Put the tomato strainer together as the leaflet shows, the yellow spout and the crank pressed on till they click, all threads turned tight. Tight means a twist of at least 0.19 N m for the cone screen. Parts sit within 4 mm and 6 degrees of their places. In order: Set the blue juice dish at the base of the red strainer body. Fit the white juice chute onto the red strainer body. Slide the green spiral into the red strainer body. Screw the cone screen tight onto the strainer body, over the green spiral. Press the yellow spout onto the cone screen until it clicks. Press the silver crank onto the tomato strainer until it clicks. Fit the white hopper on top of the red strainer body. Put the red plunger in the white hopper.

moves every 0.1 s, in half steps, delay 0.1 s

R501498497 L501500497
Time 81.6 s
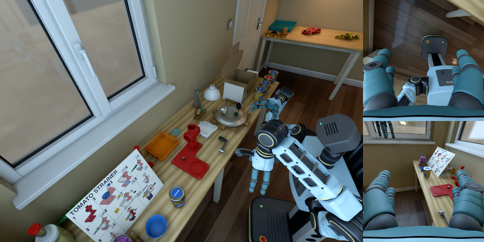C543 R601671437421510439439495579112t519434631i519566631m481566631r481434631e644742477 L562658339500600500525500597112t519566631i519434631m481434631r481566631e609641291

B501502499
B505507496
B510514492
R498500494 B515522487
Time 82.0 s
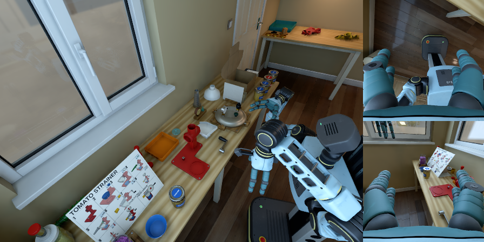C543 R599671436420509440440495579112t519434631i519566631m481566631r481434631e642742475 L560657338500600500526500597112t519566631i519434631m481434631r481566631e605641289

B519528484
B524534480
B528540477
B531545474
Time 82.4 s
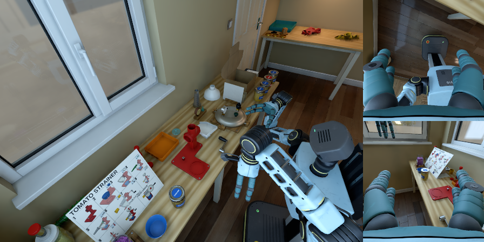C543 R590671427417510445444495583112t519434631i519566631m481566631r481434631e635742465 L544658332500600500532500595112t519566631i519434631m481434631r481566631e587641281

B534548472
B537551470
B539554468
B540556467
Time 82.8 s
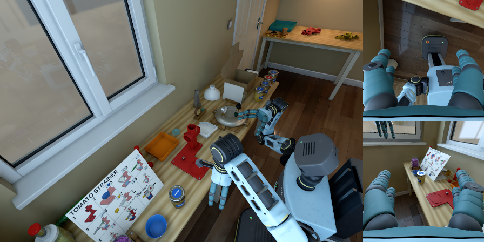C543 R575672416412510453452495588112t519434631i519566631m481566631r481434631e624742449 L521658326500600500540500591112t519566631i519434631m481434631r481566631e559641272

B540556467
B540556467
B539555467
B538553469
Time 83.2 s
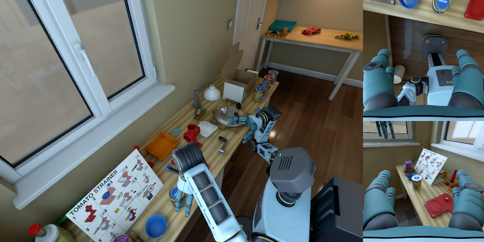C543 R557671406408510462461495592112t519434631i519566631m481566631r481434631e609742434 L494658321500600500550500587112t519566631i519434631m481434631r481566631e527641263

B536550471
L504498499 B534547472
B530543475
B526538478
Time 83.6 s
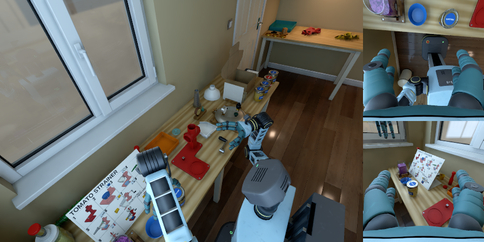C543 R543671399405510469469495595112t519434631i519566631m481566631r481434631e599742424 L473658320500600500556500583112t519566631i519434631m481434631r481566631e505641260

B522532481
L506498500 B518525485
B513519489
B508512493
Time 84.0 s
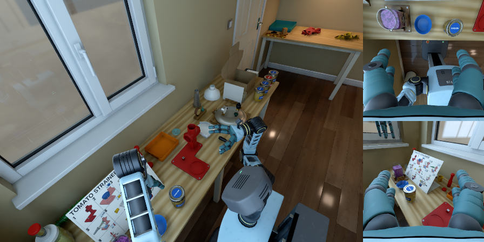C543 R532671395404510475474495596112t519434631i519566631m481566631r481434631e588742416 L458658319500600500561500579112t519566631i519434631m481434631r481566631e483641258

hold
hold
hold
hold
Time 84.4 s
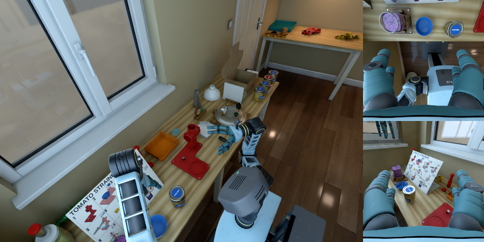C543 R532671394404510475474495597112t519434631i519566631m481566631r481434631e587742415 L458657319500600500561500579112t519566631i519434631m481434631r481566631e482641258

hold
hold
hold
hold
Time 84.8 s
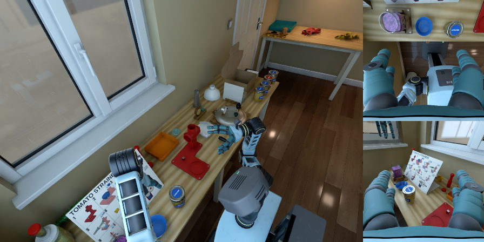C543 R531672395404510475474495597112t519434631i519566631m481566631r481434631e587742415 L457658320500600500561500579112t519566631i519434631m481434631r481566631e482641258

hold
hold
L492508488507498507500t500495500i500505500m500505500r500495500e485510475
L481518480514494515500t500488500i500512500m500512500r500488500e469524447
L463534463526492528500t500488500i500512500m500512500r500488500e449546411
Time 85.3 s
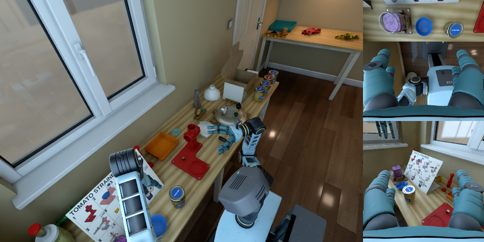C543 R531672395404510475474495597112t519434631i519566631m481566631r481434631e587742415 L457658319498600501561500580111t519563631i519436631m481436631r481564631e480642254

L445546453534492536500t500489500i500511500m500511500r500489500e436572388
L428558452538502538500t500489500i500511500m500511500r500489500e423598386
L415562459536514532500t500489500i500511500m500511500r500489500e418616404
L406564473526534522500t500489500i500511500m500511500r500489500e420618435
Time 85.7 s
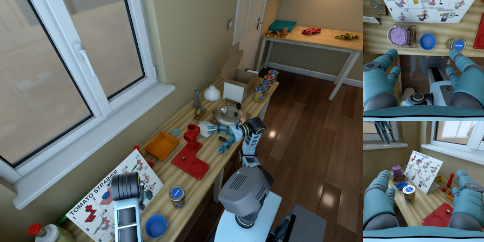C543 R532671394404510475474495597112t519434631i519566631m481566631r481434631e587742415 L448665313481597517558497581086t519551631i519448631m481448631r481552631e471652240

L399564485516550515500t500489500i500511500m500511500r500489500e430610464
L396564491509554513500t500490500i500511500m500511500r500489500e448590477
L400564492509548513500t500496500i500506500m500506500r500494500
L413558489514532517500t500484497i500525495m500525495r500475495
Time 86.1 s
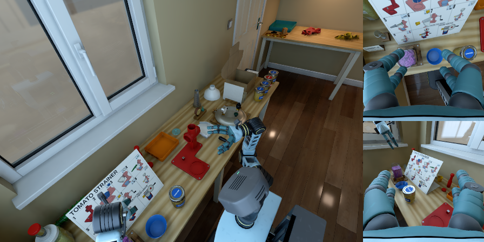C543 R531672395404510475474495597112t519434631i519566631m481566631r481434631e587742415 L429678311478591536579495561057t519536631i519462631m481462631r481538631e458673230

L430552484516514520500t500495499i500507499m500507499r500493499
L448540483516502520500t500482496i500526493m500526493r500474493
L464528485515496516500t500506501i500492501m500492501r500508501
L480516491510496510500
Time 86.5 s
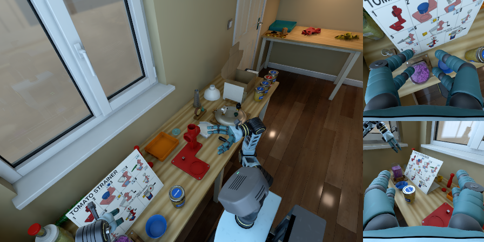C543 R531671394404510475474495597112t519434631i519566631m481566631r481434631e587742415 L417686308472584546585499553027t519523629i519480629m481480629r481520628e457683224

hold
hold
hold
hold
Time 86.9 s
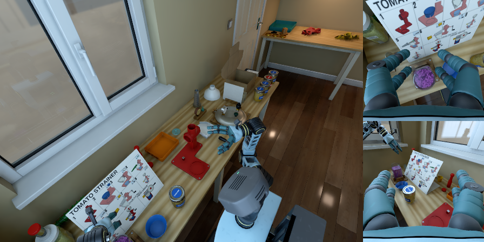C543 R531671394404510475474495597112t519434631i519566631m481566631r481434631e587742415 L415688308469582548584500554049t519533631i519468631m481468631r481532631e457685223

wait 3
L504498499
hold
hold
L503498497
hold
hold
R501496499 L501496499
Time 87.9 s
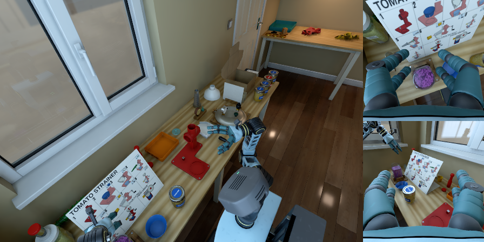C543 R531671394404510475474495597112t519434631i519566631m481566631r481434631e587742415 L415687308469582548584500554050t519533631i519467631m481467631r481533631e457685223

R501490499e500490500 L503488500e500488500
R501478499e500478500 L503478500e500476500
R503464500e499466499 L503464500e501464499
R504452499e500454500 L501452499e500454500
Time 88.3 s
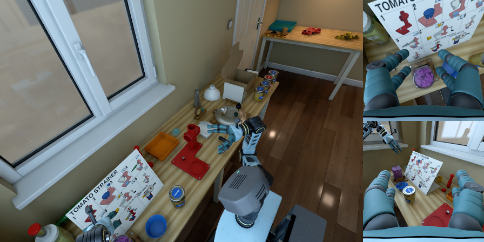C543 R531668394404510475474495597112t519434631i519566631m481566631r481434631e587739415 L415684308469582548584500554050t519533631i519467631m481467631r481533631e458681223

R503440497e503442506 L501440499e500444503
R501438499e503440506 L501438499e500444503
R501440499e504440504 L501438499e500444503
R503444500e501444501 L501442499e499446501
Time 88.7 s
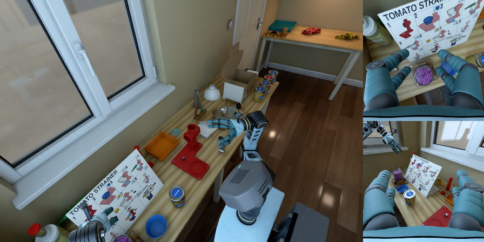C543 R531658394404510475474495597112t519434631i519566631m481566631r481434631e587729416 L415674308469582548584500554050t519533631i519467631m481467631r481533631e457672223

R501446499e500446500 L501444499e500446500
R501446499e500448500 L501446499e500448500
R501448499e499450499 L501448499e500450500
R503448500e500450500 L501448499e500448500
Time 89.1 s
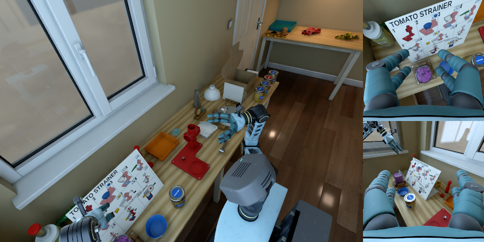C543 R531649394404510475474495597112t519434631i519566631m481566631r481434631e588719416 L415665308469582548584500554050t519533631i519467631m481467631r481533631e457663224

R503450500e499452499 L501450499e500450500
R501448499e500450500 L503448500e500448500
R503450497e499452499 L504450499e500450500
R503450497e499450499 L504450499e500450500
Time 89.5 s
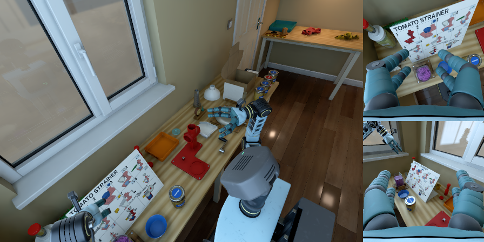C543 R531640394404510475474495597112t519434631i519566631m481566631r481434631e588711416 L415656308469582548584500554050t519533631i519467631m481467631r481533631e457654223

R504450499e499452499 L501450499e500450500
R501448499e500450500 L501448499e500448500
R501448499e500450500 L501448499e500448500
R501448499e500448500 L501446499e500448500
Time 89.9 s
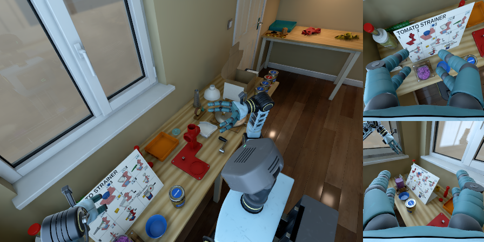C543 R531632394404510475474495597112t519434631i519566631m481566631r481434631e587702416 L415648308469582548584500554050t519533631i519467631m481467631r481533631e458646223

R503448500e500450500 L501448499e500450500
R503452500e500454497 L501450499e500452500
R501460499e496462493 L503458500e500456497
R501470499e495474491 L504470499e502464496
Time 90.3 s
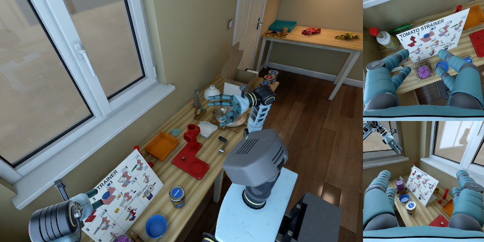C543 R531624395404510475474495597112t519434631i519566631m481566631r481434631e587696416 L415640308469582548584500554050t519533631i519467631m481467631r481533631e457639223

L503484497
hold
hold
hold
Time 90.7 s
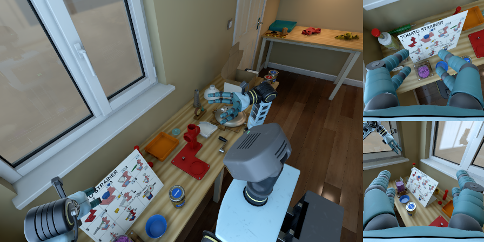C543 R531622395404510475474495597112t519434631i519566631m481566631r481434631e587692415 L415638308469582548584500554050t519533631i519467631m481467631r481533631e458635223

hold
R489510494503494494500t500512500i500488500m500488500r500512500
R472526491507486488500
R448548483515478478500t500511500i500489500m500489500r500511500
R430566475521470472500t500510499i500490499m500490499r500510499
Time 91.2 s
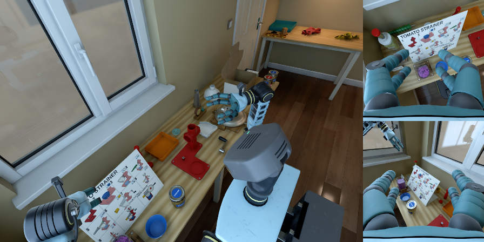C543 R528624394406515471470494595095t519445632i519556632m481556632r481444632e587692415 L415637307469582548584500554050t519533631i519467631m481467631r481533631e458635223

R419580466525468468500t500511500i500490500m500490500r500510500
R419590458528468468500t500511500i500489500m500489500r500511500
R422594449531470471500t500512500i500489500m500489500r500511500
R427596445531472474500t500511500i500489500m500489500r500511500e478486509
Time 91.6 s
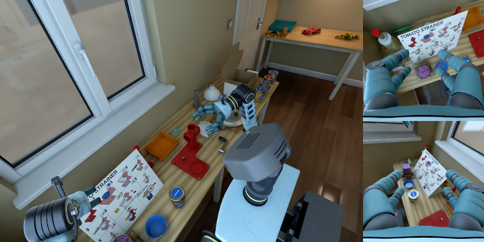C543 R513641387418539457449487585069t519458631i519544631m481544631r481456631e586690417 L415637308469582548584500554050t519533631i519467631m481467631r481533631e458635223

R431596438532472478500t500511500i500489500m500489500r500511500
R436596434532474481500t500512500i500489500m500489500r500511500
R439598431534476484500t500505500i500488500m500488500r500512500
R443600430534476487500t500505500i500495500m500495500r500505500 L503498500
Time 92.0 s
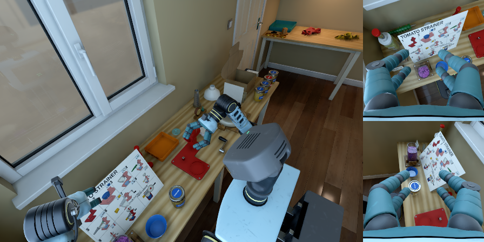C543 R501658376431556454434479573044t519471631i519532632m481532632r481468632e581688418 L415637308469582548584500554050t519533631i519467631m481467631r481533631e458635223

R449600428537476490500i500494500m500494500r500505500
R450600426536476491500t500509498i500489497m500489497r500511497
R453602423537478493500t500501499i500498499m500498499r500502499
R456602424537478496500r500501500
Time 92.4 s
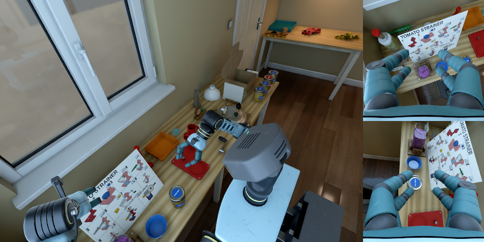C543 R493673365440568458425471559032t519476631i519524631m481524631r481476631e574688417 L415637308469582548584500554050t519533631i519467631m481467631r481533631e458634223

R459604424537476496500t500497501i500503501m500503501r500497501
R461604424538476497500
R463606425538476497500
R463608425538476497500
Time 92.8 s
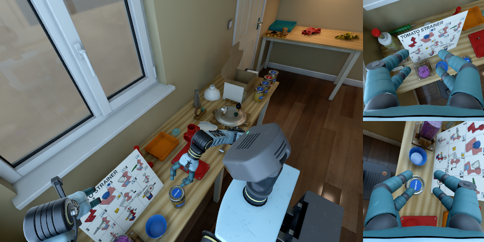C543 R484694351449579467416462539036t519474631i519526631m481526631r481474631e560692412 L415637308469582548584500554050t519533631i519467631m481467631r481533631e458634223

R464608427538474497500
R467610427540474498500
R470612430538474500500
R470612433538474500500
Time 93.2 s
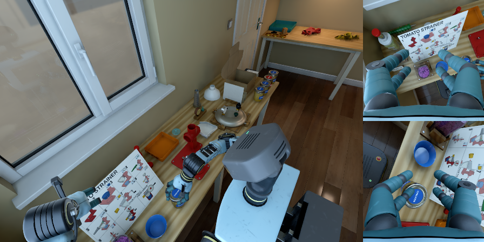C543 R478713339454587479411457516036t519474631i519526631m481526631r481474631e549694404 L415637307469582548584500554050t519533631i519467631m481467631r481533631e458634223

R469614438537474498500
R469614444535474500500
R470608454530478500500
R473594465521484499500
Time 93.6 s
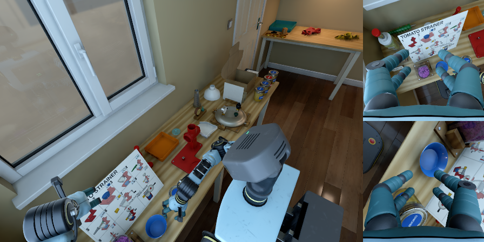C543 R472733330458590491410457494036t519474631i519526631m481526631r481474631e541697395 L415637307469582548584500554050t519533631i519467631m481467631r481533631e458634223

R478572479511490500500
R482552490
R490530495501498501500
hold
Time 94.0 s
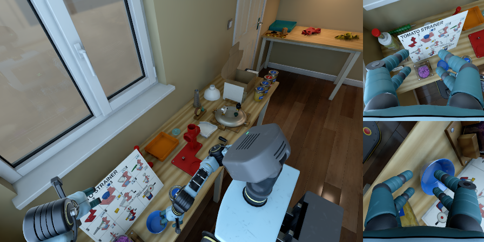C543 R468744327459591494410458488036t519474631i519526631m481526631r481474631e539698390 L415637307469582548584500554050t519533631i519467631m481467631r481533631e458634223

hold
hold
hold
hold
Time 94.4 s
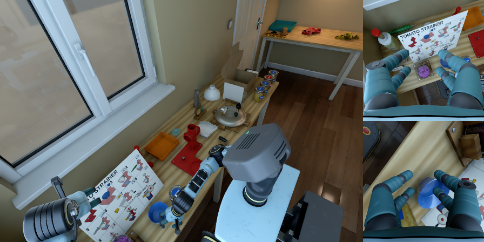C543 R468744327458591494410458488036t519474631i519526631m481526631r481474631e539698390 L415637307469582548584500554050t519533631i519467631m481467631r481533631e458634223

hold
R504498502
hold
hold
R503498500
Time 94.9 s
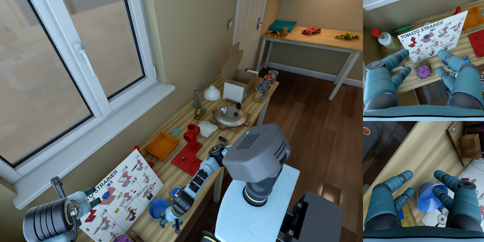C543 R468744327458591494410458488036t519474631i519526631m481526631r481474631e539699390 L415637307469582548584500554050t519533631i519467631m481467631r481533631e458634223

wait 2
R504490504500512500500
R505482509500528497500
R507472513502548496500
R505466517502566496500
R503472524503578497500
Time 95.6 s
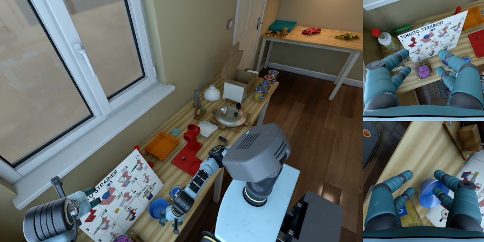C543 R469741329459591501409459504036t519474631i519526631m481526631r481474631e538699387 L415637308469582548584500554050t519533631i519467631m481467631r481533631e458634223

R502484528503584500500e483506456
R499502528503578503500
R496518528503564506500
R494528522501542504500
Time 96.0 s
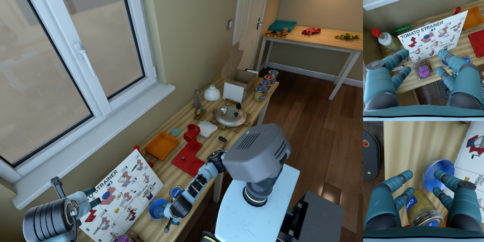C543 R469739334465591520420459544036t519474631i519526631m481526631r481474631e536701380 L415637307469582548584500554050t519533631i519467631m481467631r481533631e458634223

R492528515
hold
R500508503
R501502501
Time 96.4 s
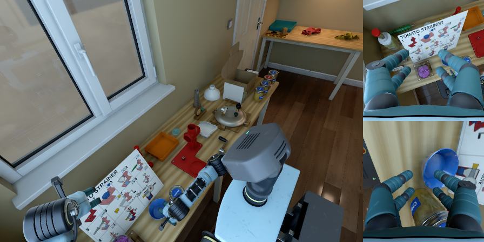C543 R467743336467591525427458555036t519474631i519526631m481526631r481474631e537702379 L415637308469582548584500554050t519533631i519467631m481467631r481533631e458634223

hold
hold
hold
R498514504t500504499i500495499m500495499r500505499
R493528507t500513496i500480494m500480494r500520494
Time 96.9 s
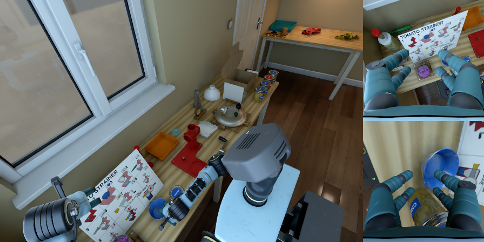C543 R467744336466591525427458554036t519474631i519526631m481526631r481474631e537702379 L415637307469582548584500554050t519533631i519467631m481467631r481533631e458634223

R488540511t500506499i500491498m500491498r500509498
R487542512t500514496i500478492m500478492r500522492
R487540512t500494502i500509503m500509503r500491503
R488534511
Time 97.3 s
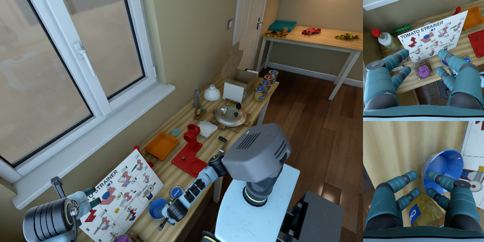C543 R465750338467591525427458554007t519486628i519509627m481509627r481491627e537703378 L415637307469582548584500554050t519533631i519467631m481467631r481533631e458634223

R494526508i500517505m500517505
Rm500509502
Ri500503501m500503501
hold
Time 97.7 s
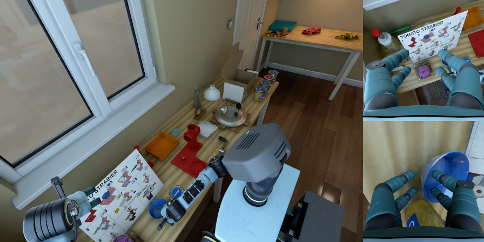C543 R463754339467591525427458554030t519477631i519523631m481523631r481478631e538703378 L415637308469582548584500554050t519533631i519467631m481467631r481533631e458634223

Ri500499500
hold
Rt500504501i500494500m500494500r500505500
hold
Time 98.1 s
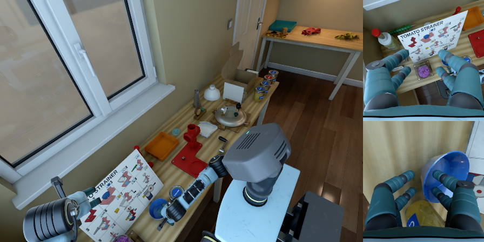C543 R463754339466591525427458554029t519477631i519523631m481523632r481478631e538703378 L415637307469582548584500554050t519533631i519467631m481467631r481533631e458634223

Rt500505500m500494500r500505500
Rt500506500i500494500m500494500r500505500
Rt500506500i500494500m500494500r500505500
Rt500506500i500494500m500494500r500505500
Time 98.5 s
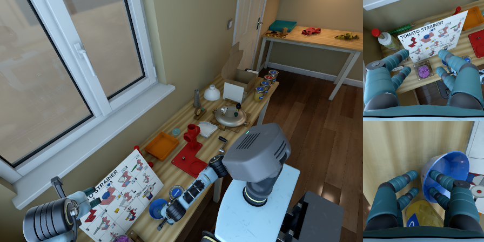C543 R463754339466591525427458554015t519484631i519516631m481515632r481484631e538703378 L415637307469582548584500554050t519533631i519467631m481467631r481533631e458634223

Rt500506500i500494500m500494500r500505500
Rt500506500i500494500m500494500r500505500
Rt500506500i500494500m500499500r500505500
Rt500506500i500499500r500505500
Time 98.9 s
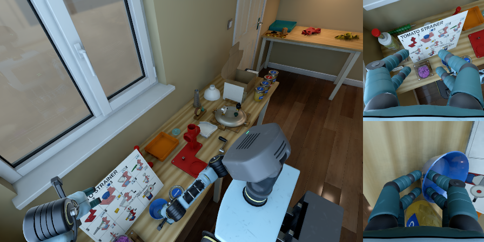C543 R463754339466591525427458554003t519491632i519510632m481511632r481489631e538703378 L415637307469582548584500554050t519533631i519467631m481467631r481533631e458634223

R503490500r500505500
R501472499t500502499i500498499m500497499
R496444496500498508500t500510494i500481491m500482492r500514493e488486511
R486418488498492518500t500519488i500467480m500469481r500526483e488482519
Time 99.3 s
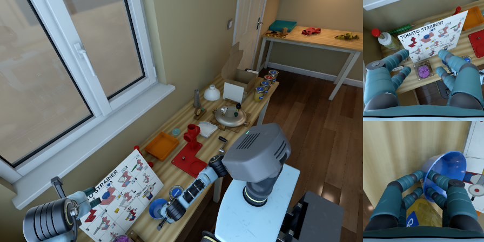C543 R463750339465590525428457554000t519494631i519510632m481511632r481493631e537703378 L415637307469582548584500554050t519533631i519467631m481467631r481533631e458634223

R482398484496482534500t500525484i500460471m500462473r500534474e497482535
R484388485494472547500t500523485e512484554
R496390496494462558500
R514400509495456562500
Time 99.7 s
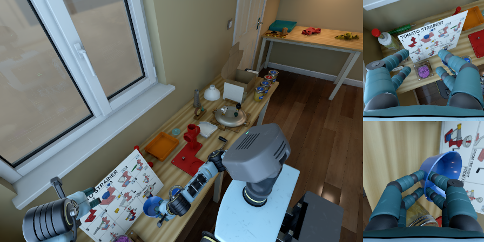C543 R459732337442580516432442546000t519496630i519509631m481509631r481494630e539700387 L415637307469582548584500554050t519533631i519467631m481467631r481533631e458634223

R536412527498450562500t499522486
R555426544501446562500
R573440560507446560500e651458627
R590454575510448554500e676440615
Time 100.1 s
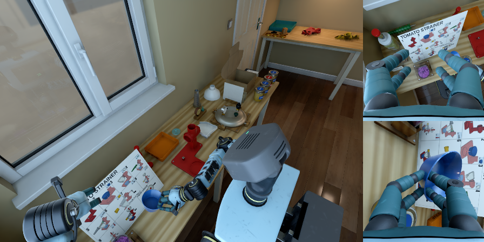C543 R466718343416554494446420527000t519496630i519509631m481508631r481494630e557696407 L415637308469582548584500554050t519533631i519467631m481467631r481533631e458634223

R596468585513454546500e687424594
R600482592516458537500e689414564
R600494595517464527500e677408537
R599504597518470519500e661406514
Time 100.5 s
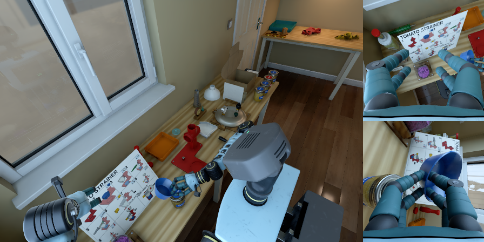C543 R482714357410535475462408508000t519496630i519509631m481508631r481494630e589683420 L415637308469582548584500554050t519533631i519467631m481467631r481533631e458635223

R596512599520474509500
R592520601521478502500
R589528603521482494500
R584534605523484487500
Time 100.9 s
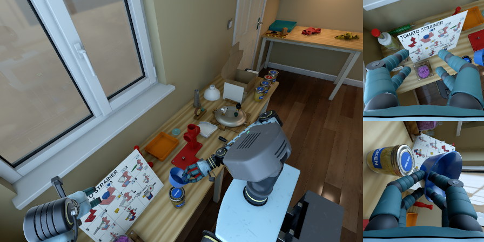C543 R497716374413535467465407492000t519496630i519509631m481508631r481494630e611667419 L415637308469582548584500554050t519533631i519467631m481467631r481533631e458634223

R579538604522486479500
R574542606524490472500
R570550607525492463500t499521487i500462470
R566556608526496454500
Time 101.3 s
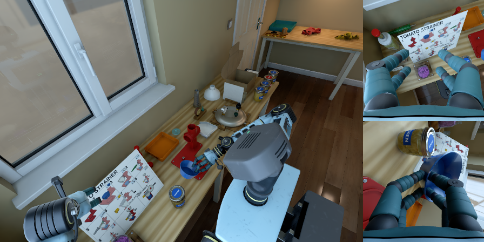C543 R510723391421551466454414477000t519496630i519509631m481508631r481494630e619656415 L415637308469582548584500554050t519533631i519467631m481467631r481533631e458634223

R557564608527500444500
R547570606528504436500i500462471
R534572597526506434500
R521572584525510439500
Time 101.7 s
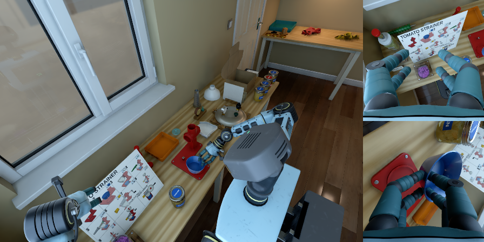C543 R518734407444579474429438466000t519496630i519509631m481508631r481494630e618657416 L415637308469582548584500554050t519533631i519467631m481467631r481533631e458634223

R511566561520510454500
R506556536512508472500
R504538516
R504522504
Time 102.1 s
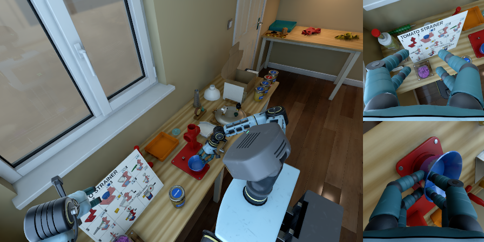C543 R520745415460590483417457465000t519496630i519509631m481508631r481494630e612664419 L415637308469582548584500554050t519533631i519467631m481467631r481533631e458634223

R503508500
hold
hold
hold
hold
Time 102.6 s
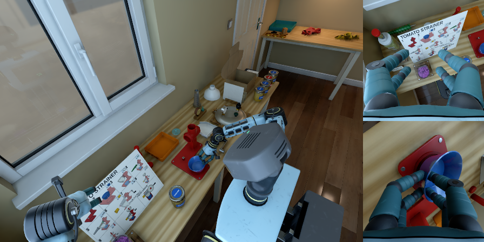C543 R520746415461590484417457465000t519496630i519509631m481508631r481494630e611665419 L415637308469582548584500554050t519533631i519467631m481467631r481533631e458634223

R501502499498500504500
R501506501494500511500
R503510503490500515500
R503512503488500519500
R504512504490500518500t499520488
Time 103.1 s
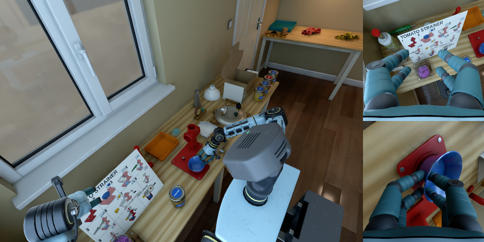C543 R520747416456587480419451467000t519496630i519509631m481508631r481494630e612665418 L415637308469582548584500554050t519533631i519467631m481467631r481533631e458634223

R504512502
R503512500
R501512499
R501514499
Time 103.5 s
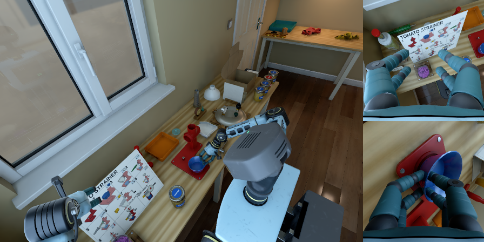C543 R520749416450584477423445469000t519496630i519509631m481508631r481494630e613665418 L415637308469582548584500554050t519533631i519467631m481467631r481533631e458634223

R501510499
R501506499
Ri500461469
hold
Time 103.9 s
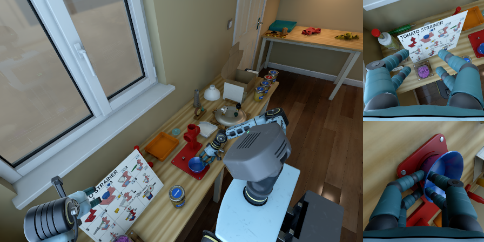C543 R520751416450583477423445468000t519496630i519508631m481508631r481494630e612666418 L415637308469582548584500554050t519533631i519467631m481467631r481533631e458634223

hold
R501500499t500511495i500478488m500480489r500518490
R503498500t500501500i500501500m500501500r500500501
Rt500498500i500502500m500502500r500498500
R504494502t500496500i500504500m500504500r500496500
R513480505t500489499i500509499m500509499r500489499
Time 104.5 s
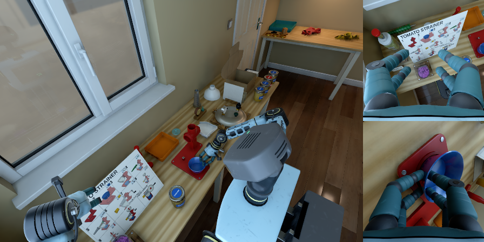C543 R520751416450583477423445468002t519493631i519511632m481512631r481493631e613666418 L415637308469582548584500554050t519533631i519467631m481467631r481533631e458634223

R522464509t500480500i500517499m500517499r500480500
R533446524499502496500t500484500i500513499m500514499r500483500
R540434545497504491500t500491501i500508500m500507500r500490500
R540430572496506481500i500502500r500497500
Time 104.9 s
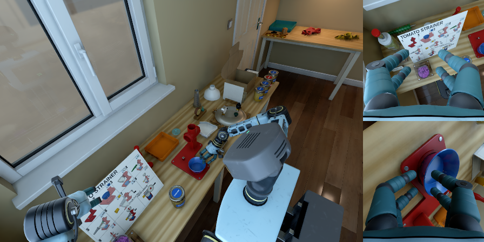C543 R524745419451584477422446469033t519476631i519525631m481525631r481476631e616659417 L415637308469582548584500554050t519533631i519467631m481467631r481533631e458634223

R538430596497508473500
R535434613497512467500
R531436621498516463500
R531442624501518460500
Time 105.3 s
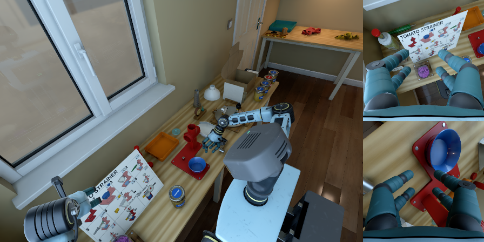C543 R531733435463590478413458475034t519475631i519525631m481525631r481475631e616658418 L415637308469582548584500554050t519533631i519467631m481467631r481533631e458634223

R530448625504518458500
R530456628506520456500
R530464631509522456500e410530532
R531478633510524455500e394524530
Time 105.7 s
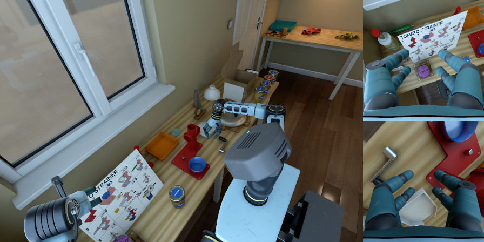C543 R536725454480596481404477483034t519475631i519525631m481525631r481475631e608662421 L415637308469582548584500554050t519533631i519467631m481467631r481533631e458634223

R531492630511524457500
R529514613511522462500
R525534589511518468500
R519542553509512478500
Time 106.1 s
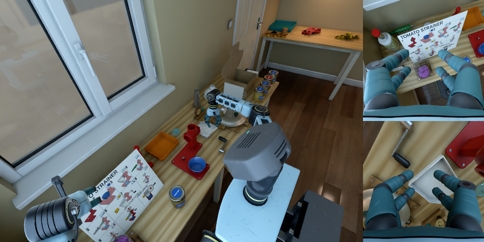C543 R542725479503599487400503497034t519475631i519525631m481525631r481475631e586667426 L415637308469582548584500554050t519533631i519467631m481467631r481533631e458634223

R513542523
R508530506
hold
hold
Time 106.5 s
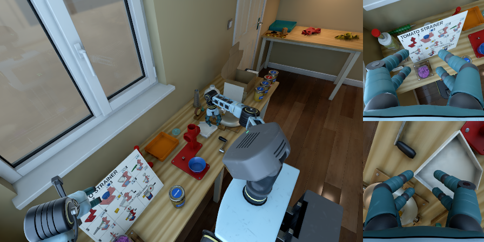C543 R544731483510599489401510501034t519475631i519525631m481525631r481475631e581668426 L415637308469582548584500554050t519533631i519467631m481467631r481533631e458635223

hold
hold
hold
hold
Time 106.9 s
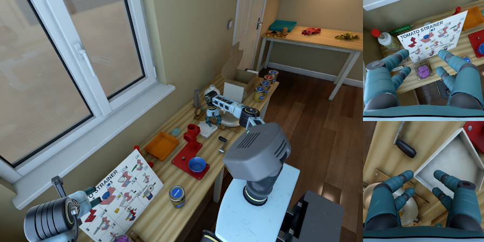C543 R544731484510599490401511501034t519475631i519525631m481525631r481475631e581668426 L415637308469582548584500554050t519533631i519467631m481467631r481533631e458635223

R500498497
R499498496
hold
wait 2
R506508495t500503500i500497500m500497500r500503500
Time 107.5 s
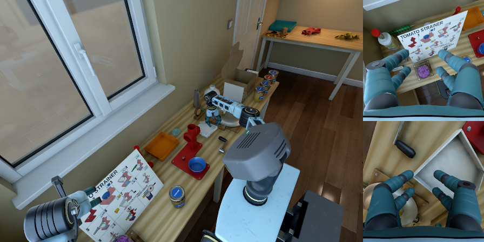C543 R544731483510599490401511501034t519475631i519525631m481525631r481475631e581668426 L415637308469582548584500554050t519533631i519467631m481467631r481533631e458635223

R509520495t500507498i500490498m500490498r500510498
R510530493t500502500i500497500m500497500r500503500
R510534493501502501500t500509497i500487496m500488496r500512496
R507532493t500498501i500502501m500503501r500498501
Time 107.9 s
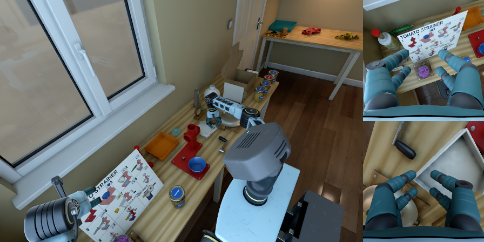C543 R545736483510599490401510501023t519480630i519519630m481519630r481481630e582670425 L415637308469582548584500554050t519533631i519467631m481467631r481533631e458635223

R506526495m500503501
R503516497
hold
hold
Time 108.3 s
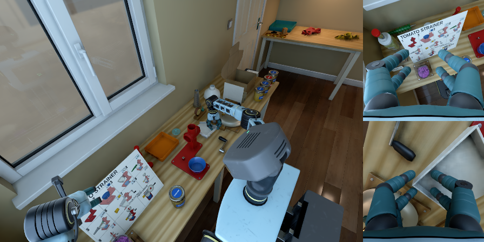C543 R546739482510599490401510502027t519478631i519521631m481521631r481479631e582671425 L415637308469582548584500554050t519533631i519467631m481467631r481533631e458635223

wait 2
Rt500505500i500495500m500496500r500505500
hold
Rt500505500i500495500m500495500
Rt500505500i500494500m500495500r500505500
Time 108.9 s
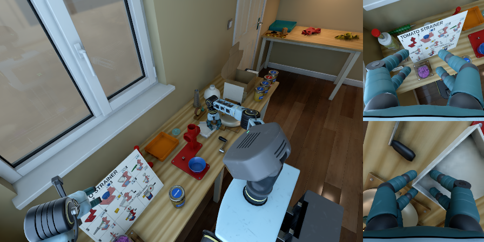C543 R546739482510599490401510502018t519483631i519517631m481518631r481483631e582671425 L415637308469582548584500554050t519533631i519467631m481467631r481533631e458635223

Rt500505500i500495500m500496500r500505500
Rt500505500i500495500m500496500
Rt500505500i500494500m500496500r500505500
Rt500505500i500495500m500496500r500505500
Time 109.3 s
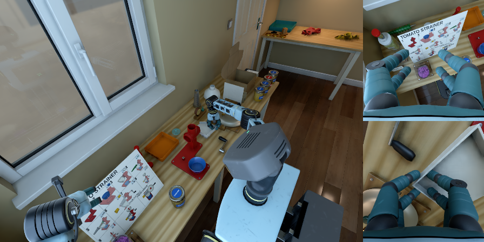C543 R546739482510599490401510502008t519488631i519512631m481514631r481487631e582671425 L415637308469582548584500554050t519533631i519467631m481467631r481533631e458634223

Rt500501500i500499500m500496500r500505500
R502500496t500506497i500490496m500492497r500508497
Rt500517491i500474485m500475487r500524486
Rt500527483i500461471m500463473r500537472
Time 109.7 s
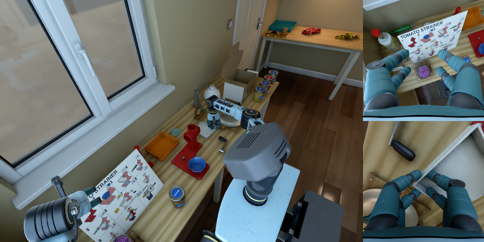C543 R546739482510599490401510502003t519490631i519510631m481511631r481490631e582671425 L415637308469582548584500554050t519533631i519467631m481467631r481533631e458635223

R501488499t499528481i500459467m500461469r500539468
R501468499t499527482i500461468m500462470r500538469
R501440501499498501500t499525483m500463471r500537470
R501410504t499525484r500537471
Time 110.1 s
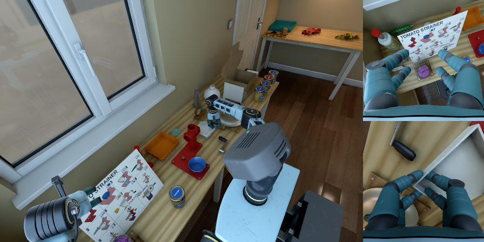C543 R546735482510599490401510502000t520493629i519509630m481509630r481492630e584670425 L415637308469582548584500554050t519533631i519467631m481467631r481533631e458635223

R500384508498496504500
R497370511498492507500
R491364511497486511500
R481364509495478513500
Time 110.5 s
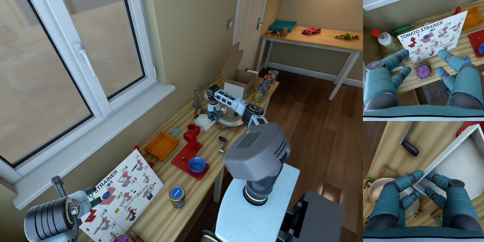C543 R545715484506599489400506497000t520493629i519508630m481509630r481492630e584663427 L415637308469582548584500554050t519533631i519467631m481467631r481533631e458635223

R466368502495468515500
R449374490495456518500
R433386475498444521500
R418400462499434523500
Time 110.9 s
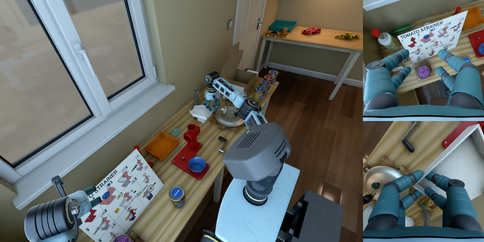C543 R539696484500599487402497478000t520493629i519508630m481509630r481492630e579656427 L415637308469582548584500554050t519533631i519467631m481467631r481533631e458634223

R407418447502426523500
R400434437505420523500
R395452429506416524500
R392466423508414523500
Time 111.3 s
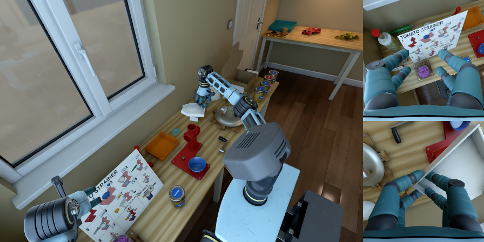C543 R520681474492599487426486434000t520493629i519508630m481509630r481492630e572651427 L415637308469582548584500554050t519533631i519467631m481467631r481533631e458634223

R392480417509412522500t498524485m500463470
R392490414511412520500
R395500412514410517500
R397510410516408518500
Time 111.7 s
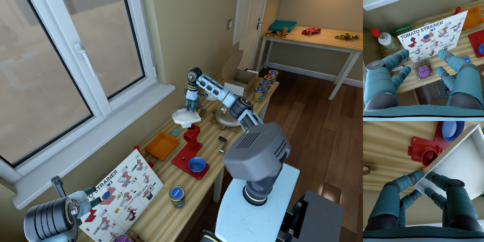C543 R501679461487599489471485405000t520493629i519508630m481509630r481492630e566652426 L415637308469582548584500554050t519533631i519467631m481467631r481533631e458634223

R398520409518406516500
R401528409518404516500
R405536408519402515500
R410546406522400512500
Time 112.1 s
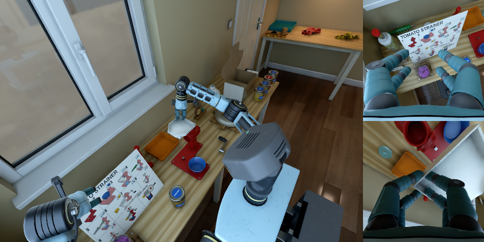C543 R483683446484598492528496404000t520493629i519508630m481509630r481492630e559655424 L415637308469582548584500554050t519533631i519467631m481467631r481533631e458635223

R415558409522396509500
R422568411525392506500
R435584419527390505500
R452598425528388501500
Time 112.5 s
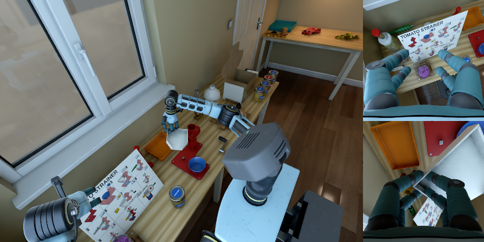C543 R470692432485599496574509433000t520493629i519508630m481509630r481492630e553658421 L415637308469582548584500554050t519533631i519467631m481467631r481533631e458635223

R475612441528392498500
R501622460527400494500
R525620482524418494500
R540608501519440494500
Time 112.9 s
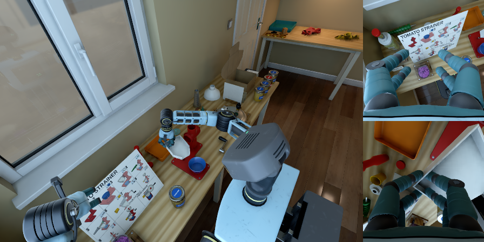C543 R467714423487599505599513497000t520493629i519509630m481509630r481492630e550666419 L415637307469582548584500554050t519533631i519467631m481467631r481533631e458635223

R539586510511464495500
R528564509507482496500
R514542506
hold
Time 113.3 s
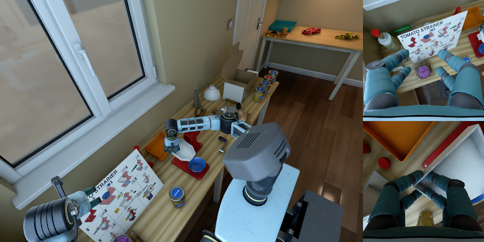C543 R471727424489599508599510514000t520493629i519509630m481509630r481492630e554671420 L415637308469582548584500554050t519533631i519467631m481467631r481533631e458635223

R503508500
hold
Rt498524486i501461468m501462469r501537470
hold
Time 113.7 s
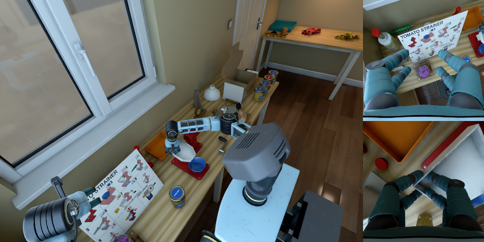C543 R471728424489599509599510514000t519493629i519509630m481509630r481492630e554671419 L415637308469582548584500554050t519533631i519467631m481467631r481533631e458635223

hold
hold
R503498500
R504498502
Ri501461467m501462469r501537470
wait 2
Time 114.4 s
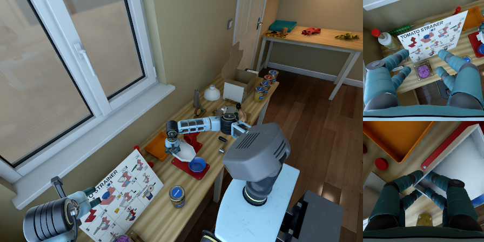C543 R472728425489599509599510514000t519492629i519508630m481509630r481492630e554671420 L415637308469582548584500554050t519533631i519467631m481467631r481533631e458635223

hold
R501502501500502494500
R503506503500502492500
R503510503502504490500
R501512501
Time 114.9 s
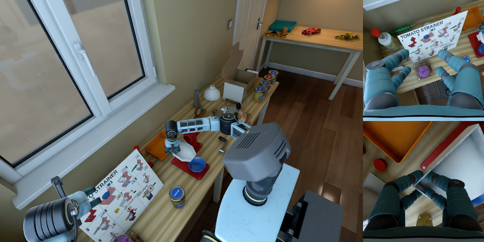C543 R472729425492599509599507513000t519492629i519508630m481509630r481492630e552671419 L415637308469582548584500554050t519533631i519467631m481467631r481533631e458635223

R503512500
R503514500
R503514500
R503512500
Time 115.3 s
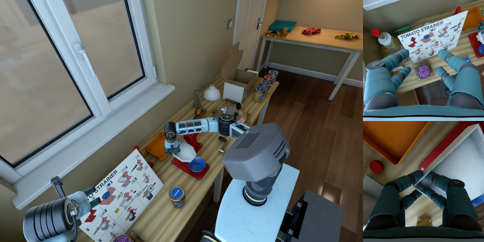C543 R472732425494599509599505512000t519492629i519508630m481509630r481492630e551672418 L415637308469582548584500554050t519533631i519467631m481467631r481533631e458635223

R503512500
R504512499
R504514499
R503514500
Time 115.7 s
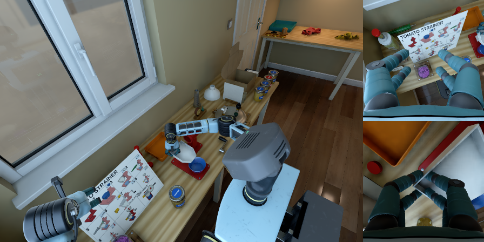C543 R472734425494599509599505512000t519492629i519508630m481509630r481492630e552673418 L415637308469582548584500554050t519533631i519467631m481467631r481533631e458635223

R503514500t498523486i501461467m501462469r501537470
R501512499i501461467m501462469r501537470
R501512499i501461467m501462468r501537470
R503508500i501461467m501462468r501537470
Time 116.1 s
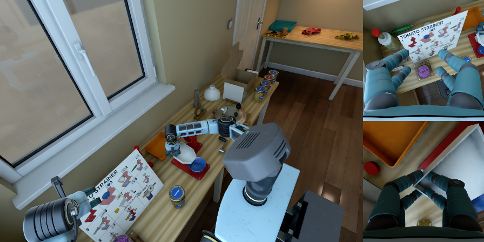C543 R472736425494599509599505512000t519492629i519508630m481509630r481492630e551674417 L415637308469582548584500554050t519533631i519467631m481467631r481533631e458635223

R503504500i501461467m501462468r501537470
Ri501461468m501462469r501537470
Ri501461468m501462469r501537470
Ri501461468m501462469r501537470
Ri501461468m501462469r501537470
Rt499516492i501472482m501473482r501527483
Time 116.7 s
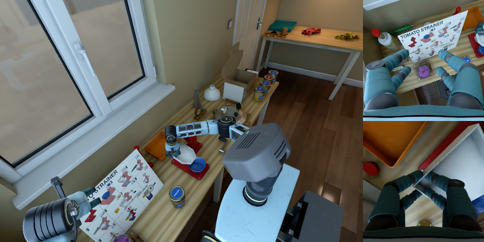C543 R472737425494599510599505512002t520491630i519509630m481510630r481491630e551674417 L415637307469582548584500554050t519533631i519467631m481467631r481533631e458635223

Rt500504499i500493497m500493497r500507497
R504500502t500498500i500502500m500502500r500498500
R504498502t500497500i500504500m500503500r500497500
R506492500t499494500i500507500m500505500r500495500
R506476497t499493500i500508500m500507500r500493500
R509456495503500503500t499492501i500508500m500508501r500492501
R517434492507502507500t500496501i500504501m500504501r500495501
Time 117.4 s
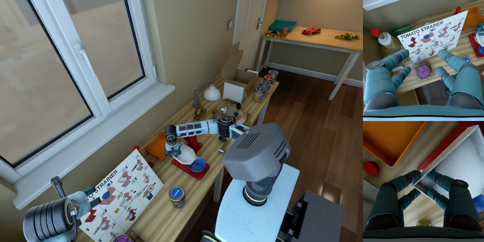C543 R472735425494599510599505512015t519485630i519516631m481516630r481485630e552673418 L415637308469582548584500554050t519533631i519467631m481467631r481533631e458635223

R530420491515502513500i500501501m500501501r500498501
R543420490519504518500
R551428490522506521500i500499500
R548446493519506518500
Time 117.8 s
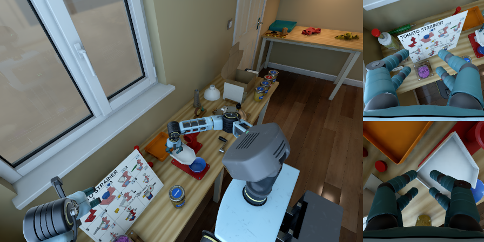C543 R477722424486597519599512511021t519482631i519519631m481518631r481482631e562669423 L415637307469582548584500554050t519533631i519467631m481467631r481533631e458635223

R538464494515504513500
R521480496
hold
hold
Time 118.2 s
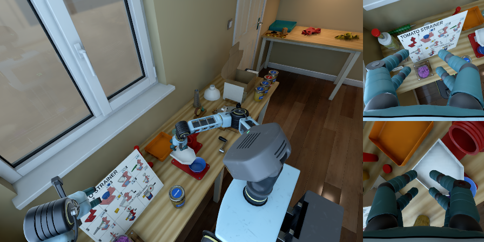C543 R482716423480594527598518510020t519482631i519518631m481518631r481482631e568667425 L415637308469582548584500554050t519533631i519467631m481467631r481533631e458634223

hold
hold
hold
R503496500 L504494499
R503486500e499488499 L503486500e499488501
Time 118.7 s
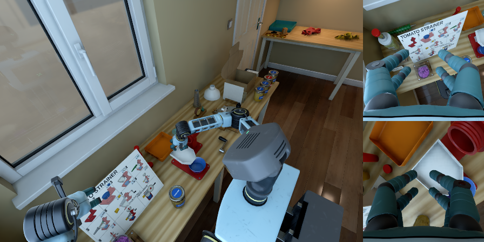C543 R482716423480594527598518510020t519482631i519518631m481518631r481482631e568667425 L415637308469582548584500554050t519533631i519467631m481467631r481533631e458634223

R503474500e499476499 L503474500e499474501
R503460500e499460499 L503460500e500458500
R503448500e497450500 L504446499e499448501
R501436499e497442500 L504434499e498440504
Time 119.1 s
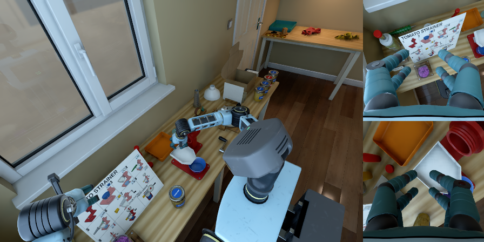C543 R482711423480594527598518510020t519482631i519518631m481518631r481482631e568664425 L415633308469582548584500554050t519533631i519467631m481467631r481533631e458631223

R501434499e497442500 L503434500e498438504
R501436499e497442500 L503436500e498440504
R503442500e500444500 L503440500e500442503
R503446500e500448500 L503446500e500446500
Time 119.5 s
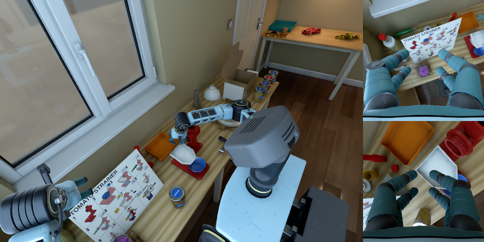C543 R482700423480594527598518510020t519482631i519518631m481518631r481482631e568654425 L415621308469582548584500554050t519533631i519467631m481467631r481533631e458621223

R504444499e500446500 L503444500e500446500
R504446499e499448499 L503446500e500448500
R503446500e499448499 L503446497e500448500
R503448500e499448499 L503448497e500448500
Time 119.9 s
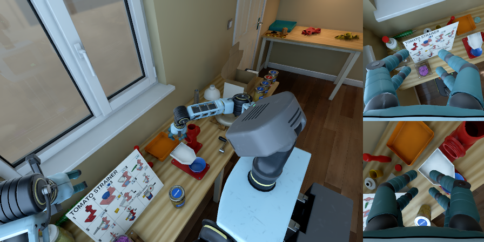C543 R482690423480594527598518510020t519482631i519518631m481518631r481482631e568642425 L415611308469582548584500554050t519533631i519467631m481467631r481533631e458609223

R503446500e497446500 L503444500e500446500
R503448500e497448500 L503446500e499446501
R503448500e497448500 L503446500e499446501
R503448500e497448500 L504448499e500446500
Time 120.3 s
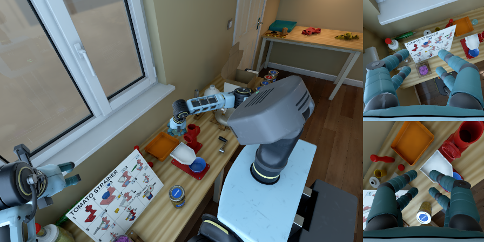C543 R482681423480594527598518510020t519482631i519518631m481518631r481482631e568633425 L415602308469582548584500554050t519533631i519467631m481467631r481533631e458600223

R501446499e497448500 L504448499e500448500
R501450499e497450500 L504450499e500450500
R501458499e499454499 L503458500e499454499
R503470500e499464499 L503470500e500464497
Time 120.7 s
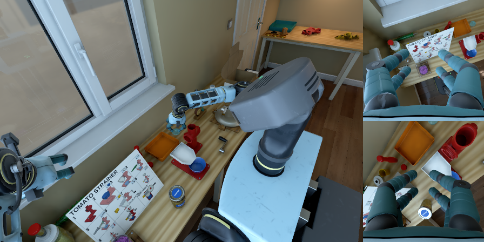C543 R482673423480594527598518510020t519482631i519518631m481518631r481482631e568625425 L415594307469582548584500554050t519533631i519467631m481467631r481533631e458592223

hold
hold
hold
L503496500
B502502496
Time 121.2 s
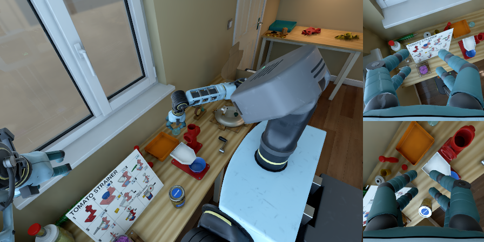C543 R482671423480594527598518510020t519482631i519518631m481518631r481482631e568622425 L415592308469582548584500554050t519533631i519467631m481467631r481533631e458589223

B506508486
B512517473
B518525460
B524531449
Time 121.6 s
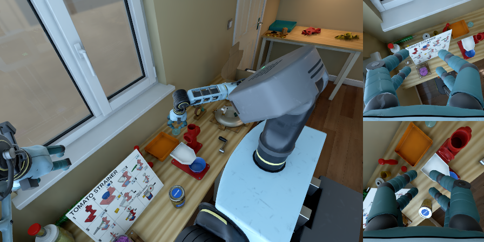C543 R485671426481594528598519504020t519482631i519518631m481518631r481482631e569622421 L411591315471582550587500549050t519533631i519467631m481467631r481533631e444589229

B528536439
B531540432
B534543428
R506498499 B535544426
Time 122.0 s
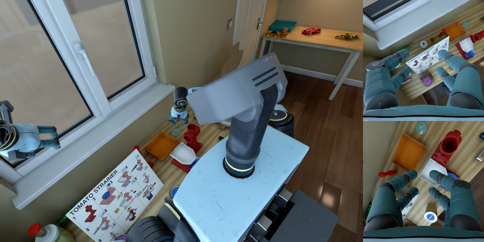C543 R488671433487594531597518485020t519482631i519518631m481518631r481482631e572622412 L394592338482582554595500532050t519533631i519467631m481467631r481533631e410589249

B534543427
B532540431
B530537437
B526533445
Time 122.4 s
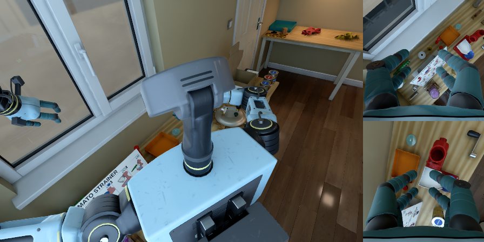C543 R495671441494594533592518465020t519482631i519518631m481518631r481482631e573622402 L382592368494582557599500510050t519533631i519467631m481467631r481533631e380589276

B520527455
B514519467
B508511481
B503504493
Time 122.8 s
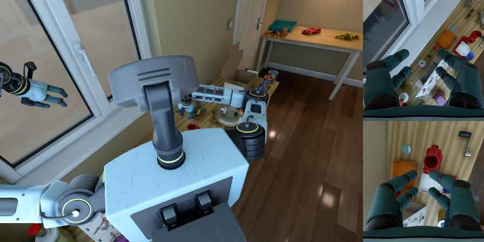C543 R499671444498594534587518454020t519482631i519518631m481518631r481482631e573622398 L379592386501582557600500499050t519533631i519467631m481467631r481533631e369589291

hold
hold
hold
hold
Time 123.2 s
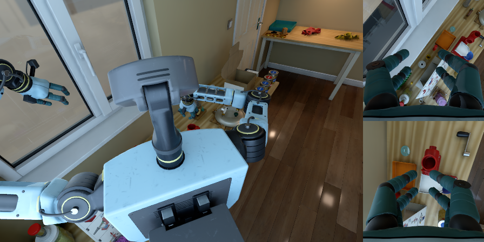C543 R501670444498594534586518453020t519482631i519518631m481518631r481482631e572622397 L381591386501582557600500497050t519533631i519467631m481467631r481533631e367589293

hold
hold
hold
hold
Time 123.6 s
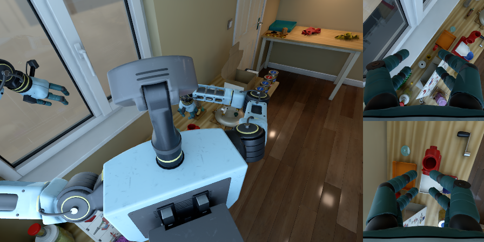C543 R500671444499594534586518453020t519482631i519518631m481518631r481482631e572622397 L379592387502582557600500497050t519533631i519467631m481467631r481533631e367589293

L497516495497504503500t500505500i500495500m500495500r500505500
L487540493494506509500
L476572489488512516500
L469598481485516521500
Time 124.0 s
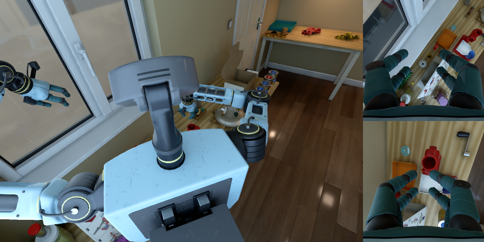C543 R501671444498594534586518453020t519482631i519518631m481518631r481482631e572622397 L378596387500583555600503495057t519537631i519464631m481464631r481536631e367592292

L469616473482520525500
L474624468480522524500
L480628463478522524500
L484628462478522524500
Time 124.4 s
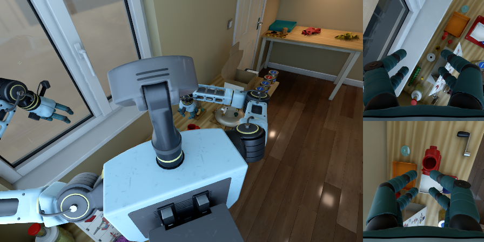C543 R500671444499594534586518453020t519482631i519518631m481518631r481482631e572622397 L373613383495588548598514484059t519538631i519463631m481463631r481537631e366599288

L487628458479520522500
L487630458479520522500
L487628456477518520500
L488628454477518520500
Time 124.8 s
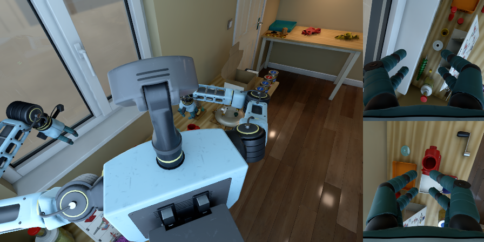C543 R500671444499594534586518453020t519482631i519518631m481518631r481482631e572622397 L370639376488592537592525468059t519538631i519463631m481463631r481537631e367609281

L488626454478518518500
L488626452478518516500
L486622454478516516500
L485618456479514514500
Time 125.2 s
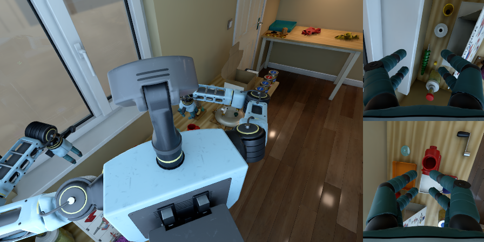C543 R500671444499594534586518453020t519482631i519518631m481518631r481482631e572622397 L367661368481595526585529455059t519538631i519463631m481463631r481537631e368613277

L483614455479512512500
L481610457481512512500
L479604458481510510500
L476600460483508511500
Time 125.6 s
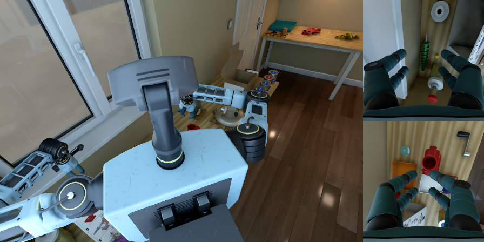C543 R500671444499594534586518453020t519482631i519518631m481518631r481482631e572622397 L363681361476596516579529446059t519538631i519463631m481463631r481537631e368613277

L474596459484508509500
L472594461486506509500
L469590462486504507500
L469586464486504507500
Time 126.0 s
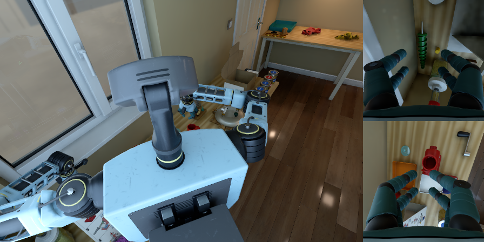C543 R500671444499594534586518453020t519482631i519518631m481518631r481482631e572622397 L358698354471595508575527440059t519538631i519463631m481463631r481537631e367612281

L465582466487502505500
Re498500500 L462578469489502506500e493510539
L459574471491500504500
L459572471491498504500
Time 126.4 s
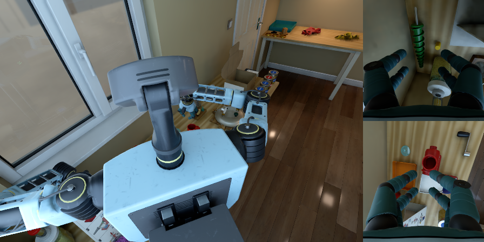C543 R500671444499594534586518453020t519482631i519518631m481518631r481482631e572622397 L351712348468595501573525437059t519538631i519463631m481463631r481537631e365613288

L457568474493496505500
L452564475493496505500e500524539
L450560477495496503500
L449556479495494503500
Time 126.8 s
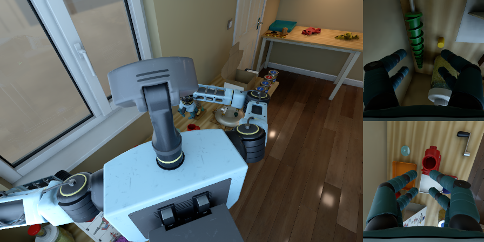C543 R500671444499594534586518453020t519482631i519518631m481518631r481482631e572622397 L343724344466594495574523437059t519538631i519463631m481463631r481537631e365617295

L449552482497494503500
L448550484500494502500
L452548487500494502500
L455546490502494502500
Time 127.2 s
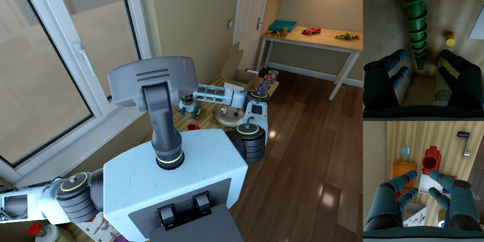C543 R500671444499594534586518453020t519482631i519518631m481518631r481482631e572622397 L334734341466594492576523439059t519538631i519463631m481463631r481537631e366622302

L467542493
L479536493
L489524495500498500500
L497510497
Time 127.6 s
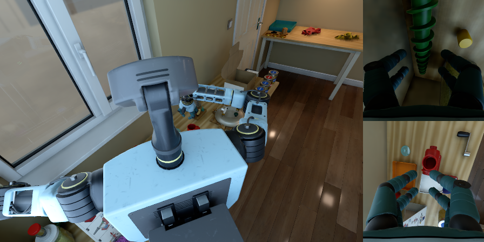C543 R500671444499594534586518453020t519482631i519518631m481518631r481482631e572622397 L328741340465593492577524441059t519538631i519463631m481463631r481537631e367627306

hold
hold
hold
L496508499t500499500
L492520498
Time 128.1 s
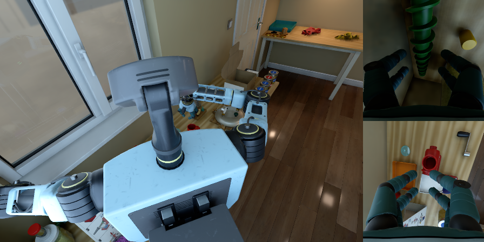C543 R500671444499594534586518453020t519482631i519518631m481518631r481482631e572622397 L328742340466594492578523441059t519538631i519463631m481463631r481537631e368627307

L488532499
L486536497
L486536497
L489534495
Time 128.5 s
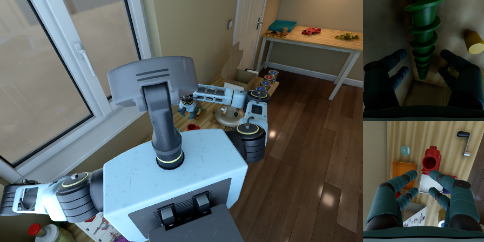C543 R500671444499594534586518453020t519482631i519518631m481518631r481482631e572622397 L326747340466594491578523441058t519537631i519463631m481463631r481537631e369631310

L491530496
L493526496
L497516497
hold
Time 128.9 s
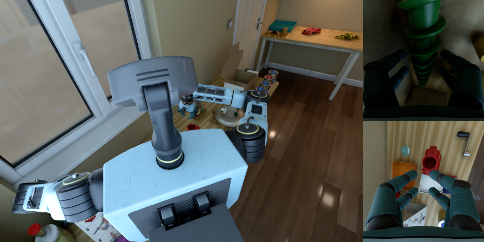C543 R500671444499594534586518453020t519482631i519518631m481518631r481482631e572622397 L323753339466594491578523442058t519537631i519463631m481463631r481537631e373639314

hold
hold
L502498498t500495500i500505500m500505500r500495500
hold
Lt500495500
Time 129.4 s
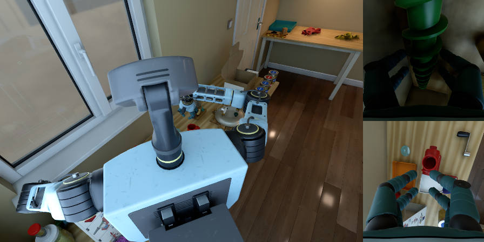C543 R500671444499594534586518453020t519482631i519518631m481518631r481482631e572622397 L323754339466594492578523441052t519534631i519465631m481465631r481535631e374639314

Lt500495500i500505500m500505500r500495500
Lt500495500i500505500m500505500r500495500
Lt500495500
Lt500501500i500499500m500505500r500496500
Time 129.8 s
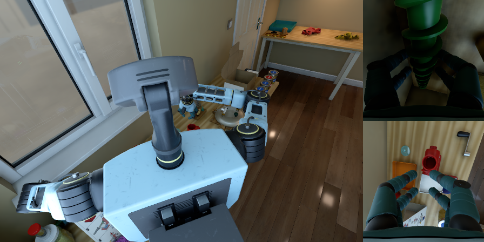C543 R500671444499594534586518453020t519482631i519518631m481518631r481482631e572622397 L323754339466594492578523441045t519530631i519468631m481470631r481530631e374639314

Lt500501500m500505500r500495500
hold
Lm500499500r500496500
Lt500493499i500511499m500510498r500490498
Lt500478493i500532490m500531488r500470488
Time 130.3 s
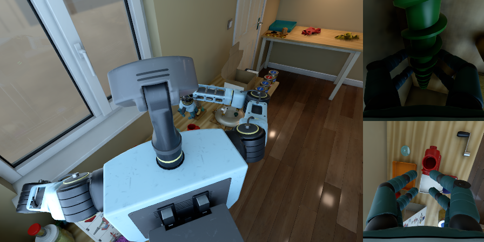C543 R500671444499594534586518453020t519482631i519518631m481518631r481482631e572622397 L323754339466594492578523441047t519531631i519467631m481472631r481527631e374639314

Lt500467486i500548476m500547474r500455474
Lt500465483i500550470m500549468r500452468
L504494499t500466484m500549468
L510484500i500550470r500453469
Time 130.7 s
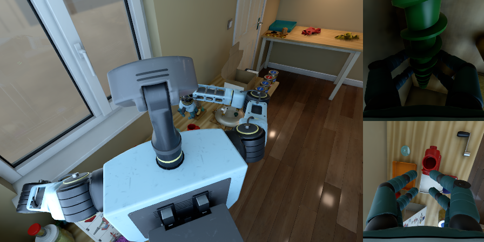C543 R500671444499594534586518453020t519482631i519518631m481518631r481482631e572622397 L323754339466594491578523441040t519527630i519470631m481474631r481524630e374639314

L518472502t500467485
L526462504500502502500
L533456507
L537454510502502502500
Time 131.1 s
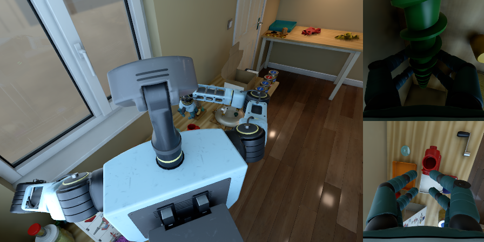C543 R500671444499594534586518453020t519482631i519518631m481518631r481482631e572622397 L326750340465593491577524441040t519527630i519470631m481474631r481524630e370633312

L538452515501502504500
L541452517501504504500
L543450520501504506500
L545448520503506507500
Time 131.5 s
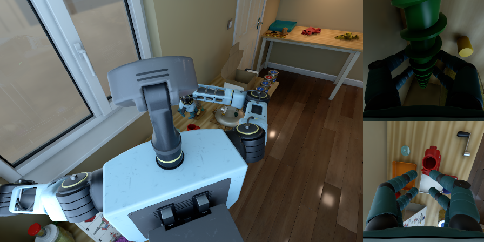C543 R500671444499594534586518453020t519482631i519518631m481518631r481482631e572622397 L332742343463592492576526440040t519527630i519470631m481474631r481524630e367626307

L547444521503506507500
L547440521503506507500
L549434521501506506500
L547428519501506504500
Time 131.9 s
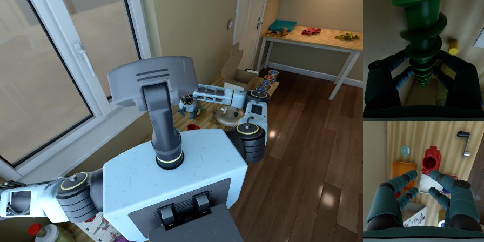C543 R500671444499594534586518453020t519482631i519518631m481518631r481482631e572622397 L339733346458591495572529437040t519527630i519470631m481474631r481524630e366621302

L546424514501506504500
L544418512503506503500
L543414510503506503500
L540408505
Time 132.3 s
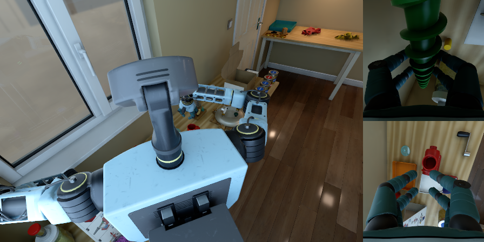C543 R500671444499594534586518453020t519482631i519518631m481518631r481482631e572622397 L347720349456590497569532435040t519527630i519470631m481474631r481524630e365616295

L536404502502504500500
L535400500502504498500
L533396499502506498500
L533390499502506498500
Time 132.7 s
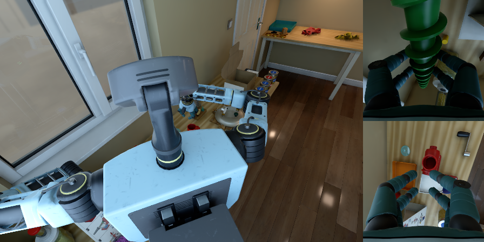C543 R500671444499594534586518453020t519482631i519518631m481518631r481482631e572622397 L353704350456590500567533434040t519527630i519470631m481474631r481524630e366612285

L531386499502506498500
L531380501502506498500
L532378503502508500500
L530384505502510502500
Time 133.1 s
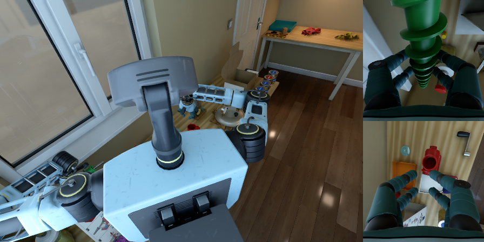C543 R500671444499594534586518453020t519482631i519518631m481518631r481482631e572622397 L358684350457590504565534432040t519527630i519470631m481474631r481524630e368610276

L527394508502510502500
L521416509502508502500
L517440508502506502500
L511466505
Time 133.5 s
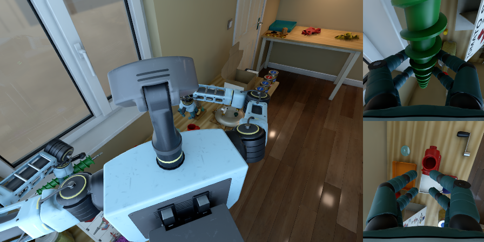C543 R501671444499594534586518453020t519482631i519518631m481518631r481482631e572622397 L362667352455589507560536429040t519527630i519470631m481474631r481524630e369609274

L506484501
hold
hold
hold
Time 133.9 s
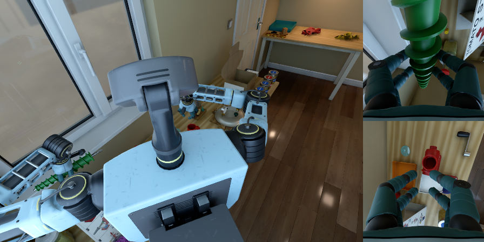C543 R500671444499594534586518453020t519482631i519518631m481518631r481482631e572622397 L363664352455589508559536428040t519527630i519470631m481474631r481524630e369609274

B500499501
B500495502
B499490504
B499486506
B498481507
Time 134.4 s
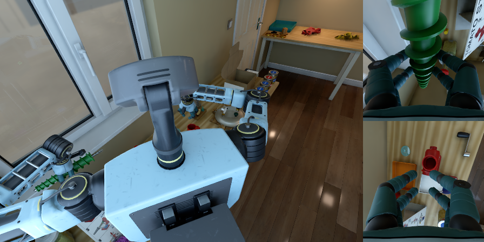C543 R501671445499594534587518454020t519482631i519518631m481518631r481482631e575622399 L364665352455589507560536429040t519527630i519470631m481474631r481524630e373609273

B498475509
B498471512
B498467514
B497462515
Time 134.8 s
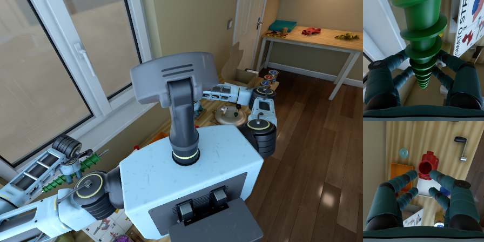C543 R508671448497594534588518457020t519482631i519518631m481518631r481482631e584622405 L374664350455589506562536431040t519527630i519470631m481474631r481524630e386609272

B497458517
B497454518
Lt500468486i500550469m500549467r500454470 B497451520
B497447521
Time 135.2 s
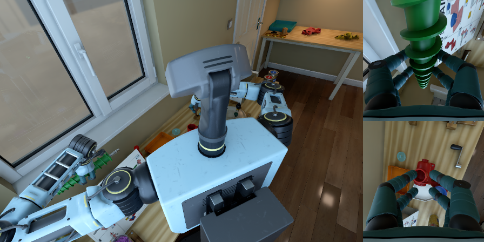C543 R519671453496594534590518461020t519482631i519518631m481518631r481482631e597622415 L390665349455589503566536434040t519527630i519470631m481474631r481524630e407609271

B496444523
B496441524
B496439525
B496436525
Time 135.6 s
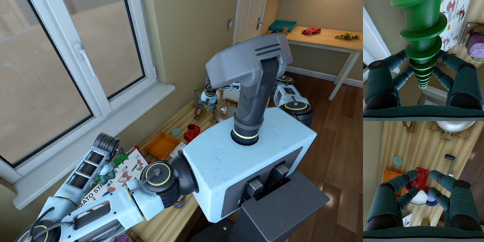C543 R532671461493594533593518468020t519482631i519518631m481518631r481482631e613622429 L412664348454589500570536439040t519527630i519470631m481474631r481524630e435609272

B496434526
B496433527
B496432528
B496431528
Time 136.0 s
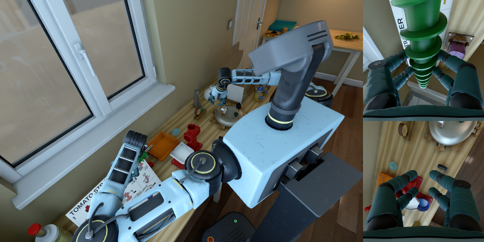C543 R548671472490594532595518476020t519482631i519518631m481518631r481482631e631622446 L436664349454589496575536445040t519527630i519470631m481474631r481524630e466609275

B496430528
B496430528
B496430529
B496430528
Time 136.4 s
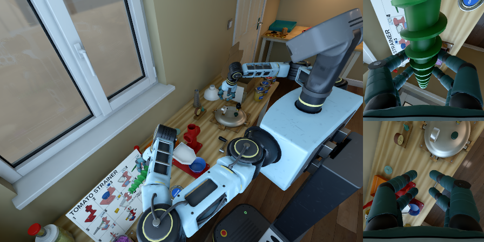C543 R562671484488594531597518484020t519482631i519518631m481518631r481482631e647622466 L462664352455589492580536452040t519527630i519470631m481474631r481524630e498609281

B496431527
B496433527
B496435527
B496436526
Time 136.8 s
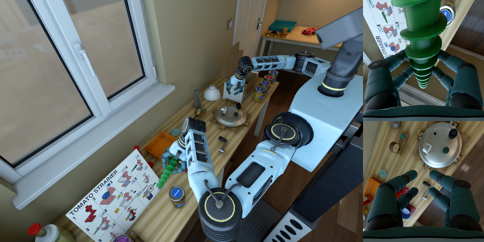C543 R576671497485594530598518492020t519482631i519518631m481518631r481482631e662622486 L487664357456589489583536459040t519527630i519470631m481474631r481524630e529609289

B497438525
B497441524
B496445522
B496448521
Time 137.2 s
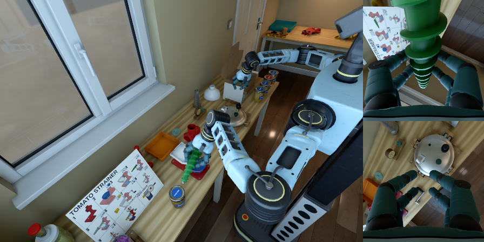C543 R587671510483594529598518500020t519482631i519518631m481518631r481482631e673622505 L509664364457589485586536465040t519527630i519470631m481474631r481524630e555609299

B497451520
B497454519
B497458517
B497462515
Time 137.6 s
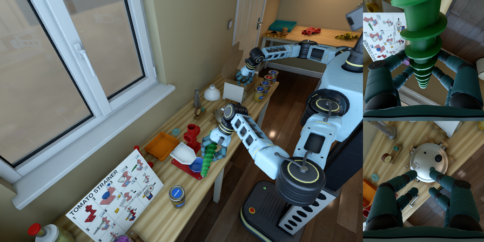C543 R594671520481594528598518506020t519482631i519518631m481518631r481482631e681622520 L526664370458589483588536470040t519527630i519470631m481474631r481524630e575609307

B498467513
B498472511
B498476510
B498480508
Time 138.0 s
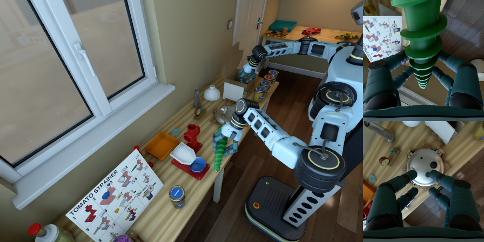C543 R599671528480594527598518509020t519482631i519518631m481518631r481482631e685622530 L537664375458589481589536474040t519527630i519470631m481474631r481524630e587609313

B499486506
B500491504
hold
hold
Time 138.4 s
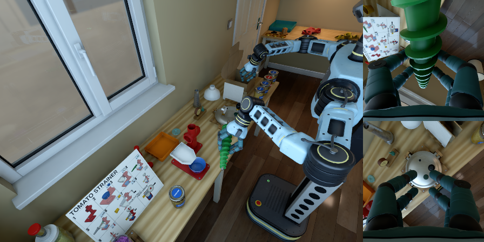C543 R601671531479594527598518511020t519482631i519518631m481518631r481482631e687622533 L541664377459589480590536475040t519527630i519470631m481474631r481524630e591609316

hold
hold
hold
hold
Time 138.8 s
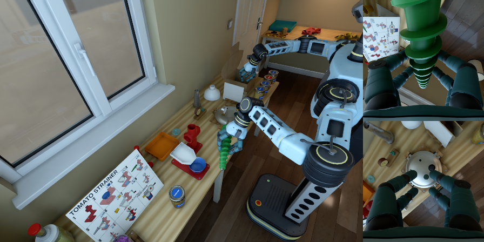C543 R600671530480594527598518511020t519482631i519518631m481518631r481482631e687622533 L540665376459589480590536475040t519527630i519470631m481474631r481524630e591609315

hold
hold
hold
hold
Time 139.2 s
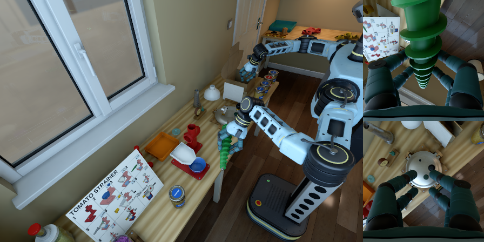C543 R601671531479594527598518511020t519482631i519518631m481518631r481482631e687622533 L541664376459589480590536475040t519527630i519470631m481474631r481524630e591609316

R503500500
R503508500e499508499 L504506499e497508503
R504520502e499522499 L504518502e497522503
R503534500e499534499 L503532500e497532503
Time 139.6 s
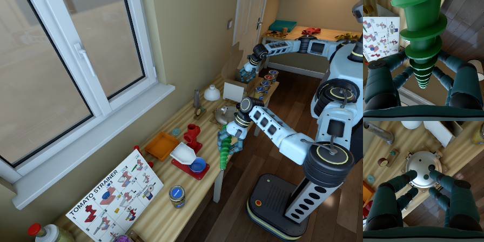C543 R601671530479594527598518511020t519482631i519518631m481518631r481482631e687623533 L541665376459589480590536475040t519527630i519470631m481474631r481524630e591610316

R504550499e499542499 L503546500e497538503
R504548499e500542500 L503546500e497538503
R504546499e499544501 L503546500e497542503
R503546500e499550501 L503546500t499468487i501550468m501549466r501454470e499548501
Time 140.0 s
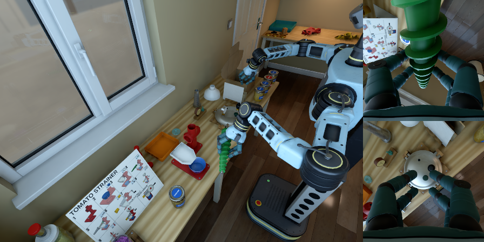C543 R601679530479594527598518511020t519482631i519518631m481518631r481482631e687630533 L541673376459589480590536475040t519527630i519470631m481474631r481524630e591617316

R503552500e497556500 L504552499e499554501
R503558500e497558500 L504556499e499558501
R503556500e499558499 L503554500e499558501
R503552500e499552499 L503548500e497554503
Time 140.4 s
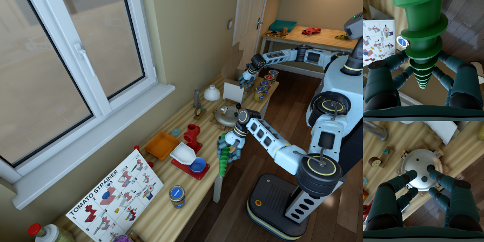C543 R601689530479594527598518511020t519482631i519518631m481518631r481482631e687640533 L541682376459589480590536475040t518527630i519471630m481475630r481524630e591626316

R503542500e499546499 L503540500e499548501
R503540500e499542501 L506538500e499542501
R503544500e499546501 L506544500e497546503
R503550500e499552501 L503550500e497552503
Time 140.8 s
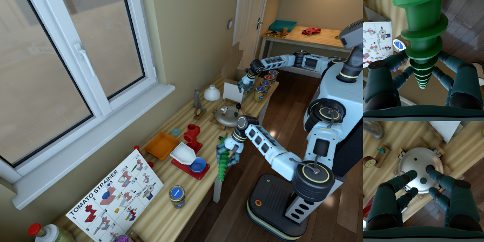C543 R601696530479594527598518511020t519482631i519518631m481518631r481482631e687648533 L541690376459589480590536475040t518527630i519471630m481475630r481524630e591634316

R503556500e499558499 L503554500e497556503
R503552500e499554499 L503548500e499552501
R504546499e500548500 L503544500e499548501
R504538499e499544501 L503538500e499548501
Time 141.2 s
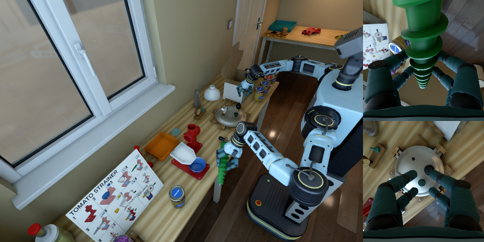C543 R601706530480594527598518511020t519482631i519518631m481518631r481482631e687657533 L541699376459589480590536475040t518527630i519471630m481475630r481524630e591643316

R503530500e499540501 L503528500e499544501
L503514500
L503504500
R503500500
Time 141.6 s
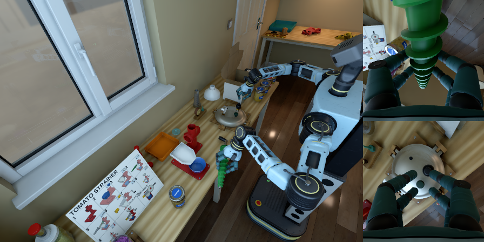C543 R601710530480594527598518511020t519482631i519518631m481518631r481482631e687662533 L541704376459589480590536475040t518527630i519471630m481475630r481524630e591649316

hold
hold
hold
L486502505501502501500
L463508510501504501500
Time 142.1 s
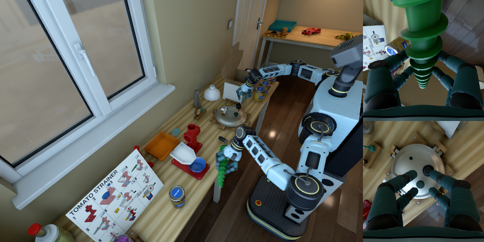C543 R601710530479594527598518511020t519482631i519518631m481518631r481482631e687662533 L540704376459589481590536475040t518527630i519471630m481475630r481524630e591648316

L431514514503510503500
L407518517504514504500
L389520518505516509500
L380520517508518512500
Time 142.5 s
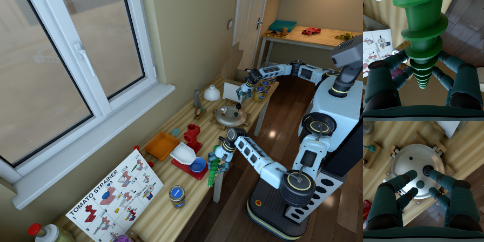C543 R601710530479594527598518511020t519482631i519518631m481518631r481482631e687662533 L526708379456588485587538470040t518527630i519471630m481475630r481524630e585649320

L376520516508520514500
L375520517509522516500
L376524521509522516500
L377526529509522516500
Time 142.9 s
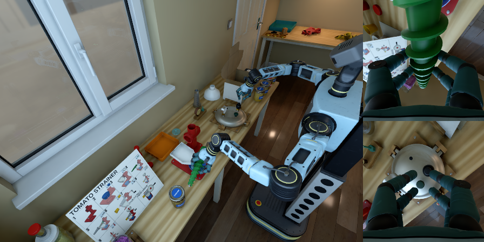C543 R601710530479594527598518511020t519482631i519518631m481518631r481482631e687662533 L504712382448585494580546462040t518527630i519471630m481475630r481524630e579650326

L382528537508520517500e449506560
L385530546508520517500e449508571
L389530556508518517500e450516581
L397530562506516516500e451524594
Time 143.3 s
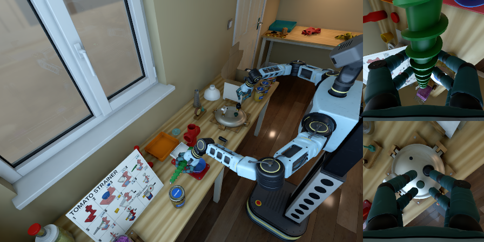C543 R601710530479594527598518511020t519482631i519518631m481518631r481482631e687662533 L483718390441581504571554455040t518527630i519471630m481475630r481524630e570652338

L412530567505514514500
L432528568504512513500
L462522565
L492510562503504506500
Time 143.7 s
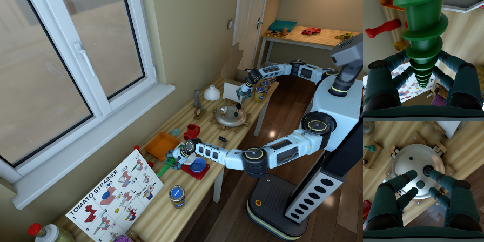C543 R601710530479594527598518511020t519482631i519518631m481518631r481482631e687661533 L470723400437577510565559452040t518527630i519471630m481475630r481524630e565655350

L519502559
L536498557
L537498550
L534498540
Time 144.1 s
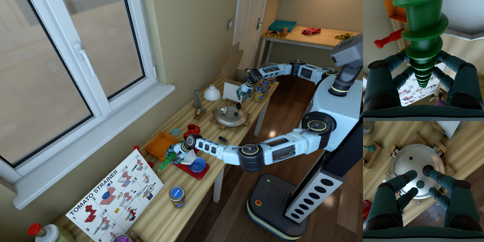C543 R601710530479594527598518511020t519482631i519518631m481518631r481482631e687661533 L473724411436576511563561452040t518527630i519471630m481475630r481524630e563657356

L523498525
hold
hold
hold
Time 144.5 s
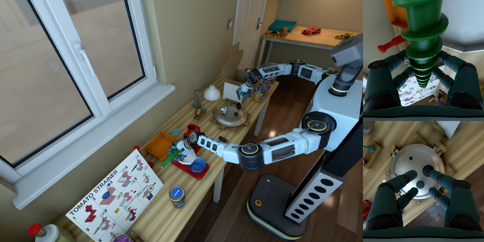C543 R601710530479594527598518511020t519482631i519518631m481518631r481482631e687661533 L475724414436576511563561452040t518527630i519471630m481475630r481524630e563657357

hold
L511496512
L520494525499500501500
L528494537
L532494541
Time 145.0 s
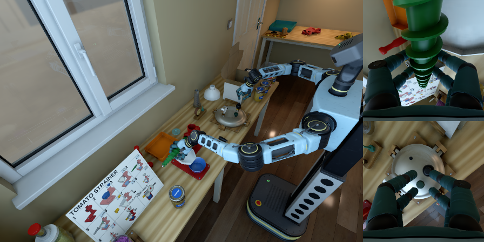C543 R601710530480594527598518511020t519482631i519518631m481518631r481482631e687661533 L477724417436576511563561451040t518527630i519471630m481475630r481524630e563657357

L532496538
L527496532
L519498521
hold
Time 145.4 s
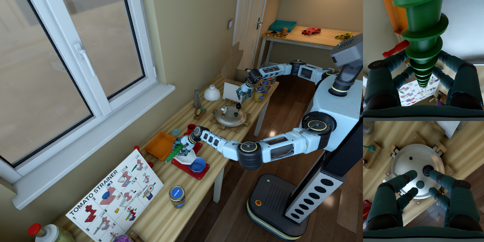C543 R601710531479594527598518511020t519482631i519518631m481518631r481482631e687661533 L482723423435576510563561451040t518527630i519471630m481475630r481524630e562657360

hold
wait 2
L506498503
L510496507
L512496510
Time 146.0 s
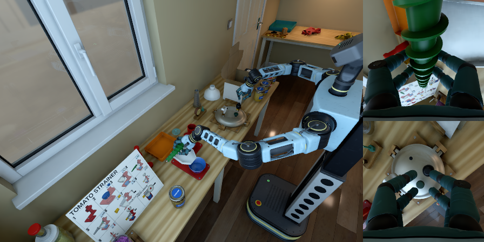C543 R601710530479594527598518511020t519482631i519518631m481518631r481482631e687661533 L482724424435576511563561451040t518527630i519471630m481475630r481524630e562657360

L512496510
L512498510
L511498512
L511498512
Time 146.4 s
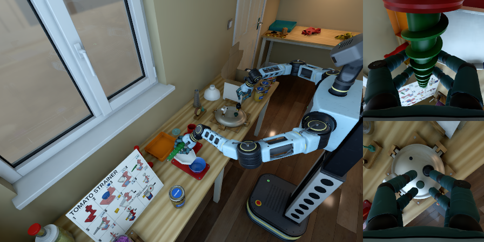C543 R601710531479594527598518511020t519482631i519518631m481518631r481482631e687661533 L484723426435576510563561451040t518527630i519471630m481475630r481524630e562657360

L511498512
L514498512
L514498512
L512496510
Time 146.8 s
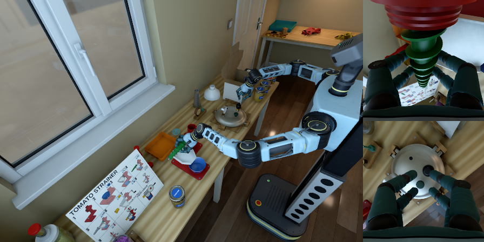C543 R601710530479594527598518511020t519482631i519518631m481518631r481482631e687661533 L485724428435576511563561451040t518527630i519471630m481475630r481524630e562658361

L512496510
L512496510
L512498510
L511498512
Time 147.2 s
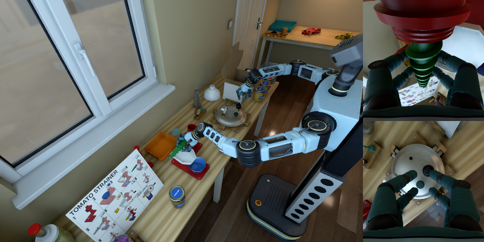C543 R601710530479594527598518511020t519482631i519518631m481518631r481482631e687661533 L487723430435576511563561451040t518527630i519471630m481475630r481524630e562658362

L511498512
L512498510
L512498510
L512498510
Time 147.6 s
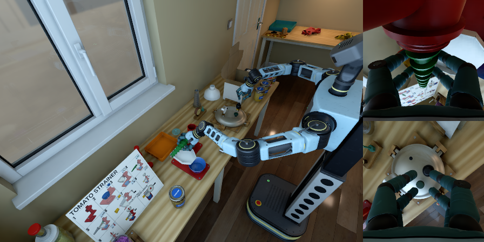C543 R601710531479594527598518511020t519482631i519518631m481518631r481482631e687661533 L488724432435576510563561451040t518527630i519471630m481475630r481524630e562658363

L511498512
L512496510
L512496510
L512496510e497494511
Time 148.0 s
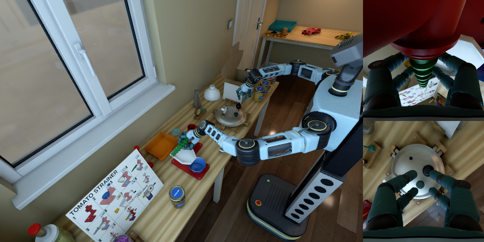C543 R601710531479594527598518511020t519482631i519518631m481518631r481482631e687661533 L490724434435576511563561451040t518527630i519471630m481475630r481524630e562658364

L512498510
L511498512
L511498512
L511498509
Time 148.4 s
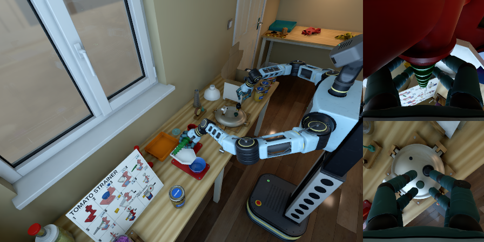C543 R601710531479594527598518511020t519482631i519518631m481518631r481482631e687662533 L492724436435576511563561452040t518527630i519471630m481475630r481524630e561657366

hold
hold
hold
hold
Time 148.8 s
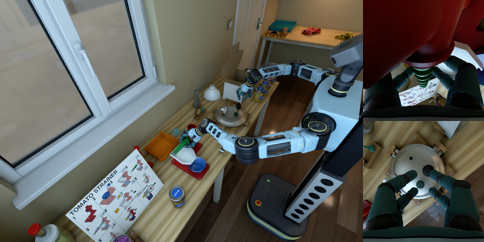C543 R601710530479594527598518511020t519482631i519518631m481518631r481482631e687662533 L492724436435576510563561452040t518527630i519471630m481475630r481524630e561657366

R506482500500498500500 L504496502500500500500t501477492i500539481m500538480r500464482
R506460500 Lt500493499i500512497m500512497r500489497
R508430500500494500500 L506494500t500501500i500499500m500499500r500501500
R511406500499492501500 L508492500t499503500i500497500m500497500r500503500
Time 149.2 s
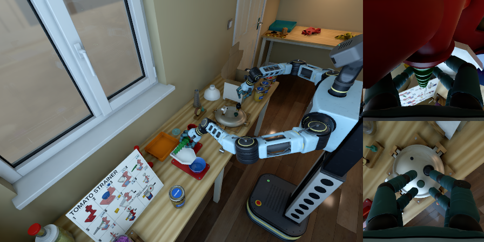C543 R601705530479594527598518512020t519482631i519518631m481518631r481482631e687660534 L492724437436576510563560452043t518529631i519470630m481474631r481526631e561657366

R513388502500492503500 L520480498t500505500i500495500m500494500r500506500
R514378503498494504500 L531464496503498500500t500507500i500493500m500491500r500510500
R513374502 L544448492510488496500t501507500i500493500
R513372499 L553436490522474491500t501506500i500494500r500506500
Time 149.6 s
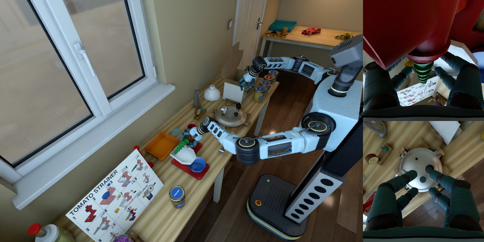C543 R603685531476594525597520516020t519482631i519518631m481518631r481482631e688653535 L496719436436576511564561454057t518536631i519463631m481466631r481534631e561655362

R513372499499500501500 L565430497540450485500t500502500i500498500m500498500
R513372499500502500500e482436495 L575428507556426478500t500499500i500502500
R511374498501504499500e488420492 L588428528566410475500t500497500
R511378498501506499500e488406487 L597432544569404475500
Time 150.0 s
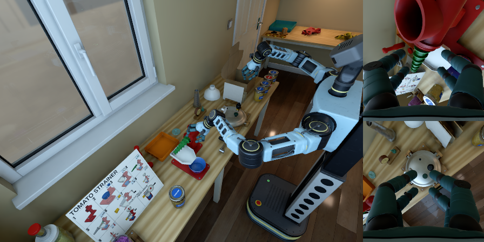C543 R605663531476594525597521515020t519482631i519518631m481518631r481482631e686642534 L508707437440579510580560499059t519537631i519462631m481464631r481536631e562653358

R511390498500506497500e492408483 L605436558565404476500
R511404498500506497500e497412479 L603442565559408479500
R509426498502506496500e497430479 L596448566553414481500
R507446499e498448483 L584456562546424485500
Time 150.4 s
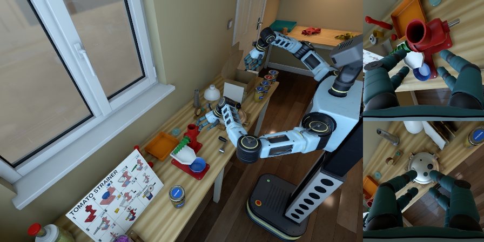C543 R606646530479594526597519512020t519482631i519518631m481518631r481482631e685627531 L525697448445583509570539560057t519536631i519463631m481464631r481536631e561653366

R504468499e498470489 L564468547536440486500
L547478533526456490500
L528486518516474494500
hold
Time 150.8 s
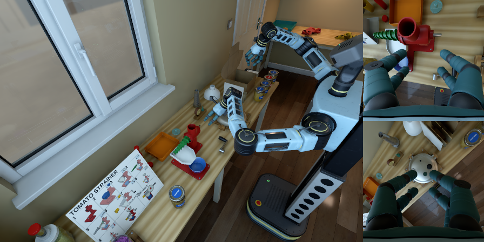C543 R606642531479594526598518511020t519482631i519518631m481518631r481482631e685624530 L534693455448585508550523583057t519536631i519463631m481464631r481536631e560653374

hold
hold
hold
L501500499500500500500
hold
R503500497
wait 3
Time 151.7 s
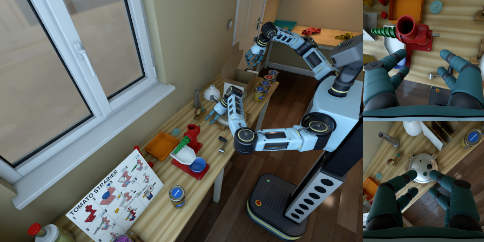C543 R606642530479594526598518511020t519482631i519518631m481518631r481482631e685624530 L535692455449585508549522584057t519536631i519463631m481464631r481536631e560653374

B502499500
B507495500
B515490500
B522486500
B530481500
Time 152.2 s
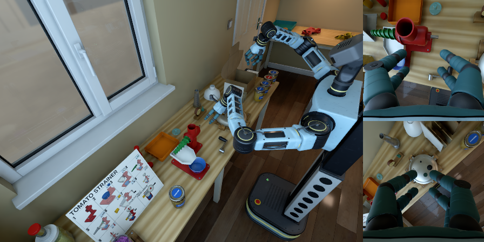C543 R605642534479594527598518511020t519482631i519518631m481518631r481482631e683624536 L533692459448585509549521584057t519536631i519463631m481464631r481536631e558653381

B536476500
B541473500
B545471500
B549468501
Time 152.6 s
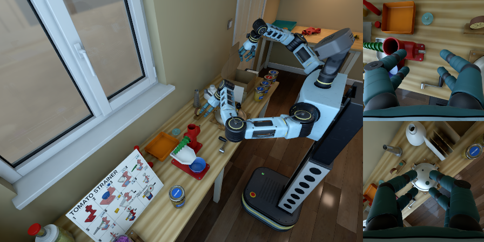C543 R598643554480594526598518511020t519482631i519518631m481518631r481482631e676624556 L526693478449585508549521584057t519536631i519463631m481464631r481536631e551653401

B551466501
B552466500
B552466500
B551467500
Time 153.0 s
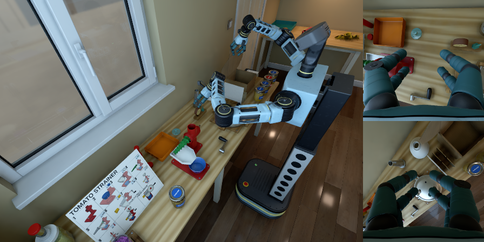C543 R589643579479594526598518511020t519482631i519518631m481518631r481482631e666624582 L517692504449585508549522584057t519536631i519463631m481464631r481536631e542653426

B548469500
B544471500
B539474501
B534478501
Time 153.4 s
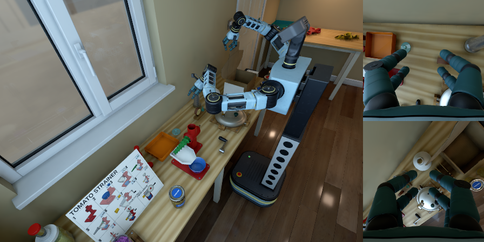C543 R580643603479594526598518511020t519482631i519518631m481518631r481482631e658624604 L509693527449585508549522584057t519536631i519463631m481464631r481536631e534653448

B528482500
B521486500
B513491500
B506496500
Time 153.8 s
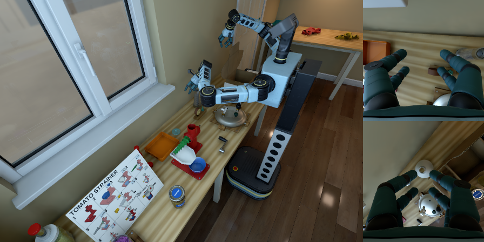C543 R575643616479594526598518512020t519482631i519518631m481518631r481482631e654624615 L504693540449585508549522584057t519536631i519463631m481464631r481536631e530653459

hold
hold
hold
hold
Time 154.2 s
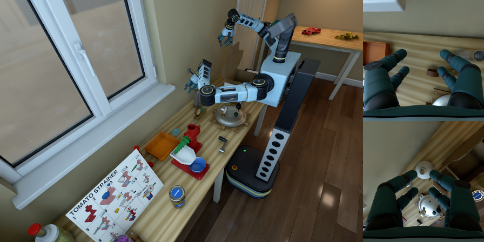C543 R576642615479594527598518512020t519482631i519518631m481518631r481482631e654624615 L504692540448585508549521585057t519536631i519463631m481464631r481536631e530653459

hold
hold
hold
hold
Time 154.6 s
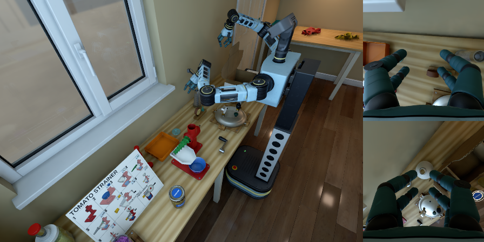C543 R575643616479594526598518512020t519482631i519518631m481518631r481482631e654624615 L504692540449585508549522585057t519536631i519463631m481464631r481536631e530653459

hold
hold
hold
hold
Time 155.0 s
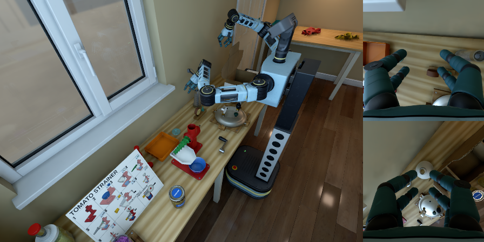C543 R575642616479594526598518512020t519482631i519518631m481518631r481482631e654624615 L504692540448585508549522585057t519536631i519463631m481464631r481536631e530653459

L508502515502492493500t500495500i500505500m500505500r500495500
L515504535505484485500
L524510565508472473500i500505500
L531516588510460464500t500492499i500514498m500513498r500487498
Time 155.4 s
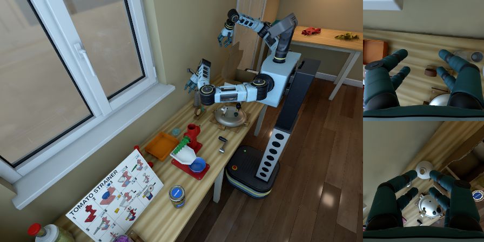C543 R575642616479594526598518512020t519482631i519518631m481518631r481482631e654624615 L505693542451587507546519587051t519533631i519466631m481467631r481533631e530653462

L539524602512450454500t500499500i500501500m500501500r500499500
L543532607512444451500t500501501i500500501
L546542604511438450500m500495501
L545554597508436452500r500503501
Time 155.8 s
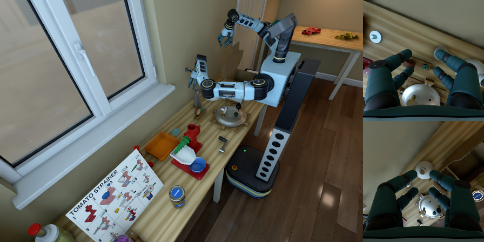C543 R575643616479594526598518512020t519482631i519518631m481518631r481482631e654624615 L511698561476597501520503598043t519530631i519471631m481471630r481529630e536655487

L539564575506444462500i500499500
L529568552503458473500
L517560528502474485500
L507546510
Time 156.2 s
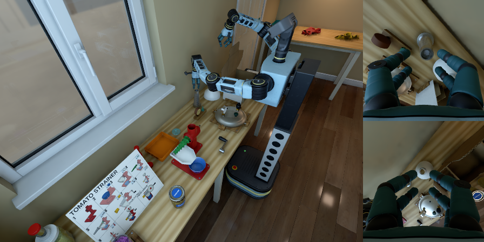C543 R575643616479594526598518512020t519482631i519518631m481518631r481482631e654624615 L518709574499600500490500599046t519531631i519469631m481469631r481531631e546657502

L501526501
L500512497
hold
L502500496
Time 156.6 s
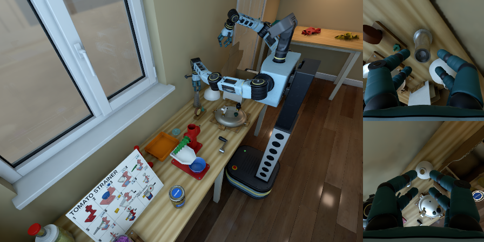C543 R575642616479594526598518512020t519482631i519518631m481518631r481482631e654624615 L518713575500600500486500599046t519531631i519469631m481469631r481531631e548659504

hold
hold
L502516493t500496499i500506499m500505499r500494499
L502532493t500485496i500521494m500521494r500478494
L502546493t500493498i500510498m500510498r500490498
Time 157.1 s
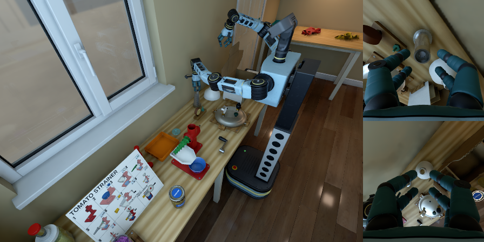C543 R575642616479594526598518512020t519482631i519518631m481518631r481482631e654624615 L518715575500600500486500599042t519529631i519471631m481471631r481529631e547660503

L503550494t500501501i500497501m500498501r500502501
L502550496i500490503
L502542496
L502526496
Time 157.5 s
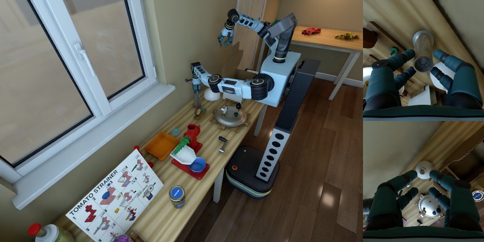C543 R575643616479594526598518512020t519482631i519518631m481518631r481482631e654624615 L518723575500600500486500599036t519527631i519474631m481475630r481525631e549663504

L504512496
hold
hold
L502498496
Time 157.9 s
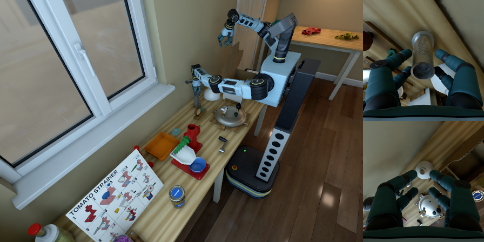C543 R575642616479594526598518512020t519482631i519518631m481518631r481482631e654624615 L518726574500600500486500599039t519528631i519472631m481472631r481527631e549664504

hold
Lt500494500i500505500m500505500r500495500
hold
Li500505500r500495500
Lt500494500i500505500m500505500r500495500
Lt500494500i500505500m500505500r500495500
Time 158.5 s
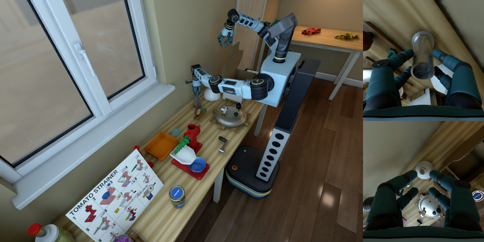C543 R575643616479594526598518512020t519482631i519518631m481518631r481482631e654624615 L518726575500600500486500599029t519522631i519477631m481477631r481523631e549664504

Lt500494500i500505500r500495500
Lt500494500i500505500m500505500r500495500
Lt500499500i500501500m500500501r500495500
Lm500499500r500497500
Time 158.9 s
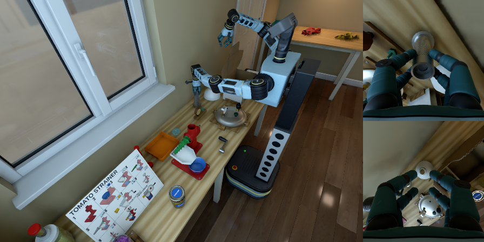C543 R575643616479594526598518512020t519482631i519518631m481518631r481482631e654624615 L518726575500600500486500599020t519517632i519480632m481480632r481518632e549664504

L502500496499500501500t500485493i500521491m500520491r500480491
Lt500473486i500538478m500538478r500465479
Lt500474486i500538477m500538478r500465478
L502486496t499477488
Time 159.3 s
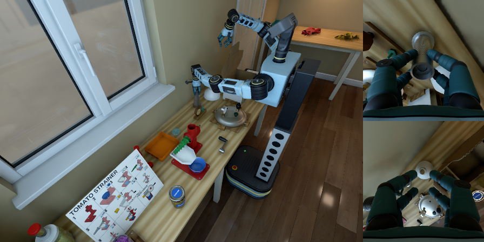C543 R575643616479594526598518512020t519482631i519518631m481518631r481482631e654624615 L518726575500600499486501599014t520513630i519483630m481483630r481514630e550663505

L502468496m500534479
L500440494507486496500
L498414491516464488500
L494396487524440478500t499476487i500538476m500536477r500464476
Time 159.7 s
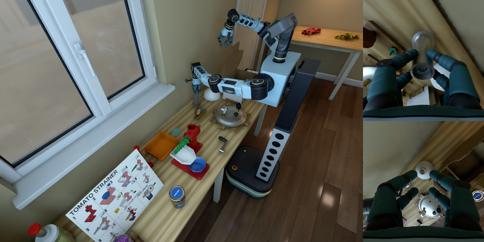C543 R575643616479594526598518512020t519482631i519518631m481518631r481482631e654624615 L518718575502600503479497598014t519513630i519483630m481484630r481514630e546661501

L488390484528422469500t499473485i500542472m500540473r500461472
L485392481529412460500t499470482i500545467m500543468r500458467
L484392479529410452500t499469480i500546464m500544465r500456464
L483392478527410446500
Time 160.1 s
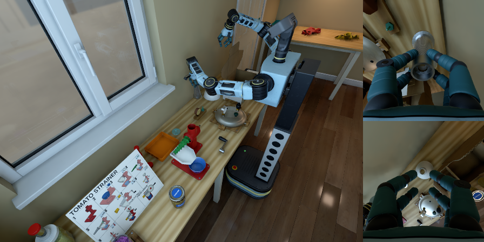C543 R575642616479594526598518512020t519482631i519518631m481518631r481482631e654624615 L516700573515596524435492575013t520513630i519484630m481484630r481514630e538660490

L484392477524414443500e478506449
L485398478520422441500
L488410478517432444500
L491428481512446451500
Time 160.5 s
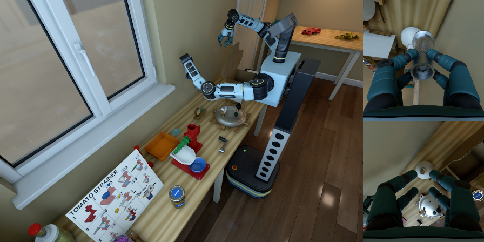C543 R575642616479594526598518512020t519482631i519518631m481518631r481482631e654624615 L514682570529584546408511537013t520512629i519483630m481484630r481514630e535661481

L494446484509460462500
L496466490505474473500
L499482493
Lt498470481
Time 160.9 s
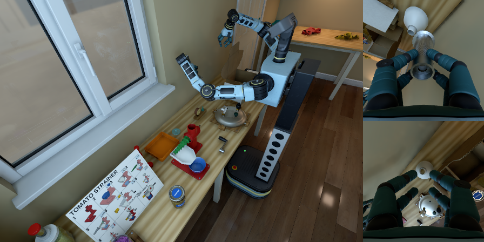C543 R575642616479594526598518512020t519482631i519518631m481518631r481482631e654624615 L512675568533576555406527519013t520512629i519483630m481484630r481514630e534661478

hold
hold
hold
B496505500
B490515500
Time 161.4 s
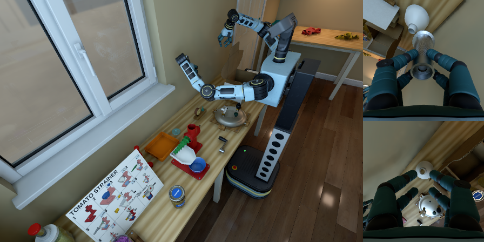C543 R575643616479594526598518512020t519482631i519518631m481518631r481482631e654624614 L512675568534576556406528519013t520512630i519483630m481484630r481514630e534661477

B482525500
B475534500
B470541500
B467547500
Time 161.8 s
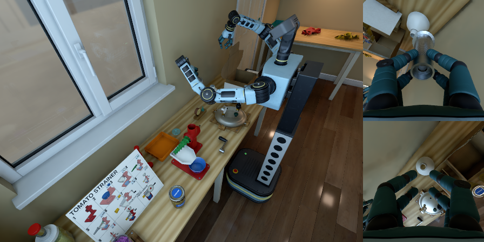C543 R575643601479594526598518512020t519482631i519518631m481518631r481482631e654623597 L512675554534576555406528519013t520512630i519483630m481484630r481514630e533661459

B464550500
B463551500
B465549500
B467546500
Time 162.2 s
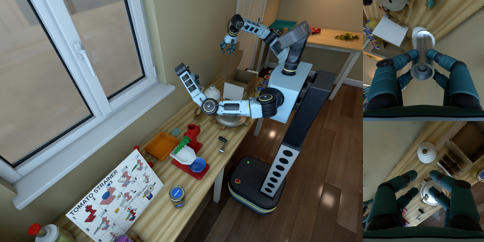C543 R574642574479594526598518512020t519482631i519518631m481518631r481482631e653624570 L512675526534576556406528519013t520512630i519483630m481484630r481514630e533661433

B470541500
Lt498471482i501545464m501544465r501456464 B475534500
L504498504 B482525500
B489515500
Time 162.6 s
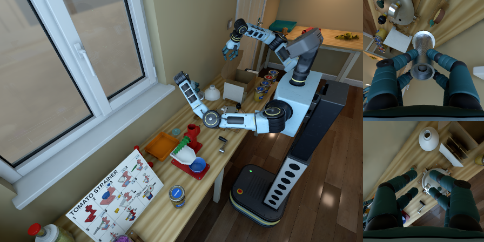C543 R574642551479594527598518512020t519482631i519518631m481518631r481482631e653624551 L511675504534576556406528519013t520513630i519483630m481484630r481514630e533661414

L504500507500500500500 B496507500
L504500507i501546463m501544465r501456464 B500506500
B501512500
B500521500
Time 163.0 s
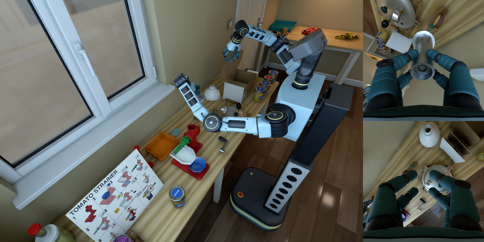C543 R573643550479594526598518511020t519482631i519518631m481518631r481482631e651624547 L510675502534576555406528519013t519513630i519484630m481484630r481514630e531661410

Li501545464m501544465r501456464 B500529500
B500537500
B500544500
Li501546463m501544464r501456463 B500550500
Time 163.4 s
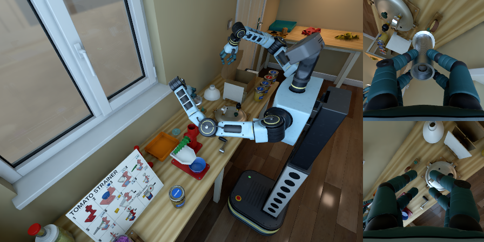C543 R565642537479594526598518512020t519482631i519518631m481518631r481482631e642623535 L502675490534576556406528519013t519513630i519484630m481484630r481514630e521661397

Li501546463m501544464r501456463 B500555500
Li501545464m501544465r501456464 B500559500
B500562501
Lt498471483i501545464m501544465r501456464 B500564501
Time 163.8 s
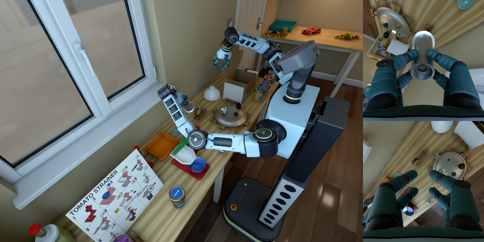C543 R550643518479594526598518512020t519482631i519518631m481518631r481482631e626624514 L487675471534576556406528519013t519513630i519484630m481484630r481514630e506661377

Li501546464m501544465r501456464 B500565500
Li501546463m501544465r501456464 B500565500
Li501546463m501544465r501456464 B500564500
Li501546463m501544464r501456463 B500561500
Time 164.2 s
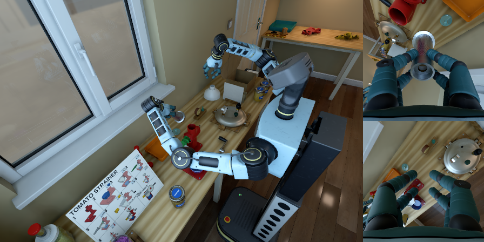C543 R532642494479594526598518512020t519482631i519518631m481518631r481482631e609624491 L469675447534576556406528519013t519513630i519484630m481484630r481514630e489661354

Li501546463m501544464r501456463 B500558500
Li501545464m501544465r501456464 B500553501
Li501545464m501544465r501456464 B501547501
Li501546463m501544465r501456464 B501541500
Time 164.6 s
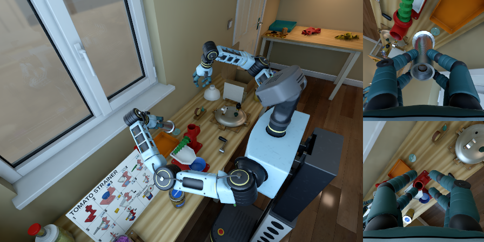C543 R517642474479594527598518512020t519482631i519518631m481518631r481482631e595624472 L454675427534576556406528519013t519513630i519484630m481484630r481514630e475661335

Li501546463m501544464r501456463 B500535500
Li501546463m501544464r501456463 B500527500
Li501546463m501544464r501456463 B500518500
Li501545463m501544464r501456463 B500510500
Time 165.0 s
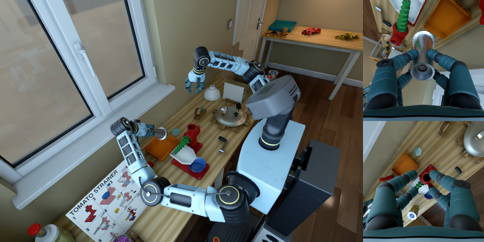C543 R509642464480594527598518512020t519482631i519518631m481518631r481482631e588624464 L446675416534576556406528519013t519513630i519484630m481484630r481514630e468661326

Li501545463m501544464r501456463
Li501546463m501544464r501456463
Li501545463m501544464r501456463
Li501545463m501544464r501456463
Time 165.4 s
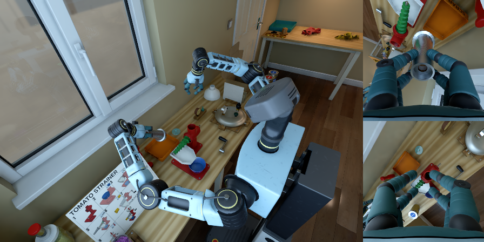C543 R508643462479594526598518512020t519482631i519518631m481518631r481482631e587624462 L445675415533576556406528519013t519513630i519484630m481484630r481514630e467661324

Li501545463m501544464r501456463
Li501545463m501544464r501456463
Li501545463m501544464r501456463
Li501545463m502544464r501456463
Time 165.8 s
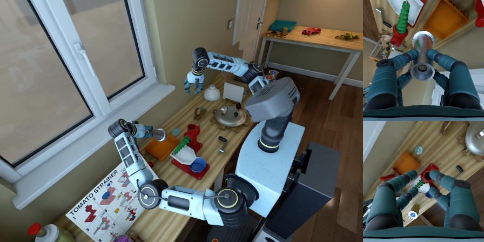C543 R508642462479594526598518512020t519482631i519518631m481518631r481482631e587624462 L445675415534576556406528519013t519513630i519484630m481484630r481514630e467661324

Li502545463m502544464r501456463
Li502545463m502544464r502456463
Li502545463m502544464r502456463
Li502545463m502544464r502456463
Li502545463m502544464r502456463
L503502492500496494500i502545463m502544464r502456463
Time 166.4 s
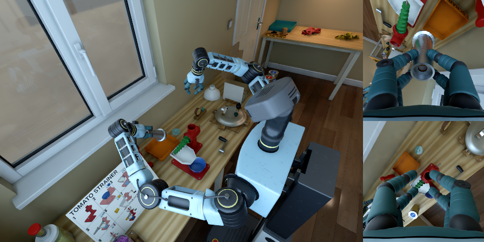C543 R508642462479594526598518512020t519482631i519518631m481518631r481482631e587624462 L445675415534576556406528519013t519513630i519484630m481484630r481514630e467661324

L504510478499486484500t498472484i502545463m502544464r502456463
L505524461499470466500i502545463m502544464r502456463
L506540438498456448500i502545463m502544464r502456463
L505552422494444430500i502545463m502544464r502456462
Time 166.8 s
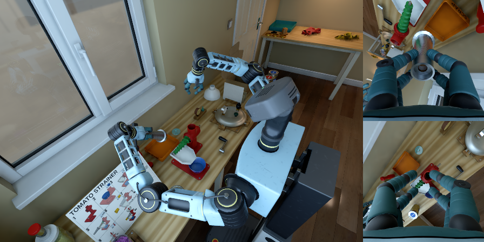C543 R508643462479594526598518512020t519482631i519518631m481518631r481482631e587624462 L446678411536572559408539508013t519513630i519484630m481484630r481514630e466667317

L506560414488438419500i502545463m502544464r502456462
L509564414485438411500i502545463m502544464r502456462
L511566420483440407500i502545463m502544464r502456463
L511568425481442404500i502545463m502544464r502456463
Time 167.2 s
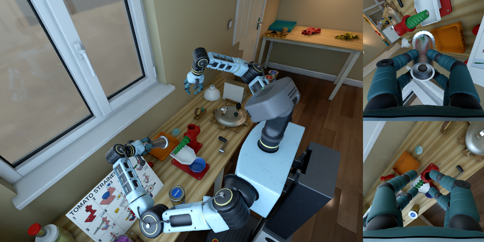C543 R508642462479594526598518512020t519482631i519518631m481518631r481482631e587624462 L447688397543557569439575476013t519513630i519484630m481484630r481514630e470679300

L512568433477446403500i502545463m502544464r502456463
L512568438474450400500i502545463m502544464r502456463
L514568447472454398500i502545463m502544464r502456463
L514568455471458397500i502545463m502544464r502456463e534534466
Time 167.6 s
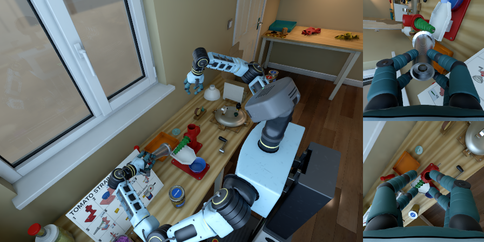C543 R508642462479594526598518512020t519482631i519518631m481518631r481482631e587624462 L448699386548541578500589454013t519513630i519484630m481484630r481514630e476685288

L516566464471462397500i502545463m502544464r502456463
L518566473470466395500i502546463m502544464r502456463
L522566480470472395500i502545463m502544464r502456463
L522562488471476399500i502546463m502544464r502456463
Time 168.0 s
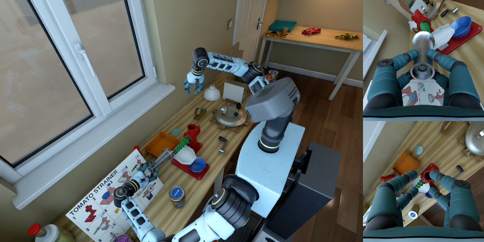C543 R508642462479594526598518512020t519482631i519518631m481518631r481482631e587624462 L451710381550525583560560447013t519513630i519484630m481484630r481514630e481690284

L521554497475482410500i502546463m502544464r502456463
L520544501478486425500i502546463m502544464r502456463
L517532504483492443500i502545463m502544464r502456463
L513520502489496461500i502545463m502544464r502456463
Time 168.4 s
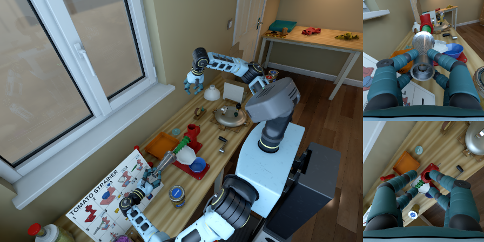C543 R508642462479594526598518512020t519482631i519518631m481518631r481482631e587624462 L454719380550511586585514449013t519513630i519484630m481484630r481514630e484694285

L508510500495498480500i502545463m502544464r502456463
Li502546463m502544464r502456463
Li502546463m502544464r502456463
Li502546463m502544464r502456463
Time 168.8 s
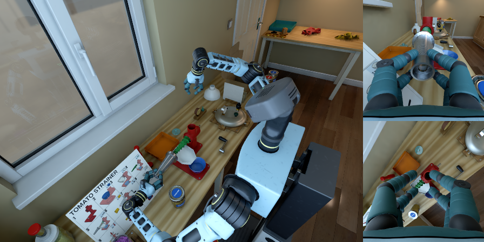C543 R508642462479594526598518512020t519482631i519518631m481518631r481482631e587624462 L455721380550508586587501450013t519513630i519484630m481484630r481514630e484694286

Li502545463m502544464r502456463
Li502545463m502544464r502456463
L503498500i502545463m502544464r502456463e493492501
Li502546463m502544464r502456463e482478495
Li502546463m502544464r502456463e472466493
Li502545463m502544464r502456462e469462493
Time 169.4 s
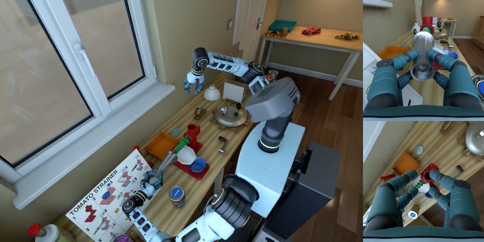C543 R508642462479594526598518512020t519482631i519518631m481518631r481482631e587624462 L455721381550508586586501450013t519513630i519484630m481484630r481514630e482691285

L501498499i502545463m502544464r502456462e472460496
Li502545463m502544464r502456462e477468499
Li502545463m502544464r502456463
Li502546463m502544464r502456463
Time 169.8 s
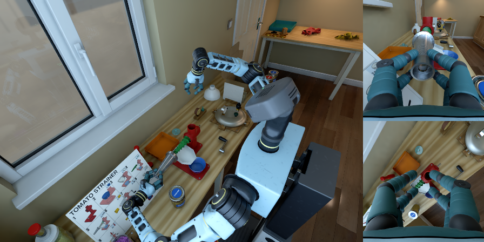C543 R508642462479594526598518512020t519482631i519518631m481518631r481482631e587624462 L455721381550508586587501450013t519513630i519484630m481484630r481514630e478687284

Li502546463m502544464r502456463
Li502545463m502544464r502456463
Li502545463m502544464r502456463
Li502545463m502544464r502456463
L506498503i502546463m502544464r502456463
L515500519503502497500i502546463m502544464r502456463
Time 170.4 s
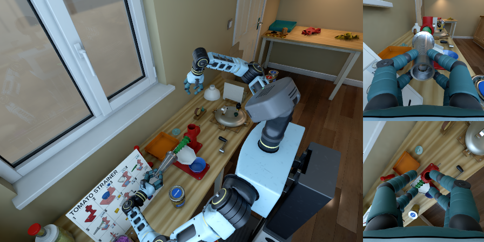C543 R508642462479594526598518512020t519482631i519518631m481518631r481482631e587624462 L455721381550508586587501450013t519513630i519484630m481484630r481514630e478686284

L525502539504504496500i502545463m502544464r502456463
L537504561504506496500t498472485i502545463m502544464r502456463
L547506576504506496500i502545463m502544464r502456463
L551506583504506496500i502546462m502544463r502456462
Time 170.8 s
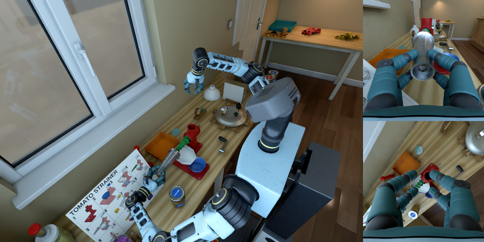C543 R508642462479594526598518512020t519482631i519518631m481518631r481482631e587624462 L460722389553505585585500447013t519513630i519484630m481484630r481514630e478689290

L554504583504506499500t498472484i502545462m502544464r502456462
L550504579504506499500i502545462m502544464r502456462
L547504573504506499500i502545463m502544464r502456462
L541502566503506497500i502545463m502544464r502456462
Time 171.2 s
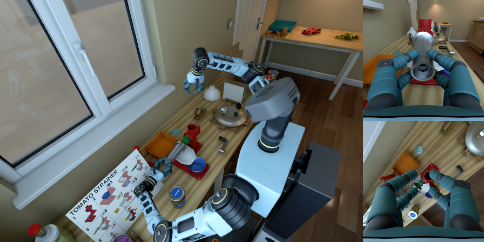C543 R508642462479594526598518512020t519482631i519518631m481518631r481482631e587624462 L468723403556502583583500444013t519513630i519484630m481484630r481514630e479692300

L534504555503506497500i502545463m502544464r502456462
L526502544503506497500i502545463m502544464r502456462
L520502534503506497500i502545463m502544464r502456462
L517500525i502545463m502544464r502456462
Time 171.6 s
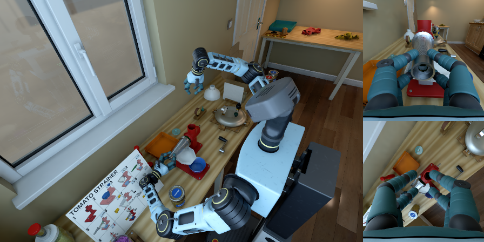C543 R508642462479594526598518512020t519482631i519518631m481518631r481482631e587624462 L473724412559500581581500441013t519513630i519484630m481484630r481514630e480693309

L516498521503504500500i502545462m502544464r502456462
L513498518i502545462m502544464r502456462
L512498513i502545462m502544464r502456462
Li502545463m502544464r502456462
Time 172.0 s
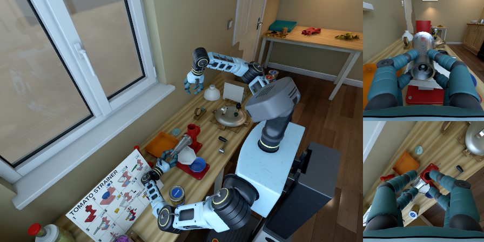C543 R508642462479594526598518512020t519482631i519518631m481518631r481482631e587624462 L475724416561499579579501439013t519513630i519484630m481484630r481514630e480694313

L506498503i502545463m502544464r502456462
Li502545463m502544464r502456462
Li502545463m502544464r502456462
Li502545463m502544464r502456462
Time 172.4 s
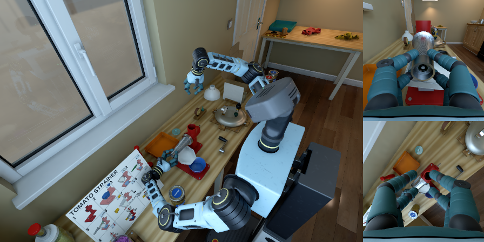C543 R508642462479594526598518512020t519482631i519518631m481518631r481482631e587624462 L476724416561499579579501439013t519513630i519484630m481484630r481514630e481694313

Li502545463m502544464r502456462
L503498500511498515500i502545463m502544464r502456462
L504500502528498537500i502545463m502544464r502456462
L504500502549498563500i502545463m503544464r502456462
L504500502566500588500i502545463m503544464r502456462
L503500503577500603500i502545463m503544464r502456462
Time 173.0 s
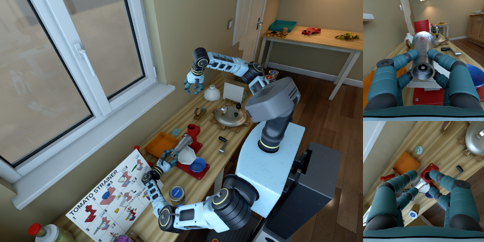C543 R508642462479594526598518512020t519482631i519518631m481518631r481482631e587624462 L476724416560499580578522441013t519513630i519484630m481484630r481514630e481694313

L503500503584500610500i502545463m503544464r502456462
L503500503585500612500i503545463m503544464r502456462
L503500503585500612500i503545463m503544464r502456462
L503500503585500612500i503545463m503544464r502456462
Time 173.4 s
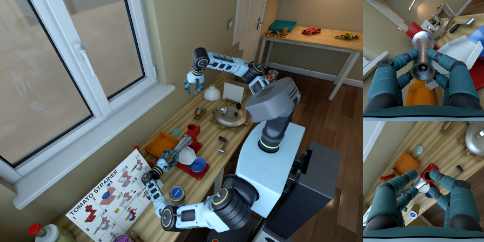C543 R508642462479594526598518512020t519482631i519518631m481518631r481482631e587624462 L475725416561499579536589473013t519513630i519484630m481484630r481514630e483696314

L503500503585500612500i503545463m503544464r502456462
L503500503585500612500i503545463m503544464r503456462
L501498504585500612500i503545463m503544464r503456462
L501498504585500612500i503545463m503544464r503456462
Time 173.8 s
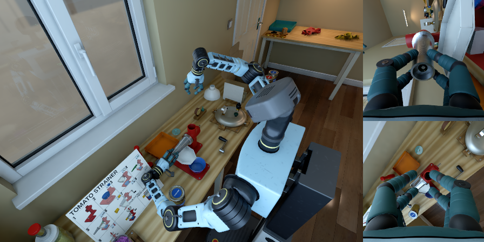C543 R508642462479594526598518512020t519482631i519518631m481518631r481482631e587624462 L475725416561500579473594521013t519513630i519484630m481484630r481514630e485698315

L501498504585500612500i503545463m503544464r503456462
L503498503585500612500i503545463m503544464r503456462
L503498503585500612500i503545463m503544464r503456462
L503498503585500612500i503545462m503544464r503456462
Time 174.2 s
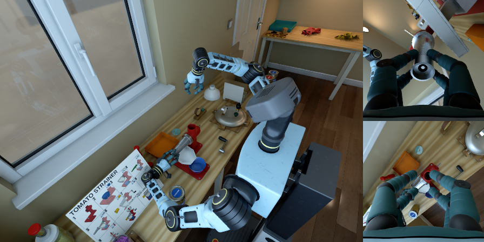C543 R508642462479594526598518512020t519482631i519518631m481518631r481482631e587624462 L475724416561501579431548553013t519513630i519484630m481484630r481514630e486699316

L503498503585500612500i503545462m503544464r503456462
L503496503585500612500i503545463m503544464r503456462
L503496503585500612500i503545463m503544464r503456462
L503496503585500612500i503545463m503544464r503456462
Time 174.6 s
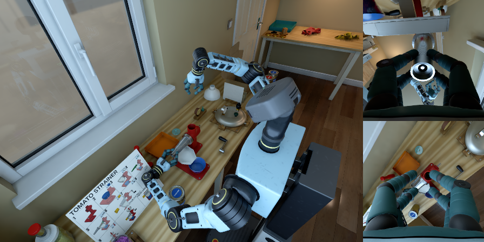C543 R508642462479594526598518512020t519482631i519518631m481518631r481482631e586624462 L475724417561501579428460556013t519513630i519484630m481484630r481514630e489701316

L503496503585500612500i503545463m503544464r503456462
L504498502585500612500i503545463m503544464r503456462
L504498502585500612500i503545463m503544464r503456462
L504498502585500612500i503545463m503544464r503456462
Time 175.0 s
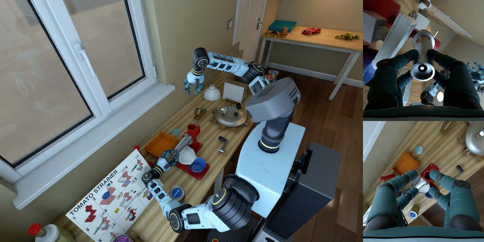C543 R508642462479594526598518512020t519482631i519518631m481518631r481482631e587624462 L476724417560501580474406520013t519513630i519484630m481484630r481514630e491702317

L504498502585500612500i503545463m503544464r503456462
L504498502585500612500i503545463m503544464r503456462
L504498502585500612500i503545463m503544464r503456462
L504498502580500603500t497472485i503545463m503544464r503456462
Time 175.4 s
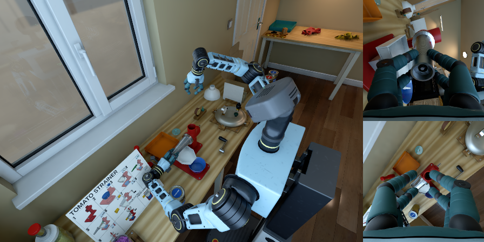C543 R508642462479594526598518512020t519482631i519518631m481518631r481482631e587624462 L476724416560500580537411472013t519513630i519484630m481484630r481514630e493703318

L504498502569500591500i503545463m503544464r503456462e512504516
L504498502549500563500i503545462m503544464r503456461
L504498502527500535500i503545462m503544464r503456461
Lt498472484i503545462m503544464r503456461
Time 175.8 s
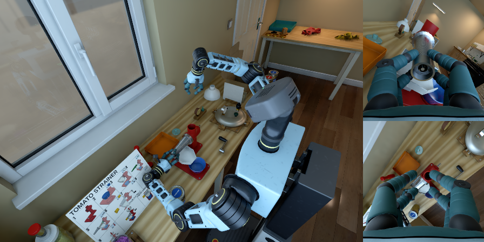C543 R508642462479594526598518512020t519482631i519518631m481518631r481482631e587624462 L476724416560499580570454446013t519513630i519484630m481484630r481514630e494704319

Li503545462m503544464r503456461
Li503545462m503544464r503456461
L503498500501500501500i503545462m503544464r503456461
Li503545462m503544464r503456461
Li503545462m503544464r503456461
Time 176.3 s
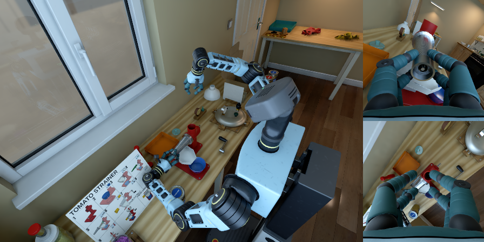C543 R508642462479594526598518512020t519482631i519518631m481518631r481482631e587624462 L476724416560499580572458445015t519514631i519483630m481483630r481515630e494704319

Li503545462m503544464r503456461
Lt499481491i502534479m502533480r502467478
Lt500495499i501509497m501509497r501491497
Lt500502500i500498500m500498500r500502500
L500498497499500499500t500503500i500496500m500497500r500503500
L499498496497498497500t499508500i500494500m500494500r500506500
L496498493495498494500t499517500i500485500m500484500r500516500
L495498491491500490500t499519500i500485500m500482500r500517500
L495498488480500475500t500510500i500492500m500489500r500512500
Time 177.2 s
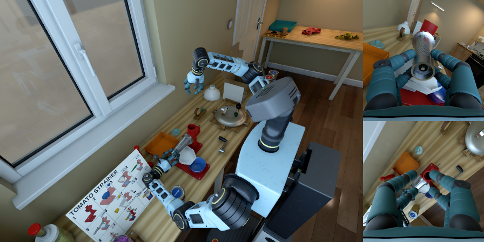C543 R508643462479594526598518512020t519482631i519518631m481518631r481482631e587624462 L476724416560499580571455446036t519526631i519474631m481474630r481525631e494704318

L495498488465500456500t500502500m500498500r500504500
L496498493447500432500
L499496496434500412500t500498500r500499500
L499496499423500400500
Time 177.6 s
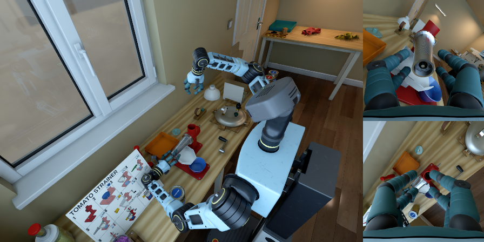C543 R508642462479594526598518512020t519482631i519518631m481518631r481482631e587624462 L474724415560500580554426460047t519532631i519468631m481468630r481532631e493703317

L500498497420500394500
L500498500419500393500
L500498500419500393500
L500498500419500395500
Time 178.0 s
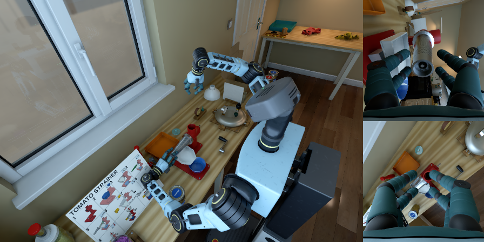C543 R508642462479594526598518512020t519482631i519518631m481518631r481482631e587624462 L474724415560500580497400503047t519531631i519468631m481468631r481532631e491702316

L499500499419500395500
L500500497417500394500
L501500499417500394500
L501500499419500393500
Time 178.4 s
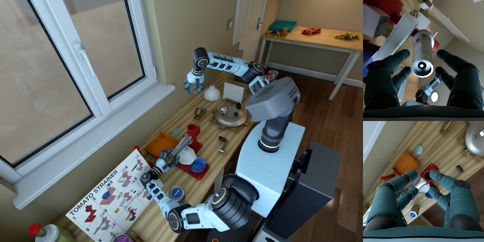C543 R508642462479594526598518512020t519482631i519518631m481518631r481482631e587624462 L474724415561501579448425541047t519531631i519468631m481468631r481532631e489701316

L501500499419500393500
L501500499419500393500
L501500499419500395500
L501500499419500395500
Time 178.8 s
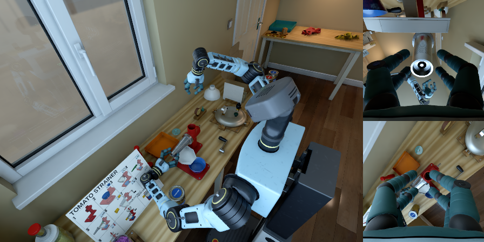C543 R508642462479594526598518512020t519482631i519518631m481518631r481482631e587624462 L474724415561500579421505561047t519531631i519468631m481468631r481532631e487699316

L502500496419500395500
L502500496419500393500
L503500497419500393500e494496503
L503500497419500393500
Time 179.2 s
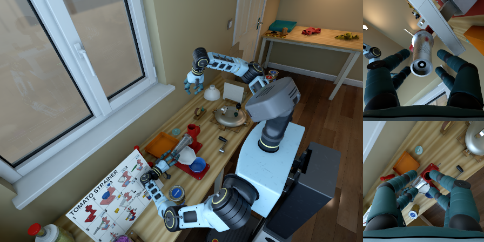C543 R508642462479594526598518512020t519482631i519518631m481518631r481482631e587624462 L474725415561500579447575541047t519531631i519468631m481468631r481532631e485698315

L503500497427500404500
L503498497452500435500
L503498497476500468500
hold
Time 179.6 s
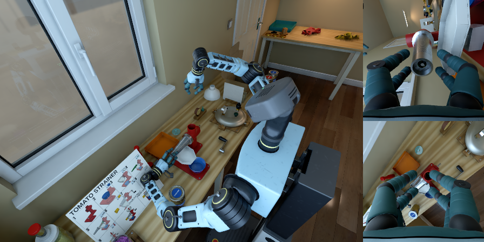C543 R508642462479594526598518512020t519482631i519518631m481518631r481482631e587624462 L474725415561499579490599509047t519531631i519468631m481468631r481532631e484698314

hold
hold
L501498499t500498500i500502500m500502500r500498500
Lt500495500i500504500m500505500r500495500
Li500504500
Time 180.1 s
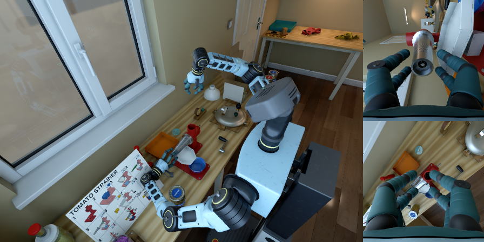C543 R508642462479594526598518512020t519482631i519518631m481518631r481482631e587624462 L474725415561499579495600505044t519529631i519470631m481470631r481531631e484697314

Lt500495500i500505500r500495500
Lt500495500i500504500m500504500r500496500
Lt500495500i500504500m500504500r500496500
Lt500495500i500504500m500504500r500496500
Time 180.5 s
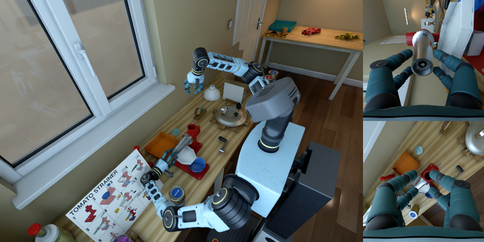C543 R508642462479594526598518512020t519482631i519518631m481518631r481482631e587624462 L474725415561499579495600505034t519524631i519474631m481474631r481526631e484697314

Lt500495500i500504500m500504500r500496500
Lt500495500i500504500m500504500r500496500
Lt500495500i500504500m500504500r500496500
Lt500495500i500504500m500504500r500501500
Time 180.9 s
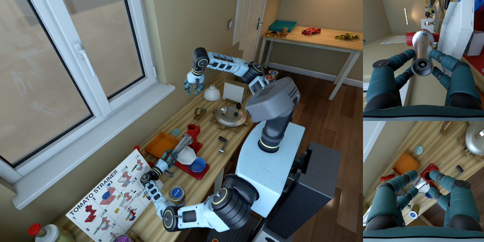C543 R508642462479594526598518512020t519482631i519518631m481518631r481482631e587624462 L474725415561499579495600505023t519518631i519479631m481479631r481521631e484697314

Lt500501500i500504500m500504500
Lt500501500i500499500
Lt500498499i500502499m500501500r500498500
Lt500483493i500522491m500521491r500477491
Lt500474487i500536480m500534481r500463481
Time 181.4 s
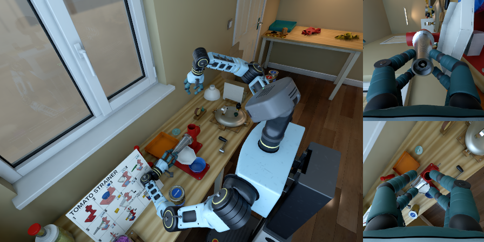C543 R508642462479594526598518512020t519482631i519518631m481518631r481482631e587624462 L474725415561499579495600505018t519516631i519481630m481483630r481518630e484697314

Lt500474487i500537479m500535479r500465480
L500500497511500515500t499474486i500537477m500535477r500470481
L500498497528500537500t499475487m500534478r500471482
L500498497549500566500t499477488i500536479m500532480r500473484
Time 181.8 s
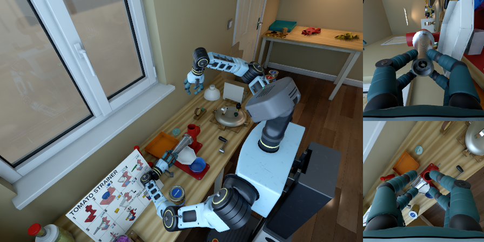C543 R508643462479594526598518512020t519482631i519518631m481518631r481482631e587624462 L474724415561499579487598511014t520513629i519483630m481487629r481511628e485698315

L500498497566500588500t498474485i500539474m500534476r500470480
L501498499577500603500t498472482i500543469m500538471r500466476
L501498499581500607500t498470481i500545466m500539469r500464473
L500498500584500610500
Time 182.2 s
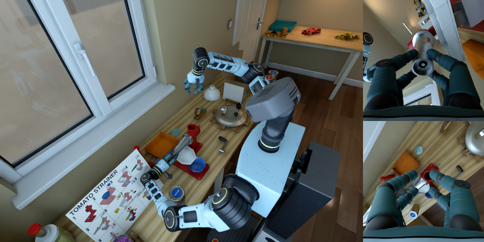C543 R508642462479594526598518512020t519482631i519518631m481518631r481482631e587624462 L474724415561500579440565547013t520512629i519483630m481488629r481511628e486699315

L499498499584500610500
L499498499584500610500
L499498499584500610500
L499498499585500612500
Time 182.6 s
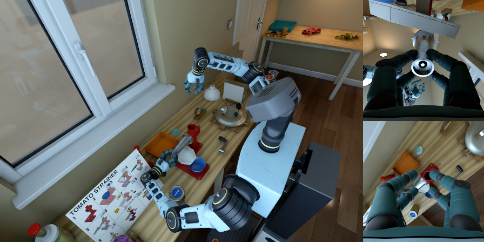C543 R508642462479594526598518512020t519482631i519518631m481518631r481482631e586624462 L475724415561501579422489561013t520512629i519483630m481488629r481511628e487700316

L499498499585500612500
L499498499584500610500
L499498499585498609500
L499498499585498609500
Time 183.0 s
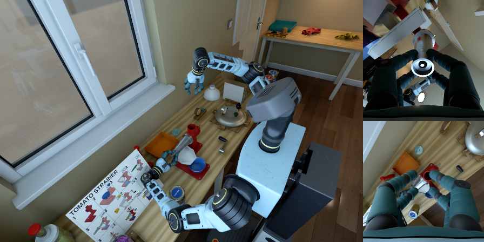C543 R508642462479594526598518512020t519482631i519518631m481518631r481482631e586624462 L475724415561501579453420537013t520512629i519483630m481488629r481511628e489701316

L499498499585498612500
L499498499582500609500
L499498499580500603500
L499498499569500588500
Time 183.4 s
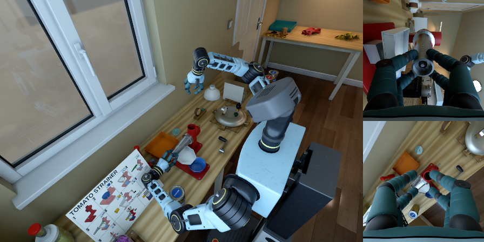C543 R508642462479594526598518512020t519482631i519518631m481518631r481482631e586624462 L475724415560501580514401491013t520512629i519483630m481488629r481511628e491703316

L499498499556500571500
L499496499540500550500
L499496499525500534500i501545465m501538469r501464472
L499494499515498519500t497471482i501545465m501537470r501465473
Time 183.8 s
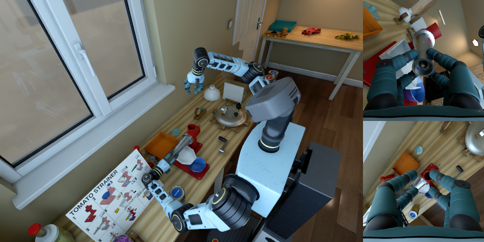C543 R508643462479594526598518512020t519482631i519518631m481518631r481482631e586624462 L475725415560501580545417467013t521512629i519483630m481490629r481511628e492704317

hold
Lt496471482i501545465m501537471r501465473
Li501545465m501537471r501465473
Li501545465m501537471r501465473
Li501545465m502537471r502465473
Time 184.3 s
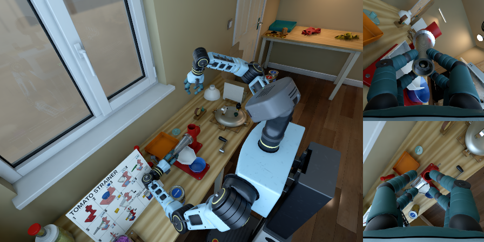C543 R508642462479594526598518512020t519482631i519518631m481518631r481482631e587624462 L475725415560501580548420465013t521512629i519483630m481490629r481511628e493704316

L499494499505500506500i501545465m502537471r502465473
L499494499517500522500i502545465m502537471r502465473
L499494499528500534500i502545465m502537471r502465473
L499494499529500535500i502545465m502536471r502465473
L499494499525500531500i502545464m502534472r502466474
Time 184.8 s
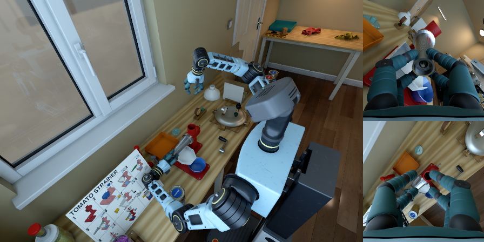C543 R508643462479594526598518512020t519482631i519518631m481518631r481482631e587624462 L475725415560501580556429458012t522512629i519483630m481492628r481510627e493704317

L499492499517500522500t494472482i502546464m502533473r502466474
Li502546463m502532473r502466473
Li502545465m502531474r502466474
Lt492474482i502545465m503531474r503466473
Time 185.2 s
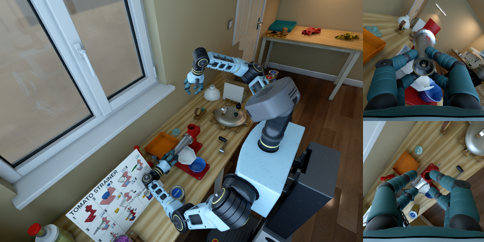C543 R508643462479594526598518512020t519482631i519518631m481518631r481482631e587624462 L475725415560501580563437454011t524510628i519483630m481494628r481510627e493704317

Li503545465m503531474r503466474
Lt493474483i502542469m502528477r502468477
L497490497t497487494i502522490m502514492r502484492
Lt500501500i500499500m500499500r500501500
L496490496t500503500i500498500m500497500r500503500
L495492494t499505500i500497500m500495500r500505500
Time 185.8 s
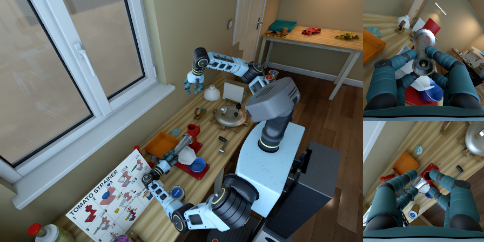C543 R508642462479594526598518512020t519482631i519518631m481518631r481482631e587624462 L475725415560501580563439453015t525510628i519479630m481492629r481511628e493704317

L485492484t497517501i500488500m500482501r500516502
L473492468t495522502i500484500m500475501r500522503
L464490449497500500500t495521502i500487501m500474501e491496478
L464488433492500500500t497508502i500497501m500485501r500508502
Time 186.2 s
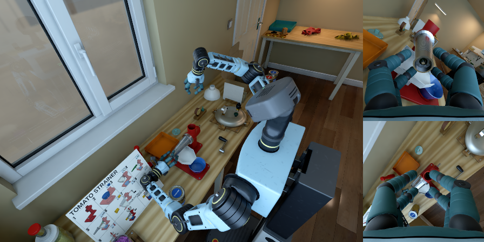C543 R508642462479594526598518512020t519482631i519518631m481518631r481482631e587624462 L472724411560501580564440453048t521530630i519467631m481472630r481529630e492704315

L467476413473498497500t498500501i500503501m500497501
L478462393451494496500i500504500m500503501
L485450379431488495500
L489444372418484493500
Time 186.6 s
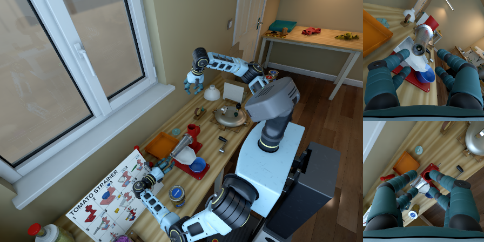C543 R508643462479594526598518512020t519482631i519518631m481518631r481482631e587624462 L466719394557520580565429471046t519531631i519469631m481468631r481531631e490702296

L488444376414476494500
L485446382412470496500
L485450394419466497500
L488454406429464499500
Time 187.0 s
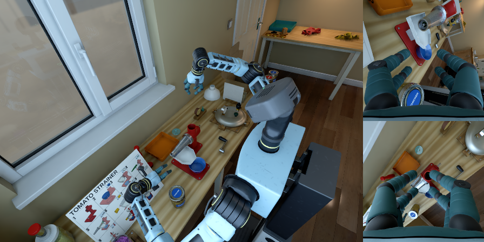C543 R508642462479594526598518512020t519482631i519518631m481518631r481482631e587624462 L463711374545556569563425520045t519531631i519469631m481469631r481530631e484688275

L492462423445468502500
L497472440459474502500
L499482463474482502500
L499490482
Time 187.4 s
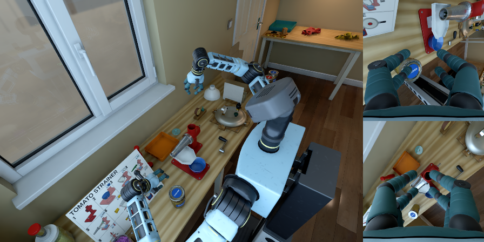C543 R508642462479594526598518512020t519482631i519518631m481518631r481482631e587624462 L462707362534574557558435549045t519531631i519469631m481469631r481530631e482676266

hold
hold
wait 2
L504496499
R503490500e497492500 L504490499e501500504
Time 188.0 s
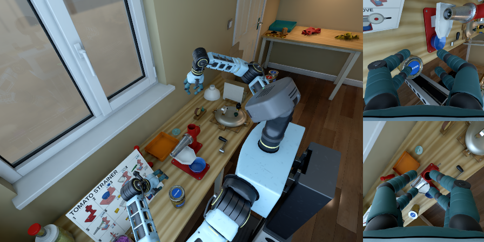C543 R508642462479594526598518512020t519482631i519518631m481518631r481482631e587624462 L462706362533576557557436551045t519531631i519469631m481469631r481530631e482675265

R503478500e497480500 L503478500e501488504
R503464500e497464500 L501466499e500470506
R504452499e497452500 L501452499e498456504
R504440499e496444498 L503440497e497446503
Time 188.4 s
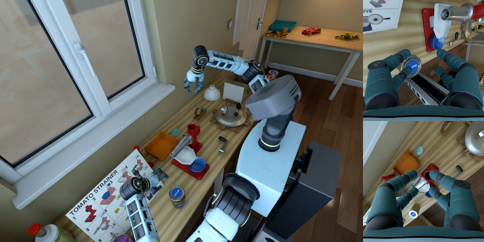C543 R508638462479594526598518512020t519482631i519518631m481518631r481482631e586619462 L462702362533575557557436551045t519531631i519469631m481469631r481530631e482671265

R504434499e494442497 L504434499e497444503
R501438499e496444498 L504438499e497446503
R501444499e496446498 L503442500e498448504
R501446499e497446500 L501444499e498448504
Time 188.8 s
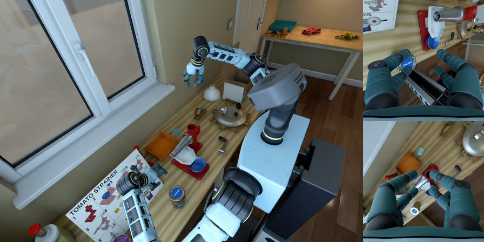C543 R508628462479594526598518512020t519482631i519518631m481518631r481482631e586609461 L462692362533576556558436551045t519531631i519469631m481469631r481530631e482661265

R503442500e497444500 L501442499e498446504
R504442499e499444499 L503442500e498446504
R504444499e499446499 L503444500e498448504
R504446499e497448500 L503446500e498450504
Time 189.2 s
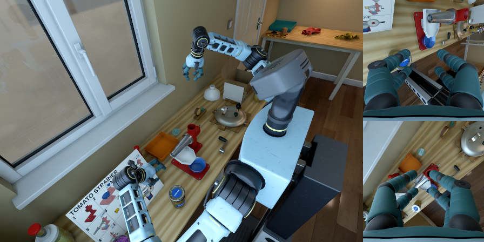C543 R508618462479594526598518512020t519482631i519518631m481518631r481482631e586599461 L462682362533576556558436551045t519531631i519469631m481469631r481530631e482652265

R503448500e497448500 L501448499e500450503
R503448500e497448500 L501448499e500448503
R503446500e497446500 L503446500e500448503
R503444500e497444500 L504442499e497446503
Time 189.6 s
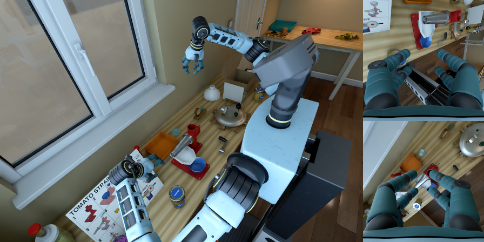C543 R508609462479594526598518512020t519482631i519518631m481518631r481482631e586590462 L462673362533575557557436551045t519531631i519469631m481469631r481530631e482643265

R504446499e499446499 L504446499e500448503
R504456499e501450501 L503454497e500452503
R504468499e500462503 L501468499e500462503
hold
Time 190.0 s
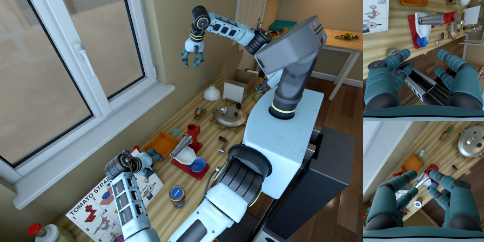C543 R508601462479594526598518512020t519482631i519518631m481518631r481482631e587582462 L462664362533575557558436551045t519531631i519469631m481469631r481530631e482634265

hold
hold
hold
B503502495
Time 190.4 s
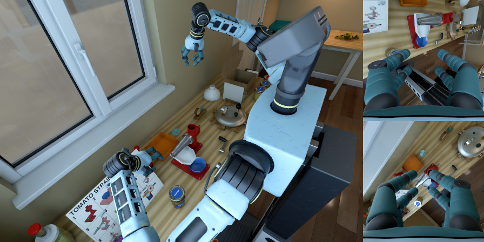C543 R508600462479594526598518512020t519482631i519518631m481518631r481482631e587581462 L462663362533575557557436551045t519531631i519469631m481469631r481530631e482633265

B510507484
B519514468
L496502501 B528520454
R487502501 B536525443
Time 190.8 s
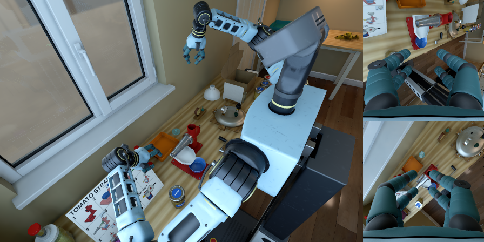C543 R511599467481594528598519505020t519482631i519518631m481518631r481482631e588581461 L458663370537576554561436547045t519531631i519469631m481469631r481530631e466633275

B541528435
B543529431
B543529431
B540527436
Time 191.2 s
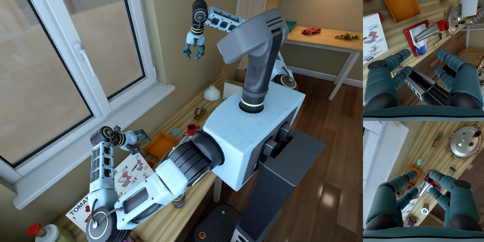C543 R512600481487594531597518486020t519482631i519518631m481518631r481482631e589581459 L442664396547575546569436534045t519531631i519469631m481469631r481530631e433633302

B535524444
B528519455
B519513469
B509506485
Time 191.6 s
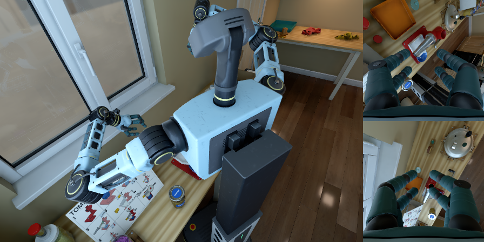C543 R519600491492594532594518470020t519482631i519518631m481518631r481482631e591581458 L435663419554575537574436523045t519531631i519469631m481469631r481530631e413633323

hold
hold
hold
hold
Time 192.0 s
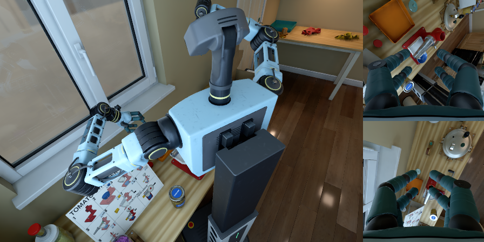C543 R521599491492594533593518469020t519482631i519518631m481518631r481482631e591581457 L436663420554576537574436522045t519531631i519469631m481469631r481530631e413633324

hold
hold
hold
hold
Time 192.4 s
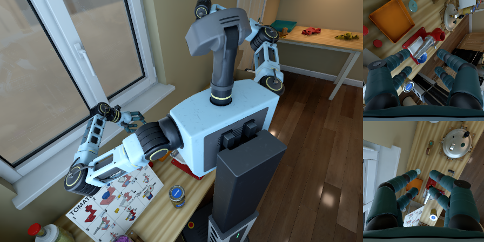C543 R519600492493594532593518469020t519482631i519518631m481518631r481482631e591581458 L435663421554575537574436522045t519531631i519469631m481469631r481530631e413633325

hold
hold
hold
hold
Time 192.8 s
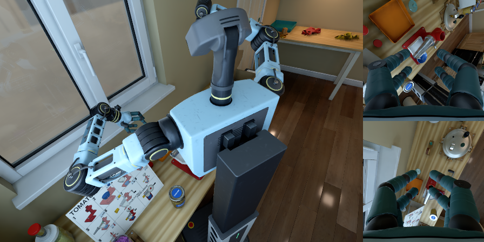C543 R520599491493594533593518469020t519482631i519518631m481518631r481482631e591581458 L436663420554575537574436522045t519531631i519469631m481469631r481530631e413633325

Le497494501
Le488470497
Le480446496
Le478436495
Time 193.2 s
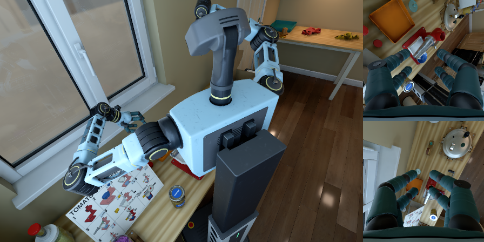C543 R520600492493594533593518469020t519482631i519518631m481518631r481482631e591581458 L435663421554576537574436522045t519531631i519469631m481469631r481530631e411629324

Le482440497
Le487450501
Le489454500
Le491462505
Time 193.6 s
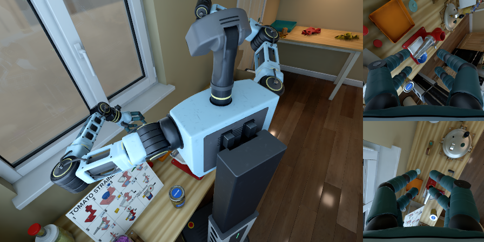C543 R520599492493594533593518469020t519482631i519518631m481518631r481482631e591581458 L436663421554576537574436522045t519531631i519469631m481469631r481530631e408619324

hold
hold
hold
hold
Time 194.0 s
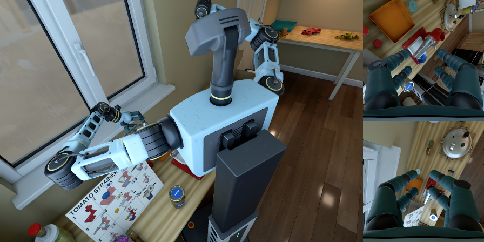C543 R520599492493594533593518469020t519482631i519518631m481518631r481482631e591581458 L435663421554575537574436522045t519531631i519469631m481469631r481530631e408616324

hold
L484504491491488496500t500510500i500491500m500491500r500510500
L466510484479472493500
L443514470462448487500t500508500
L431512458447428480500
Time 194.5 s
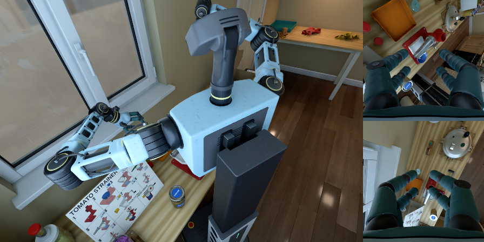C543 R520599492493594533593518469020t519482631i519518631m481518631r481482631e591581458 L432664419553577536570436533060t519539631i519463631m481463631r481538631e408614322

L428506449437412478500
L432502446436406478500
L436504445435402480500m500499500
L442510448436400482500
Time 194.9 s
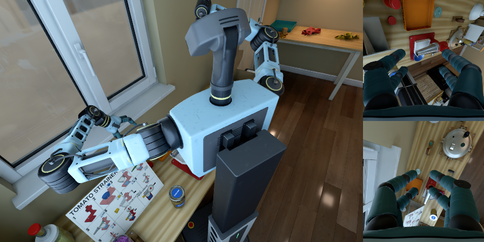C543 R520599491493594533593518469020t519482631i519518631m481518631r481482631e591581458 L419666411545583533532450581063t519540631i519461631m481461631r481540631e409610317

L443524450437396485500
L442542457442396489500
L441570465446400495500
L442594474452408500500
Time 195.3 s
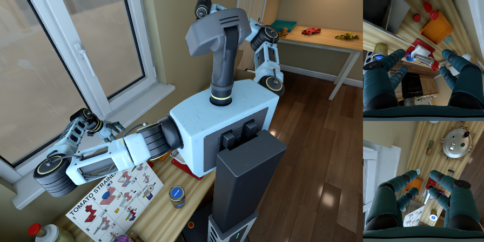C543 R520599491493594533593518469020t519482631i519518631m481518631r481482631e591581458 L408671403535590526473483595063t519540631i519461631m481460631r481540631e409609316

L446612484461422505500
L455622494471436507500
L464628503480452511500e494550545
L471632507486464512500
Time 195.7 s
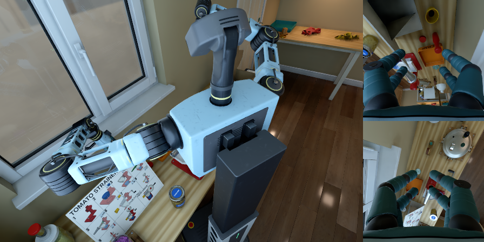C543 R520599491493594533593518469020t519482631i519518631m481518631r481482631e591581458 L399690400524595518434502575063t519540631i519461631m481460631r481540631e408616321

L478632512491474511500
L483632515493480512500
L491634518495486511500
L497632518496490509500
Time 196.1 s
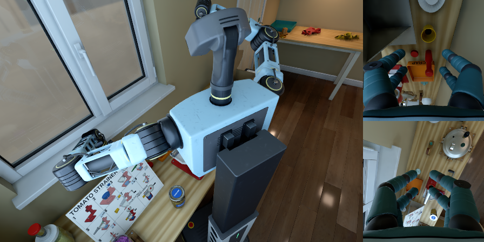C543 R520599491493594533593518469020t519482631i519518631m481518631r481482631e591581458 L394713402516598515423503563063t519540631i519461631m481460631r481540631e409627330

L503620519500494506500
L507606516
L508582512
L510558508
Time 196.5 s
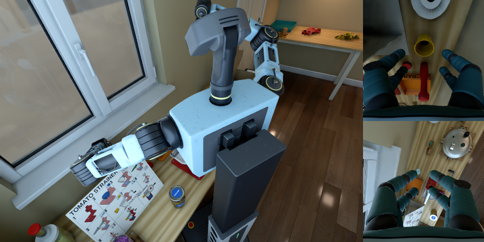C543 R520599492493594533593518469020t519482631i519518631m481518631r481482631e591581458 L393733405513598515420502560063t519540631i519461631m481460631r481540631e413638339

L508532506
L505514504501500503500
hold
hold
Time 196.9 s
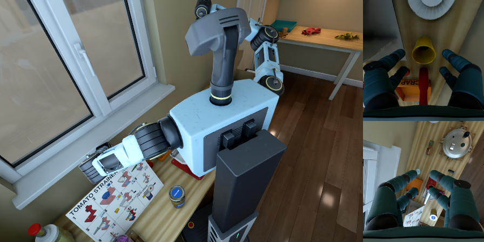C543 R520599491493594533593518469020t519482631i519518631m481518631r481482631e591581458 L394739406512598515420501560063t519540631i519461631m481460631r481540631e415640341

hold
L504514502i500501500m500501500r500499500
L505530504t500491499i500514499m500514499r500486499
L507544505t500497500i500502500m500503500r500497500
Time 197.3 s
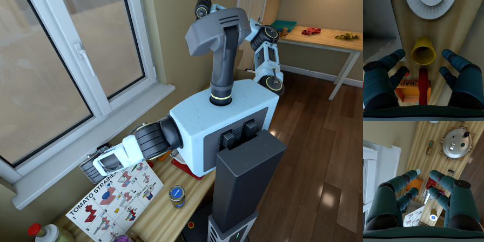C543 R520599491493594533593518469020t519482631i519518631m481518631r481482631e591581458 L394741406512598515420500560060t519539631i519463631m481462631r481538631e416642343

L508548506t500486498i500520497m500520497r500480497
L508546506t500502500i500496500m500496500r500504500
L507538503
L506526502i500490501m500490501r500510501
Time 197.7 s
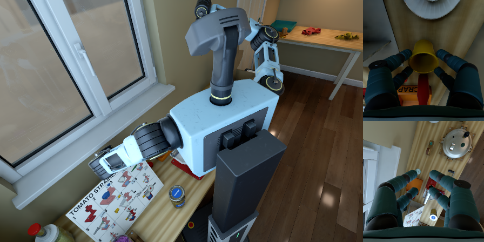C543 R520599492493594533593518469020t519482631i519518631m481518631r481482631e591581458 L395749408512598515420501560049t519534631i519469631m481468631r481532631e420647349

Lm500495500r500505500
Lm500498500r500502500
hold
hold
Lt500495500i500505500m500505500r500495500
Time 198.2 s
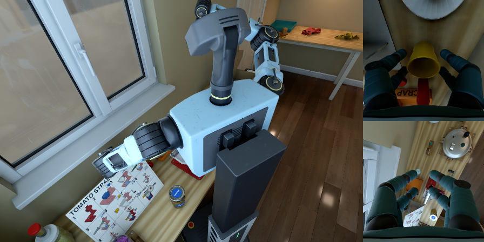C543 R520599491493594533593518469020t519482631i519518631m481518631r481482631e591581458 L395751408512598515420500560057t519536631i519463631m481463631r481537631e421648350

hold
Lt500495500m500505500r500495500
Lt500495500i500505500m500505500r500495500
Lt500495500i500505500m500505500r500495500
Lt500495500i500505500m500505500r500495500
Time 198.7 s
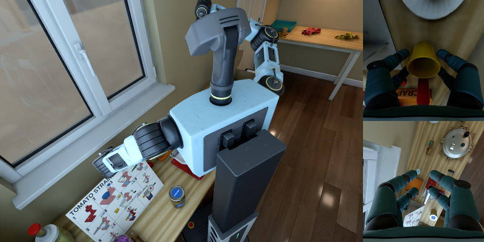C543 R520599492493594533593518469020t519482631i519518631m481518631r481482631e591581458 L395751408512598515420500560046t519530631i519469631m481468631r481532631e421648350

Lt500495500i500505500m500505500r500495500
Lt500495500i500505500m500505500r500495500
Lt500495500i500505500m500505500r500495500
Lt500501500i500501500m500502500r500495500
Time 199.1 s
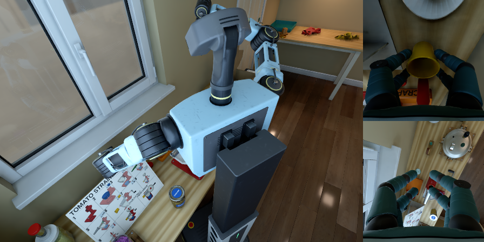C543 R520599492493594533593518469020t519482631i519518631m481518631r481482631e591581458 L395751408512598515420500560036t519525631i519473631m481473631r481526631e421648350

Lm500499500r500495500
Lt500492498i500512497m500512497r500489497
Lt500478492i500532487m500531487r500470487
Lt500472489i500540480m500540480r500462480
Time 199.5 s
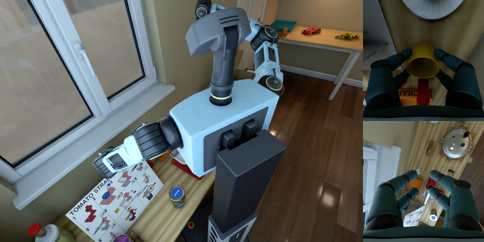C543 R520599492493594533593518469020t519482631i519518631m481518631r481482631e591581458 L395751408512598515420500560034t519524631i519474631m481474631r481523631e421648350

L501488498i500539480
L501470498t499475490r500464481
L503442499503498499500
L503412499504490495500m500537481
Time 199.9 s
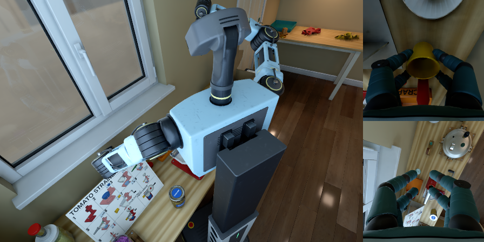C543 R520599492493594533593518469020t519482631i519518631m481518631r481482631e591581458 L395748408512598515420500560031t519522630i519475631m481476631r481522630e418645347

L504388500506482490500t499474488i500540478m500539479r500462479
L507372499509472482500t499471486i500544474m500543475r500459475
L511366500512464477500t499468484i500548469m500547470r500455470
L517364501512458470500t499467482i500549466m500548467r500454467
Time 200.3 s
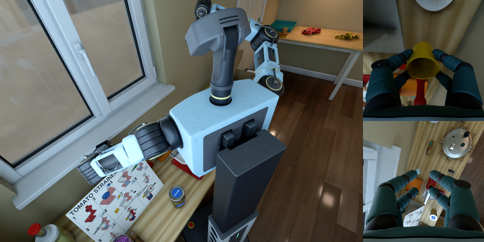C543 R520599491493594533593518469020t519482631i519518631m481518631r481482631e591581458 L396730408515597521414503550031t519522630i519475631m481476631r481521630e412634335

L522364500513454464500
L529364499512448460500
L538368496511444453500
L548370494510438446500
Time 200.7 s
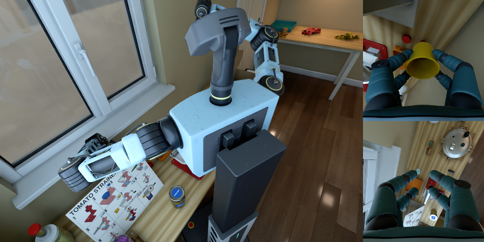C543 R520599492493594533593518469020t519482631i519518631m481518631r481482631e591581458 L400707409526591534405518525030t519522630i519475631m481476631r481521630e409622324

L558378491509434437500
L570388488506430429500
L582404486502430421500
L591424484500432416500
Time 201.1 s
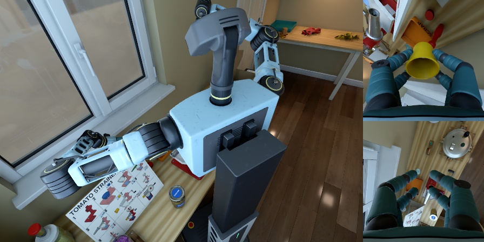C543 R520599491493594533593518469020t519482631i519518631m481518631r481482631e591581458 L410687408540577550414551490030t519522630i519475631m481476631r481521630e410609313

L599450480495436412500
L606478479493438408500
L611508479489444407500
L612536479485450405500
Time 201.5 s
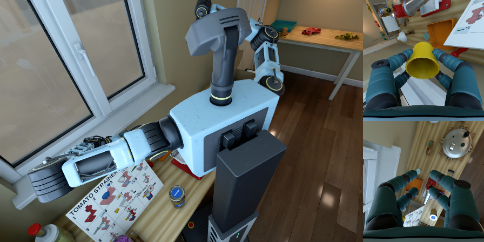C543 R520599491493594533593518469020t519482631i519518631m481518631r481482631e591581458 L427679405551555566459583463030t519522630i519475631m481476631r481521630e412602309

L610560480484456409500
L605580483483464415500
L595596485484470424500t499471486i500546471m500545472r500458473
L584608489483476430500t499468484i500549466m500548467r500455469
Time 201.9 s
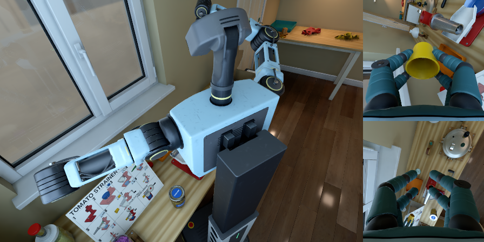C543 R520599491493594533593518469020t519482631i519518631m481518631r481482631e591581458 L444687403556535575510587452030t519522630i519475631m481476631r481521630e412610311

L577614493484482435500t499468483e517626548
L569618496486484440500
L558614500487488447500
L547606502487492453500
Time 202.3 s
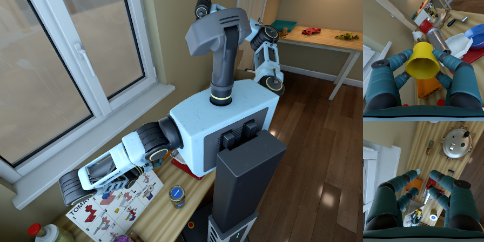C543 R520599491493594533593518469020t519482631i519518631m481518631r481482631e591581458 L458708402557516580552568449030t519522630i519475631m481476631r481521630e416637320

L536588502489494463500
L525566502492496473500
L517544501494496484500
L509522499497498492500
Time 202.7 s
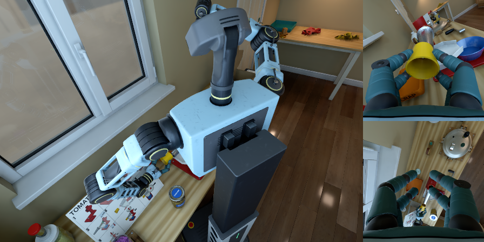C543 R520599492493594533593518469020t519482631i519518631m481518631r481482631e591581458 L464722402558508581567552448030t519522630i519475631m481476631r481521630e423650327

Lt499470485i500547469m500546470r500457472
Lt499475489i501541477m501540478r501463480
Lt499477491i501539480m501537481r501466483
Lr501466482
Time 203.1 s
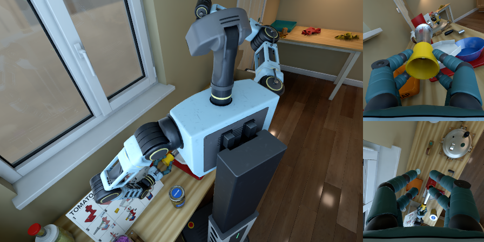C543 R520599492493594533593518469020t519482631i519518631m481518631r481482631e591581458 L464724402557507582569550447031t519522630i519475631m481476631r481521630e424651327

L502498501499500502500i501539480
L506500502497496503500
L509500504493492506500
L511500505491490507500
L510498506493492506500
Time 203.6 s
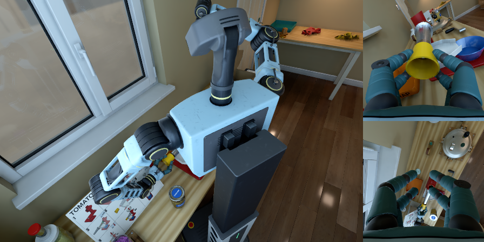C543 R520599492493594533593518469020t519482631i519518631m481518631r481482631e591581458 L465725403554511583569550448031t519522630i519475631m481476631r481521630e423650326

L511498509
L511498511497498501500
L511498511
L511498511
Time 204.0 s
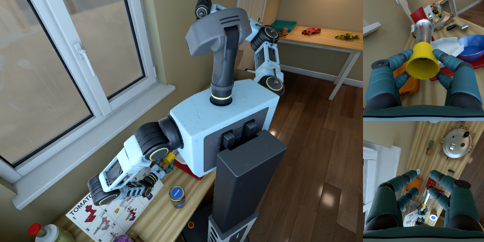C543 R520599492493594533593518469020t519482631i519518631m481518631r481482631e591581458 L467724405552514584570550449031t519522630i519475631m481476631r481521630e423650325

L511500511
L511500511
L511498511
L509498510
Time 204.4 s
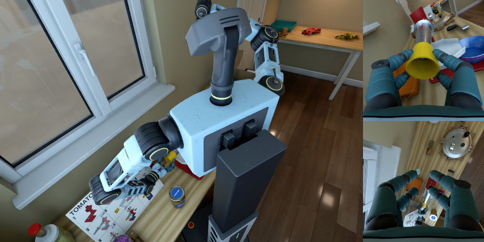C543 R520599492493594533593518469020t519482631i519518631m481518631r481482631e591581458 L469725407552514584570550448031t519522630i519475631m481476631r481521630e424650326

L508498508
Lt499473488i501543475m501542476r501461478
L503498499t499469485i501547469m501546470r501456472
Li501548468m501547469r501456471
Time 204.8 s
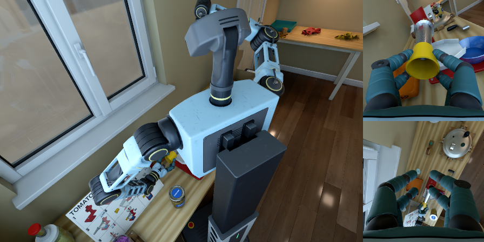C543 R519599491493594533593518469020t519482631i519518631m481518631r481482631e591581458 L469725407552514584570550449030t519522630i519476631m481476631r481521630e424651326

Li501548468m501547469r501456471
Li501548468m501547469r501456471
Li501548468m501547469r501456471
hold
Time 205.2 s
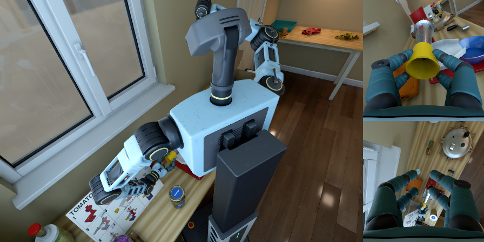C543 R520599492493594533593518469020t519482631i519518631m481518631r481482631e591581458 L469725407552514584570550448030t519522630i519476631m481476631r481521630e424650326

L504500502t499468484i501549466m501548467r501454469
L506500507t499471486i501546471m501545472r501458474
L509498510t499474489i501542476m501540477r501462479
L514498514t499471486i501545471m501544472r501458474
L517498518t499468483i501549466m501548467r501455469
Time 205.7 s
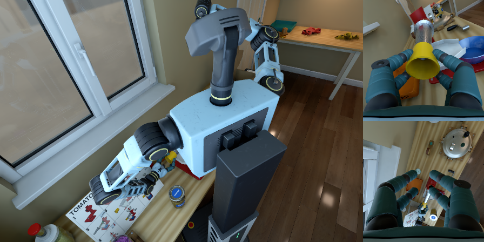C543 R520599491493594533593518469020t519482631i519518631m481518631r481482631e591581458 L469725407552514584570550449030t519522630i519476631m481476631r481521630e424651326

L519498523i501549466m501548467r501454469
L521498524i501549466m501548467r501455469
L520498524t499467483i500548468r500455468
Li500548467
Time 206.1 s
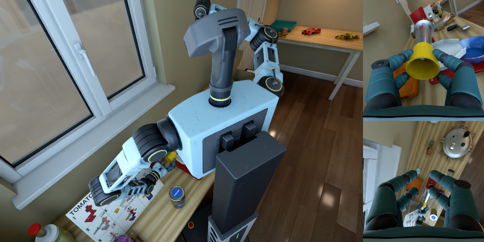C543 R519599490493594533593518469020t519482631i519518631m481518631r481482631e591581458 L469725407552514584570550449030t519522629i519476630m481477630r481521630e424651327

hold
hold
L514498514
L506498507
L501498498
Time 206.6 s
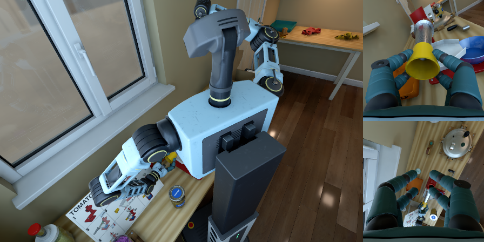C543 R519599491493594533593518469020t519482631i519518631m481518631r481482631e591581458 L469725407552514584570550449030t519522629i519476630m481477630r481521630e424651327

L497498492
L497498492
hold
hold
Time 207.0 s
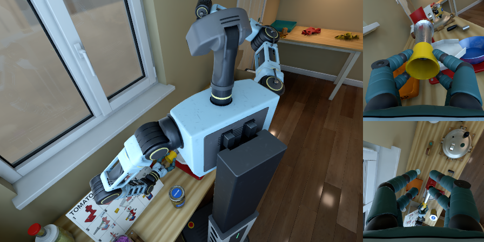C543 R520600492493594533593518469020t519482631i519518631m481518631r481482631e591581458 L469725407552514584570550448030t519522630i519476631m481477630r481521630e424650326

R505516489498498499500t500494500i500506500m500506500r500494500 L497498492t499474489i500540479m500539479r500463479
R512540486496498500500 L495498491t500491497i500515495m500515495r500486495
R522572479491496501500 Lt500501500i500499500m500499500r500501500
R529596473489496500500 L493498486t500503500i500497500m500497500r500503500
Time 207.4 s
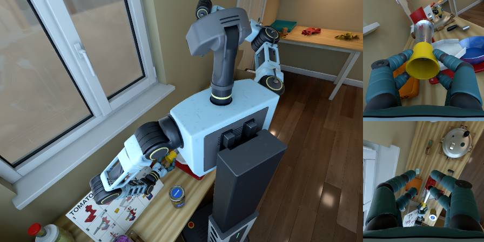C543 R521604491492595531594518469029t519477631i519522631m481522631r481477631e594584458 L469725407552514584570550448032t520523630i519475631m481476631r481522630e424650326

R533614466487496499500 L485498474t500504500i500495500m500495500r500504500
R534624464487496499500 L474494459501500503500t499510500i500490500m500490500r500511500
R535626463487496501500 L467478454504504512500t499511501i500489500m500490500r500512500
R537628463487498501500 L466458458506510528500t499508501i500493500m500490500r500511500
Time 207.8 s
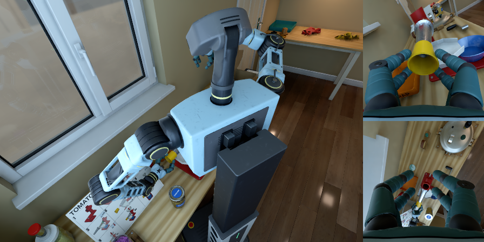C543 R527623486492597525594515471032t519476631i519524631m481524631r481476631e604593457 L466724403552514584569551449046t519531630i519468631m481469631r481530631e422647323

R538628466487500501500 L464426472512522555500t500503501i500498500m500497500r500504500
R538628466488502502500e545538480 L461400484518532577500i500501500r500500501
R538628466489502500500 L458386496524540592500t500499500m500502500r500498500
R539626464489504500500 L456384506529544598500
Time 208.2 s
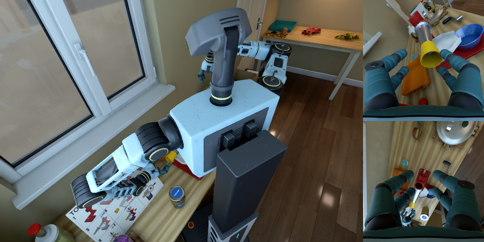C543 R532646480491598518594514470032t519476631i519524631m481524631r481476631e612601454 L459712398556527579541573446056t519536631i519464631m481463631r481537631e414629316

R539626462489504500500 L454392516532548600500
R539626462491506501500 L453400526534552601500
R541626463491506501500 L449412535537554600500
R541626463491508501500 L446424542537554600500
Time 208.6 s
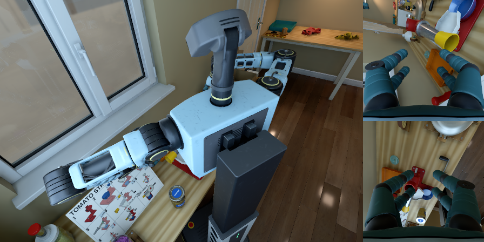C543 R539668474492599512593512466032t519476631i519524631m481524631r481476631e618608450 L451694401555547569477588458055t519535631i519465631m481464631r481535631e411611311

R539626462491510501500 L444436552535554599500
R539624462491510501500 L442448561535554599500
R539624462493512501500 L440462566532554600500
R540624460493512501500e504528491 L439474574530552601500
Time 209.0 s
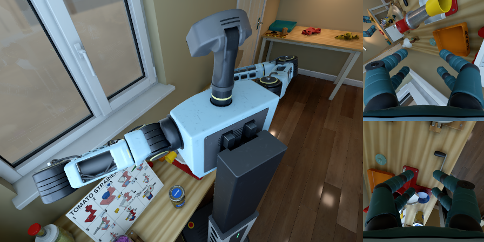C543 R545690468492599507591510460032t519476631i519524631m481524631r481476631e621613448 L442684410544563564423563492055t519535631i519465631m481464631r481535631e411608311

R541626459493514501500e497524497 L439486581525548601500
R540626460494514500500e492532499 L440498583521542602500
R540626460494516500500e487538501 L445506581514536592500
R538624460494516500500 L455508572507528583500
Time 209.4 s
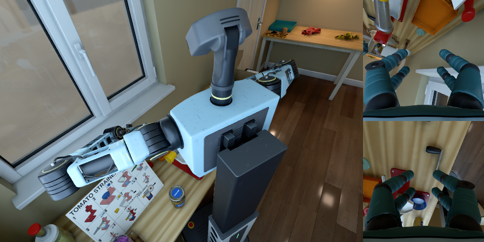C543 R552712462493600504588508453032t519476631i519524631m481524631r481476631e620619447 L431682423522574564403509523055t519535631i519465631m481464631r481535631e409616318

R536626461494518500500 L468508556504520564500
R535624463494518500500 L479506539502514548500
R528614468496516500500 L490506520
R521600476498512499500
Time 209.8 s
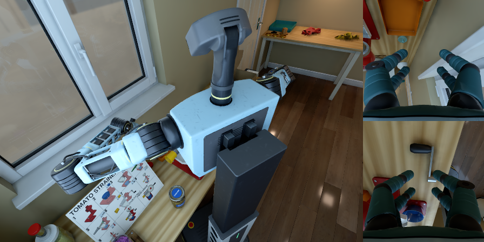C543 R558733456493600500582505444032t519476631i519524631m481524631r481476631e616627448 L425683433503577564410474535055t519535631i519465631m481464631r481535631e409623325

R511578485500508500500
R504558491 L501500498499500502500
R502532496
R499514497
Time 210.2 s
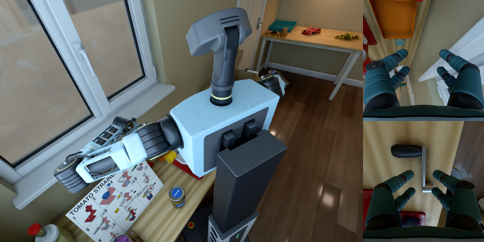C543 R560747453494600500580505440032t519476631i519524631m481524631r481476631e612634447 L424684434501577564411472535055t519535631i519465631m481464631r481535631e409624326

hold
R501500498
hold
hold
hold
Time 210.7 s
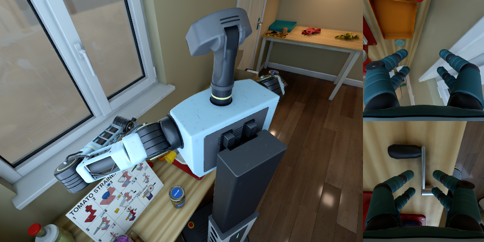C543 R560748453494600500580505440032t519476631i519524631m481524631r481476631e612634447 L424684434501577564411471536055t519535631i519465631m481464631r481535631e409624326

R502510501t500501500i500499500m500499500r500501500
R501524503t500508498i500487497m500487497r500513497e481510505
R500534504t500503500i500497500m500497500r500503500
R500538504t500511497i500482494m500482494r500518494
R499536502t500498501i500503501m500504501r500497501
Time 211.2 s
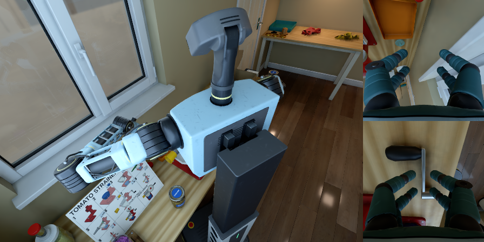C543 R560752454494600500580505440021t519480630i519518630m481518630r481482630e608636448 L424684434501577564411471535055t519535631i519465631m481464631r481535631e409624326

R500530500500500500500
R501518498
Ri500505501
R501502498
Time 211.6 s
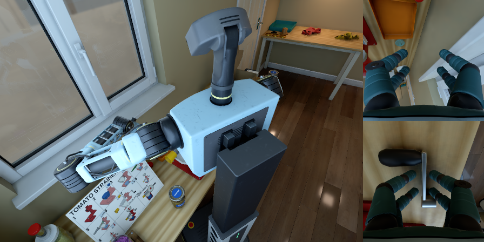C543 R559757454494600499580505440024t519479631i519519631m481520631r481481631e606639447 L424684434501577564411471536055t519535631i519465631m481464631r481535631e409624326

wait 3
Rt500505500i500496500m500495500r500505500
hold
Rt500505500i500496500r500505500
Rt500505500i500496500m500495500r500505500
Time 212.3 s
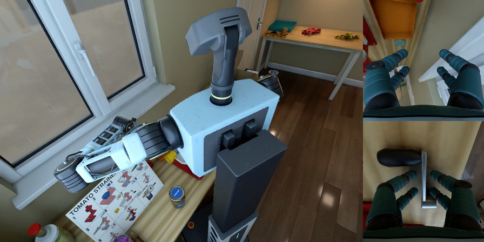C543 R559757454494600500580505440019t519483631i519518631m481518631r481483631e606639447 L424684434501577564411471536055t519535631i519465631m481464631r481535631e409624326

Rt500505500i500496500m500495500r500505500
Rt500505500i500496500m500495500r500505500
Rt500505500i500496500m500495500r500505500
Rt500505500i500496500m500495500r500505500
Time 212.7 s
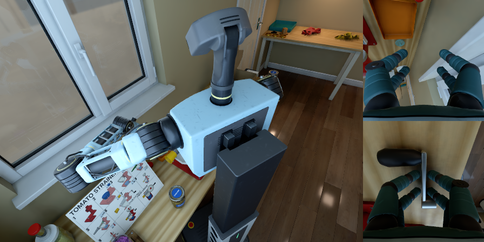C543 R559757454494600500580505440009t519488631i519514631m481513631r481488631e606639447 L424684434501577564411471536055t519535631i519465631m481464631r481535631e409624326

Rt500505500i500496500m500495500r500505500
Rt500501500i500499500m500499500r500501500
Rt500513493i500480490m500480489r500520489
Rt500524484i500464475m500463474r500536473
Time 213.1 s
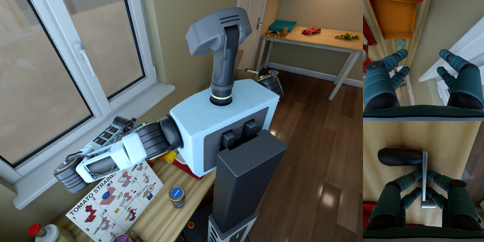C543 R559757454494600500580505440004t519492631i519512631m481511631r481491631e606639447 L424684434501577564411471536055t519535631i519465631m481464631r481535631e409624326

R501498498t499532476i500455460m500455459r500545458
R501480498t499530478i500456461m500456460r500543460
R501462503500504504500
R497444512501518518500t500529479
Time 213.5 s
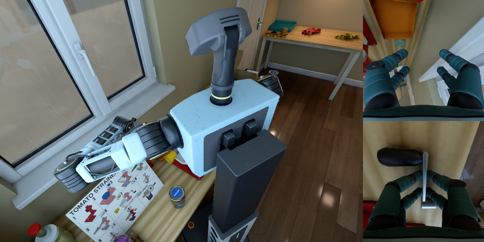C543 R559754454493600500579505439001t519493630i519510630m481509631r481492630e607637448 L424684434501577564411471536055t519535631i519465631m481464631r481535631e409624326

R491438522503532534500
R483442536505546552500
R476452547504552562500
R472462553502554568500
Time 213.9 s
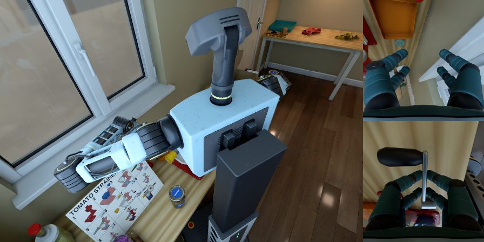C543 R556745460469595506560524424001t519493630i519510630m481509631r481492630e618632444 L424684434501577564411471536055t519535631i519465631m481464631r481535631e409624325

R467468558501554572500
R461472557498552573500
R458476559498550573500e502538475
R456480555497550575500
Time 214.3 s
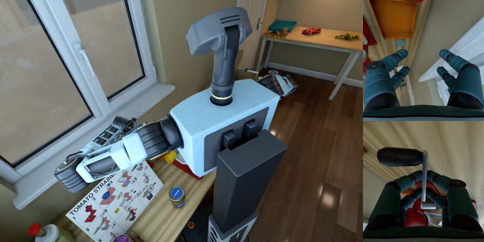C543 R549739470437575520520541411001t519494630i519510630m481509631r481492630e621634440 L424684434501577564411471536055t519535631i519465631m481464631r481535631e409624326

R452484549495548576500
R447488543492548577500
R444492535491546579500
R440498525489546578500 L501500498
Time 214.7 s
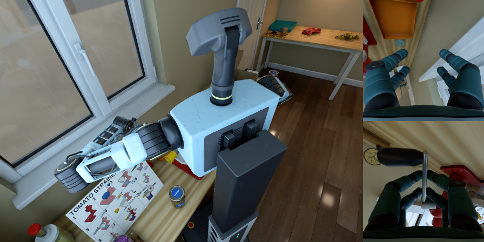C543 R540736479418543538477536409001t519494630i519510630m481509631r481492630e615646436 L425684434501577564411471536055t519535631i519465631m481464631r481535631e409624326

R438504513488544577500
R443506502486540570500
R448508494487532562500
R461508490490524550500
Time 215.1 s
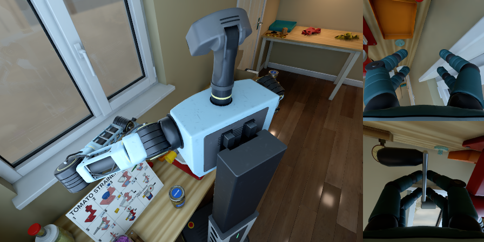C543 R530737481417512554447513416001t519494630i519510630m481509631r481492630e599661430 L424684434501577564411471536055t519535631i519465631m481464631r481535631e409624326

R470506488494518536500
R482504491495510522500
hold
hold
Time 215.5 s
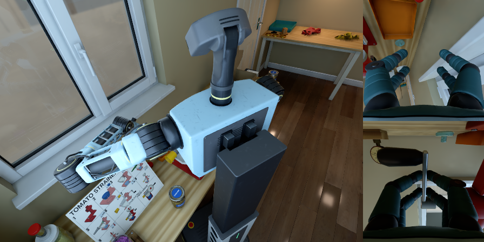C543 R526737480420500560440500420001t519494630i519510630m481509631r481492630e588666424 L424684434501577564411472536055t519535631i519465631m481464631r481535631e409624326

hold
hold
hold
R500498496
R497498492503500499500
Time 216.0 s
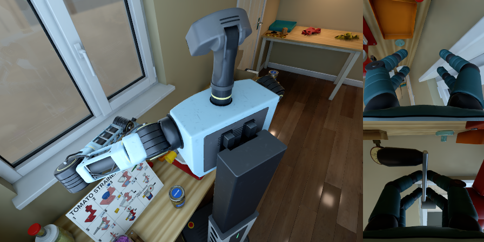C543 R526737480420500560440500420001t519494630i519510630m481509631r481492630e588666424 L424684434501577564411471536055t519535631i519465631m481464631r481535631e409624326

R496500490505498498500t500528480i500456461m500456460
R492500488507496499500
R492500488
R492498488503498499500
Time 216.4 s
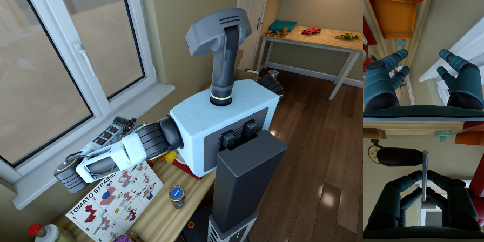C543 R525737478419499559441503419001t519493630i519510630m481509631r481492630e586667424 L424684434501577564411471536055t519535631i519465631m481464631r481535631e409624326

R492498488
R493498486
R493498486
R495498487
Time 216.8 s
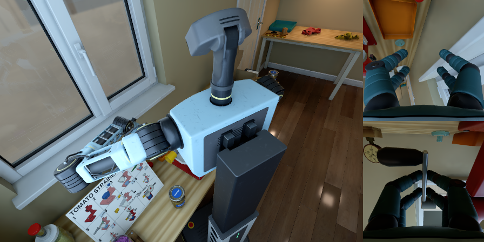C543 R523737476419499559441503419001t519493630i519510630m481509631r481492630e587667423 L424684434501577564411471536055t519535631i519465631m481464631r481535631e409624326

R495498487
R493498486
R493498486
R492498488
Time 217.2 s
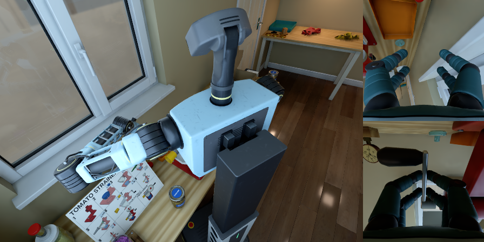C543 R522737474419499559441504419001t519493630i519510630m481509631r481492630e588667423 L424684434501577564411471536055t519535631i519465631m481464631r481535631e409624326

R492498488
R492498488
R493498486
hold
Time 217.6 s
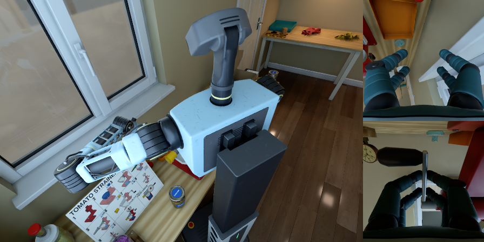C543 R520737473419499559441504419001t519493630i519510630m481509631r481492630e588667423 L425684434501577564411471536055t519535631i519465631m481464631r481535631e409624326

R494498489
R501498498
hold
hold
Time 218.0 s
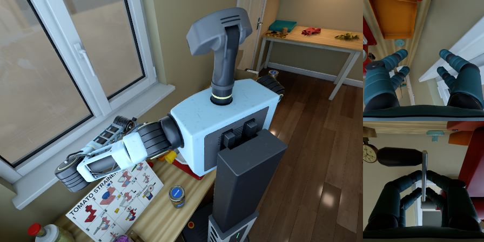C543 R520737473419499559441503420001t519493630i519510630m481509630r481492630e588667423 L425684434501577564411471536055t519535631i519465631m481464631r481535631e409624326

hold
hold
hold
R497498492
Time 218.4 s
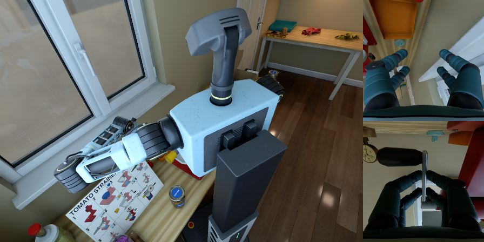C543 R521737473419499559441503419001t519493630i519510630m481509631r481492630e588667423 L424684434501577564411471536055t519535631i519465631m481464631r481535631e409624326

R492498488
R489498485
R486498481
R485498479
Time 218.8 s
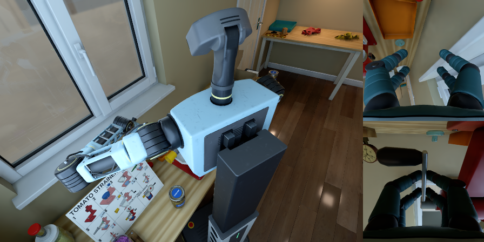C543 R520737473420499559441503420001t519493630i519510630m481508630r481491631e588667422 L425684434501577564411471536055t519535631i519465631m481464631r481535631e409624326

R484498476
R481498473t499529481m500459462
R481496473
R481496473t499531477i500459463r500546459
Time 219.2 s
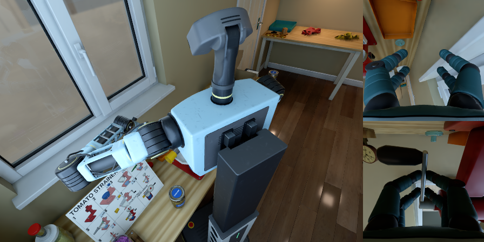C543 R520738472420499560440503420001t519492630i519508630m481506630r481489631e589667422 L425684435501577564411471536055t519535631i519465631m481464631r481535631e409624326

hold
hold
hold
hold
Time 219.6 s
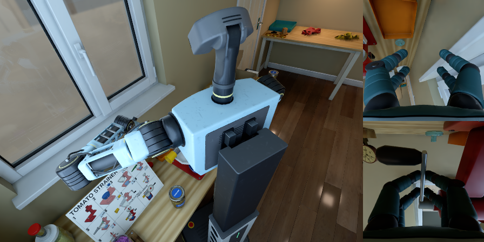C543 R520738472420499560440503420001t519491630i519508630m481505630r481488631e589667422 L425684435501577564411471536055t519535631i519465631m481464631r481535631e409623325

hold
R489496485
R498496495
R505496504
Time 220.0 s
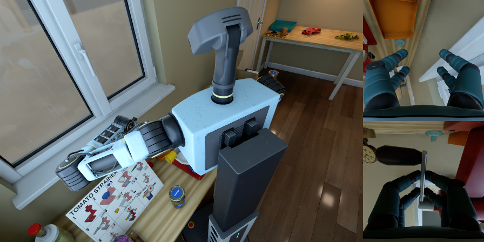C543 R520738472420499560440503420001t519491630i519508630m481505630r481489631e588667422 L425684434501577564411471536055t519535631i519465631m481464631r481535631e409623325

R510496513
R510498513
hold
R508500508t500531479m500459461r500545461
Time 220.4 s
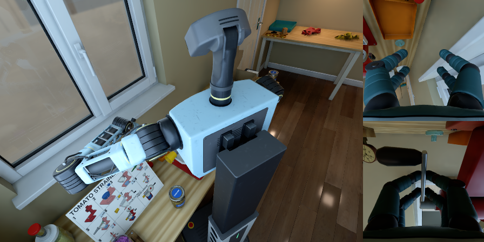C543 R520737473419499559441504419001t519492629i519509630m481507630r481490631e587667423 L424684433501577564411472535055t519535631i519465631m481464631r481535631e409624325

hold
hold
hold
R504500502t500517491i500475485m500475484r500526485
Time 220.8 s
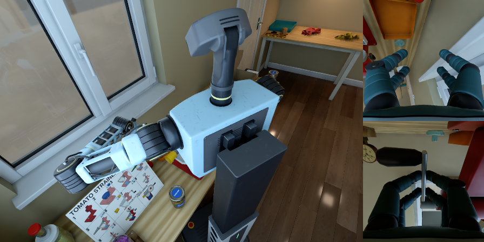C543 R521737473419499559441504419001t519492629i519509630m481508630r481491631e588667423 L424684434501577564411472535055t519535631i519465631m481464631r481535631e409624326

R504500500t500501500i500501500m500499500r500499500
Rt500498500i500502500m500502500r500498500
R503500497t500496500i500504500m500503500r500496500
R504500495t500489500i500509500m500511499r500489500
R508500492t500486501i500512500m500514499r500487500
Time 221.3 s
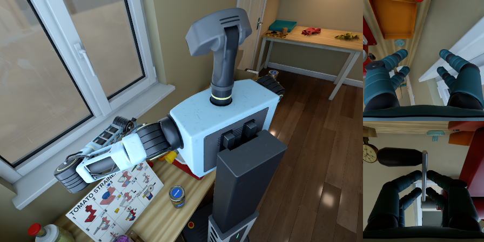C543 R521737473419499559441504419008t519489630i519513631m481512631r481488631e588667423 L424684434501577564411471536055t519535631i519465631m481464631r481535631e409624326

R519498484t500490501i500509500m500512500r500490500
R537498474m500506500r500495500
R551492465504500495500
R565482462512498486500
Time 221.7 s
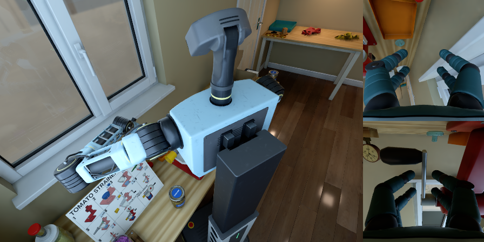C543 R523737471419499559441504419029t519478631i519523631m481523631r481477631e591667422 L424684434501577564411472536055t519535631i519465631m481464631r481535631e409624326

R573452476530494465500m500499500
R578422495548490442500
R577398517558486422500
R575386533563482411500
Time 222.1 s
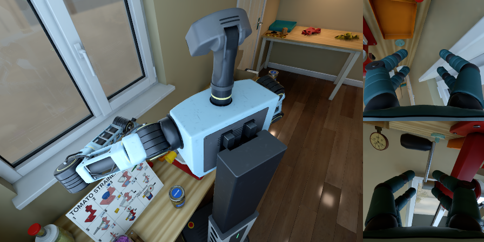C543 R537729467419508558447532421029t519478631i519523631m481523631r481477631e616653426 L424684434501577564411471536055t519535631i519465631m481464631r481535631e409624326

R572386545562476409500
R572388551557472409500
R574392557551466408500
R575396559544464410500
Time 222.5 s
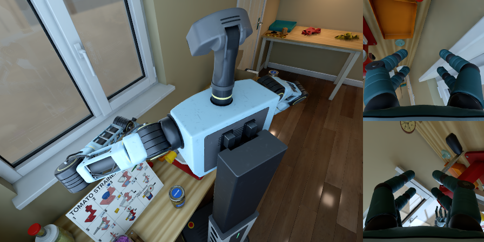C543 R548713474422530555481572434029t519478631i519523631m481523631r481477631e630633430 L425684434501577564411471536055t519535631i519465631m481464631r481535631e409624326

R579402561539458410500
R578406558536454413500
R569418548531454426500
R562432539525460439500e500406489 Le498500499
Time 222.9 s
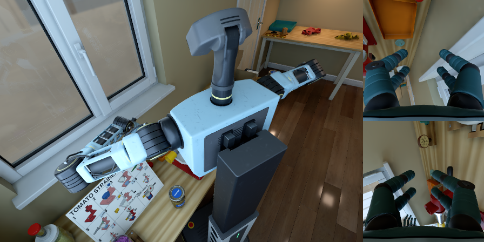C543 R563695486436560548543580458029t519478631i519523631m481523631r481477631e638602428 L425684434501577564411471536055t519535631i519465631m481464631r481535631e409624326

R558442533522464446500e475394513
R559438529525456445500e446368532
R557426524532440439500e407340542
R552414515538422435500e392342527
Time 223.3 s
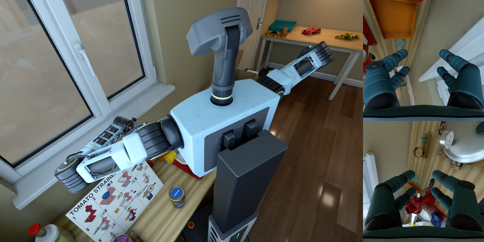C543 R575685492448573544575564484029t519478631i519523631m481523631r481477631e631581431 L425684434501577564411471536055t519535631i519465631m481464631r481535631e409624326

R546408504542410435500
R542410493543410442500
R538416487542416450500
R532430485537430463500
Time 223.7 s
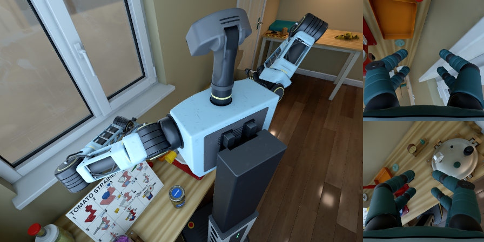C543 R582670493456581538588529538029t519478631i519523631m481523631r481477631e616560429 L424684434501577564411472536055t519535631i519465631m481464631r481535631e409624325

R524448488529446473500
R516466492518466484500
R508484497509482493500
hold
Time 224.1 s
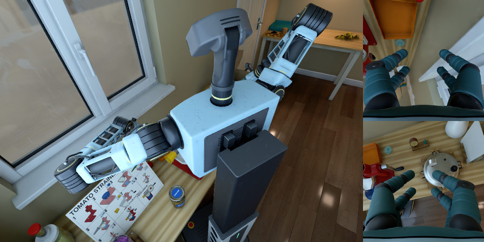C543 R586661491457582538575508566029t519478631i519523631m481523631r481477631e614555424 L425684434501577564411471535055t519535631i519465631m481464631r481535631e409624326

R501498498
R502498496500500500500
R502498496
hold
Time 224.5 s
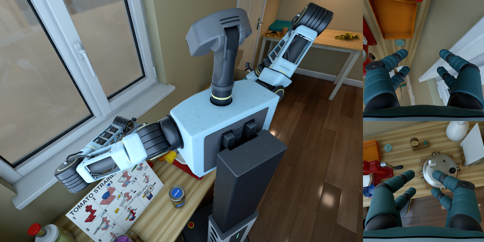C543 R586661491457582538573507567029t519478631i519523631m481523631r481477631e614555424 L425684434501577564411471536055t519535631i519465631m481464631r481535631e409624326

B499495501
B496487503
B493478506
B491469508
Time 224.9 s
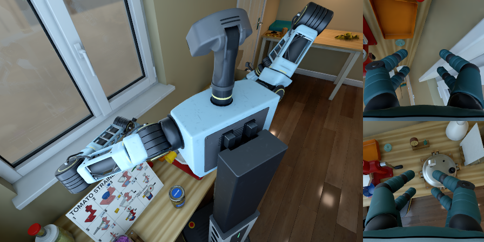C543 R588661492457582538573507568029t519478631i519523631m481523631r481477631e619555426 L426684434501577564411472535055t519535631i519465631m481464631r481535631e415624325

B489460509
B487454511
B486449512
B485444513
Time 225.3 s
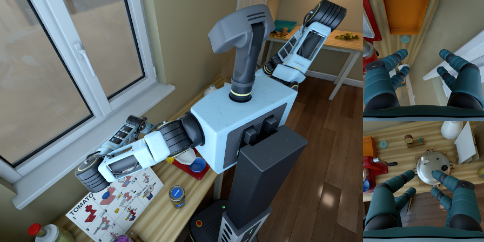C543 R603661498456582536571507570029t519478631i519523631m481523631r481477631e636555433 L444684435498577564410471532055t519535631i519465631m481464631r481535631e435624326

B484441514
B484440515
B484440515
B484441515
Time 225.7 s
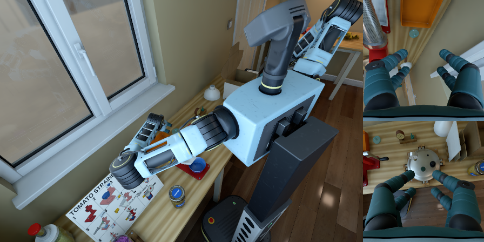C543 R623661507454582534568507573029t519478631i519523631m481523631r481477631e659555444 L466684437496577564408471528055t519535631i519465631m481464631r481535631e463624328

B484444514
B485448513
B487453511
B489460509
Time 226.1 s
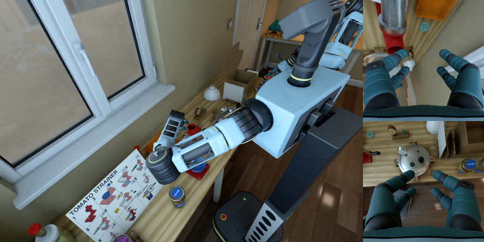C543 R642661516453582532565508576029t519478631i519523631m481523631r481477631e679555454 L488684440493577563407471524055t519535631i519465631m481464631r481535631e488624331

B491468508
B493476506
B496485504
B499494502
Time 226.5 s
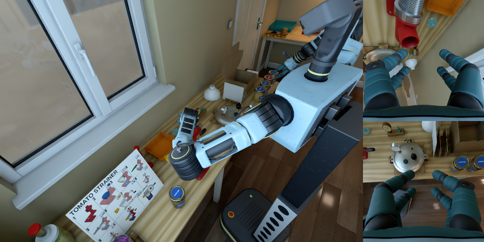C543 R651661522452582531563508577029t519478631i519523631m481523631r481477631e688555459 L499684442491577563407471522055t519535631i519465631m481464631r481535631e500624332

B502496501
B505492502
B508485505
B512478507
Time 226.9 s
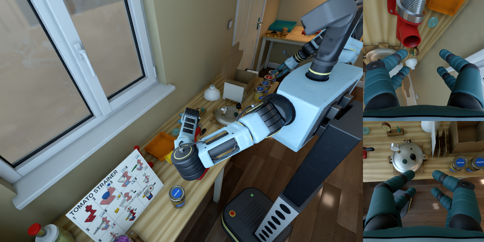C543 R650660523452582531563507578029t519478631i519523631m481523631r481477631e689555464 L499684443491577563407472522055t519535631i519465631m481464631r481535631e502624335

B515471509
B518466511
B521461512
B524456514
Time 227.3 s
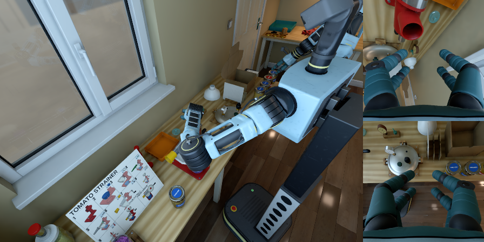C543 R654661539451582530560507579029t519478631i519523631m481523631r481477631e694555481 L505684454489577563406471519055t519535631i519465631m481464631r481535631e510624346

B527452515
B529448517
B531445518
B532442518
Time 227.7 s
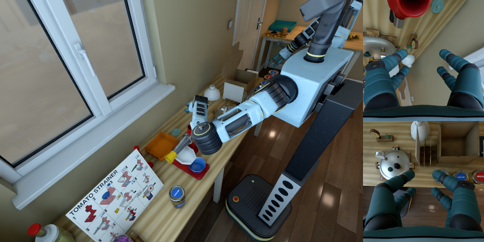C543 R655661563450582527556507582029t519478631i519523631m481523631r481477631e699555508 L511684470486577562405472514055t519535631i519465631m481464631r481535631e522624364

B533440519
B534439520
B534438520
B534438519
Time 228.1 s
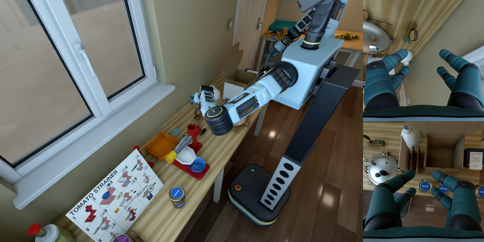C543 R657661593448582524551507586029t519478631i519523631m481523631r481477631e703555541 L518684492482577561405471509055t519535631i519465631m481464631r481535631e536624387

B534439519
B534440519
B532442519
B530445518
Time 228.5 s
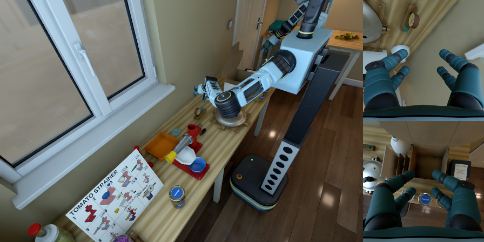C543 R657661623447582521546507588029t519478631i519523631m481523631r481477631e706555573 L524684514479577560404471503055t519535631i519465631m481464631r481535631e548624409

B529448516
B527452515
B524456514
B521461513
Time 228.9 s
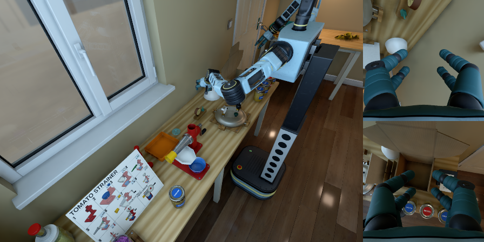C543 R655661648446582518542508591029t519478631i519523631m481523631r481477631e706555599 L528684533476577559404471498055t519535631i519465631m481464631r481535631e556624428

B518466511
B515472509
B512478507
B509484505
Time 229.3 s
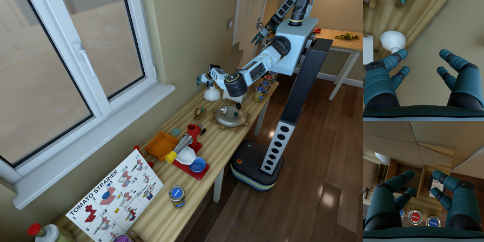C543 R653661664445582516539508592029t519478631i519523631m481523631r481477631e706555615 L530684544474577558404471495055t519535631i519465631m481464631r481535631e561624439

B506490503
hold
hold
hold
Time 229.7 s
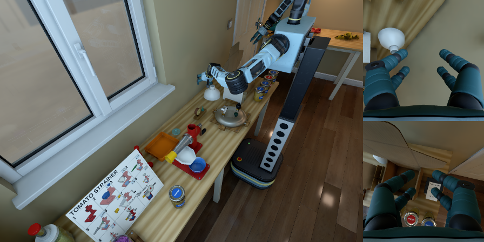C543 R652661668445582516538508592029t519478631i519523631m481523631r481477631e706555618 L530684547474577558404471495055t519535631i519465631m481464631r481535631e562624442

hold
hold
hold
L501500501
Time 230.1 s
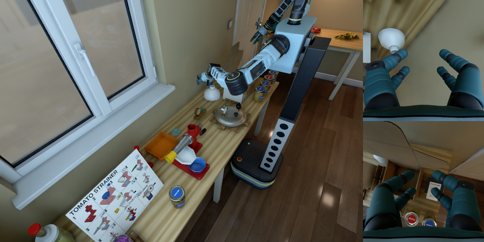C543 R652661667445582516538507592029t519478631i519523631m481523631r481477631e706555618 L530684546474577558404471494055t519535631i519465631m481464631r481535631e562624442

R501506499e500508500 L501506499e500508500
R502518496e500520500 L502518496e500520500
R502532496e499534501 L502534496e500536500
R503546497e500548503 L503548497e500546503
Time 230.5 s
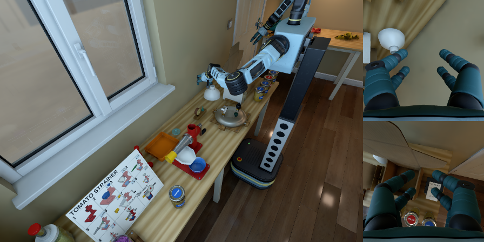C543 R652662667445582516538507592029t519478631i519523631m481523631r481477631e706556618 L530685547474577558404471495055t519535631i519465631m481464631r481535631e562625442

R501560499e502558509 L501560499e500556503
R501562499e502560509 L503562500e500558503
R501558499e503556506 L501556499e500556503
R501550499e499552501 L501548499e499552501
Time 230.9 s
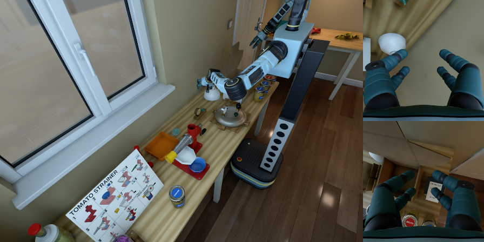C543 R652673667445582516538507592029t519478631i519523631m481523631r481477631e707568619 L530696547474577558404471495055t519535631i519465631m481464631r481535631e562636442

R503548497e497550500 L501548499e499552501
R501548499e497550500 L501550499e499552501
R501550499e499552501 L501552499e499552501
R501550499e499552501 L501550499e500552500
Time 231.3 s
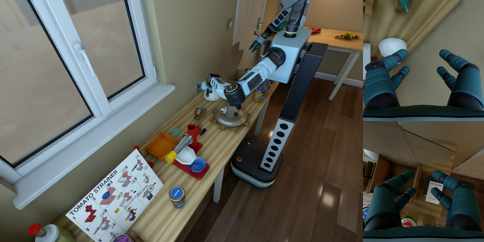C543 R652682667445582516538507592029t519478631i519523631m481523631r481477631e707576619 L530705547474577558404471495055t519535631i519465631m481464631r481535631e562645442

R501550499e500552500 L501550499e500552500
R501552499e500552500 L501550499e500554500
R501550499e497552500 L503550497e500554500
R501550499e497552500 L501550499e500554500
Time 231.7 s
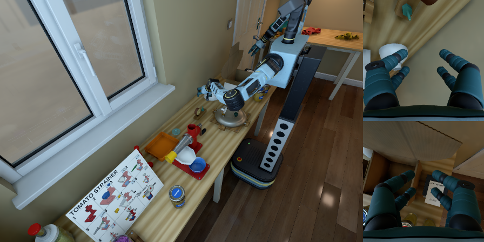C543 R652691667445582516538507592029t519478631i519523631m481523631r481477631e707585619 L530713547474577558404471494055t519535631i519465631m481464631r481535631e562654442

R501550499e499552499 L501550499e500552500
R501544499e496548496 L501546499e500550500
R501534499e493538493 L501534499e499544499
Re495524494 L501518499
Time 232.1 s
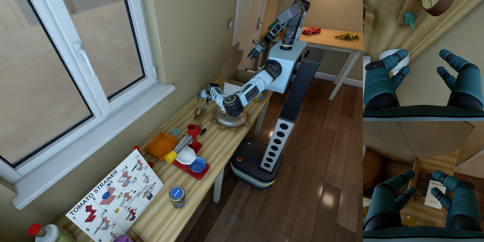C543 R652699667445582516538507592029t519478631i519523631m481523631r481477631e706593619 L530722547474577558404472494055t519535631i519465631m481464631r481535631e562662442

R502508496
L500502497
hold
hold
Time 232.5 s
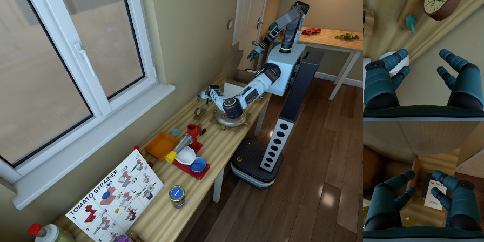C543 R652701667445582516538507592029t519478631i519523631m481523631r481477631e706595618 L530723547474577558404471494055t519535631i519465631m481464631r481535631e562664442

hold
L506498516496506498500t500501500i500499500m500499500r500501500
L511494536490512498500
L518488567483524496500
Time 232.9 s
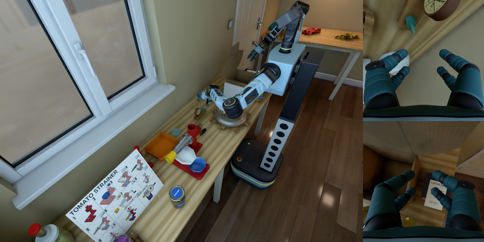C543 R652701667445582516538507592029t519478631i519523631m481523631r481477631e706595618 L530723548475578558404472496055t519536631i519465631m481464631r481535631e561666444

L524484592476534495500
L531480610472544493500
L536478619471550492500
L541478622469554490500
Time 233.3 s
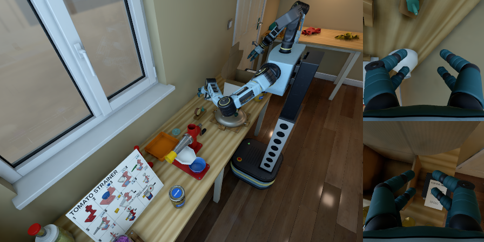C543 R652701667445582516538507592029t519478631i519523631m481523631r481477631e706595618 L533722561486585551404475515056t519536631i519464631m481464631r481536631e556672458

L544478622472554490500
L548482621475556490500
L550488620478556491500
L553500617481556491500
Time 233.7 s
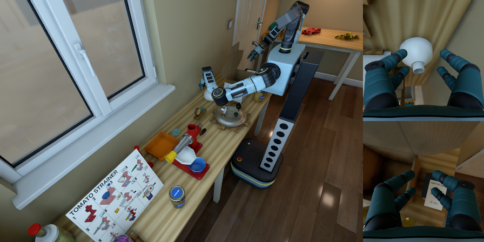C543 R652701667445582516538507592029t519478631i519523631m481523631r481477631e706595618 L541719582506593537414487548056t519536631i519464631m481464631r481536631e552673486

L553510611483552491500
L550524593488542492500
L544536571493530495500
L529540544499518499500
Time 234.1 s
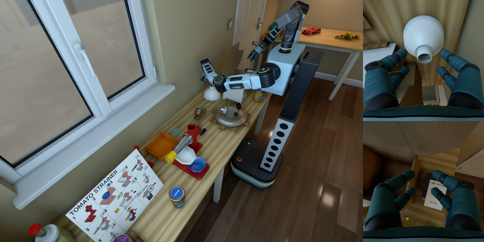C543 R652701667445582516538507592029t519478631i519523631m481523631r481477631e706595618 L551721603523595520434500576056t519536631i519464631m481464631r481536631e562667519

L517538522
L508526506
hold
hold
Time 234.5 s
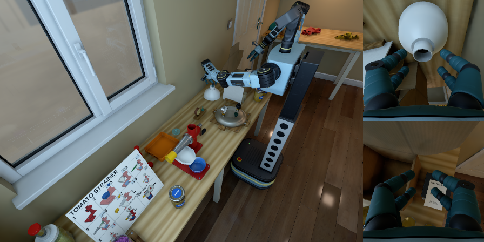C543 R652701667445582516538507592029t519478631i519523631m481523631r481477631e706595618 L554727607525595519439500579056t519536631i519464631m481464631r481536631e565668524

hold
hold
hold
R500498497
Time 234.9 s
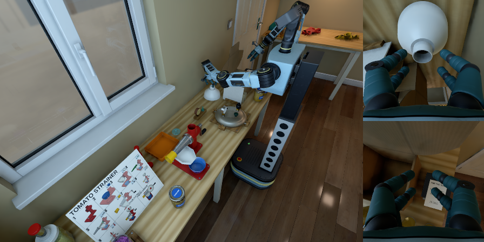C543 R652701667445582516538507592029t519478631i519523631m481523631r481477631e706595618 L554727607524595519439500579056t519536631i519464631m481464631r481536631e565668524

hold
L499498493
hold
hold
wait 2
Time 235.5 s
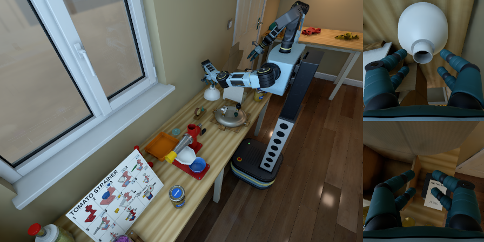C543 R652701667445582516538507592029t519478631i519523631m481523631r481477631e706595618 L554727607524595519439500579056t519536631i519464631m481464631r481536631e565668523

L504512499t500496500i500506500m500506500r500494500
L508524503499500499500t500485498i500522496m500522496r500478496
L513534505t500493499i500510499m500510499r500490499
L514538506t500501500i500498500m500498500r500503500
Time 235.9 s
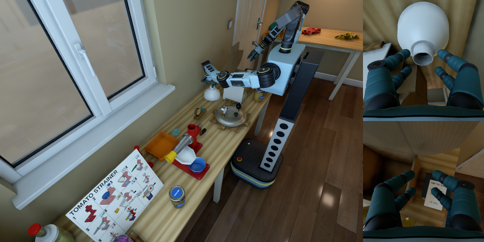C543 R652701667445582516538507592029t519478631i519523631m481523631r481477631e706595618 L555730608525595519439501579033t519526630i519477629m481477629r481523629e567669525

L511536503
L510530502
L506520500r500504501
hold
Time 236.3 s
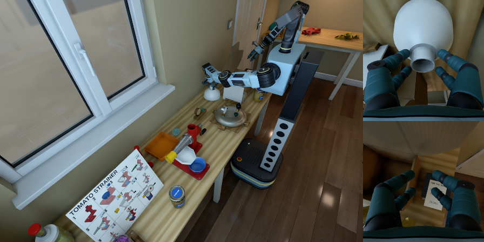C543 R652701667445582516538507592029t519478631i519523631m481523631r481477631e706595618 L556736609525595518439501579048t519532631i519468631m481468631r481533631e570670528

hold
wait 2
Rt500497500i500502500m500502500r500498500 Lt500495500i500505500m500505500r500495500
hold
Lt500495500
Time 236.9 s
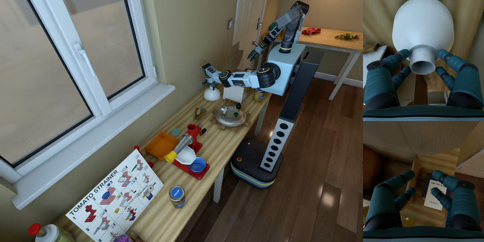C543 R652701667445582516538507592032t519476631i519524631m481524631r481476631e706595618 L556736609525595518439501579043t519529631i519470631m481470631r481531631e570670528

Lt500495500i500505500m500505500r500495500
Lt500495500i500504500m500504500r500495500
Lt500495500i500504500m500504500r500494500
Lt500495500i500504500m500504500r500494499
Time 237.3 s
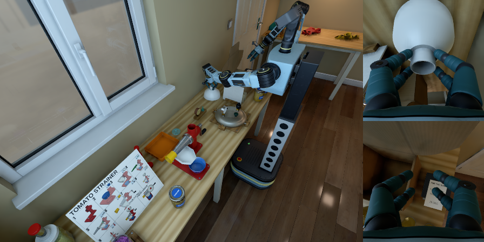C543 R652701667445582516538507592034t519475631i519525631m481525631r481475631e706595618 L556736609525595519439501579034t519524631i519474631m481474631r481525631e570670528

Lt500501500i500499500m500499500r500494500
Lt500499500i500501500m500501500r500498500
Lt500488496i500519494m500519494r500482494
Lt500478491i500533486m500533486r500468485
Lt500478491i500534485m500533485r500467483
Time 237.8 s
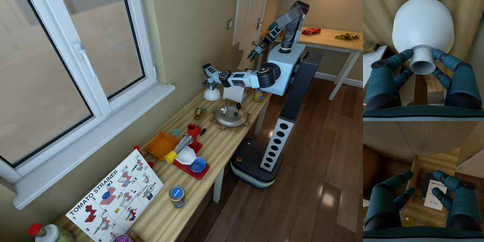C543 R652701667445582516538507592034t519475631i519525631m481525631r481475631e706595618 L556736609525595519439501579029t519521630i519476631m481477631r481521631e570670528

R499500493496508501500 L500490494r500469484
R492504485488522505500 L499472496500498500500
R484510474477546510500 L485454489501490499500
R478514461464568517500 L458442478503474494500
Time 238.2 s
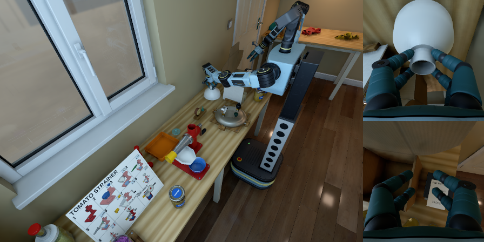C543 R651702666445581518548514586034t519475631i519525631m481525631r481475631e707595618 L555733609524595519437501578027t520520630i519477630m481478630r481520630e568669526

R471514451451586523500 L437432460505456490500t499480492i500534484m500532484r500468483
R467514446442594526500 L425422441505442485500t499477490i500538480m500536481r500464480
R464510443436598528500 L431412425502436479500t499474488i500541476m500540477r500461476
R464506446432596530500 L444406413501436475500t499473487i500542474m500541475r500459474
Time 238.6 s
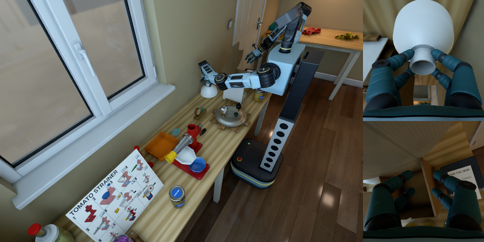C543 R646704658444580522579544542034t519475631i519525631m481525631r481475631e715600619 L544720601524593528417505556026t520520630i519477630m481479630r481520630e558668513

R463500447428592531500 L467400408500440470500
R463494450422588531500 L491396405497444467500
R461488454419584530500e532544508 L513394407494448467500
R461482457417580527500e525538507 L532394411494452467500
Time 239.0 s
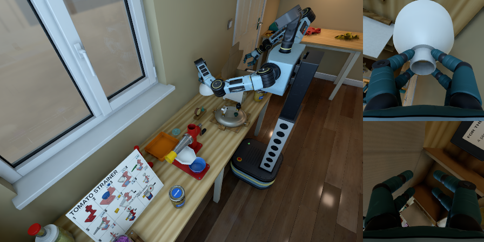C543 R639704650440578518573562473034t519475631i519525631m481525631r481475631e725609620 L541703586528589537405520524026t520520629i519478630m481479630r481519630e551667494

R462474462414576525500e529546506 L549398417492456467500
R465468464408572521500 L568402424490458466500
R467462467406566518500 L584406434490460466500
R467456470403560516500 L597414446487460465500
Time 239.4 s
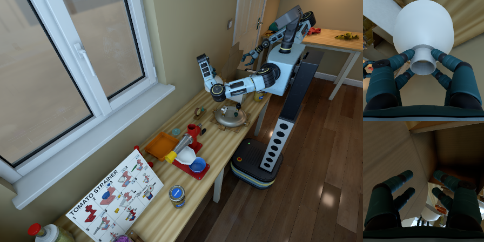C543 R633699644435576505541541418034t519475631i519525631m481525631r481475631e730617620 L551686573534585541408538497026t520520629i519478630m481479630r481519630e549665480

R469452475403554513500 L609424462487460465500
R471448477400550510500 L621436478487458465500
R477444481398544504500 L622450494487458465500
R481440485398538501500 L614464509487460468500
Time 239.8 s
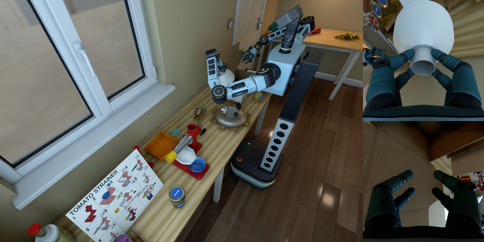C543 R628691640429569484510487401034t519475631i519525631m481525631r481475631e732624622 L570675568538581544420553472026t520520629i519478630m481479630r481519630e549664475

R485436487397532497500 L597478517491466473500
R489434491397526494500 L574488519494474478500
R493434493397518491500 L549494515496482487500
R497434494400514489500
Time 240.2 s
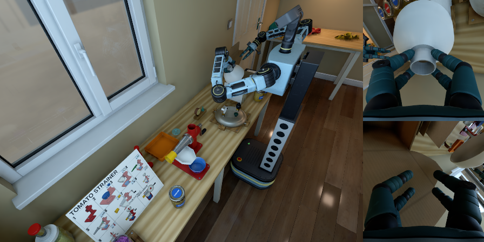C543 R626681638426556461495438421034t519475631i519525631m481525631r481475631e731627624 L583672571540578547433560457026t520520629i519478630m481479630r481519630e549664478

R502438496406508486500
R507444496414502486500 L503498497500500497500
R507456496430500488500
R507466496448498491500
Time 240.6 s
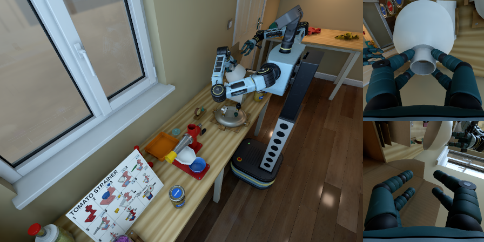C543 R626669637428532438485406470034t519475631i519525631m481525631r481475631e728634629 L585672572541578548435561455026t520520629i519478630m481479630r481519630e549664479

R506478497468498494500
R504488496483498496500
R503496497
hold
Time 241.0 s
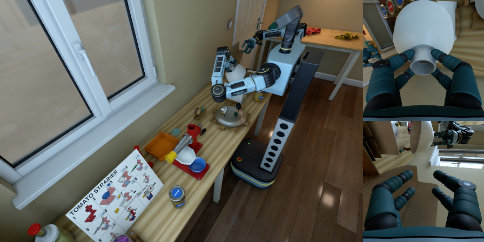C543 R627666637429524434482403484034t519475631i519525631m481525631r481475631e727636630 L585672572541578548435561455026t520520629i519478630m481479630r481519630e549664479

hold
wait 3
R499498493
hold
Lt498474488i501542474m501540475r501460474
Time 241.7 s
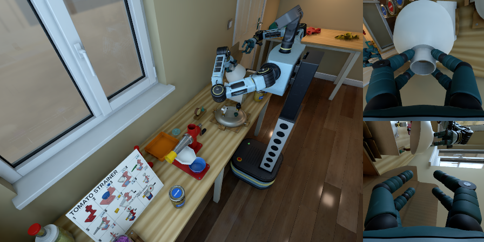C543 R627667637429524434482403484034t519475631i519525631m481525631r481475631e727636630 L585672572541578548435561455026t520520629i519478630m481479630r481519630e549664479

Li501542474m501540475r501460474
Li501542474m501540475r501460474
Li501542474m501541475r501460474
Li501542474m501541475r501460474
Li501542474m501541475r501460474 B499502500
Li501542474m501541475r501460474 B497508500
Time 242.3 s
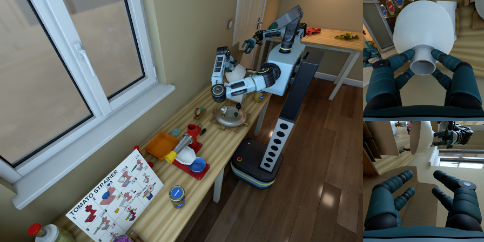C543 R627667637429524434482403484034t519475631i519525631m481525631r481475631e727636630 L585672572541578548435561455026t519520630i519478630m481479630r481519630e549664479

Li501542474m501541475r501460474 B494517500
Li501542474m501541475r501460474 B490526500
L498498489i501542474m501541474r501460474 B486534500
R499496490 Li501542474m501541474r501460474 B484541500
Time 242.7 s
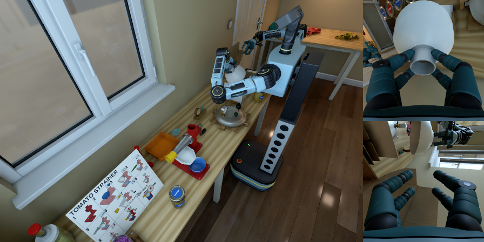C543 R624667628429524434482403484034t519475631i519525631m481525631r481475631e724635619 L582672564541578547435561455026t519520630i519478630m481479630r481519630e546664467

Li501542474m501541474r501460474 B482548500
Li501542474m501541474r501460474 B479553500
Li501542474m502541474r502460474 B477557500
Li502542474m502541474r502460474 B477560500
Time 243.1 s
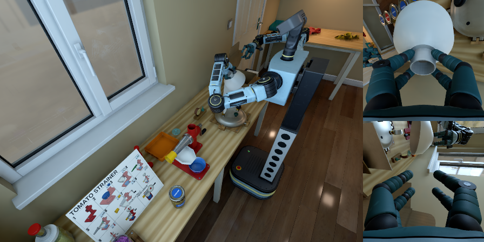C543 R618667606429524434482403484034t519475631i519525631m481525631r481475631e717636596 L576672541541578547435561455026t519520630i519478630m481479630r481519630e539664444

Li502542474m502541474r502460474 B476563500
Li502542474m502541474r502460474 B475564500
Li502542474m502541474r502460474 B476563500
Li502542474m502541474r502460474 B477561500
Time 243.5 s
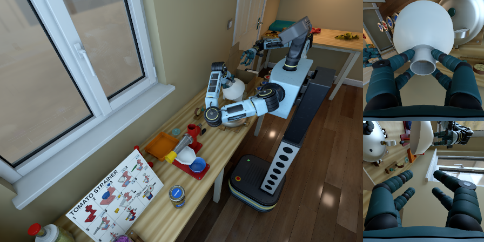C543 R610667576429524434482403484034t519475631i519525631m481525631r481475631e709636567 L568672512541578548435562455026t519520630i519478630m481479630r481519630e531664416

Li502542474m502541474r502460474 B477558501
Li502542474m502541474r502460474 B479553501
Li502542474m502541474r502460474 B481548500
Li502542474m502541474r502460474 B484542499
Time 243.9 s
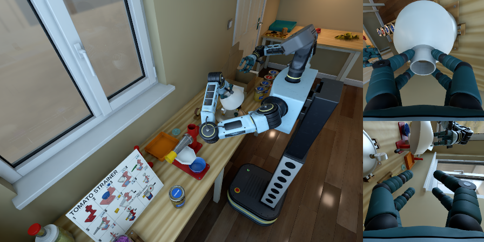C543 R602666550429524434482403483034t519475631i519525631m481525631r481475631e702636542 L560672486541578548435562455026t519520630i519478630m481479630r481519630e524664391

Li502542474m502541474r502460474 B487535500
Li502542474m502541474r502460474 B490527500
Li502542474m502541474r502460474 B492518500
Li502542473m502541474r502460474 B496509500
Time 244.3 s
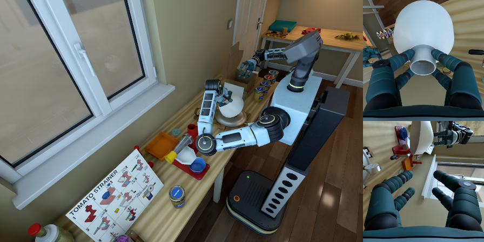C543 R598666536429525434482403483034t519475631i519525631m481525631r481475631e698636529 L556672471541578548436562455026t519520630i519478630m481479630r481519630e520664378

Li502542473m502541474r502460474 B499506500
Li502542473m502541474r502460474 B500513500
Li502542474m502541474r502460474 B500527500
Li502542474m502541474r502460474 B500541500
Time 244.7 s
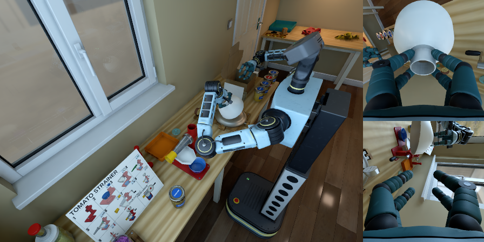C543 R597667534429524434482403484034t519475631i519525631m481525631r481475631e696636527 L555672470541578547435561455026t519520630i519478630m481479630r481519630e519664376

Li502542474m502541474r502460474 B500552499
Li502542473m502541474r502460474 B500558499
Li502542473m502541474r502460474 B500559500
Li502542473m502541474r502460474 B500556500
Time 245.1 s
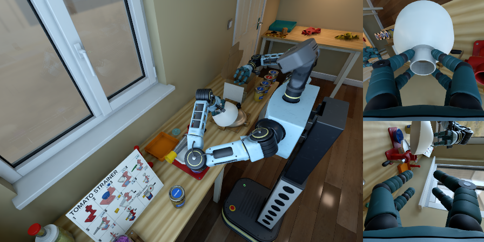C543 R581666512429525434482403483034t519475631i519525631m481525631r481475631e680636505 L539672448541578548435562455026t519520630i519478630m481479630r481519630e502664353

Li502542473m502541474r502460474 B500550499
Li502542473m502541474r502460474 B500540499
Li502542474m502541474r502460475 B500527500
Li502542474m502541474r502460475 B500513500
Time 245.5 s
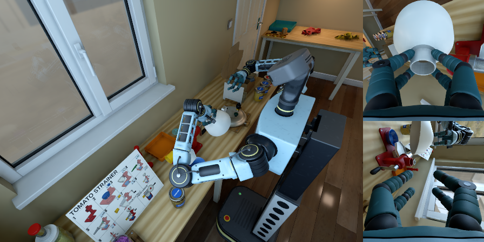C543 R569666496429525434482403483034t519475631i519525631m481525631r481475631e669636490 L527672432541578548435562455026t519520630i519478630m481479630r481519630e491664339

Li502542474m502541474r502460475
Li502542474m502541474r502460475
Li502542474m502541474r502460475
Li502542474m502541474r502460475
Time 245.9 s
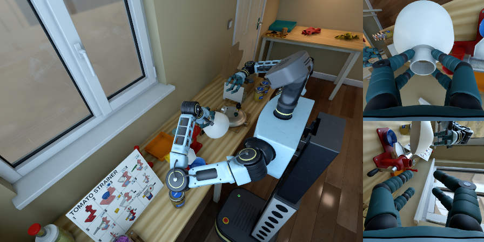C543 R569667497429524434482403484034t519475631i519525631m481525631r481475631e669636489 L527672432541578547435561455026t519520630i519478630m481479630r481519630e490664339

Li502542474m502541474r502460475
Li502542474m502541474r502460475
Li502542474m502541474r502460475
Li502542474m502541474r502460475
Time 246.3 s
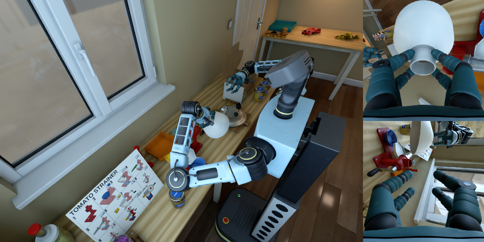C543 R568666496429524434482403483034t519475631i519525631m481525631r481475631e669636489 L526672431541578548435562455026t519520630i519478630m481479630r481519630e490664339

Li502542473m502541473r502460474
Li502542473m502541473r502460474
Li502542474m502541474r502460475
Li502542474m502541474r502460475
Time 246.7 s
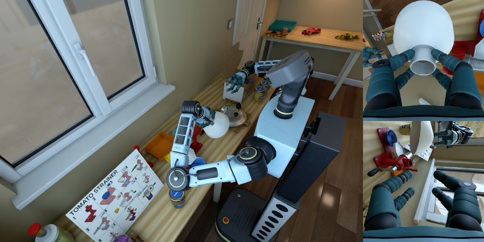C543 R569667496429524434482403484034t519475631i519525631m481525631r481475631e669636489 L527672432541578547435561455026t519520630i519478630m481479630r481519630e490664339

Li502542474m502541474r502460475
R492498491496500501500 L497496503504496496500i502542474m502541474r502460475
R481498482489498502500 L491492508512492492500t498474489i502542474m502541474r502460475
R460496466477496502500 L482486516522484483500i502542474m502541474r502460475
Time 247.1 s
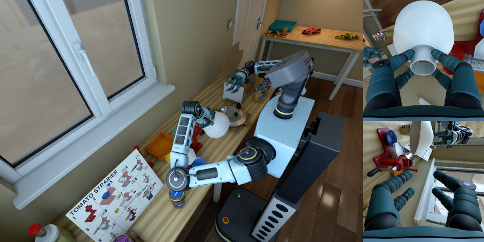C543 R568667495429523433482403485034t519475631i519525631m481525631r481475631e668637490 L526671432541577549436563455026t519520630i519478630m481479630r481520630e490665338

R443492452467492503500 L475482526529478476500i502542474m502541474r502460475
R427490439459490503500 L475480532534476472500t499474488i502542474m502540474r502460475
R421490434455488504500 L477480534532478470500i502542474m502540474r502460475
R426490438456490502500 L482484530528482474500i502542474m502540474r502460475
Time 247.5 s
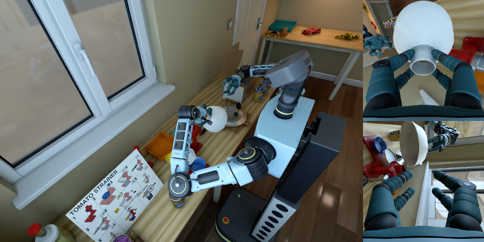C543 R558665488432508427484401503034t519475631i519525631m481525631r481475631e662649495 L523668437544562565451577460026t519520630i519478630m481479630r481520630e493670333

R434492444462490503500 L489488524521486481500i502542473m502540474r502460474
R450494454469492502500 L494492514515490489500i502542473m502540474r502460474
R463494463477494502500 Li502542473m502540474r502460474
R478496476486496499500 Li502542473m502540474r502460474
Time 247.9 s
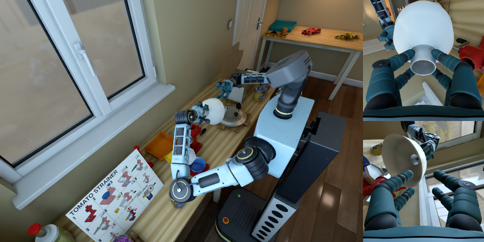C543 R548664480436492423485404522034t519475631i519525631m481525631r481475631e655659497 L521666442545549575462586466026t519520630i519478630m481479630r481520630e494672332

L500496497501500499500i502542473m502540474r502460474
Li502542473m502540474r502460474
Li502542473m502540474r502460475
Li502542473m502540474r502460475
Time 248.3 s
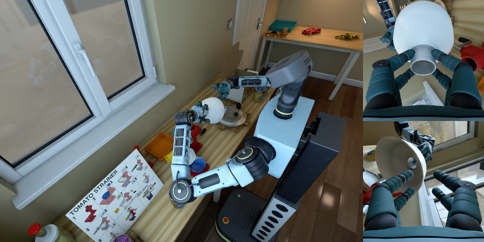C543 R545664477438488423484405528034t519475631i519525631m481525631r481475631e652663497 L520666442544548576464587466026t519520630i519478630m481479630r481520630e494673331

Li502542473m502540474r502460475
Li502542473m502540474r502460474
Li502542473m502540474r502460474
L504500499i502542473m502540474r502460475
R501498499 Li502542473m502540474r502460475
Li502542473m502540474r503460475
Li502542473m502540474r503460475
R503498497 Li502542473m502540474r503460475
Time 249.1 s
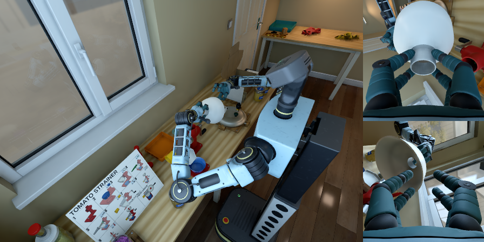C543 R545663477438488423484405528034t519475631i519525631m481525631r481475631e652663497 L521666442545548576464587466026t519520630i519478630m481479630r481520630e494673331

Li502542473m503540474r503460475
Li503542473m503540474r503460475
R499498493t500504500i500496500m500496500r500505500 L501498499i503542473m503540474r503460475
R488498481501500501500 Li503542473m503540474r503460475
R476496468t500504500 Li503542473m503540474r503460475
R468494456500498503500t500504500i500496500m500496500r500505500 Li503542473m503540474r503460475
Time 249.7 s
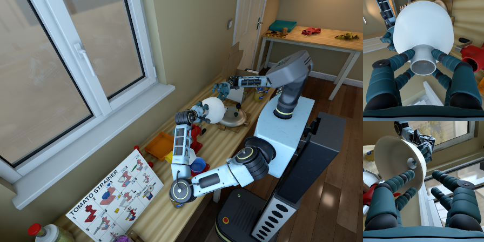C543 R543663475438488423484405528027t519478631i519522631m481521631r481479631e651663497 L521666442545548576463587466026t519520630i519478630m481479630r481520630e494673332

R464492452t500504500i500496500m500496500r500505500 Li503542473m503540474r503460475
R468492453t500504500 Li503542473m503540474r503460475
R475494464t500504500i500496500m500496500r500505500 Li503542473m503540474r503460475
R487496477t500504500i500496500m500496500r500505500 Li503542473m503540474r503460475
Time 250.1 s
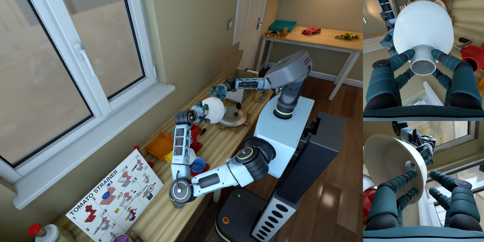C543 R537662468439487422485405528019t519483631i519518631m481518631r481484631e647667498 L521666442545548576464587466026t519520630i519478630m481479630r481520630e494673332

Rt500504500r500505500 Lt498474488i503542473m503540474r503460475
Rt500504500i500496500m500496500r500505500 Li503542473m503540474r503460475
Rt500504500i500496500m500496500r500505500 Li503542473m503540474r503460475
Rt500504500r500505500 Li503542473m503540474r503460475
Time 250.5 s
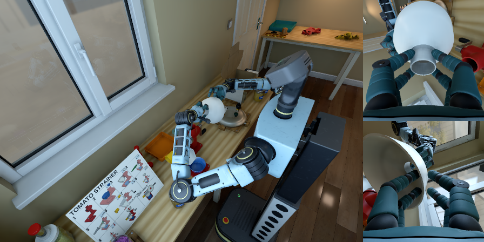C543 R537662466438487422485405528010t519488631i519514631m481513631r481490631e646667498 L521666442545548576464587466026t519520630i519478630m481479630r481520630e494673332

Rt500504500i500496500m500496500r500505500 Li503542473m503540474r503460475
Rt500504500i500496500m500496500r500505500 Li503542473m503540474r503460475
Rt500504500 Li503542473m503540474r503460475
Rt500504500i500496500m500501500r500500499 Li503542473m503540474r503460475
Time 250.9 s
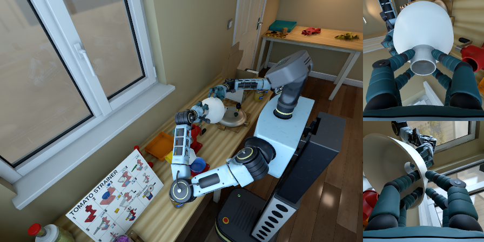C543 R537662467438487422485405528001t519492631i519510631m481511631r481493632e646667498 L521666442545548576464587467026t519520630i519478630m481479630r481520630e494673332

Rt500499500i500496500r500499499 Li503542473m503540474r503460475
Rt500509496i500486494m500484493r500516492 Li503542473m503540474r503460475
Rt500520488i500471481m500469481r500532479 Li503542473m503540474r503460475
Rt500529480i500462468m500460469r500541466 Li503542473m503540474r503460475
Li503542473m503540474r503460475
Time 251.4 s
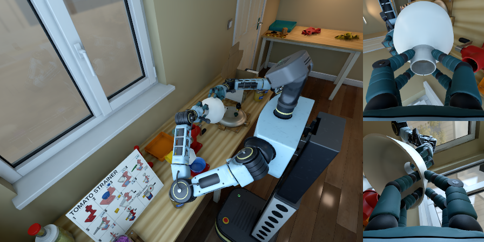C543 R537662466438487422485405528000t518494630i519506630m481508630r481496630e646667498 L521666442544548576464587466026t519520630i519478630m481479630r481520630e494673332

Ri500464470 Li503542473m503540474r503460475
Rt500526482 Li503542473m503540474r503460475
Ri500464470 Li503542473m503540474r503460475
Lt499485495i502526489m502525489r502475489
L500498494t500499499i500503499m500502499r500498499
Lt500502500i500498500m500498500r500502500
L499496493t500504500i500496500m500496500r500503500
L495492488t500508500i500492500m500492500r500509500
L490486477t499509500i500491500m500490500r500511500
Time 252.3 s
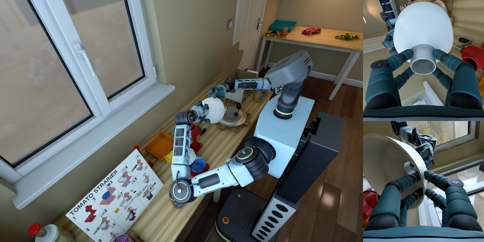C543 R537662466438487422485405528000t518494630i519506630m481508630r481496630e646667498 L520666442545548576464587466036t519526630i519473631m481475630r481525631e494673331

L479478462500502503500t499509501i500494500m500493501r500511500
L471474448502504509500t499507501r500505500
R500498497508502503500 L459480437505510526500t500502501m500499501r500501501
R496496496521504511500 L443496430509522551500t500499500r500499500
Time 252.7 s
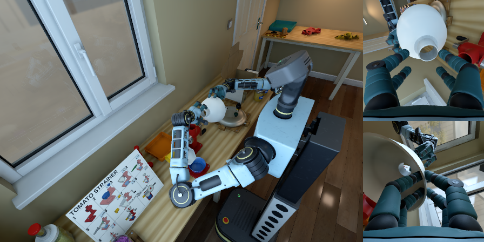C543 R537662467438487422485405528000t518495629i519507630m481508630r481496630e646667498 L517662436544549575460586468051t518535631i519468631m481468631r481533631e494671327

R492492497542506522500 L431520428508532574500t500497500
R487488495564506534500t501525483i500463469r500538468 L424540432506540587500r500499500
R483488494582506542500 L425554439502542585500
R482486492593502548500 L433558451501540575500
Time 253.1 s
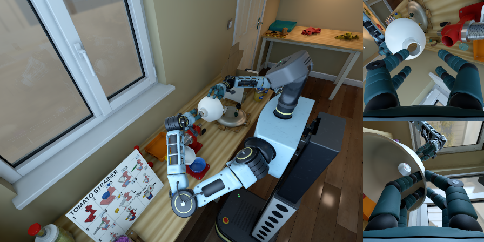C543 R534661466437502423502400495000t518495629i519507630m481508630r481496630e645665499 L503667423533563570420558485048t518532631i519468631m481468631r481532631e496666316

R482488492597496549500 L445552461500536562500
R481490491599490548500 L460542471499528547500
R482492489600482547500 L474528481499520531500
R481494491600476544500
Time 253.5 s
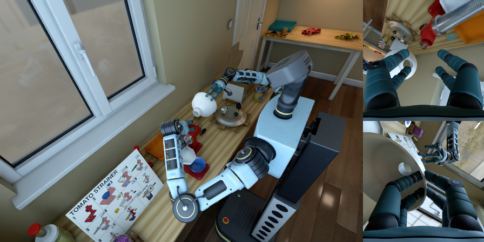C543 R531660465436528428530424443000t518495629i519507630m481508630r481496630e641662501 L495675418525572565405531501048t518532631i519468631m481468631r481532631e497665312

R483498491600470541500 L495506494498504507500
R482500489599466537500
R484502488596460534500
R484504488595454529500
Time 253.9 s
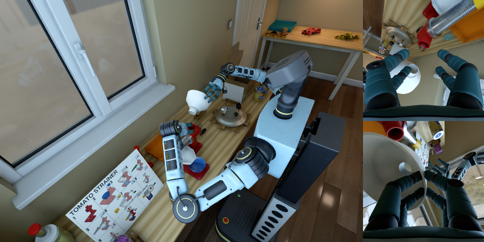C543 R528661463440553440556475421000t518495629i519507630m481508630r481496630e632659502 L494676417524573564404529503048t518532631i519468631m481468631r481532631e497665312

R484508488595448527500
R485512487593442521500i499463469m499461469r499538468
R485516487590438518500
R486520488587434512500
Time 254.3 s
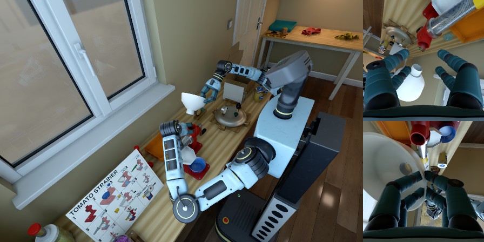C543 R525664462449574457580523445000t518495629i519507630m481508630r481496630e620655503 L494676417524573564404529503048t518532631i519468631m481468631r481532631e497665312

R486528488583430508500
R488534487579426500500
R491542487575426496500
R492550488565432491500
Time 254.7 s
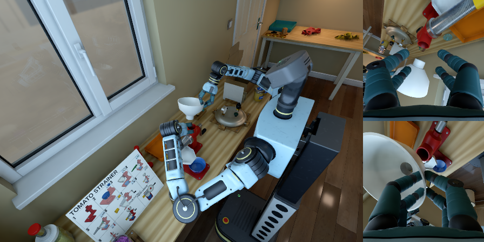C543 R522670460462590478592539498000t518495629i519507630m481508630r481496630e608651501 L494676417524573564404529503048t518532631i519468631m481468631r481532631e497665312

R495552491550446492500
R499550496530466494500
R501538499
R504522499
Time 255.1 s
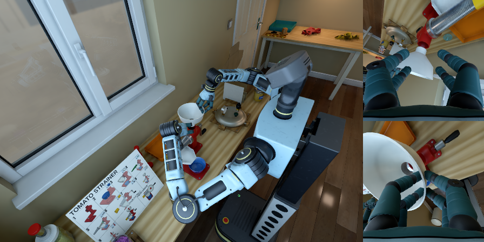C543 R521679460470595490590532529000t518495629i519507630m481508630r481496630e602651499 L494676417524573564404529503048t518532631i519468631m481468631r481532631e497665312

hold
hold
Rt501525484i499463468m499461468r499538468
hold
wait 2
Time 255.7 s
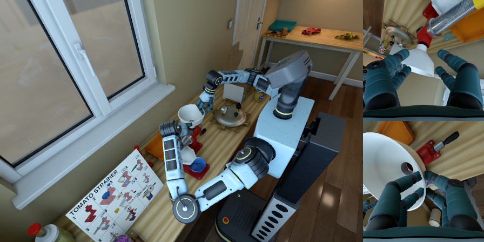C543 R521680460470595491590532529000t518495629i519507630m481508630r481496630e602651499 L494676417524573564404529503048t518532631i519468631m481468631r481532631e497665312

R504498502 L504498502
hold
hold
Ri499463468m499461468r499538469
R503498500
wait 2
R501500501
R499504501
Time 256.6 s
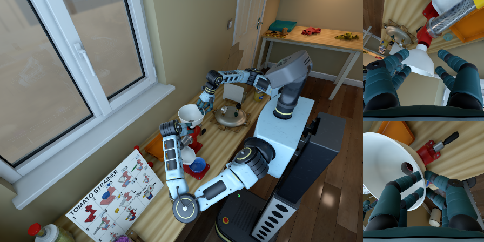C543 R522680460470595491590532529000t518495629i519507630m481508630r481496630e603651499 L494676417524573564404529503048t518532631i519468631m481468631r481532631e497665313

R499508501
R499512501
R500512500t501524484i499463468m499461468r499538468
R503512500
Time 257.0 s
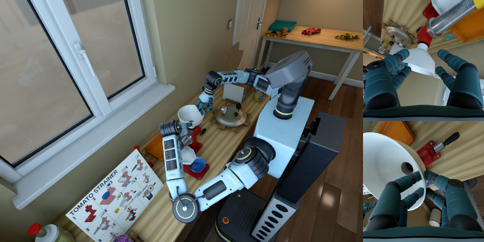C543 R521682460470595490590532529000t519494629i519507630m481508630r481496630e602652499 L494676417524573564404529503048t518532631i519468631m481468631r481532631e497665312

R503512500i499463468m499461468r499538469
R504512499i499463468m499461468r499538469
R503514500i499463467m499461467r499538468
R503514500i499463467m499461467r499538468
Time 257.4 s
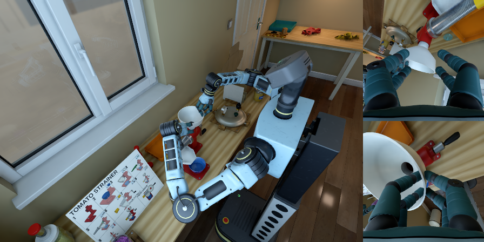C543 R521684460470595491590532529000t519494629i519507630m481508630r481496630e603653499 L494676417524573564404529503048t518532631i519468631m481468631r481532631e497665312

R503514500i499463467m499461467r499538468
R503512500i499463468m499461468r499538469
R503512500i499463468m499461468r499538469
R503512500i499463468m499461468r499538469
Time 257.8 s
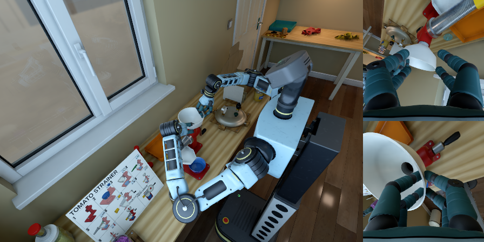C543 R521687460470595490590532529000t519494629i519506630m481508630r481496630e603654499 L494676417524573564404529503048t518532631i519468631m481468631r481532631e497665312

R501512499i499463467m499461467r499538468
R501514499i499463467m499461467r499538468
R501512499i499463468m499461468r499538469
R504510499i499463468m499461468r499538469
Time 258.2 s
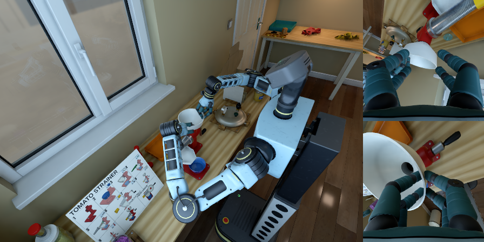C543 R521690460470595490590532529000t519494629i519506630m481508630r481496630e604656499 L494676417524573564404529503048t518532631i519468631m481468631r481532631e497665313

R504504499i499463468m499461468r499538469
Ri499463467m499461467r499538468
Ri499463467m499461467r499538468
Ri499463467m499461467r499538468
Ri499463468m499461468r499538469
Rt501514492i499476485m499475485r499524485 L496502501499496501500t500497499i500503500m500504499r500496499
Rt500501499i500498499m500497499r500502499 L479510503493490501500t500490498i500514498m500515497r500485497
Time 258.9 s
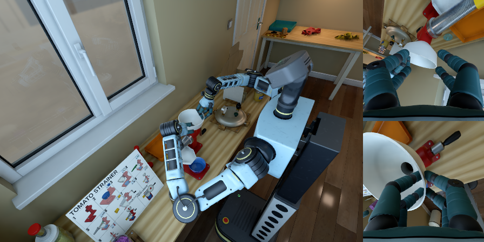C543 R521690460470595490590532529000t519494629i519506630m481508630r481496630e604656499 L494676417524573564404529503048t518532631i519468631m481468631r481532631e497665313

R503498500t500498500i500502500m500502500r500498500 L454522509487478501500t500496499i500505499m500506499r500495499
Rt500496500i500504500m500504500r500496500 L426536517481466503500t500501501i500499501m500499501r500502501
R504488502t500491500i500509500m500509500r500488500 L406546524477454505500
R510472502t500476500i500524500m500524500r500473499 L393554528476446506500i500496501r500505501
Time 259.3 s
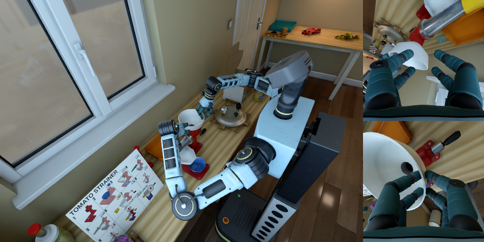C543 R521690460470595490590532529003t519491630i519510630m481511630r481492631e604656499 L485681419514578561405528487039t518528631i519473630m481474630r481527630e495666318

R519454509500498500500t500479501i500520501m500519501r500476500 L388558532477442508500
R530442518501494504500t500486501r500485500 L388560532480440510500
R542446534503488506500m500504500 L387560531482438513500
R556470557508484506500i500502500 L386560529484438515500
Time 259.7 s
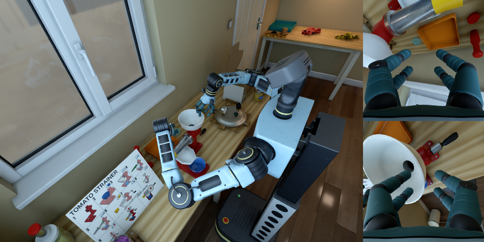C543 R524682462469594490589533531044t519470631i519529631m481530631r481470631e608652501 L465691424493586551414521454043t518530631i519470631m481471631r481530631e492667328

R565496573510484505500 L384560525487436518500
R565516579508486500500 L384562522489436521500
R555522569506490500500 L385562516493438522500
R543520553504494499500 L385564508495440524500
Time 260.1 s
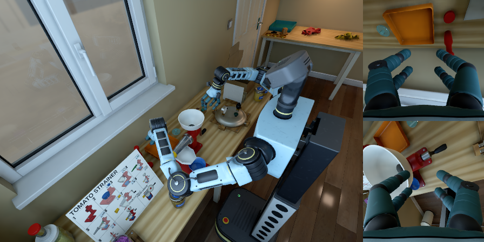C543 R534682474467594492585533541045t519469631i519531631m481530631r481469631e622653503 L444702428469588537435509425043t518530631i519470631m481471631r481530631e492669340

R528516534 L391564503496448522500
R516508518501498499500 L405564500498458521500
L425558501499472517500
L448548502500484511500
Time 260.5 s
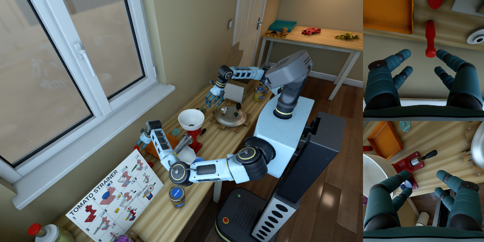C543 R539684480468594493584532543045t519469631i519531631m481530631r481469631e628653504 L426713429451584524458501409043t518530631i519470631m481471631r481530631e493670352

L469534502
hold
hold
hold
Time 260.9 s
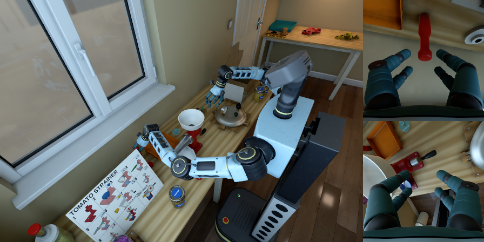C543 R539684480468594493584532543045t519469631i519531631m481530631r481469631e628653504 L420719430447582521463499407043t518530631i519470631m481471631r481530631e494671356

L501500499
hold
hold
hold
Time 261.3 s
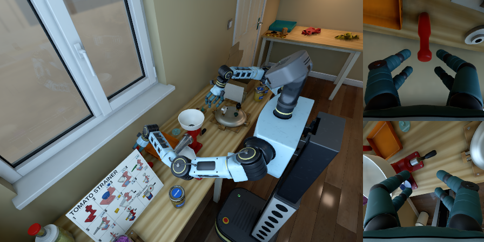C543 R539684480468594493584532543045t519469631i519531631m481530631r481469631e628653504 L420719430447582521463499407043t518530631i519470631m481471631r481530631e494671356

hold
R502500496
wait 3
L492506500t500497500i500503500m500502500r500497500
L482518501t500493498i500510498m500511497r500490498
L476528503t500498500i500502500m500502500r500497500
L476532503501500501500
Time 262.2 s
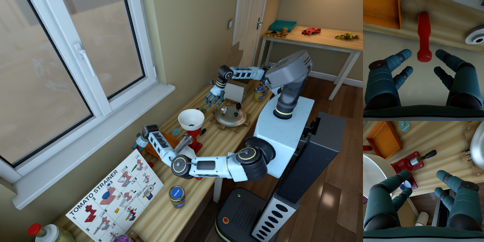C543 R539684480468594493584532543045t519469631i519531631m481530631r481469631e628653504 L418721430447582521462499407035t518526631i519475630m481475631r481525630e495671359

L480530505i500497501
L483526505
Lm500499500
L497506500r500501500
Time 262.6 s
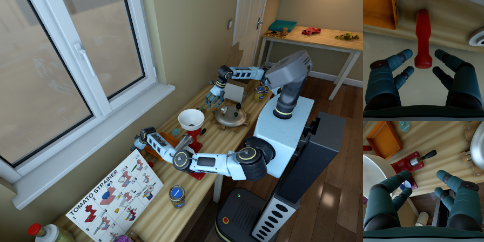C543 R539684480468594493584532543045t519469631i519531631m481530631r481469631e628653504 L414726431447582522462500407038t518527631i519473631m481473631r481526631e496670364

hold
R500498497
Re499492501
hold
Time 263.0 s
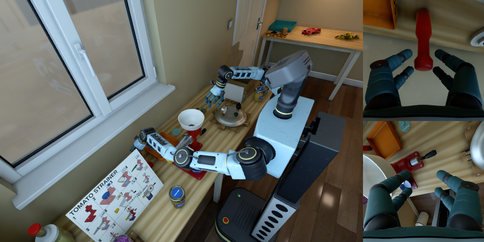C543 R539684480468594493584532543045t519469631i519531631m481530631r481469631e628653504 L413727432446582521462500407038t518527631i519473631m481473631r481527631e497669366

hold
hold
hold
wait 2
L504498496
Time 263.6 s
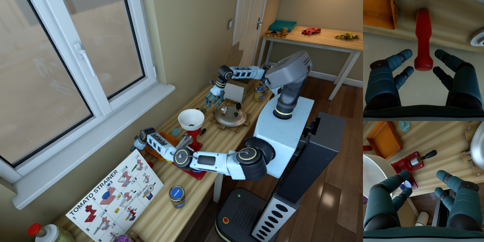C543 R539684480468594493584532543045t519469631i519531631m481530631r481469631e628652504 L413727432446582521462500407038t518527631i519473631m481473631r481527631e497670366

hold
hold
hold
Lt500494500i500505500m500505500r500495500
hold
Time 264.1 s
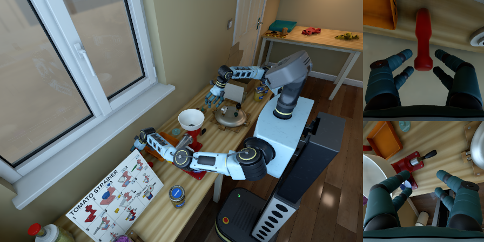C543 R539684480468594493584532543045t519469631i519531631m481530631r481469631e628652504 L413727432446582521462500407038t518527631i519473631m481473631r481527631e497670366

Lt500494500i500505500m500505500
Lt500494500i500505500m500505500r500495500
Lt500494500i500505500m500505500r500496500
Lt500494500i500505500m500505500r500496500
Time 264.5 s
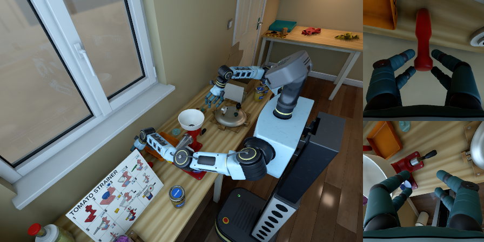C543 R539684480468594492584532543045t519469631i519531631m481530631r481469631e628652504 L413727432446582521462500407024t518519631i519479631m481479631r481521631e497670366

Lt500494500i500505500m500505500r500496500
Lt500494500i500505500m500505500r500496500
Lt500494500i500505500m500505500r500496500
Lt500499500i500505500m500501500r500496500
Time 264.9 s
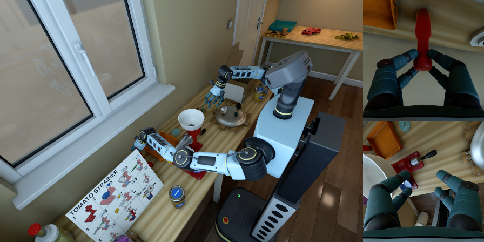C543 R539684480468594492584532543045t519469631i519531631m481530631r481469631e628652504 L413727431446582521462500407013t518513632i519484631m481484631r481517631e497670366

Li500500499r500496500
Li500499499r500496500
Lt500496499i500503499m500503499r500499500
Lt500491497i500513496m500513496r500492497
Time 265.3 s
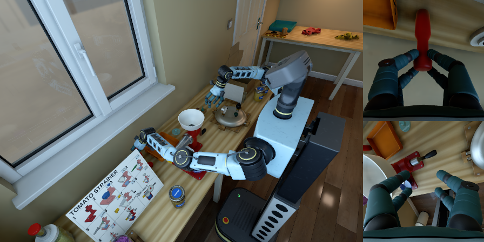C543 R539684480468594492584532543045t519469631i519531631m481530631r481469631e628652504 L413727432446582521462500407013t518513632i519484631m481483632r481514631e497670366

Lt500487494i500520492m500520492r500485493
Lr500484492
L504496496t500488494
L504478496i500517492r500485493
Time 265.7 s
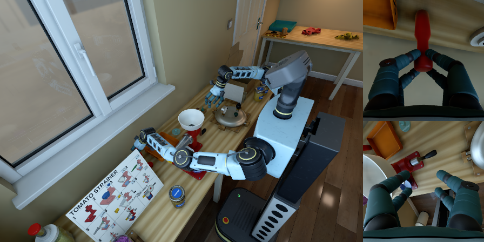C543 R539684480468594492584532543045t519469631i519531631m481530631r481469631e628652504 L413727432446582521462500407006t519510631i519487631m481488631r481512630e497670365

L506456497i500518492
L517426501501500499500
L532402503502502496500
L552388506500506494500t499488494i500520490m500518491r500484492
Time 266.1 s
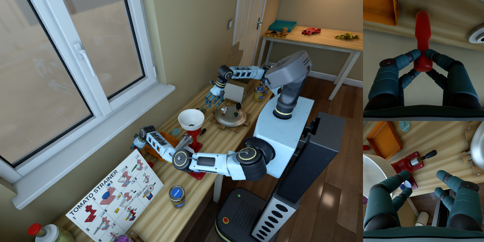C543 R539684480468594492584532543045t519469631i519531631m481530631r481469631e628652504 L414721432447582522462500407006t519509630i519487631m481488631r481511630e495669363

L568384508502508493500t499486494i500522489m500520490r500481491
L577384513502508493500t499486493i500523488m500521489r500480490
L583386513503508492500
L584388515503510492500
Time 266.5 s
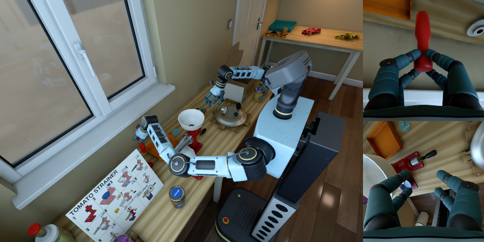C543 R539684480468594492584532543045t519469631i519531631m481530631r481469631e628652504 L426700434451583525459502409005t519509630i519488630m481489630r481511630e492665354

L584388515506510492500
L586390516506510492500
L587390518506510492500
L588390519505512490500
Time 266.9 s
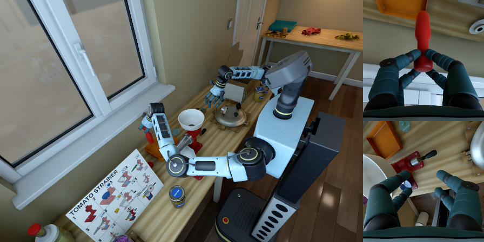C543 R539684480468594492584532543045t519469631i519531631m481530631r481469631e628652504 L440681437456584530454507412005t519509630i519488630m481489630r481511630e490660353

L590390518506514492500
L591392519505514493500
L594396519505516493500
L597400522505518493500
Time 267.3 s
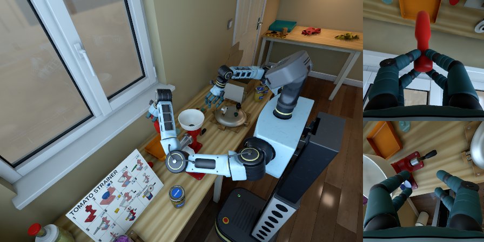C543 R539684480468594492584532543045t519469631i519531631m481530631r481469631e628652504 L455663440461585535448512415005t519509630i519488630m481489630r481511630e490654356

L601406524506520495500
L608416526506526497500
L616432529503532500500e505458523
L623466531501540504500e506474521
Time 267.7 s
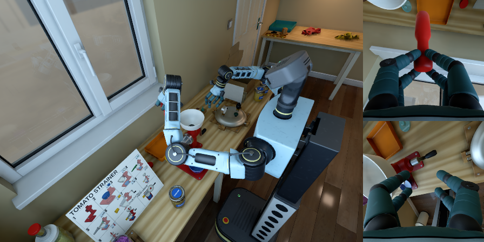C543 R539684480468594492584532543045t519469631i519531631m481530631r481469631e628652504 L472648445468585542438515423005t519509630i519488630m481489630r481511630e491648362

L625502529497544508500e505496514
L616544526495548513500
L604574524494548514500
L583586519494544514500
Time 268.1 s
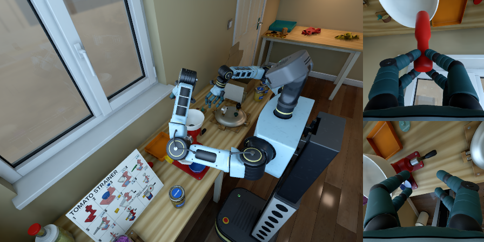C543 R539684480468594492584532543045t519469631i519531631m481530631r481469631e628651504 L492649450475584548420510441005t519509630i519488630m481489630r481511630e491649364

L565584514495536513500t498486494i501523488m501520490r501480490
L548570508495528510500i501523488m501520490r501480490
L534550504497520508500i501523488m501520490r501481490
L520528501i501523488m501520490r501481490
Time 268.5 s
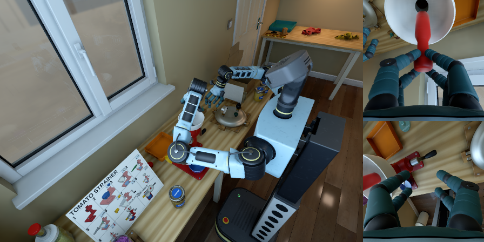C543 R539684480468594492584532543045t519469631i519531631m481530631r481469631e628651504 L503663453478584550409501458005t519509630i519488630m481489630r481511630e492656363

Li501523488m501520490r501481490
Li501523488m501520490r501480490
L501500499i501523488m501520490r501480490
Li501523488m501520490r501481490
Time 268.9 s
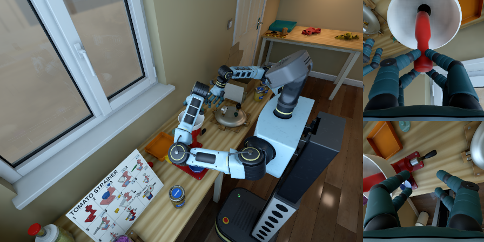C543 R539684480468594492584532543045t519469631i519531631m481530631r481469631e628651504 L505666453479584550408500461005t519509630i519488630m481489630r481511630e492657363

Li501523488m501520490r501481490
Li501523488m502520490r501480490
Li502523488m502520490r502480490
L500498497i502523488m502520490r502480490
Li502523488m502520490r502480490
Li502523488m502520490r502480490
Li502523488m502520490r502480490
L500500497i502523488m502520490r502480490
Li502523488m502520490r502480490
Li502523488m502520490r502480490
L500506497i502523488m502520490r502480490
L499522496499500501500i502523488m502520490r502480490
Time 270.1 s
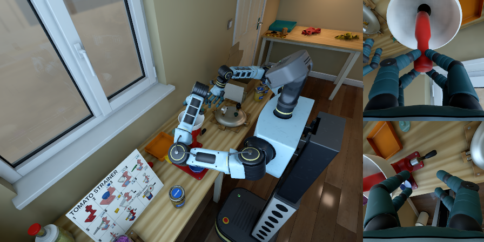C543 R539684480468594492584532543045t519469631i519531631m481530631r481469631e628651504 L504666453479584550408500461005t519509630i519488630m481489630r481511630e492657363

L499536496496500501500i502523488m502520490r502480490
L499546496i502523488m502520490r502480490
L500550497i502523488m502520490r502480490
L500550497i502523488m502520490r502480490
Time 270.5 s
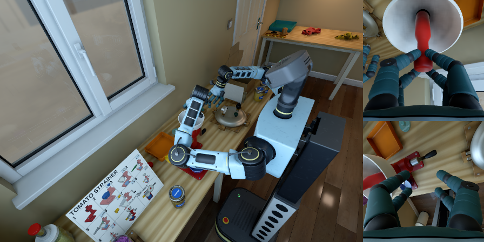C543 R539684480468594492584532543045t519469631i519531631m481530631r481469631e628651504 L504672453478585549408499461005t519509630i519488630m481489630r481511630e492659362

L502548496i502523488m502520490r502480490
L502540496i502523488m502520490r502480490
L503532497i502523488m502520490r502480490
L503526497i502523488m502520490r502480490
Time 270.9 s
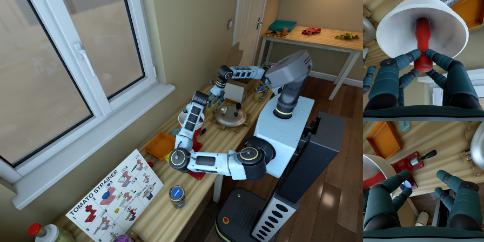C543 R539684480468594492584532543045t519469631i519531631m481530631r481469631e628651504 L504681453478585549408499461005t519509630i519488630m481489630r481511630e493664360

L503520497i502523488m502520490r502480490
Li502523488m502520490r502480490
Li502523488m502520490r502480490
L500500497i502523488m502520490r502480490
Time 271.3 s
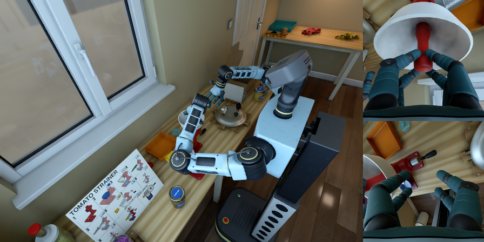C543 R539684480468594492584532543045t519469631i519531631m481530631r481469631e628651504 L504683453478585549408499461005t519509630i519488630m481489630r481511630e493665359

Li502523488m502520490r502480490
Li502523488m502520490r502480490
Lt499490496i502518492m502515493r502485493
L502498496t500496499i501506498m501505498r501495498
Lt500501500i500499500m500499500r500501500
L502496496t500503500i500497500m500497500r500503500
L503494494t500505500i500496500m500495500r500505500
L505482487t499519499i500483499m500482500r500519500
L508466476500504503500t499526499i500477499m500476500r500526500
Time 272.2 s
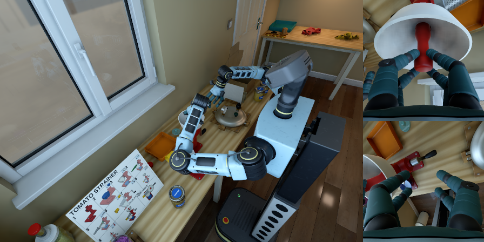C543 R539684480468594492584532543045t519469631i519531631m481530631r481469631e628651504 L504683453478585549408499461014t520514631i519484631m481485630r481515630e493665359

L505450458495518513500t499521499i500483500m500484500r500521500
L497444440491538522500t500508500i500492500m500493500r500508500
L480454426484562536500t500499501r500500501
L464470416478582547500
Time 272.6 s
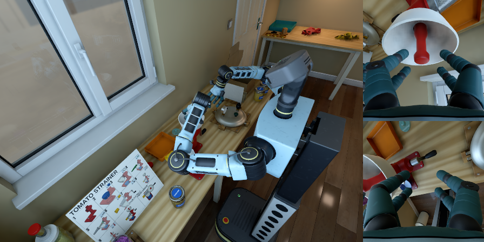C543 R539684480468594492584532543045t519469631i519531631m481530631r481469631e628651504 L505675446478584549404490474054t519536630i519466631m481467631r481535630e490660353

L450488413475596556500i500501500
L440500411472600558500r500499500
L434510411471600560500
L430518409472600561500
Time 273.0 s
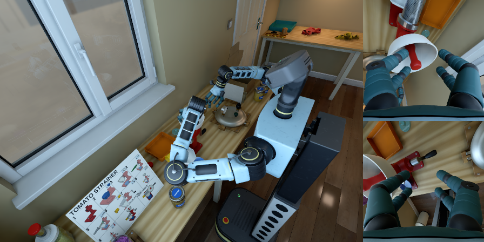C543 R539684480468594492584532543045t519469631i519531631m481530631r481469631e628651504 L496673431478584549413460530051t519533631i519467631m481467631r481534631e489656334

L424524409472600561500
L420530408472600561500
L419534406472598561500
L418538405472596561500
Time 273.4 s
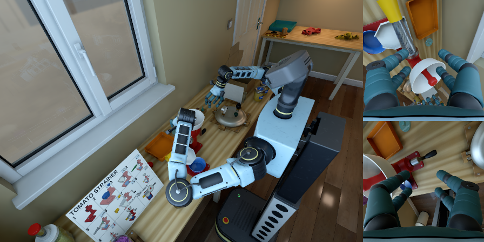C543 R539684480468594492584532543045t519469631i519531631m481530631r481469631e628651504 L482677416477584549463446575050t519533631i519467631m481467631r481533631e494654313

L419540406471594560500
L420540410472590558500
L427538418474582554500
L436534428478570547500
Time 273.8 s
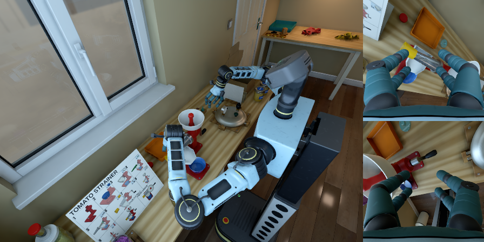C543 R539684480468594492584532543045t519469631i519531631m481530631r481469631e628651504 L470684402475584549519455587050t519533631i519467631m481467631r481533631e500651302

L453526446482554536500
L466518460486538526500
L483510478492522515500
L493504490
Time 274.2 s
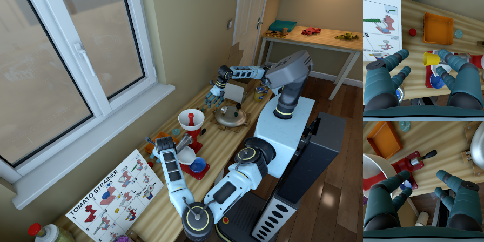C543 R539684480468594493584532543045t519469631i519531631m481530631r481469631e628651504 L460689391473583549559474576050t519533631i519467631m481467631r481533631e506647294

hold
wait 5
L504500502
hold
hold
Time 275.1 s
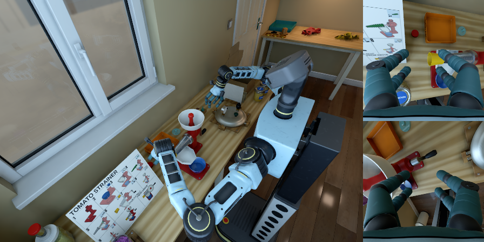C543 R539684480468594493584532543045t519469631i519531631m481530631r481469631e628651504 L459689391473583549561476575050t519533631i519467631m481467631r481533631e506647294

hold
hold
hold
hold
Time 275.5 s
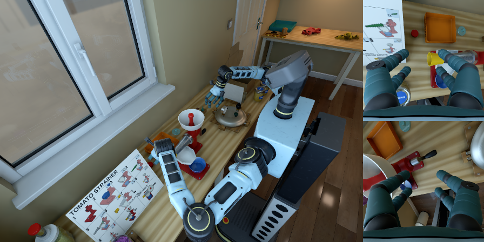C543 R539684480468594493584532543045t519469631i519531631m481530631r481469631e628651504 L459690391473583549561476575050t519533631i519467631m481467631r481533631e506647294

hold
hold
hold
hold
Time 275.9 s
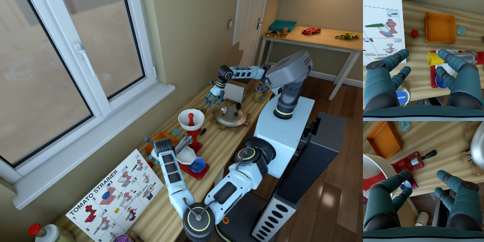C543 R539684480468594493584532543045t519469631i519531631m481530631r481469631e628651504 L459690391473583549561476575050t519533631i519467631m481467631r481533631e506647294

done
